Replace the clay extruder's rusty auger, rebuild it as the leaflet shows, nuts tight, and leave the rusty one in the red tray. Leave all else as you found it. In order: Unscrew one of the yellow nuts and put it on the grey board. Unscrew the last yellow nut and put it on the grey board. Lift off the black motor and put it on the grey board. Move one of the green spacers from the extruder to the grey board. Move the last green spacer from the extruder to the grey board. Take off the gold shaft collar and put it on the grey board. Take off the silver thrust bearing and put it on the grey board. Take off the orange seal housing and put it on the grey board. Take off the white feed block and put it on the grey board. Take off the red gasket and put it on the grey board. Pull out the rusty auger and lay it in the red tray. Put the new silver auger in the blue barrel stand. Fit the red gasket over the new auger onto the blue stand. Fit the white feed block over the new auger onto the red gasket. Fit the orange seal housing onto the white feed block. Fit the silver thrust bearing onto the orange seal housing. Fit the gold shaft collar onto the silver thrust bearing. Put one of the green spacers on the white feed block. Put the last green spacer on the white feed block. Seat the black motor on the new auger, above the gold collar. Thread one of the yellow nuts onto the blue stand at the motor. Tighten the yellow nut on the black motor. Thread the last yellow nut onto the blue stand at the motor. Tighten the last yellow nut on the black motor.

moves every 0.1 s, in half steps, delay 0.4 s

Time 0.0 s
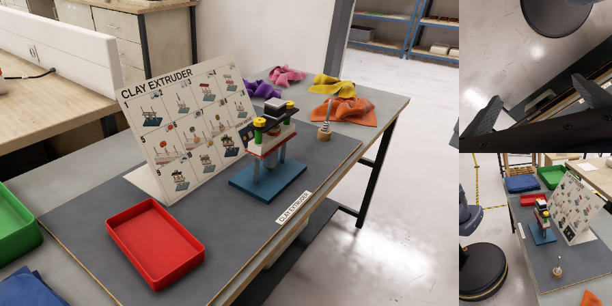C533 R613572374500600499411499455110e582497297

hold
B502497503
B505489510
B511478519
B517467528
B522459536
B525453542
B528448546
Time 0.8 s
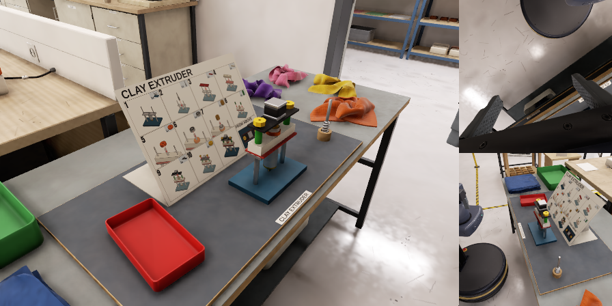C533 R612572377500600499412499453110e583497299

B530445549
B531444550
B530446549
B527450546
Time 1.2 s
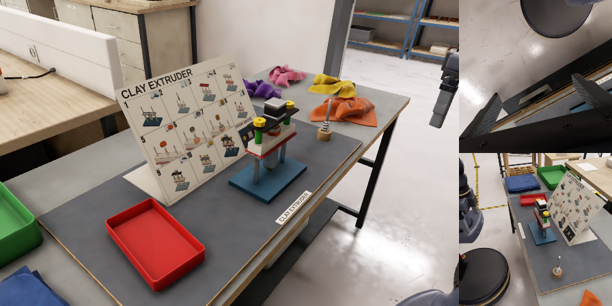C533 R613572398500600499418499443110e592497315

B524455541
B520462533
B516470527
B510480518
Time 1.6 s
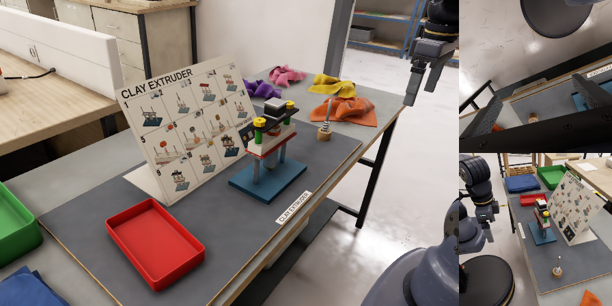C533 R609572424500600499428499431110e601497339

B504492508
hold
hold
hold
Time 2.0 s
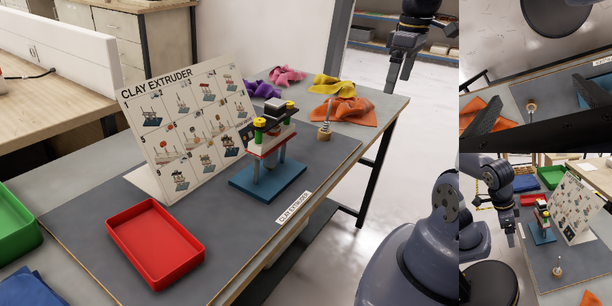C533 R605572441500600499435499424110e606497356

hold
R482500501500516500460
R461500501500532500460
R439502501500538500460
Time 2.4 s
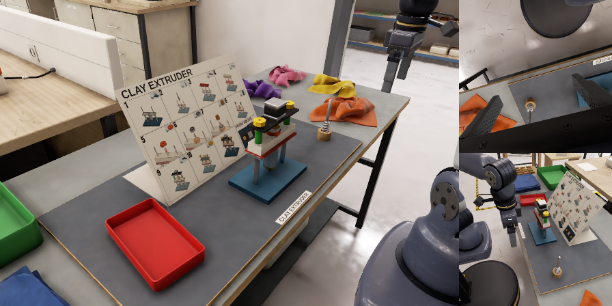C533 R604572441500600499435499424110e606497358

R426502502500538500460
R417502503501538503460
R414502504501538503462
R416502505499538502500
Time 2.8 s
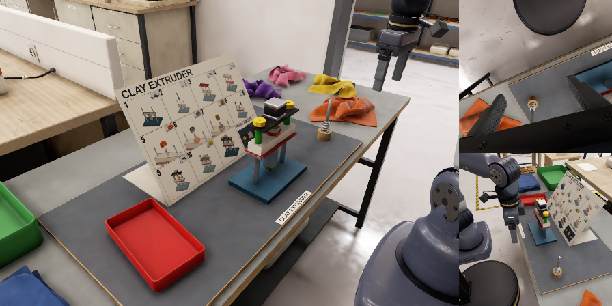C533 R599572441500600499424500435091e606497359

R414502504499538502500
R415502502500538500500
R415502502502538501500
R414502504501538503500
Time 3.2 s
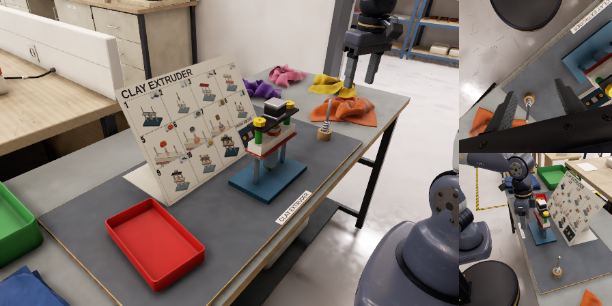C533 R580573442500600499409500460055e604497362

R417502503499538502500
R419502502499538502500
R423502503499538502500
R438500503501538503500
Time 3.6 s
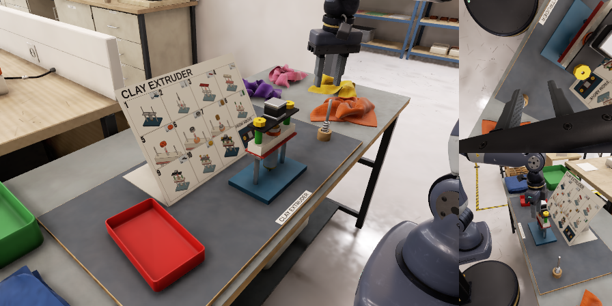C533 R561573443500600500401500488040e599498367

R456500502502536501500
R480500501500522500500
R496500500
hold
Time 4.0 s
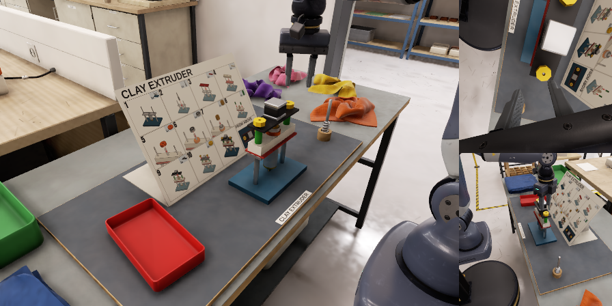C533 R544574444500600499401500517040e592500374

hold
hold
hold
R503498499
hold
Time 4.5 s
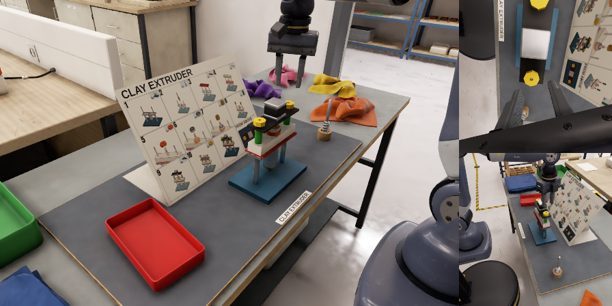C533 R539574444500600500405500530040e589501376

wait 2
R509520495
R512542492
R509550495
R503550499
R500540500
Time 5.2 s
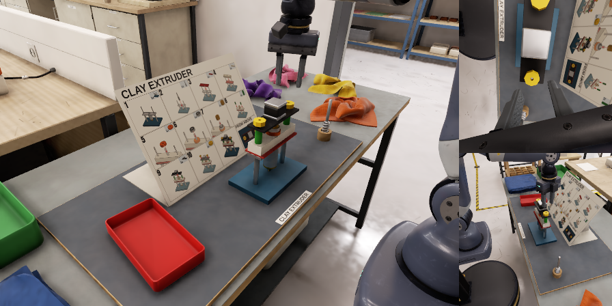C533 R540575444500600500404500530040e589501376

R500526500
R501512498
hold
R502498501
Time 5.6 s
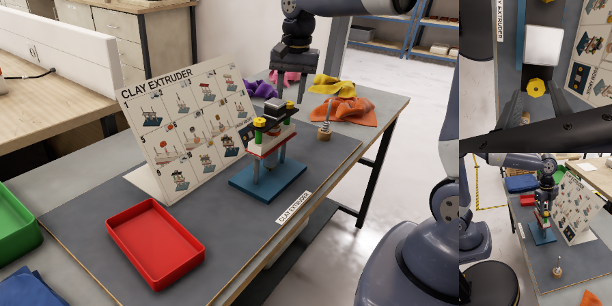C533 R541586442500600500404500530040e589501376

hold
hold
hold
R501500498500500500460
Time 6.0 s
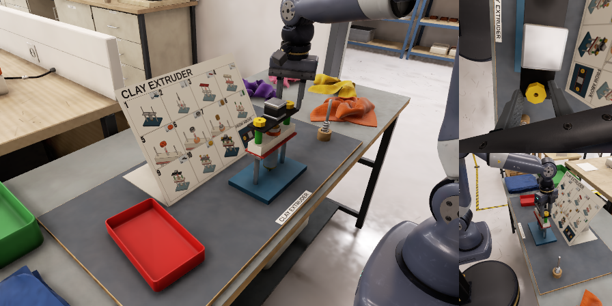C533 R541588442500600500404500530040e588502377

hold
hold
hold
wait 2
R502498501500478500500
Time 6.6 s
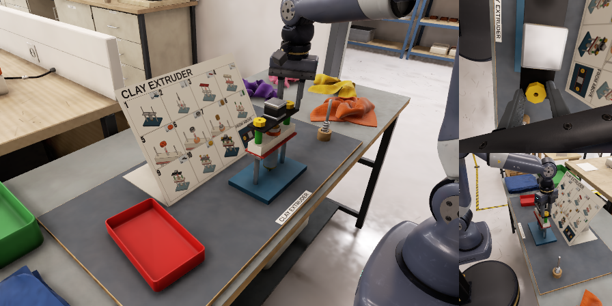C533 R541588442500600500404500530030e588502377

R502498501500436500500
R502498501500408500500
R502498501500398500500
R502496501500398500500
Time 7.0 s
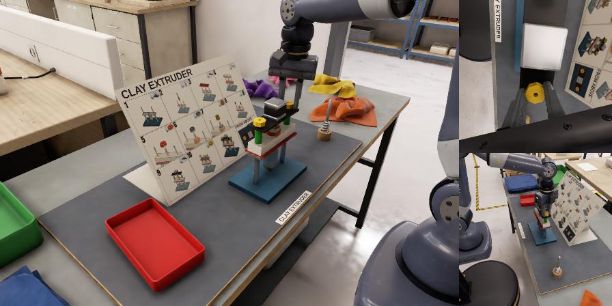C533 R541588442500600500404500528027e588502377

R502496501501400498500
R502496501503400499500
R502496501503398499500
R502496501503400499500
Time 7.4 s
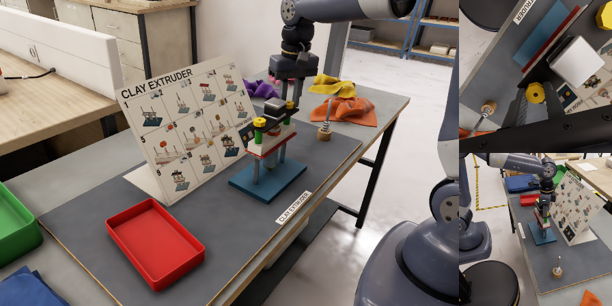C533 R541588442500600499408500461027e588502377

R500496500503400499500
R500496500503398499500
R500496500503398499500
R501496498503398499500
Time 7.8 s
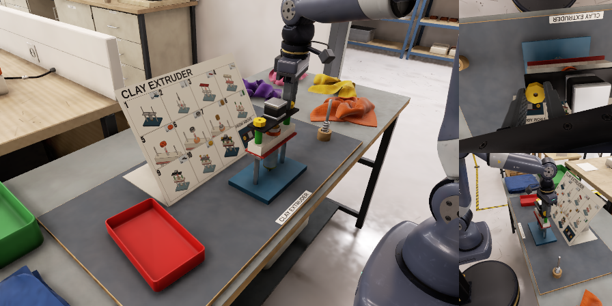C533 R541588442500600499462499408027e588502377

R501494498503398499500
R501494498502398501500
R501494498502398501500
R501494498502400501500
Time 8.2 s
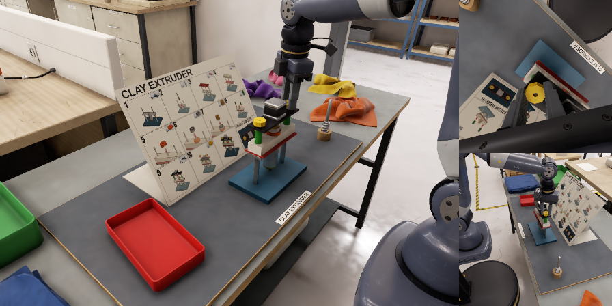C533 R541588443500600499536499407027e588502378

R501494498502400501500
R503494499502398501500
R503494499502398501500
R503494499502424501500
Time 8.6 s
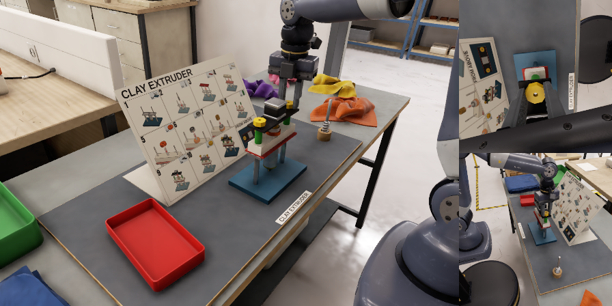C533 R541588443501600499591499459027e588502378

R503494499502462501500
hold
hold
R503494499502502501511
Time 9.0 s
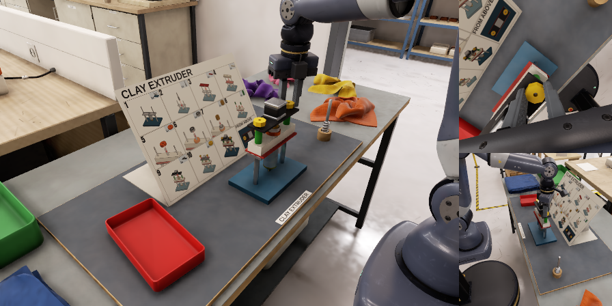C533 R541588443500600499595500532027e588502378

hold
hold
R501500498
R501500498500506500500
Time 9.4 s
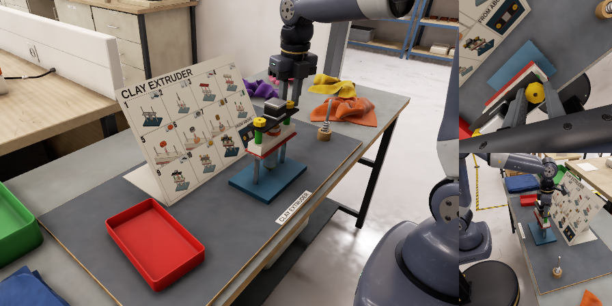C533 R541588443500600499591500541027e588502378

R501500498500542500500
R503500499499582502500
R502500501499600502500
R502500501500604500500
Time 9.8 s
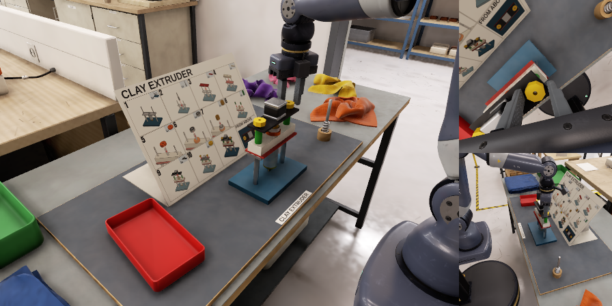C533 R541587442500600500592500540038e588502377

R500500500500602500500
R501500498499602502500
R501500498499604502500
R502500501500602500500
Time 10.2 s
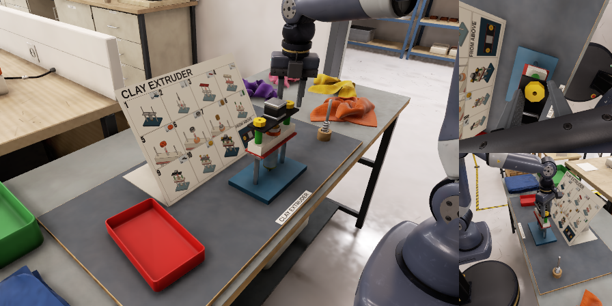C533 R541587443500600500598500480038e588502377

R502500501500602500500
R500498500499604502500
R501498498499602502500
R503500499500602500500
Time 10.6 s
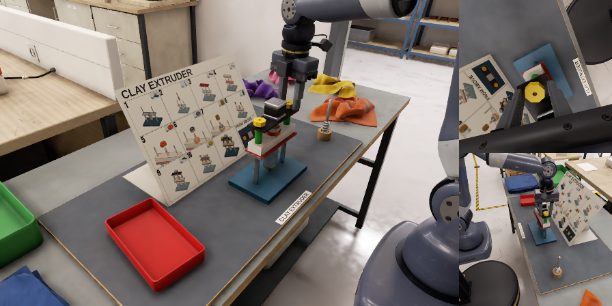C533 R541588442500600500555500417038e588502377

R502500501500602500500
R500500500499600502500
R500500500499602502500
R503500499499604502500
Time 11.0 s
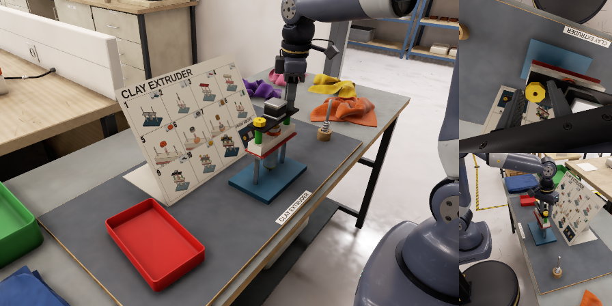C533 R541588442500600500479500402038e588502377

R503500499499602502500
R500498500499604502500
R500500500500602500500
R501500498500600500500
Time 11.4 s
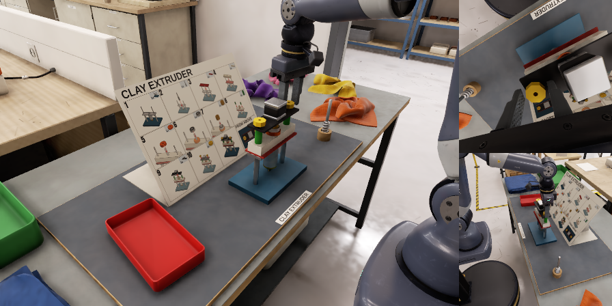C533 R541588443500600500417500445038e588502377

R503500499499602502500
R502500501499604502500
R502500501499604502500
R500500500499602502500
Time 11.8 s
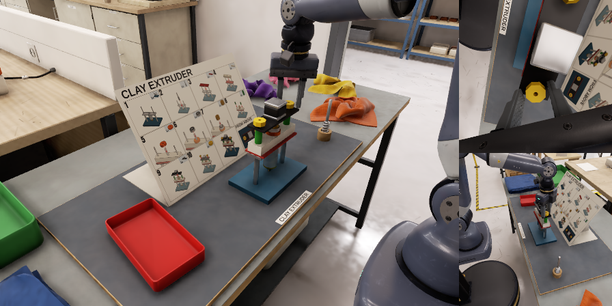C533 R541588442500600500402500520038e588502377

R501498498500602500500
R501498498500602500500
R500500500499604502500
R502500501499594502500
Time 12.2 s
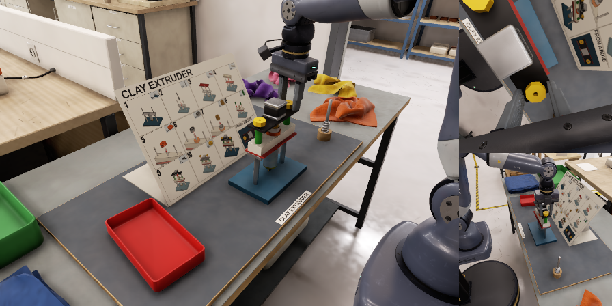C533 R541588443500600500445500584038e588502377

R502500501500560500500
R501500498500520500500
R501500498
hold
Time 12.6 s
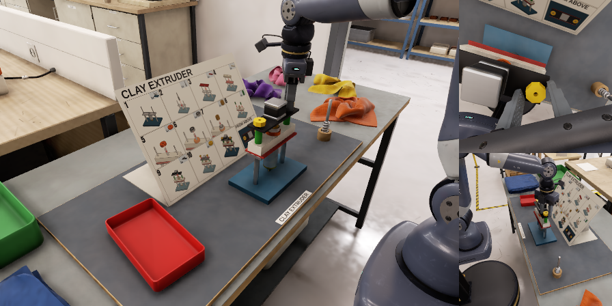C533 R541588443500600500520500598038e588502377

R502498501500500500462
hold
hold
hold
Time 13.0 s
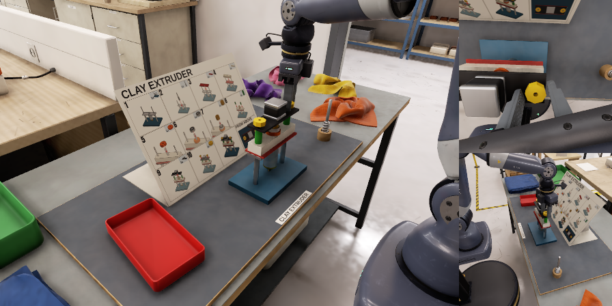C533 R541588442500600500536500593038e588502377

R501500498500492500500
R501498498500456500500
R501498498501418498500
R503498499501402498500
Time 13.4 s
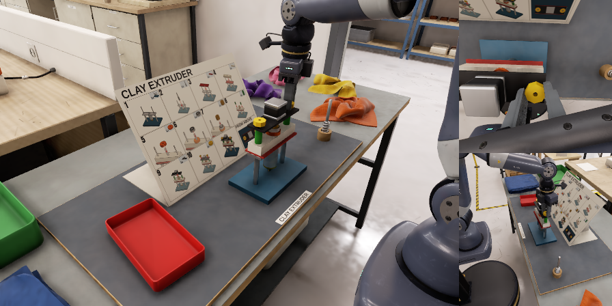C533 R541588442500600500536500593027e588502377

R503498499503396499500
R503498499503396499500
R503498499503396499500
R501498498503396499500
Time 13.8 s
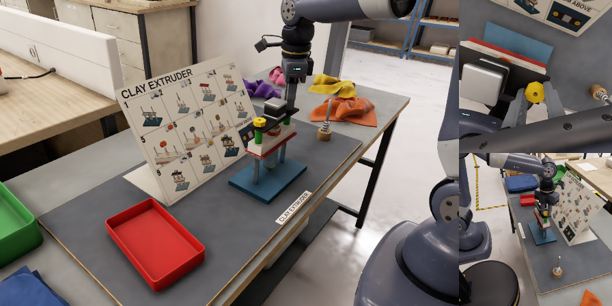C533 R541588443500600499495501600027e588502377

R501498498503398499500
R503498499503396499500
R503498499503396499500
R503498499503396499500
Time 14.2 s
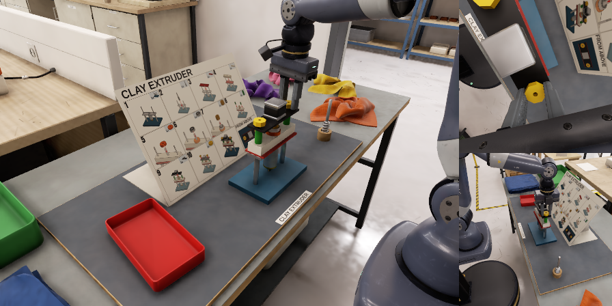C533 R541588443500600499426500567027e588502377

R503498499501396498500
R503496499501398498500
R503496499501396498500
R503496499503396499500
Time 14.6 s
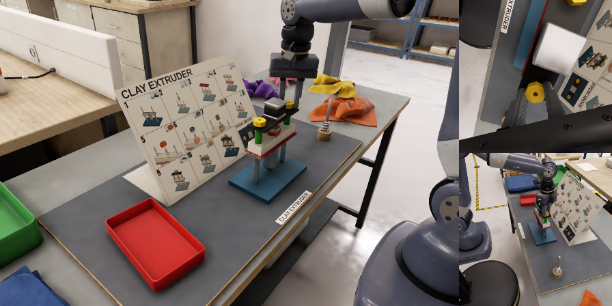C533 R541588443500600500400500494027e588502377

R503496499503396499500
R503496499503396499500
R503496499503398499500
R503496499503398499500
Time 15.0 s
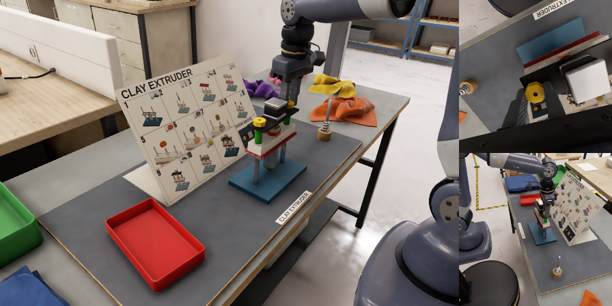C533 R541588443500600499433499426027e588502377

R503496499503396499500
R503496499503398499500
R503496499504396500500
R502496501504396500500
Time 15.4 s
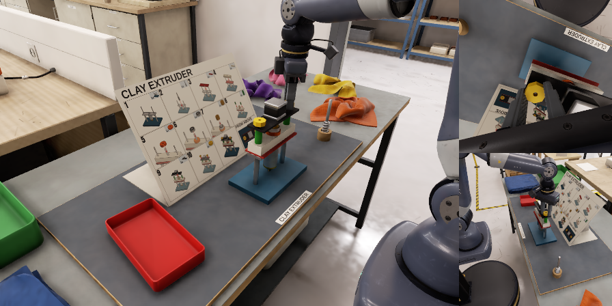C533 R541588443500600499505499400027e588502377

R502494501502398501500
R502494501502398501500
R502494501502398501500
R502494501502398501500
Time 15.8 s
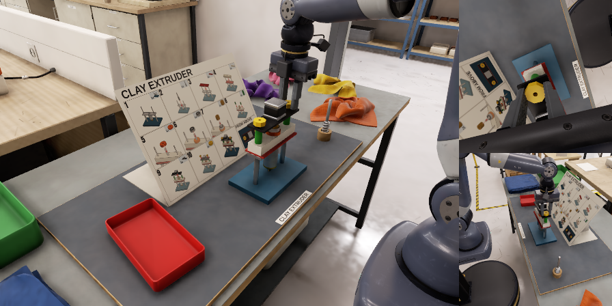C533 R541588442500600499575499434027e588502377

R502494501502406501500
R502494501502440501500
R502494501502480501500
hold
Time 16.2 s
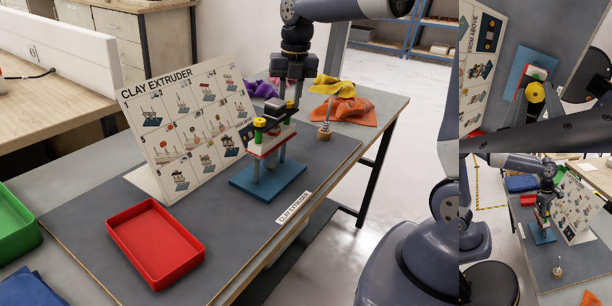C533 R541588442500600499600500506027e588502377

hold
R502494501502500501511
hold
hold
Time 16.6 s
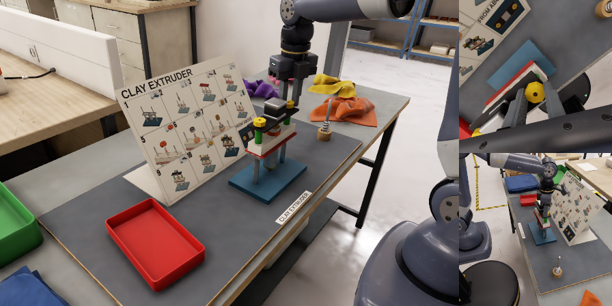C533 R541588442501600499591500541027e588502377

hold
R501502498500508500500
R501502498500544500500
R503500499499582502500
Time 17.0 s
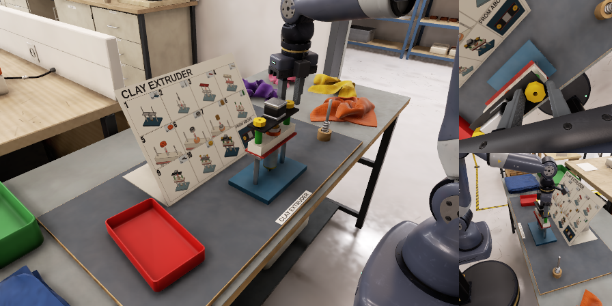C533 R541587443500600500591500541038e588502377

R503500499499600502500
R500500500500602500500
R500500500500604500500
R501498498500604500500
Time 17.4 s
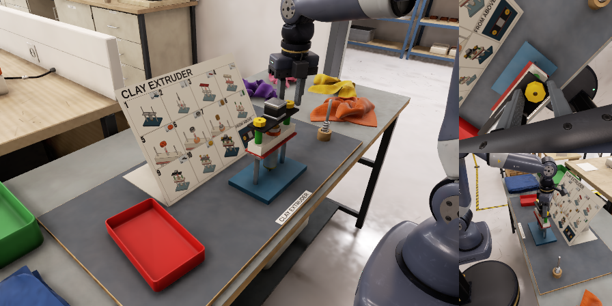C533 R541587443500600500598500518038e588502377

R503498499499602502500
R502500501499602502500
R502500501500602500500
R500500500500602500500
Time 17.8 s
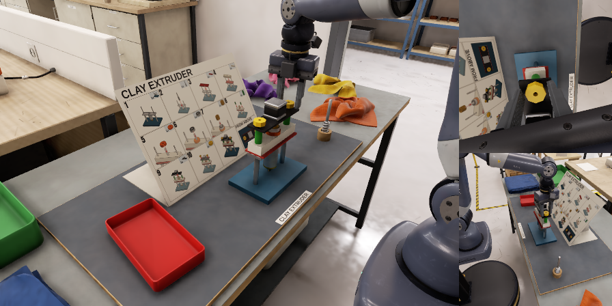C533 R541587443500600500583500444038e588502377

R501500498499602502500
R501500498499602502500
R502498501499602502500
R502498501499602502500
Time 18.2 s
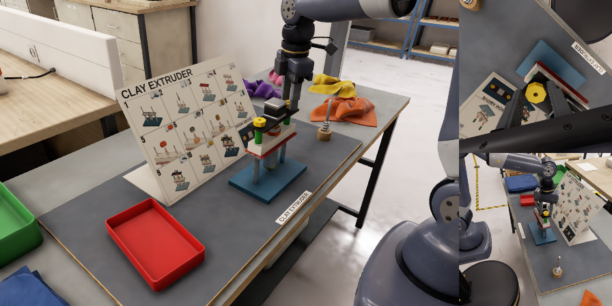C533 R541587443500600500519500402038e588502377

R500500500500602500500
R501500498500604500500
R501500498499602502500
R502498501499602502500
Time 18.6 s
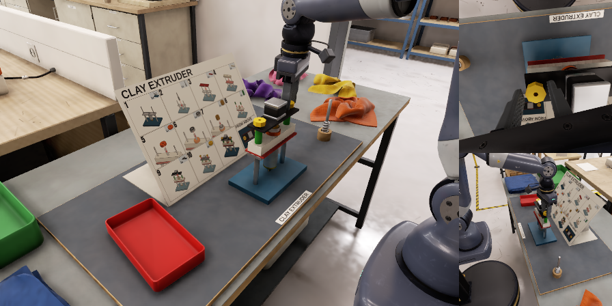C533 R541588443500600500444500417038e588502377

R502498501499604502500
R503500499499604502500
R501500498499602502500
R500500500500602500500
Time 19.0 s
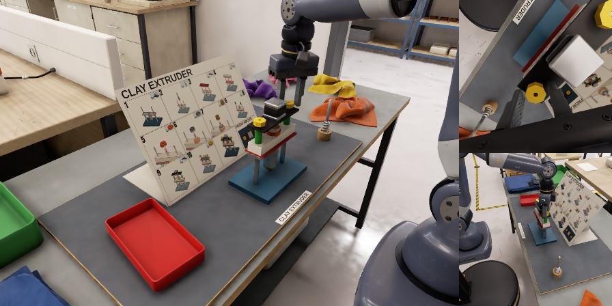C533 R541588442500600500402500481038e588502377

R500500500500604500500
R502500501499602502500
R503498499499602502500
R501498498499604502500
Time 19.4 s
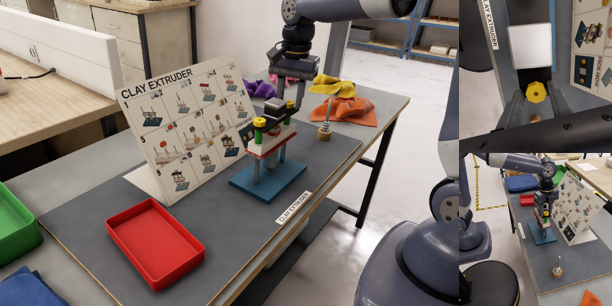C533 R541588442500600500417500556038e588502377

R501500498500604500500
R502500501500594500500
R502500501500560500500
hold
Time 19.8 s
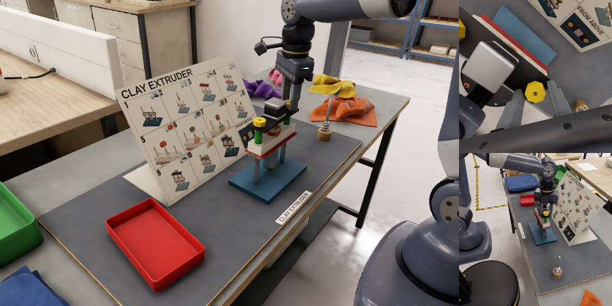C533 R541588443500600500481500598038e588502377

hold
R501498498500500500500
hold
hold
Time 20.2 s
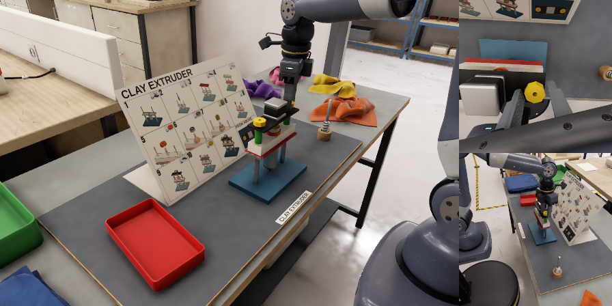C533 R541588443500600500536500593038e588502377

R500500500499500502462
hold
R502500501500500500500
hold
R503498499500492500500
R503498499501456498500
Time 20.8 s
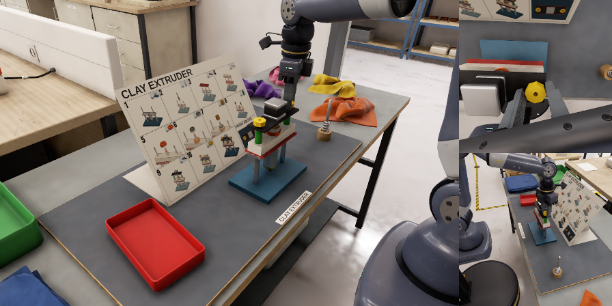C533 R541588442500600500536500593028e588502377

R503498499501418498500
R503498499501400498500
R503498499503398499500
R503498499503398499500
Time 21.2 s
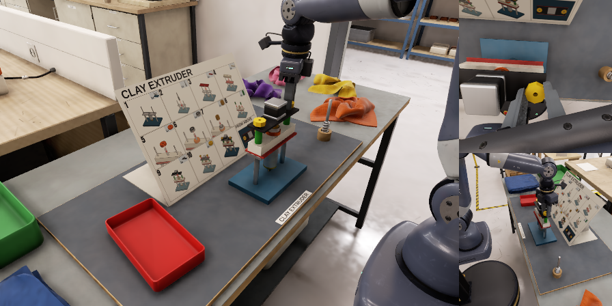C533 R541588443500600500530500595027e588502377

R503498499503396499500
R503498499503398499500
R503498499503396499500
R503498499503396499500
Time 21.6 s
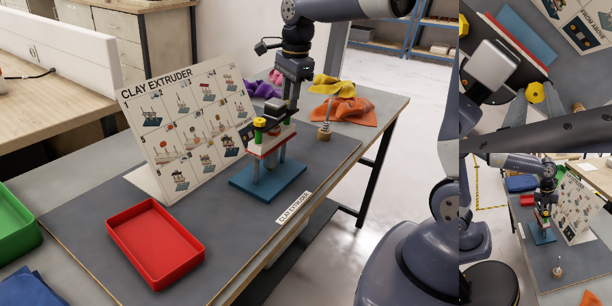C533 R541588443500600499457501590027e588502377

R503496499503396499500
R503496499503398499500
R503496499502396501500
R503496499502396501500
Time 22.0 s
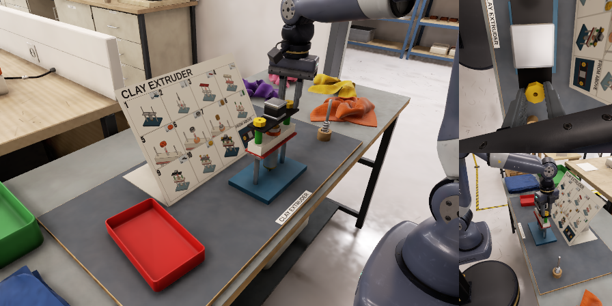C533 R541588443500600499406500533027e588502377

R503496499502396501500
R503496499502398501500
R503496499502396501500
R503496499502398501500
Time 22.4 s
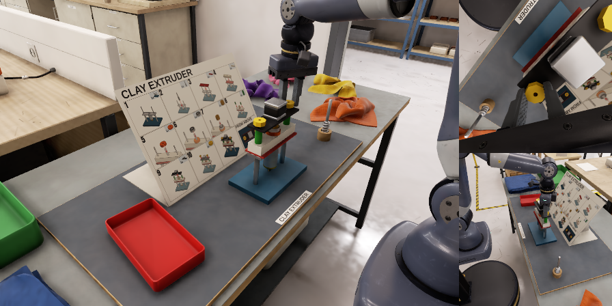C533 R541588443500600499410500456027e588502377

R503496499502398501500
R503496499502398501500
R503496499502396501500
R503496499502396501500
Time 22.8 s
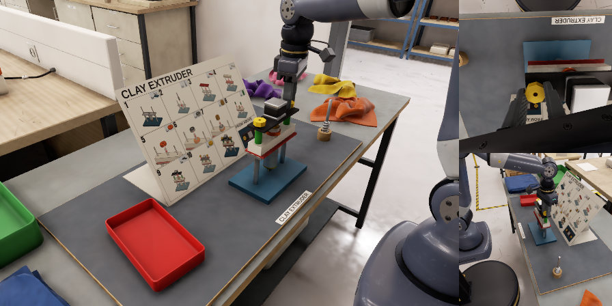C533 R541588443500600499467499406027e588502377

R502494501502398501500
R502494501502398501500
R502494501502396501500
R502494501502398501500
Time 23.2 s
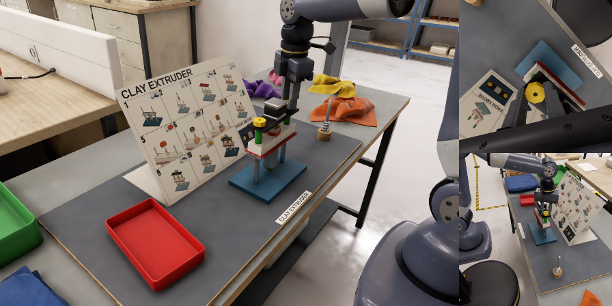C533 R541588442500600499543499410027e588502377

R502494501502396501500
R502494501502396501500
R502494501502404501500
R502494501502440501500
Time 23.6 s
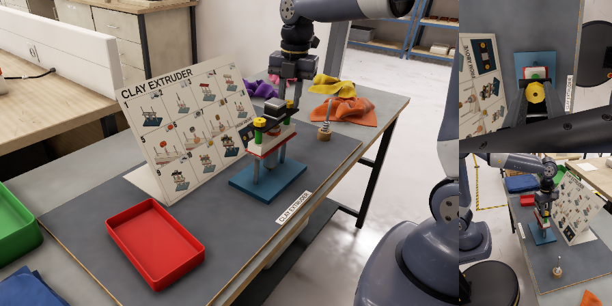C533 R541588442501600499594499467027e588502377

hold
hold
hold
R502494501502500501511
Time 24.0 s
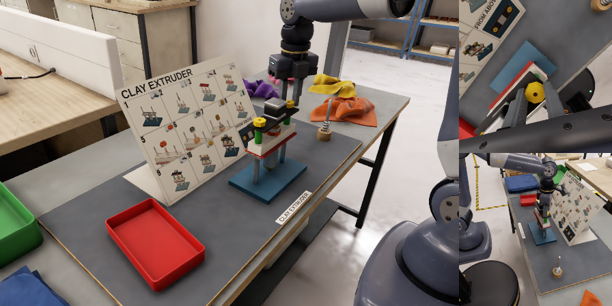C533 R541588442501600499593500537027e588502377

hold
hold
hold
R501502498499524502500
R501500498499566502500
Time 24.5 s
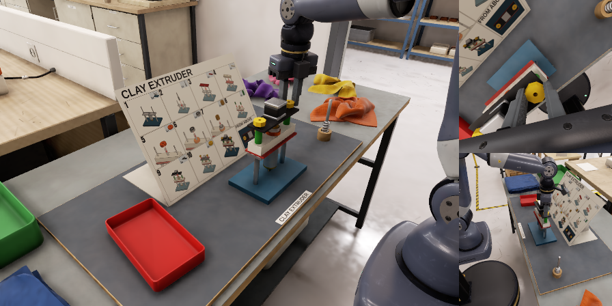C533 R541587443501600500591500541030e588502377

R503500499500594500500
R503500499500602500500
R501500498499604502500
R500498500499604502500
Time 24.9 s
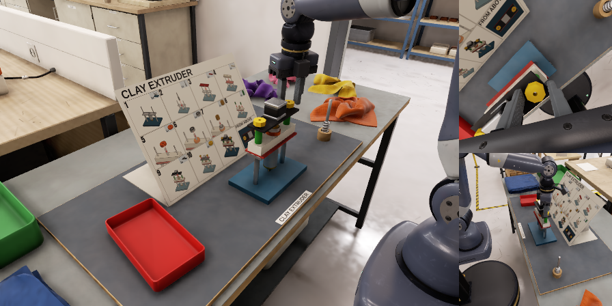C533 R541587443500600500594500534038e588502377

R502500501500602500500
R502500501500602500500
R501500498499602502500
R501500498499604502500
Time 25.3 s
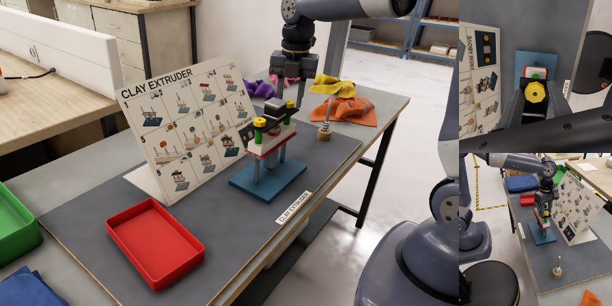C533 R541587442500600500592500461038e588502377

R502500501499604502500
R500498500499604502500
R500498500498604499500
R501500498498602499500
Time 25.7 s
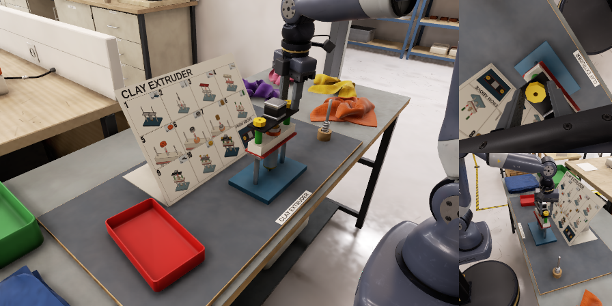C533 R541587443500600500538500408038e588502377

R503500499499602502500
R503500499501604503500
R502500501500602500500
R500500500500602500500
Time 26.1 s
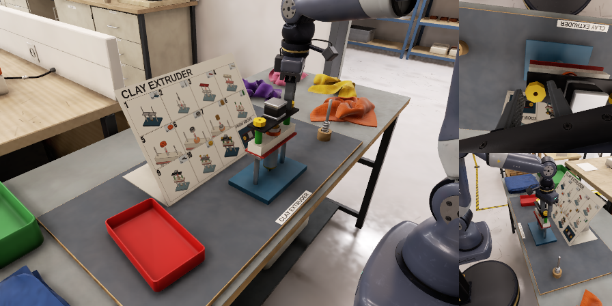C533 R541587443500600500461500408038e588502377

R500498500499602502500
R501498498499604502500
R503500499499602502500
R503500499499604502500
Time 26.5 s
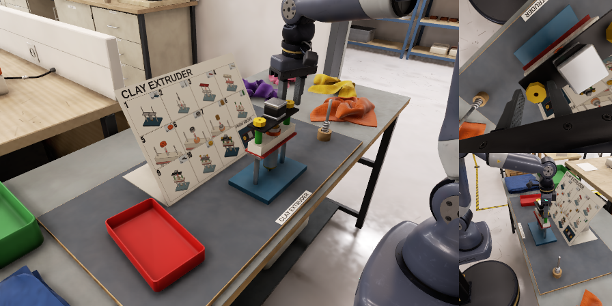C533 R541587443500600500407500463038e588502377

R502500501500602500500
R500500500500604500500
R500500500499602502500
R501498498499604502500
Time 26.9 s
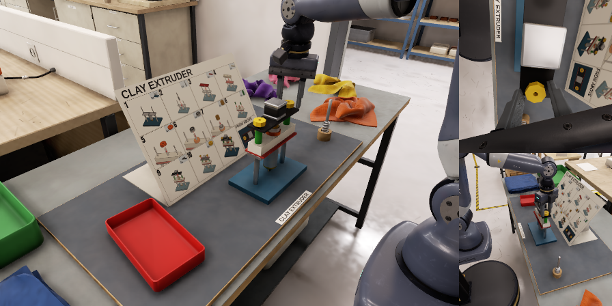C533 R541587442500600500408500539038e588502377

R503498499500602500500
R500500500500604500500
R500500500499580502500
R503500499500538500500
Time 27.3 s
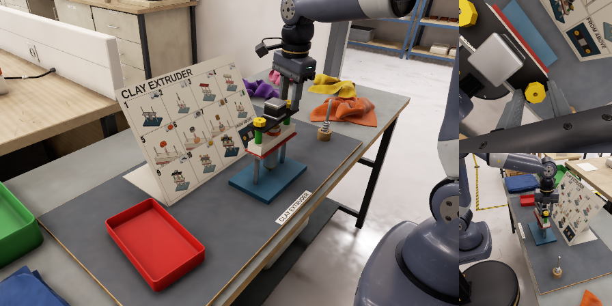C533 R541588443500600500463500593038e588502377

R503498499500510500500
hold
hold
R502500501500500500462
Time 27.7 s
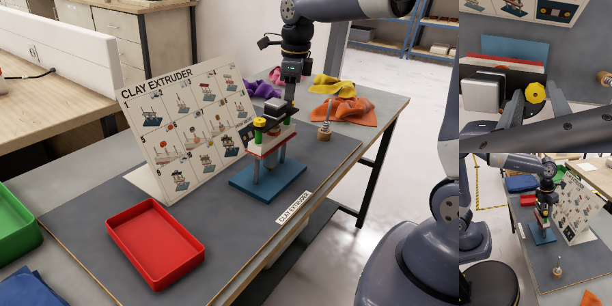C533 R541588443500600500532500595038e588502377

hold
hold
hold
hold
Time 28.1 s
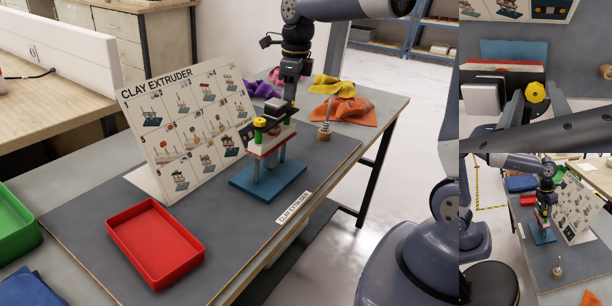C533 R541588443500600500536500593038e588502377

hold
R502498501500476500500
R502498501502434501500
R502498501503406499500
R500498500503398499500
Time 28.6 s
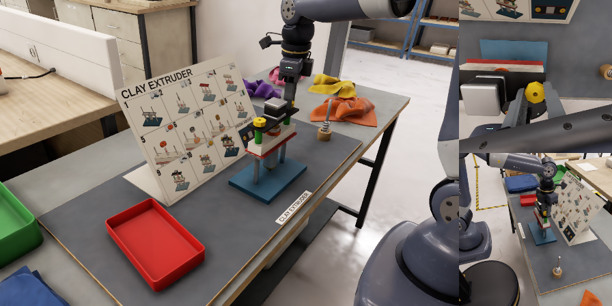C533 R541588442500600500536500593027e588502377

R500498500503398499500
R502498501503396499500
R502498501503396499500
R503498499503396499500
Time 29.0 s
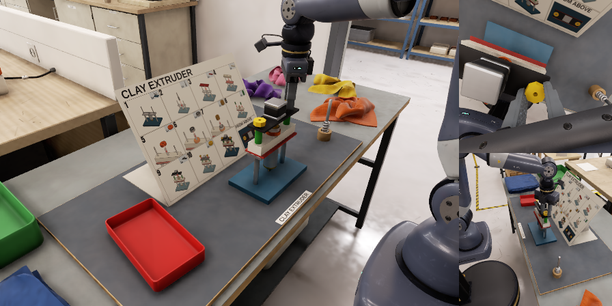C533 R541588443500600499494501600027e588502377

R503498499503396499500
R503496499502398501500
R503496499502398501500
R503496499503396499500
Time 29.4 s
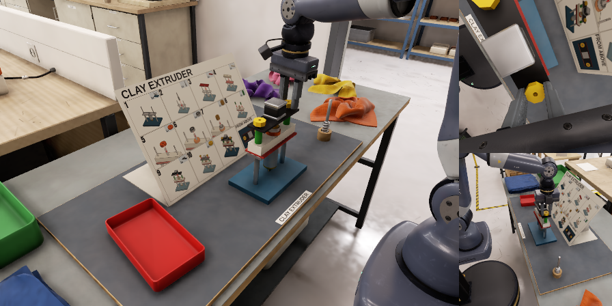C533 R541588443500600499426501567027e588502377

R503496499502398501500
R503496499502396501500
R503496499503396499500
R503496499503396499500
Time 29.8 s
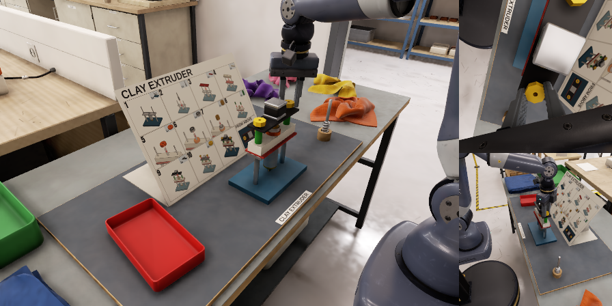C533 R541588443500600499400500495027e588502377

R503496499502396501500
R503496499503398499500
R503496499503396499500
R503496499503396499500
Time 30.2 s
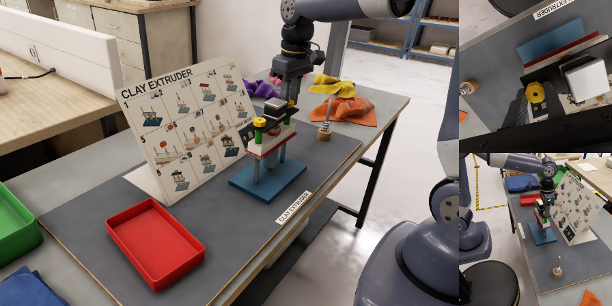C533 R541588443500600499433500426027e588502377

R503496499503396499500
R502494501503396499500
R502494501503396499500
R502494501502396501500
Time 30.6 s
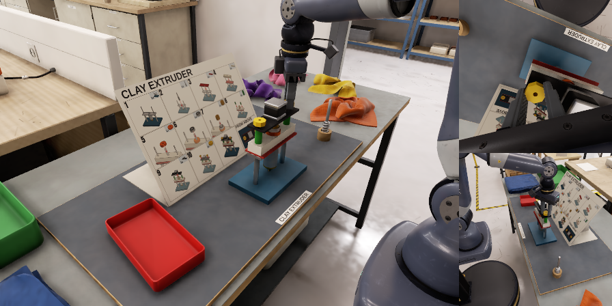C533 R541588443500600499505499400027e588502377

R502494501502396501500
R502494501502396501500
R502494501502398501500
R502494501504396502500
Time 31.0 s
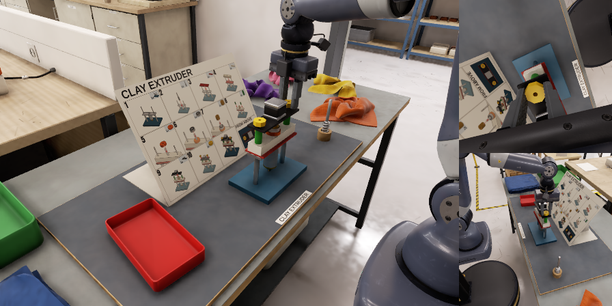C533 R541587442500600499574499433027e588502377

R502494501502420501500
R502494501502462501500
hold
hold
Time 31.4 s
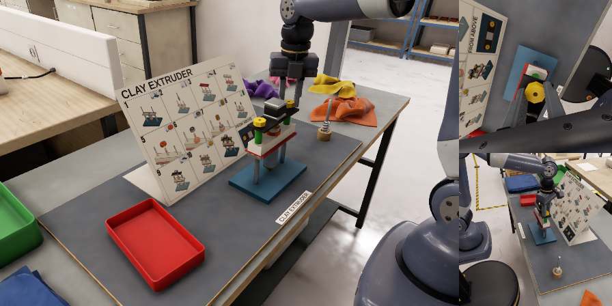C533 R541587442501600499600500505027e588502377

R502494501502500501511
hold
hold
hold
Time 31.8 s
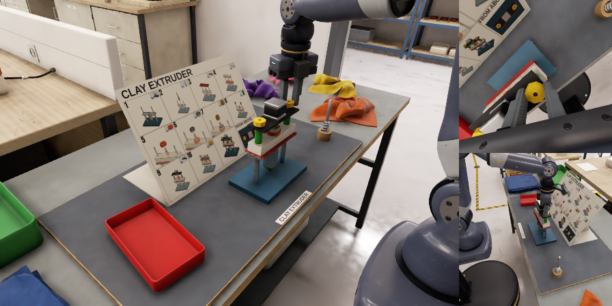C533 R541587442500600499592500540027e588502377

R501500498500508500500
R501500498500544500500
R503500499499582502500
R503500499499600502500
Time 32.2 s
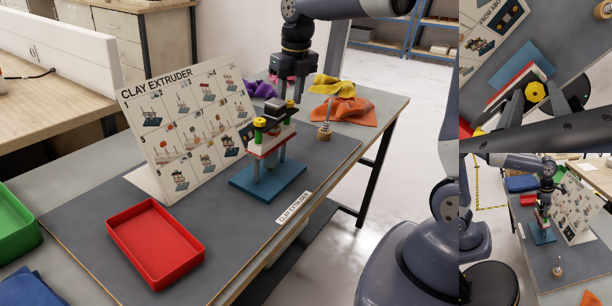C533 R541587443500600500591500540038e588502377

R500500500500602500500
R500500500500602500500
R500500500499604502500
R503500499499604502500
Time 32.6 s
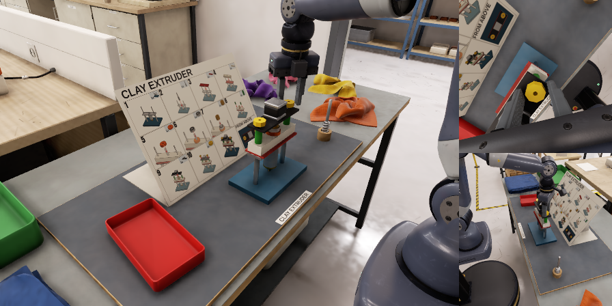C533 R541587443500600500600500509038e588502377

R503500499499602502500
R503500499500602500500
R500498500500604500500
R500498500499602502500
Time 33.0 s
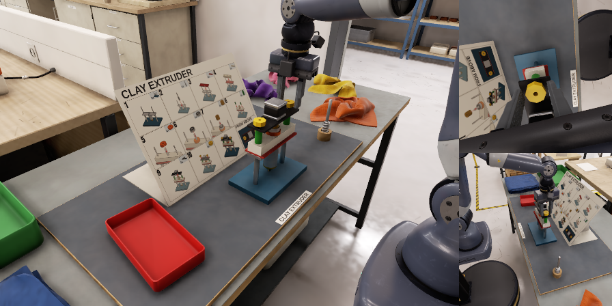C533 R541587443500600500577500436038e588502377

R502500501499602502500
R503500499499602502500
R501500498499602502500
R500498500499602502500
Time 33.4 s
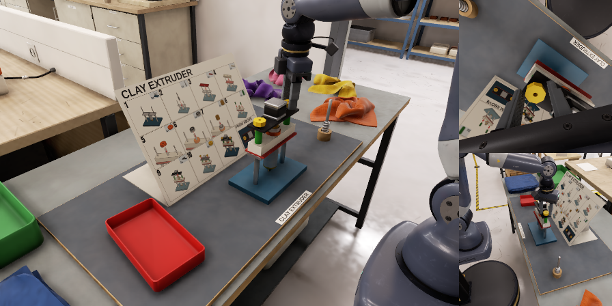C533 R541587443500600500509500400038e588502377

R500500500498602499500
R503500499498602499500
R503500499499604502500
R502498501501602503500
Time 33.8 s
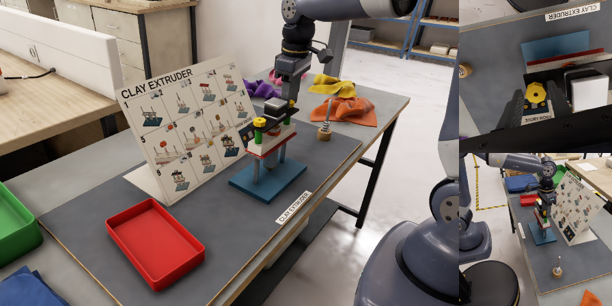C533 R541587442500600500436500423038e588502377

R500500500500602500500
R500500500500602500500
R501500498499602502500
R503498499499602502500
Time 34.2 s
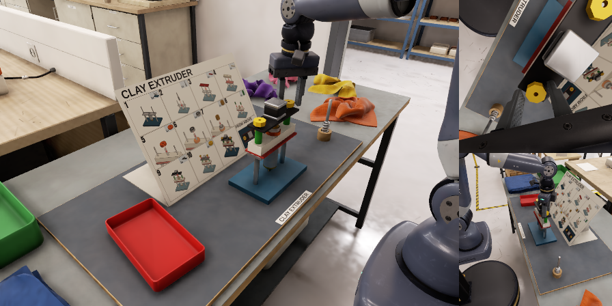C533 R541587443500600500400500491038e588502377

R502498501499604502500
R500500500500602500500
R501500498500602500500
R501500498499602502500
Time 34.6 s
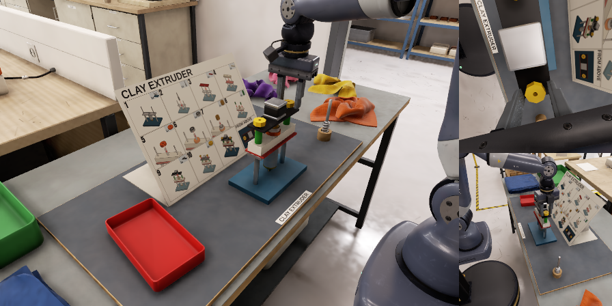C533 R541587443500600500423500563038e588502377

R503500499499596502500
R502500501500560500500
hold
R500498500500502500500
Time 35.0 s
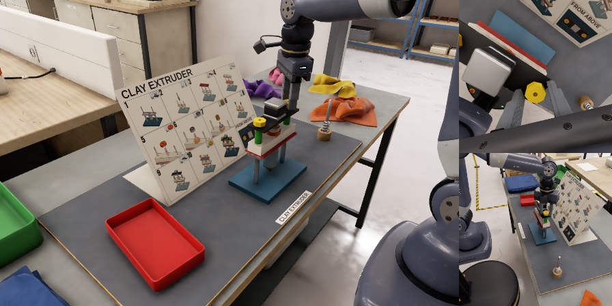C533 R541587443500600500491500600038e588502377

hold
R501500498500500500462
R503500499
hold
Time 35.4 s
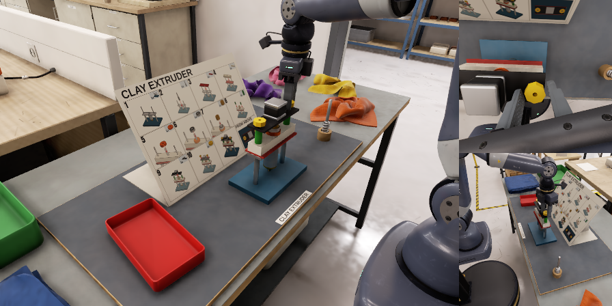C533 R541587443500600500536500593038e588502377

hold
R502498501500492500500
R502498501500456500500
R502498501500416500500
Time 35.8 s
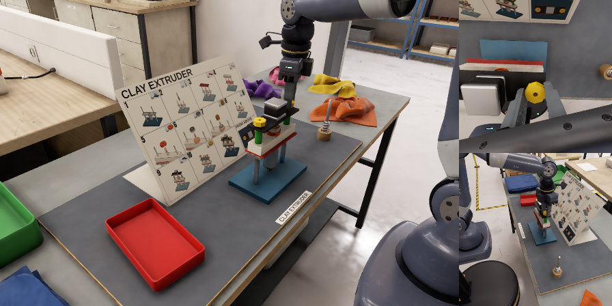C533 R541587443500600500536500593028e588502377

R502498501500400500500
R502498501502396501500
R500498500503396499500
R502498501501396498500
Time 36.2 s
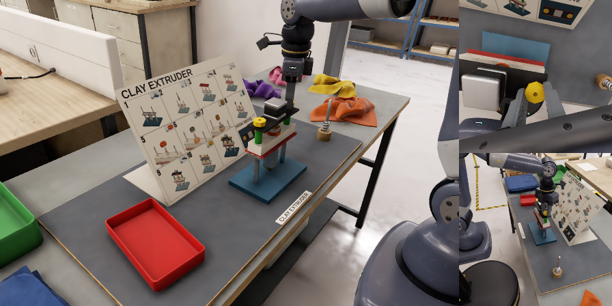C533 R541587443500600500514500599027e588502377

R503498499503398499500
R503496499503396499500
R503496499501396498500
R503496499501396498500
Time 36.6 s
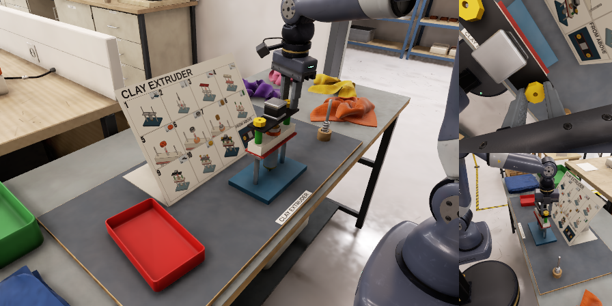C533 R541587443500600499439500579027e588502377

R503496499503396499500
R503496499503398499500
R503496499503394499500
R503496499501394498500
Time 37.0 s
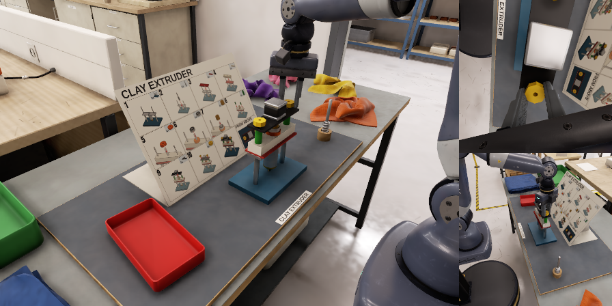C533 R541587443500600499401500512027e588502377

R503496499501396498500
R503496499503396499500
R503496499503396499500
R503496499503396499500
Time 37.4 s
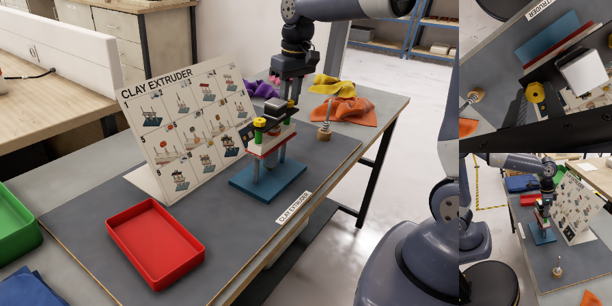C533 R541587443500600499422500438027e588502377

R503494499503398499500
R503494499503398499500
R503494499503396499500
R502494501503396499500
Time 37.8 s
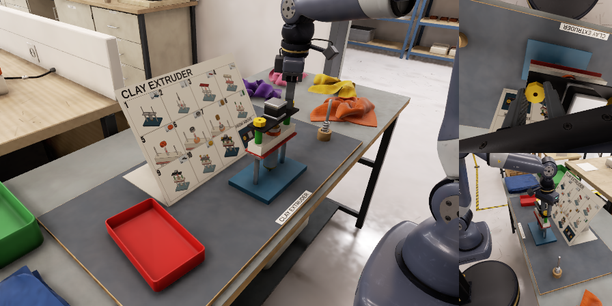C533 R541587443500600499490499401027e588502377

R502494501503394499500
R502494501504396502500
R502494501504394502500
R502494501502402501500
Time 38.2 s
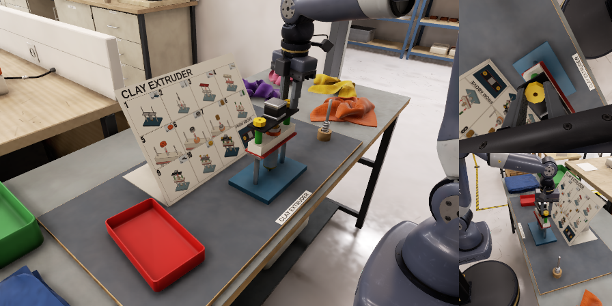C533 R541587442500600499563499423027e588502377

R502494501502440501500
R503498499502480501500
hold
hold
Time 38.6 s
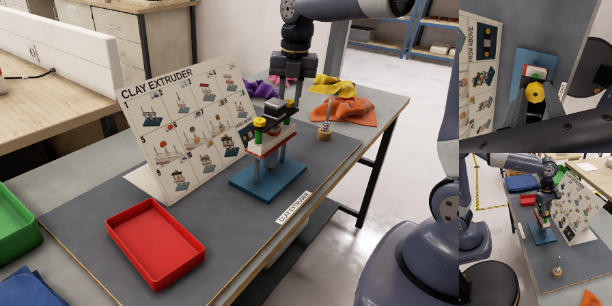C533 R541587443500600499600500491027e588502377

R500492500
R502484501500504500500
R504476506500516500500
R505474515500530500500
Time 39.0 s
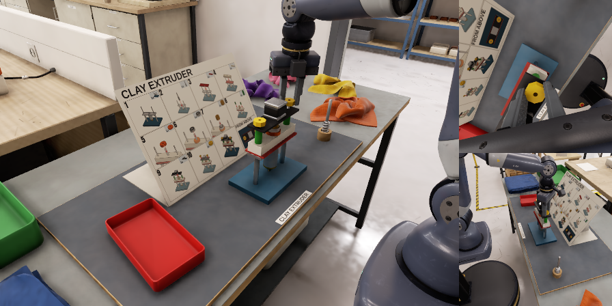C533 R541586443500600500600500508027e588502377

R509490530500536500500
R513512542500536500500
R514528551500536500500
R513538553500536500500
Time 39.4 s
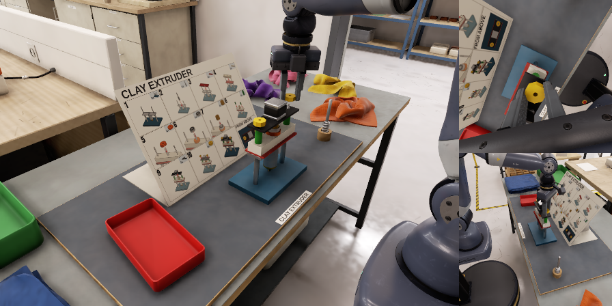C533 R541583444500600500600500500027e589501376

R512546550500536500500
R513548548502536501500
R513550547502536501500
R512552544500536500500
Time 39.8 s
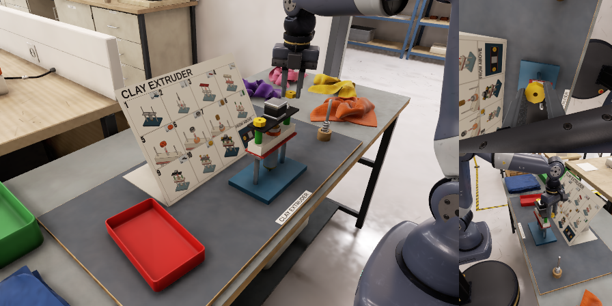C533 R544586453500600500596500472027e587504382

R511552541500534500500
R509556541502536501500
R510558539502536501500
R510558534500536500500
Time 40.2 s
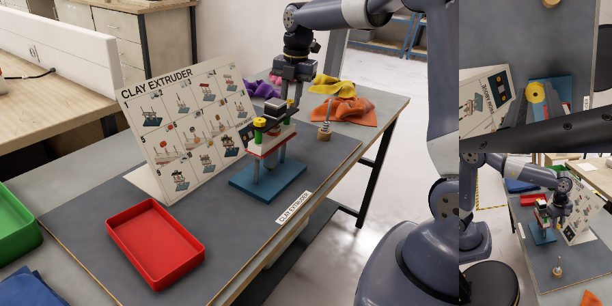C533 R546598464500600500585500447027e584509392

R509560532499536502500
R508560529502536501500
R509562525502536501500
R504560521500534500500
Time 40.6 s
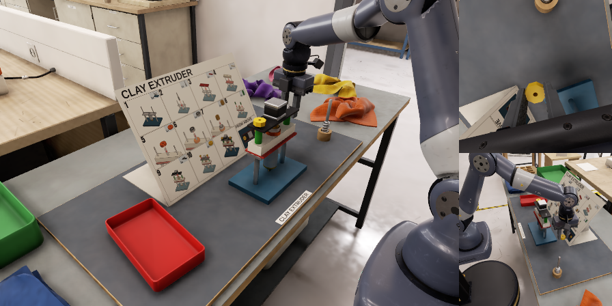C533 R549610473500600500567500425027e582515402

R503556514500536500500
R503546508502534501500
R504536502502520501500
R501526498500506500500
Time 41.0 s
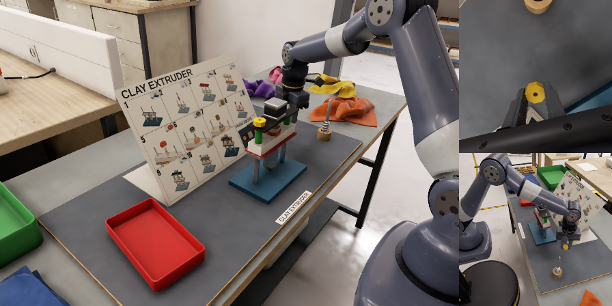C533 R550624479500600500543500410027e580522410

R501514498
hold
hold
R501500498500500500513
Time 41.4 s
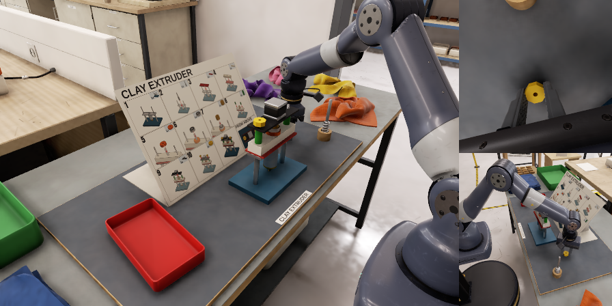C533 R551634481500600500525500403027e579528415

hold
hold
hold
R503490499
R503476499
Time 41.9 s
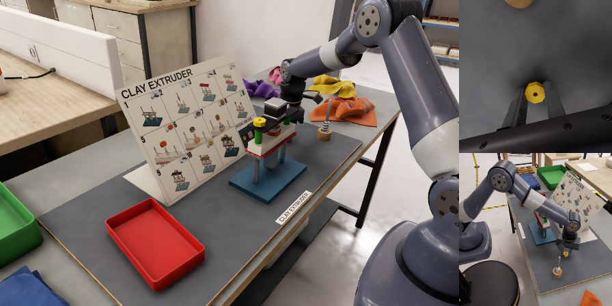C533 R551635481500600500525500403028e578529416

R494452493500508500500
R482426486500524500500
R471410475500534500500
R461410463499538502500
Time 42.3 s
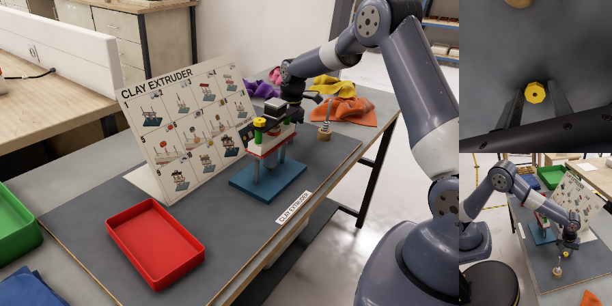C533 R551635481500600500525500403040e578528416

R456416454499538502500
R454420449500538500500
R454424443500536500500
R456428439499536502500
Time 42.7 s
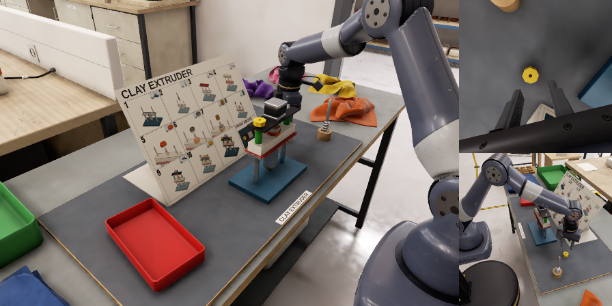C533 R547621478500600500510500400040e579522410

R459430436499538502500
R461432432500538500500
R463434427498538499500
R469438423497536501500
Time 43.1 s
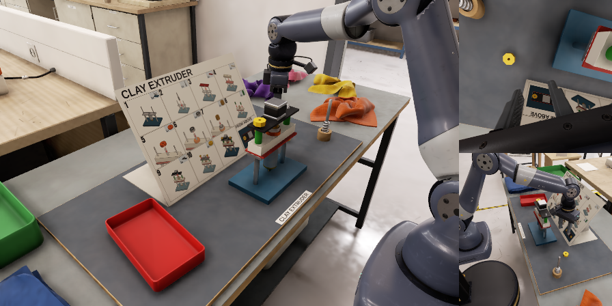C533 R536603467500600500481500402040e578514399

R471440417499538502500
R475444412499538502500
R481454408499538502500
R486464406497536501500
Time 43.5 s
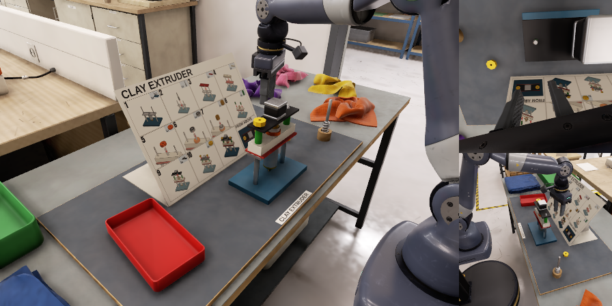C533 R527588452500600501454501411040e578508387

R492488413497536501500
R498522430498538499500
R502548458500530500500
R500558483499514502500
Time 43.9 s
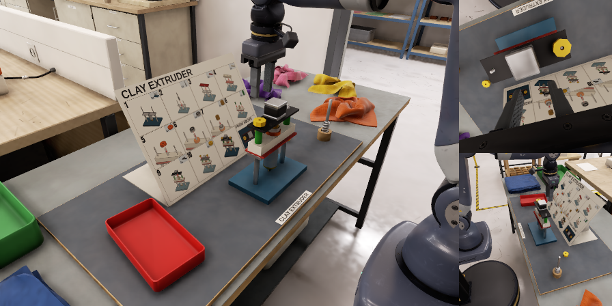C533 R521576433500600501430500429040e582503375

R502554496
R501538503
R502520501500524500500
R500508500500568500500
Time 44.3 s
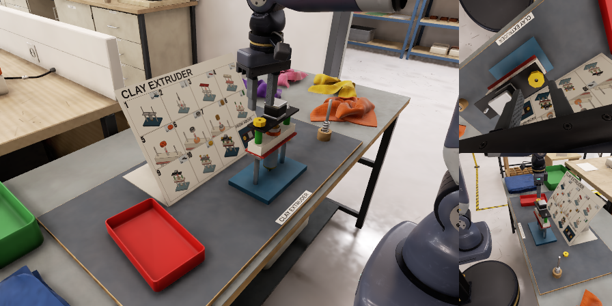C533 R520579418500600501414500449040e586500368

R500500500499596502500
R502498501497606501500
R503500499498582499500
R502500501500542500500
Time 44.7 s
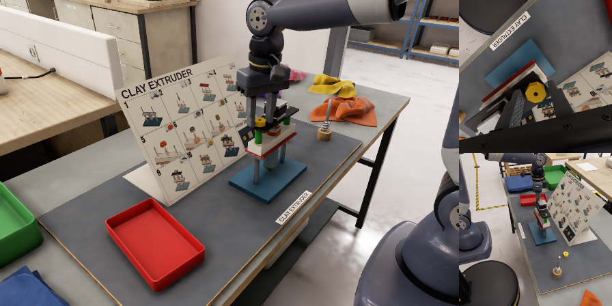C533 R520588418500600500410500457040e584501369

hold
hold
hold
R501500498500500500460
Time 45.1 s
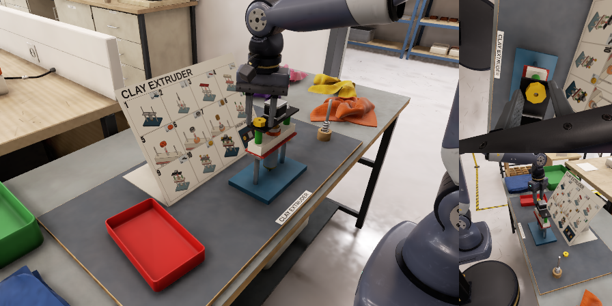C533 R520588417500600500403500525040e584501369

hold
R502498501
hold
hold
hold
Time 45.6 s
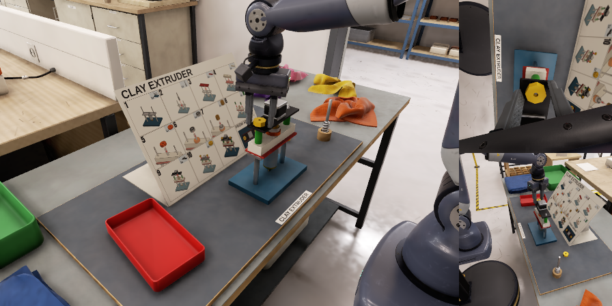C533 R520588417500600500405500530037e584501369

R502498501500474500500
R502498501500430500500
R502498501500400500500
R502498501501392498500
R502496501503390499500
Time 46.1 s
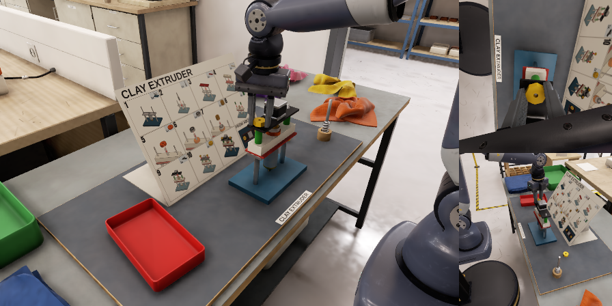C533 R520588417500600500405500530027e584501369

R502496501503392499500
R502496501503392499500
R500496500503392499500
R500496500503390499500
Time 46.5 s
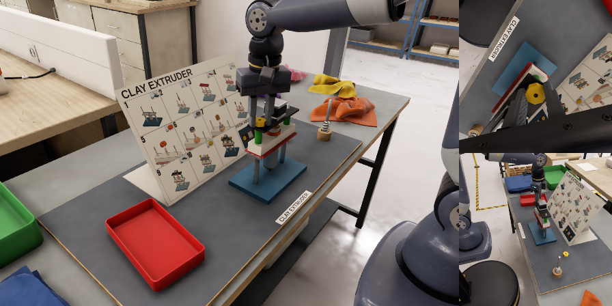C533 R520588417500600500406500465027e584501369

R500496500504390500500
R500496500504392500500
R500496500504392500500
R501496498502390501500
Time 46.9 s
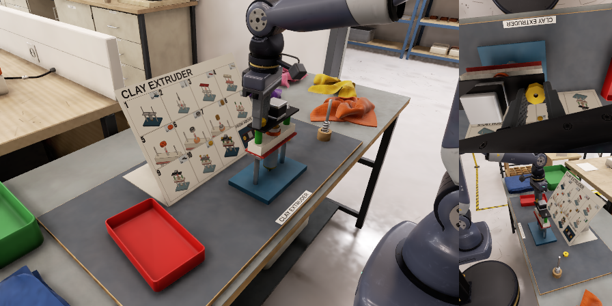C533 R520588418500600499462499408027e584501369

R501496498502390501500
R501494498502392501500
R501494498504390502500
R502494496504390502500
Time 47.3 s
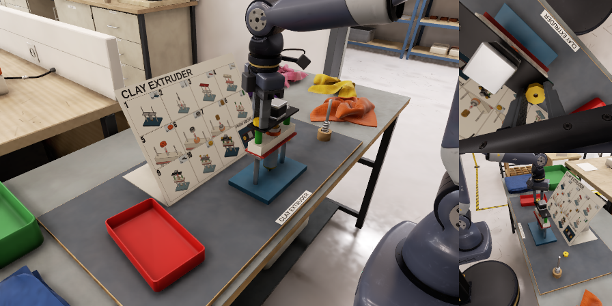C533 R520588418500600499542499409027e584501369

R502494496502392501500
R502494496502392501500
R502494496502390501500
R502494496502416501500
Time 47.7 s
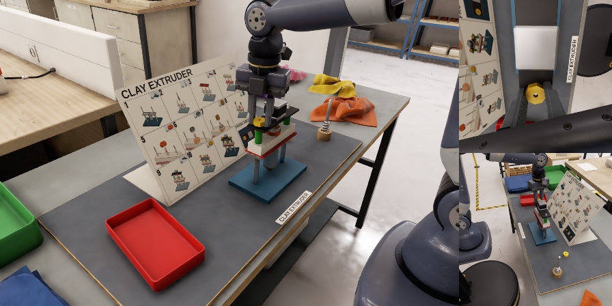C533 R520588418500600499596499471027e584501369

R503494497502460501500
hold
hold
R503494497500502500511
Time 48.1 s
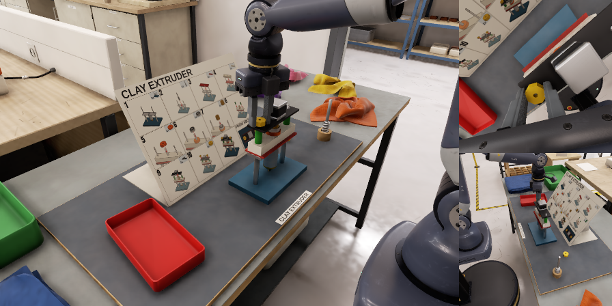C533 R520588418500600500586500551027e584501369

hold
hold
hold
R502500501500508500500
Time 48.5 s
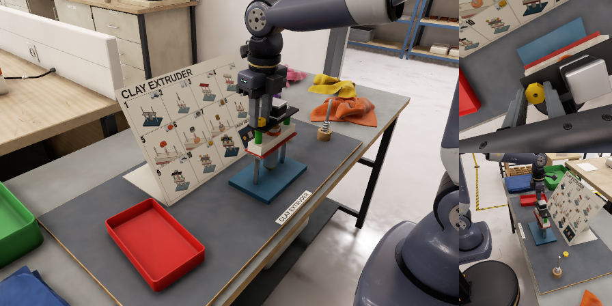C533 R520588418500600500575500566027e584501369

R502500501500544500500
R502500501500582500500
R501500498499598502500
R501498498499602502500
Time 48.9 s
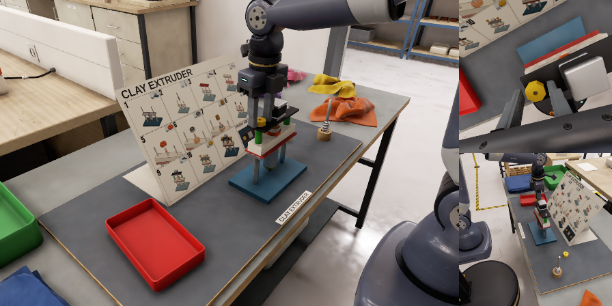C533 R520587418500600500576500565038e584501369

R502498501500604500500
R502500501500602500500
R501500498499602502500
R503500499499602502500
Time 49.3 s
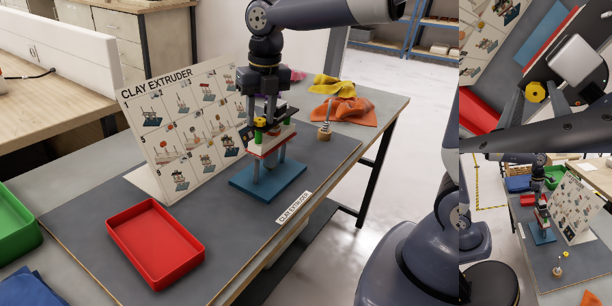C533 R520588418500600500598500520038e584501369

R502500501497604501500
R502498501497602501500
R502498501500604500500
R502500501500602500500
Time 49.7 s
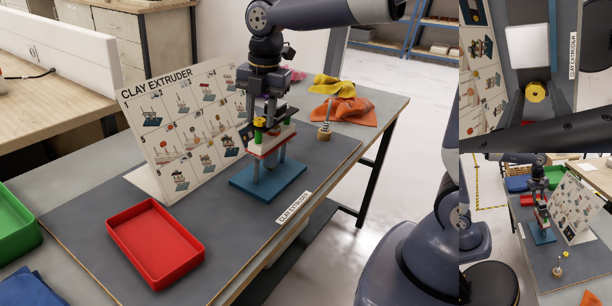C533 R520588418500600500583500445038e584501369

R500500500499602502500
R501500498499602502500
R503500499497602501500
R502498501497602501500
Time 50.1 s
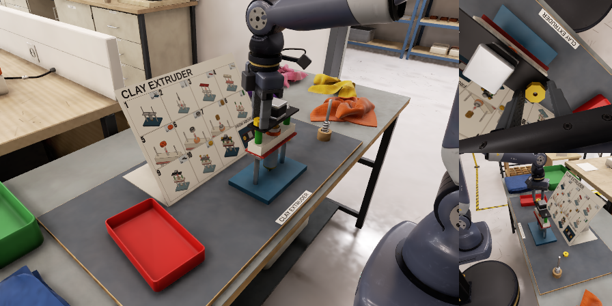C533 R520588418500600500519500402038e584501369

R502498501500602500500
R500500500500602500500
R500500500499602502500
R502500501499602502500
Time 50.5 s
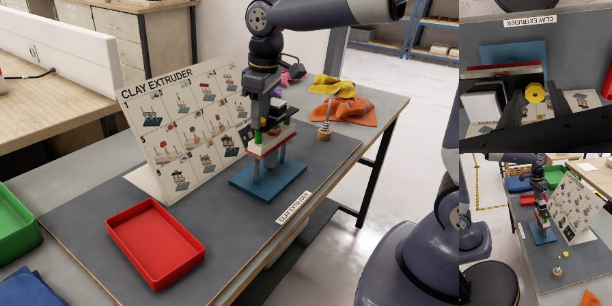C533 R520588417500600500444500417038e584501369

R503500499499604502500
R503500499499604502500
R503498499499602502500
R502498501497602501500
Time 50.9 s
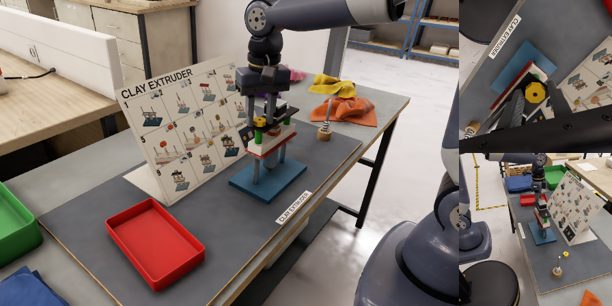C533 R520588418500600500402500480038e584501369

R502500501497604501500
R500500500500604500500
R500500500500602500500
R502500501500596500500
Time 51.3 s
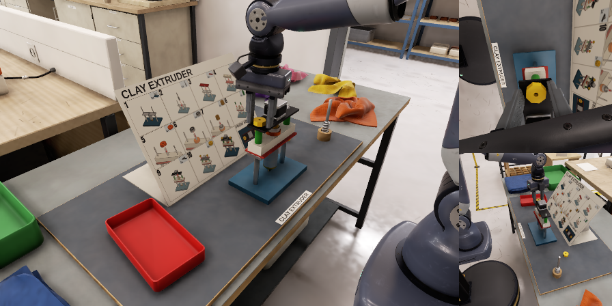C533 R520588418500600500417500556038e584501369

R502500501500560500500
R503498499500522500500
hold
hold
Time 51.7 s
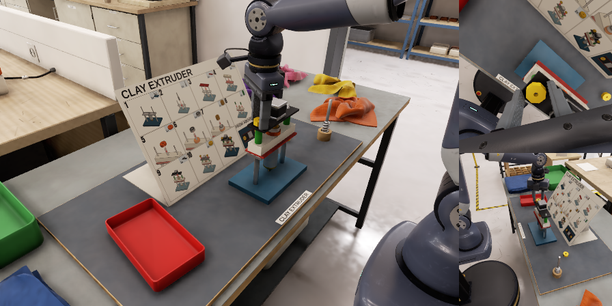C533 R520588418500600500480500598038e584501369

R500500500499500502462
hold
R502498501500500500500
R503498499
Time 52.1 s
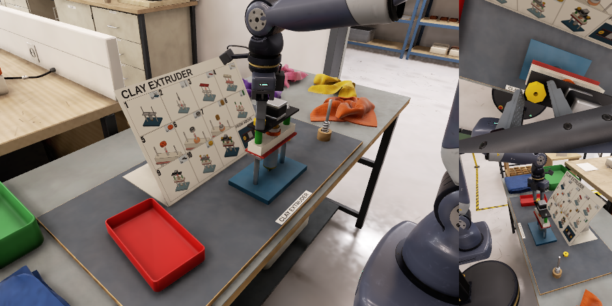C533 R520588418500600500508500600038e584501369

R503498499500492500500
R503498499501456498500
R503498499501418498500
R503498499501402498500
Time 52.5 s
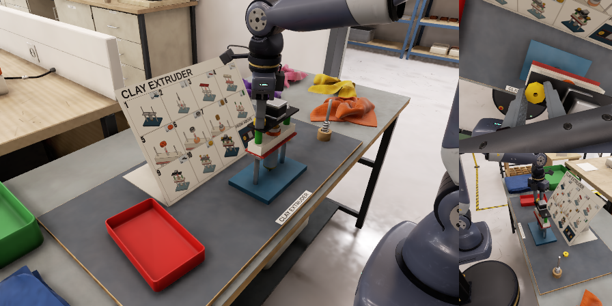C533 R520588418500600500508500600027e584501369

R503498499503396499500
R503498499503396499500
R503498499503396499500
R503498499503398499500
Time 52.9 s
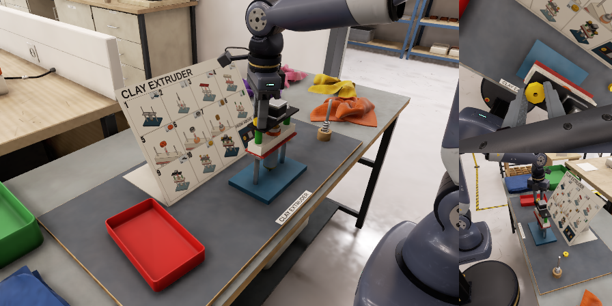C533 R520588418500600500476500597027e584501369

R503498499503398499500
R503496499503396499500
R503496499503396499500
R503496499502398501500
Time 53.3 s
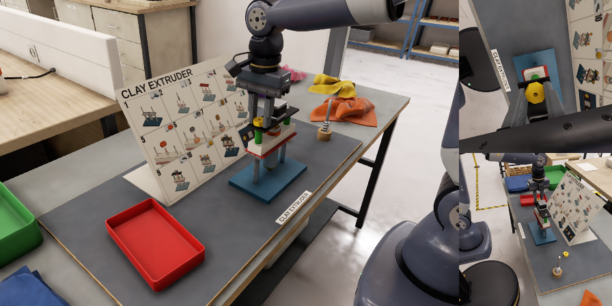C533 R520588418500600499414500551027e584501369

R503496499502398501500
R503496499502396501500
R503496499502394501500
R501496498504396502500
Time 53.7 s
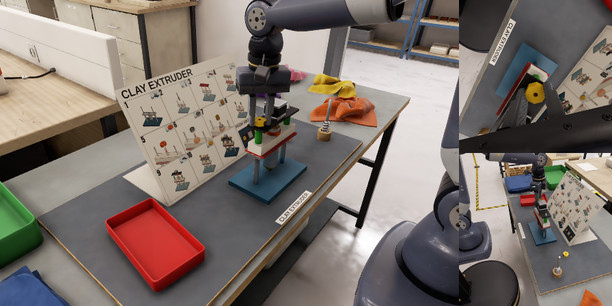C533 R520588418500600499403500475027e584501369

R501496498504396502500
R501496498502396501500
R503496499503396499500
R503496499503396499500
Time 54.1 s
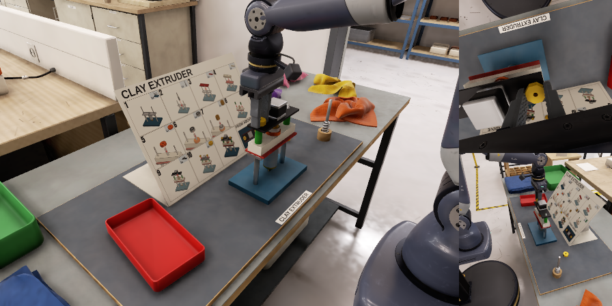C533 R520588418500600499448499414027e584501369

R503496499503396499500
R501494498502396501500
R501494498504396502500
R501494498504398502500
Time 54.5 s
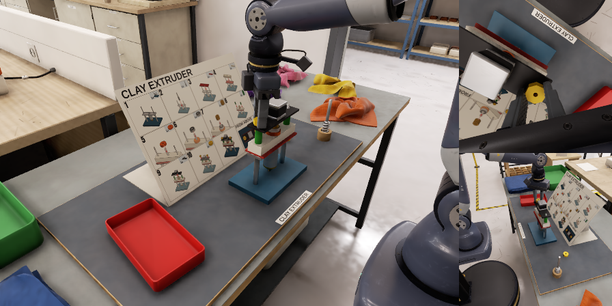C533 R520588418500600499524499403027e584501369

R501494498502398501500
R503494499502398501500
R503494499502398501500
R503494499504396502500
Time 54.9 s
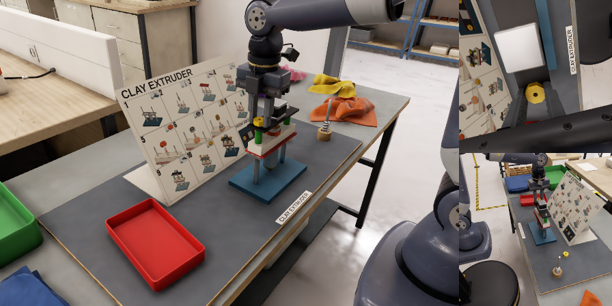C533 R520588418500600499586499449027e584501369

R501494498504404502500
R501494498502440501500
R503494499502478501500
hold
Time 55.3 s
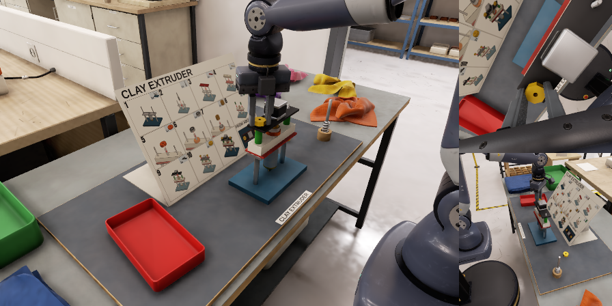C533 R520588418501600499597500524027e584501369

hold
R503494499502502501511
hold
hold
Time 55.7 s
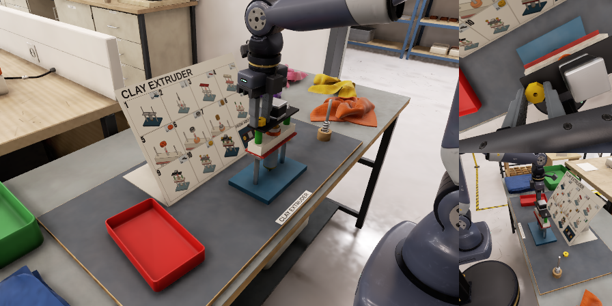C533 R520588418500600500576500566027e584501369

R500498500500500500500
R500500500500508500500
R500500500499544502500
R502500501499582502500
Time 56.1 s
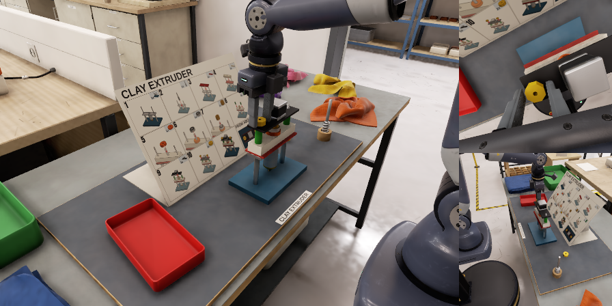C533 R520587418500600500576500565038e584501369

R502500501500600500500
R502500501500602500500
R503498499499604502500
R503498499499602502500
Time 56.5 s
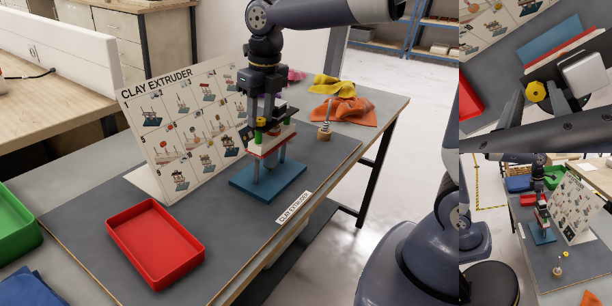C533 R520587418500600500584500554038e584501369

R500500500497604501500
R500500500497602501500
R502500501500602500500
R503498499500604500500
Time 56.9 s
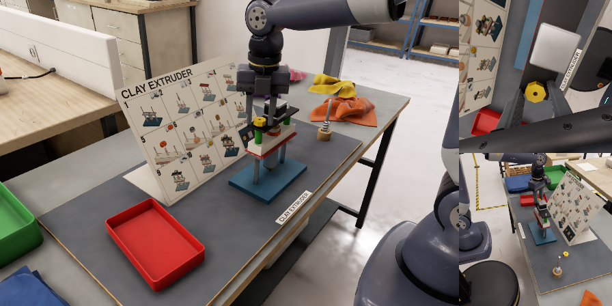C533 R520587418500600500598500480038e584501369

R503500499499602502500
R502500501499602502500
R502500501497604501500
R500498500497602501500
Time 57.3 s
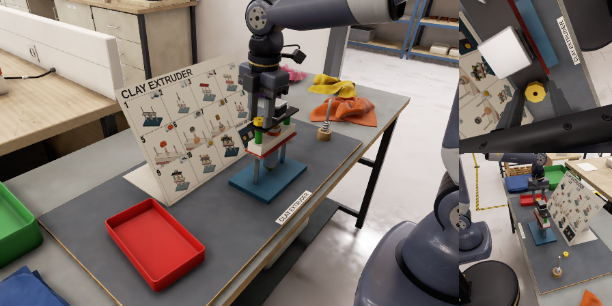C533 R520587418500600500555500416038e584501369

R500498500500602500500
R502500501500602500500
R503500499499602502500
R503500499499604502500
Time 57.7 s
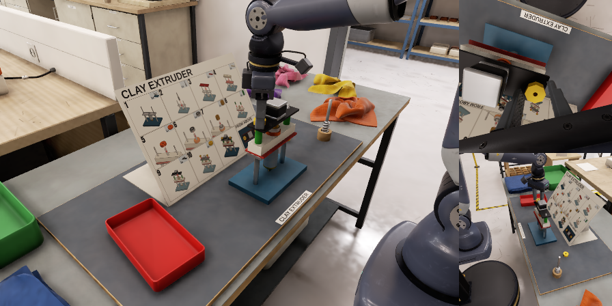C533 R520588418500600500480500402038e584501369

R502500501499602502500
R500500500499602502500
R500498500497602501500
R503498499497602501500
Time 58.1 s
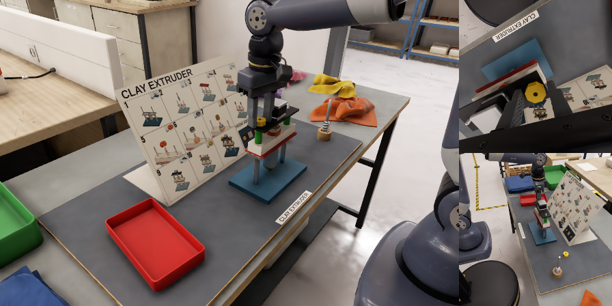C533 R520588418500600500416500445038e584501369

R502500501500602500500
R502500501500604500500
R502500501499604502500
R503500499499604502500
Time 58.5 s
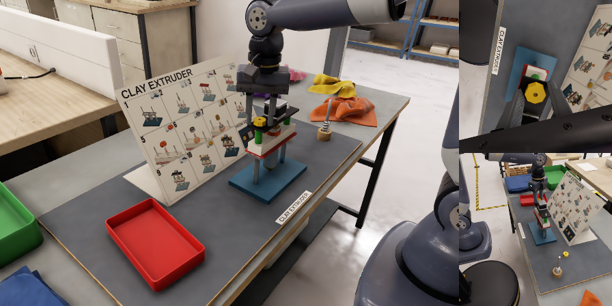C533 R520588418500600500402500520038e584501369

R501500498499604502500
R500500500500596500500
R502498501500558500500
R502498501500520500500
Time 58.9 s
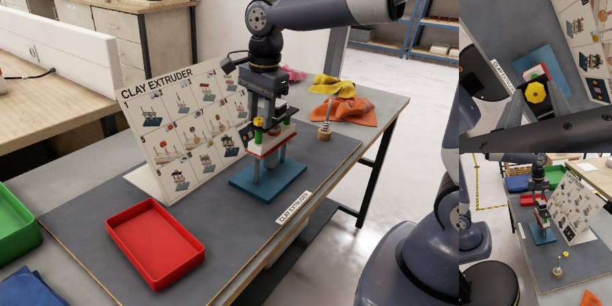C533 R520588418500600500444500583038e584501369

hold
R503500499500500500500
hold
R500498500500500500462
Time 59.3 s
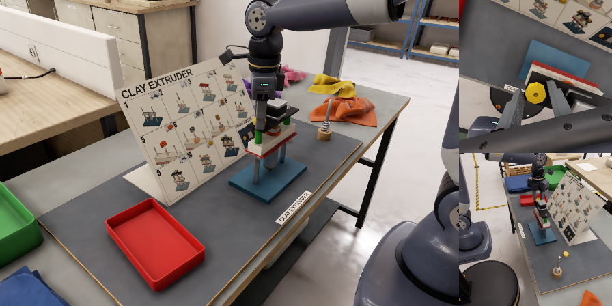C533 R520588418500600500506500600038e584501369

hold
R502500501
R503500499
R503500499499492502500
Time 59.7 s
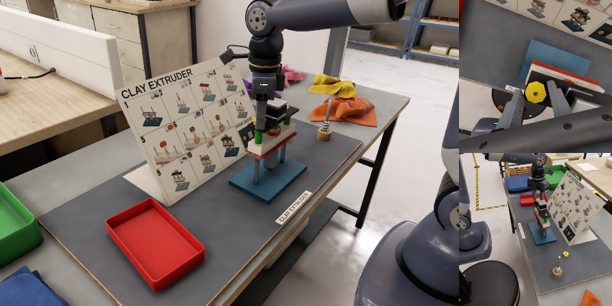C533 R520588418500600500507500600038e584501369

R503500499500456500500
R503500499500418500500
R503500499501400498500
R503500499501396498500
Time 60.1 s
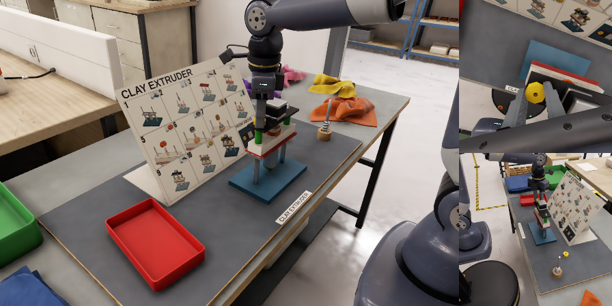C533 R520588418500600500507500600027e584501369

R503498499501398498500
R503498499503398499500
R502498501503398499500
R502498501503396499500
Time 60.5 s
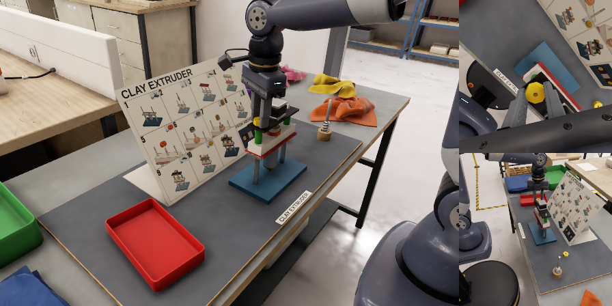C533 R520588418500600500448500585027e584501369

R502498501503396499500
R502498501503396499500
R502498501503396499500
R502498501503396499500
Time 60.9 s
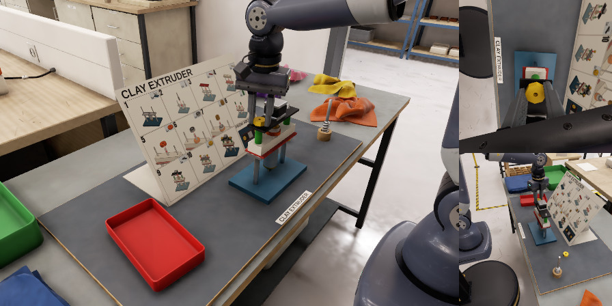C533 R520588418500600499403500524027e584501369

R502498501503398499500
R500498500503398499500
R500498500502398501500
R500498500504398502500
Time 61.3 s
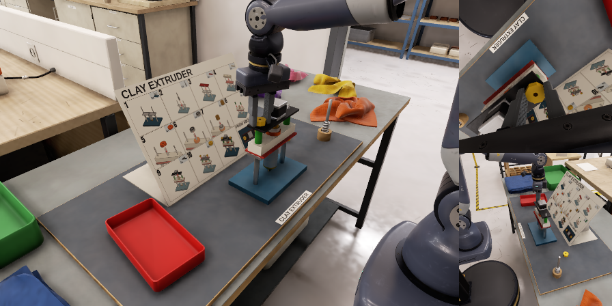C533 R520588418500600499415500448027e584501369

R500496500504396502500
R500496500503396499500
R501496498503396499500
R501496498504398502500
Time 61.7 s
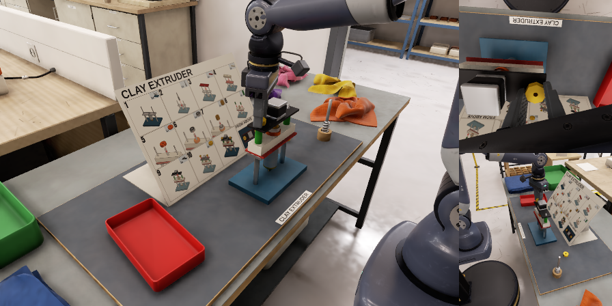C533 R520588418500600499476499403027e584501369

R501496498502396501500
R501496498502396501500
R501496498504398502500
R501496498504396502500
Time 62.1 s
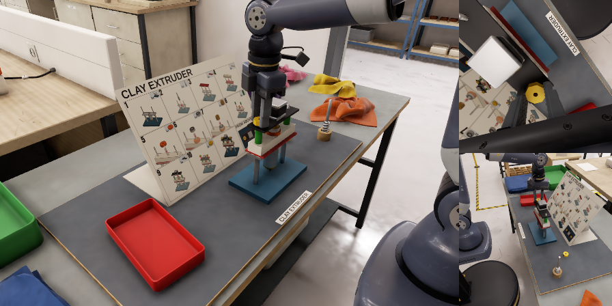C533 R520588418500600499551499414027e584501369

R501496498502396501500
R501496498502398501500
R501496498502396501500
R501496498502402501500
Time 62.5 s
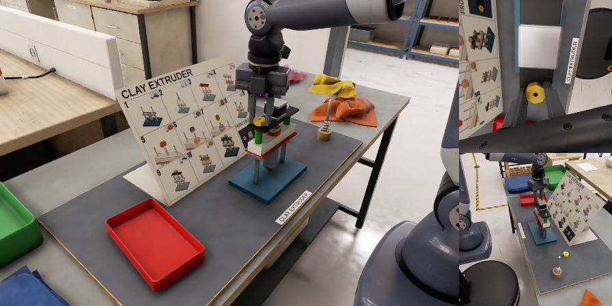C533 R520587418500600500597500476027e584501369

R503496499502440501500
R503496499502480501500
hold
hold
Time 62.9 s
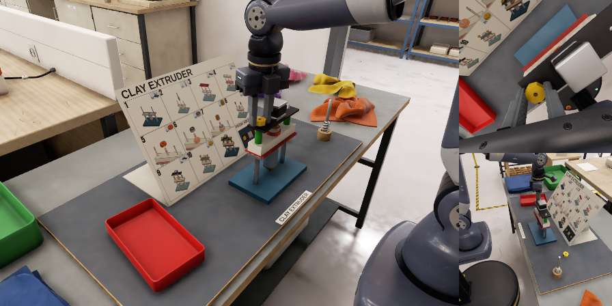C533 R520587418500600499586500551027e584501369

R503496499502500501511
hold
hold
hold
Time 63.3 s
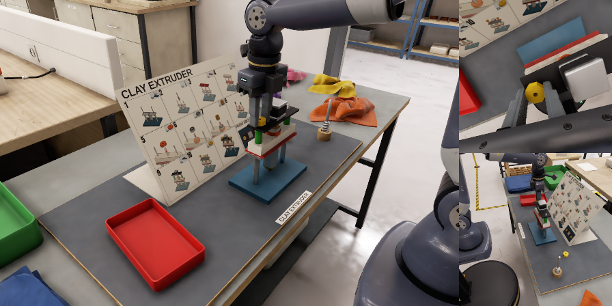C533 R520587418500600499576500565027e584501369

R500498500500524500500
R500498500499566502500
R503500499499594502500
R503500499500602500500
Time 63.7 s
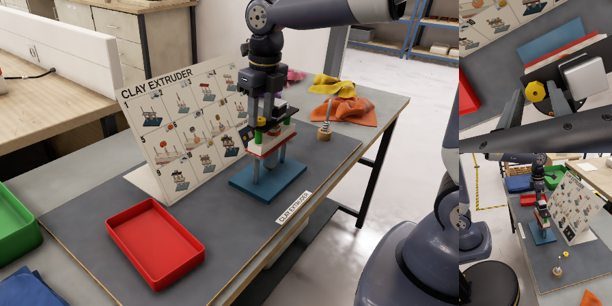C533 R520587418500600500575500566038e584501369

R502500501500602500500
R502500501499604502500
R502500501497604501500
R500498500497602501500
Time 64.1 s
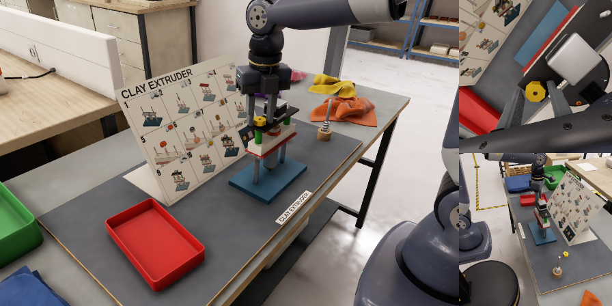C533 R520587418500600500598500519038e584501369

R500500500499604502500
R503500499500602500500
R503500499500604500500
R502500501499604502500
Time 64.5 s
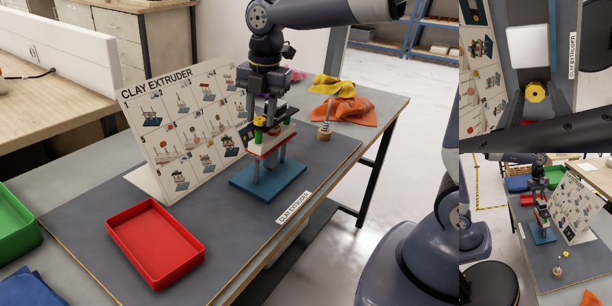C533 R520587418500600500583500444038e584501369

R502498501499602502500
R502498501497602501500
R501500498497604501500
R500500500500602500500
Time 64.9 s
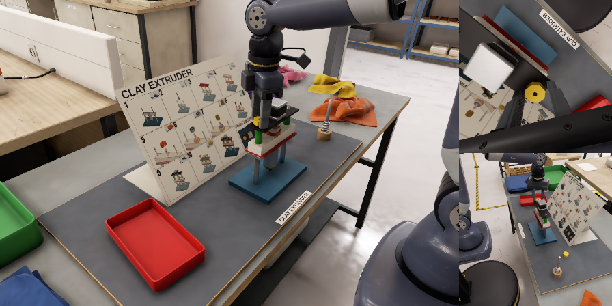C533 R520587418500600501519501402038e584501369

R502500501500602500500
R502500501499604502500
R503500499499604502500
R503498499499602502500
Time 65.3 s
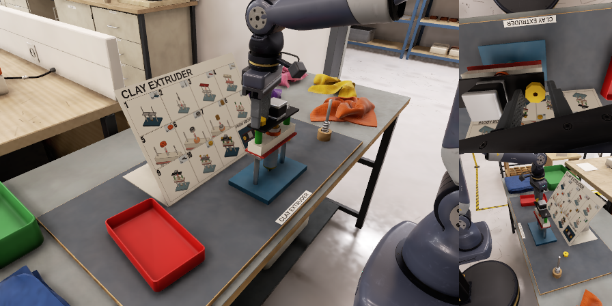C533 R520587418500600500444500417038e584501369

R500498500499602502500
R500500500497602501500
R502500501497600501500
R502500501500602500500
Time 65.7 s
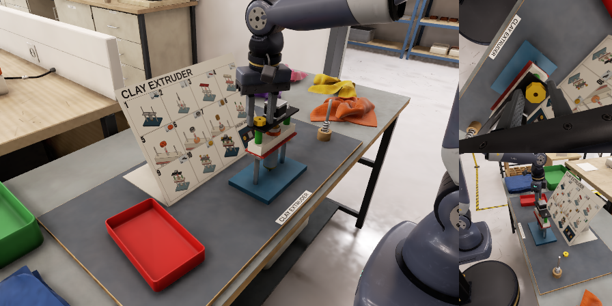C533 R520587418500600500402500481038e584501369

R503500499500606500500
R501500498499604502500
R502498501499602502500
R502498501500602500500
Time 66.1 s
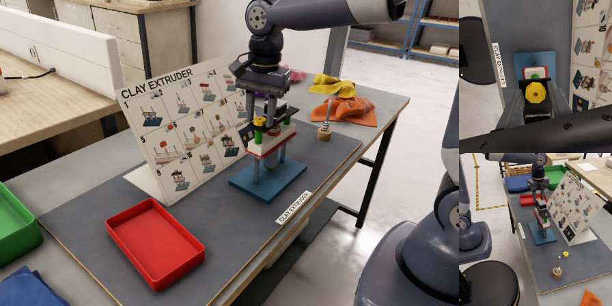C533 R520587418500600500417500556038e584501369

R502500501500578500500
R500500500500538500500
R503500499500510500500
hold
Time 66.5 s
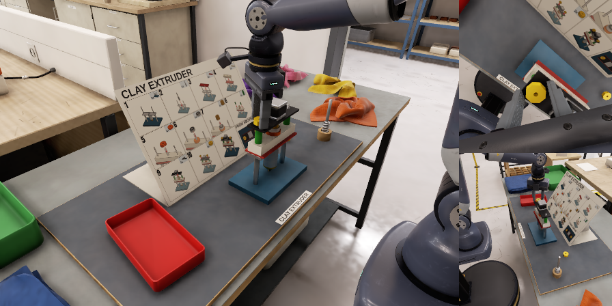C533 R520587418500600500481500598038e584501369

hold
R500498500499500502462
hold
R502498501500500500500
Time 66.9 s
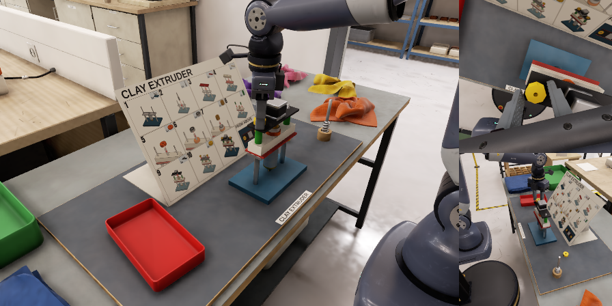C533 R520588418500600500508500600038e584501369

hold
hold
hold
R503500499500476500500
R503498499501434498500
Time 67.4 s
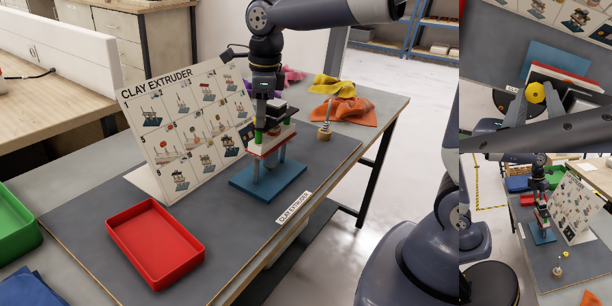C533 R520588418500600500508500600027e584501369

R503498499501406498500
R503498499501398498500
R503498499503396499500
R503498499503396499500
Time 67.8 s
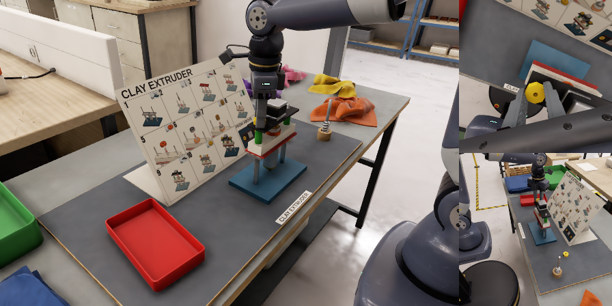C533 R520588418500600500494500600027e584501369

R503498499503396499500
R502498501503398499500
R502498501503398499500
R502498501503398499500
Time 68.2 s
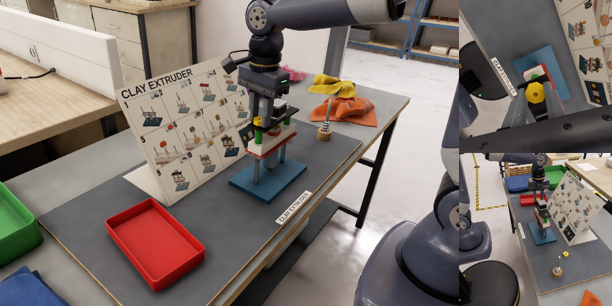C533 R520588418500600499426500567027e584501369

R502498501502398501500
R502498501502398501500
R502498501504396502500
R500496500504398502500
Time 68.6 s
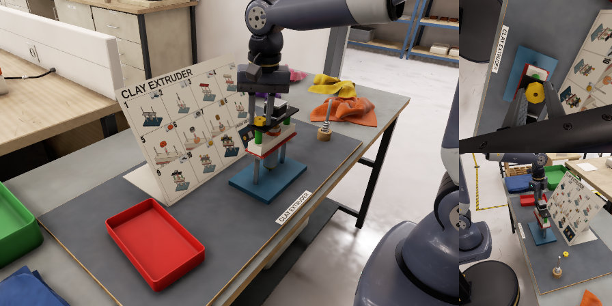C533 R520587418500600499400500494027e584501369

R501496498502398501500
R501496498502396501500
R503496499503398499500
R502496501503398499500
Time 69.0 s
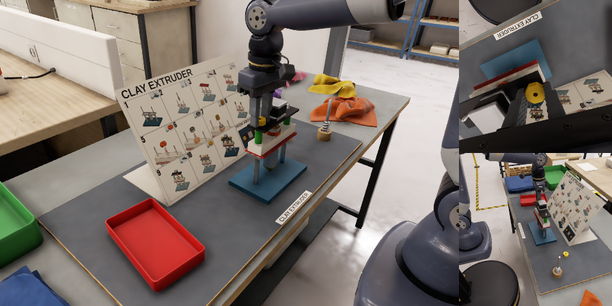C533 R520587418500600499433500426027e584501369

R503496499502398501500
R501496498502396501500
R501496498502398501500
R501496498504398502500
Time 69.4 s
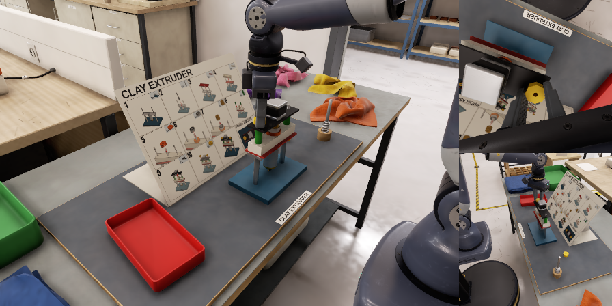C533 R520587418500600499505499400027e584501369

R500496500504396502500
R501496498502398501500
R501496498502398501500
R501494498502398501500
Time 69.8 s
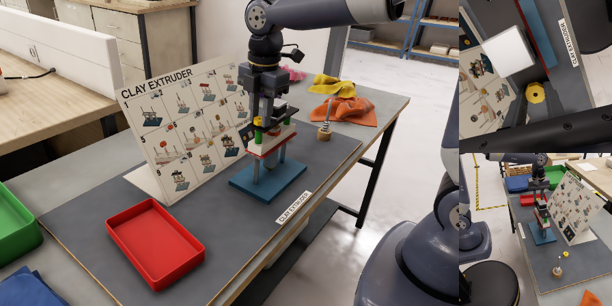C533 R520587418500600499575499433027e584501369

R501494498502396501500
R503494499502398501500
R503494499502420501500
R503494499502462501500
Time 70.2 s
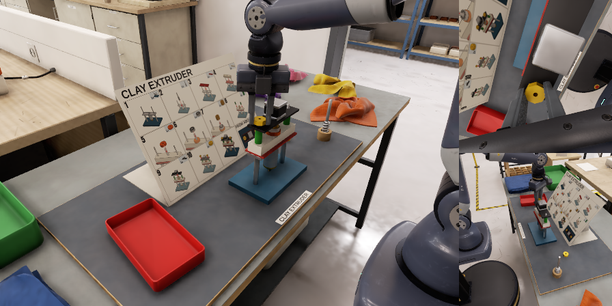C533 R520587418501600499600500505027e584501369

hold
R501494498501498503500
hold
hold
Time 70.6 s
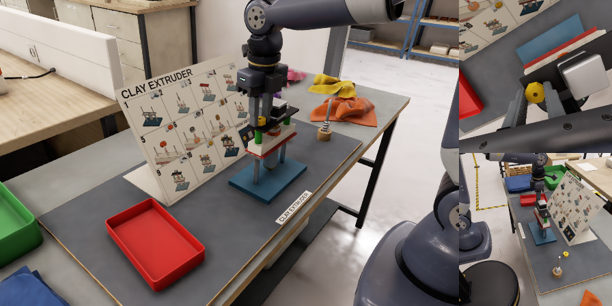C533 R520587418501600499577500564027e584501369

R503494499502502501511
hold
hold
R500500500
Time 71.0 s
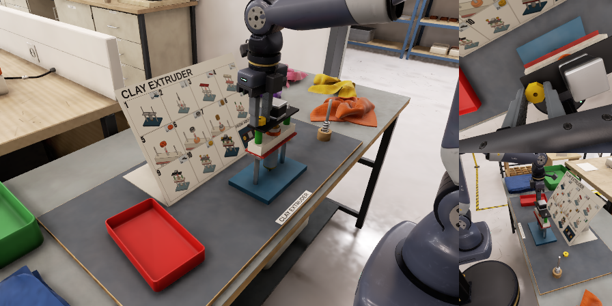C533 R520587418501600499575500566027e584501369

R500500500499522502500
R502500501499564502500
R502500501499594502500
R502500501500602500500
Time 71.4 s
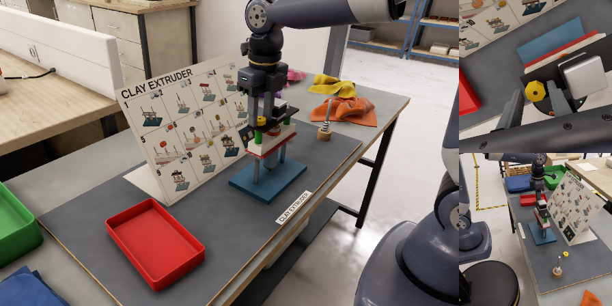C533 R520587418500600500576500565038e584501369

R503500499500604500500
R501500498499604502500
R500500500499602502500
R502500501497602501500
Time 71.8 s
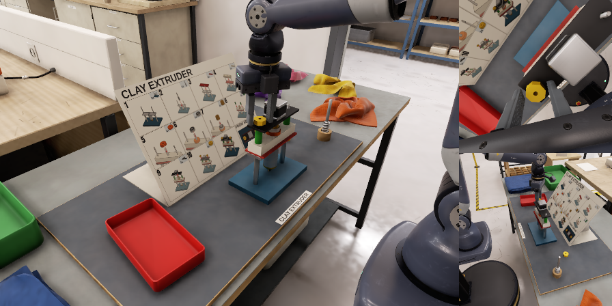C533 R520587418500600500598500519038e584501369

R502498501497604501500
R502498501500602500500
R502500501500602500500
R503500499499602502500
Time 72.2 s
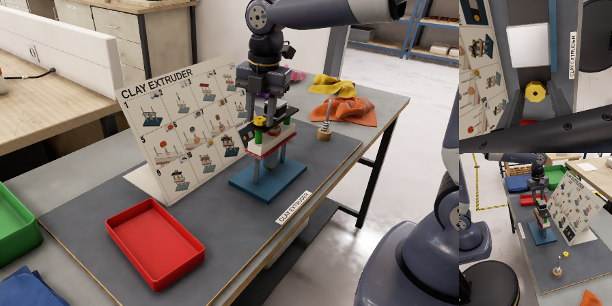C533 R520587418500600500583500444038e584501369

R503500499499602502500
R500500500497604501500
R500500500497602501500
R502498501500602500500
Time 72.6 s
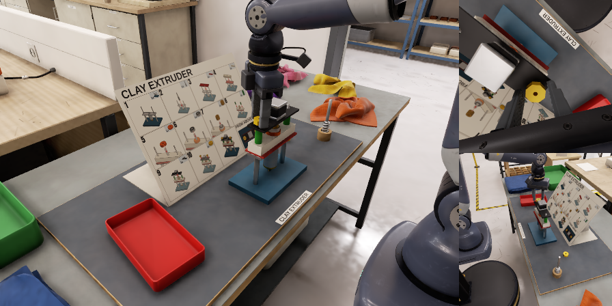C533 R520587418500600500519500402038e584501369

R503498499500604500500
R503500499499602502500
R502500501499602502500
R502500501499604502500
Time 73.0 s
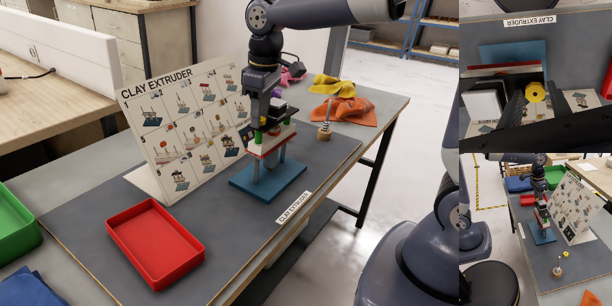C533 R520587418500600500444500417038e584501369

R500500500497602501500
R500498500497602501500
R502498501500604500500
R503500499500604500500
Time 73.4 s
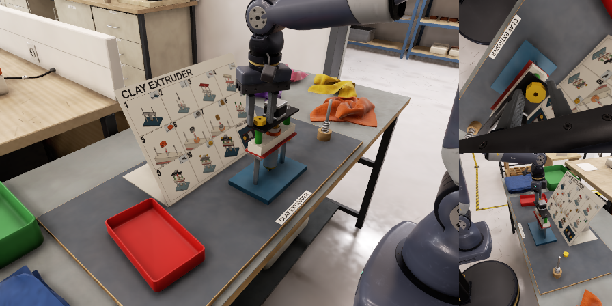C533 R520587418500600500402500481038e584501369

R503500499499604502500
R502500501499602502500
R502500501499604502500
R500500500500602500500
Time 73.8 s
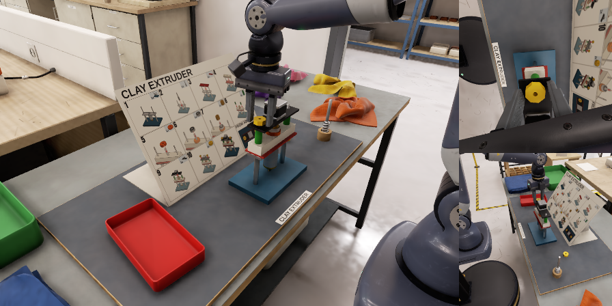C533 R520587418500600500417500556038e584501369

R501498498500580500500
R503498499500538500500
R502500501
hold
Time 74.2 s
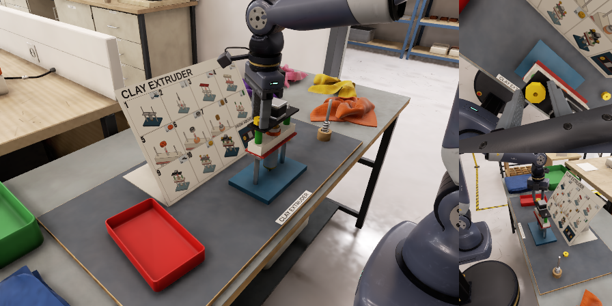C533 R520587418500600500481500598038e584501369

hold
R503498499499498502462
hold
R502498501500500500500
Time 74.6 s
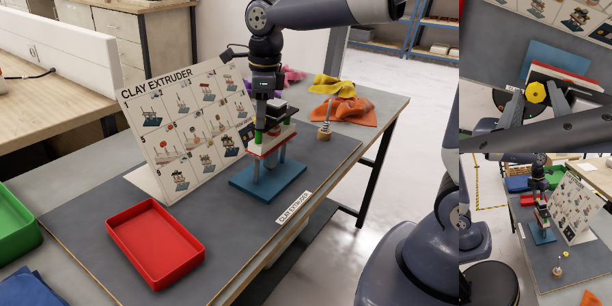C533 R520587418500600500508500600038e584501369

hold
R500498500500476500500
R500498500501434498500
R500498500501404498500
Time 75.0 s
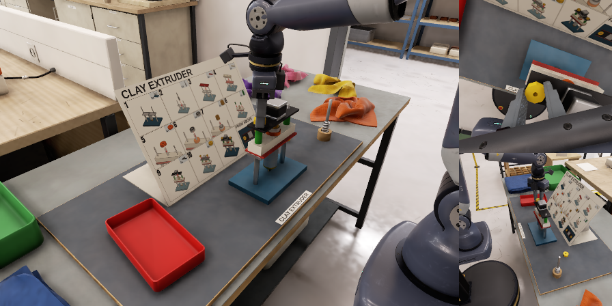C533 R520587418500600500507500600027e584501369

R500498500503392499500
R500498500503392499500
R501498498503394499500
R501498498503392499500
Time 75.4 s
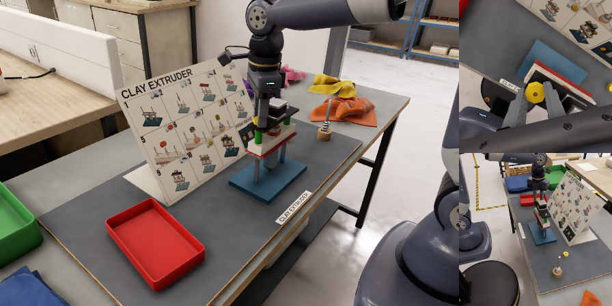C533 R520587418500600500475500597027e584501369

R501498498503392499500
R501498498502394501500
R501496498502392501500
R503496499503392499500
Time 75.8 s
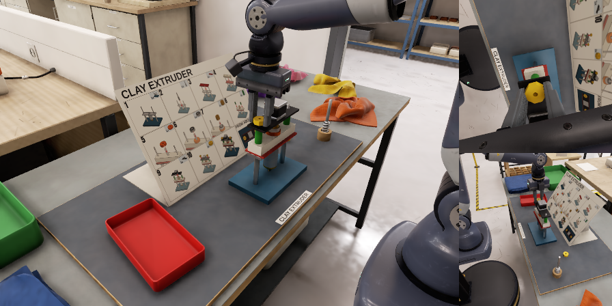C533 R520587418500600500412500548027e584501369

R503496499503394499500
R503496499502394501500
R503496499503394499500
R503496499503392499500
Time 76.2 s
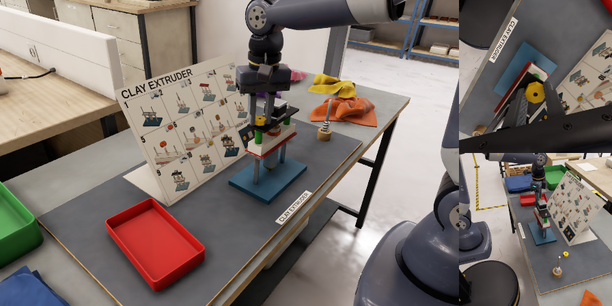C533 R520587418500600499405500469027e584501369

R503496499503394499500
R503496499503394499500
R502496501503394499500
R502496501502394501500
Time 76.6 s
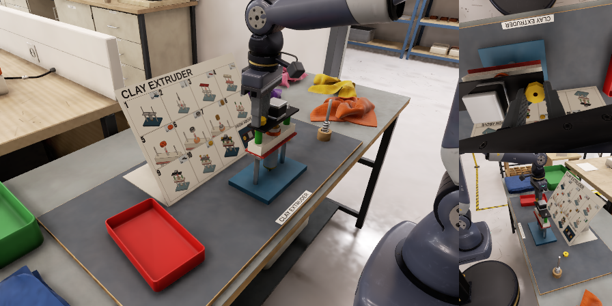C533 R520587418500600499457499410027e584501369

R502494501504394502500
R502494501504394502500
R502494501504394502500
R502494501504394502500
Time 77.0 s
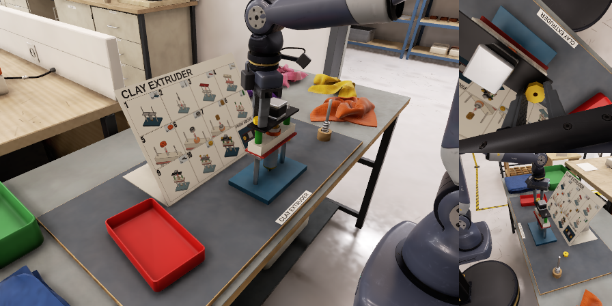C533 R520587418500600499536499407027e584501369

R502494501504392502500
R502494501504416502500
R503496499502462501500
R501500498500492500500
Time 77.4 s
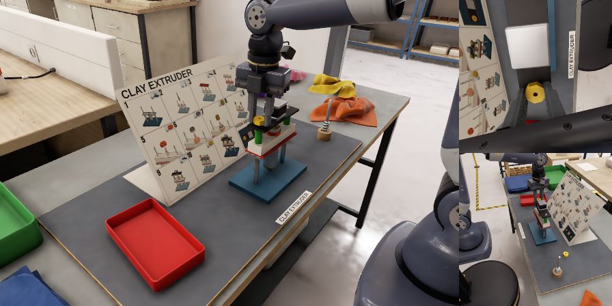C533 R520587418500600499592499461027e584501369

hold
hold
R502492501
R501484498
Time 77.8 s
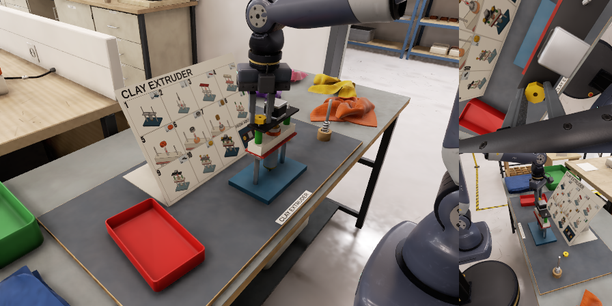C533 R520586418500600500600500508027e585501369

R498478484500510500500
R493480465500520500500
R487502443500526500500
R483530426498526499500
R480548421497526501500
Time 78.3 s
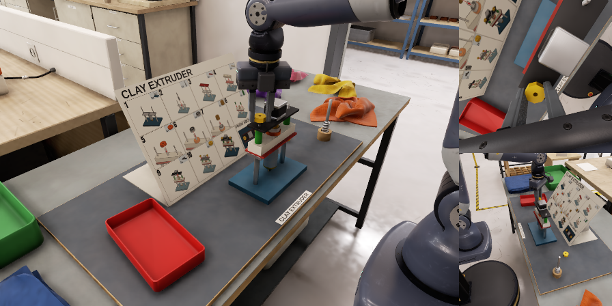C533 R520585418500600500600500508027e585500368

R480556423499526502500
R480560427499524502500
R480562427499524502500
R483564430498526499500
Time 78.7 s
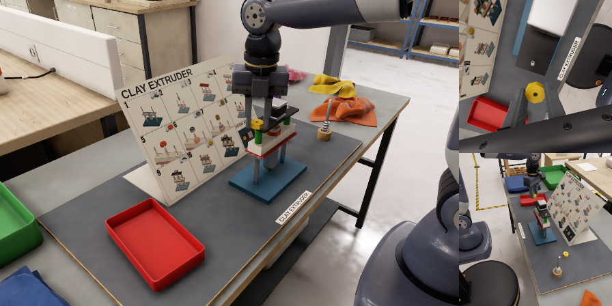C533 R517586406500600500600500490027e586500364

R482568432498526499500
R483570435499524502500
R484570438499524502500
R484576439499526502500
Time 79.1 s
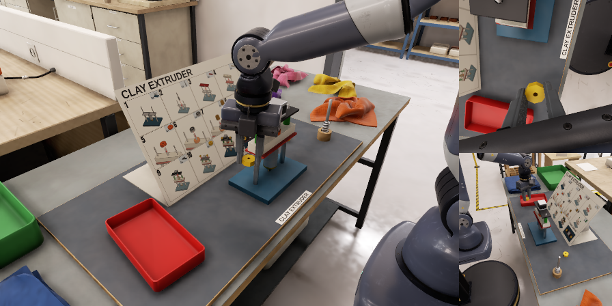C533 R512599389500600501596500471027e582500362

R485576446497526501500
R491574459497526501500
R493566474499522502500
R497550486500514500500
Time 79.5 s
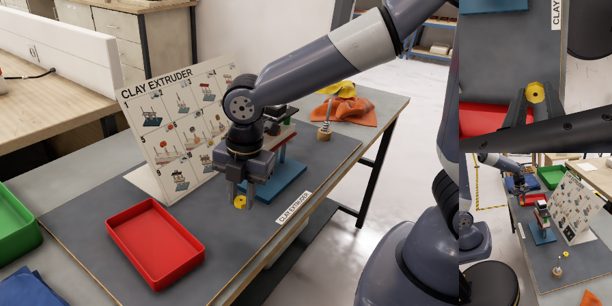C533 R508615374500600501588500453027e573503360

R502530496
R502512501
hold
hold
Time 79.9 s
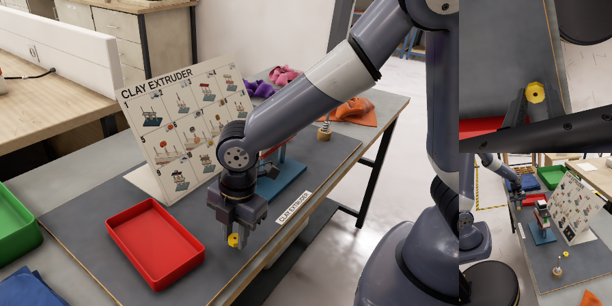C533 R506631365500600500578500437027e561508358

R502504501500500500529
hold
hold
hold
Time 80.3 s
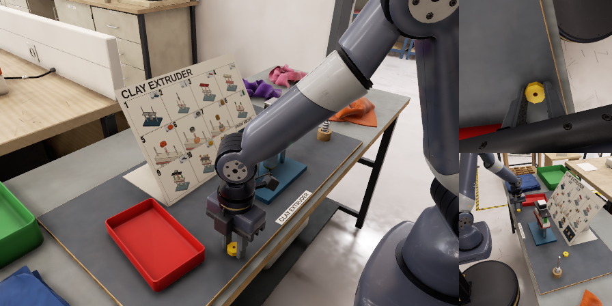C533 R506635365500600500577500436027e559510358

hold
hold
R501490503
R501474503
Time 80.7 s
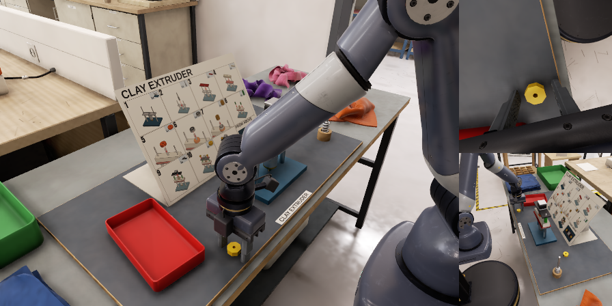C533 R506636365500600500577500436055e558510358

R504452506
R507426514
R513410527
R518410540
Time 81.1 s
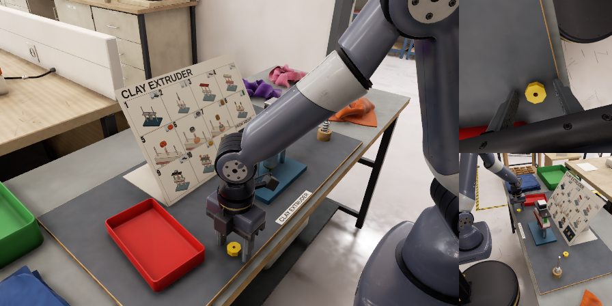C533 R506634365500600500577500436056e559510358

R523414550
R525420560
R527424567
R528428570
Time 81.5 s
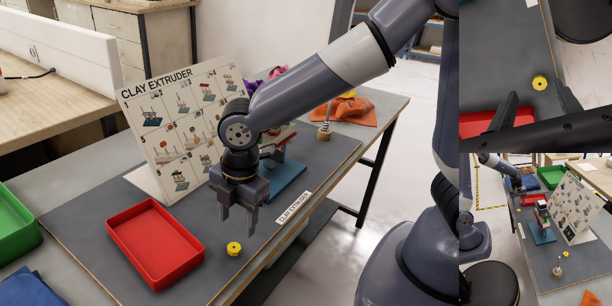C533 R507618369500600500577500436056e569504358

R529434572
R532436576
R533440578
R532444580
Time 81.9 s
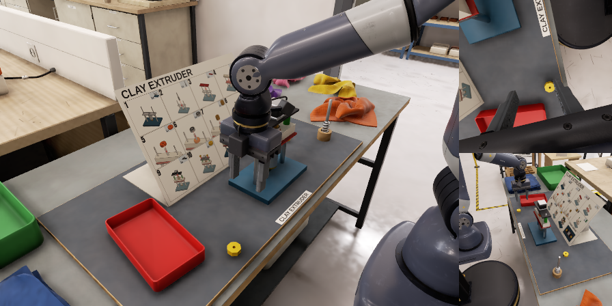C533 R512600382500600500577500436056e582500360

R531448582
R533454583
R534460587
R535466590
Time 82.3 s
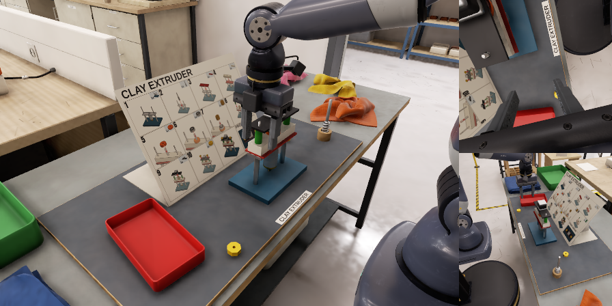C533 R519586399500600499577500436056e589499361

R531482582
R526508564
R516532541
R508546518
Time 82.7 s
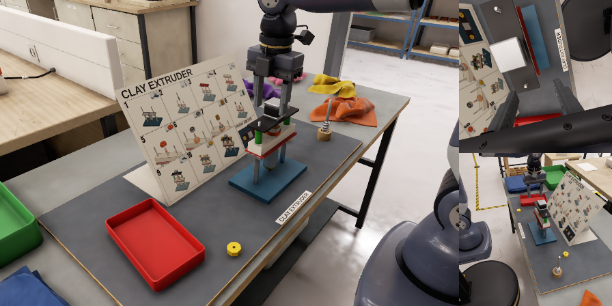C533 R526577418500600499577500436056e590499365

R503546503
R501534498
R501520498502500501500
hold
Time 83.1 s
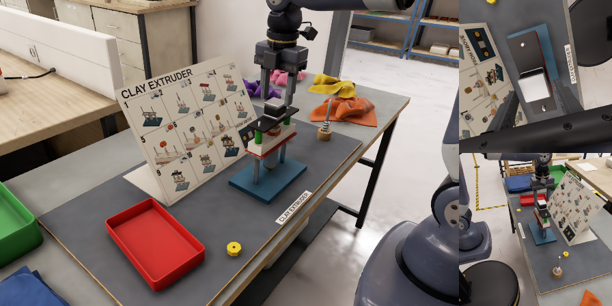C533 R531580430500600499577500436056e588500371

hold
hold
hold
hold
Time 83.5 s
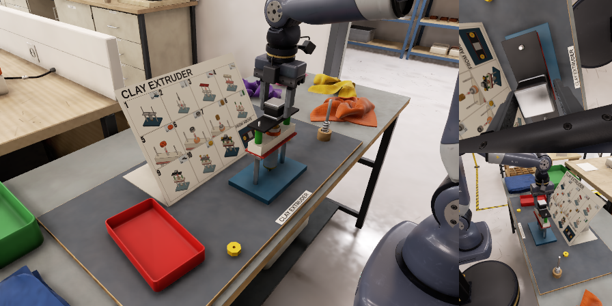C533 R531587430500600500577500436056e587501372

R500500500500500500460
R500500500500500500460
R502500501500500500460
R502498501500500500460
R502498501500500500490
R502498501500500500490
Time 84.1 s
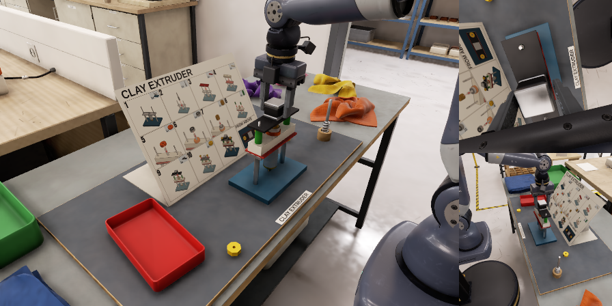C533 R531587430500600500577500436050e587501372

R501488498500500500490
R501468498
R509448510
R521436528
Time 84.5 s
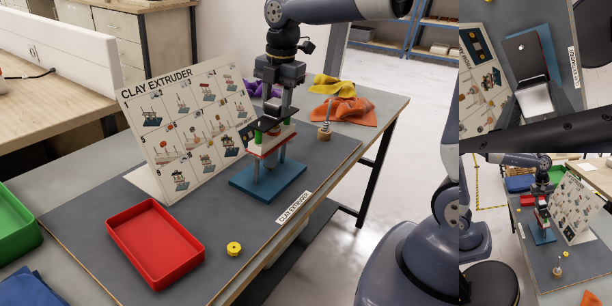C533 R531587430500600500577500436042e587501372

R533448550
R542472573
R543498586
R537514590
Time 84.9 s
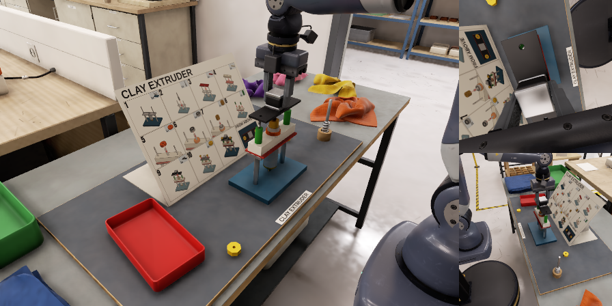C533 R532579432500600500577500436042e588500371

R531526593
R525534592
R519540592
R513546590
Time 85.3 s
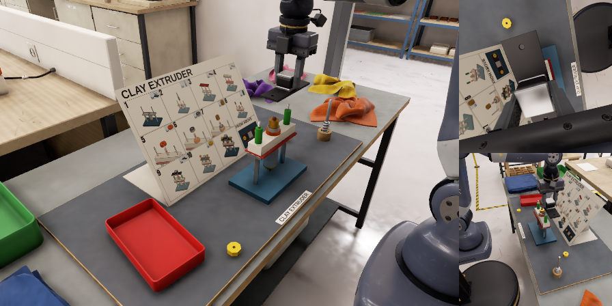C533 R540575448500600499577500436042e588502378

R507550585
R503554583
R499558577
R494564573
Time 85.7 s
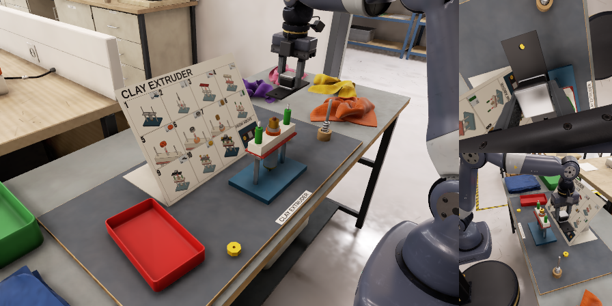C533 R545584469500600499577500436042e584509393

R490568567
R488574562
R486580557
R487586547
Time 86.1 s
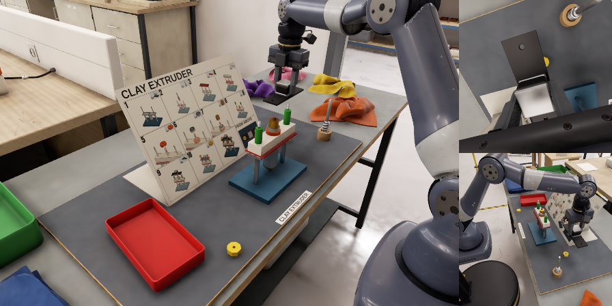C533 R545597487500600499577500436042e580521409

R488584534
R492578520
R494564509
R497540501
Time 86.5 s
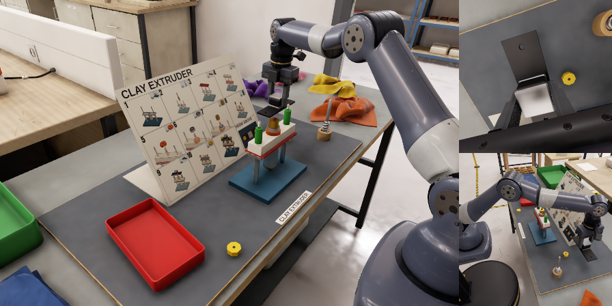C533 R543614501500600499577500436042e576538423

R499518497
hold
R501498498
hold
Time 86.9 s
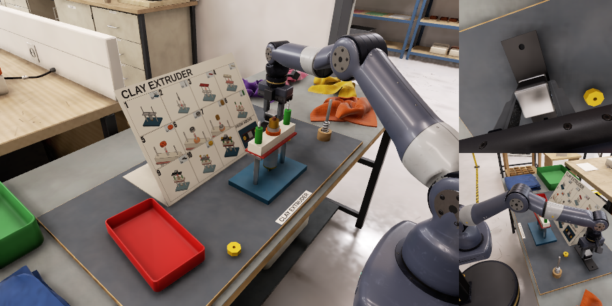C533 R541631505500600499577500436042e574550429

hold
hold
hold
R500496496
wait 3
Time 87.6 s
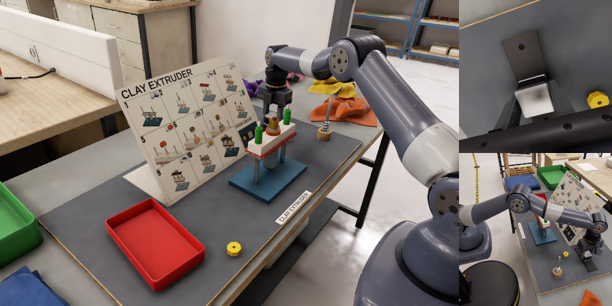C533 R541633505500600500577500436042e573551429

hold
R501498498
hold
hold
R501500498500500500514
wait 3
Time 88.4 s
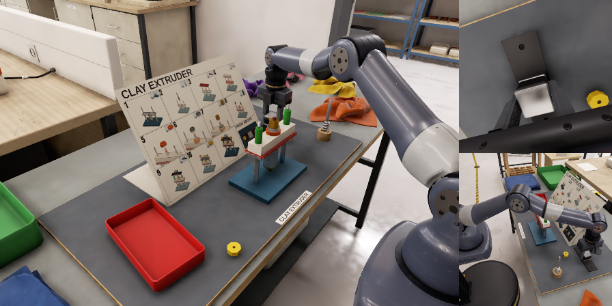C533 R541633504500600500577500436042e573551429

R501480498
R501448498
R501422487
R503412467
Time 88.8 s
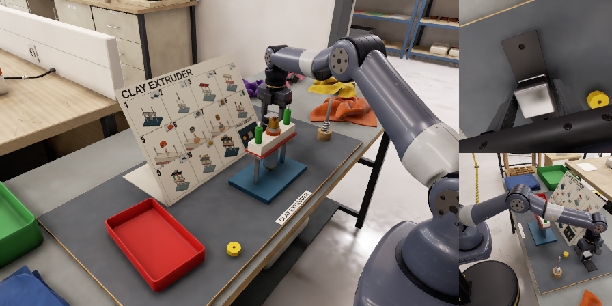C533 R541633504500600500577500436056e573551429

R501416444
R501420429
R500430420
R501434414500500500500
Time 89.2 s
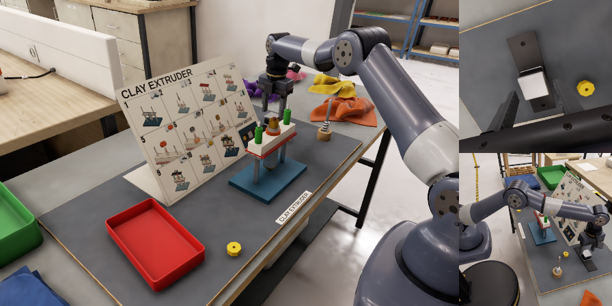C533 R541621503500600500577500436056e574547427

R502438410
R500444409
R501448408
R502452406
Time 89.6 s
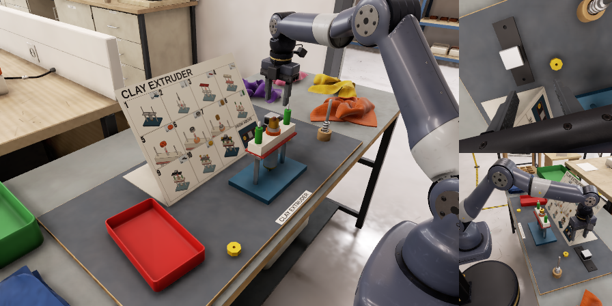C533 R541604487500600500577500436056e576528414

R501456401
R499466400
R500484409
R502510427
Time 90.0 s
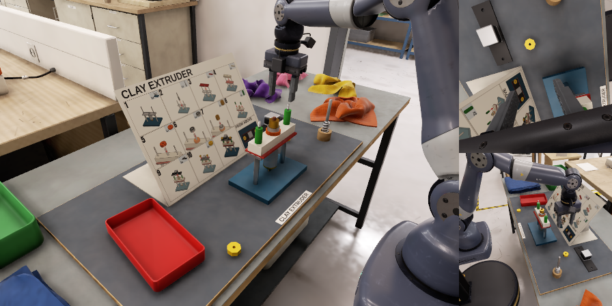C533 R541592467500600500577500436056e581513397

R501532455
R501544481
R501542498
R501534503
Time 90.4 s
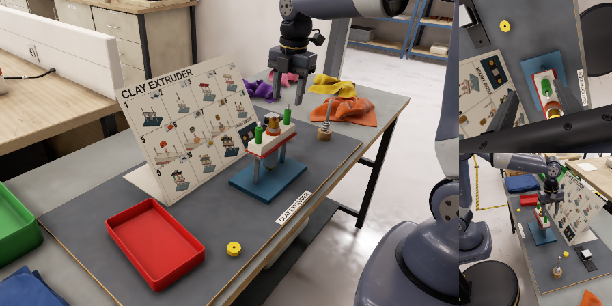C533 R541587446500600501577501436056e587503381

R500520500
R501508498
hold
R502498501
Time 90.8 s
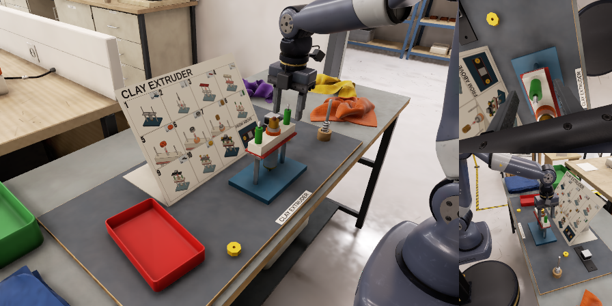C533 R541596442500600500577500436056e587503379

hold
hold
hold
R502500501
hold
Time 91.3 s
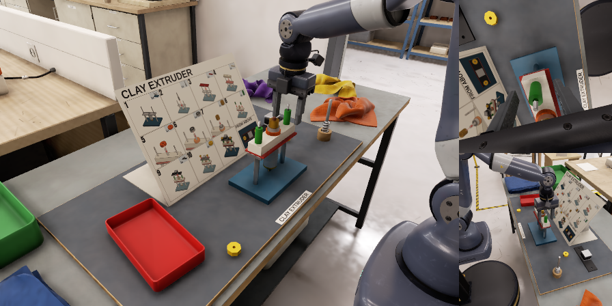C533 R541598442500600500577500436056e586503380

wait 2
R500498500500500500460
R500498500500500500460
R502500501500500500460
R503500499500500500460
R501500498500500500466
hold
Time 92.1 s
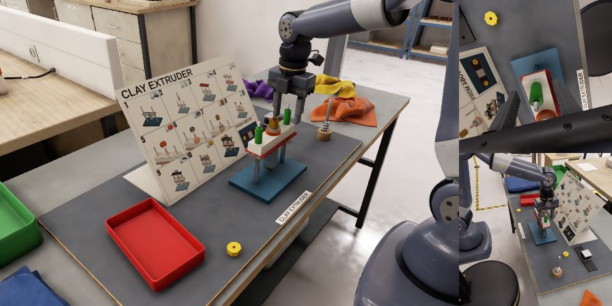C533 R541598443500600500577500436048e586503380

hold
hold
R500484500
R502460501
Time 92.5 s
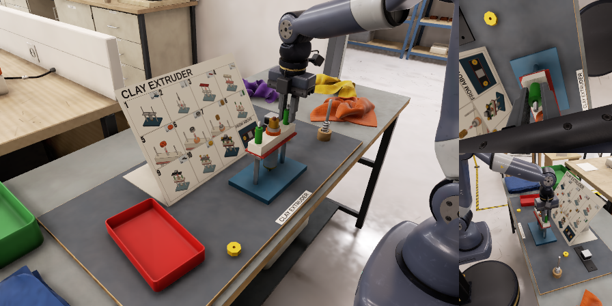C533 R541598443500600500577500436018e586503380

R502438501
R502426501
R501432507
R501452520
R498492538
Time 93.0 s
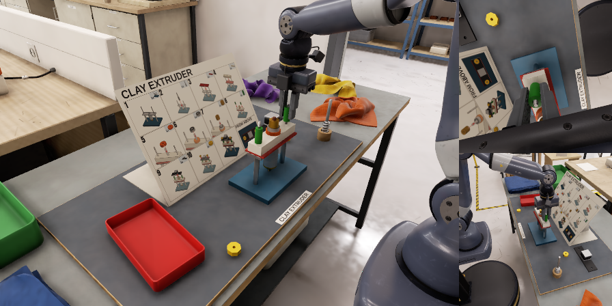C533 R541594443500600500577500436017e587503379

R495538554
R497572561
R498588558
R497594550
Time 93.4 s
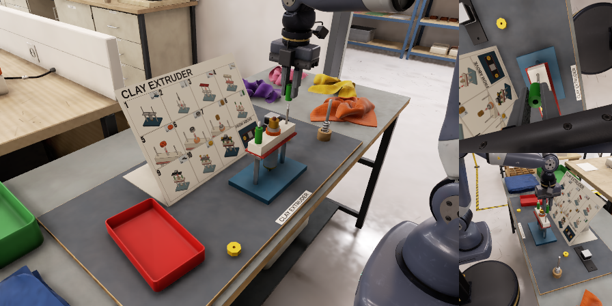C533 R541580445500600500577500436017e588502377

R497600544
R498602536
R499604530
R500600522
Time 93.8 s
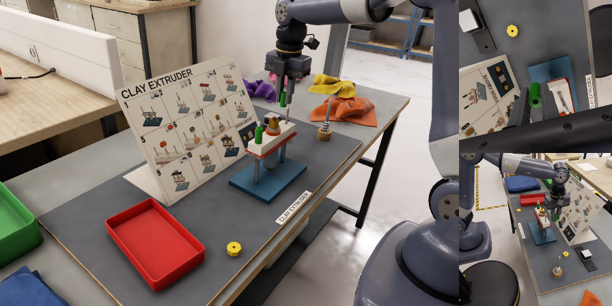C533 R540594457500600499577499436017e583508389

R501590513
R500570506
R500546500
R501522498
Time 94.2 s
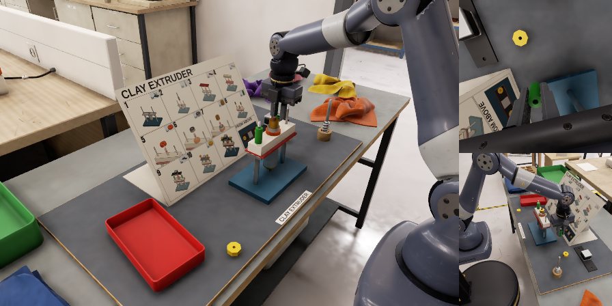C533 R539616465500600499577499436017e577517401

hold
hold
R503500499500500500515
hold
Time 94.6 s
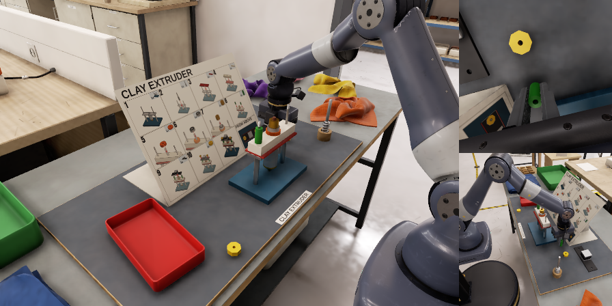C533 R539633467500600500577500436017e573523408

hold
hold
R501492498
R501466498
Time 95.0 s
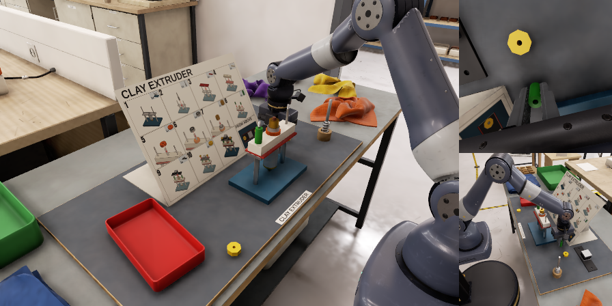C533 R539633467500600500577500436019e573524408

R501436498
R500412496
R499404491
R496402483
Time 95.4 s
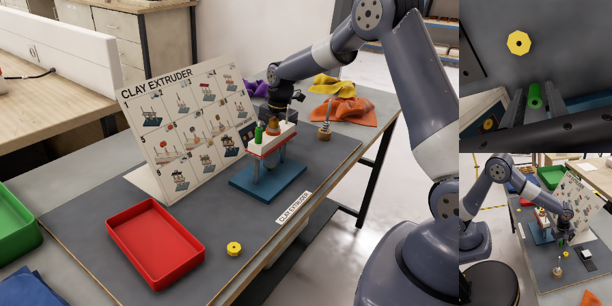C533 R539633467500600500577500436032e573523408

R493402475
R490404466
R486410455
R481416447
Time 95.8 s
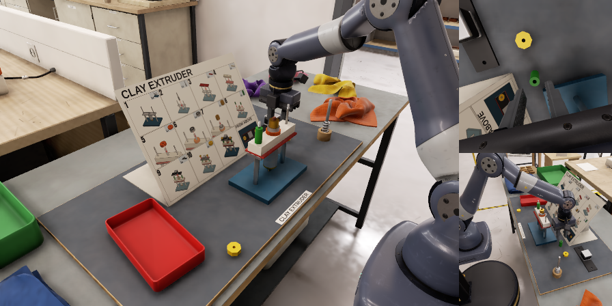C533 R539616467500600500577500436032e577517402

R478422437
R476436427
R470446419
R467460411
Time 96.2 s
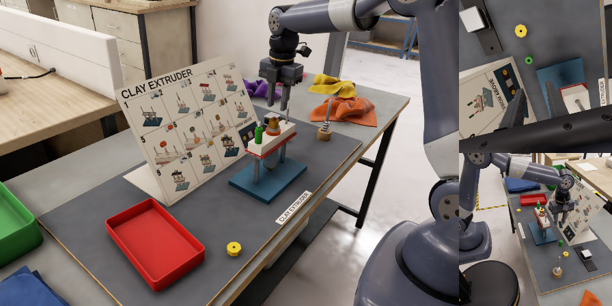C533 R536595460500600500577500436032e580510392

R466476408
R466500408
R468522414499500502500
R474550431
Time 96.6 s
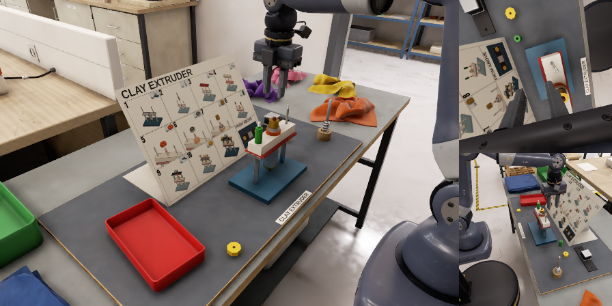C533 R530580444500600500577500436032e583504380

R482572454
R491570479
R498556495
R501538498
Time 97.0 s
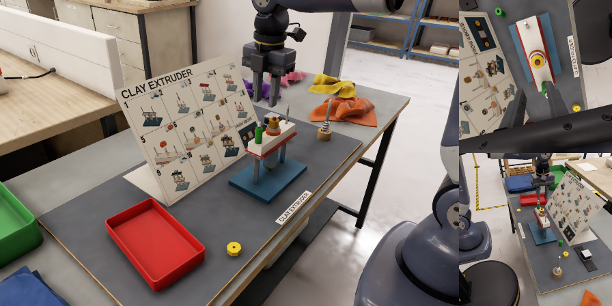C533 R523580424500600501577500436032e585501370

R503524499
R502512501
hold
hold
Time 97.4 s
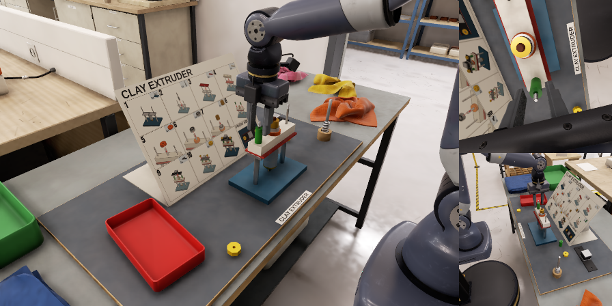C533 R520594418500600500577500436032e582502370

hold
R502498501500500500468
hold
hold
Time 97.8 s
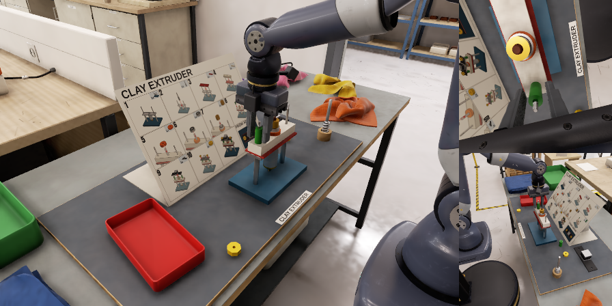C533 R520598418500600500577500436032e581502371

hold
hold
hold
R500486500
R500460500
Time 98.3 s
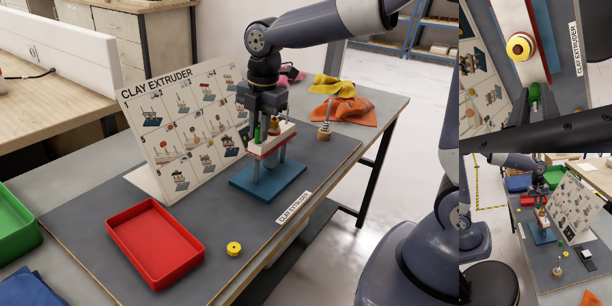C533 R520598418500600500577500436018e581502371

R503438499
R503426499
R503434493
R505456478
R506496459
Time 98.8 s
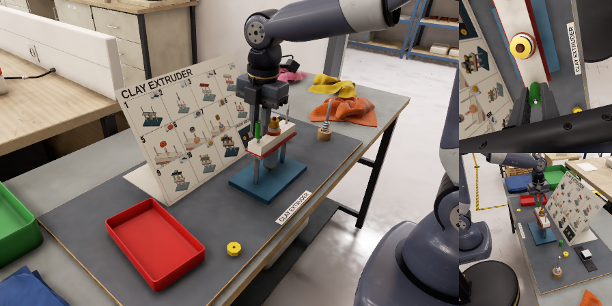C533 R520592418500600500577500436017e582502370

R506542444
R506572438
R508586438
R507592445
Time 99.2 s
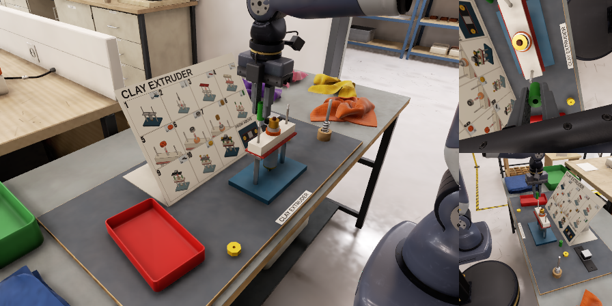C533 R520581414500600500577500436017e587500367

R506596448
R505600455
R505602461
R503600471
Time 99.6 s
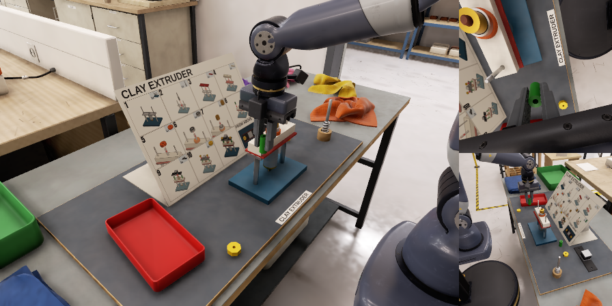C533 R522597401500600501577500436017e588499363

R501590481
R502570490
R502546496
R503524499
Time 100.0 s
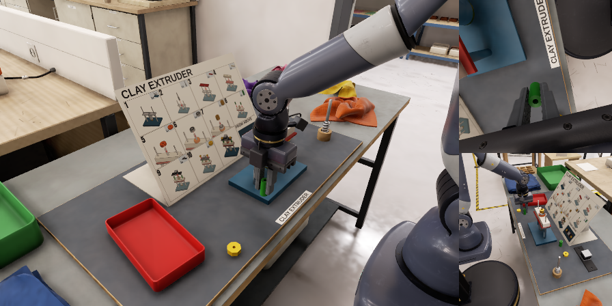C533 R523619391500600500577500436017e580501365

R502508501
hold
hold
R502504501500500500522
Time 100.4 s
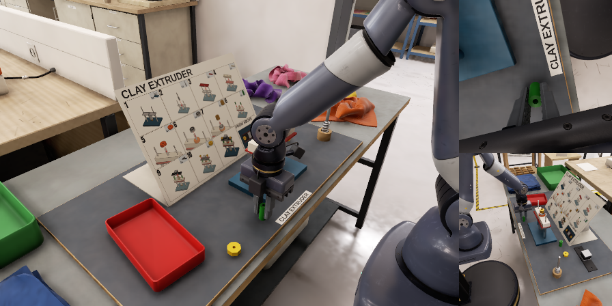C533 R523633389500600500577500436017e570506368

hold
hold
hold
hold
hold
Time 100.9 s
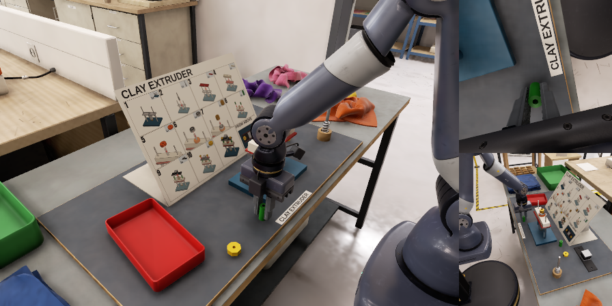C533 R523633389500600500577500436021e569506369

R500482500
R502452501
R509424506
R521410513
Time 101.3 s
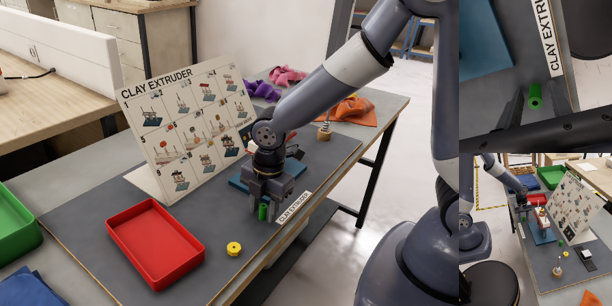C533 R523634389500600500577500436039e569506369

R531406525
R539410537
R542416552
R538422561
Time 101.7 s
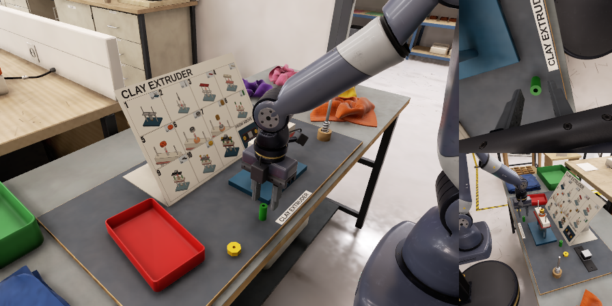C533 R524622390500600500577500436039e576503366

R530428570
R522432578
R508444585
R492456594
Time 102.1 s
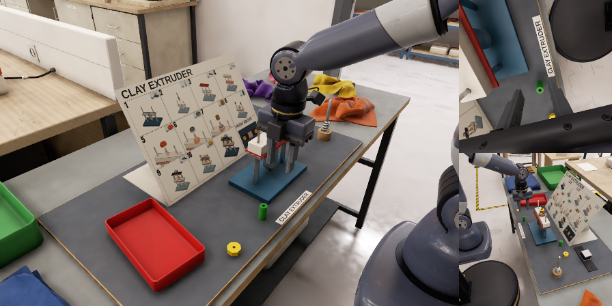C533 R532602399499600500577500436039e592498361

R482480588
R477512568
R479536541
R491544518
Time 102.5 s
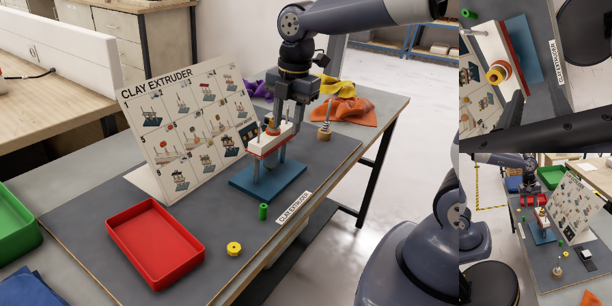C533 R535588417499600500577500436039e594498363

R498534504
hold
hold
hold
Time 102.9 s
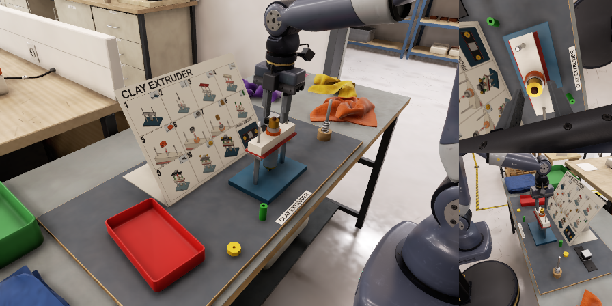C533 R530592430500600500577500436039e586501373

R501500498500500500461
hold
hold
hold
hold
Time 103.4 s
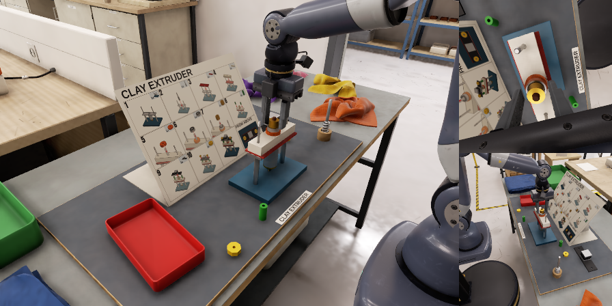C533 R531595430500600500577500436039e585502374

hold
R502484501
R502458501
R513438510
R533432531
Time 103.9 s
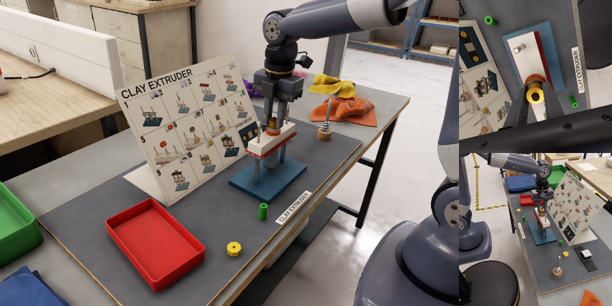C533 R530595430500600500577500436024e585502374

R552448552
R566480566
R572514572
R567544568
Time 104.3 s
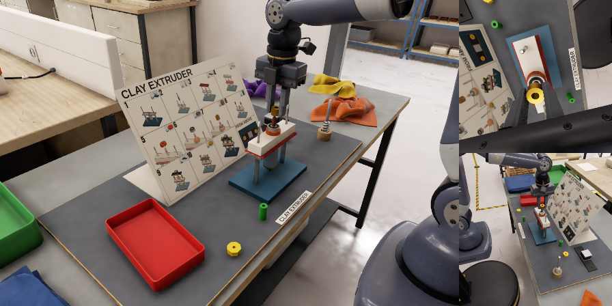C533 R532586432500600500577500436024e587501373

R556570558
R546586547
R533596535
R524604525
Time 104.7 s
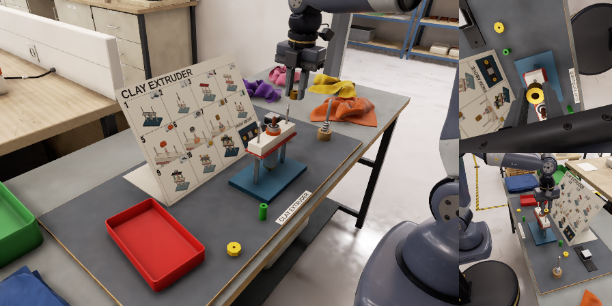C533 R546584446499600499577500436024e590501376

R517604518
R512606513
R508602507
R505592504
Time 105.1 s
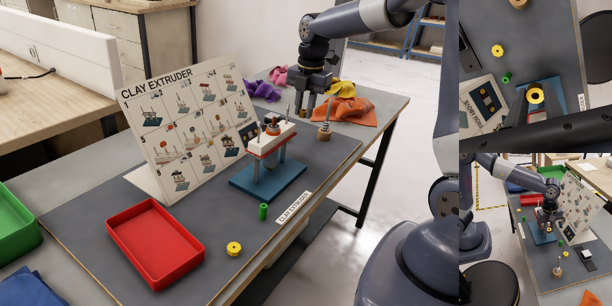C533 R556604456500600499577500436024e589505387

R502572501
R500544500
R501522498
hold
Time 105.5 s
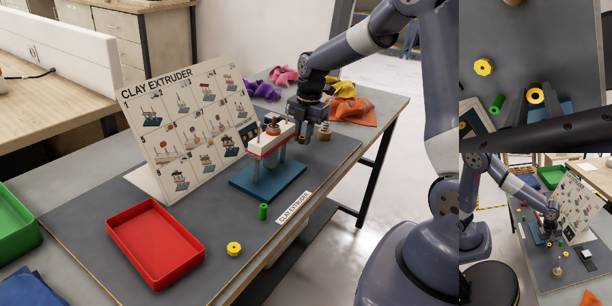C533 R558627458500600499577500436024e585512398

hold
R501502498500500500522
hold
hold
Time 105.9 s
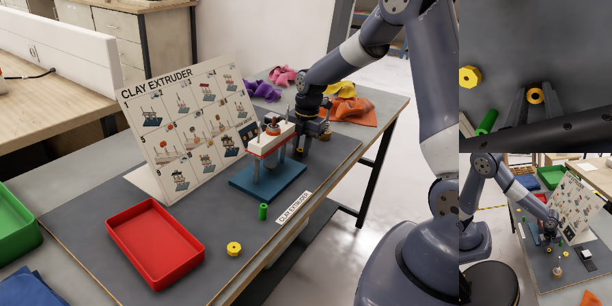C533 R558635458500600500577500436024e583516404

hold
R503496499
R503480499
R501458498
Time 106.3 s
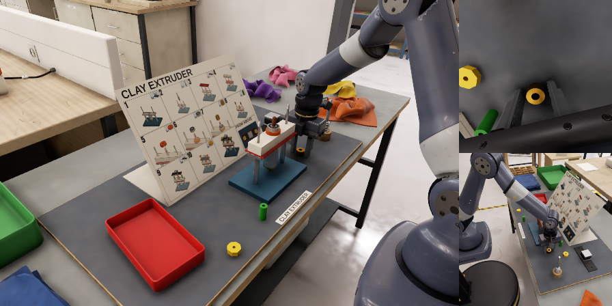C533 R558636458500600500577500436043e583516404

R498428495
R493408491
R487400484
R478400474
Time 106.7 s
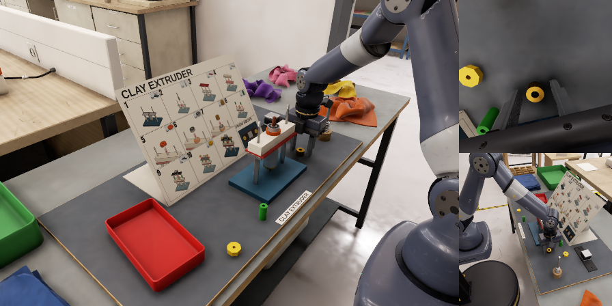C533 R558633458500600500577500436046e583516403

R469408464
R460418456
R448426447
R444440441
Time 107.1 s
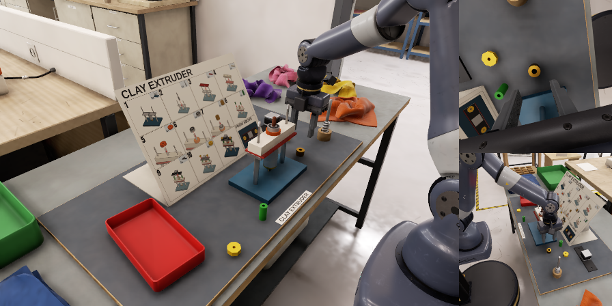C533 R556613456500600500577500436046e586509393

R438458434
R435476431
R444504441
R456526454
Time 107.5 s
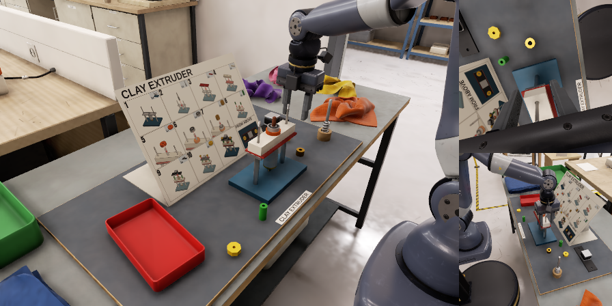C533 R545596446500600500577500436046e588503381

R477534476
R494528493
R502516501
hold
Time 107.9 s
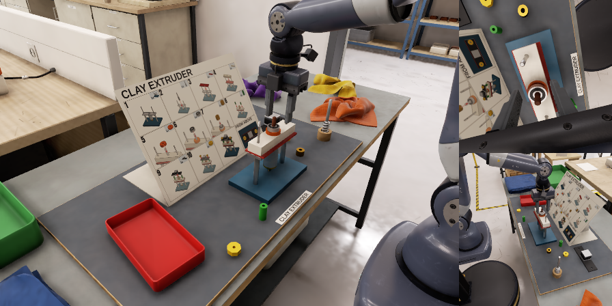C533 R532593432500600500577500436046e586501374

R502500501
hold
R500498500500500500460
R500498500500500500460
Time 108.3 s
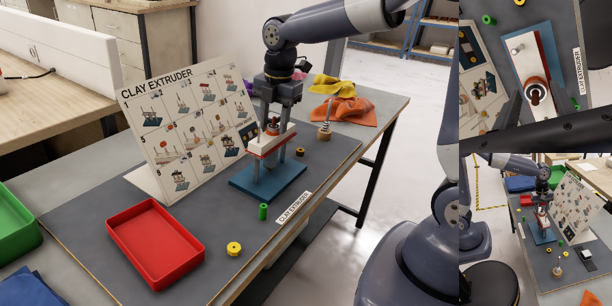C533 R531598430500600500577500436046e584502375

R503500499500500500460
R503500499500500500463
hold
hold
R500496500
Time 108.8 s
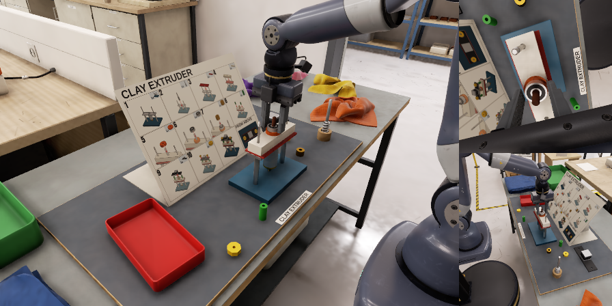C533 R530598430500600500577500436033e584502375

R502484501
R503468499
R503456499
R502450496
R508456480
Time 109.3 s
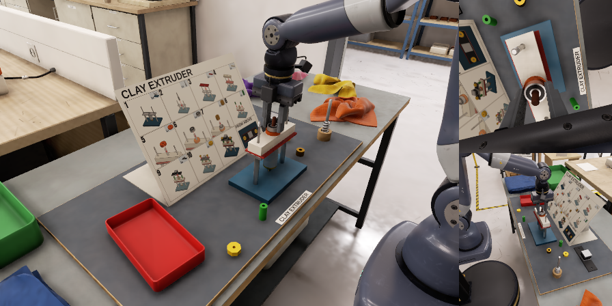C533 R530597430500600500577500436031e584502375

R515468458
R516496435
R514522417
R506538412
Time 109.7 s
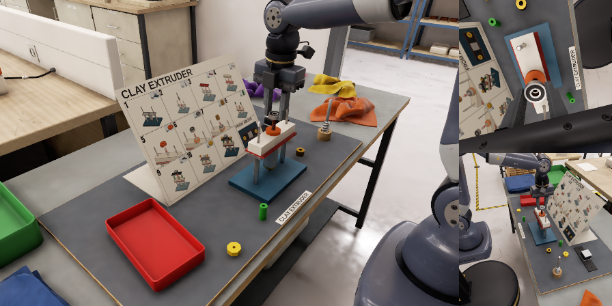C533 R531588429500600500577500436031e586501373

R496546414
R487556419
R483558426
R476562432
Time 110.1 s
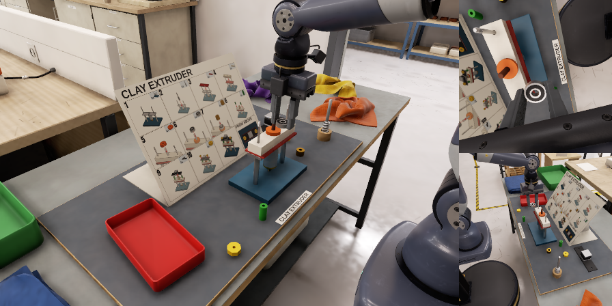C533 R534589414500600501577500436031e593498364

R470564436
R466568441
R462572444
R461576452
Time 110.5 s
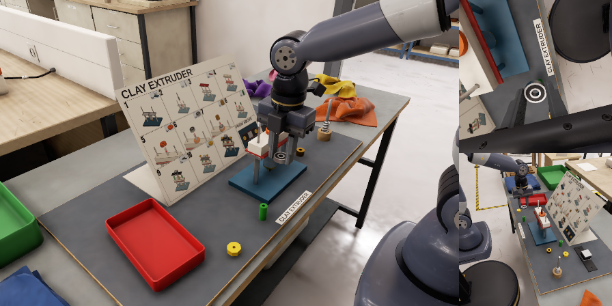C533 R530601396500600501577500436031e593498360

R464578462
R472574473
R481568484499500502500
R492550493
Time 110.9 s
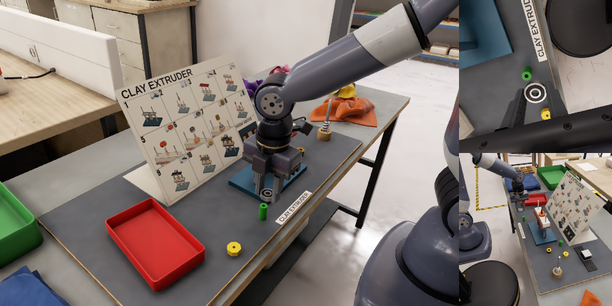C533 R523617383501600501577500436031e583500361

R498530499499500502500
R502514501
hold
hold
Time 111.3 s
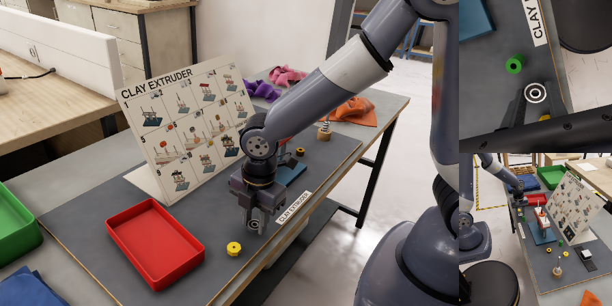C533 R517633378500600500577500436031e567506363

R502504501500500500521
hold
hold
hold
hold
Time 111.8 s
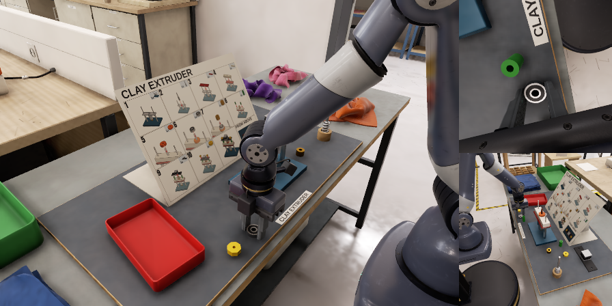C533 R517636378500600500577500436031e564507364

hold
R508496497
R508484497
R500456504
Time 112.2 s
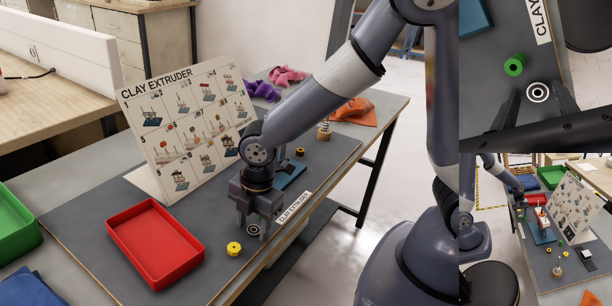C533 R516636379500600501577501436051e564508364

R496426516
R493410532
R491408548
R490414563
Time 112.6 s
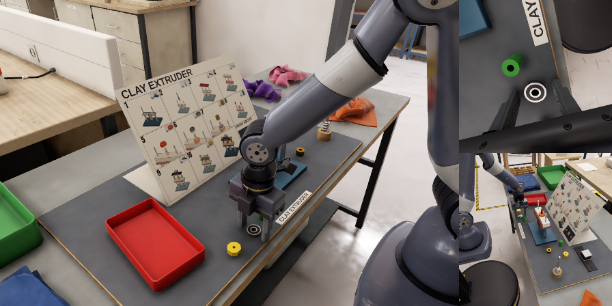C533 R517634378500600500577500436052e565507364

R494422573
R500430580
R508436587
R520444590
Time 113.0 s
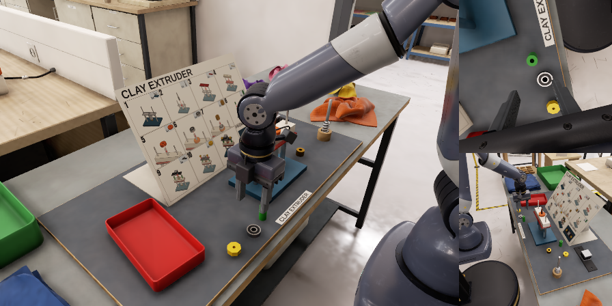C533 R515616385500600500577500436052e576502363

R530454590
R541464590
R552478590
R555498576
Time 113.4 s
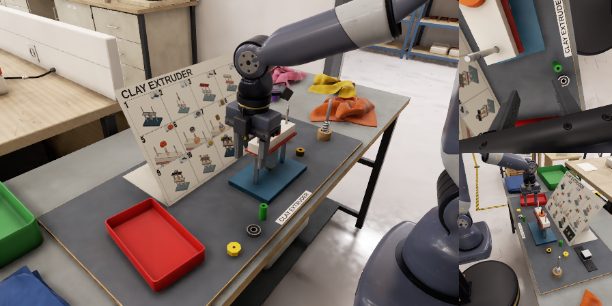C533 R514601402500600500577500436052e580501366

R551524555
R537536532
R516534513
R504522502
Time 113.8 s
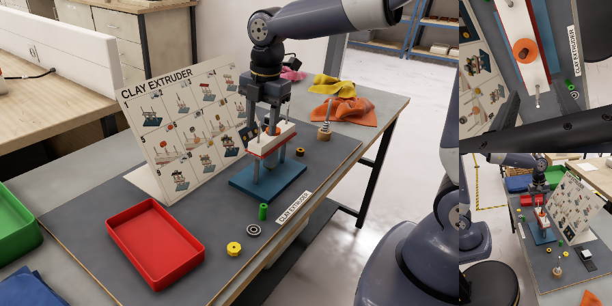C533 R523593422499600499577500436052e583501371

hold
hold
R500500500
hold
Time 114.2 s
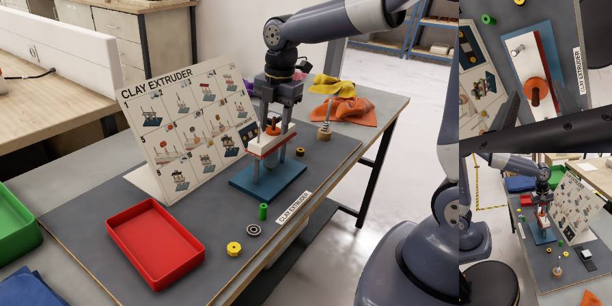C533 R531599430499600499577500436052e584502375

R500498500500500500460
R500498500500500500460
R503500499500500500460
R502500501500500500462
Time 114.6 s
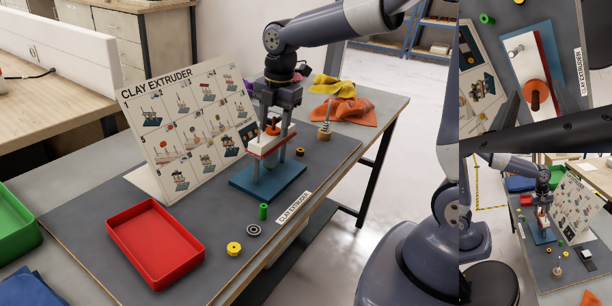C533 R531600430500600500577500436052e583503376

hold
hold
R503488499
R503470499
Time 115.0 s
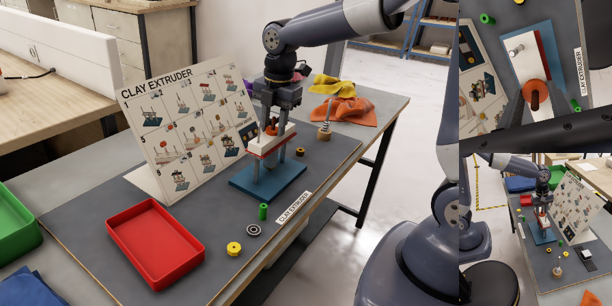C533 R530600430500600500577500436037e583503376

R502450501
R503438499
R506430507
R513424521
R526434547
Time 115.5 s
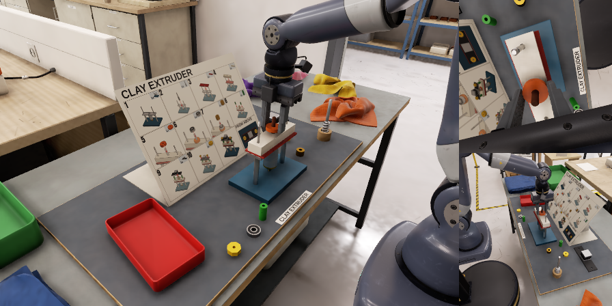C533 R531597430500600500577500436037e584502375

R539474574
R546512590
R547534592
R546544590503500499500
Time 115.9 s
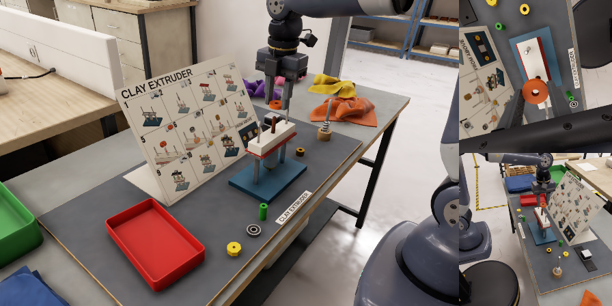C533 R532581434499600500577500436037e587501372

R543550585
R542556582
R541560579
R539562574
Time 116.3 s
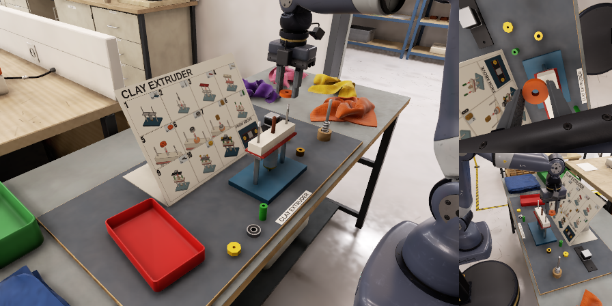C533 R542584453500600499577500436037e586504382

R537566573
R536570571
R535574568
R531576562
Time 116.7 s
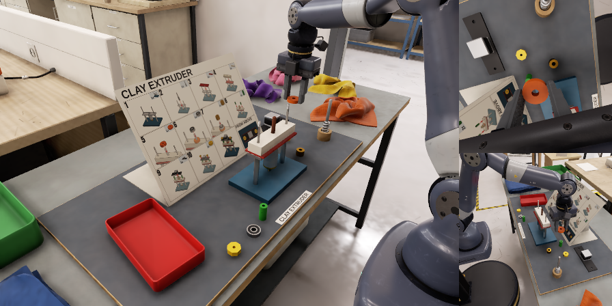C533 R551597471500600500577500436037e585510396

R530584560
R523582548
R517580533
R510564517
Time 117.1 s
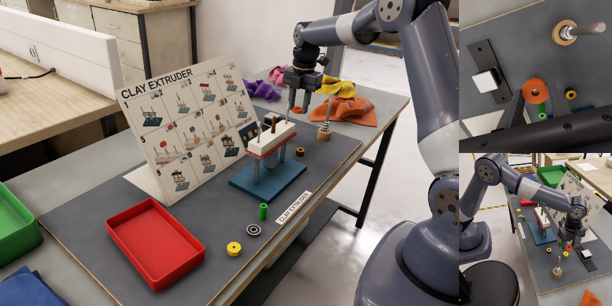C533 R559614486500600500577500436037e585521410

R505542504
R501522498
hold
hold
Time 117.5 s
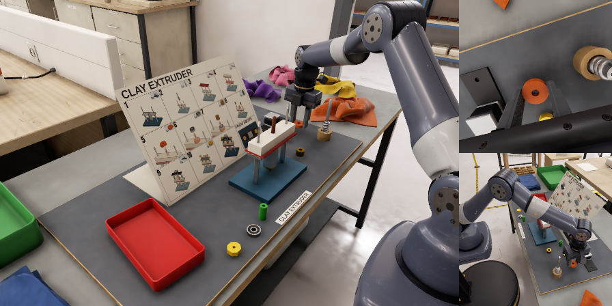C533 R563632496500600500577500436037e585533422

R501500498500500500517
hold
hold
hold
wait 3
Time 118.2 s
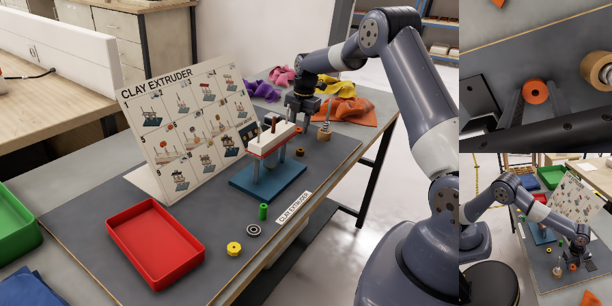C533 R563636496500600500577500436037e585536424

hold
R501498498
R501488498
R500472496
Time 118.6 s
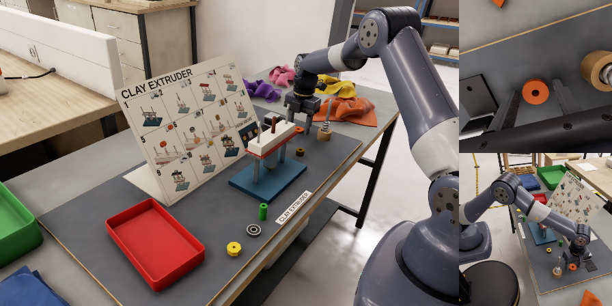C533 R563636496500600500577500436054e585536424

R501444481
R501422461
R497416438
R492426423
R487434415
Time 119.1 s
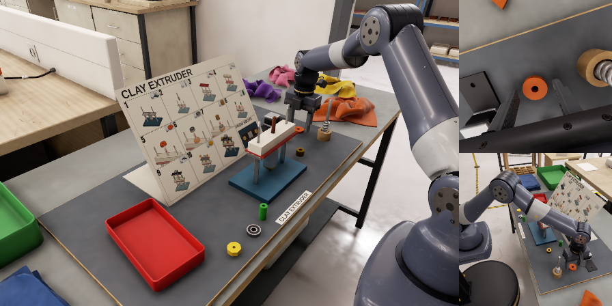C533 R563632495500600500577500436054e585535424

R482440411
R474446410
R469450407
R462454407
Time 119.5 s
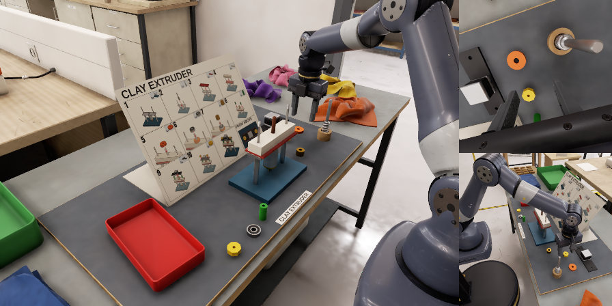C533 R562615482500600501577501436054e587521411

R455458408
R446464411
R440470413
R435480415
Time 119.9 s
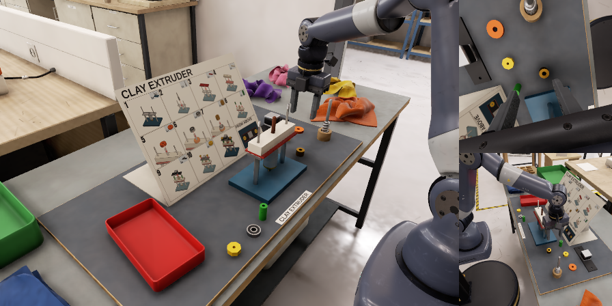C533 R556604462500600501577501436054e588509394

R432490423497500501500
R438510440
R448530457
R470544479
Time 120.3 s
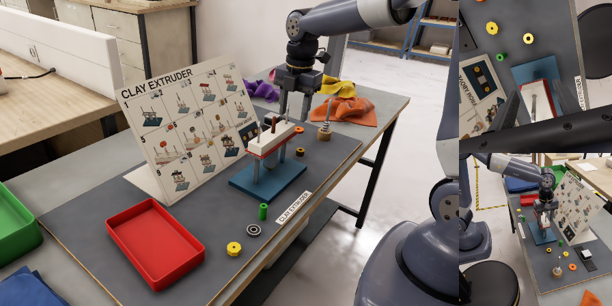C533 R543596442500600501577500436054e588503380

R491544494
R500528500
hold
hold
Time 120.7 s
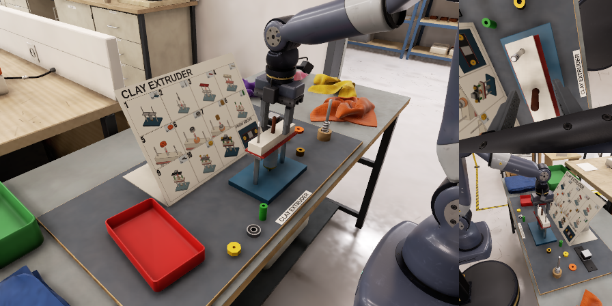C533 R531600430500600500577500436054e584502375

hold
R503498499500500500460
R503498499500500500460
R502500501500500500460
R502500501500500500460
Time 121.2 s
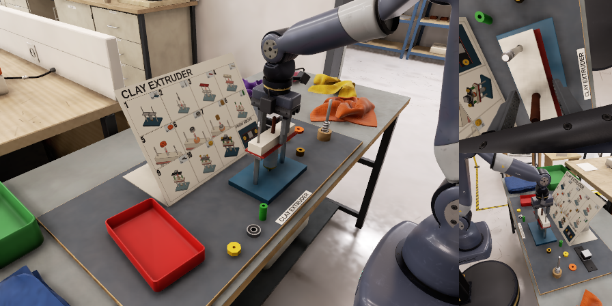C533 R530605430500600500577500436054e582503377

hold
hold
R500488500
R500464500
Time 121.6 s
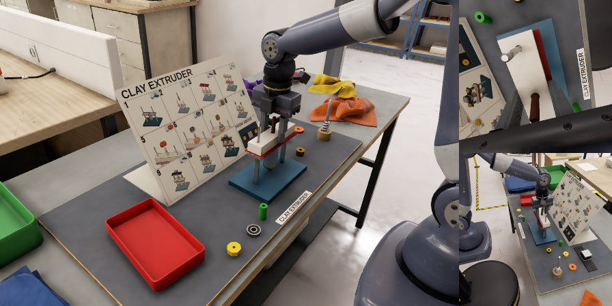C533 R531605430500600500577500436040e582503377

R500444500
R502432501
R503428499
R503426499
R508426501
R520424508
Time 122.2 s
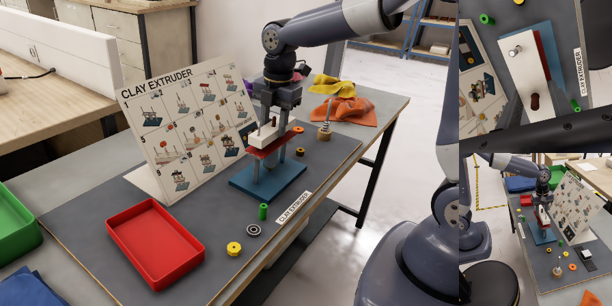C533 R531599430500600500577500436040e584502375

R544444520
R571486533
R585524541
R584548543
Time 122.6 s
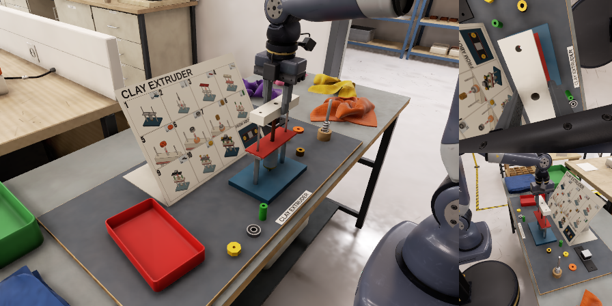C533 R531583430500600500577500436040e588500371

R580564541
R574570536
R573574534
R571580533
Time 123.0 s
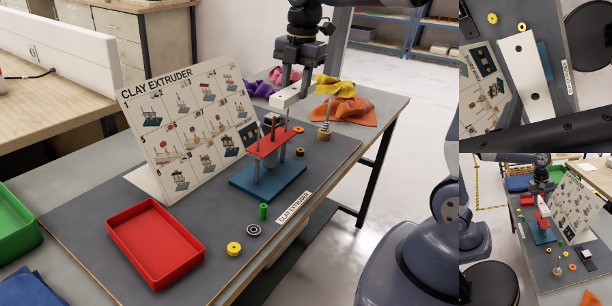C533 R544579437500600499577500436040e593499370

R563582530
R559584530
R553586528
R550592525
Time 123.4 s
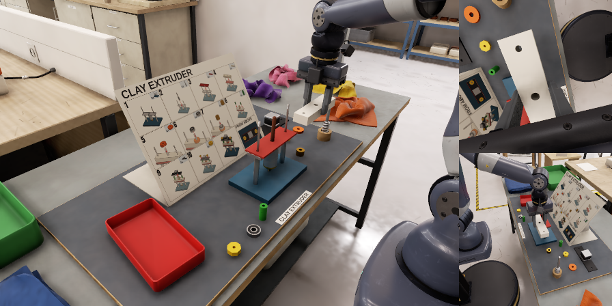C533 R561594445500600499577500436040e595500376

R542592519
R527584513
R515568506
R506542502
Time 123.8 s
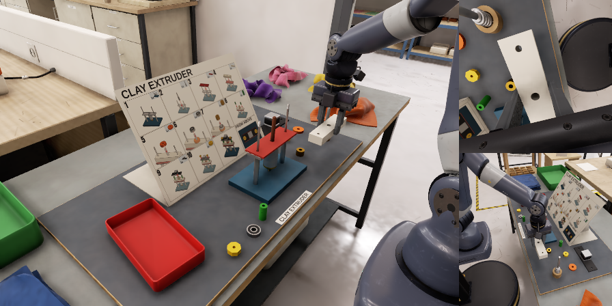C533 R574613452500600499577500436040e595504387

R500520500
R501506498
hold
hold
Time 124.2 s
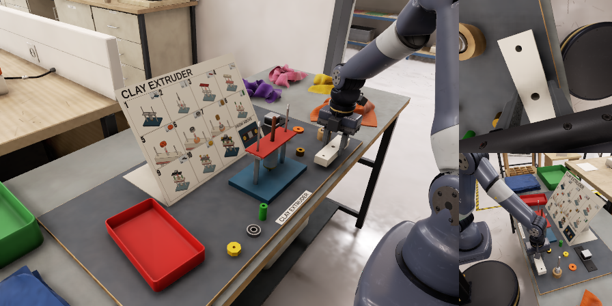C533 R581632455500600499577500436040e595510399

R501504498502500501530
hold
hold
hold
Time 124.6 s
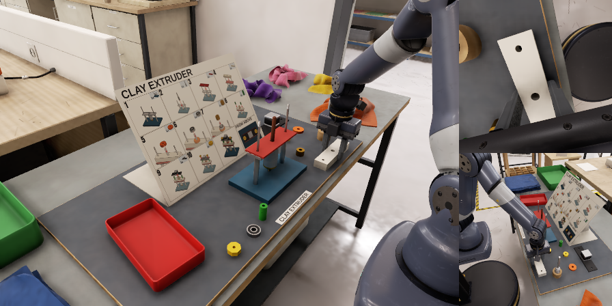C533 R581634455500600499577500436040e594511401

R498498499
hold
R500488500
R501468498
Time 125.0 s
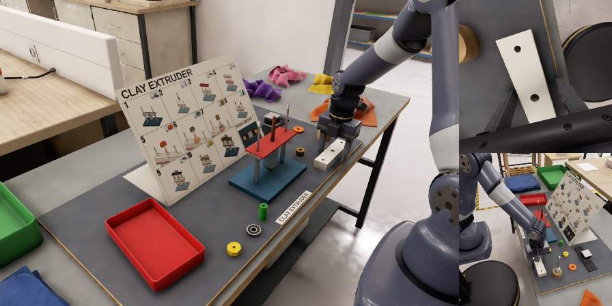C533 R581635455499600500577501436068e594511401

R494444500
R478424502
R456416502
R438424499
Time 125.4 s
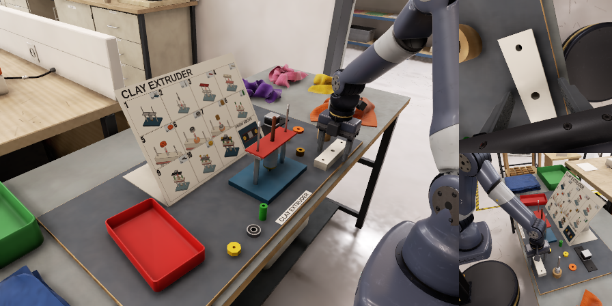C533 R581633455499600500577501436070e594511400

R425434493
R417442486
R416452479
R415458470
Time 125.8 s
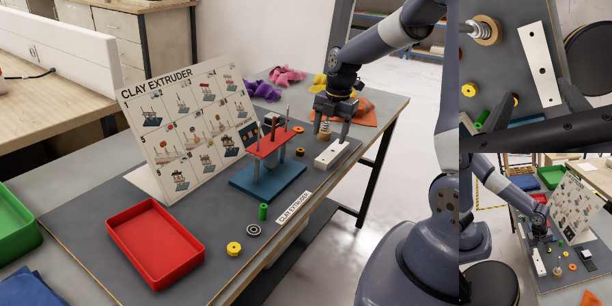C533 R574617455500600501577501436070e595506392

R417464460
R417472449
R423482440
R431494431
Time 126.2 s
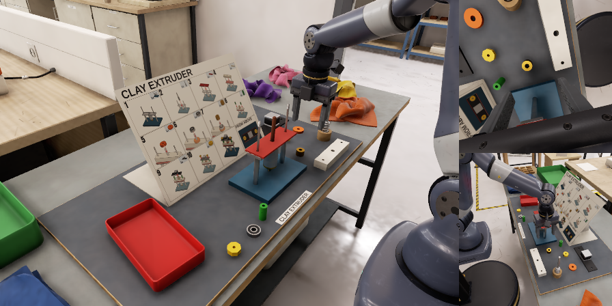C533 R556605452500600500577500436070e590505386

R443510434
R459530447
R479538466
R493532484
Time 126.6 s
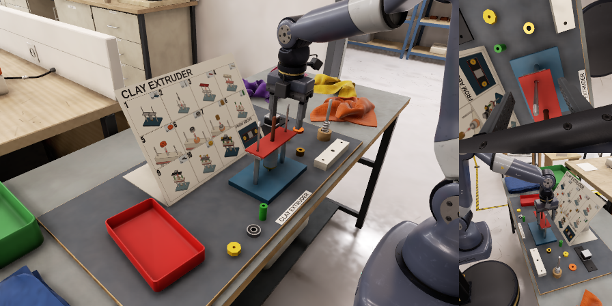C533 R538600440500600501577500436070e585503380

R501518498
R502506501
hold
hold
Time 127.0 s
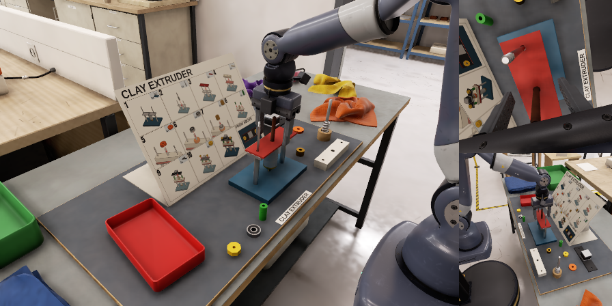C533 R531606430500600501577500436070e582503377

R502500501498500499460
R502500501500500500460
R500498500500500500460
R501498498500500500460
R500496500499500502490
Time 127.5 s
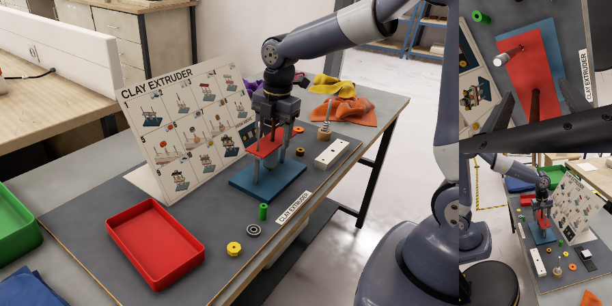C533 R531608430500600501577500436070e581504378

R500474500499500502490
R500450500500500500490
R503434499
R503428499
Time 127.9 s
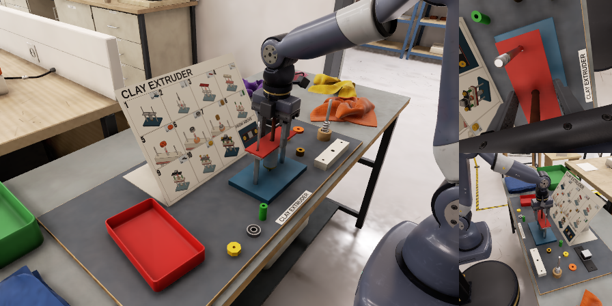C533 R531608430500600500577500436056e581504378

R503424499
R502426494
R507430477
R513440453
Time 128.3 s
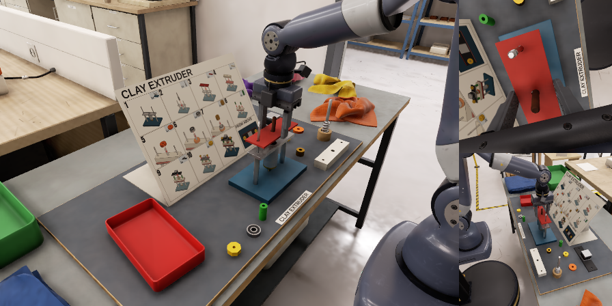C533 R531599430500600500577500436055e584502375

R514464428
R509490409
R495516405
R480532410
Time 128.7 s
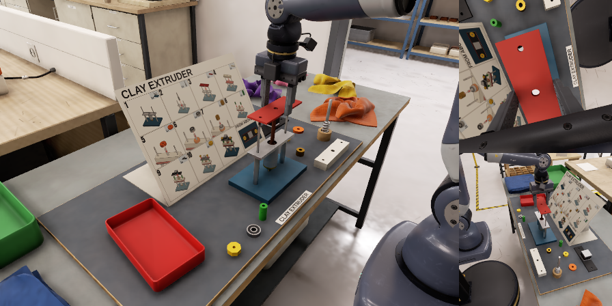C533 R531583428500600500577500436055e589500370

R467548422
R455558434
R445564450
R440568462499500502500
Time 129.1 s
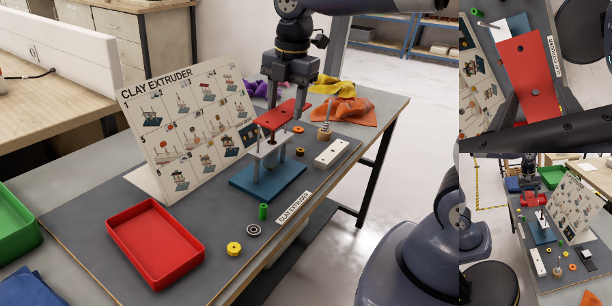C533 R532580410500600500577500436055e597497360

R437574474
R436576483
R437578490
R439580495
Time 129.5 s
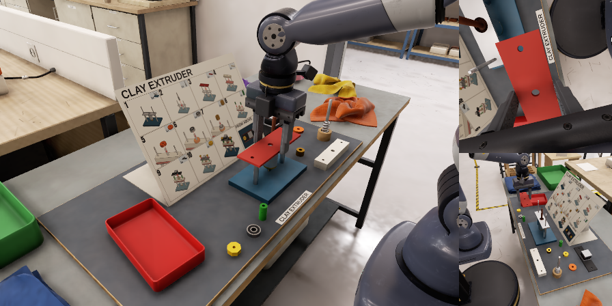C533 R523592395501600500577500436055e591498360

R448584500
R455586503
R470582505
R483574504
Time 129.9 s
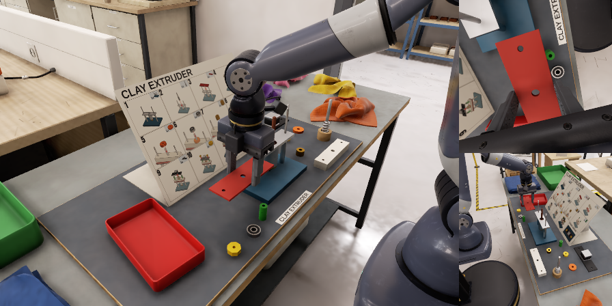C533 R509609390501600500577500436055e574503364

R495552502
R500532500
R502514501
hold
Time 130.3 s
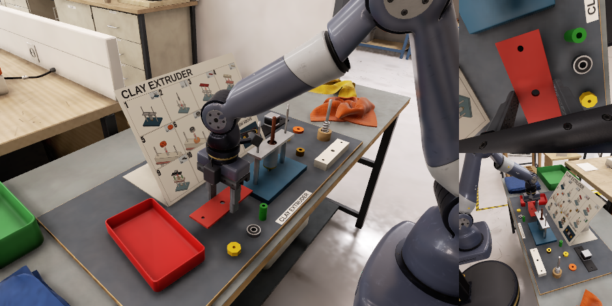C533 R499628390500600500577500436055e558512369

hold
R504504502499500502515
hold
hold
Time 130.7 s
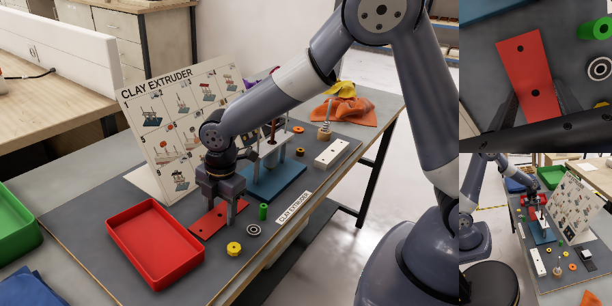C533 R498636391500600500577500436055e553516371

R508504497
hold
hold
R508494497
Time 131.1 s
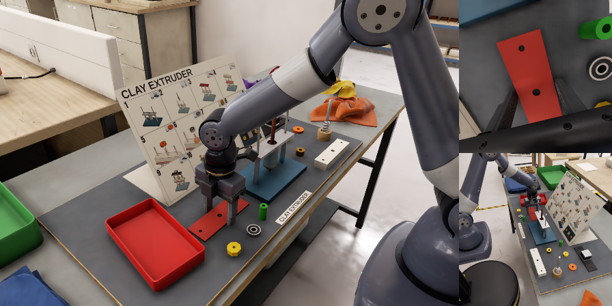C533 R497636391499600500577500436065e553516371

R508478497
R503454499502500501500
R502436501
R505424504494500504500
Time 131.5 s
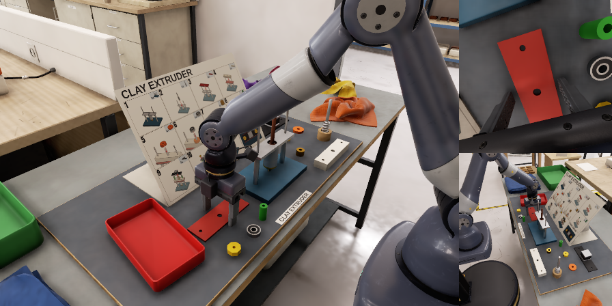C533 R497636391499600500577500436070e553516371

R508412507485500511500
R517408518480500518500
R527414528477500519500
R537420541477500519500
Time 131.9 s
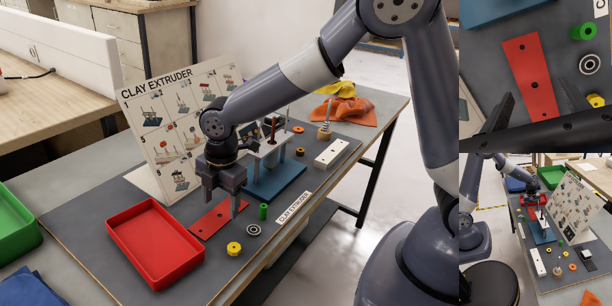C533 R498627390500600500577500436070e558512369

R542430550477500519500
R546438556478498517500
R551446560478498517500
R556454564477500519500
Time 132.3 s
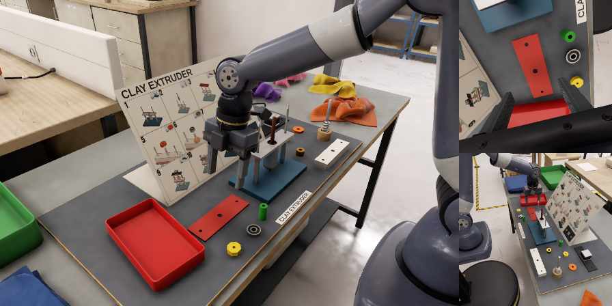C533 R501608394488598486577500436070e572505369

R555460566477500519500
R556468568478500517500
R558478569480500518500
R556494564478500517500
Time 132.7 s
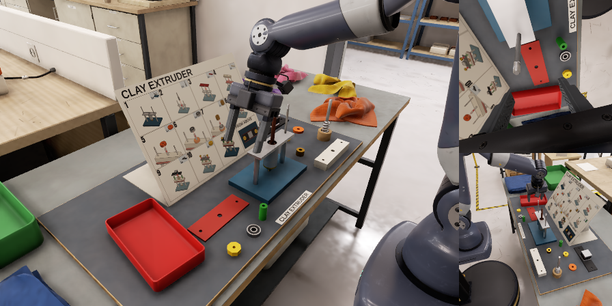C533 R511594406475592470577500436070e583502373

R544510550478500517500
R524524531483500515500
R510534513
R502532501
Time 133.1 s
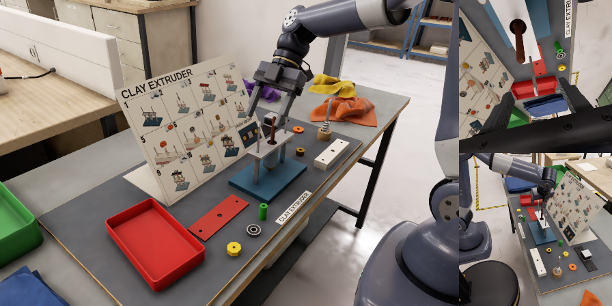C533 R523587421462581455577500436070e587504382

R501524498
R501516498
hold
hold
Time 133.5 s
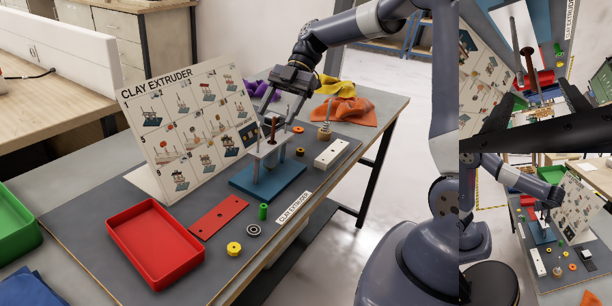C533 R530591429454570446576500436070e587508393

hold
R500500500500500500460
R502500501500500500460
R503498499500500500460
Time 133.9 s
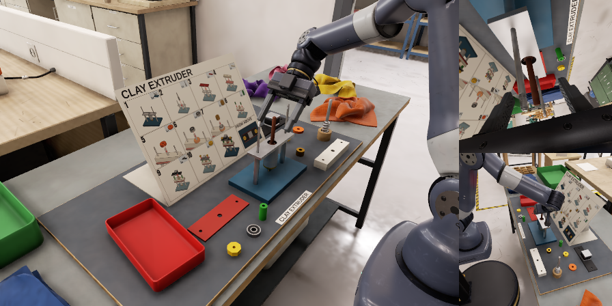C533 R530595429454571446576500435070e587509394

R501498498500500500460
R501500498500500500460
R500500500500500500460
hold
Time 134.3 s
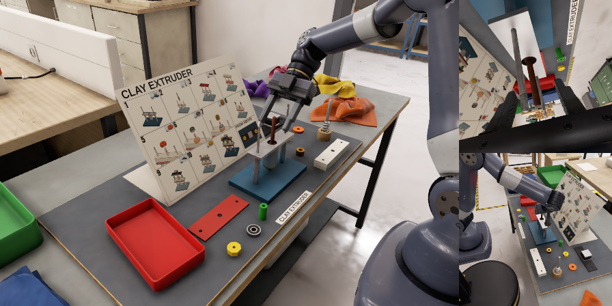C533 R530595429454571446576500435054e587509395

hold
hold
hold
R501488498
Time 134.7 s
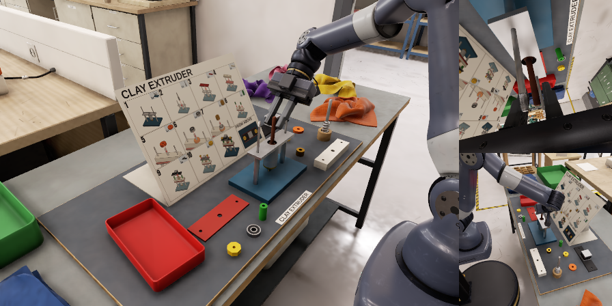C533 R530595429454571446576500435018e587509394

R501470498
R503448499
R503432499
R503428499
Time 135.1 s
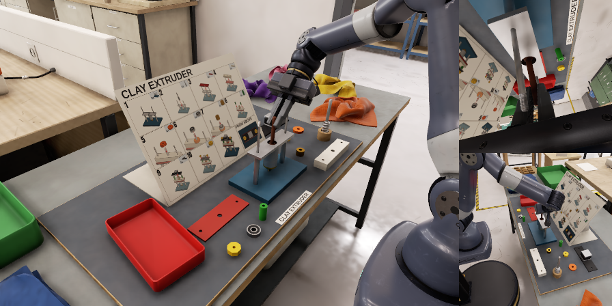C533 R530595429455571446576500436009e587509395

R506422502
R500422500503494499500
R490430492512484492500
R472450478521476487500
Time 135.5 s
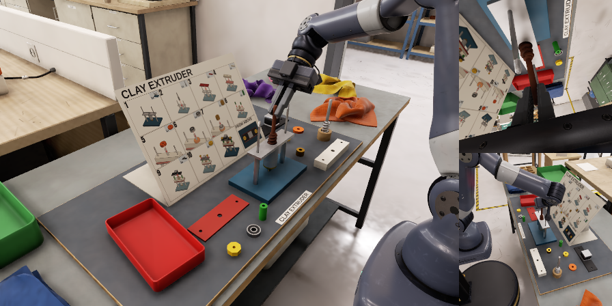C533 R529586429455571446576500435009e588507391

R450482463521474485500
R439500454522474488500
R438510451522476489500
R439516449523474490500
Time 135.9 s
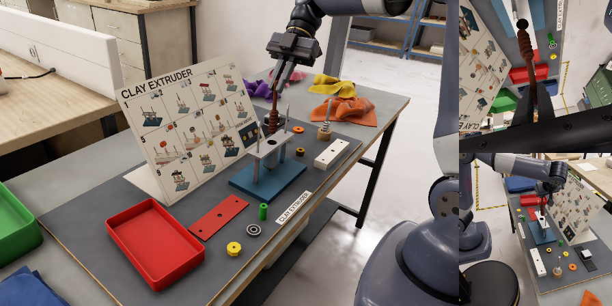C533 R528570428462576448581500442009e589505386

R442524446525474491500
R444526447525476493500
R448528447525476493500
R450532447524474495500
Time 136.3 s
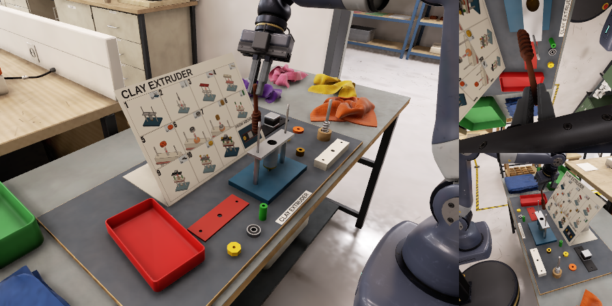C533 R514571418481588456591500460009e582505381

R453534446525474497500
R453534446527476498500
R454536444527476498500
R456538443526474500500
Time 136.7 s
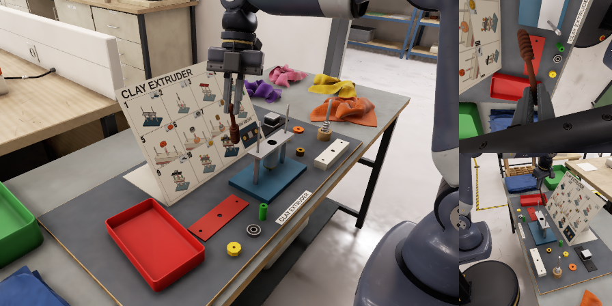C533 R502577406494596472598500479009e575505375

R456538443525474502500
R459538442524476503500
R460540440524476503500
R463540442526474504500
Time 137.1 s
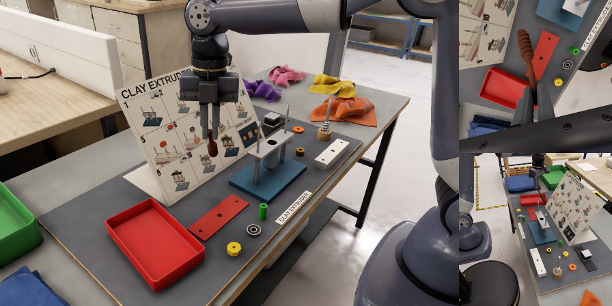C533 R491586394500600491600500498009e568506369

R465542443526474506500
R466542441525474508500
R466544441524476510500
R470544440524476510500
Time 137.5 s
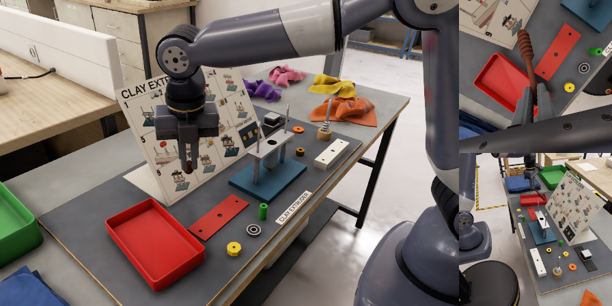C533 R481595381498599510598500518009e562508361

R474548442524474510500
R478542454523474514500
R486534471522474515500
R493520484517480511500
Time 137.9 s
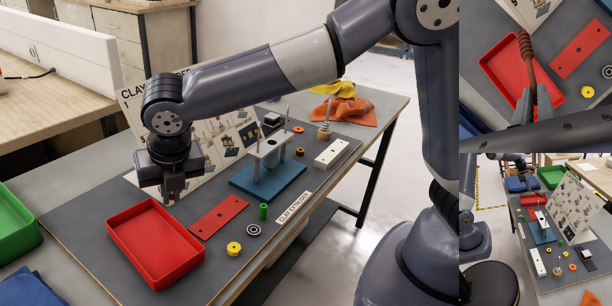C533 R473605368489595528593500537009e557511353

hold
R500500500
R502498501502500501500
hold
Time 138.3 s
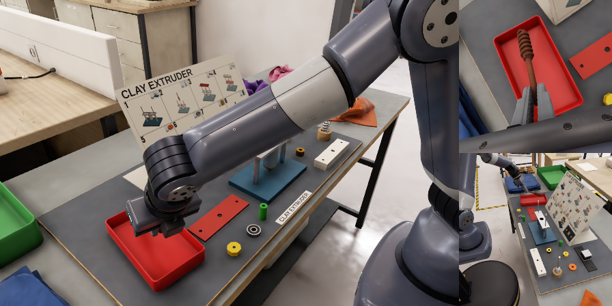C533 R469615359473588540583500555009e554513345

hold
R501512503
R501530503
R501540503
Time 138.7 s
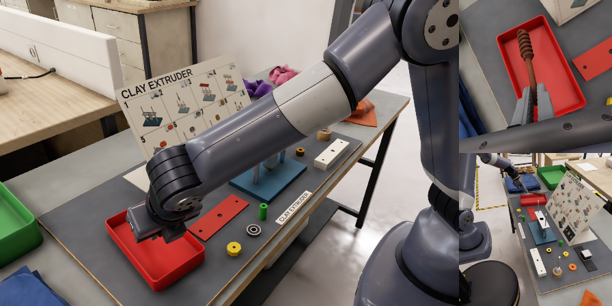C533 R469615358472587541582500557009e553514344

R502540501
R502532501
R502522501
R504520500
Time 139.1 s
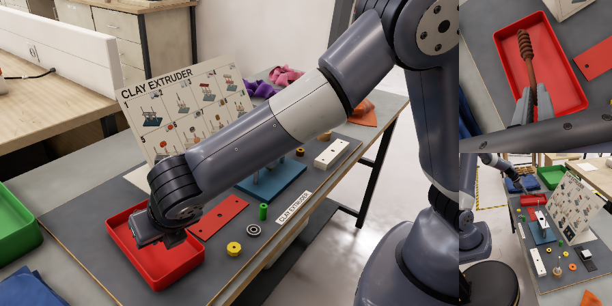C533 R469620358472587541582500557009e552515344

R505526498
R506534496
R503532497
R503518499498502499500
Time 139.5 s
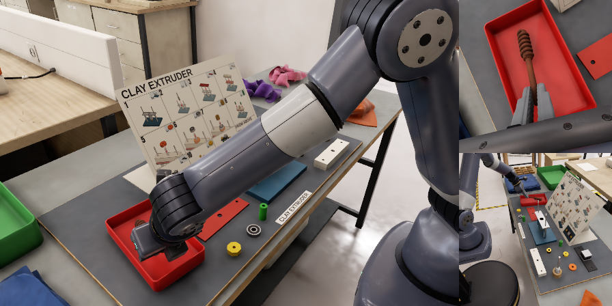C533 R469627359471586542582500557009e548518344

hold
hold
hold
R502502501497500497521
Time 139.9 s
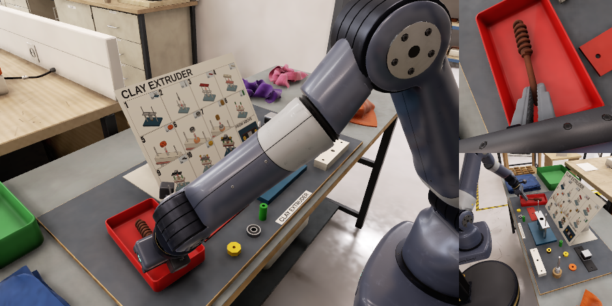C533 R469633358471586542583500556009e545521342

hold
hold
hold
hold
hold
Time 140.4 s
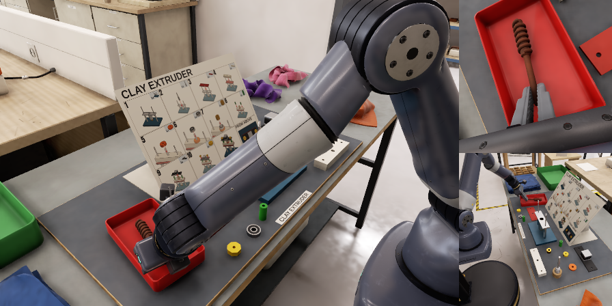C533 R469633358471586542583500556013e544521342

R502492501
R504478502
R504462502
R502450501
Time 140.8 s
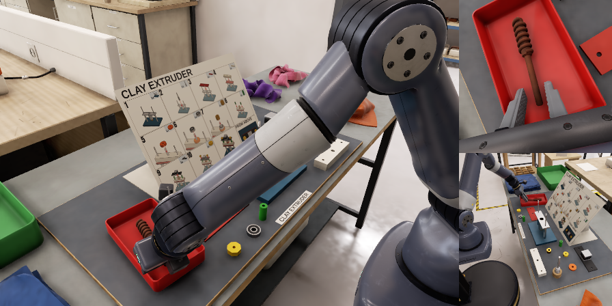C533 R469633358472587542583500556030e544521342

R516440509498504499500
R540434525494514498500
R560440544493520497500
R576452557491522494500
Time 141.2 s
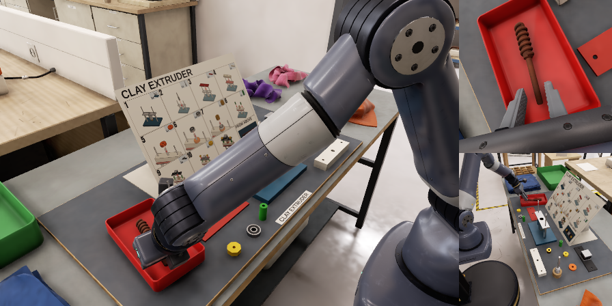C533 R469629358472587542583500556030e547519343

R584462564491524494500
R584470569493522497500
R587474572493522497500
R586476574491524496500
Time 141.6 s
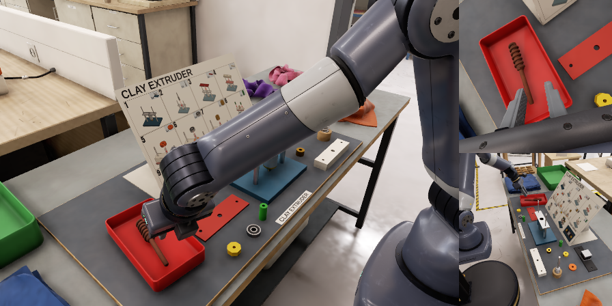C533 R477616363477588541587500549030e557511347

R583480573491524496500
R583482577493522497500
R582482579493522497500
R579484577493522497500
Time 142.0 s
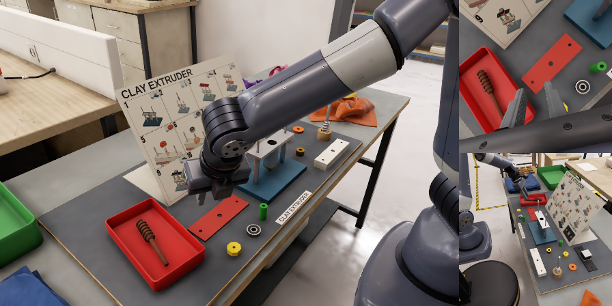C533 R495608378486591538594501533030e571503353

R578486579492522499500
R580486580492522499500
R577486581492524499500
R575488582492522499500
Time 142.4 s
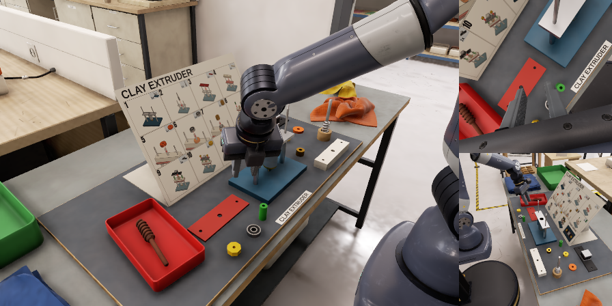C533 R513604394494594533599500516030e584499358

R574488584492522499500
R574488584491522501500
R571490585493522501500
R570490587494522500500
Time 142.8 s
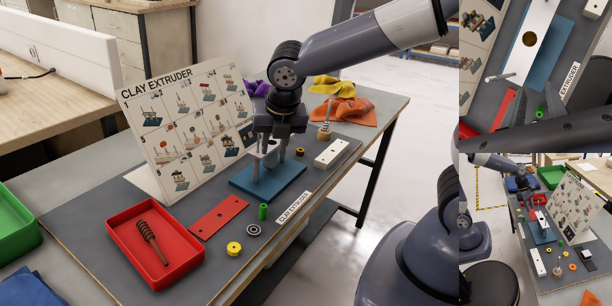C533 R530601412500596527600501498030e592498360

R569490586491524501500
R566490587491524501500
R565492589493522501500
R563492588493522501500
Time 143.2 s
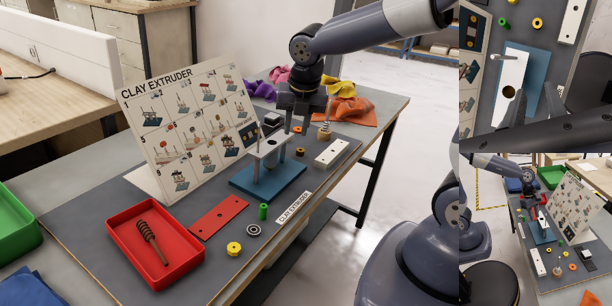C533 R546599430503598520598501482030e594498365

R563492588493522501500
R560492591494522504500
R557492592494522504500
R557494592492522503500
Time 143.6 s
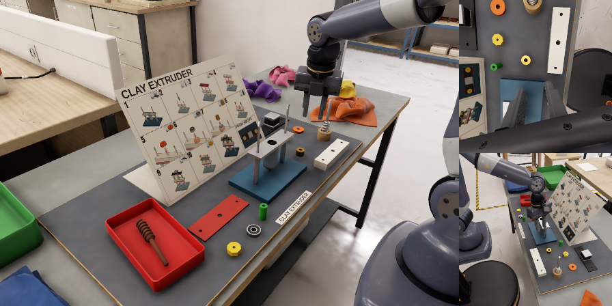C533 R561597449504599512594500465030e594500375

R549496582494522504500
R536496564493522506500
R523496540496518505500
R509498515
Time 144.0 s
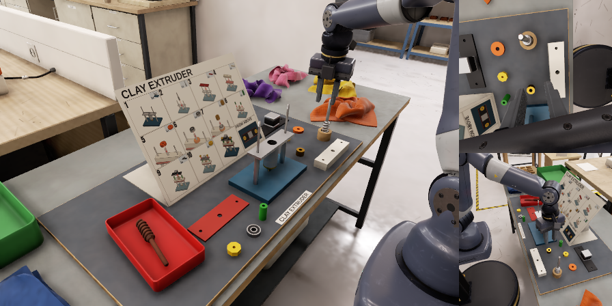C533 R574595469503600506586500449030e595505390

hold
hold
hold
hold
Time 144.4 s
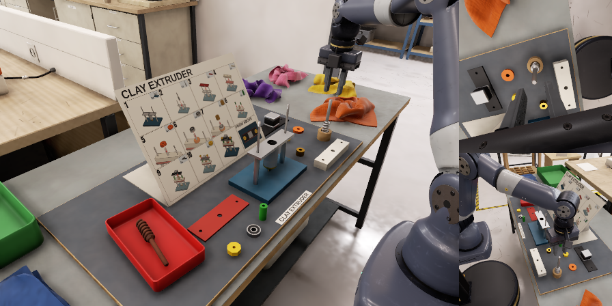C533 R583595484500600500577500436030e597513403

hold
hold
R499498497
hold
hold
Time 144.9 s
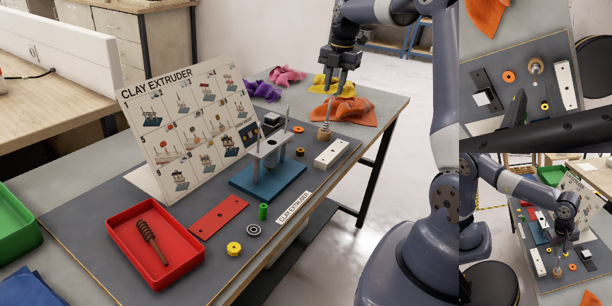C533 R583595484500600500577500436030e597513403

hold
R500518500
R502540501
R502554501
R500554500
R501546498
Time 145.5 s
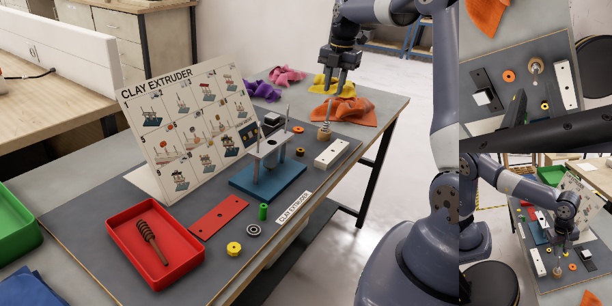C533 R582595484500600501577501436030e597513403

R501532498
R501516498
hold
R500498500500500500500
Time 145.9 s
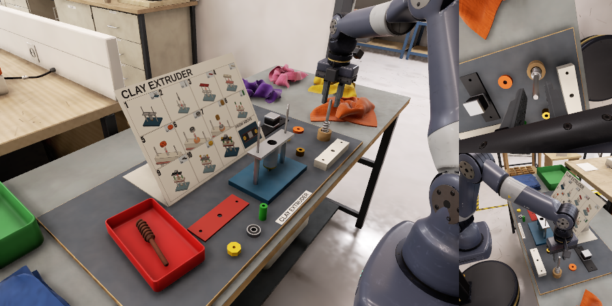C533 R583607484500600500577500436030e596515406

hold
R501498498500500500470
hold
hold
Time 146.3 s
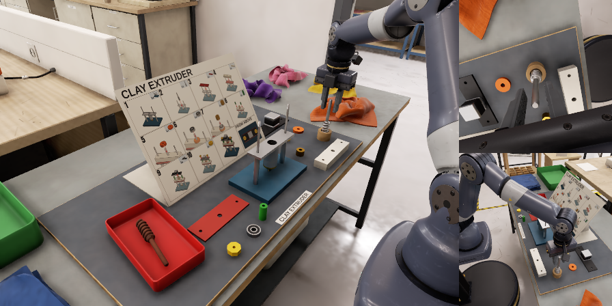C533 R583610484500600500577500436030e596516408

hold
hold
hold
R500494500
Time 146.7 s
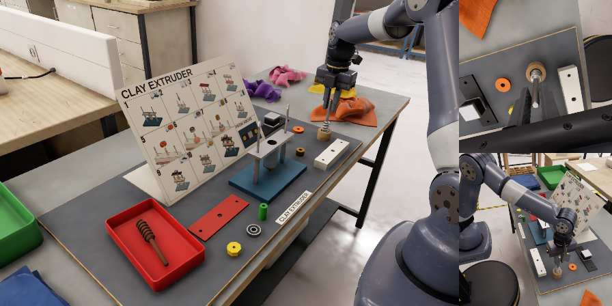C533 R583610484500600500577500436012e596516408

R500466500
R500434496
R494418478
R487418458
R478430437
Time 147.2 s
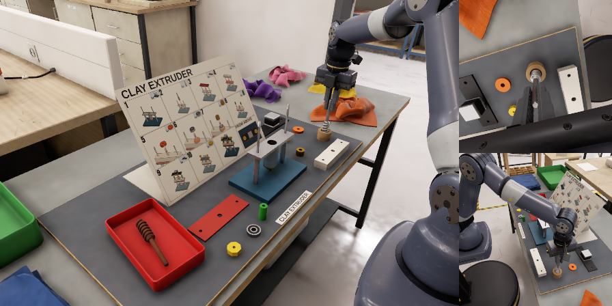C533 R583610484500600500577500436009e596516408

R469444423
R457454415
R449462414
R441470416
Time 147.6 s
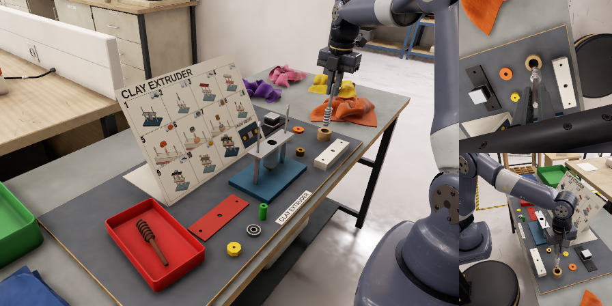C533 R581594480500600500577500436009e597510400

R436474418
R432478423
R427484429
R419488433
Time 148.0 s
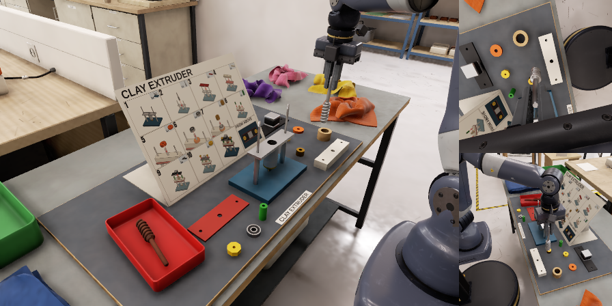C533 R572583462500600501577500436009e596503384

R415490437
R415494444
R414498452499500502500
R429506467
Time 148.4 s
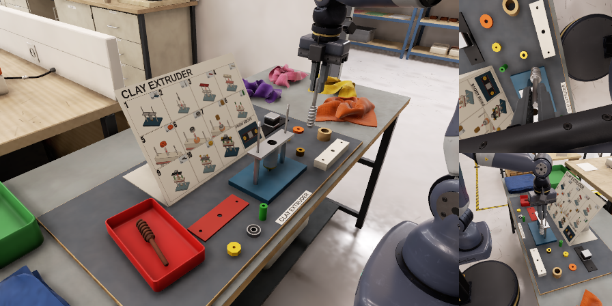C533 R557579445500600501577500436009e595499372

R448510479
R474508489
R493502497
hold
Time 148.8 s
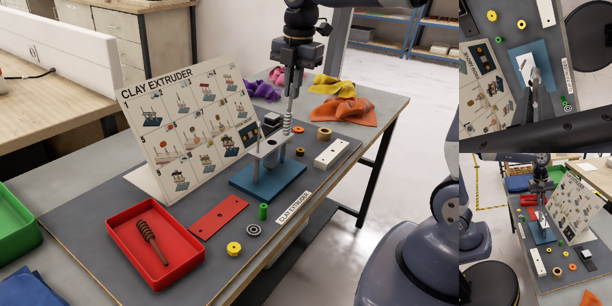C533 R538578433500600501577500436009e591499370

hold
hold
R502498501
R503498503
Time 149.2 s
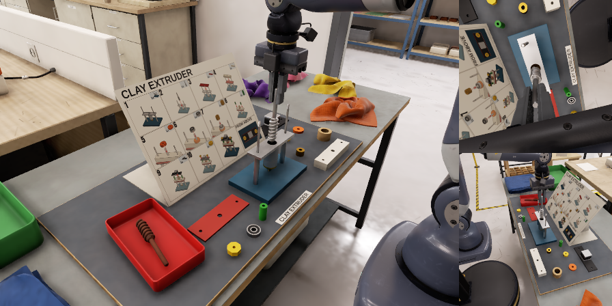C533 R530579430500600500577500436009e588500371

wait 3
R503504499
R501510498
R500516500
R502522501
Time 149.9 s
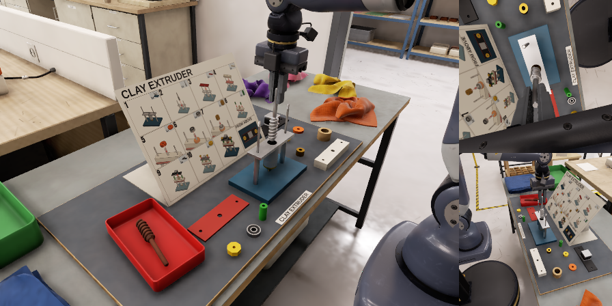C533 R531579430500600500577500436009e588500371

R503534499
R500544500
R500554500
R502554501
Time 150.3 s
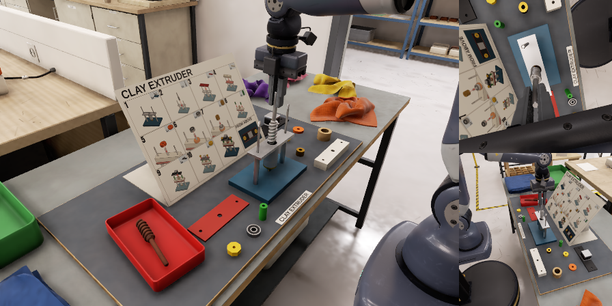C533 R531582430500600500577500436009e588500371

R502544501
R500528500
R500514500
hold
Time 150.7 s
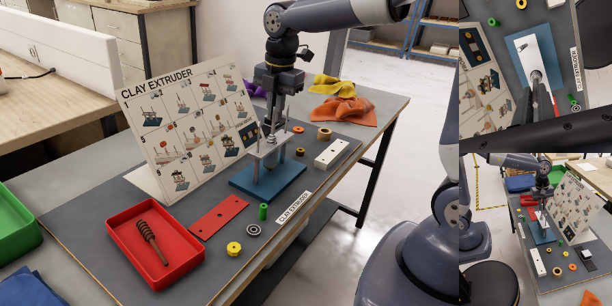C533 R531593430500600500577500436009e586501373

hold
R503502499500500500540
R503502499500500500540
R502502501500500500540
R500498500499500502540
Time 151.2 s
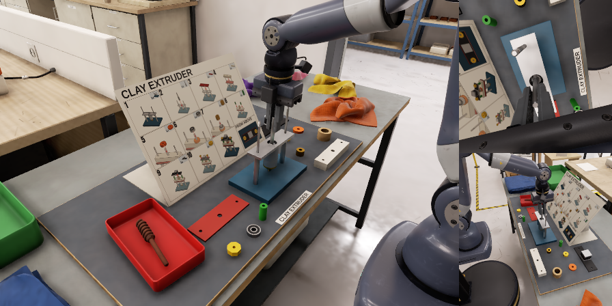C533 R531598430500600500577500436009e584502375

R501498498499500502540
hold
hold
R502498501
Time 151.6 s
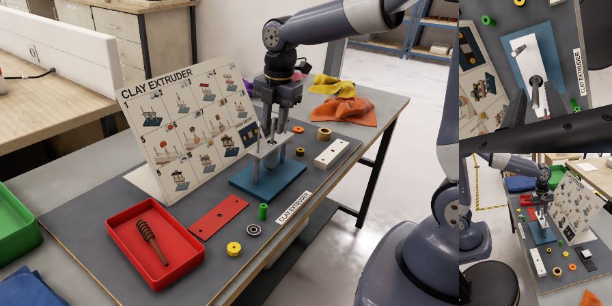C533 R531599430500600500577500436034e584502375

hold
hold
R500492500
R500478500
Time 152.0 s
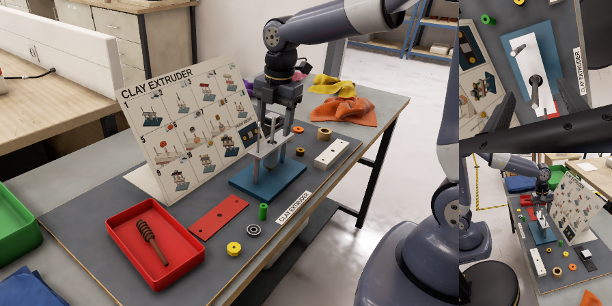C533 R531599430500600500577500436070e584502375

R503464499
R503450499
R495450491
R482462475
R466486456
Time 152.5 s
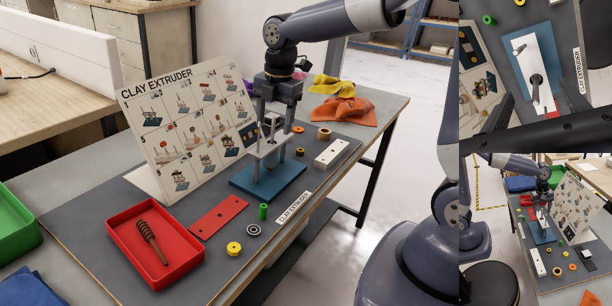C533 R531597430500600500577500436070e584502375

R449518438
R442544429
R444554430
R445560432
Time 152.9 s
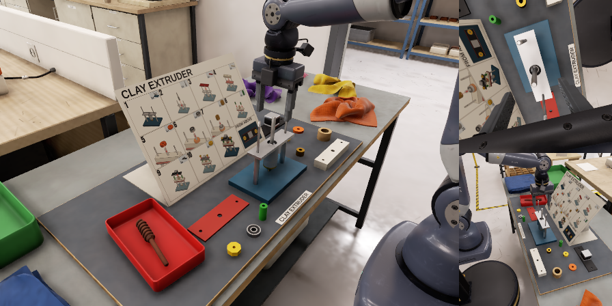C533 R529587428500600500577500436070e586501372

R448566436
R449570438
R451572439
R455574445
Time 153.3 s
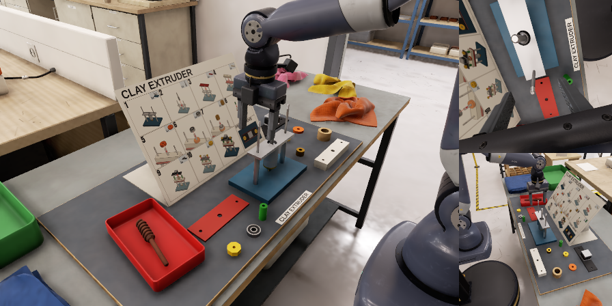C533 R517594413500600500577500436070e581502369

R458582448
R470574462
R484562476
R492540488
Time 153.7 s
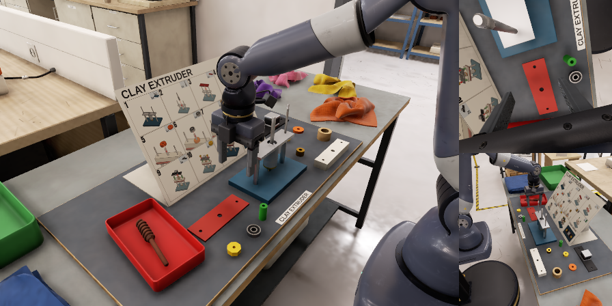C533 R505610400500600500577500436070e570505369

R497516497
hold
hold
hold
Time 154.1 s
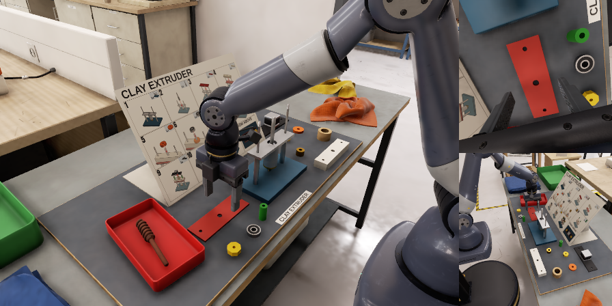C533 R498626391500600500577500436070e559512369

hold
R502518501
R502536501
R502534501
R502522501
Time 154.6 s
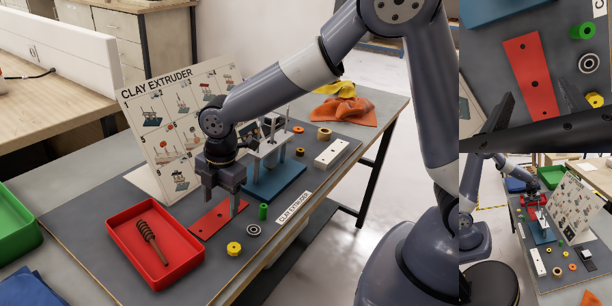C533 R498628390500600500577500436070e557512369

R502512501
hold
hold
R502498501500500500460
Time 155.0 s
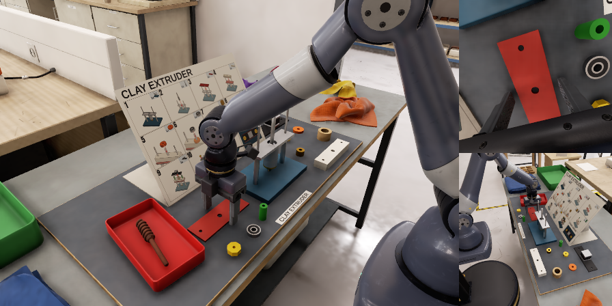C533 R498635391500600500577500436070e554515370

R502498501500500500460
R502498501500500500460
R502498501500500500460
R500500500500500500490
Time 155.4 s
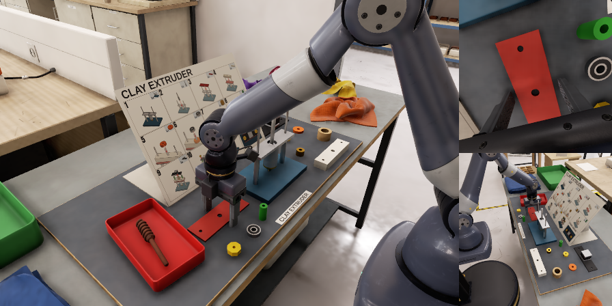C533 R498636391500600500577500436070e553516371

R500500500499500502490
R503498499500500500490
R503492499500500500500
R502478501
R504450502
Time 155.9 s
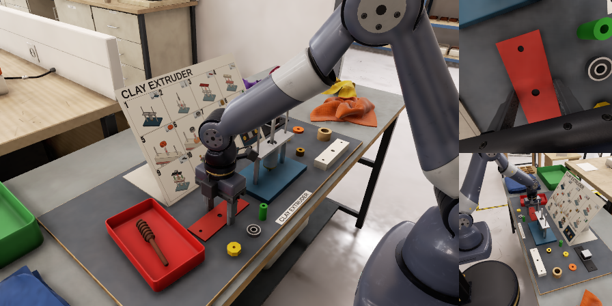C533 R498636391500600500577500436056e553516371

R504422502
R506404502
R510398506
R513394512
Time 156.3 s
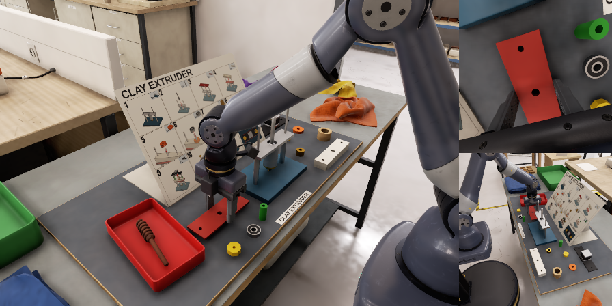C533 R498633391500600500577500436055e555515370

R516398515
R520398521
R524402525
R532408537
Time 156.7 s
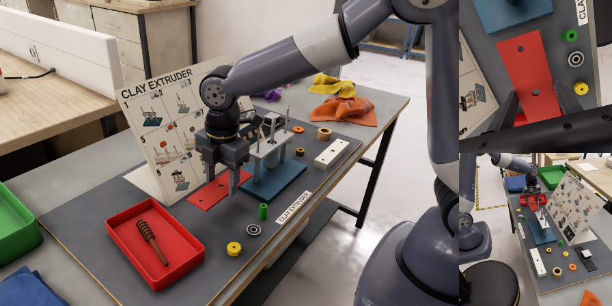C533 R499611392500600500577500436055e565508367

R539418546
R549432559
R559452567
R564478576
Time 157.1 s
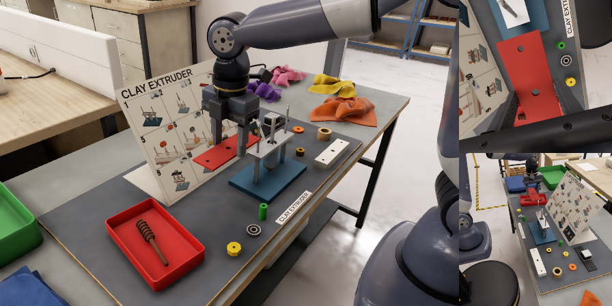C533 R503590397500600500577500436055e576503365

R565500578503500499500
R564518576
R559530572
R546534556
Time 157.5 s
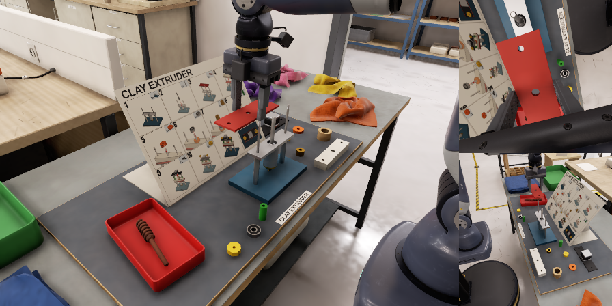C533 R514577410499600499577500436055e584500366

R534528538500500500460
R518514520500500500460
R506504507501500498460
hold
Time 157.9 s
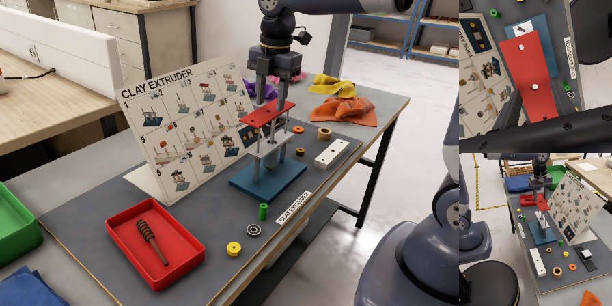C533 R528581426500600500577500436046e587500369

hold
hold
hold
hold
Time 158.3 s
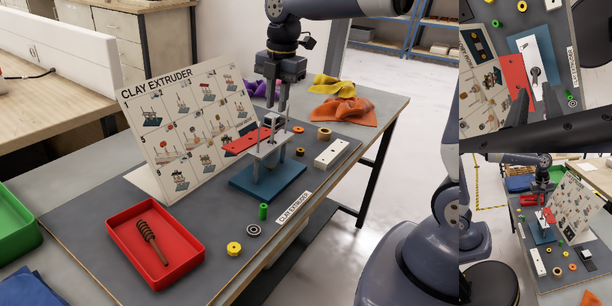C533 R531584430500600500577500436019e587501372

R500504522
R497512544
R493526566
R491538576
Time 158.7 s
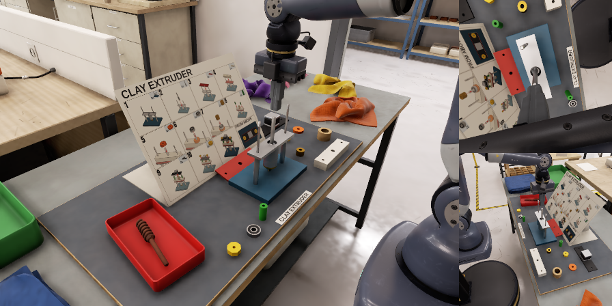C533 R531584430500600500577500436000e587501372

R492552577
R494560569
R494570558
R494580547
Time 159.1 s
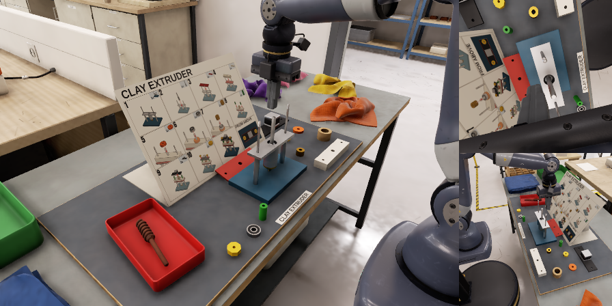C533 R529588441500600500577499436000e583503378

R496586537
R498590527
R500590517
R501586509
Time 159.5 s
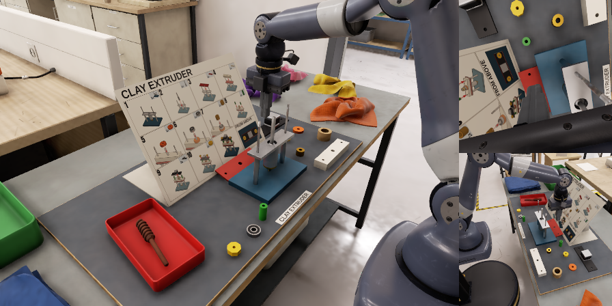C533 R528603455500600499577499436000e576511392

R501570503
R502552501
R501532498
R501522498
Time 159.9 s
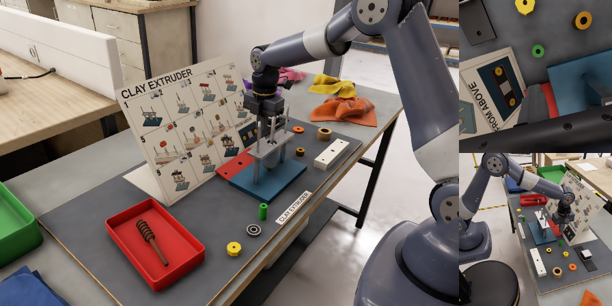C533 R527623461501600499577499436000e570520401

R501510498
R503502499
hold
hold
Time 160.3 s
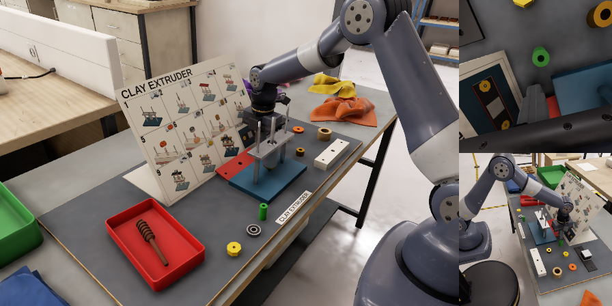C533 R527634461500600500577499436000e567525406

R493498491
R484498481
R476498469
R470498462
R466498456
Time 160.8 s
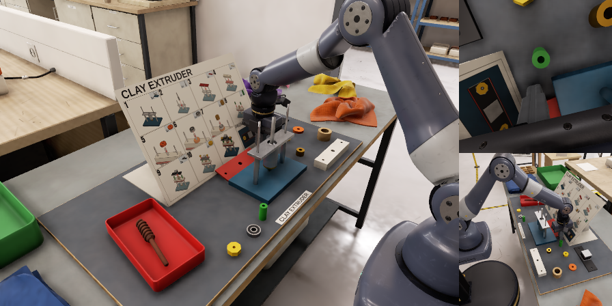C533 R527635461500600500577500436000e567525406

R463500453
R461498452
R463498453
R465498453
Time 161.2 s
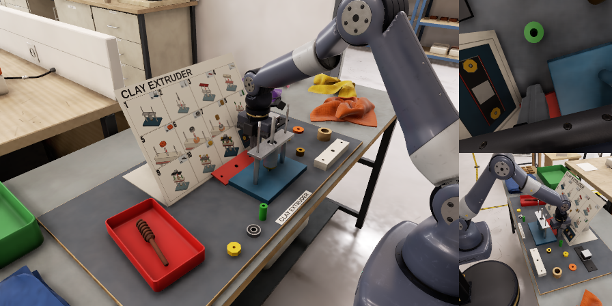C533 R522635455500600500577500436000e564524403

R463500453
R463500453
R463500453
R463498453
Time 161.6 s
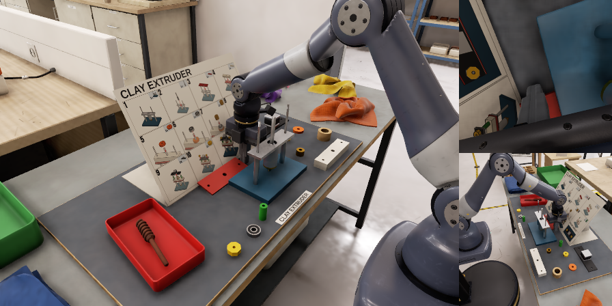C533 R514635445501600500577500436000e560523398

R464498455499500502500
R465498458
R470496462
R483486478
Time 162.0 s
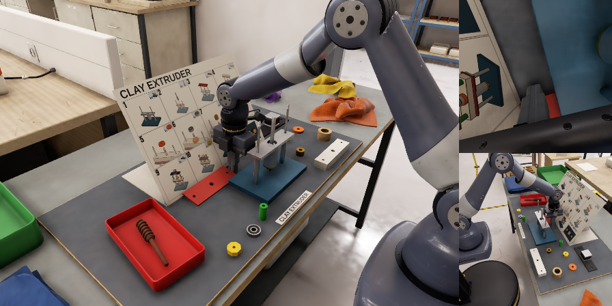C533 R505635435501600500577500436000e556523393

R497474492
R490464483
R472458463
R455470445
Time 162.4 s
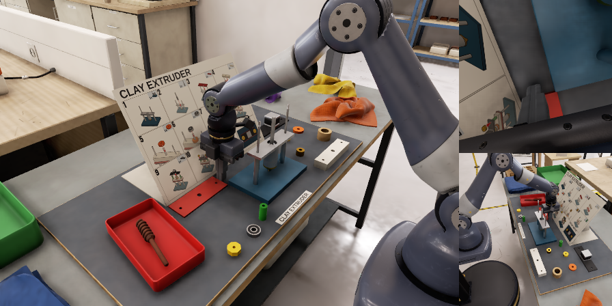C533 R497635425500600500577500436000e552523388

R448486436
R451500439
R463504453
R481504473
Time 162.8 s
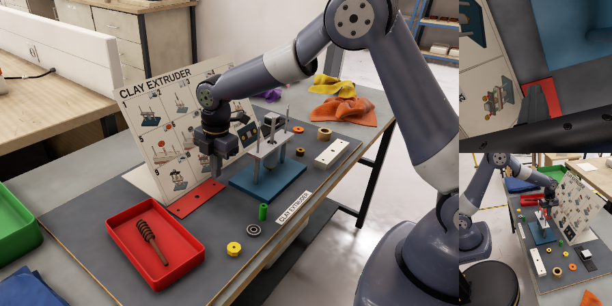C533 R493628421500600500577500436000e553521384

hold
hold
hold
hold
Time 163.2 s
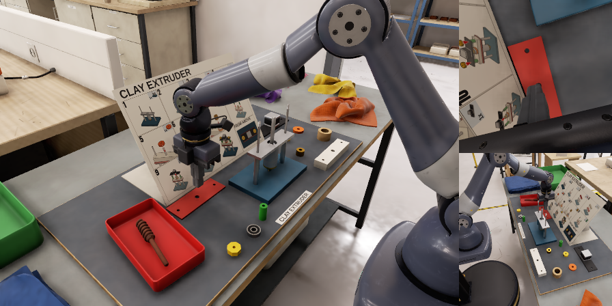C533 R483627408500600500577500436000e548522379

R504518502
R506536502
R504536502
R505526498
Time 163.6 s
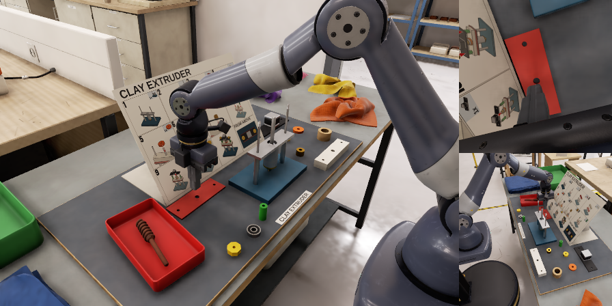C533 R482627407500600500577500436000e548523378

R515514489
R525504482
R529502477
R529502475
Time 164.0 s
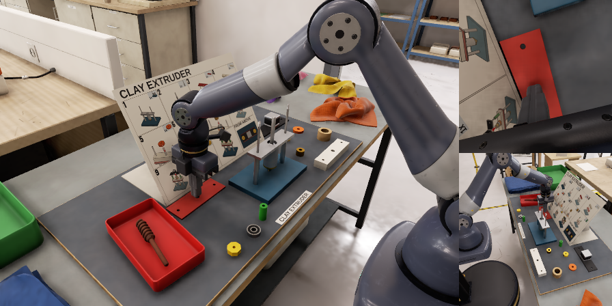C533 R482634408500600500577500436000e546525379

R529502475
R529502477
R519502486
hold
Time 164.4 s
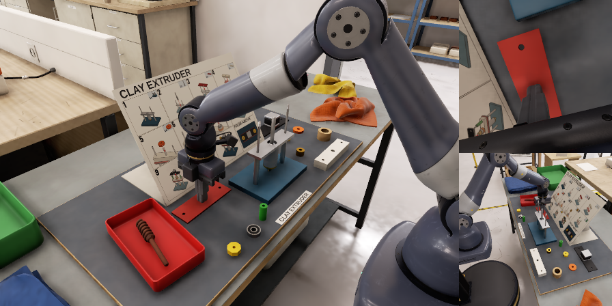C533 R487635404500600500577500436000e547523378

hold
R503486499500500500540
R504470500500500500540
R504460500500500500540
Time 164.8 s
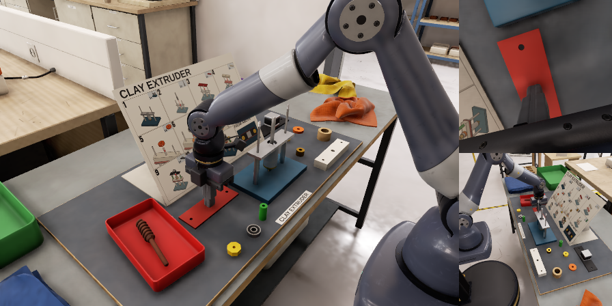C533 R491635400500600500577500436000e550519375

R502462501500500500540
R502478501500500500540
R502492501500500500540
R502498501500500500533
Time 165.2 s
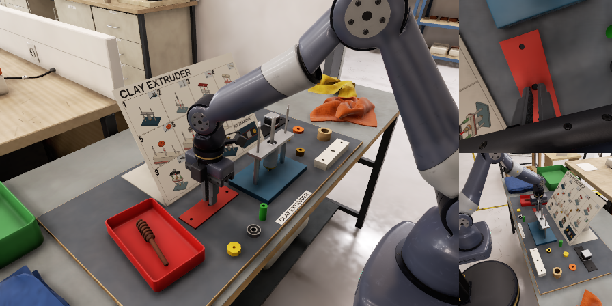C533 R492631400500600500577500436015e552518375

hold
hold
hold
R501524498
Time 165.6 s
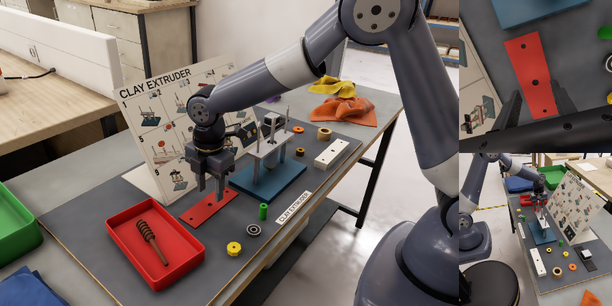C533 R492627400500600500577500436051e554516374

R501546498
R503542499
R502526501
R502514501
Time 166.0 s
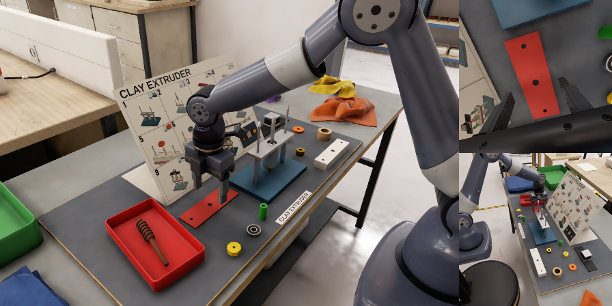C533 R491627400500600500577500436070e554516374

hold
hold
R503498499500500500460
R503498499500500500460
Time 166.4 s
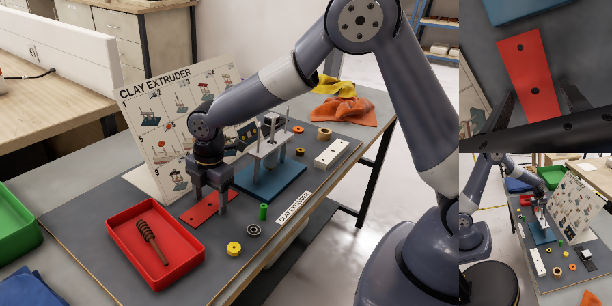C533 R491636400500600500577500436070e550520375

R502498501500500500460
R502498501499500502460
R502498501499500502490
R502500501500500500490
R502498501500500500490
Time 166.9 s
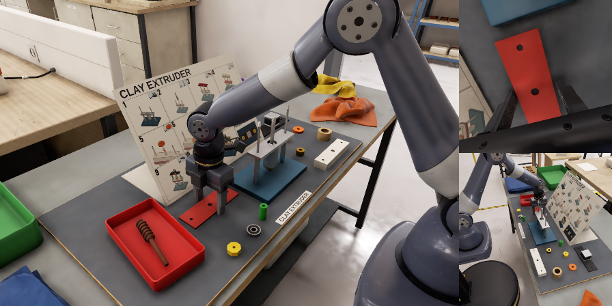C533 R491636400500600500577500436058e550520375

R503492499
R502478501
R502450512
R501424524
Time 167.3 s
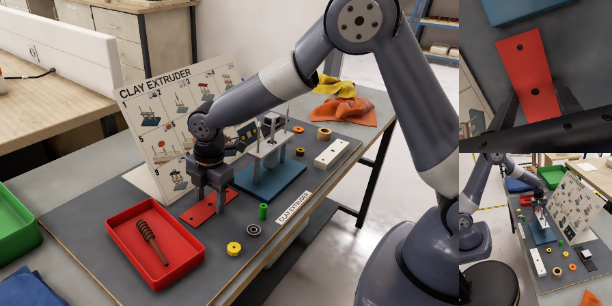C533 R491636400500600500577500436055e550520376

R502412542
R504412558
R509416568
R516420571
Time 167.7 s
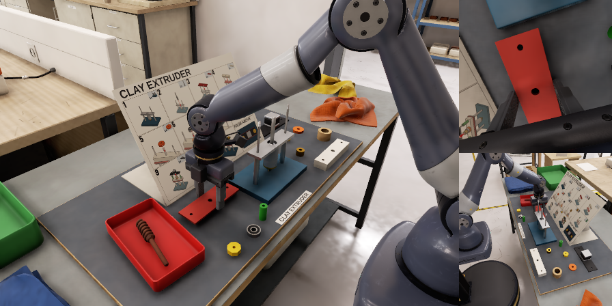C533 R491631401500600500577500436055e552518375

R526424569
R537426567
R551430560
R564432554
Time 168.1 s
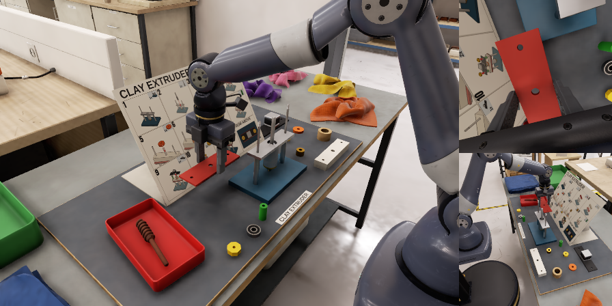C533 R492612413500600499577500436055e559514377

R579438539
R589448521
R595460504
R596474492501500498500
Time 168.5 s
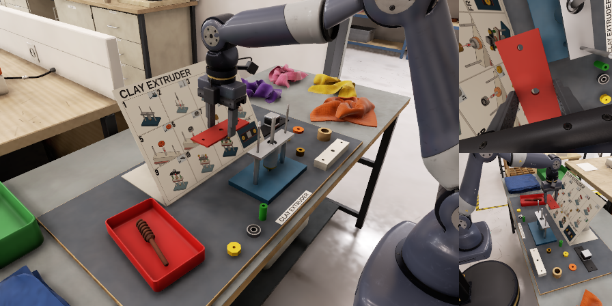C533 R499596427500600499577500436055e566511381

R581492486
R554508485
R528510490
hold
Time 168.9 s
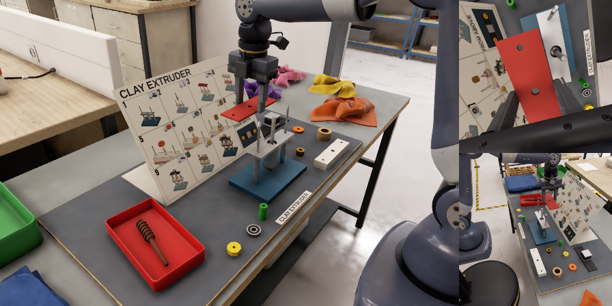C533 R518584433499600499577500436055e579504377

hold
hold
hold
R500504500
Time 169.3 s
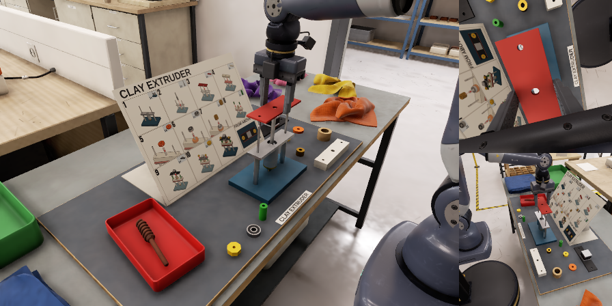C533 R531584430500600500577500436055e587501372

R500510500
R500516500
R500520500
R500520500
R500518500
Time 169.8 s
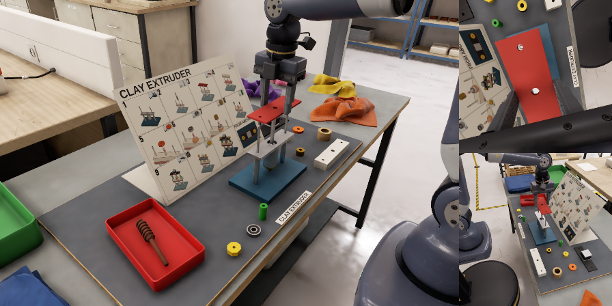C533 R531585430500600500577500436055e587501372

R503512499
hold
hold
R502504501
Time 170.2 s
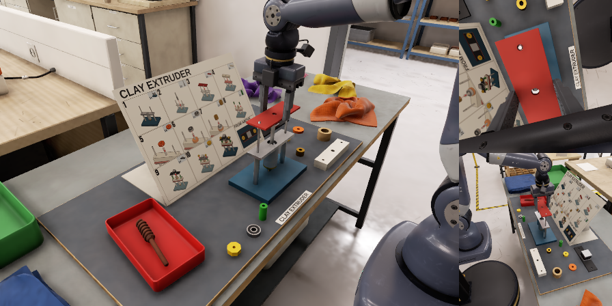C533 R530589430500600500577500436055e586501373

R504502502
R503500499
R499500497
hold
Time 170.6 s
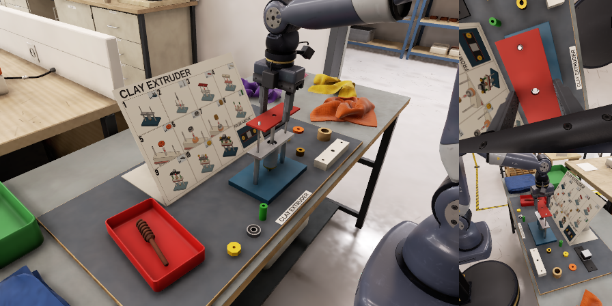C533 R530589430500600500577500436055e586501373

R499500502
R502498501
R504498500
R503502499
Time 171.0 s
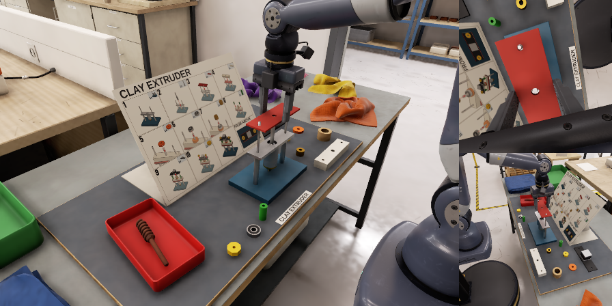C533 R530590430500600500577500436055e586501373

R500504500
hold
hold
hold
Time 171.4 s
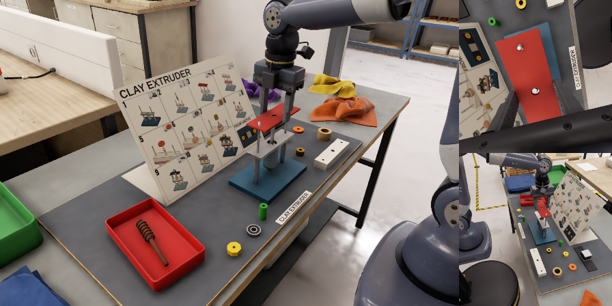C533 R531590430500600500577500436055e586501373

R502522501
R502546501
R500560500
R500562500
R500554500
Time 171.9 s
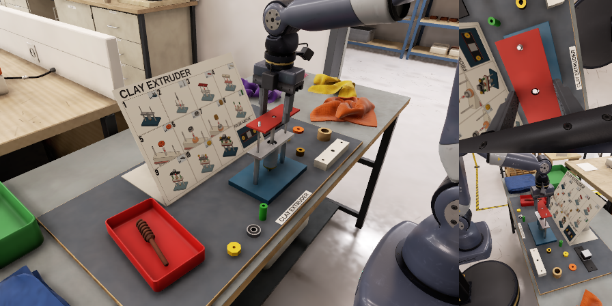C533 R530590430500600500577500436055e586501373

R500540500
R500520500
hold
hold
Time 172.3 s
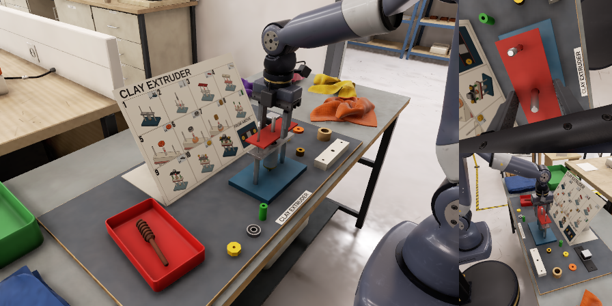C533 R530602430500600500577500436055e582503376

R502502501500500500515
hold
hold
hold
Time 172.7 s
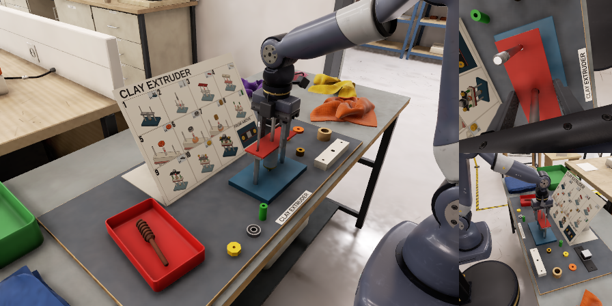C533 R530608430500600500577500436055e581504378

R500494500
R500484500
R508470507
R517454522
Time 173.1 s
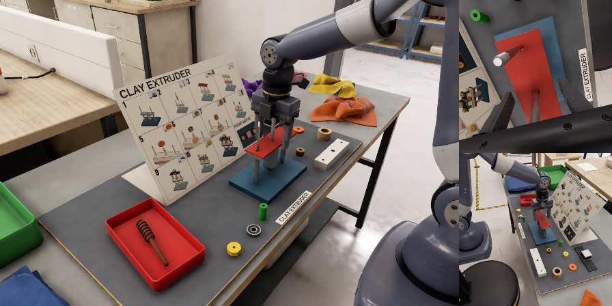C533 R530608430500600500577499436070e581504378

R532458543
R552484562
R569510569
R575526565
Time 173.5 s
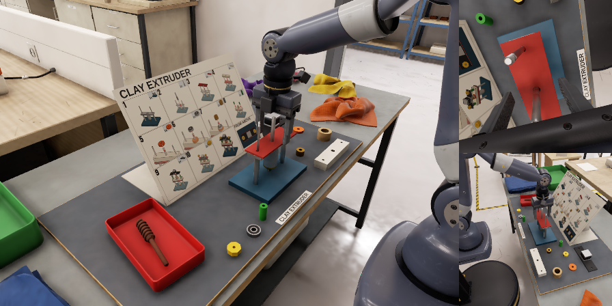C533 R531603431500600500577500436070e582504378

R578538553
R581544544
R583546536503500499500
R585548526
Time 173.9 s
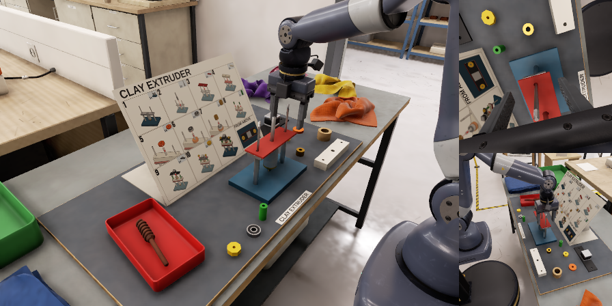C533 R543601444500600499577500436070e585504381

R588550518
R586550511
R576544503
R560534496
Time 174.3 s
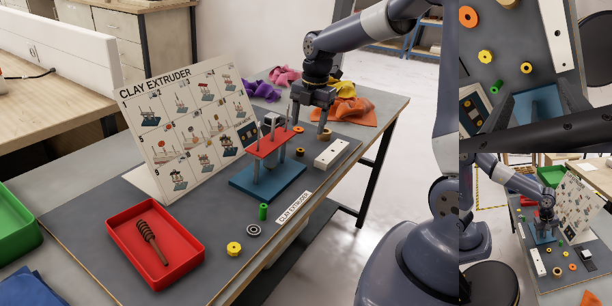C533 R561612454500600500577500436070e589506388

R536520495
R516508498
hold
hold
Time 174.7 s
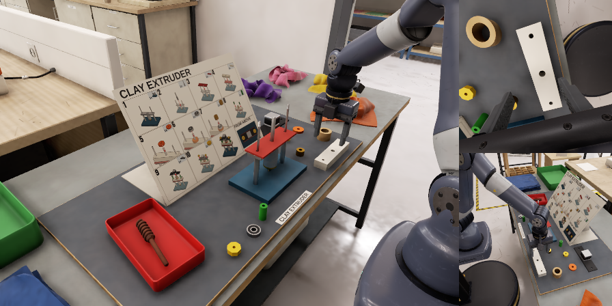C533 R578622455500600500577500436070e594507393

hold
hold
hold
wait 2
R498518499500500500484
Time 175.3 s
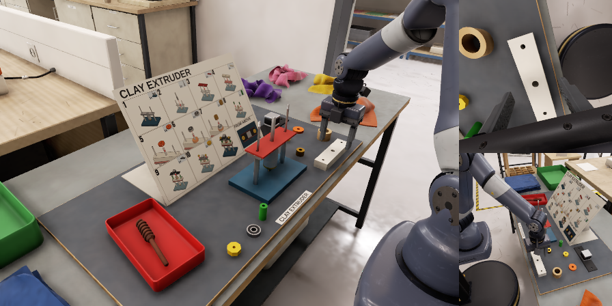C533 R582624455500600500577500436070e596507394

R498538499
R500548500
R502544501
R501528498
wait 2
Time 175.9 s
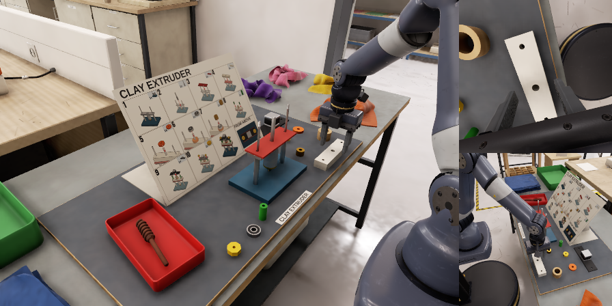C533 R581629455500600500577500436055e595509397

hold
R500498500500500500460
R500498500500500500460
R500500500500500500460
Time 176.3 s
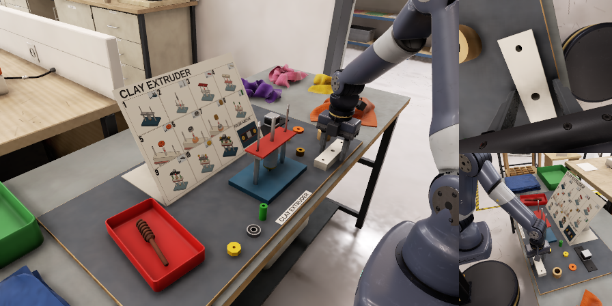C533 R581634455500600500577500436054e594511401

R503500499500500500460
R503500499500500500490
R501500498500500500490
R500498500500500500490
R500492500
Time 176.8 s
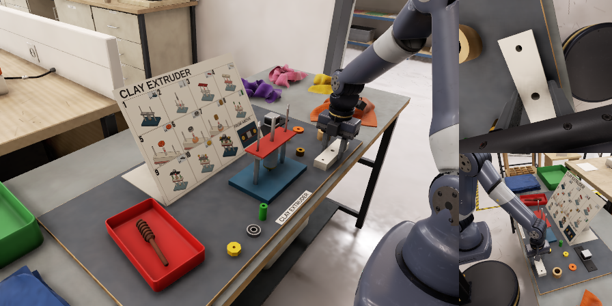C533 R581634455500600500577500436040e594511401

R500478500
R497448497
R490418494
R479402487
R468398483
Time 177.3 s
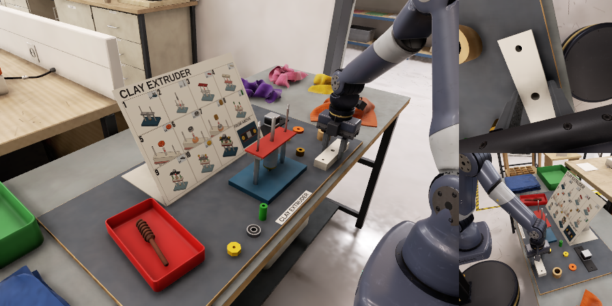C533 R581634455500600500577500436040e594511400

R458404476
R449406473
R441416470
R434422467
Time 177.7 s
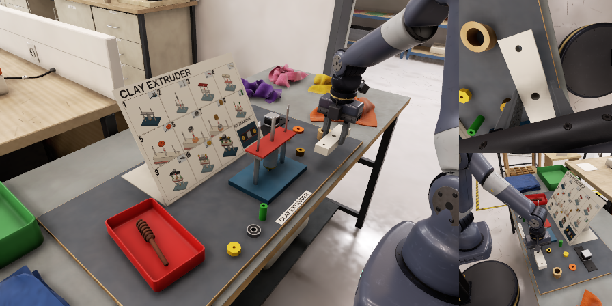C533 R579618454500600500577500436040e596505390

R426428464
R423434460
R420444459499500502500
R416452457
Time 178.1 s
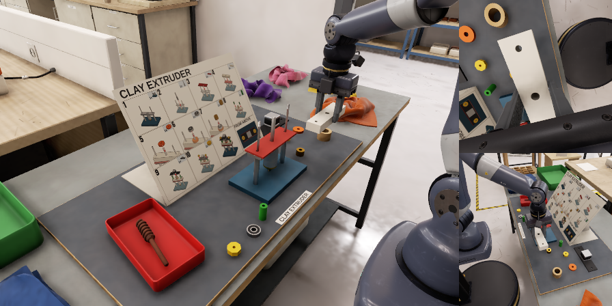C533 R568598448501600500577500436040e596501378

R412466456
R412482456
R434508467
R462524482
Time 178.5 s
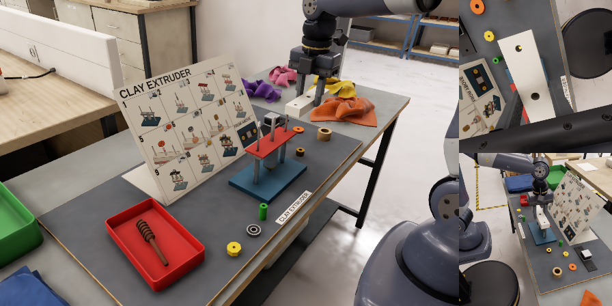C533 R550583440500600500577500436040e594499371

R483520493
hold
hold
hold
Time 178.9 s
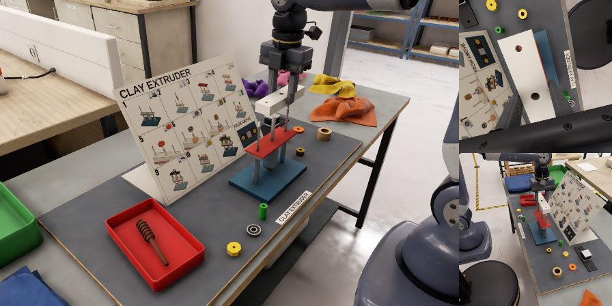C533 R532580431501600500577500436040e589500371

hold
R503498499
R504498500
hold
hold
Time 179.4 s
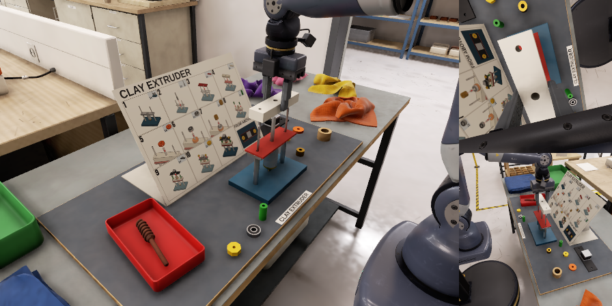C533 R530583430500600500577500436040e587501371

hold
R500502500
R500508500
R501516498
R503520499
R502520501
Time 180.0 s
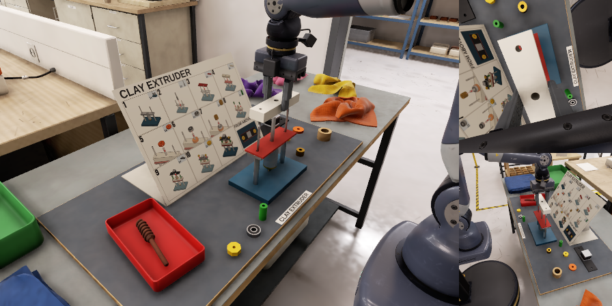C533 R531583430500600500577500436040e588500371

R502518501
R500510500
hold
R503498499
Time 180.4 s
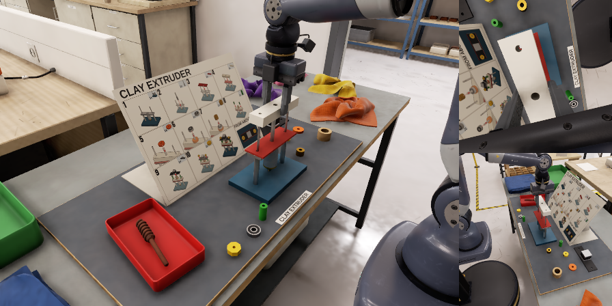C533 R530586430500600500577500436040e587501372

hold
R503502499
R500518500
R500538500
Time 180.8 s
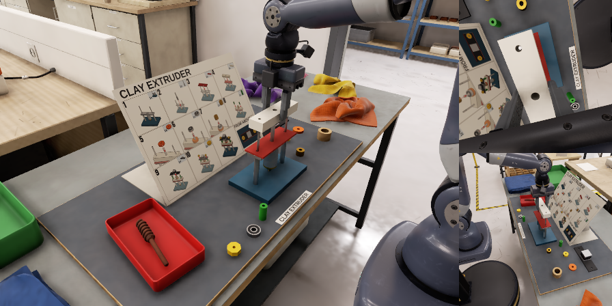C533 R530589430500600500577500436040e586501373

R500554500
R502558501
R502548501
R500534500
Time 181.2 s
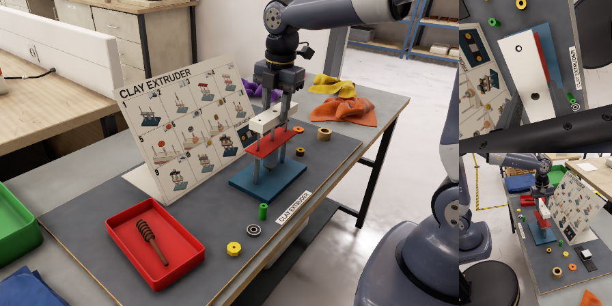C533 R530591430500600500577500436040e586501373

R500518500
hold
hold
R502502501500500500514
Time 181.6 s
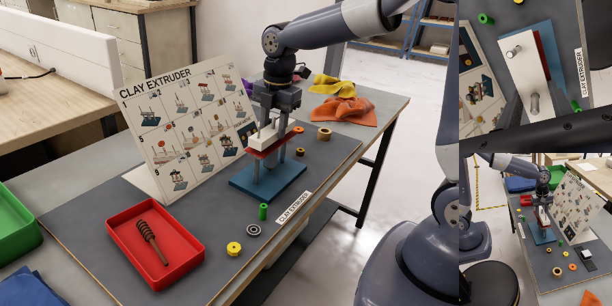C533 R531603430500600500577500436040e582503377

hold
hold
hold
R501488498
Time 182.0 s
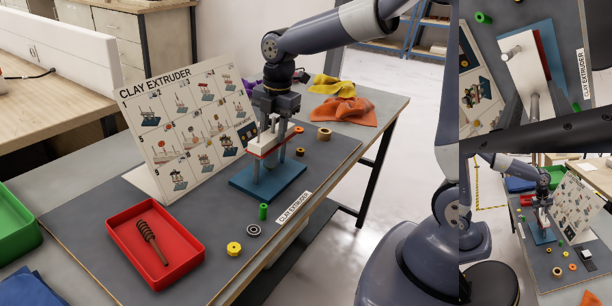C533 R530605430500600500577500436040e582503377

R501466498
R512450507
R533446524
R554462543
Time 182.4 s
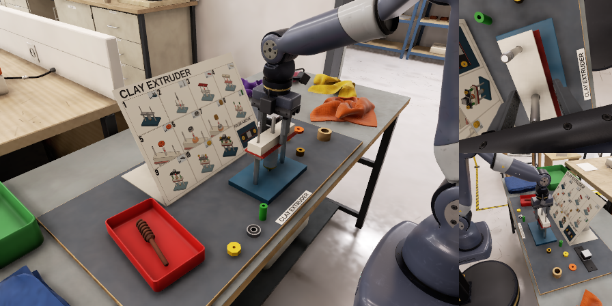C533 R531605430500600500577500436054e582504377

R569488565
R570514576
R566532583
R560540585
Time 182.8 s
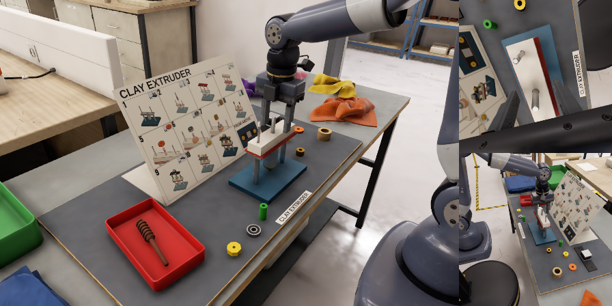C533 R533596432500600500577500436054e585502375

R553544586
R546546588
R539550589
R532552591
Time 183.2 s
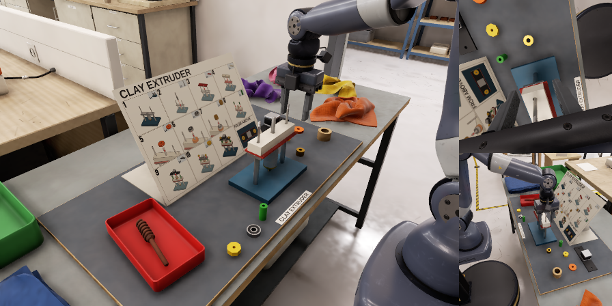C533 R548598448500600499577500436054e588504382

R528554591
R522554589
R516556588
R507552578
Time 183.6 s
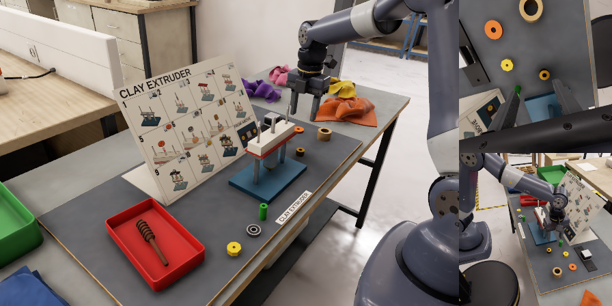C533 R558608468500600499577499436054e587511398

R502546559
R499530534
hold
R500500500
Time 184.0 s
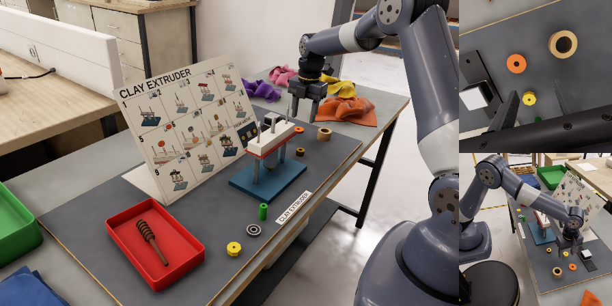C533 R563621488500600499577499436054e586524415

hold
hold
hold
hold
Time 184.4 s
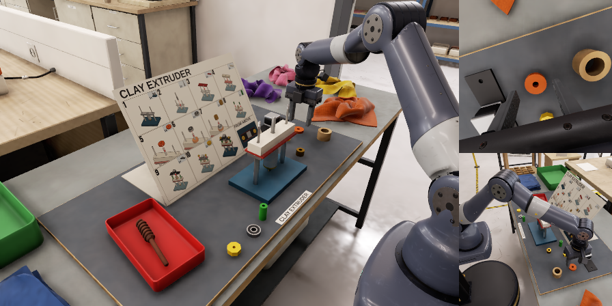C533 R564628497500600499577499436054e585533423

R499496497
hold
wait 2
R501518498
R501538498
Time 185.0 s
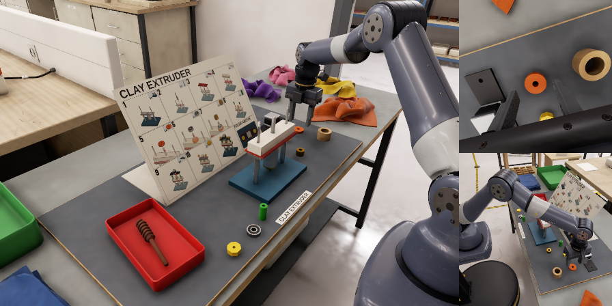C533 R564628496500600500577500436054e585533422

R501538498
R501526498
R501512498
R501504498
hold
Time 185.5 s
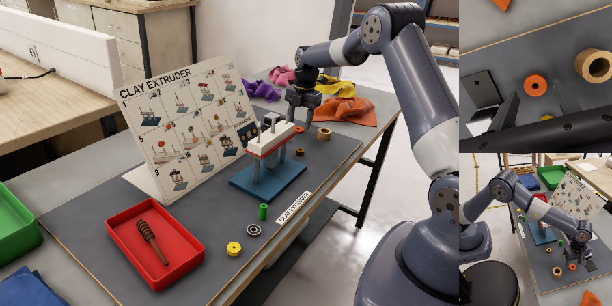C533 R563632496500600499577500436054e585535423

hold
R501498498500500500460
R501498498500500500460
R501498498500500500460
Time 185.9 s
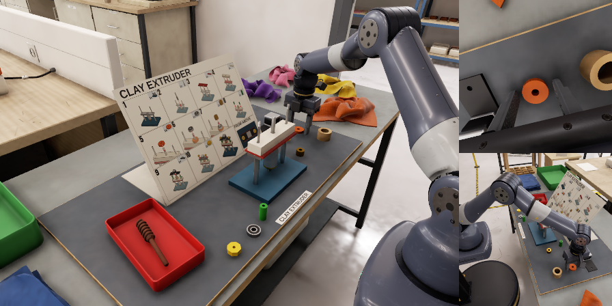C533 R563636496500600500577500436054e584536425

R501498498500500500460
R500498500502500501490
R500498500502500501490
R501498498500500500490
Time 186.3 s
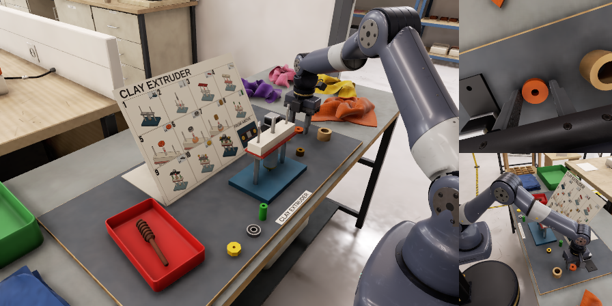C533 R563636496500600500577500436040e584536425

R501490498
R502478496
R497450486
R489422474
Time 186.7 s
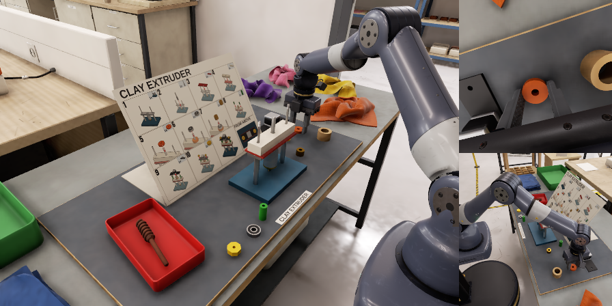C533 R563636496500600500577500436037e584536424

R479406457
R473408444
R471412434
R467416428
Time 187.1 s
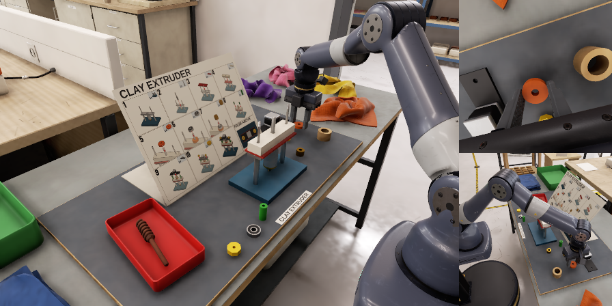C533 R563628494500600500577500436037e585533422

R464422425
R464428423
R463428420
R461432420
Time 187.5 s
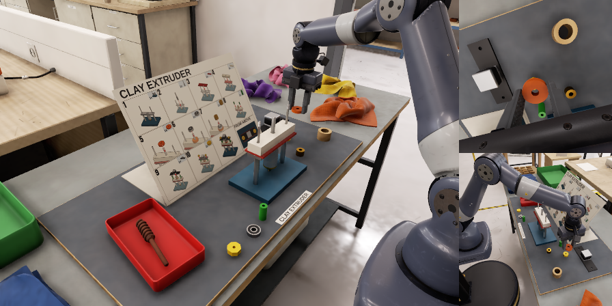C533 R556608482500600501577500436037e585520410

R459438414
R459442410
R457450409
R454460406
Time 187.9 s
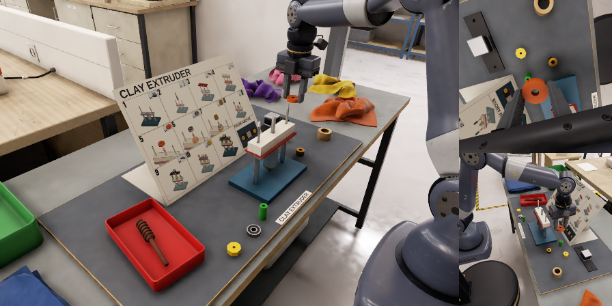C533 R548592465500600501577500436037e585510394

R455486408
R460510417
R473534444
R488546476
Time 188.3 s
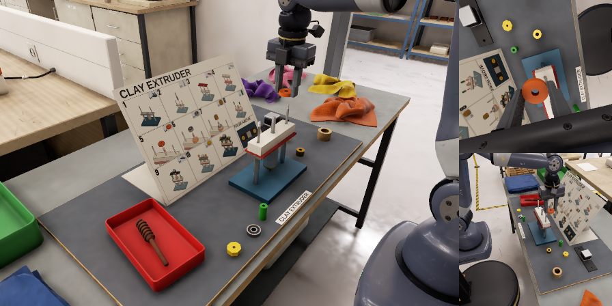C533 R538581445500600501577500436037e587503380

R497532492
R501510498
hold
hold
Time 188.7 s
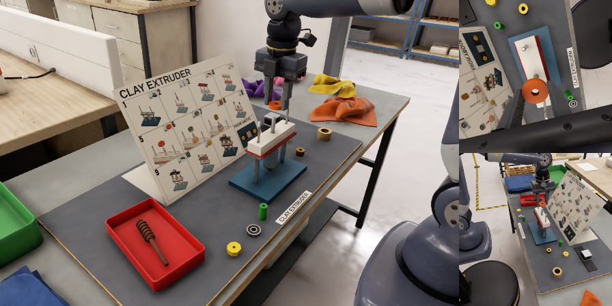C533 R531584430501600500577500436037e587501372

hold
R500498500
R500502500
R500506500
R500514500
R500522500
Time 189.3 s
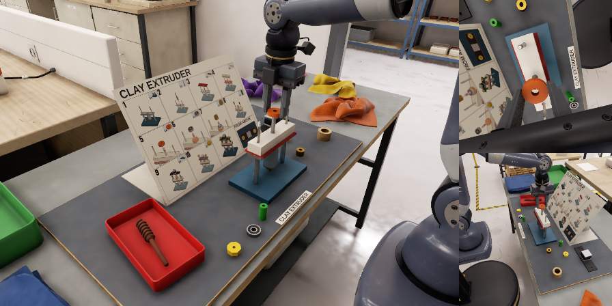C533 R530587430500600500577500436037e587501372

R501534498
R503550499
R502558501
R502550501
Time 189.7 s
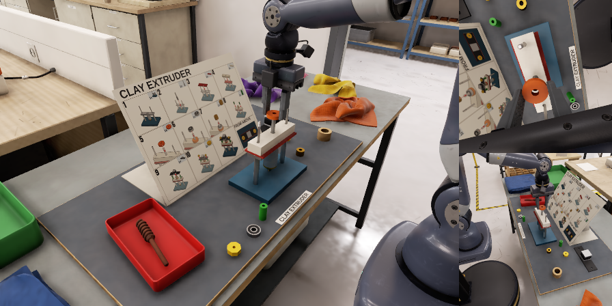C533 R530590430500600500577500436037e586501373

R501530498
R501508498
R501500498
hold
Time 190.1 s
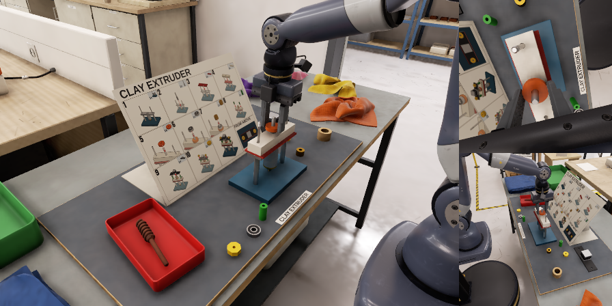C533 R530599430500600500577500436037e584502375

hold
R503500499499500502515
hold
R502498501500500500500
hold
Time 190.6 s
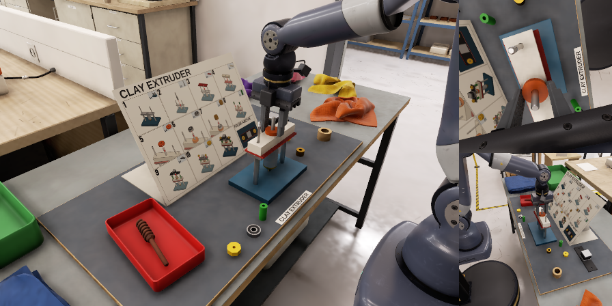C533 R530600430500600500577500436037e583503376

R500496500
R500488500
R499474497
R486458486
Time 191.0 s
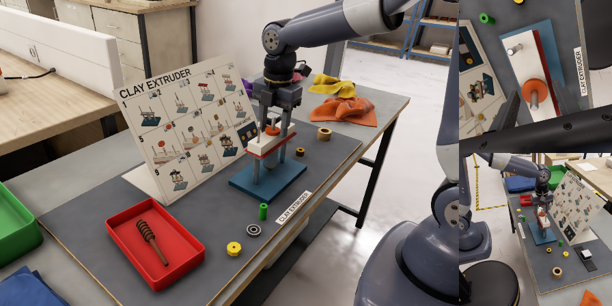C533 R530600430500600500577500436052e583503376

R472452469
R455478445
R446510426
R450534417
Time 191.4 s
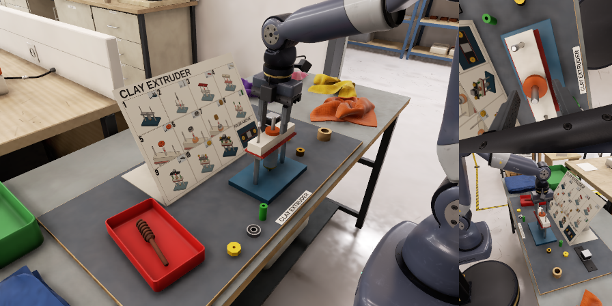C533 R530596429500600500577500436052e584502375

R461548415
R473556413
R483560413
R493564417497500501500
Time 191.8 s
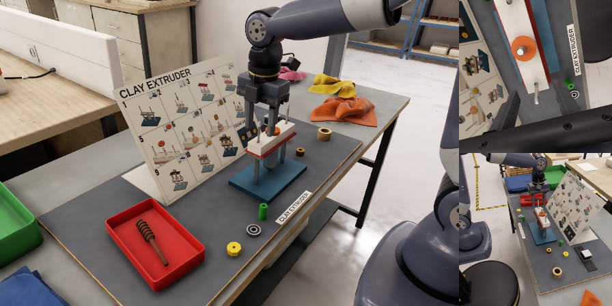C533 R519594416500600501577500436052e583501370

R501568418
R508570421
R514570428
R515560448
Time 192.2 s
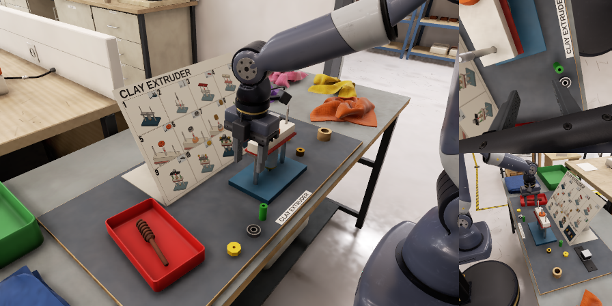C533 R514607397501600501577500436052e579502366

R513546469
R508526486
R503508497
hold
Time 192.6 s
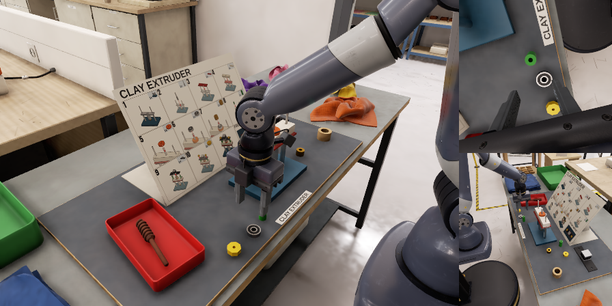C533 R516622381501600500577500436052e574503363

hold
hold
hold
R501500503
hold
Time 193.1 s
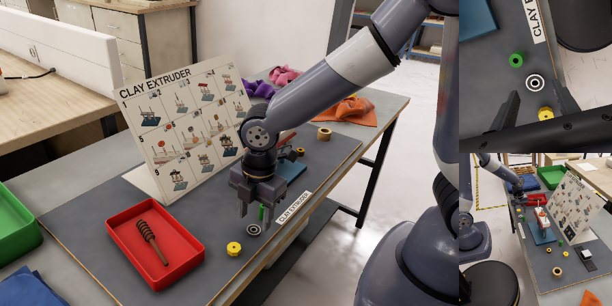C533 R517627378500600500577500436052e571504362

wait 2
R502518501500500500494
R504538502
R502540501
R502528501
R502516501
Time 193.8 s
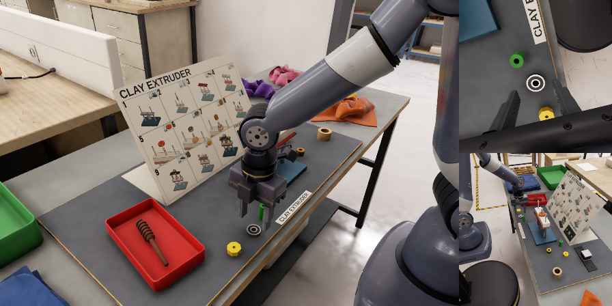C533 R517627378500600500577500436052e570504363

hold
hold
hold
R500498500500500500460
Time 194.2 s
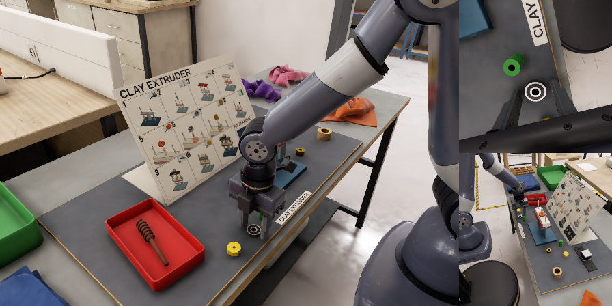C533 R517635378501600500577499436046e565507364

R500498500500500500460
R502500501500500500460
hold
hold
hold
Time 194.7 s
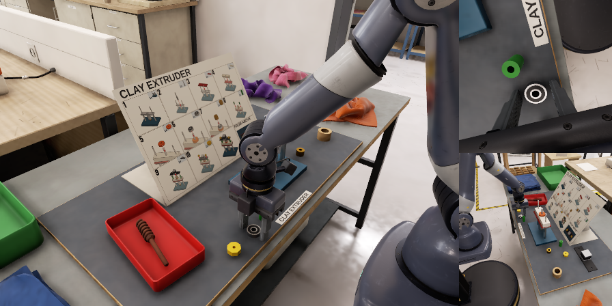C533 R517635378500600500577500436041e564508364

R502496501
R502488501
R506468502
R513442510
R526424521
R536418534
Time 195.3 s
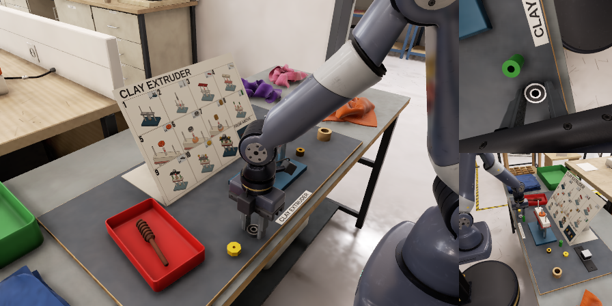C533 R517635378501600500577499436031e564507364

R540422544
R541426553
R539428559
R535434564
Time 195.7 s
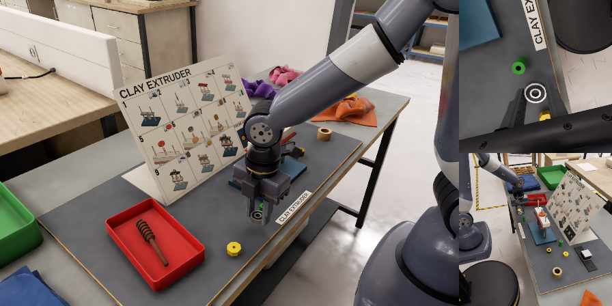C533 R520624381500600500577500436031e574503363

R530438570
R526440575
R518442578
R510446582
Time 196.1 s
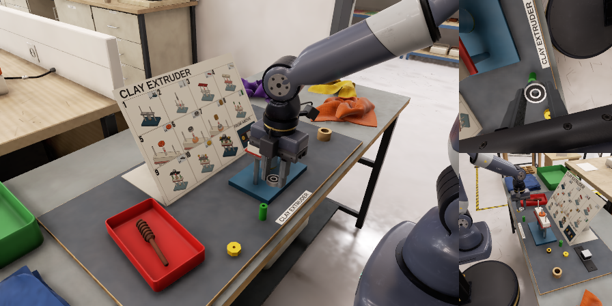C533 R528607392500600499576500436031e589498361

R502454585
R494462588
R488478577
R486498555
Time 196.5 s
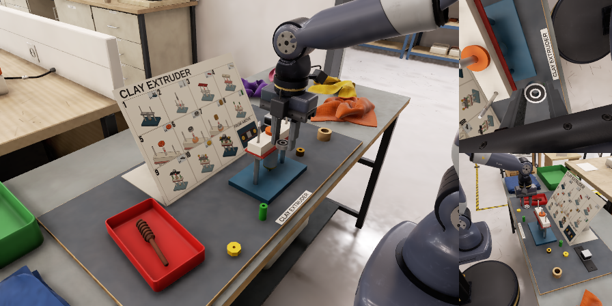C533 R533594408500600499577499436031e594498362

R490508530
R497506514502500501500
hold
hold
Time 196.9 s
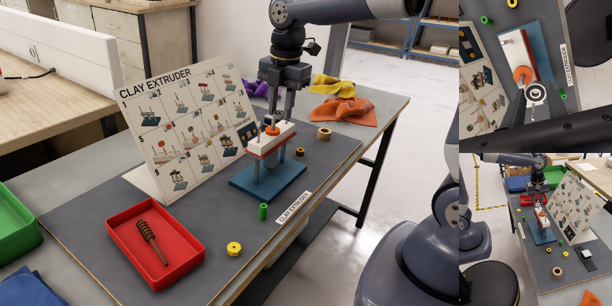C533 R532586426500600499577499436031e589500370

hold
hold
R501498498
hold
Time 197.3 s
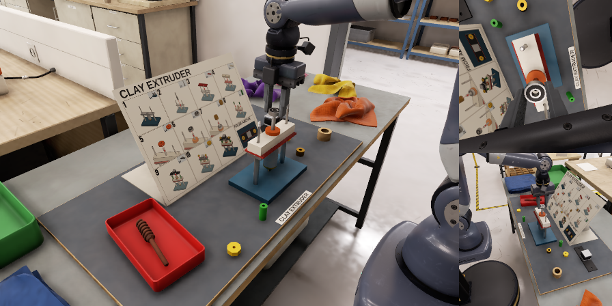C533 R531587431500600500577500436031e586501373

R501500498
R501500498
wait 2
R502504501
R502510501
R501514498
R501520498
R503530499
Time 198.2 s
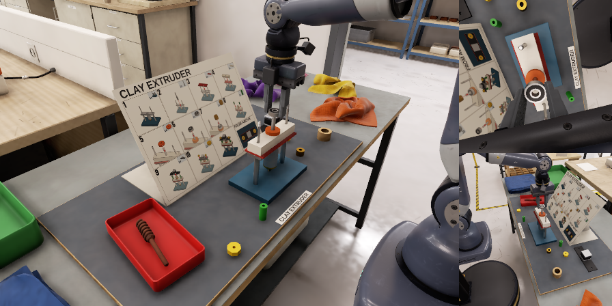C533 R530587430500600500577500436031e587501372

R502536501
R500532500
R500526500
hold
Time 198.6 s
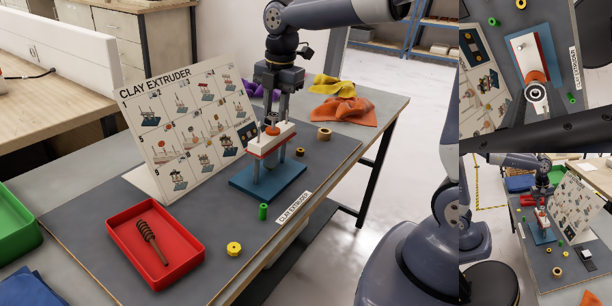C533 R530591430500600500577500436031e586501373

R503502499
hold
hold
R503502499500500500515
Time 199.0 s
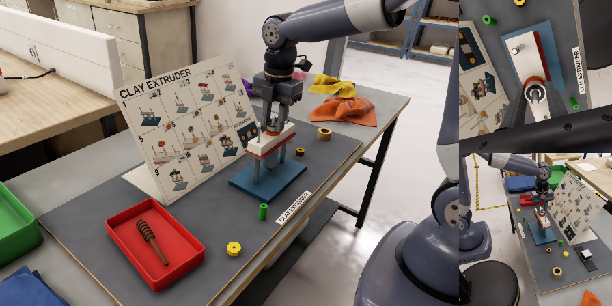C533 R530598430500600500577500436031e584502375

hold
hold
hold
R502492501
R502478501
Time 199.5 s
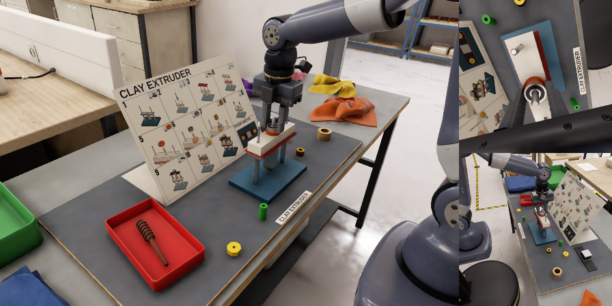C533 R530598430500600500577500436037e584502375

R510464508
R525454523
R545468544
R562498564
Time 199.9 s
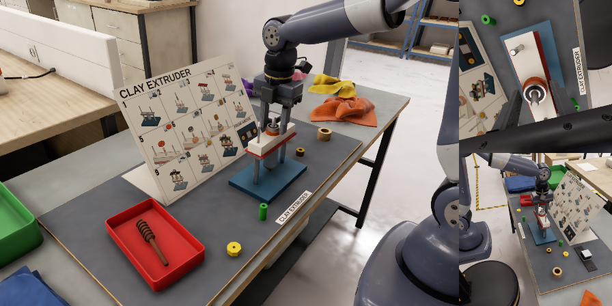C533 R531598430500600500577500436046e584502375

R568528571
R565548568
R559564561501500498500
R552576553
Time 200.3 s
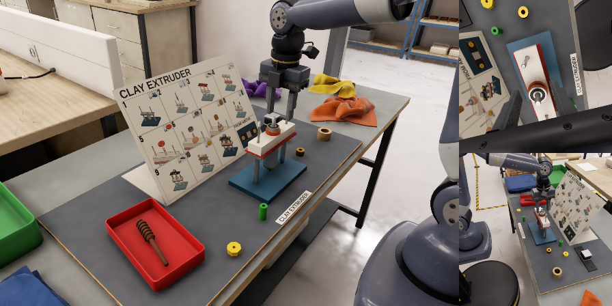C533 R536590435500600500577500436046e587501375

R544586546
R533592535
R523588522
R511568509
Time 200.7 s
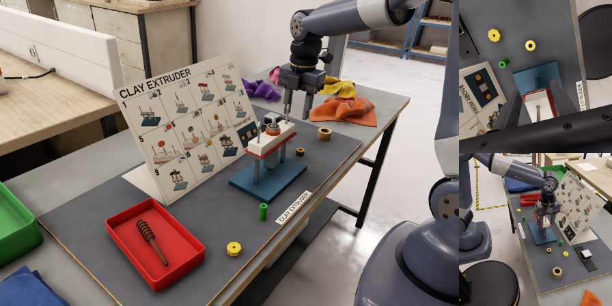C533 R550600450500600499577500436046e588504384

R505542504
R502518501
hold
hold
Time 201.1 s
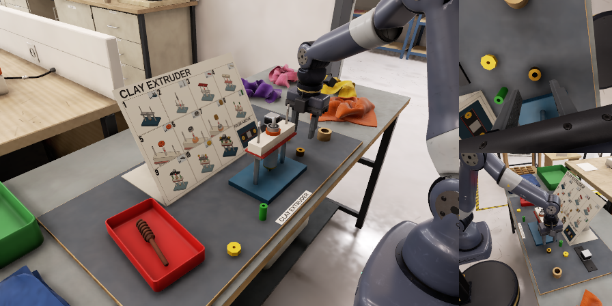C533 R557620458500600499577499436046e586510396

R501518498500500500493
R501536498
R500544500
R500542500
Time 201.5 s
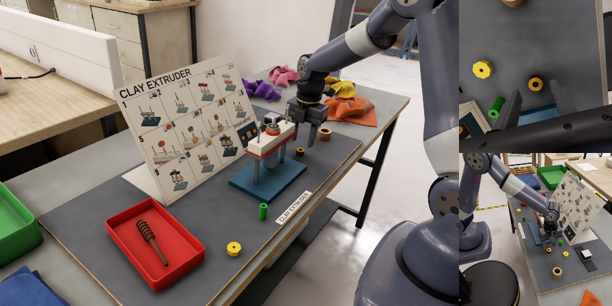C533 R558626459500600500577500436046e585512399

R501526498
R501506498
hold
hold
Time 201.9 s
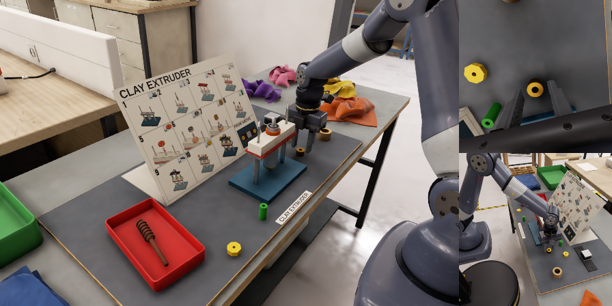C533 R558632458500600499577499436039e583515402

R500498500500500500461
hold
R501500498
hold
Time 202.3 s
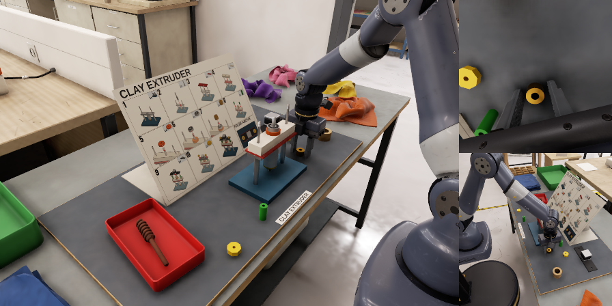C533 R558635458500600500577500436039e583516404

R501498498
R501492498
R501480498
R501452498
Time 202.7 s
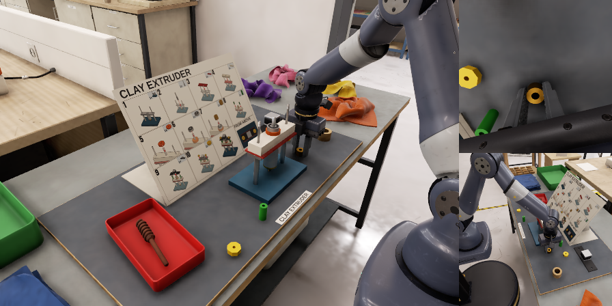C533 R558635458500600500577500436024e582516404

R499424497
R498406495
R495400491
R490400487
R485400483
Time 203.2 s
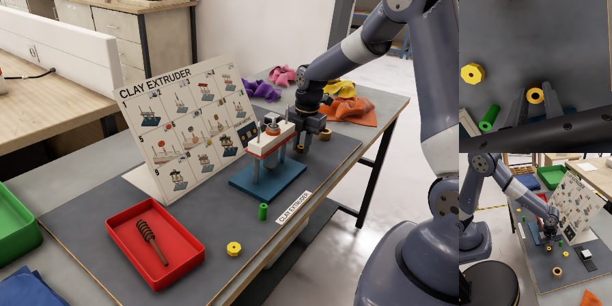C533 R558630458500600500577499436024e584514401

R479404476
R473408470
R466414460
R459424453
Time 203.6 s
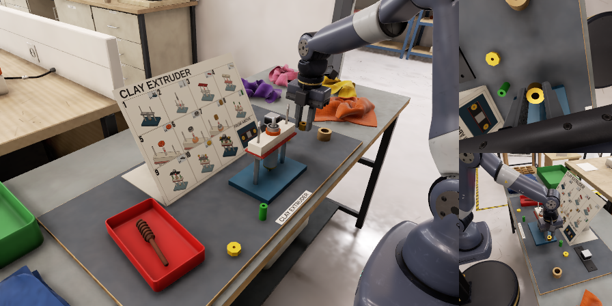C533 R556609457500600500577500436024e588507391

R447442444
R439462436
R437490431
R441516437499500502500
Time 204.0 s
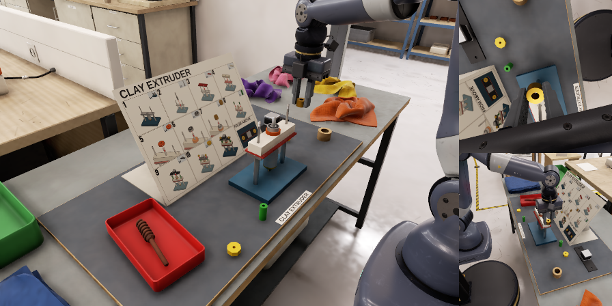C533 R550589450500600500577500436024e590502380

R454532453
R476536473
R491522490
R499506497
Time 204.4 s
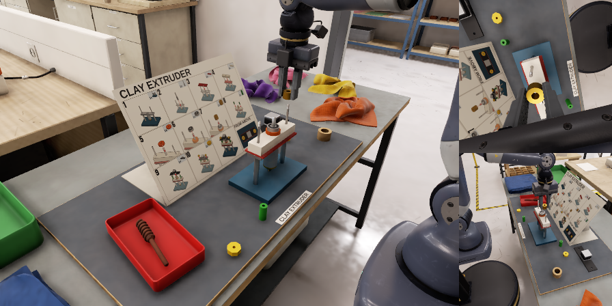C533 R537580437501600500577499436024e589501373

hold
hold
R502504501
R500510500
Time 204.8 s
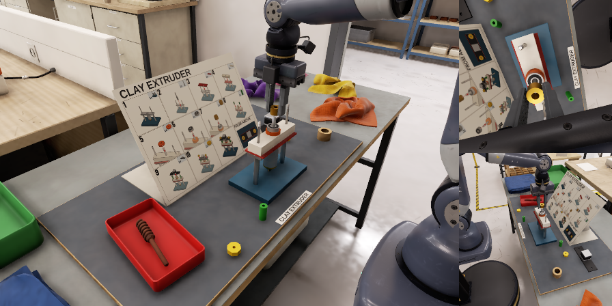C533 R531587430500600500577500436024e587501372

R500520500
R502526501
R502532501
R500530500
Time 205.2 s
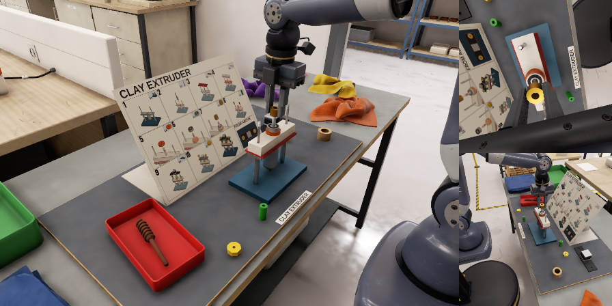C533 R531588430500600500577500436024e587501372

R501520498
hold
hold
R503502499500500500515
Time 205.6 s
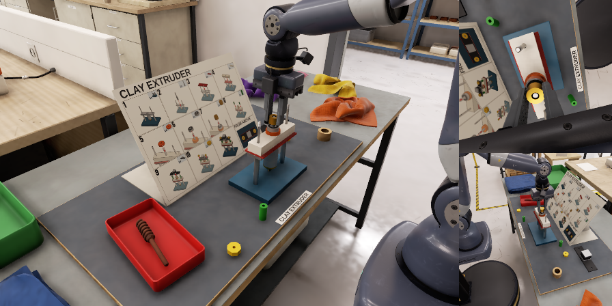C533 R530594430500600500577500436024e585502374

hold
hold
hold
R502488501
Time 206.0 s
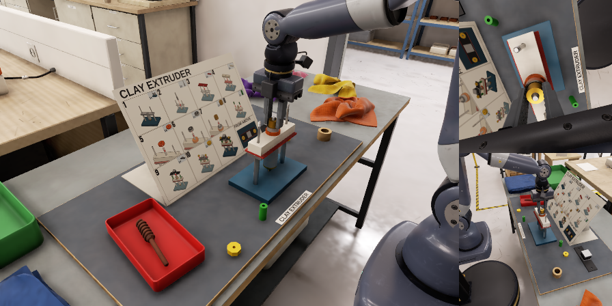C533 R530595430500600500577500436025e585502374

R502470501
R506454490
R516446472
R524466447
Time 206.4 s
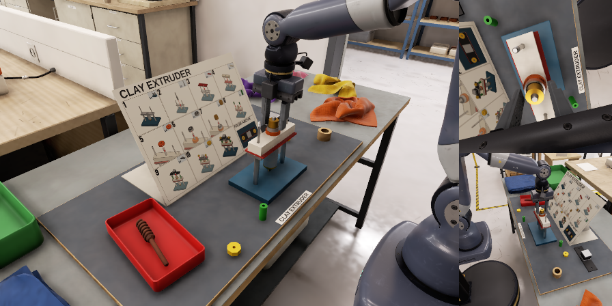C533 R531595430500600500577500436039e585502374

R526508424
R517542412
R503562413
R489570420
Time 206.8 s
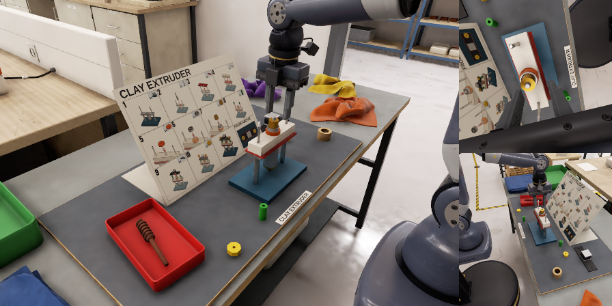C533 R532586426500600500577500436039e588500370

R476576426
R465578432
R458578440
R459570451
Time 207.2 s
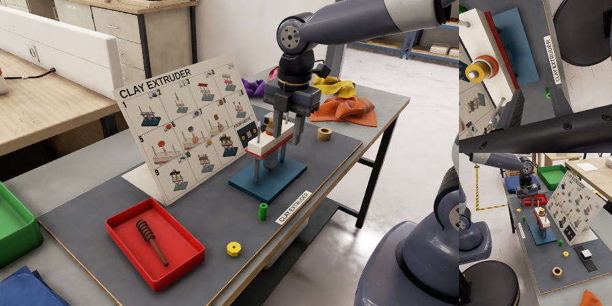C533 R535596407500600501577500436039e595498361

R466556467
R479536483
R491514494
hold
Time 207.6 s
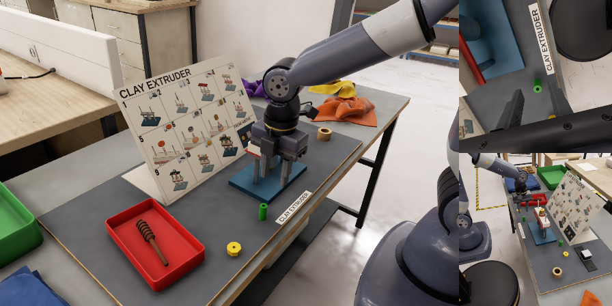C533 R527613393501600501577500436039e587499363

hold
hold
hold
hold
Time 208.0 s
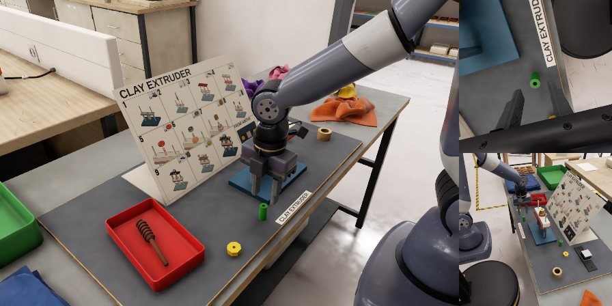C533 R523620389501600500577500436039e579502364

R501500503
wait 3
R503518499500500500493
R503538499
R502548501
R499546502
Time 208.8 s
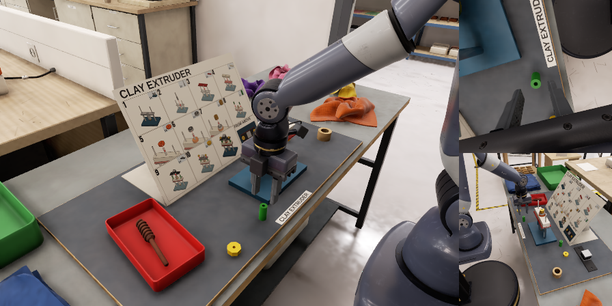C533 R523620390500600500577500436039e579502364

R500538500
R503526499
R503512499
R502502501
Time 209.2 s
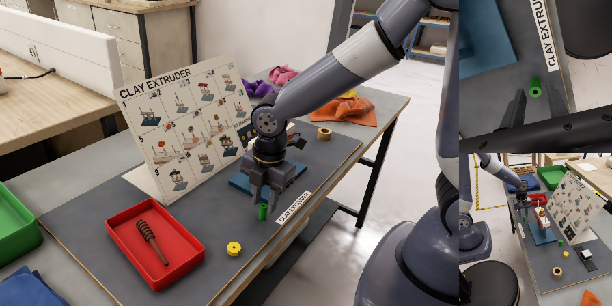C533 R523628389501600500577500436032e574504367

hold
hold
R500500500499500502468
hold
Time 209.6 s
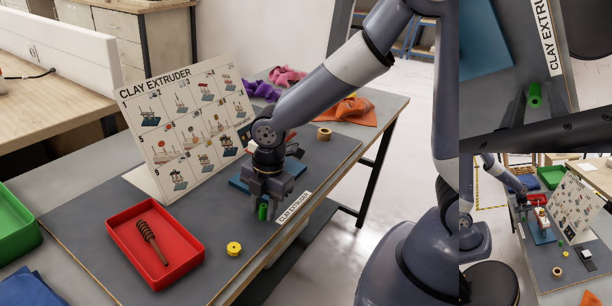C533 R523633389501600500577500436032e569506368

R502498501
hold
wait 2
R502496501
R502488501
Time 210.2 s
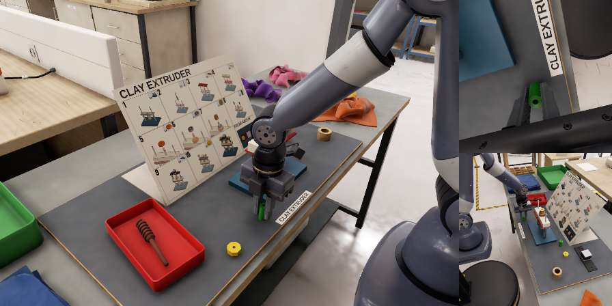C533 R523633389500600500577500436018e569506369

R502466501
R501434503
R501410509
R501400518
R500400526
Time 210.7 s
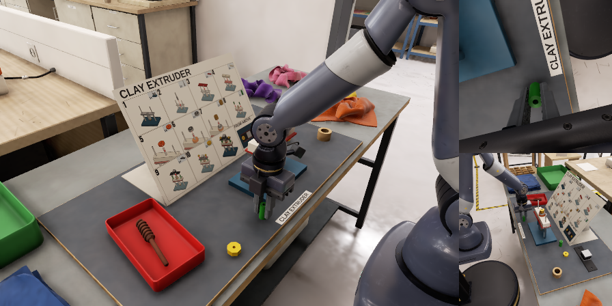C533 R523632390500600500577500436017e570505368

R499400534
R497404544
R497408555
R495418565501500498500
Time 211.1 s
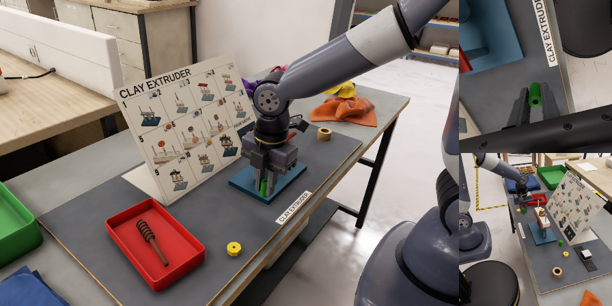C533 R523614392499600500577501436018e582500364

R493428575
R495450571
R496476559
R498496536
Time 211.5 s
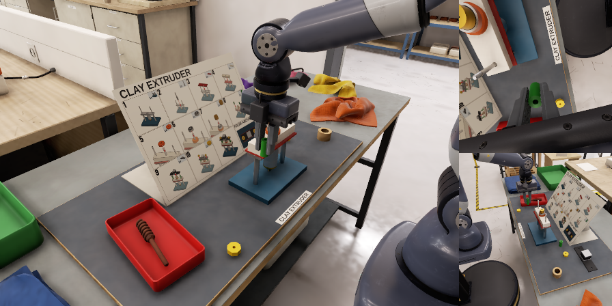C533 R522592401499600500577500436017e589499362

hold
R501500503
hold
hold
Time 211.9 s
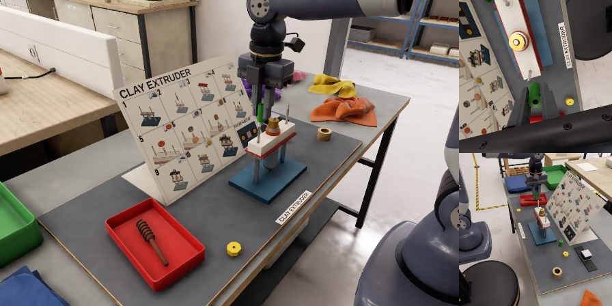C533 R520581416500600500577500436017e586500367

hold
hold
R501498498
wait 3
R502504501
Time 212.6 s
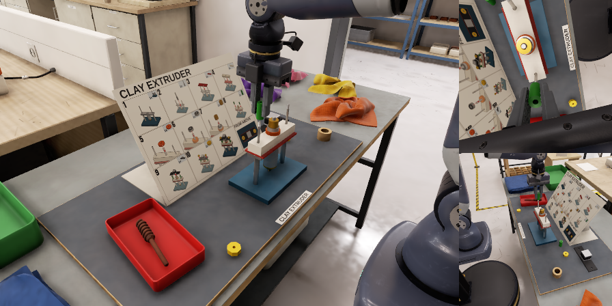C533 R520581418500600500577500436017e585500368

R502510501
R502516501
R502520501
R503522499
R501520498
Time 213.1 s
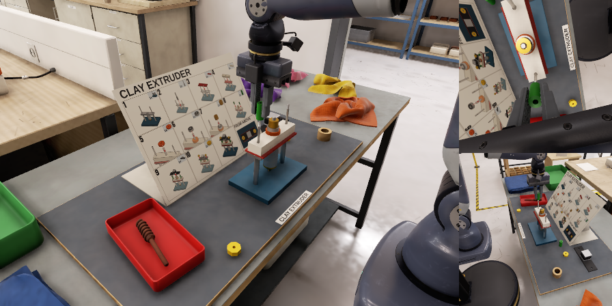C533 R520582418500600500577500436017e585500368

R500512500
hold
hold
hold
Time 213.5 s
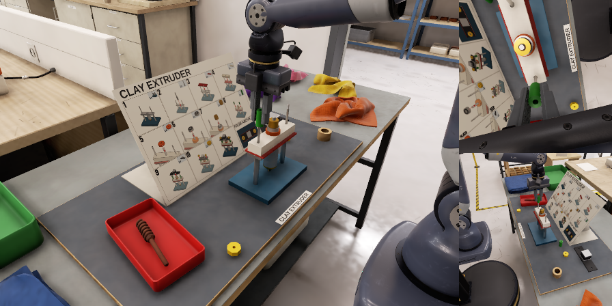C533 R520587418500600500577500436017e584501369

R503522499
R502544501
R500546500
R500538500
R502522501
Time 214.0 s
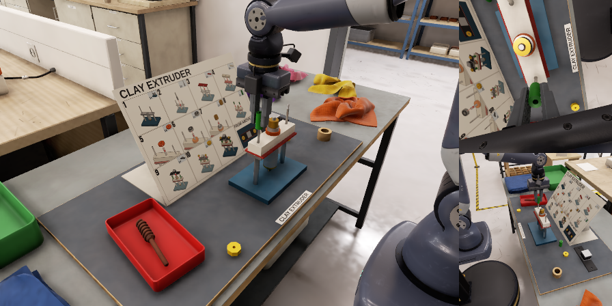C533 R520588418500600500577500436017e584501369

hold
hold
R503502499500500500515
hold
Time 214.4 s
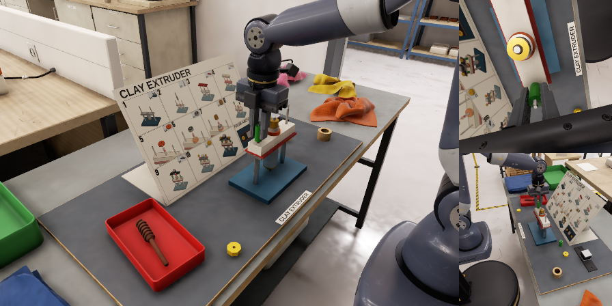C533 R520597418500600500577500436017e581502371

hold
hold
R502480501
R502450501
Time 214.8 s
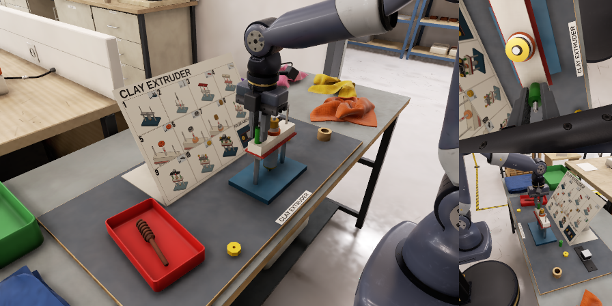C533 R520598418500600500577500436021e581502371

R500426504
R497412514
R496428537
R493460564
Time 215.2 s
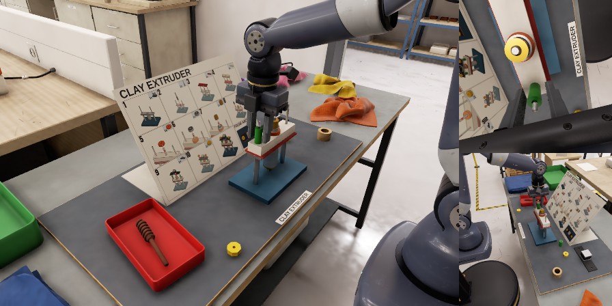C533 R520597418500600500577500436032e582502371

R497498581
R505530588
R513552585
R518562577
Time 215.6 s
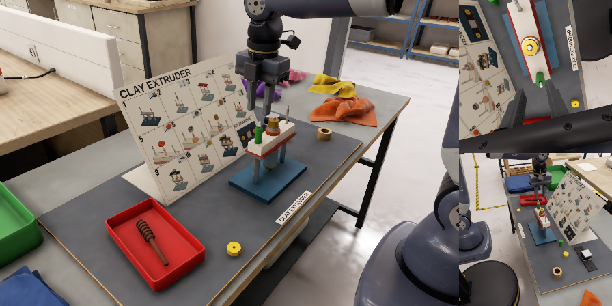C533 R519580422500600500577500436032e584501370

R526566569
R532570565
R535572562
R539572557
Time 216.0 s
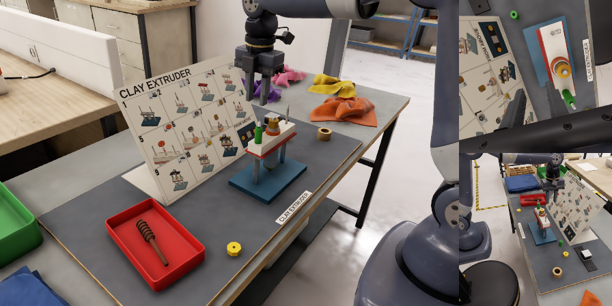C533 R520585440500600499577499436032e578506381

R545574553
R548572547
R545562538
R537546526
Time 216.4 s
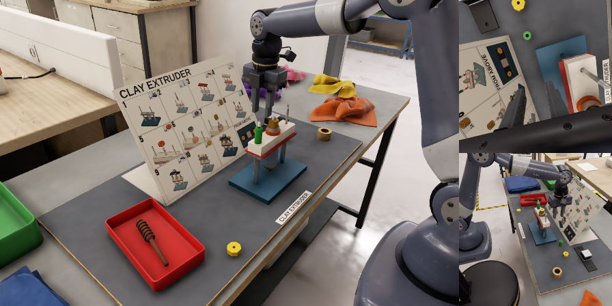C533 R526600455500600499577500436032e575512392

R524528516
R510510506
R504500500
hold
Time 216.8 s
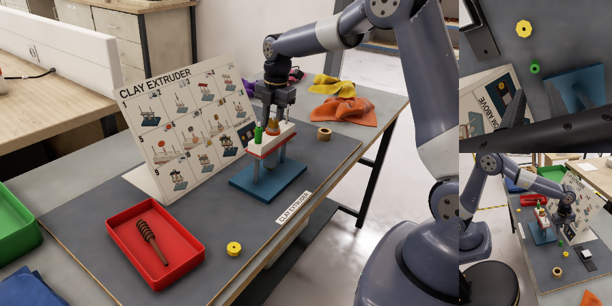C533 R536616465500600499577500436032e575517402

hold
hold
hold
hold
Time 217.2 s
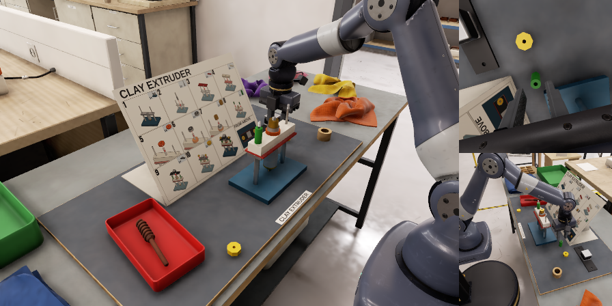C533 R539620467500600500577500436032e576519404

R501498498
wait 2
R500518500
R500538500
R501548498
R501546498
R500536500
R500526500
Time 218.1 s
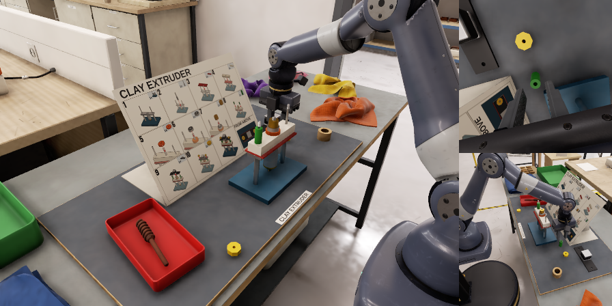C533 R539622467500600500577500436032e576519404

hold
hold
R503498499
hold
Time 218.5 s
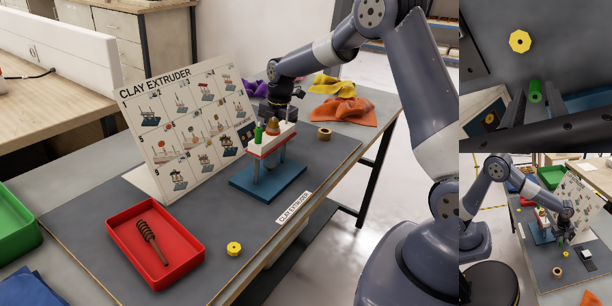C533 R539631467500600500577500436032e574523408

hold
R501498498
R501498498500500500468
hold
hold
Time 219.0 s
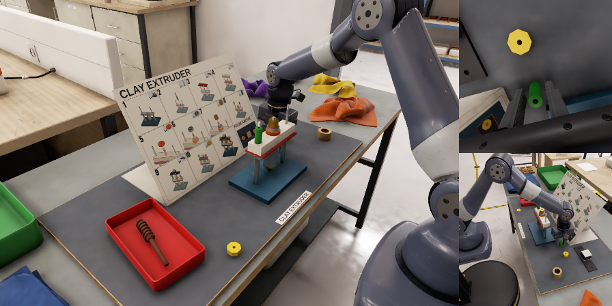C533 R539633467500600500577500436032e573524408

hold
hold
hold
R501494498
R501488498
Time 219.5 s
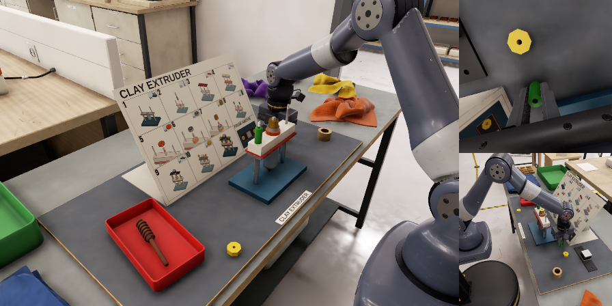C533 R539633467500600500577500436018e573524408

R501466498
R502434496
R502408494
R503396488
R503392482
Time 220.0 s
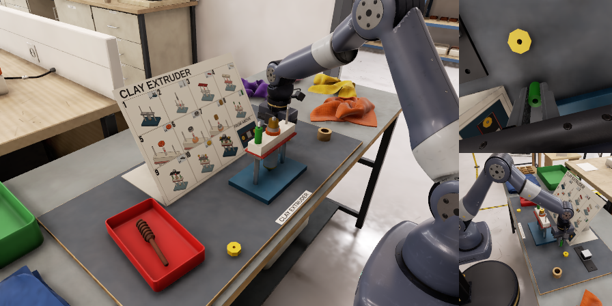C533 R539632467500600500577500436017e573523408

R503394476
R505398467
R505400457
R506410442
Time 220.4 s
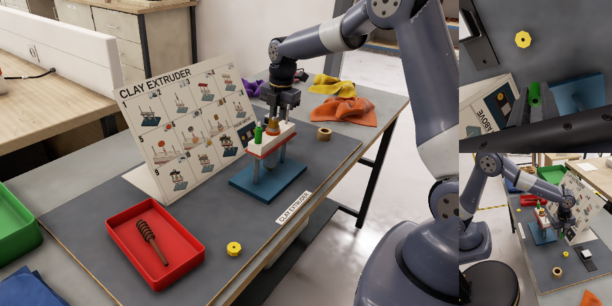C533 R539614466500600500577500436017e577516401

R508424428
R508452428
R506484438
R505504461
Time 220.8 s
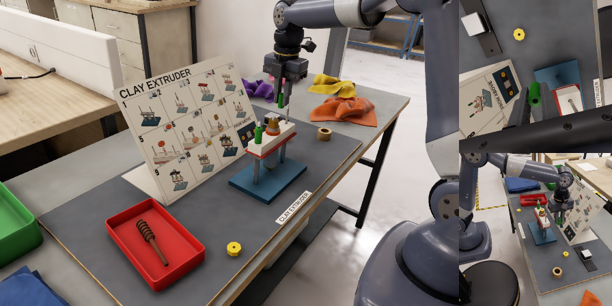C533 R539592459500600500577500436017e583508390

R502506484
hold
hold
hold
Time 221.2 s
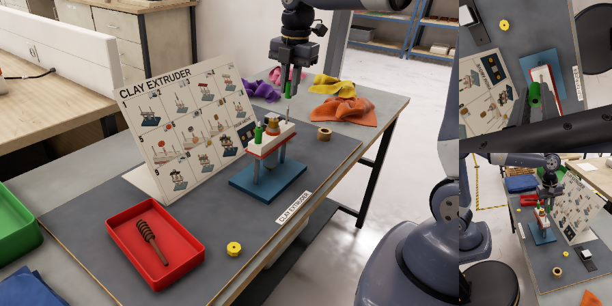C533 R541581444500600500577500436017e589502377

hold
R500504500
R501508498
R501514498
R500520500
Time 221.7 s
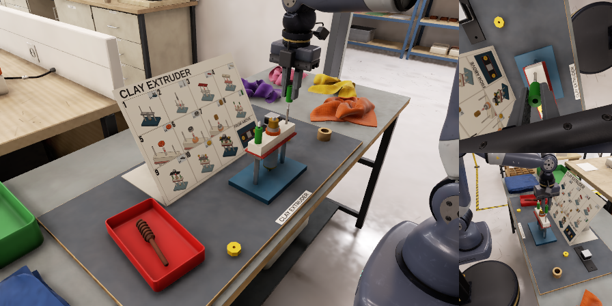C533 R541581442500600500577500436017e589501376

R500522500
R502520501
R502512501
hold
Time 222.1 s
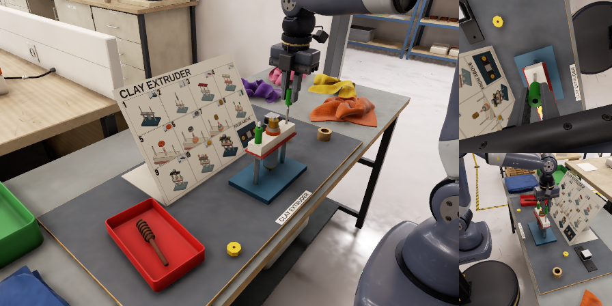C533 R541584442500600500577500436017e589501376

hold
R501522498
R501544498
R500548500
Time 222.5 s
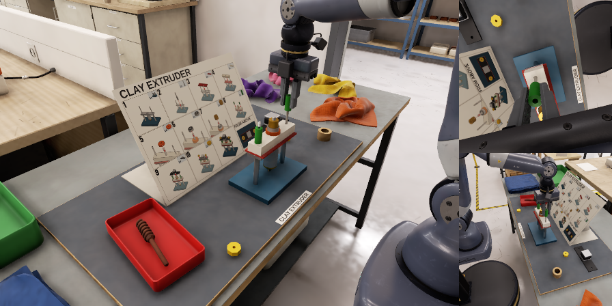C533 R541588442500600500577500436017e588502377

R502538501
R502522501
hold
hold
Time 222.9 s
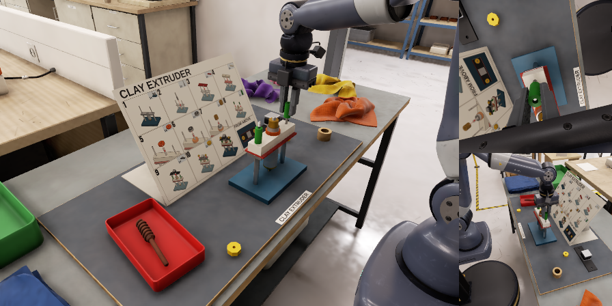C533 R541594442500600500577500436017e587502378

R500500500502500501539
hold
R500500500500500500500
hold
hold
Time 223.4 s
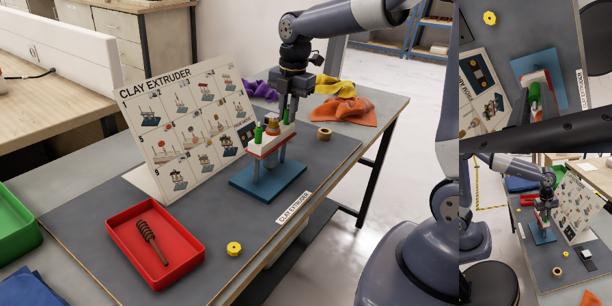C533 R541598442500600500577500436017e586503380

R503498499
hold
hold
R500482500
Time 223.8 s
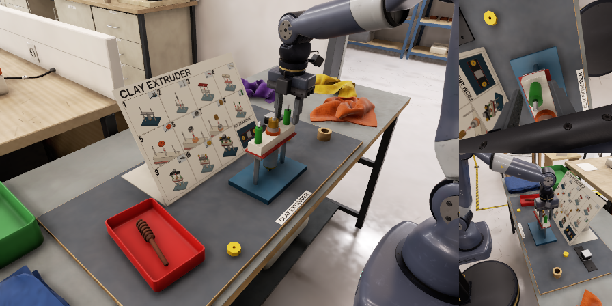C533 R541598442500600500577500436048e586503380

R500452500
R502436512
R502440531
R503466557
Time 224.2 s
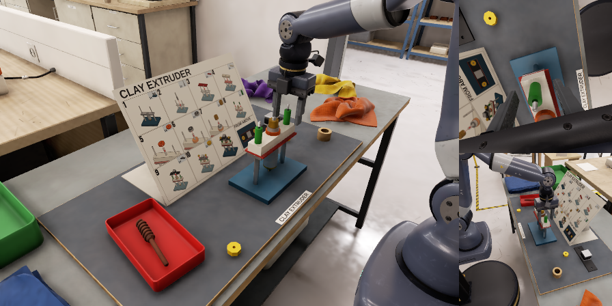C533 R541598442500600500577500436056e586503380

R500502584
R501532598
R501546598
R502554596
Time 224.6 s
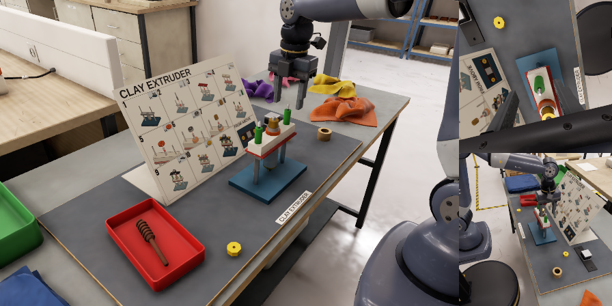C533 R541586446500600500577500436056e587502379

R501558593
R502562591
R501562589
R501564589
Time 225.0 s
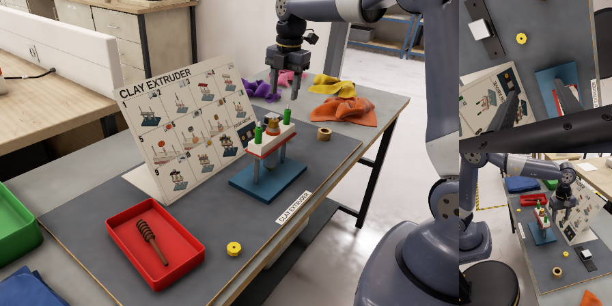C533 R541591466500600499577499436056e582511394

R499564586
R502558574
R503546557
R500528537
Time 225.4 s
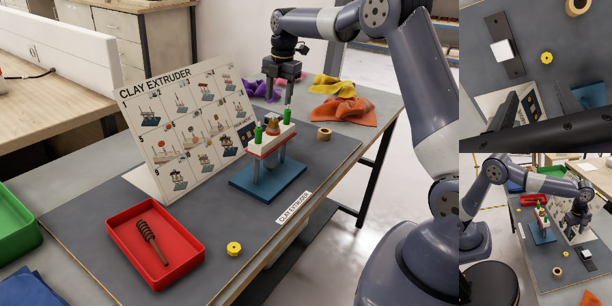C533 R541604486500600499577499436056e577525412

R501510513
hold
hold
hold
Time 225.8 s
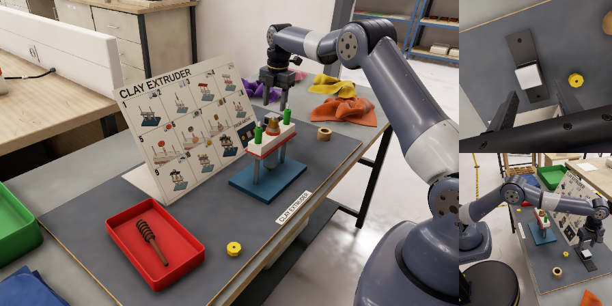C533 R541617503500600499577499436056e574544426

R498516499
R498536499
R501550498
R503548499
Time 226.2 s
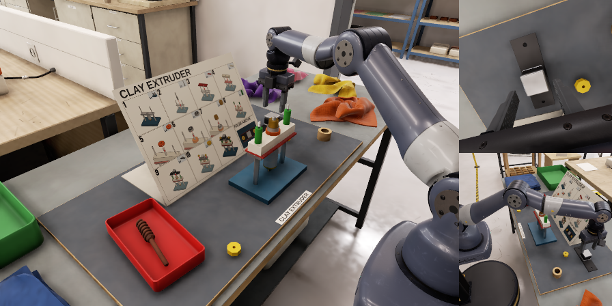C533 R541619504500600500577500436056e574547427

R503540499
R501526498
R501512498
hold
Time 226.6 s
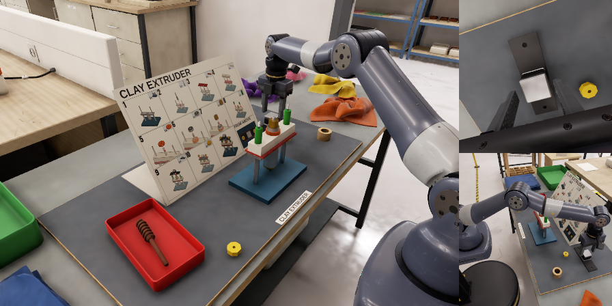C533 R541626505500600500577500436056e573549428

hold
R501498498500500500460
R501498498500500500460
R500498500500500500460
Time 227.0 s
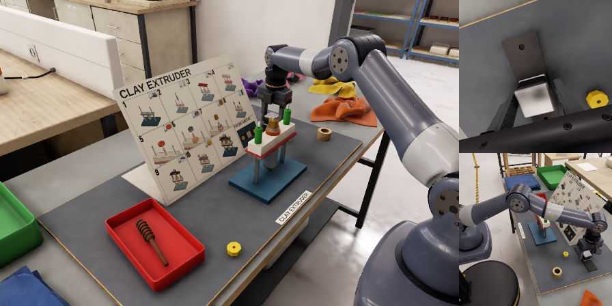C533 R541633504500600500577500436056e573551429

R500498500500500500460
R501494498500500500490
R501472498500500500490
R501442498502500501490
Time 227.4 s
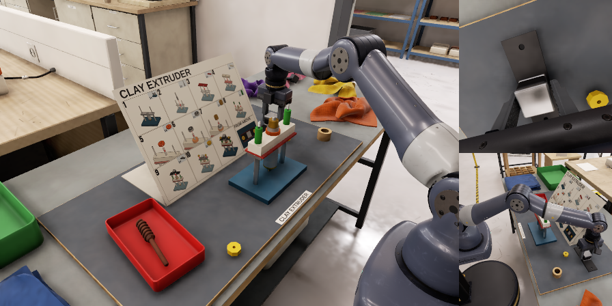C533 R541633504500600500577500436043e573551429

R501424498502500501500
R502416496
R501416498
R502416496
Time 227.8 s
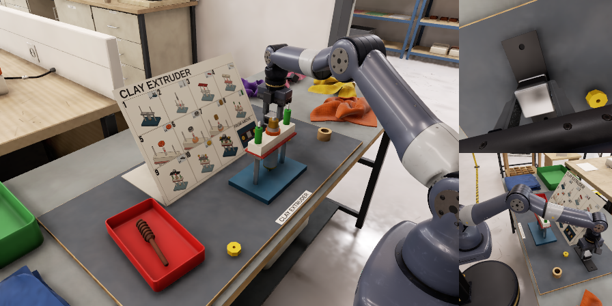C533 R541631505500600499577499436042e573551429

R500414485
R498406469
R494412446
R492426425
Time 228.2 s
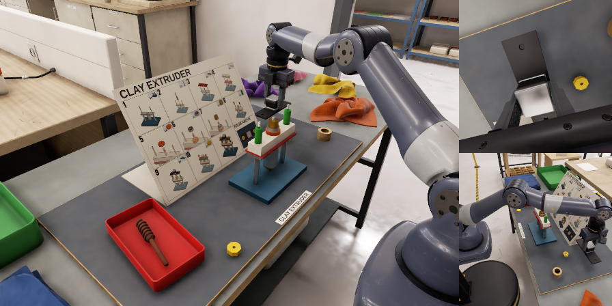C533 R541614505500600500577500436042e574546427

R488438413
R487448404
R487458400
R489466399
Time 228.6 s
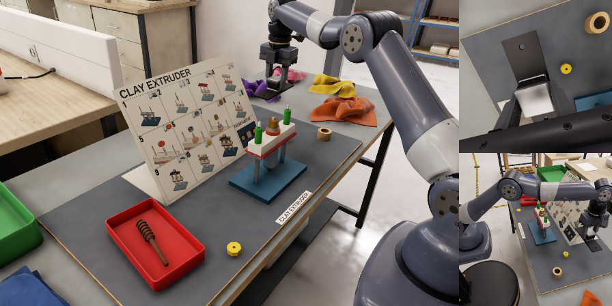C533 R540595498500600500577500436042e575536420

R487470395
R487476395
R487482393
R487486393
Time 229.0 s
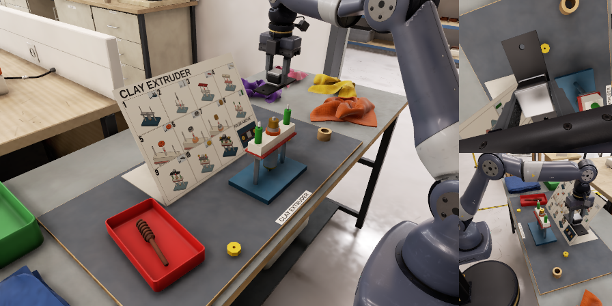C533 R537584478500600500577500436042e578518403

R486490397
R488496398
R490504418
R495510444
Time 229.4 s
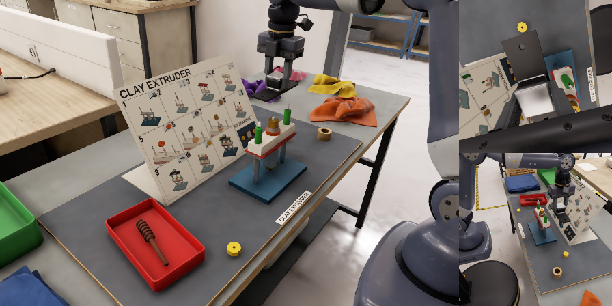C533 R534579455500600501577500436042e582506386

R497506471
hold
hold
hold
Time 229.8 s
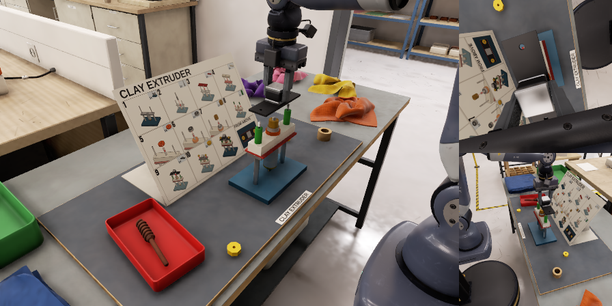C533 R531579434500600501577500436042e587501373

R502498501
hold
R502498501
R502498501
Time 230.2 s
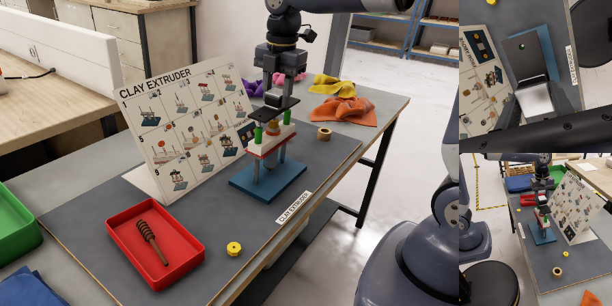C533 R530580430500600500577500436042e588500371

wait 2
R502502501
R503508499
R501514498
R501518498
R500520500
R502518501
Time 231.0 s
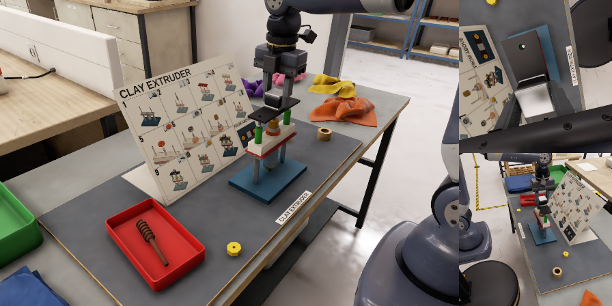C533 R530581430500600500577500436042e588500371

R502510501
hold
hold
R504502502
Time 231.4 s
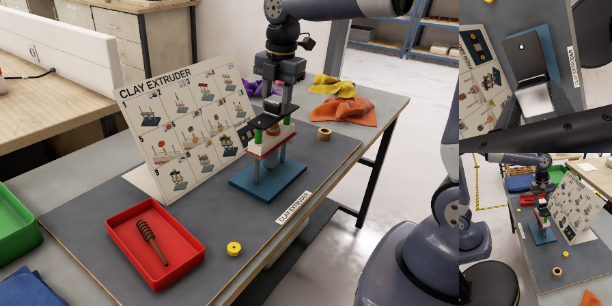C533 R530585430500600500577500436042e587501372

R504500502
R502500501
R501500498
R500500500
R499500502
R504498502
R505498498
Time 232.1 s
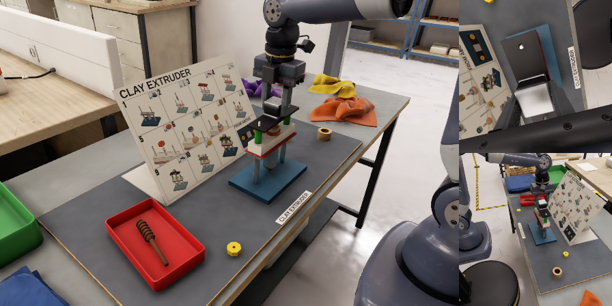C533 R530586430501600501577500436042e587501372

R503500499
R500502500
R501504503
hold
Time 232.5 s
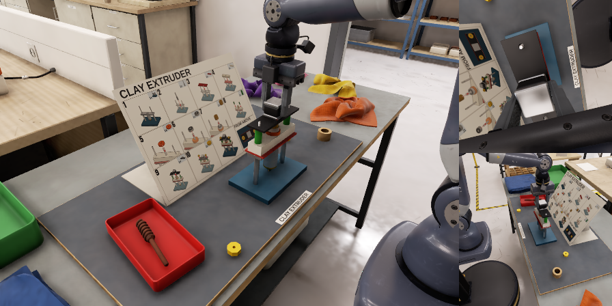C533 R530586430500600500577500436042e587501372

hold
R500502500
R500504500503500499514
hold
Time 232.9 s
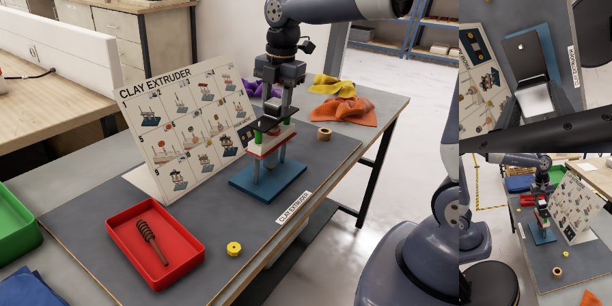C533 R531587430500600499577500436042e587501372

hold
hold
R502492501
R502464501
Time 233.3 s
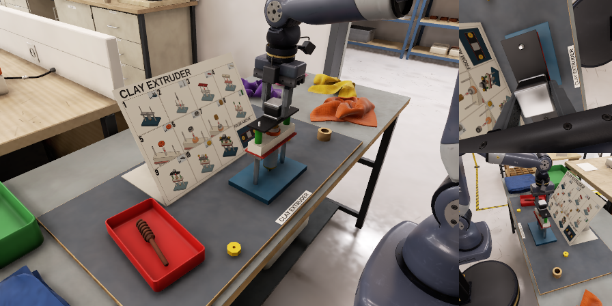C533 R530587430499600499577500436048e587501372

R502438496
R497438481500492500500
R489456463500482500500
R478492442500476500500
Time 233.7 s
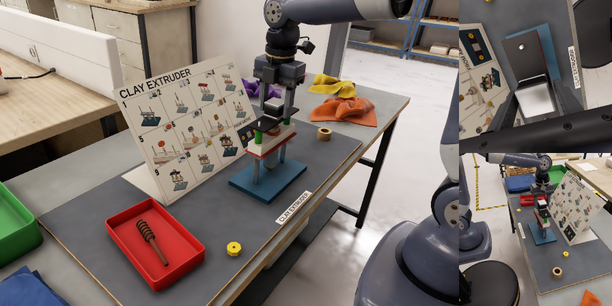C533 R530586430500600500577500436056e587501372

R473526424500476500500
R470546419500478500500
R470554421500478500500
R472560426500478500500
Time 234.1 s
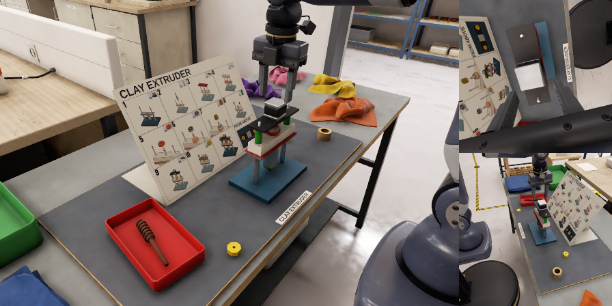C533 R528575425500600500582500443056e589500368

R473564424497476501500
R473564424497476501500
R473562429500478500500
R473566429500478500500
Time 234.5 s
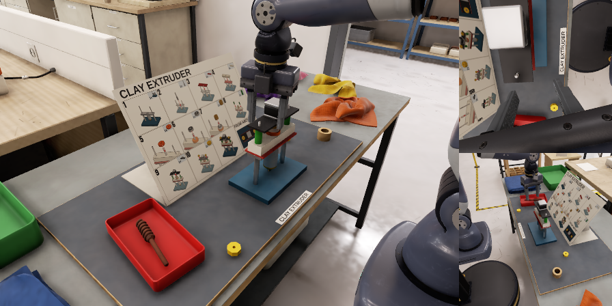C533 R522585407500600501591500458056e589499364

R475568429499478502500
R475568429499476502500
R474566431499478502500
R475566434497478501500
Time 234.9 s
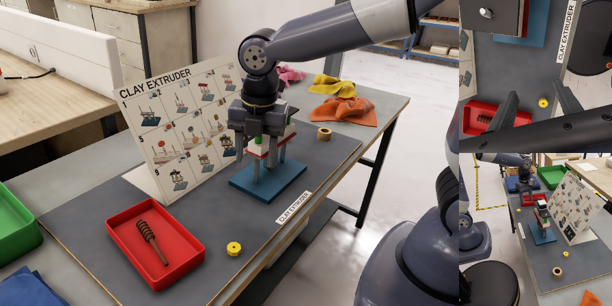C533 R516600391501600501597499475056e585500362

R477566434498478499500
R482552448500478500500
R487538462499478502500
R495518481499486502500
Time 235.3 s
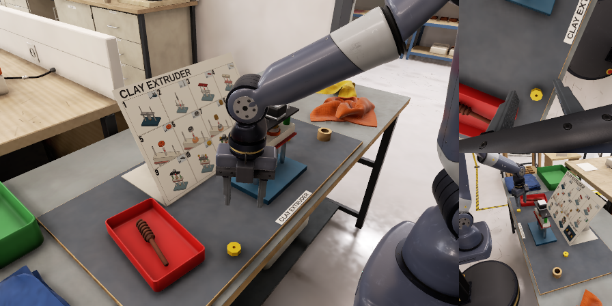C533 R510615375500600500600500492056e575502360

hold
R502498501
hold
hold
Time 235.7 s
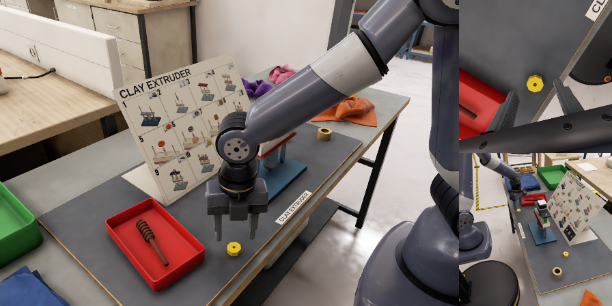C533 R506626365500600500600500508056e566506357

hold
hold
R501498503
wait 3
R500518500500500500484
R500538500
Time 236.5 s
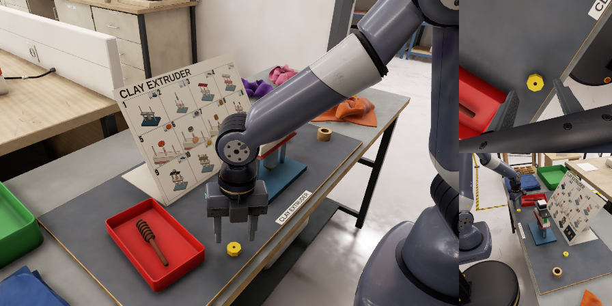C533 R506626365500600500600500509056e565506357

R502542501
R502534501
R502518501
hold
hold
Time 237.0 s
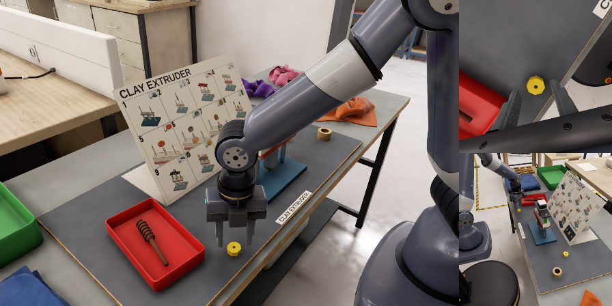C533 R506630365500600500600500509043e562508358

R502500501500500500460
hold
hold
hold
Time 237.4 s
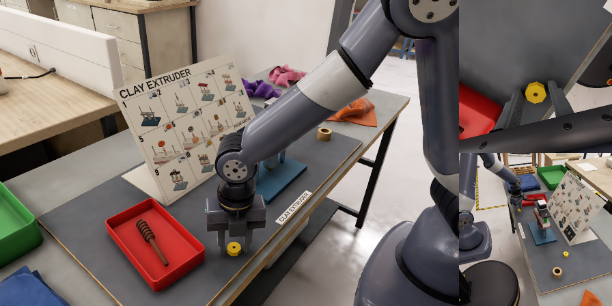C533 R506635365500600500600500509040e559510358

hold
hold
R502496501
R502490501
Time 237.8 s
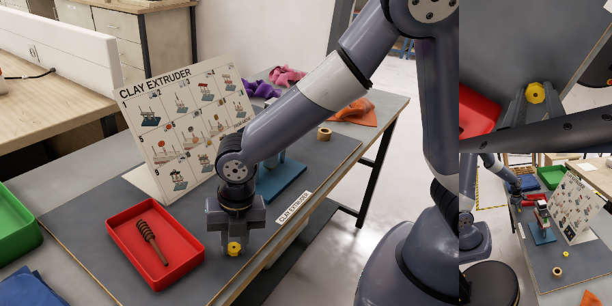C533 R506635365500600500600500509027e559510358

R502480501
R503452503500492500500
R505426509500482500500
R509410521500480500500
R512408533500480500500
R514410545500480500500
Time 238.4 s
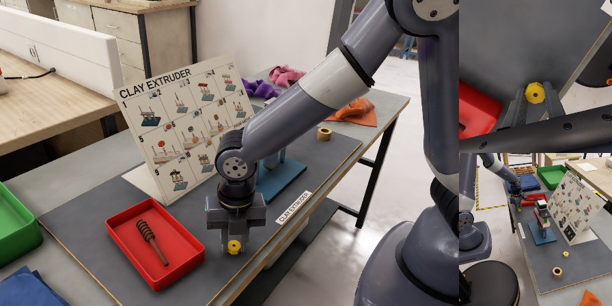C533 R506633365500600500600500509027e560509358

R517416554500480500500
R519424564501480498500
R521430571501480498500
R523438576500480500500
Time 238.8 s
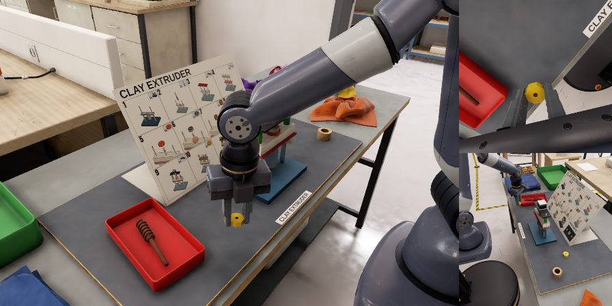C533 R507615369500600500597500523027e573503358

R523444581502480501500
R525448586503480499500
R527456589501480498500
R526466590500480500500
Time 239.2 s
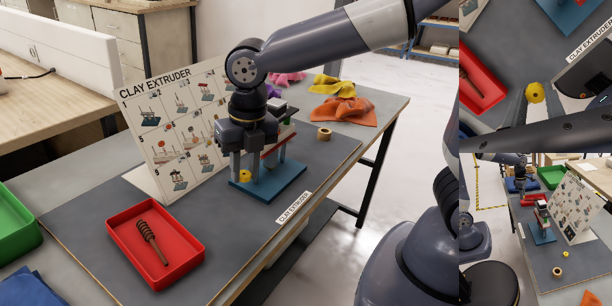C533 R511597383500600500592500538027e583500360

R525474588502480501500
R521486569503480499500
R515498549501482498500
R507504526500490500500
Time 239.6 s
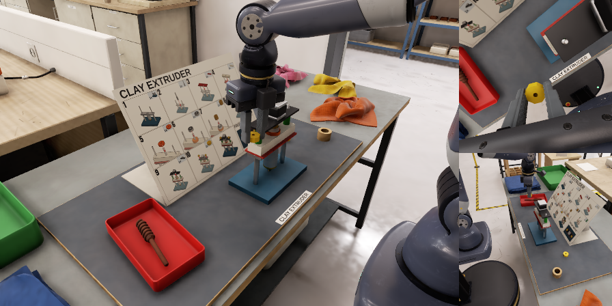C533 R516586401500600499586500552027e586499363

hold
R503498499
hold
hold
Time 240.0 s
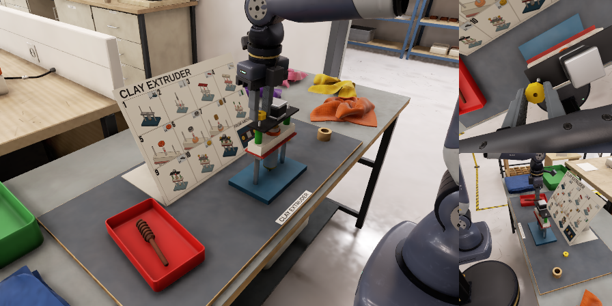C533 R520583417500600500577500564027e585500368

hold
R501500498
hold
hold
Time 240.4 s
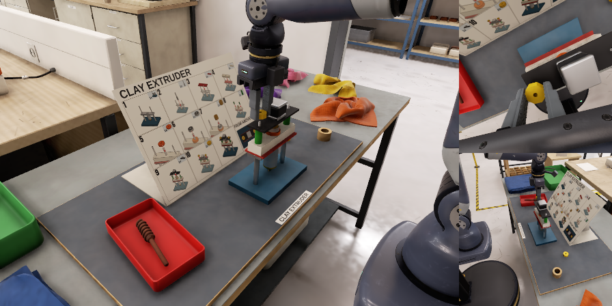C533 R520583418500600500576500565027e585500368

hold
R502508501
R502516501
R500520500
R500518500500506500500
R502510501500542500500
R500502500500582500500
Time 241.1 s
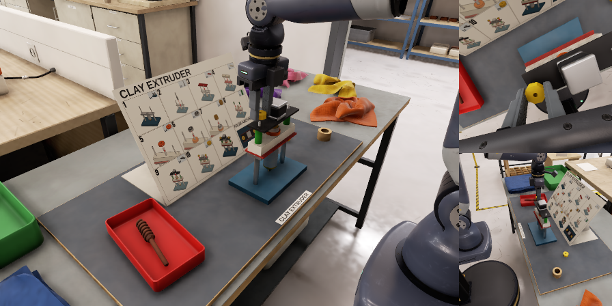C533 R520584418500600500576500565027e585500368

R500502500500600500500
R500504500500604500500
R500502500499604502500
R500502500499604502500
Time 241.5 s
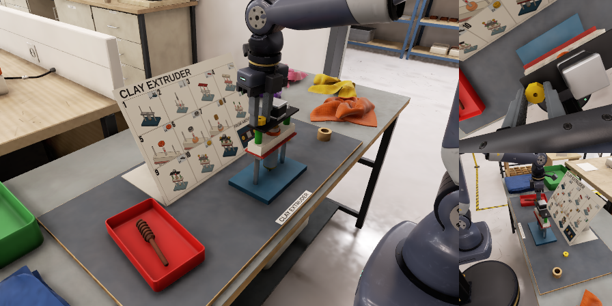C533 R520587418500600500584500554027e584501369

R500502500499604502500
R500502500499606502500
R500504500499604502500
R500504500499604502500
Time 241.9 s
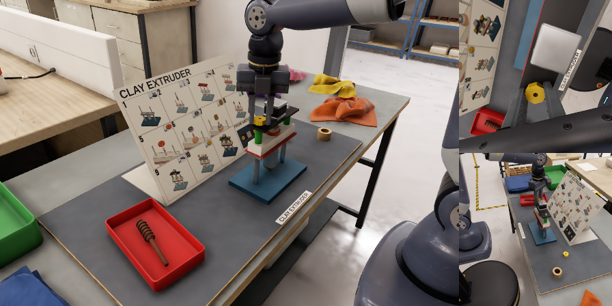C533 R520587418500600500598500481027e584501369

R500502500499602502500
R500502500499602502500
R500502500501606503500
R500504500501606503500
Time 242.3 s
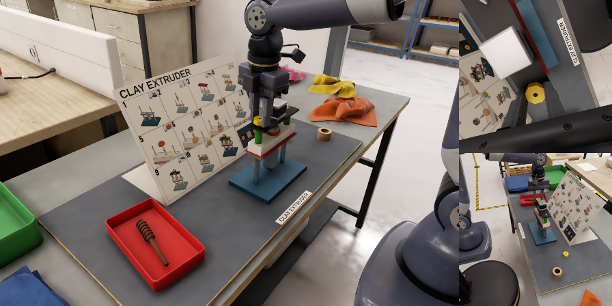C533 R520587418501600500556500417027e584501369

R500504500501602503500
R500504500501604503500
R500502500501602503500
R500502500501604503500
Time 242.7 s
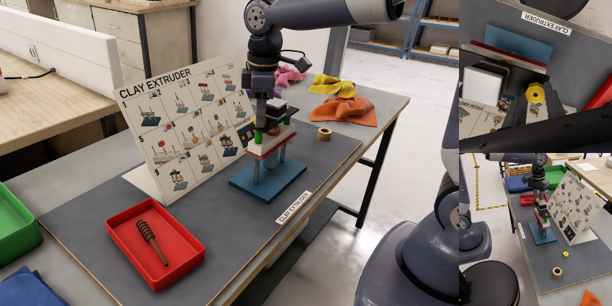C533 R520587418501600500481500402027e584501369

R500502500501604503500
R500502500501604503500
R500502500501604503500
R500502500501604503500
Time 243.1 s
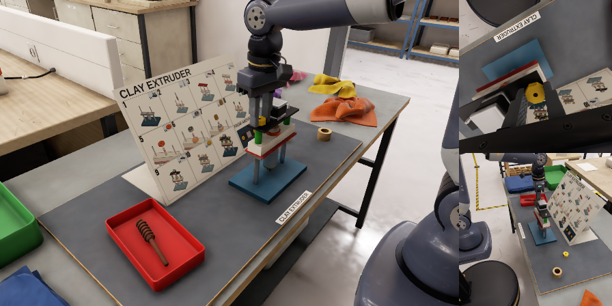C533 R520587418501600500418501443027e584501369

R500502500501604503500
R500502500501604503500
R500502500501602503500
R500502500501604503500
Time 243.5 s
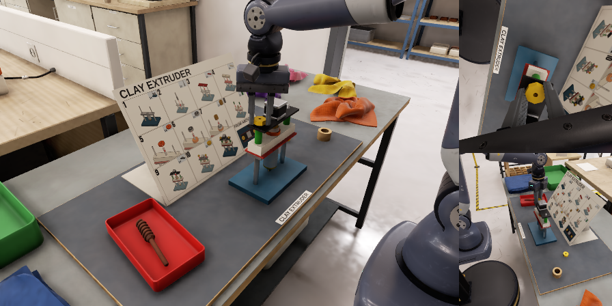C533 R520587418501600500402501518027e584501369

R502502501501602503500
R502502501501602503500
R502502501501604503500
R500502500501598503500
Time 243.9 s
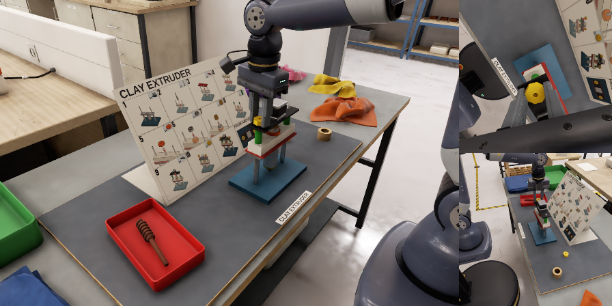C533 R520587418501600499443501582027e584501369

R500502500502558501500
R500502500502520501500
hold
hold
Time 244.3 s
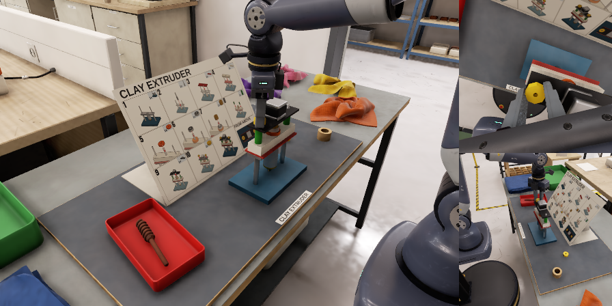C533 R520587418501600499518501598027e584501369

R500502500502500501511
hold
hold
R502500501
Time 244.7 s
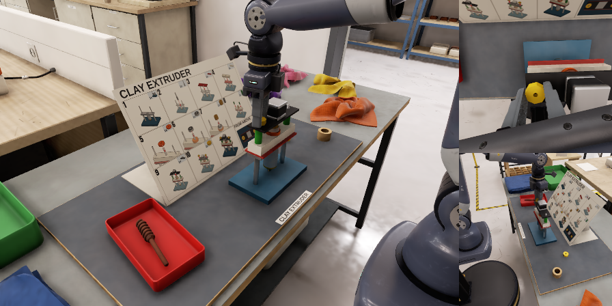C533 R520587418500600499542500591027e584501369

R502500501500478500500
R503498499500436500500
R503498499500406500500
R502498501500398500500
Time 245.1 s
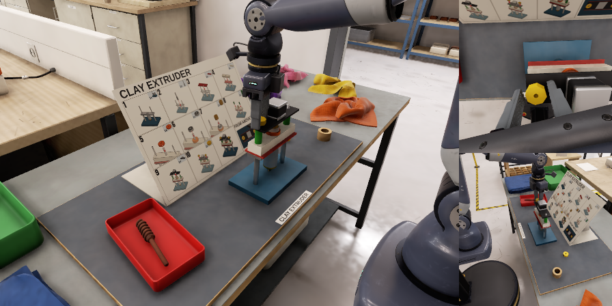C533 R520588418500600500542500591038e584501369

R502500501500398500500
R502500501502396501500
R500498500502398501500
R501498498501398498500
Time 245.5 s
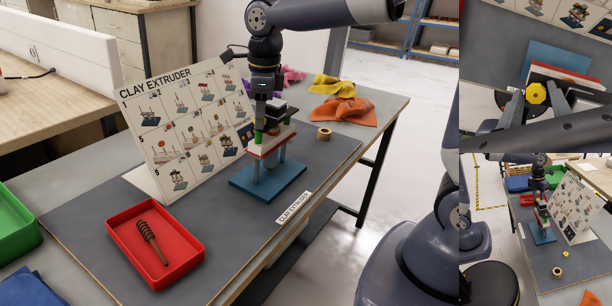C533 R520588418500600500502500600038e584501369

R503500499501396498500
R502500501500398500500
R502498501500398500500
R502498501501398498500
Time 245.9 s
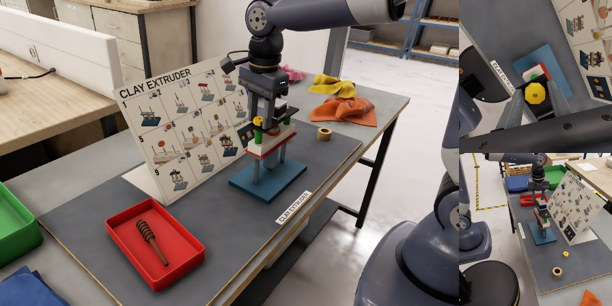C533 R520588418500600500431500572038e584501369

R503498499501398498500
R501500498500398500500
R500500500500396500500
R502498501500396500500
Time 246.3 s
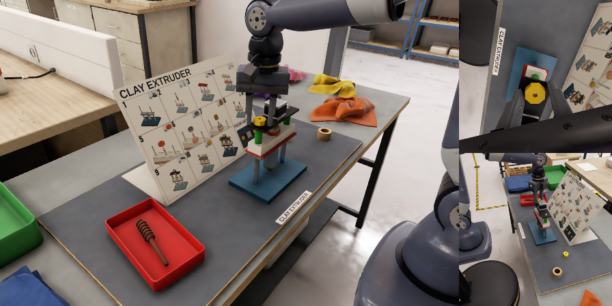C533 R520588418500600500400500502038e584501369

R502498501500396500500
R502498501503398499500
R502500501503398499500
R501500498500398500500
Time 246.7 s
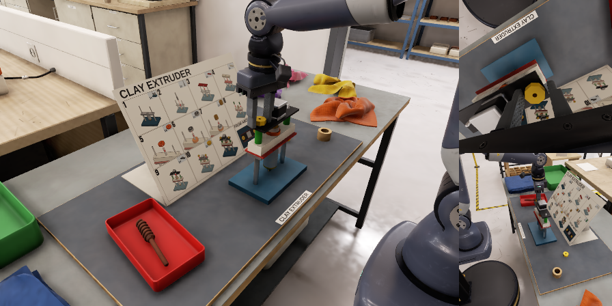C533 R520588418500600500428500431038e584501369

R503500499500398500500
R502498501501396498500
R502498501501396498500
R501500498500396500500
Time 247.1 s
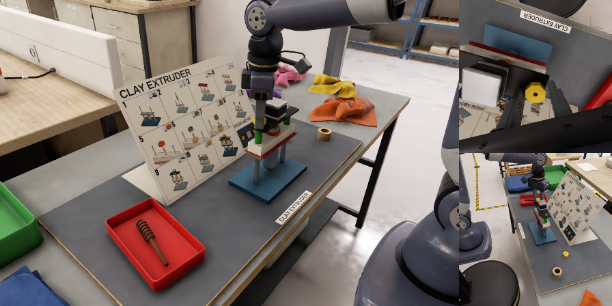C533 R520588418500600500498500400038e584501369

R503498499500396500500
R502498501502396501500
R502498501502398501500
R502498501500398500500
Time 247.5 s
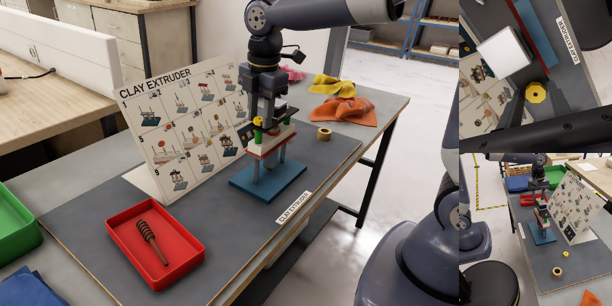C533 R520588418501600500569500427038e584501369

R500500500501422498500
R500500500500462500500
R503500499500490500500
hold
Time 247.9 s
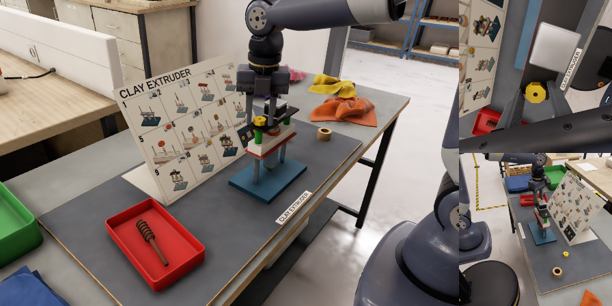C533 R520587418500600500600500499038e584501369

hold
R500498500500500500462
hold
hold
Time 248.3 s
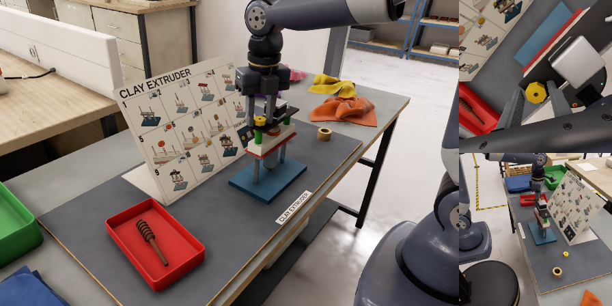C533 R520588418500600500594500534038e584501369

hold
R500500500499524502500
R500500500499566502500
R500500500499594502500
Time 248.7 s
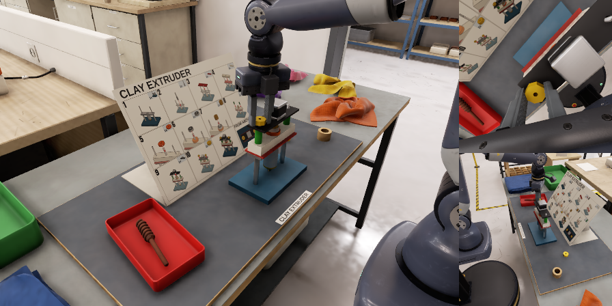C533 R520587418500600500594500534027e584501369

R500500500499600502500
R500500500499602502500
R500500500499602502500
R501500498499604502500
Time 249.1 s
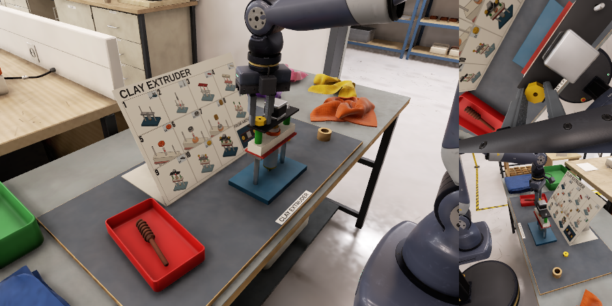C533 R520587418500600500599500511027e584501369

R501500498501604503500
R501500498501602503500
R501500498501602503500
R501500498501602503500
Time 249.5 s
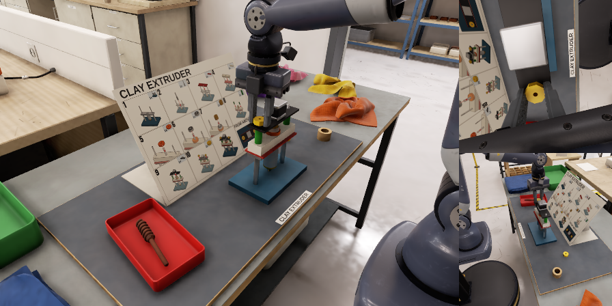C533 R520587418501600500579499439027e584501369

R501500498501602503500
R501500498501602503500
R501500498501604503500
R501500498501604503500
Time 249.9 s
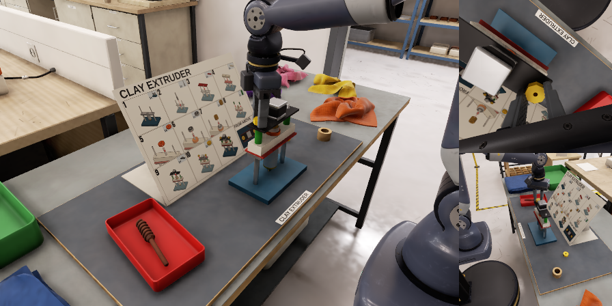C533 R520588418501600500512500401027e584501369

R501500498501602503500
R501500498501604503500
R501500498501604503500
R501500498501602503500
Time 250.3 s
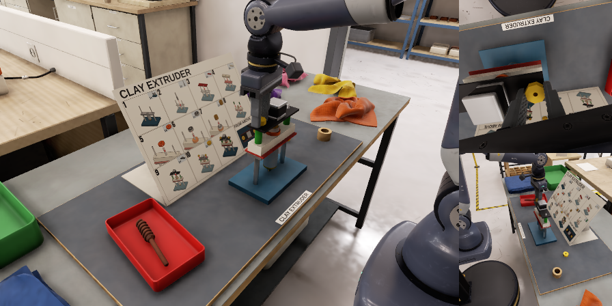C533 R520588418501600500438500421027e584501369

R501500498499604502500
R501500498499604502500
R501500498501604503500
R501500498501604503500
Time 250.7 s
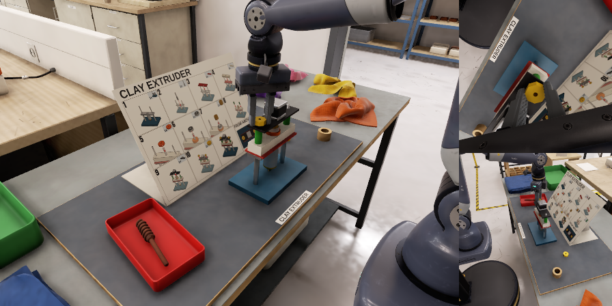C533 R520588418501600500401501488027e584501369

R501500498501604503500
R501500498501604503500
R501500498501602503500
R501500498501604503500
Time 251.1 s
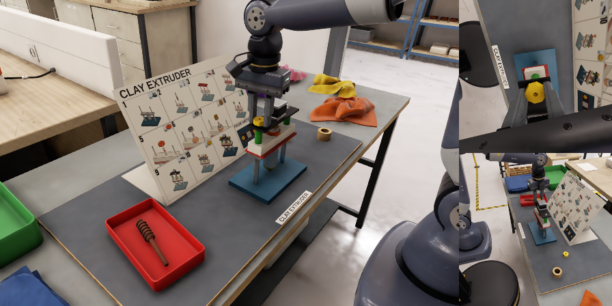C533 R520588418501600500421501562027e584501369

R500500500501604503500
R500500500501580503500
R500500500501538503500
hold
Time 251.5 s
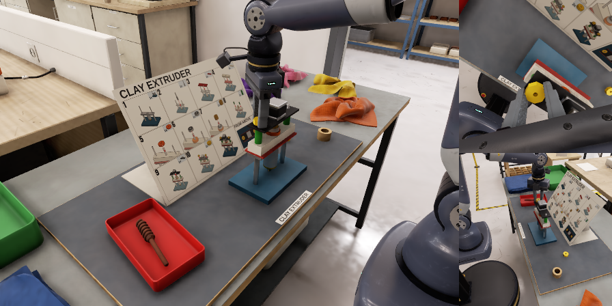C533 R520588418501600499488501599027e584501369

hold
R500500500501500503511
hold
hold
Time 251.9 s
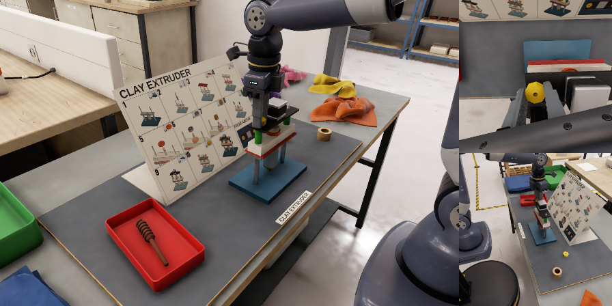C533 R520588418501600499542500591027e584501369

R503498499502500501500
R503498499502492501500
R502498501500456500500
R502500501500418500500
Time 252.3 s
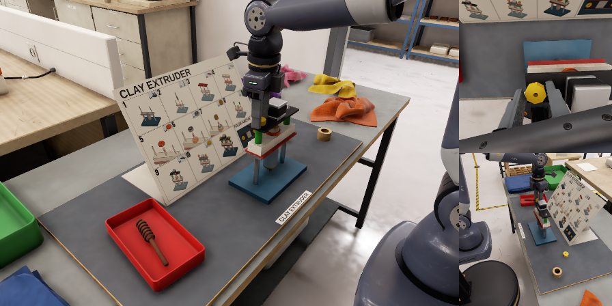C533 R520588418500600499543500590038e584501369

R500500500500402500500
R501498498501398498500
R502500501501398498500
R502500501500396500500
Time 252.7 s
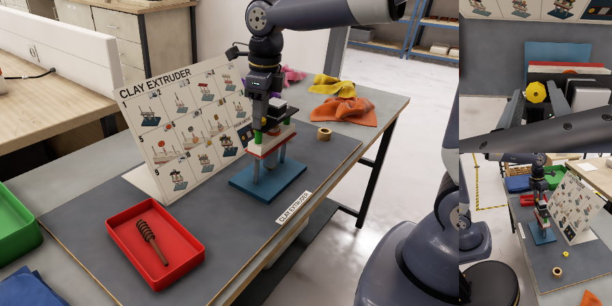C533 R520588418500600500529500596038e584501369

R502498501500398500500
R503498499500398500500
R500500500500398500500
R502500501502396501500
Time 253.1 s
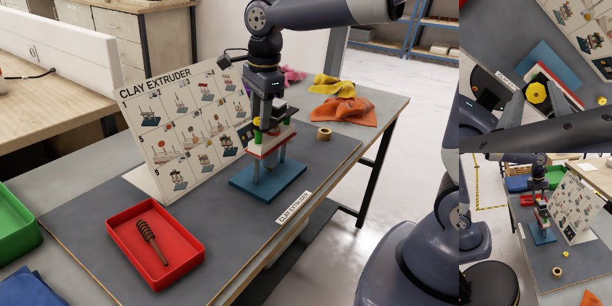C533 R520588417500600500455500589038e584501369

R502500501502396501500
R503498499501398498500
R501498498501396498500
R500500500500398500500
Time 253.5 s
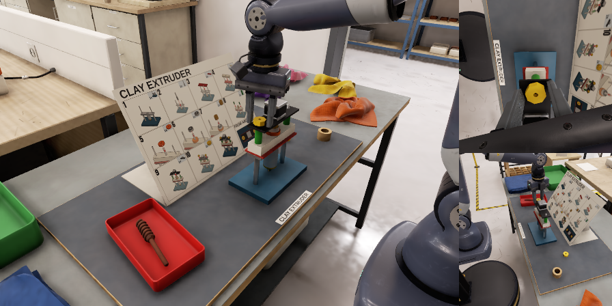C533 R520588418500600500405500532038e584501369

R502500501500396500500
R502500501501398498500
R503498499501398498500
R502498501500398500500
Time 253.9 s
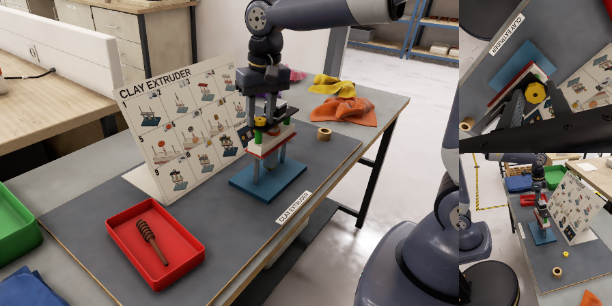C533 R520588417500600500411500455038e584501369

R502498501500398500500
R500500500502396501500
R500500500502398501500
R503498499501398498500
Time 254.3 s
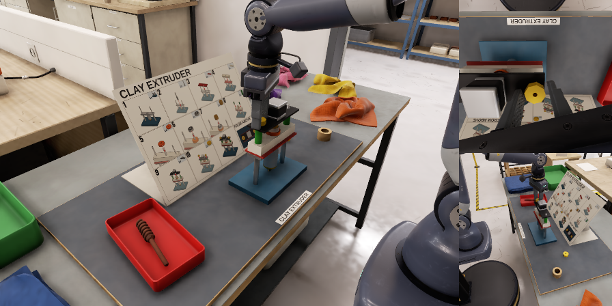C533 R520588417500600500470500405038e584501369

R503498499501396498500
R502500501500396500500
R502500501500396500500
R502500501502396501500
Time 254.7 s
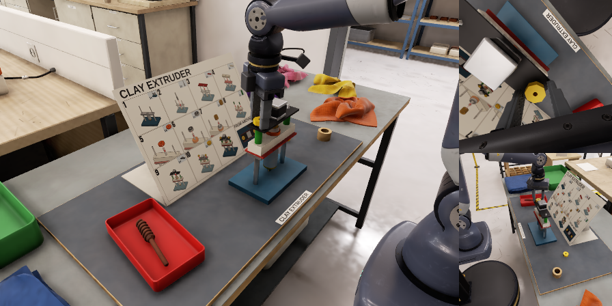C533 R520588418500600500545500411038e584501369

R500498500502398501500
R503498499501404498500
R503500499501440498500
hold
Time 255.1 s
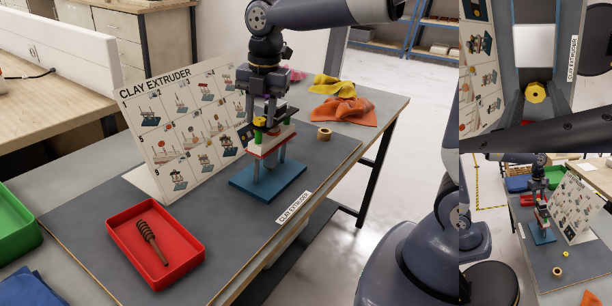C533 R520588418500600500595500470038e584501369

hold
hold
R500498500500500500462
hold
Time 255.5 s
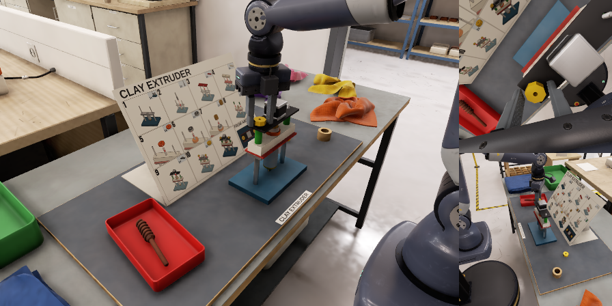C533 R520588417500600500595500533038e584501369

R502500501
hold
R500500500499524502500
R500500500499566502500
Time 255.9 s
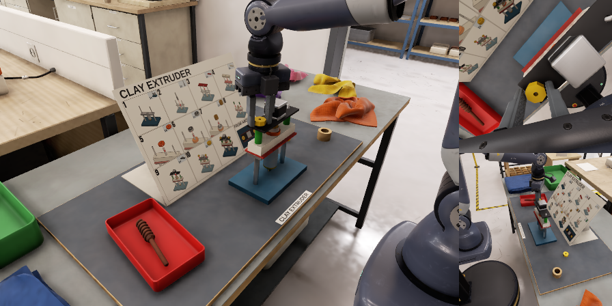C533 R520588418501600500594499534029e584501369

R500500500499594502500
R500500500499602502500
R500500500499602502500
R500500500498604504500
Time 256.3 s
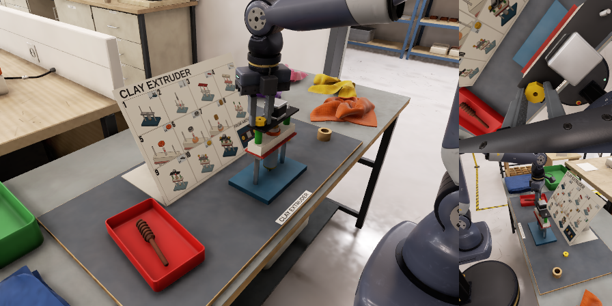C533 R520588418501600500598499520027e584501369

R500500500500604504500
R502500501501604503500
R502500501501604503500
R502500501501602503500
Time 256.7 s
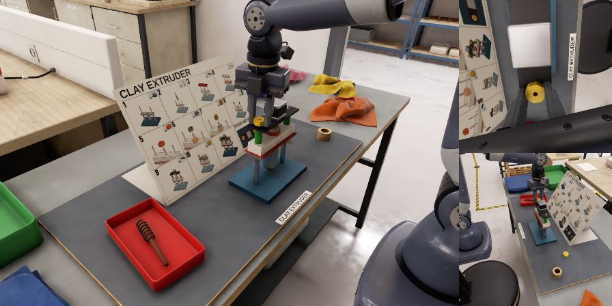C533 R520588418501600500584499446027e584501369

R502500501501602503500
R503500499501604503500
R501500498501602503500
R501500498501602503500
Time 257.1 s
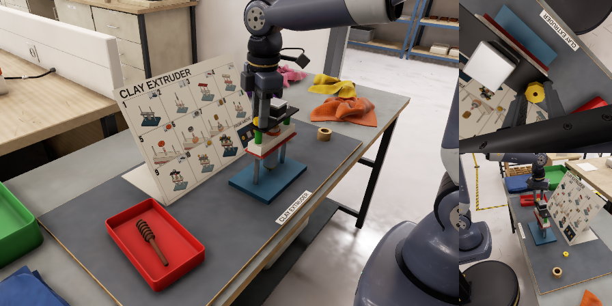C533 R520588418501600500522499402027e584501369

R501500498499604502500
R501500498499604502500
R501500498499604502500
R501500498499604502500
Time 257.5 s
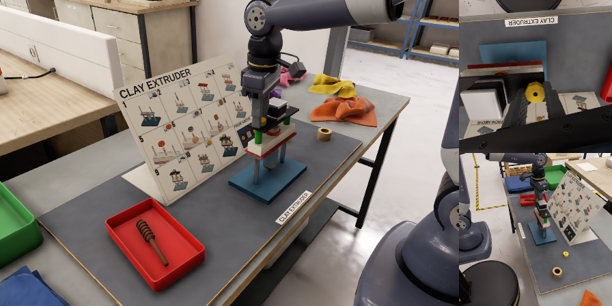C533 R520588418501600500447500415027e584501369

R501500498501602503500
R501500498501602503500
R501500498499604502500
R501500498499604502500
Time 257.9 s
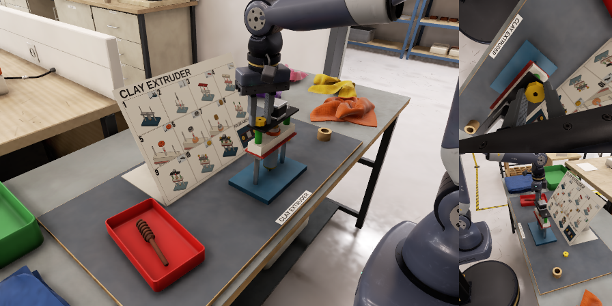C533 R520588418501600500402501479027e584501369

R501500498501602503500
R501500498501602503500
R501500498501602503500
R500500500501604503500
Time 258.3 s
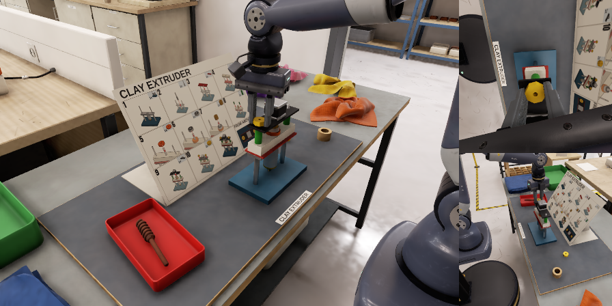C533 R520588418501600500416501554027e584501369

R500500500501604503500
R500500500501604503500
R500500500501580503500
R500500500501538503500
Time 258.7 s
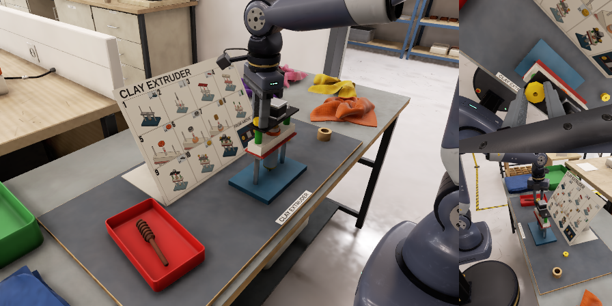C533 R520588418501600499478501598027e584501369

hold
hold
R500500500501500503511
hold
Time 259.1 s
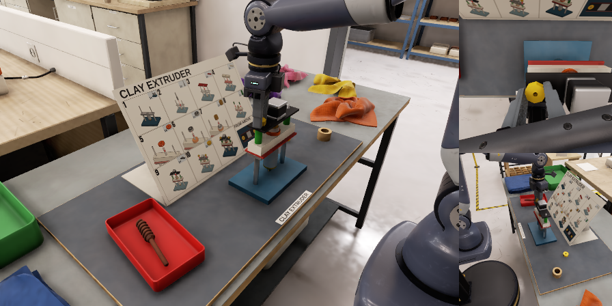C533 R520588418501600499541500591027e584501369

hold
hold
R502498501502492501500
R502498501500456500500
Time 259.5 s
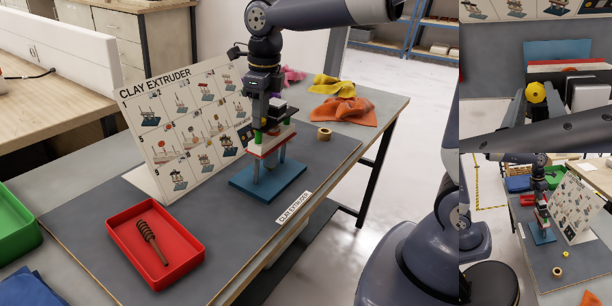C533 R520588418500600499543500590034e584501369

R501500498501418498500
R501500498501402498500
R503500499500396500500
R502500501500398500500
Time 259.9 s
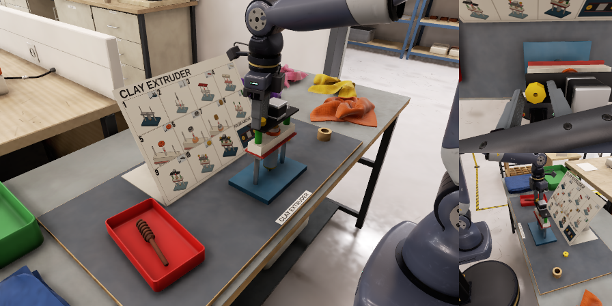C533 R520588418500600500536500593038e584501369

R502498501500396500500
R502498501500396500500
R502500501500396500500
R500500500500396500500
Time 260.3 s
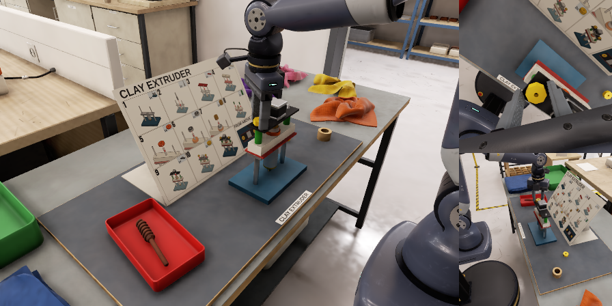C533 R520588417500600500464500593038e584501369

R500500500502398501500
R503498499502398501500
R503498499501396498500
R502500501501398498500
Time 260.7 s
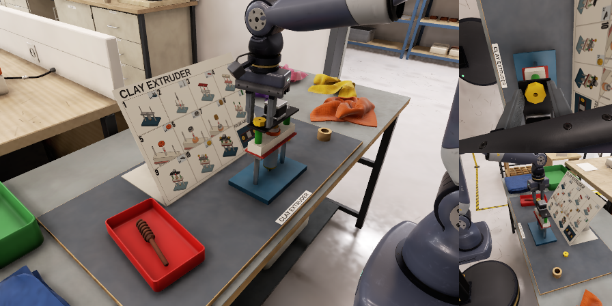C533 R520588418500600500408500540038e584501369

R502500501500398500500
R503498499500396500500
R503498499501398498500
R500500500501398498500
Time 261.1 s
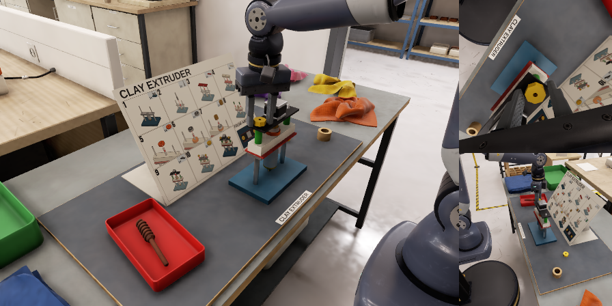C533 R520588418500600500407500464038e584501369

R500500500500398500500
R502500501502398501500
R502498501502396501500
R502498501501398498500
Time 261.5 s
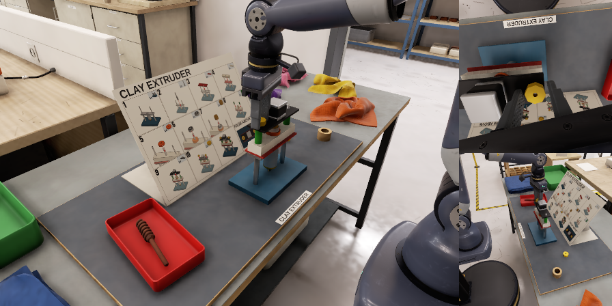C533 R520588417500600500461500408038e584501369

R502500501501396498500
R501500498500398500500
R501498498500404500500
R502498501500442500500
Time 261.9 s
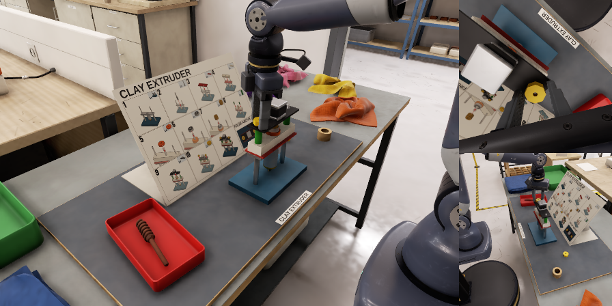C533 R520588418500600500537500407038e584501369

R502500501500480500500
hold
hold
R502498501500500500462
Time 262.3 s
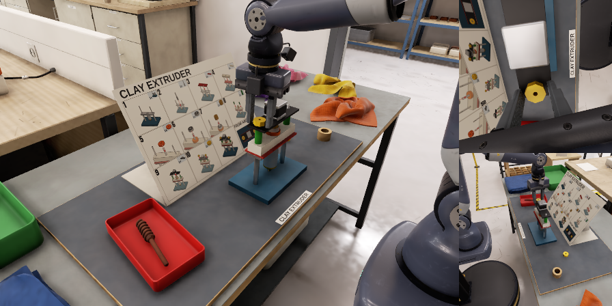C533 R520588417500600500589500454038e584501369

hold
hold
hold
R500500500502508501500
R500500500502544501500
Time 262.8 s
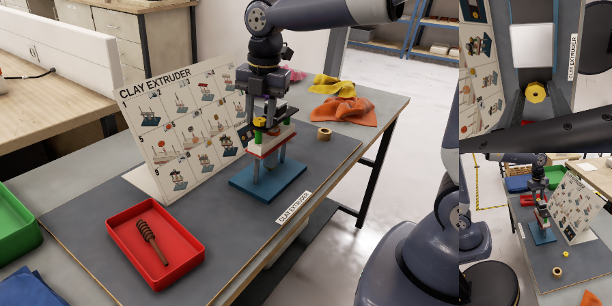C533 R520588418500600500590500457034e584501369

R500500500499582502500
R500500500499598502500
R500500500499602502500
R500500500499604502500
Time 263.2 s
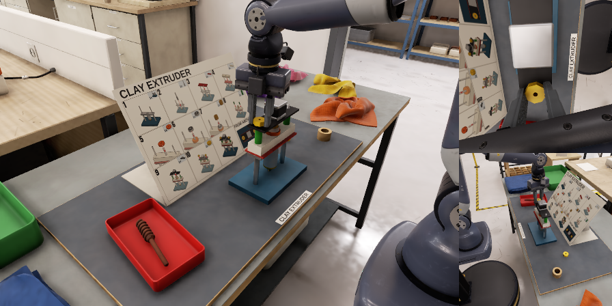C533 R520588418500600500589500455027e584501369

R500500500499602502500
R501500498499604502500
R501500498501604503500
R501500498501604503500
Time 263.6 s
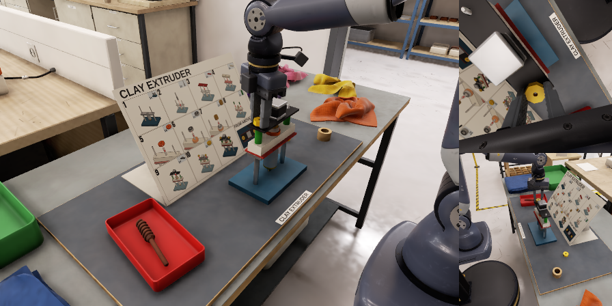C533 R520588418501600500540500408027e584501369

R501500498501604503500
R501500498501602503500
R501500498501604503500
R501500498501604503500
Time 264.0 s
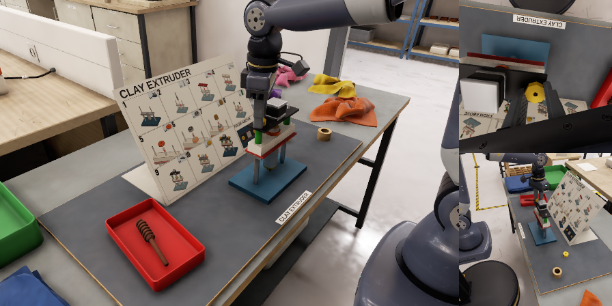C533 R520588418501600500464500407027e584501369

R501500498499602502500
R501500498499602502500
R501500498501602503500
R501500498501606503500
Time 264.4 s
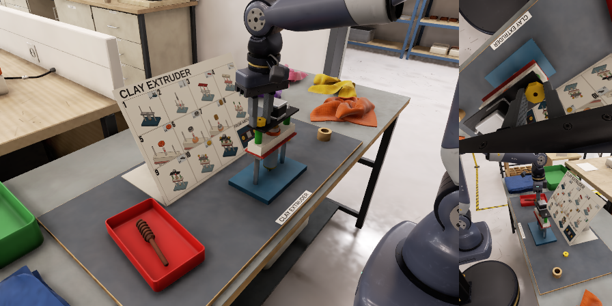C533 R520588418501600500408501460027e584501369

R501500498501606503500
R501500498500602504500
R500500500500600504500
R500500500501602503500
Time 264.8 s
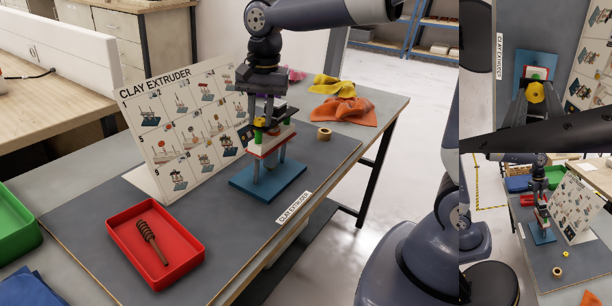C533 R520588418501600500406501535027e584501369

R500500500501602503500
R500500500501604503500
R500500500501598503500
R500500500501560503500
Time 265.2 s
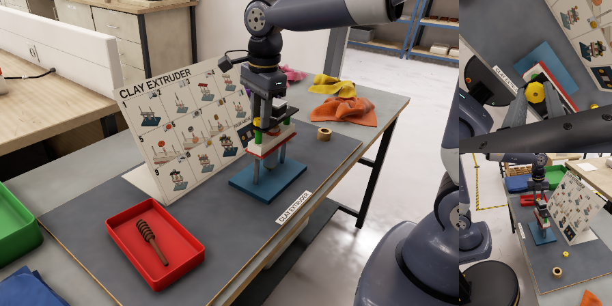C533 R520588418501600500460501592027e584501369

hold
R500500500501504503500
hold
hold
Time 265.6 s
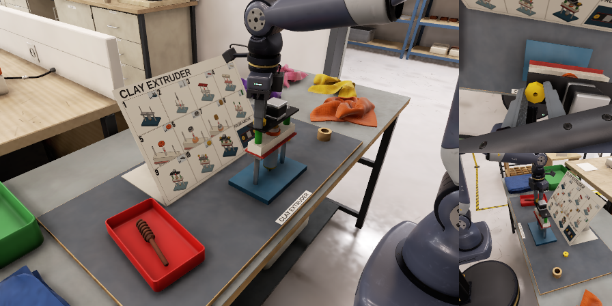C533 R520588418501600499534500594027e584501369

R500500500502500501511
hold
hold
hold
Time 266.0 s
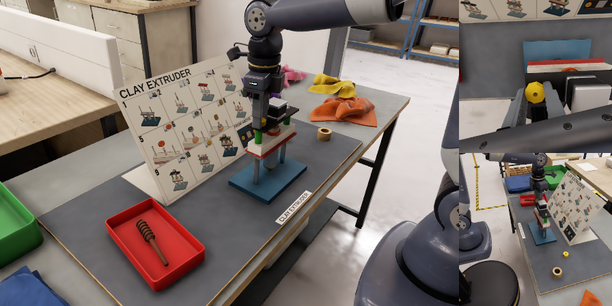C533 R520588418501600500543500590027e584501369

R503498499499492502500
R503498499500456500500
R502500501500418500500
R502500501500400500500
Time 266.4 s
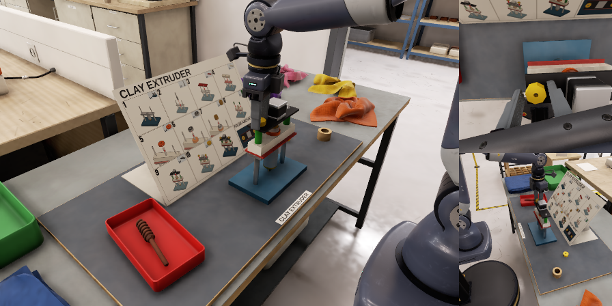C533 R520588418501600500543500590038e584501369

R502500501500396500500
R503498499501398498500
R502498501501396498500
R500500500500398500500
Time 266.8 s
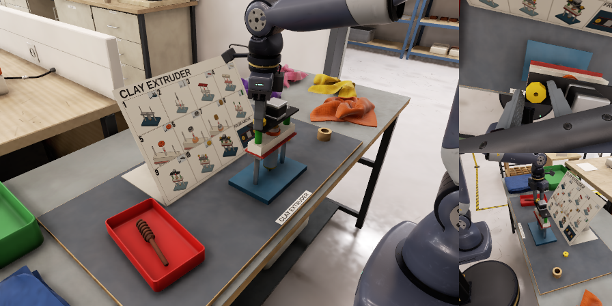C533 R520588418500600500512500599038e584501369

R500500500500398500500
R503498499500396500500
R503498499500398500500
R502500501500398500500
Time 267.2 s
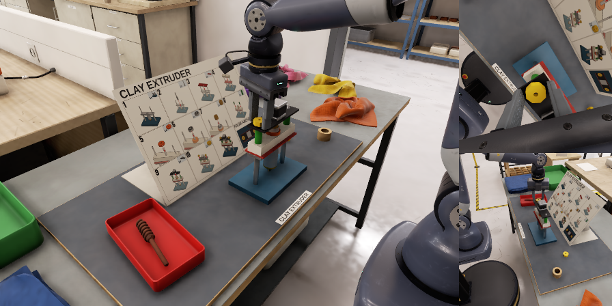C533 R520588418501600500438500578038e584501369

R502500501502398501500
R502500501502396501500
R503498499501398498500
R500498500501398498500
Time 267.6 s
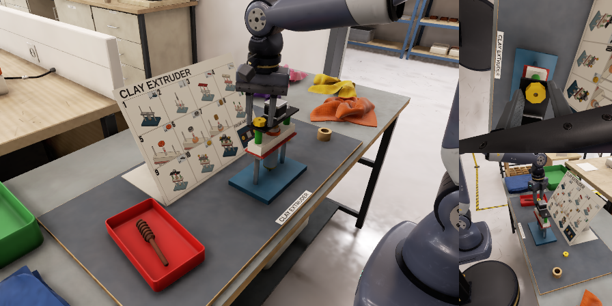C533 R520588417500600500401500511038e584501369

R500500500500398500500
R502500501500398500500
R502500501501398498500
R503498499501398498500
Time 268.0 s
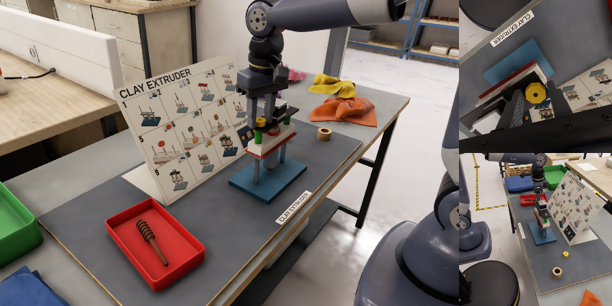C533 R520588418500600500422500438038e584501369

R501498498500398500500
R502498501502398501500
R502500501502398501500
R503500499501398498500
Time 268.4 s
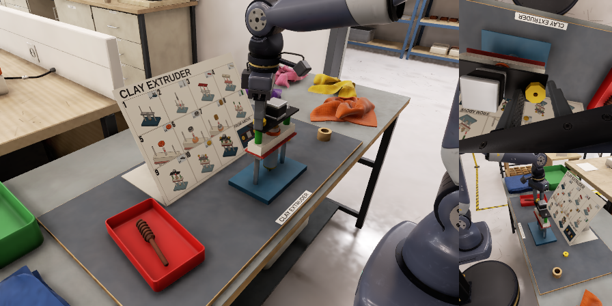C533 R520588418500600500488500401038e584501369

R502500501501404498500
R500498500500440500500
hold
hold
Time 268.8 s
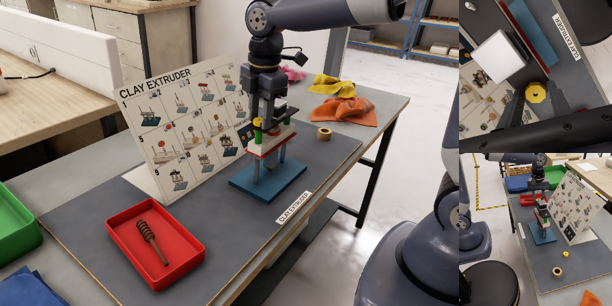C533 R520588418500600500562500421038e584501369

R502500501500500500500
hold
R502500501500500500462
hold
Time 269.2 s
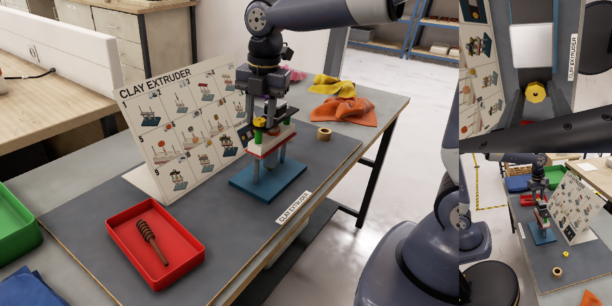C533 R520588418500600500590500457038e584501369

hold
hold
R500498500500508500500
R500498500500546500500
R500500500499586502500
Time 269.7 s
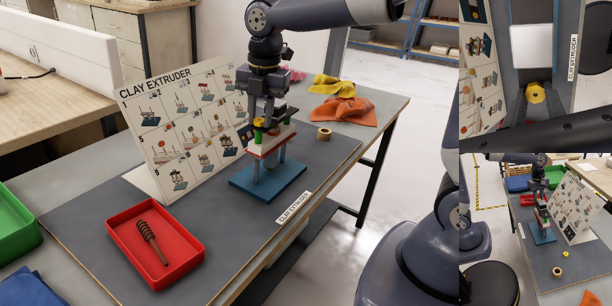C533 R520588418500600500590500457027e584501369

R500500500499606502500
R500500500499610502500
R500500500499610502500
R500498500499610502500
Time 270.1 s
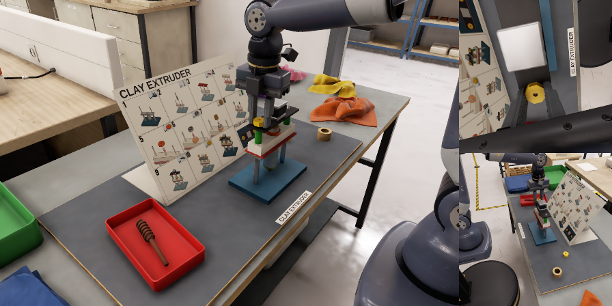C533 R520588418500600500578500437027e584501369

R500500500501608503500
R500500500501608503500
R500500500501610503500
R500500500501610503500
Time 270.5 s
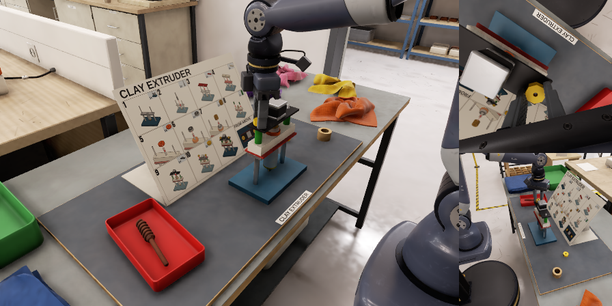C533 R520588418501600500506500400027e584501369

R500500500501610503500
R500500500501608503500
R500500500501610503500
R500500500501608503500
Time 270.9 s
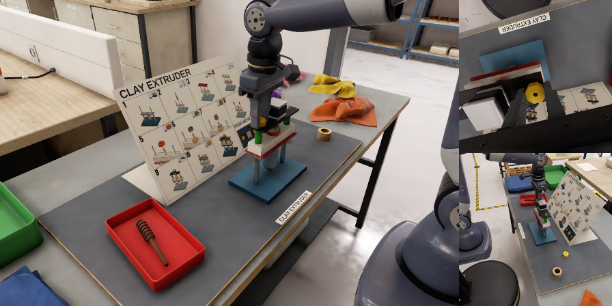C533 R520588418501600500430501429027e583501369

R500500500501608503500
R500500500501610503500
R500500500501610503500
R500500500501610503500
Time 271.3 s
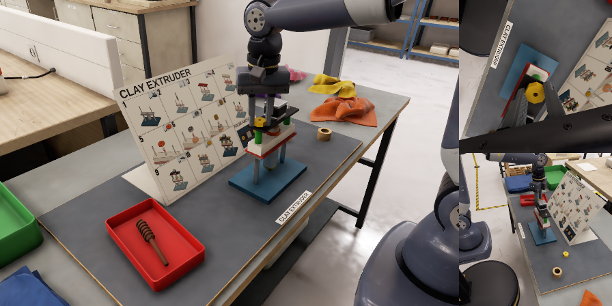C533 R520588418501600499400501503027e583501369

R500500500501608503500
R500500500501610503500
R500500500501610503500
R500500500501604503500
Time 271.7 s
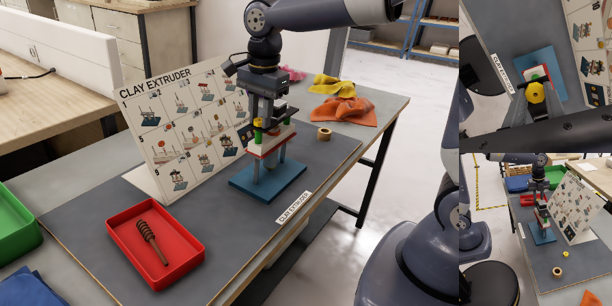C533 R520588418501600499435501576027e583501369

R502500501502566501500
hold
R503500499500508500500
hold
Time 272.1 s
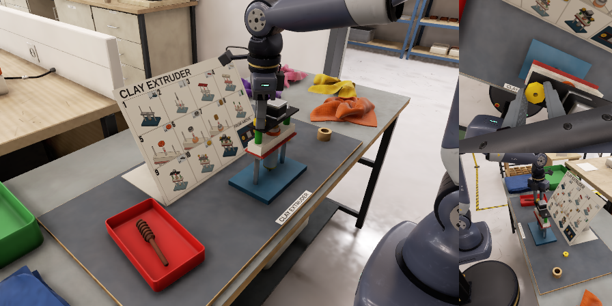C533 R520588418500600500510500600027e584501369

R503500499500506500513
hold
hold
hold
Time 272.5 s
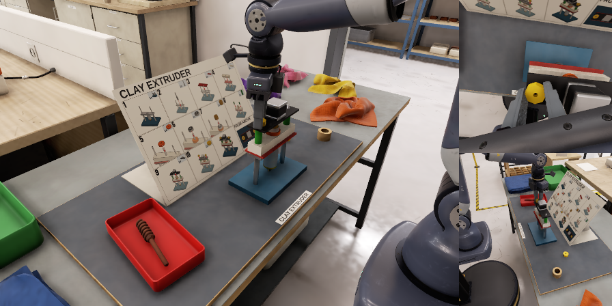C533 R520588418500600500528500596027e584501369

R500494500
R500476500
R502458501
R503440499
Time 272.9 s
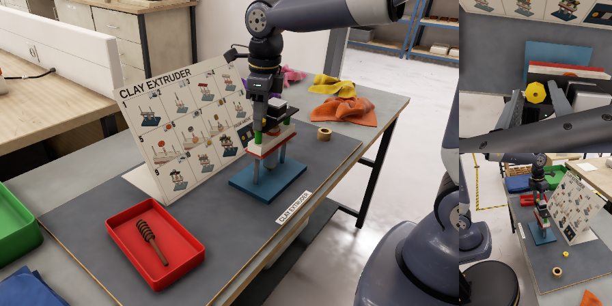C533 R520588418500600500530500595040e584501369

R505426504500496500500
R514428523500484500500
R524440547500470500500
R537470573500464500500
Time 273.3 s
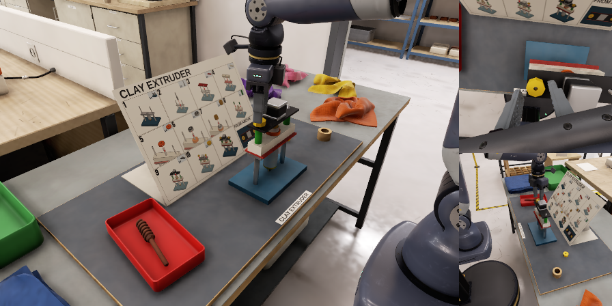C533 R520582418500600500530500595040e585500368

R545502592501462498500
R547528597501462498500
R548542595500462500500
R544552589500462500500
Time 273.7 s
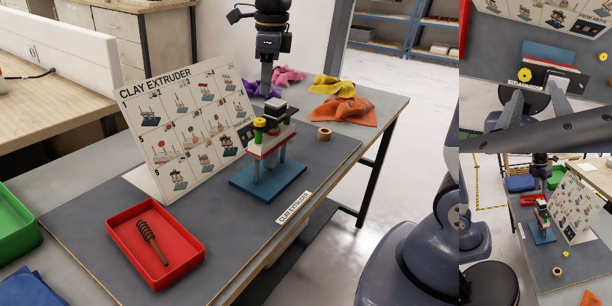C533 R524568425500600500515500599040e587500368

R543558586503462499500
R541564584503462499500
R539568579502462501500
R535574573500462500500
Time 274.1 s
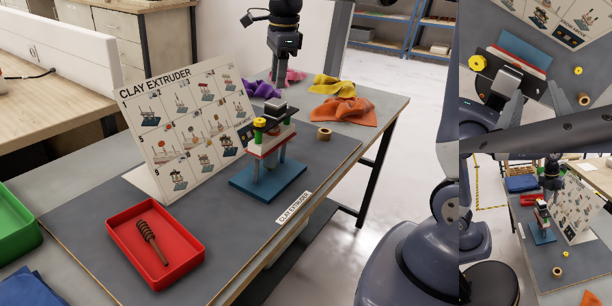C533 R534575445500600499486501599040e585503378

R532580569501462498500
R529584561503462499500
R528590554502462501500
R523596544502464501500
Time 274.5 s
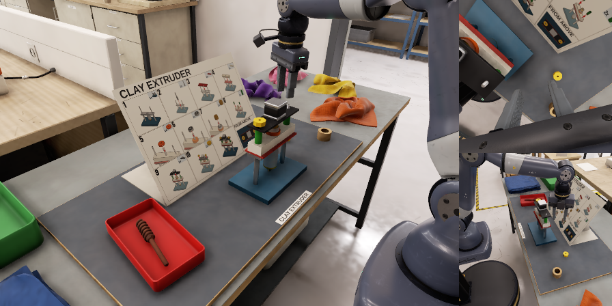C533 R542590464500600500458500591040e583508391

R516596535502464501500
R511584522500462500500
R505562509501456498500
R502532501503432499500
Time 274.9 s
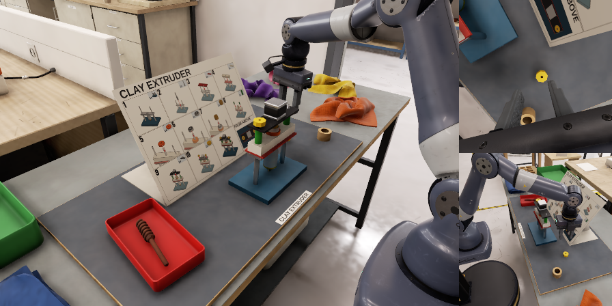C533 R549609477500600500434500575040e582517404

R501508498502406501500
R501498498500396500500
R503498499501402498500
R501498498501436498500
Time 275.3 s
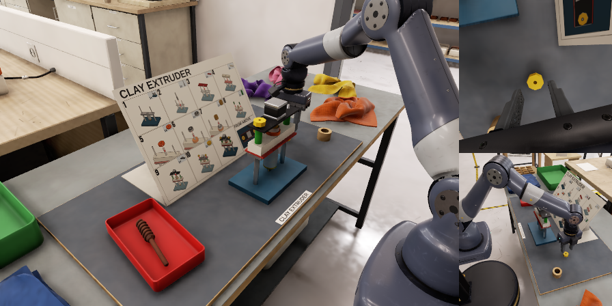C533 R550626481500600500413500549040e580525413

R501498498500478500500
hold
hold
R501518498
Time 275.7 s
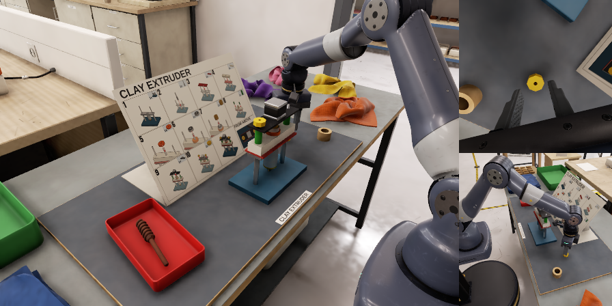C533 R551626481500600500402500479040e580525413

R503536499
R503542499
R500534500
R501518498
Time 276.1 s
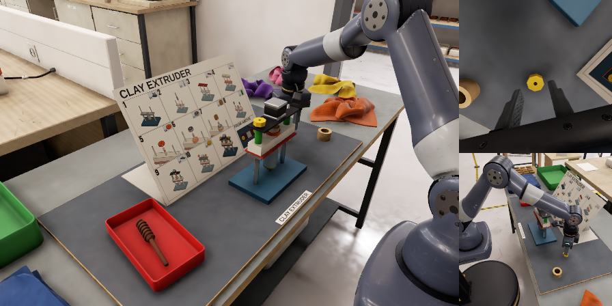C533 R551627481500600500403500475040e580525413

hold
hold
hold
R500500500500500500460
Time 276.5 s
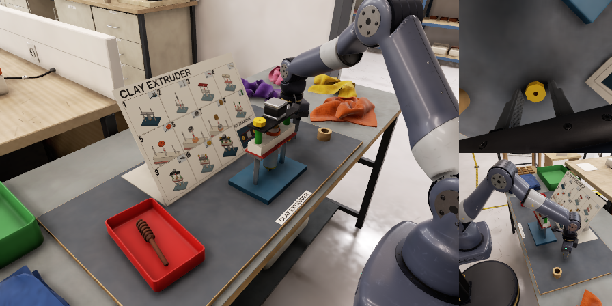C533 R551635481500600500403500475040e578528416

hold
R501498498
hold
hold
R501492498
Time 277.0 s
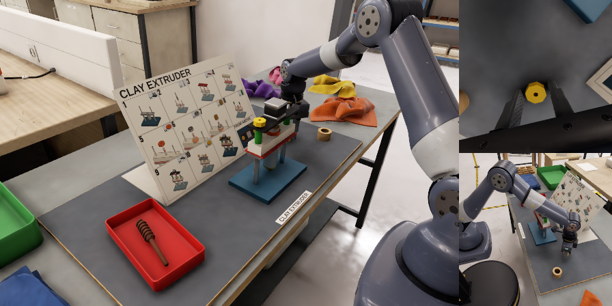C533 R551635481500600500403500475036e578529416

R501482498500498500500
R501468498500484500500
R501456498500470500500
R500446494500466500500
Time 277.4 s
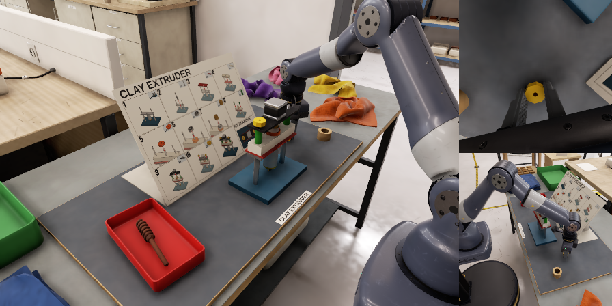C533 R551635481500600500403500475027e578529416

R499440491500464500500
R499440487500464500500
R498440484500464500500
R498442480500466500500
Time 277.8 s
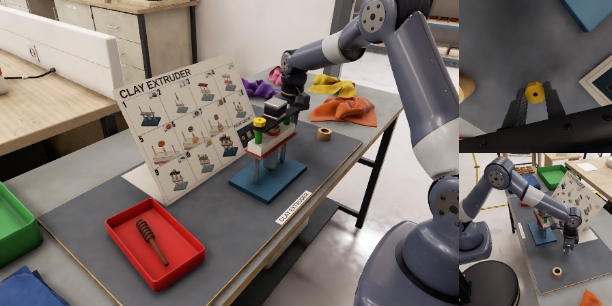C533 R551628481500600500408500460027e579526414

R496442477500466500500
R494444472500464500500
R493444469501464498500
R493448469501466498500
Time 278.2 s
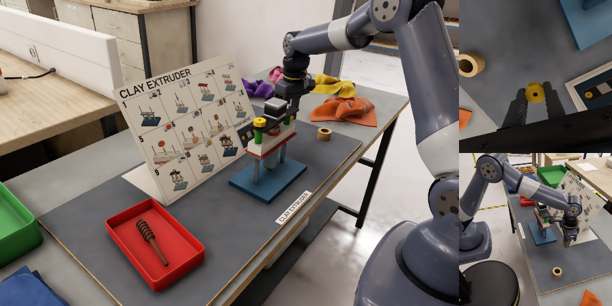C533 R550615478500600500422500437027e581520408

R494448467500464500500
R494450463498464499500
R491452458498466499500
R489456457500466500500
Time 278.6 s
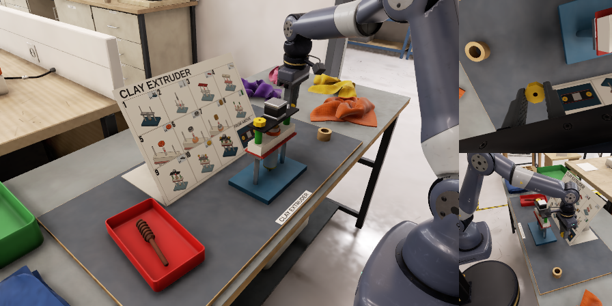C533 R548602472500600500442501418027e583514401

R489458457500464500500
R491462453500464500500
R490464451500464500500
R490468446500464500500
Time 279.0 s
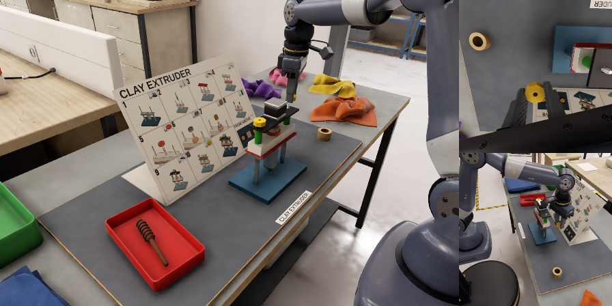C533 R546592464500600500466500406027e584509393

R488476445500466500500
R489488452498466499500
R491496459498464499500
R493506474500464500500
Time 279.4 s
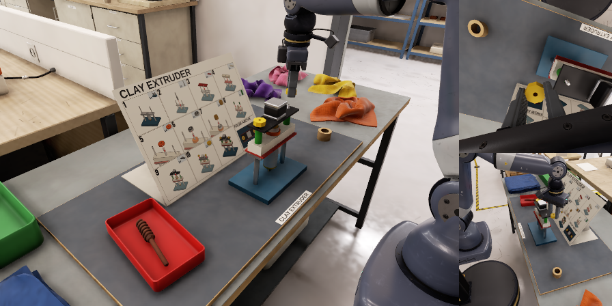C533 R544584453500600500493500400027e587504384

R497514486500468500500
R500510496500480500500
hold
hold
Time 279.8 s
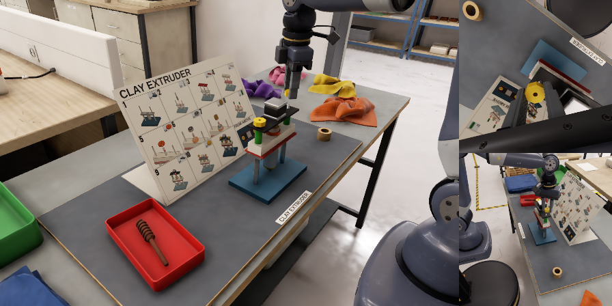C533 R541581444500600500521500402027e589502377

R503508499
R503516499
R500518500
R500518500500508500500
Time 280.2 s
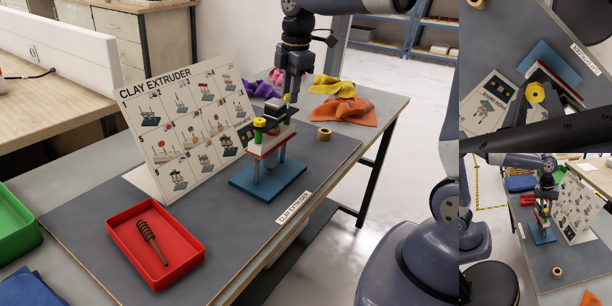C533 R541583443500600500533500405027e589501376

R503514499499542502500
R503502499499580502500
R503502499500596500500
R503502499500602500500
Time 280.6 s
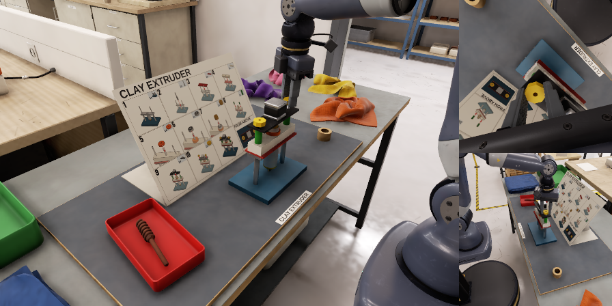C533 R541587442500600500532500405027e588502377

R503502499499602502500
R503502499499602502500
R503502499499602502500
R503502499499602502500
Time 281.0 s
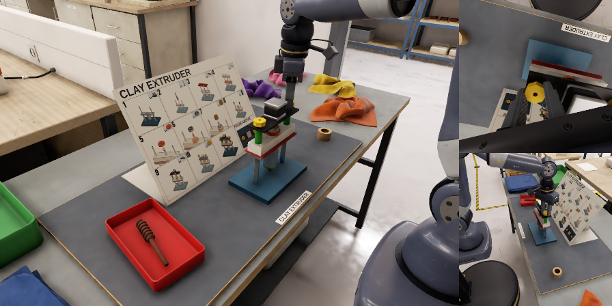C533 R541587443500600500474500403027e588502377

R503502499499602502500
R501502498499600502500
R501502498501600503500
R501502498501602503500
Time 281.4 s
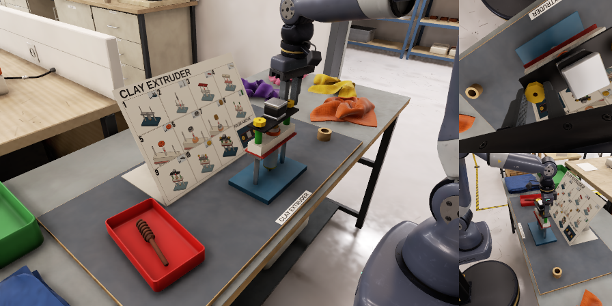C533 R541588443501600500414501449027e588502377

R501502498501602503500
R501502498501602503500
R501502498501602503500
R501502498501600503500
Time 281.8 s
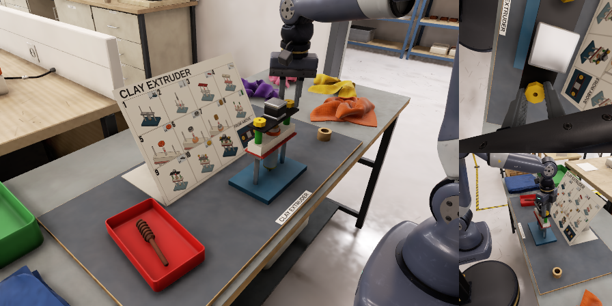C533 R541588443501600500402501522027e588502377

R501502498501602503500
R500502500501602503500
R500502500503602503500
R500502500503600503500
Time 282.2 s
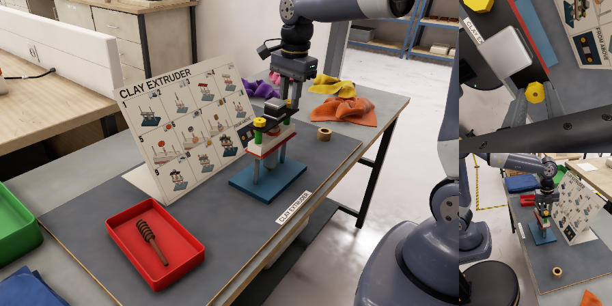C533 R541588443501600500445501584027e588502377

R500502500501600503500
R500502500501596503500
R500502500502558501500
R500502500502520501500
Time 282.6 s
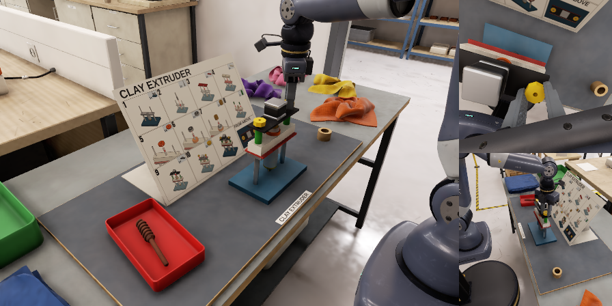C533 R541588442501600499518501598027e588502377

hold
hold
R500502500501500503511
hold
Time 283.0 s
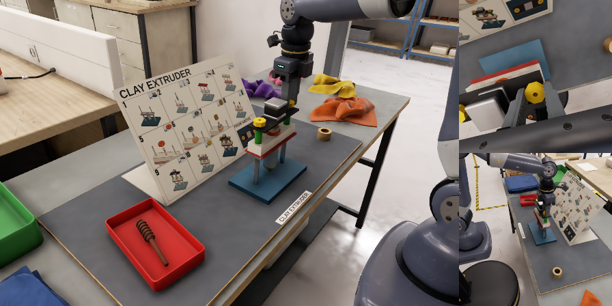C533 R541588442501600499567500575027e588502377

hold
hold
R502498501500478500500
R502498501501436498500
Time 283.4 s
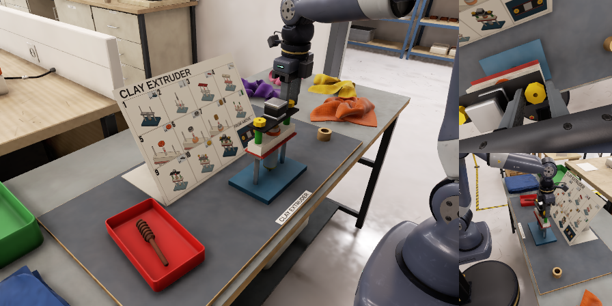C533 R541588442500600499567500574037e588502377

R500498500501406498500
R501498498500398500500
R503500499500398500500
R502500501500398500500
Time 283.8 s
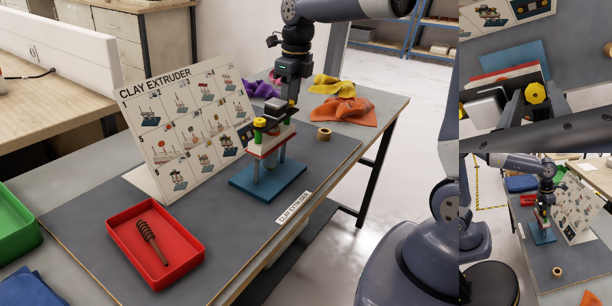C533 R541588443500600500556500583038e588502377

R500498500500398500500
R500498500500396500500
R501500498503398499500
R503500499503396499500
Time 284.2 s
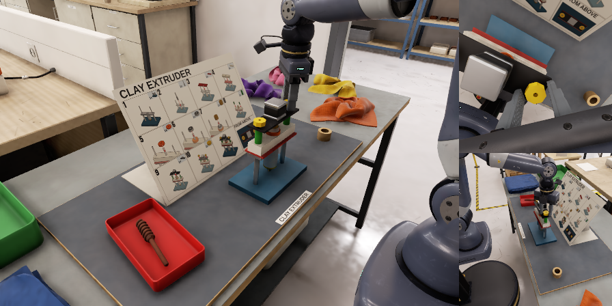C533 R541588442500600500483500599038e588502377

R503498499500396500500
R502498501498398499500
R500500500501398498500
R500500500501396498500
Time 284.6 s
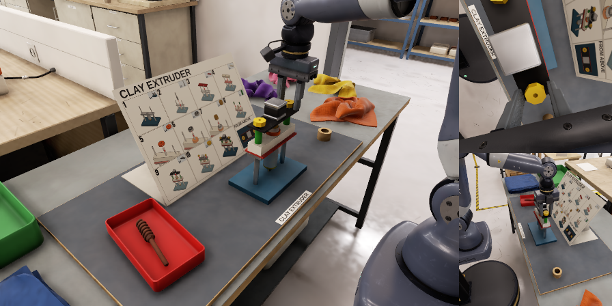C533 R541588442500600500418500557038e588502377

R503498499500396500500
R502498501500398500500
R500500500500398500500
R500500500501396498500
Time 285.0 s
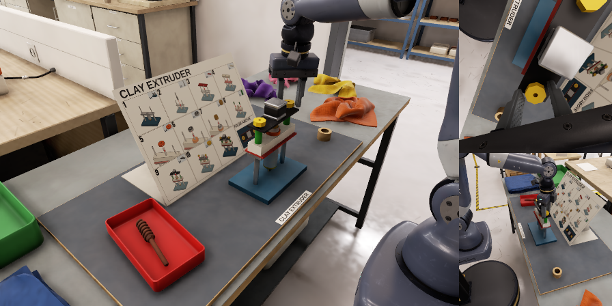C533 R541588442500600500402500483038e588502377

R503498499501396498500
R503498499500396500500
R503500499500396500500
R500500500501398498500
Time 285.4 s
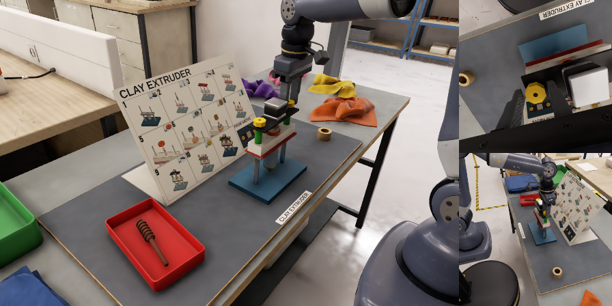C533 R541588443500600500442500418038e588502377

R500498500503396499500
R501498498500396500500
R503500499500398500500
R502500501500398500500
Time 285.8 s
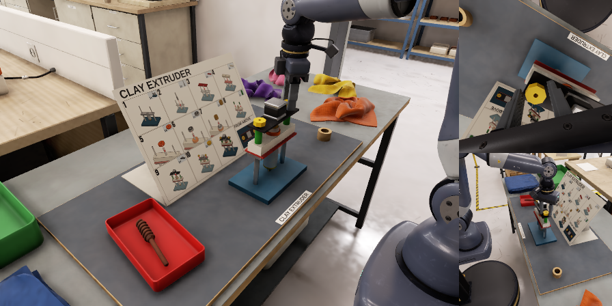C533 R541588443500600500517500402038e588502377

R502498501501396498500
R500498500501396498500
R501500498500420500500
R503500499500464500500
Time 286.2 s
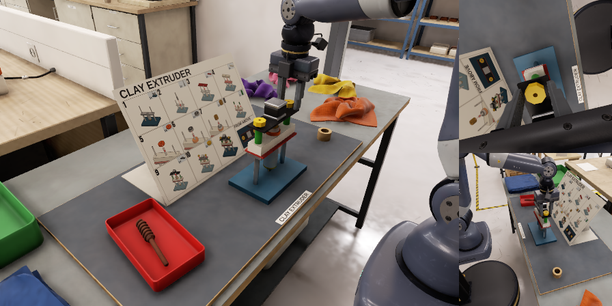C533 R541588442500600500582500442038e588502377

hold
hold
R500498500500500500462
hold
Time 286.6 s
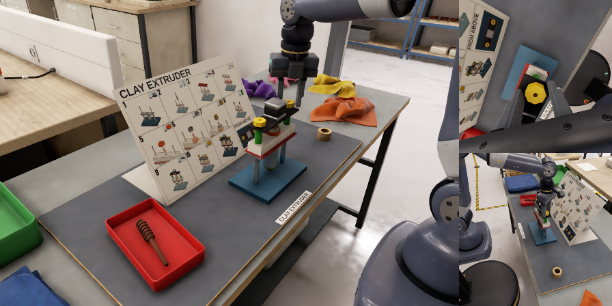C533 R541588442500600500600500504038e588502377

hold
hold
R503500499499508502500
R503500499499544502500
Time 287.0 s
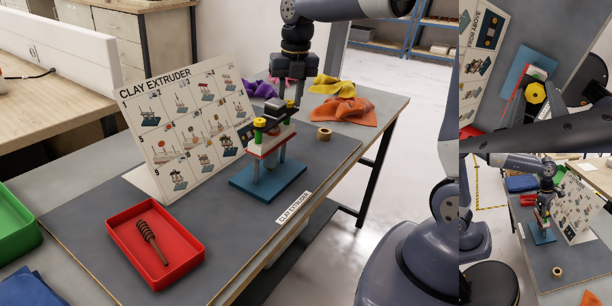C533 R541587443500600500600500505028e588502377

R503500499500582500500
R503500499499602502500
R501500498499604502500
R501500498499604502500
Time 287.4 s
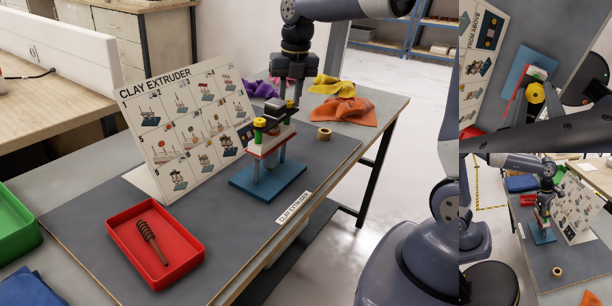C533 R541587443500600500600500499027e588502377

R501500498501604503500
R500500500501602503500
R500500500501604503500
R500500500501602503500
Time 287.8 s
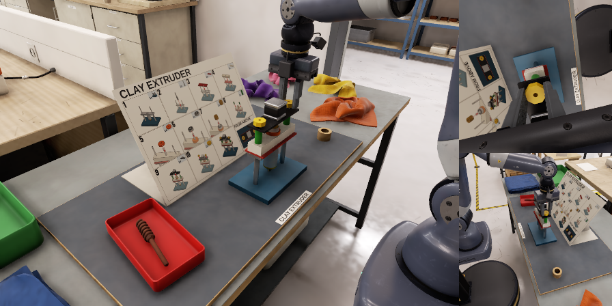C533 R541588443501600500572499431027e588502377

R500500500501604503500
R500500500501604503500
R500500500501602503500
R502500501501602503500
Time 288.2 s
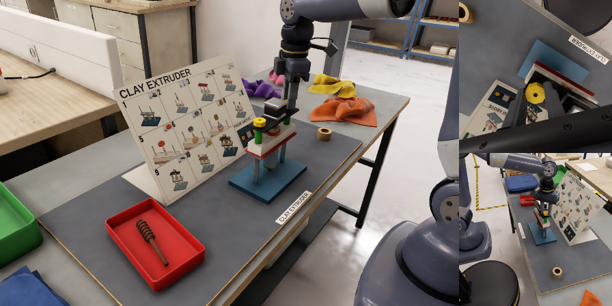C533 R541588442501600500502500400027e588502377

R502500501501604503500
R502500501501602503500
R502500501501604503500
R502500501501604503500
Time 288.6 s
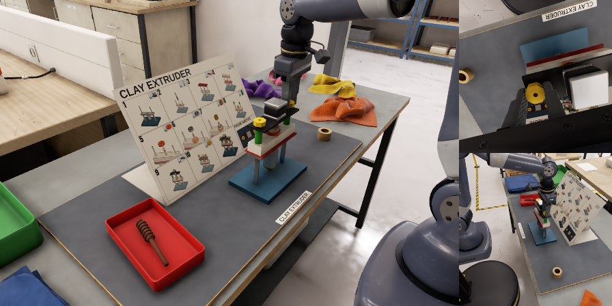C533 R541588442501600499430500428027e588502377

R502500501501602503500
R502500501501604503500
R502500501501604503500
R502500501502602501500
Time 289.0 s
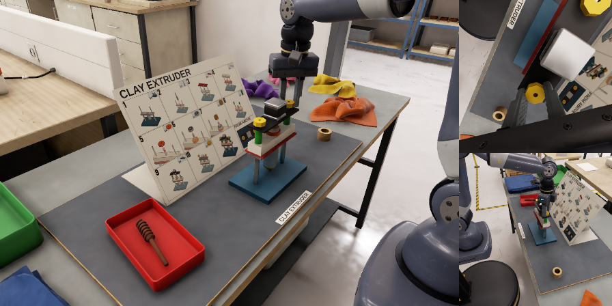C533 R541588442501600499400501498027e588502377

R502500501502602501500
R502500501502604501500
R502500501502602501500
R502500501502604501500
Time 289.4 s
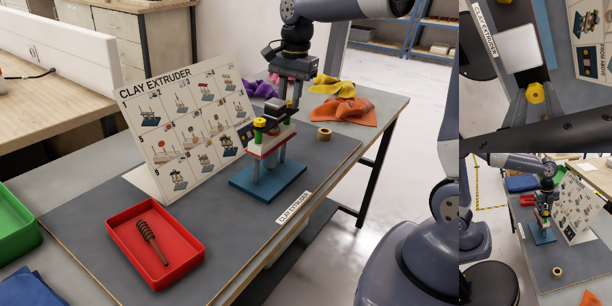C533 R541588442501600499428501569027e588502377

R502500501502604501500
R502500501502604501500
R502500501502596501500
R503500499502558501500
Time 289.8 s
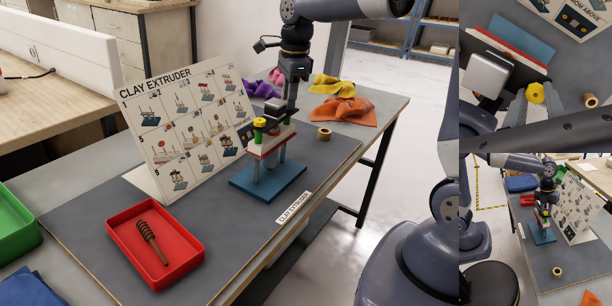C533 R541588442500600499498501600027e588502378

hold
hold
R503500499502500501500
hold
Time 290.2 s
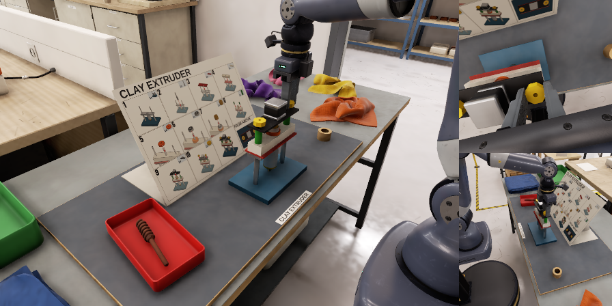C533 R541588443500600499564501576027e588502378

R503500499502500501511
hold
hold
hold
R500500500500492500500
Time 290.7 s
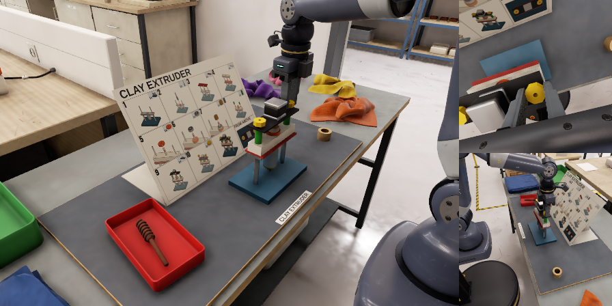C533 R541588443500600499568500574028e588502377

R500500500500456500500
R502498501500416500500
R502498501501398498500
R500498500501398498500
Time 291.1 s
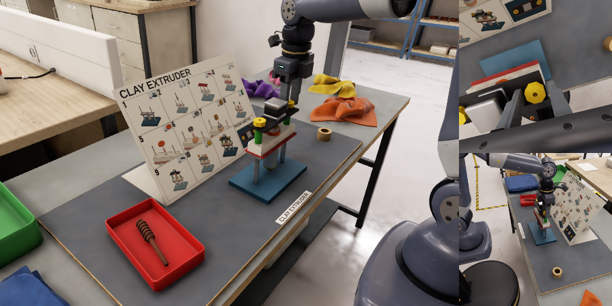C533 R541588442500600500567500574038e588502377

R501500498500396500500
R503500499500396500500
R502500501500396500500
R500498500500398500500
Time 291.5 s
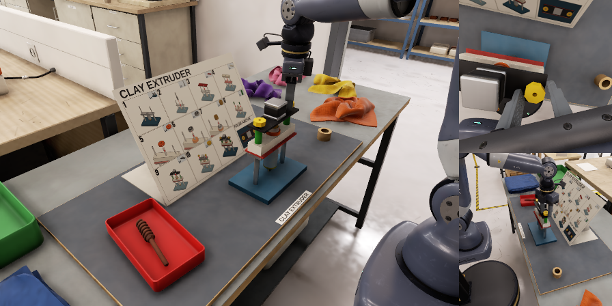C533 R541588443500600500512500599038e588502377

R501498498500398500500
R503498499501396498500
R502500501501396498500
R500500500500398500500
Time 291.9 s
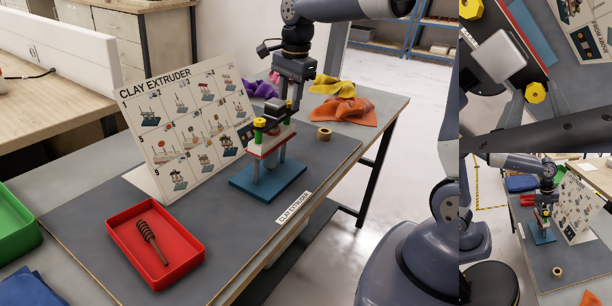C533 R541588443500600500438500579038e588502377

R501500498500398500500
R503500499500398500500
R502498501500398500500
R500498500500398500500
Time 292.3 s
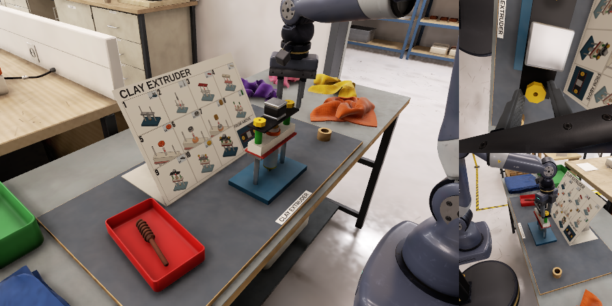C533 R541588443500600500401500512038e588502377

R501500498501396498500
R503500499503398499500
R502500501500396500500
R500498500500396500500
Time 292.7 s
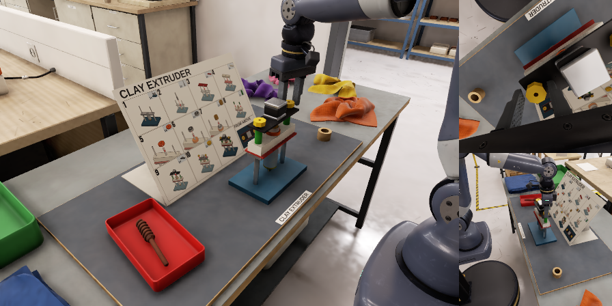C533 R541588443500600500421500438038e588502377

R500500500501396498500
R501498498501398498500
R503498499500398500500
R502500501500398500500
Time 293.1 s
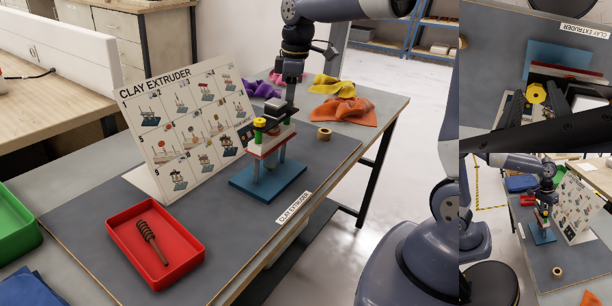C533 R541588443500600500488500401038e588502377

R502500501500398500500
R500500500500396500500
R501498498502398501500
R501498498503404499500
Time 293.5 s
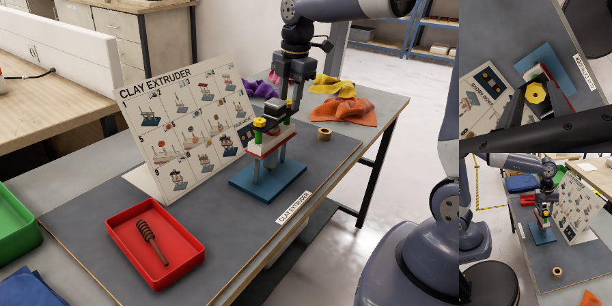C533 R541588443500600500562500421038e588502377

R503498499501442498500
R502500501500478500500
hold
hold
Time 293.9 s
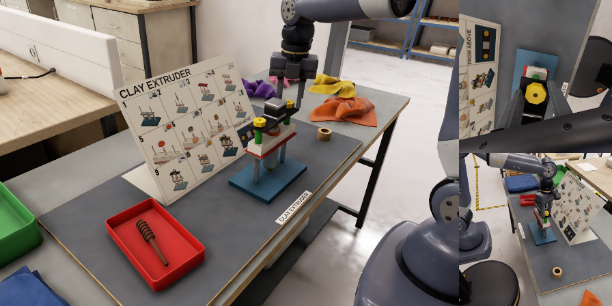C533 R541588442500600500599500487038e588502377

R500498500500502500462
hold
hold
R503500499
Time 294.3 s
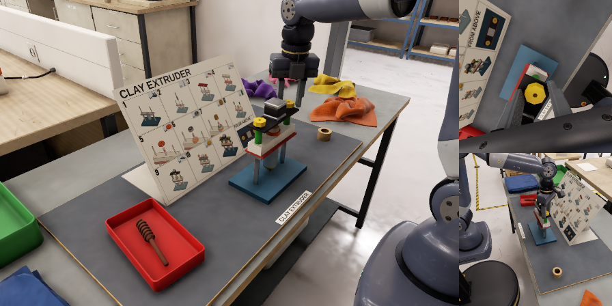C533 R541588443500600500600500505038e588502377

R503500499500506500500
R503500499500544500500
R503500499499582502500
R501500498499598502500
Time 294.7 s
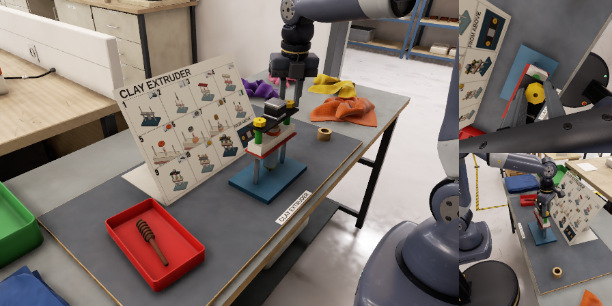C533 R541588443500600500600500505027e588502377

R501500498499604502500
R501500498499604502500
R501500498499602502500
R500500500501602503500
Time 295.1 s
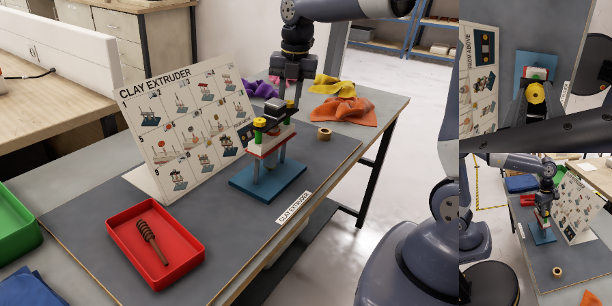C533 R541588443500600500593500464027e588502377

R500500500501602503500
R500500500501604503500
R500500500501602503500
R500500500501602503500
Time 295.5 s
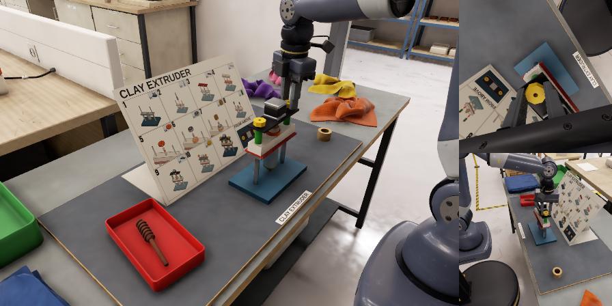C533 R541588443501600500540499408027e588502377

R500500500503602503500
R500500500503604503500
R499500502501604503500
R501500503501604503500
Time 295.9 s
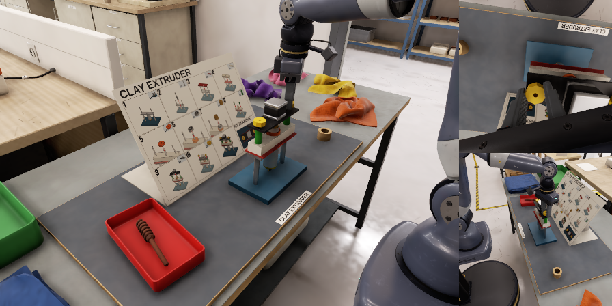C533 R541588442501600499464500407027e588502377

R501500503501604503500
R501500503501602503500
R502500501501602503500
R502500501501602503500
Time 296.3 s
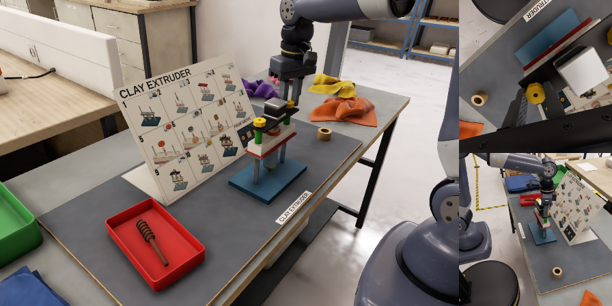C533 R541588442501600499408501460027e588502377

R502500501501602503500
R502500501501604503500
R502500501501604503500
R504500502501604503500
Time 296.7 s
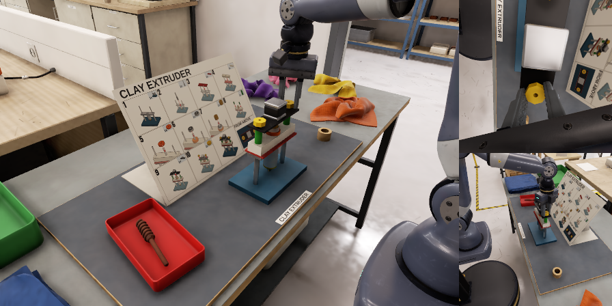C533 R541588442501600499407501536027e588502377

R504500502501602503500
R504500502502604501500
R504500502502604501500
R504500502502604501500
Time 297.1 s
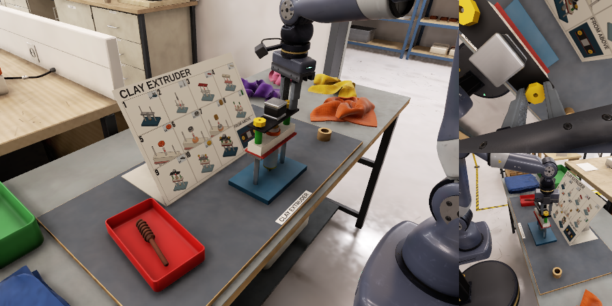C533 R541588442501600499459501591027e588502378

R503500499502598501500
R503500499502560501500
hold
hold
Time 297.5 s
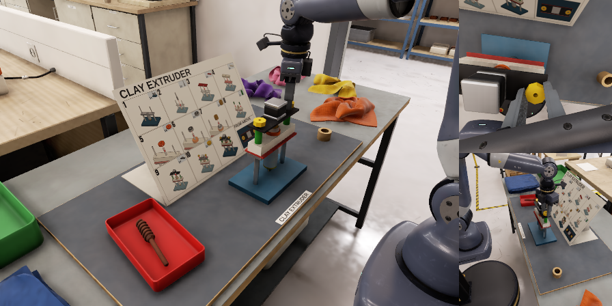C533 R541588443500600499536501593027e588502378

hold
R503500499502500501511
hold
hold
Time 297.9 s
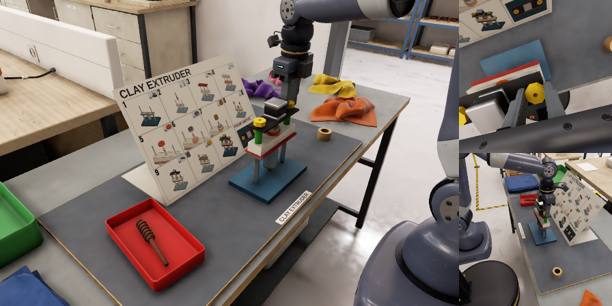C533 R541588443500600499567500574027e588502377

hold
R502498501500476500500
R502498501500434500500
R500500500500406500500
R501500498501398498500
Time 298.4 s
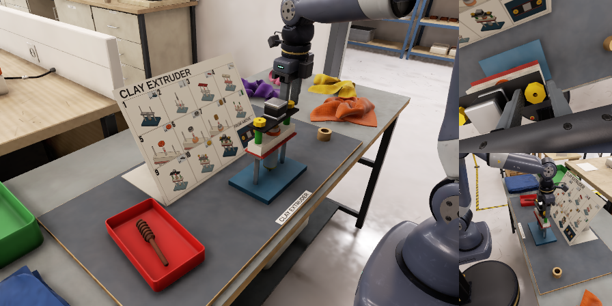C533 R541588442500600500568500574038e588502377

R501500498501396498500
R502498501500398500500
R502498501500398500500
R500500500500398500500
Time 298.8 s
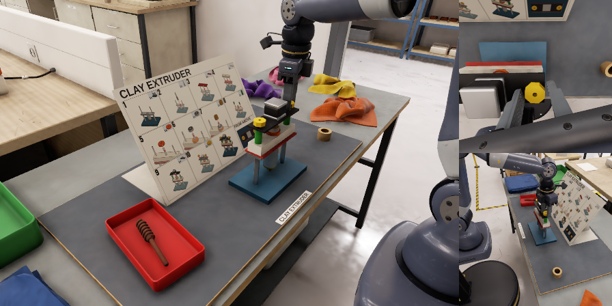C533 R541588443500600500532500595038e588502377

R501500498500398500500
R503500499500398500500
R502498501501398498500
R500498500501396498500
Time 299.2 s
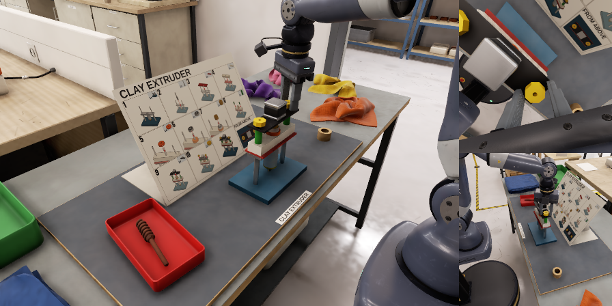C533 R541588443500600500454500589038e588502377

R501500498500396500500
R503500499500398500500
R502498501500398500500
R500498500501396498500
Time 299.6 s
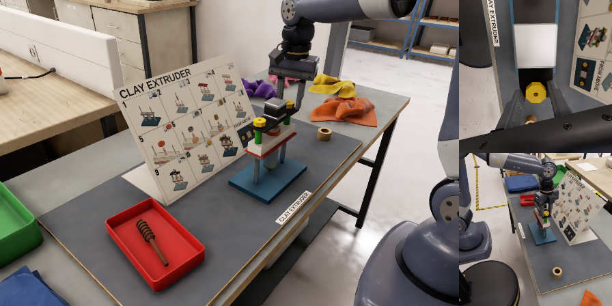C533 R541588443500600500405500531038e588502377

R500500500501396498500
R501500498500396500500
R503500499500396500500
R502498501500398500500
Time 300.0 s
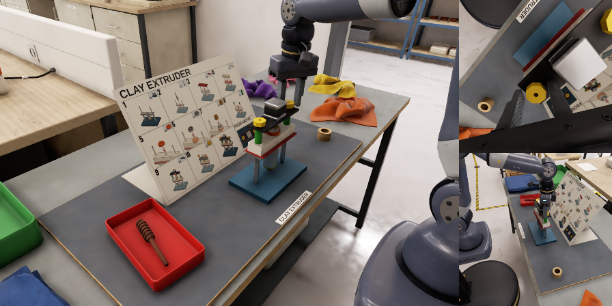C533 R541588443500600500411500455038e588502377

R502498501500398500500
R503500499503396499500
R501500498503398499500
R500498500500398500500
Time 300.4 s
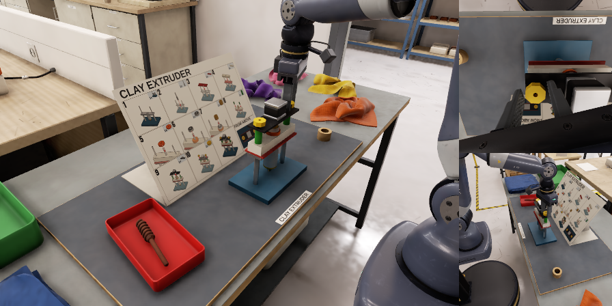C533 R541588442500600500469500405038e588502377

R500500500500396500500
R502500501501396498500
R501498498501396498500
R501498498500396500500
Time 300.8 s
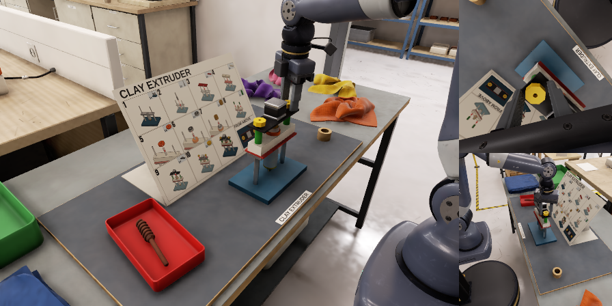C533 R541588442500600500545500411038e588502377

R503500499500420500500
R502500501500464500500
hold
hold
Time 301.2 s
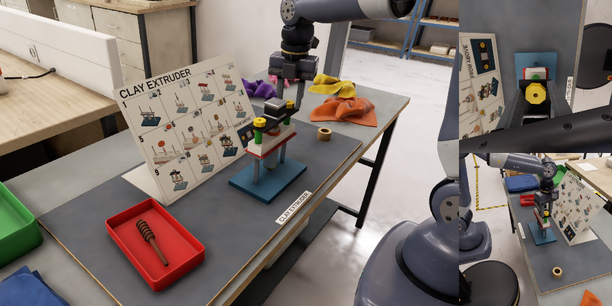C533 R541588443500600500595500469038e588502377

hold
R503498499500500500462
hold
hold
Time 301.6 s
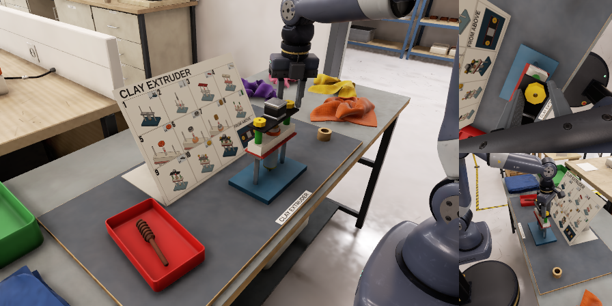C533 R541588443500600500600500505038e588502377

R500500500
hold
hold
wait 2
R502500501500524500500
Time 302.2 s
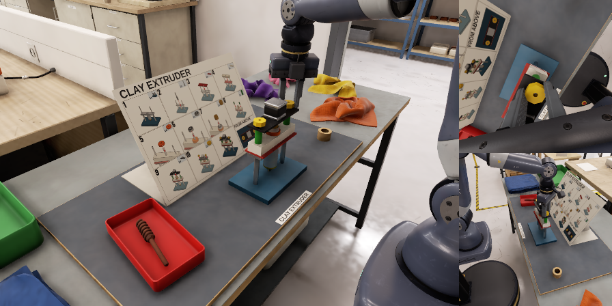C533 R541588443500600500600500505028e588502377

R502500501500564500500
R502500501500594500500
R502500501500602500500
R502500501499602502500
R502500501499602502500
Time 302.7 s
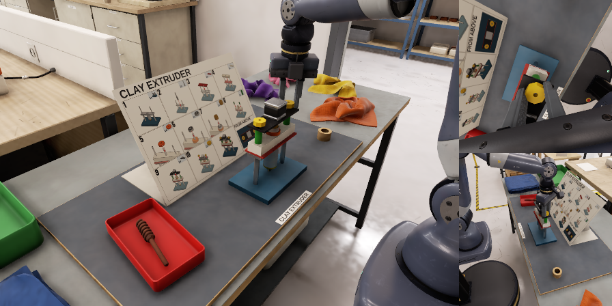C533 R541588443500600500600500491027e588502377

R502500501499602502500
R502500501501604503500
R502500501501604503500
R502500501501604503500
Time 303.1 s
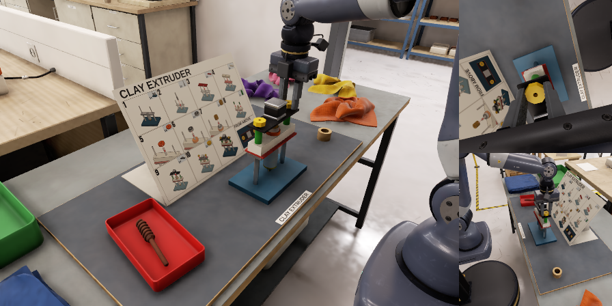C533 R541588443500600500565499424027e588502377

R502500501501600503500
R502500501501602503500
R502500501501604503500
R502500501501602503500
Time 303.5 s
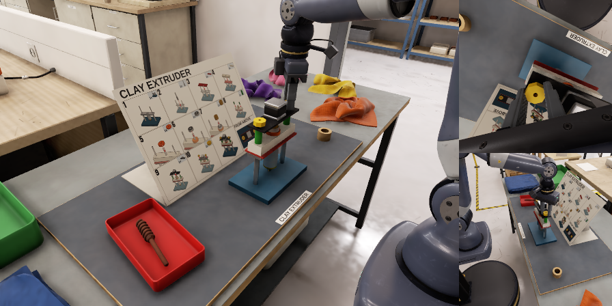C533 R541588442501600500492500400027e588502377

R502500501501602503500
R502500501501602503500
R502500501501604503500
R502500501501604503500
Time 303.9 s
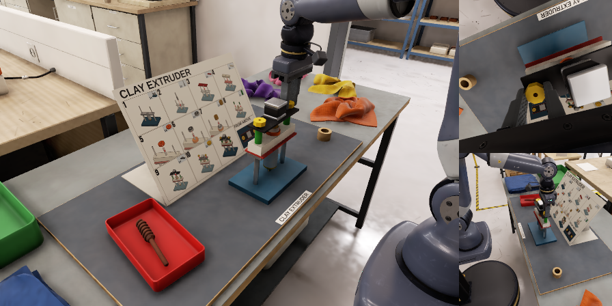C533 R541588442501600500424500435027e588502377

R502500501501604503500
R502500501501604503500
R502500501501604503500
R502500501501602503500
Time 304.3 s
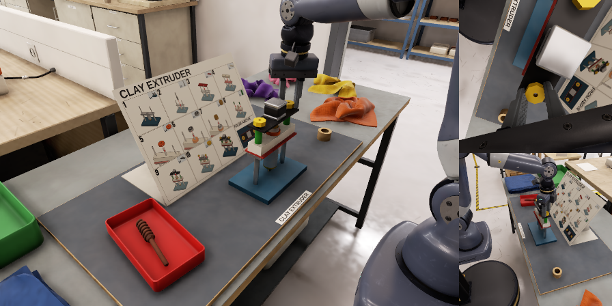C533 R541588442501600500400501508027e588502377

R502500501501604503500
R502500501501602503500
R502500501501604503500
R502500501501604503500
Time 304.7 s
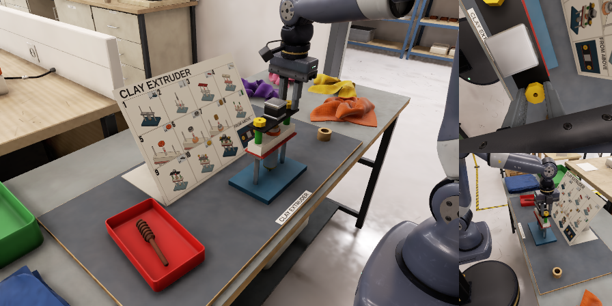C533 R541588442501600499435501576027e588502378

R502500501502602501500
R502500501502604501500
R502500501502580501500
R502500501502538501500
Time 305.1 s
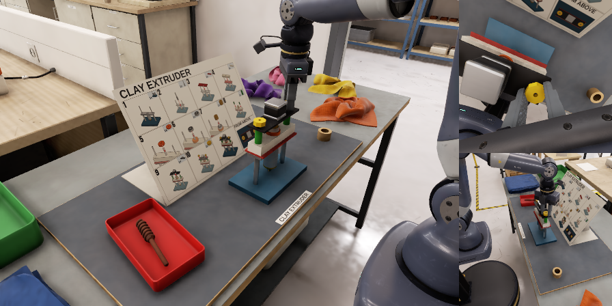C533 R541588442501600499508501600027e588502378

hold
hold
R502500501502500501511
hold
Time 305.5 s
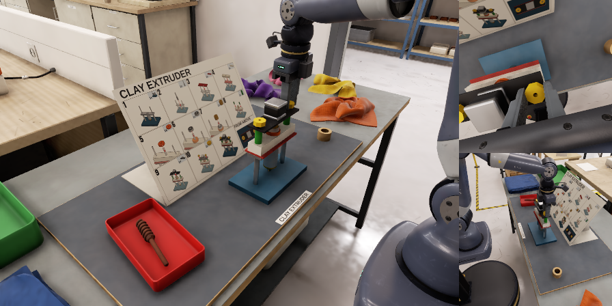C533 R541588442500600499566501575027e588502378

hold
hold
R501498498502492501500
R501498498502456501500
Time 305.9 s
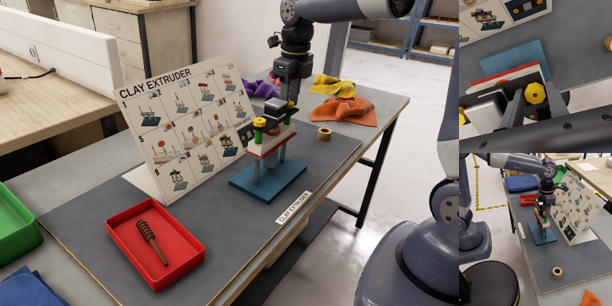C533 R541588443500600499567500574037e588502378

R500500500500418500500
R502500501501402498500
R502500501501398498500
R501498498500396500500
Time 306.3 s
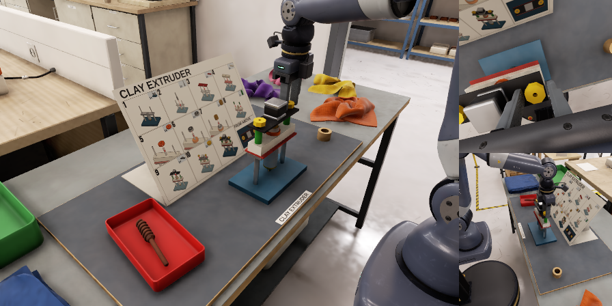C533 R541588442500600500562500579038e588502377

R500498500500398500500
R502498501500398500500
R502500501501396498500
R501500498501396498500
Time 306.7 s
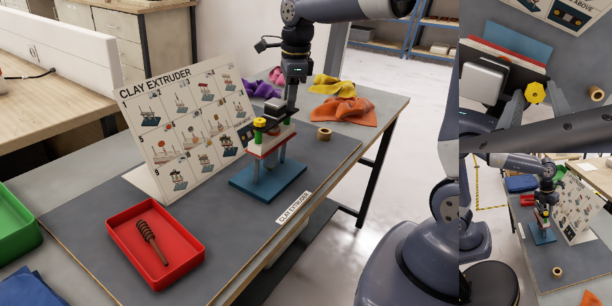C533 R541588443500600500492500600038e588502377

R501500498500398500500
R503500499500398500500
R502498501500398500500
R500498500501396498500
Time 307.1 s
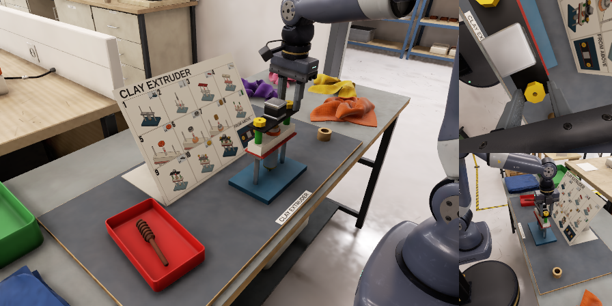C533 R541588443500600500424500565038e588502377

R500500500501398498500
R501500498500398500500
R503500499500398500500
R503498499501396498500
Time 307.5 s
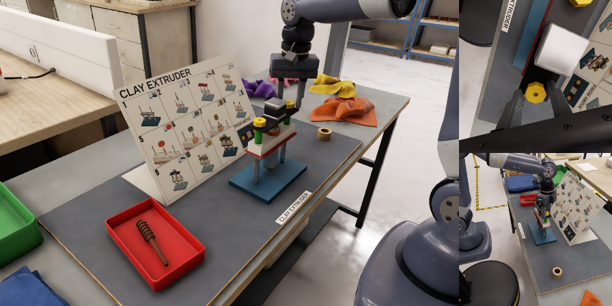C533 R541588443500600500400500492038e588502377

R502498501501398498500
R500500500500396500500
R500500500500396500500
R503498499500398500500
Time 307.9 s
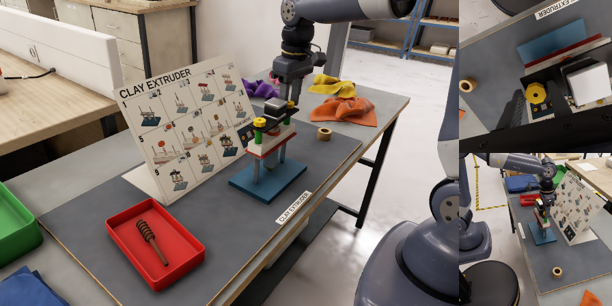C533 R541588442500600500435500424038e588502377

R503498499501398498500
R500500500503398499500
R500500500500398500500
R503498499500396500500
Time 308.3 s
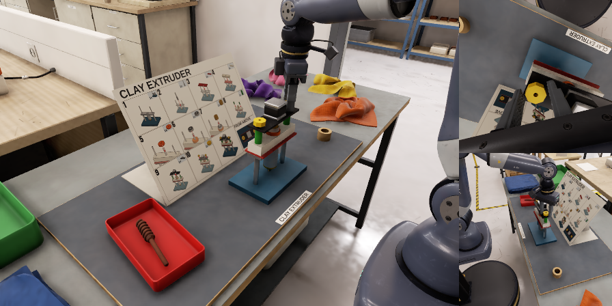C533 R541588443500600500508500400038e588502377

R502498501500398500500
R500500500501396498500
R500500500501404498500
R501500498500440500500
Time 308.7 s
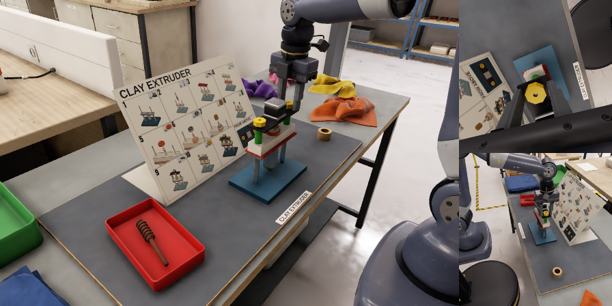C533 R541588443500600500576500435038e588502377

hold
hold
hold
R502498501500500500462
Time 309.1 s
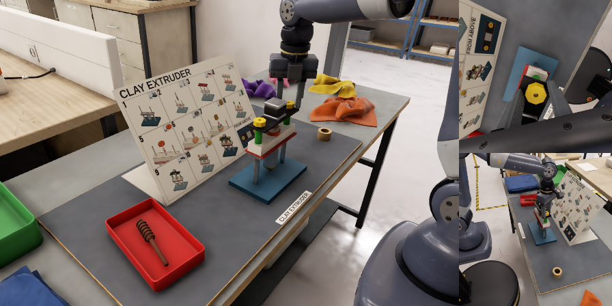C533 R541588443501600500600499501038e588502377

hold
hold
hold
R503500499500524500500
R503500499500564500500
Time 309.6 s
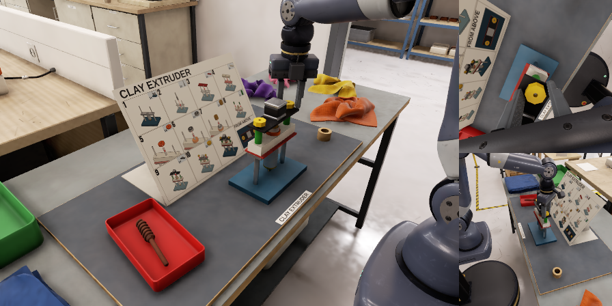C533 R541588443500600500600500505033e588502377

R501500498499592502500
R501500498499602502500
R501500498499602502500
R501500498501604503500
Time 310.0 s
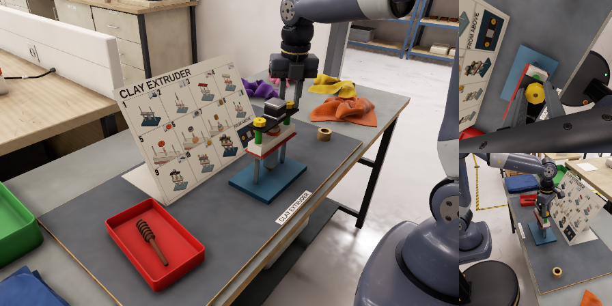C533 R541588443500600500600500498027e588502377

R500500500501602503500
R500500500501602503500
R500500500501602503500
R500500500501604503500
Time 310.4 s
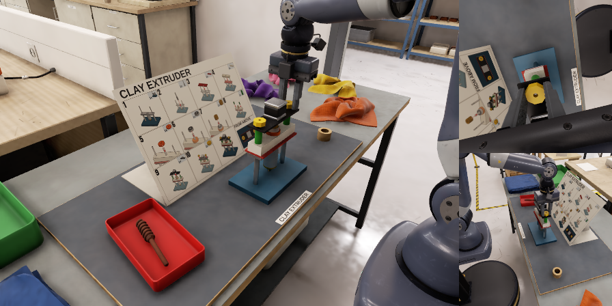C533 R541588443501600500573499431027e588502377

R500500500501602503500
R500500500501602503500
R500500500501602503500
R500500500501600503500
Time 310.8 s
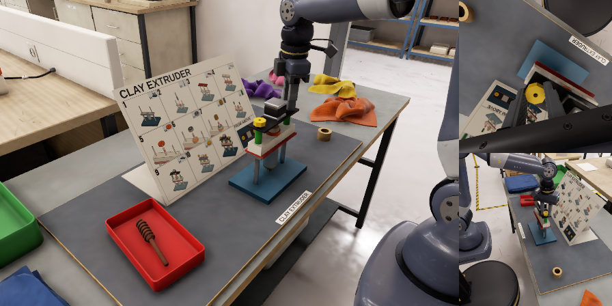C533 R541588442501600499503499400027e588502378

R499500502501602503500
R501500503501602503500
R501500503501604503500
R501500503501602503500
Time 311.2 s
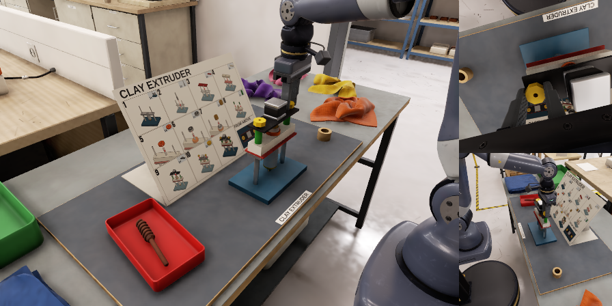C533 R541588442501600499432500427027e588502378

R501500503502602501500
R502500501502602501500
R502500501502600501500
R502500501502600501500
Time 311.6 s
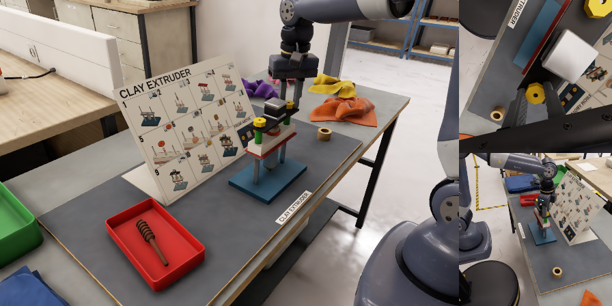C533 R541588442501600499400501495027e588502378

R502500501502602501500
R504500502502602501500
R504500502502600501500
R504500502502604501500
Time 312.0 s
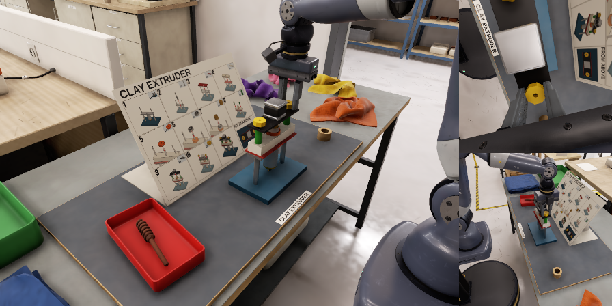C533 R541588442501600499425501567027e588502378

R504500502502604501500
R502500501502604501500
R503500499502580501500
R503500499500542500500
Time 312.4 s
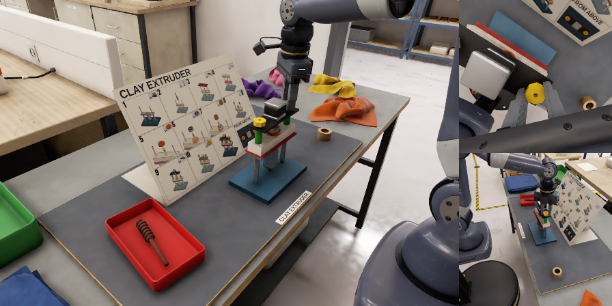C533 R541588442500600499492501600027e588502378

R503500499500516500500
hold
hold
R503500499500504500513
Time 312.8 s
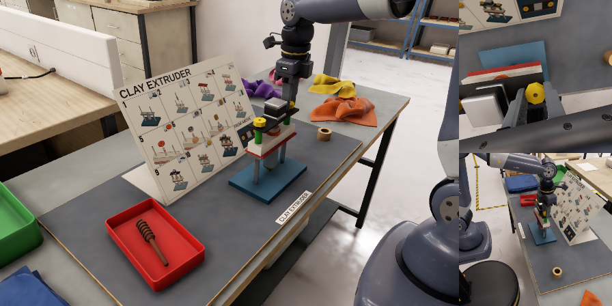C533 R541588443500600500558500582027e588502377

hold
hold
hold
R502490501
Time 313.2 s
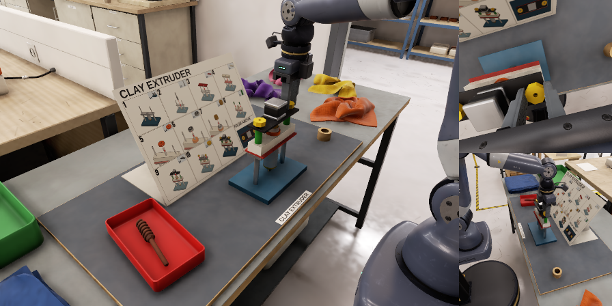C533 R541588443500600500562500579027e588502377

R502476501
R506454496
R516432492
R531418487
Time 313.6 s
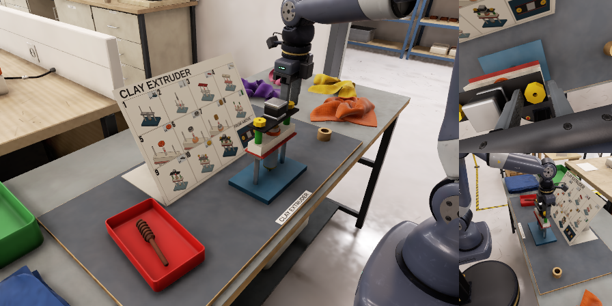C533 R541589442500600500563500578040e588502377

R542416481
R548424477
R554432474
R548450478
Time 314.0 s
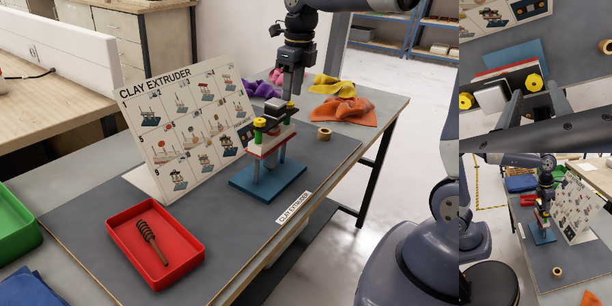C533 R543579442500600500563500577040e591501374

R536474485
R521492491
hold
hold
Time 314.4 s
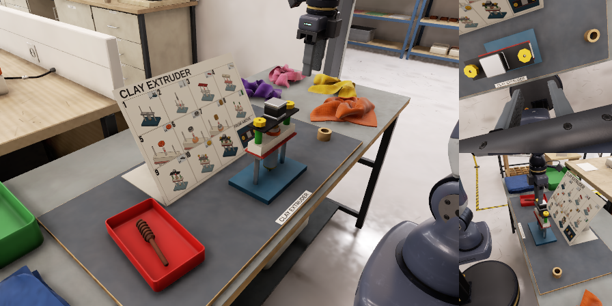C533 R553562437499600500563500578040e598498365

R502500501
hold
hold
hold
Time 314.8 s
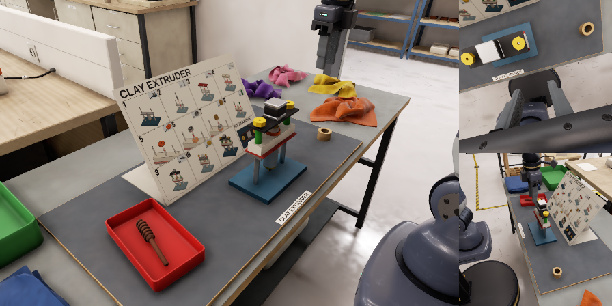C533 R558559435500600500563500578040e601497362

hold
hold
hold
hold
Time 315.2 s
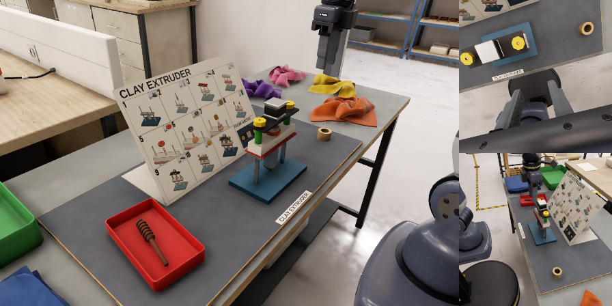C533 R558559435500600500563500578040e601497362

hold
hold
hold
hold
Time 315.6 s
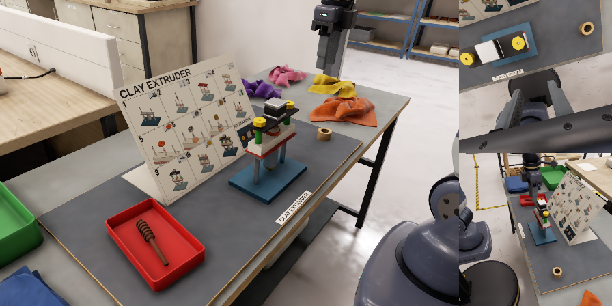C533 R558559435500600500563500578040e601497362

done
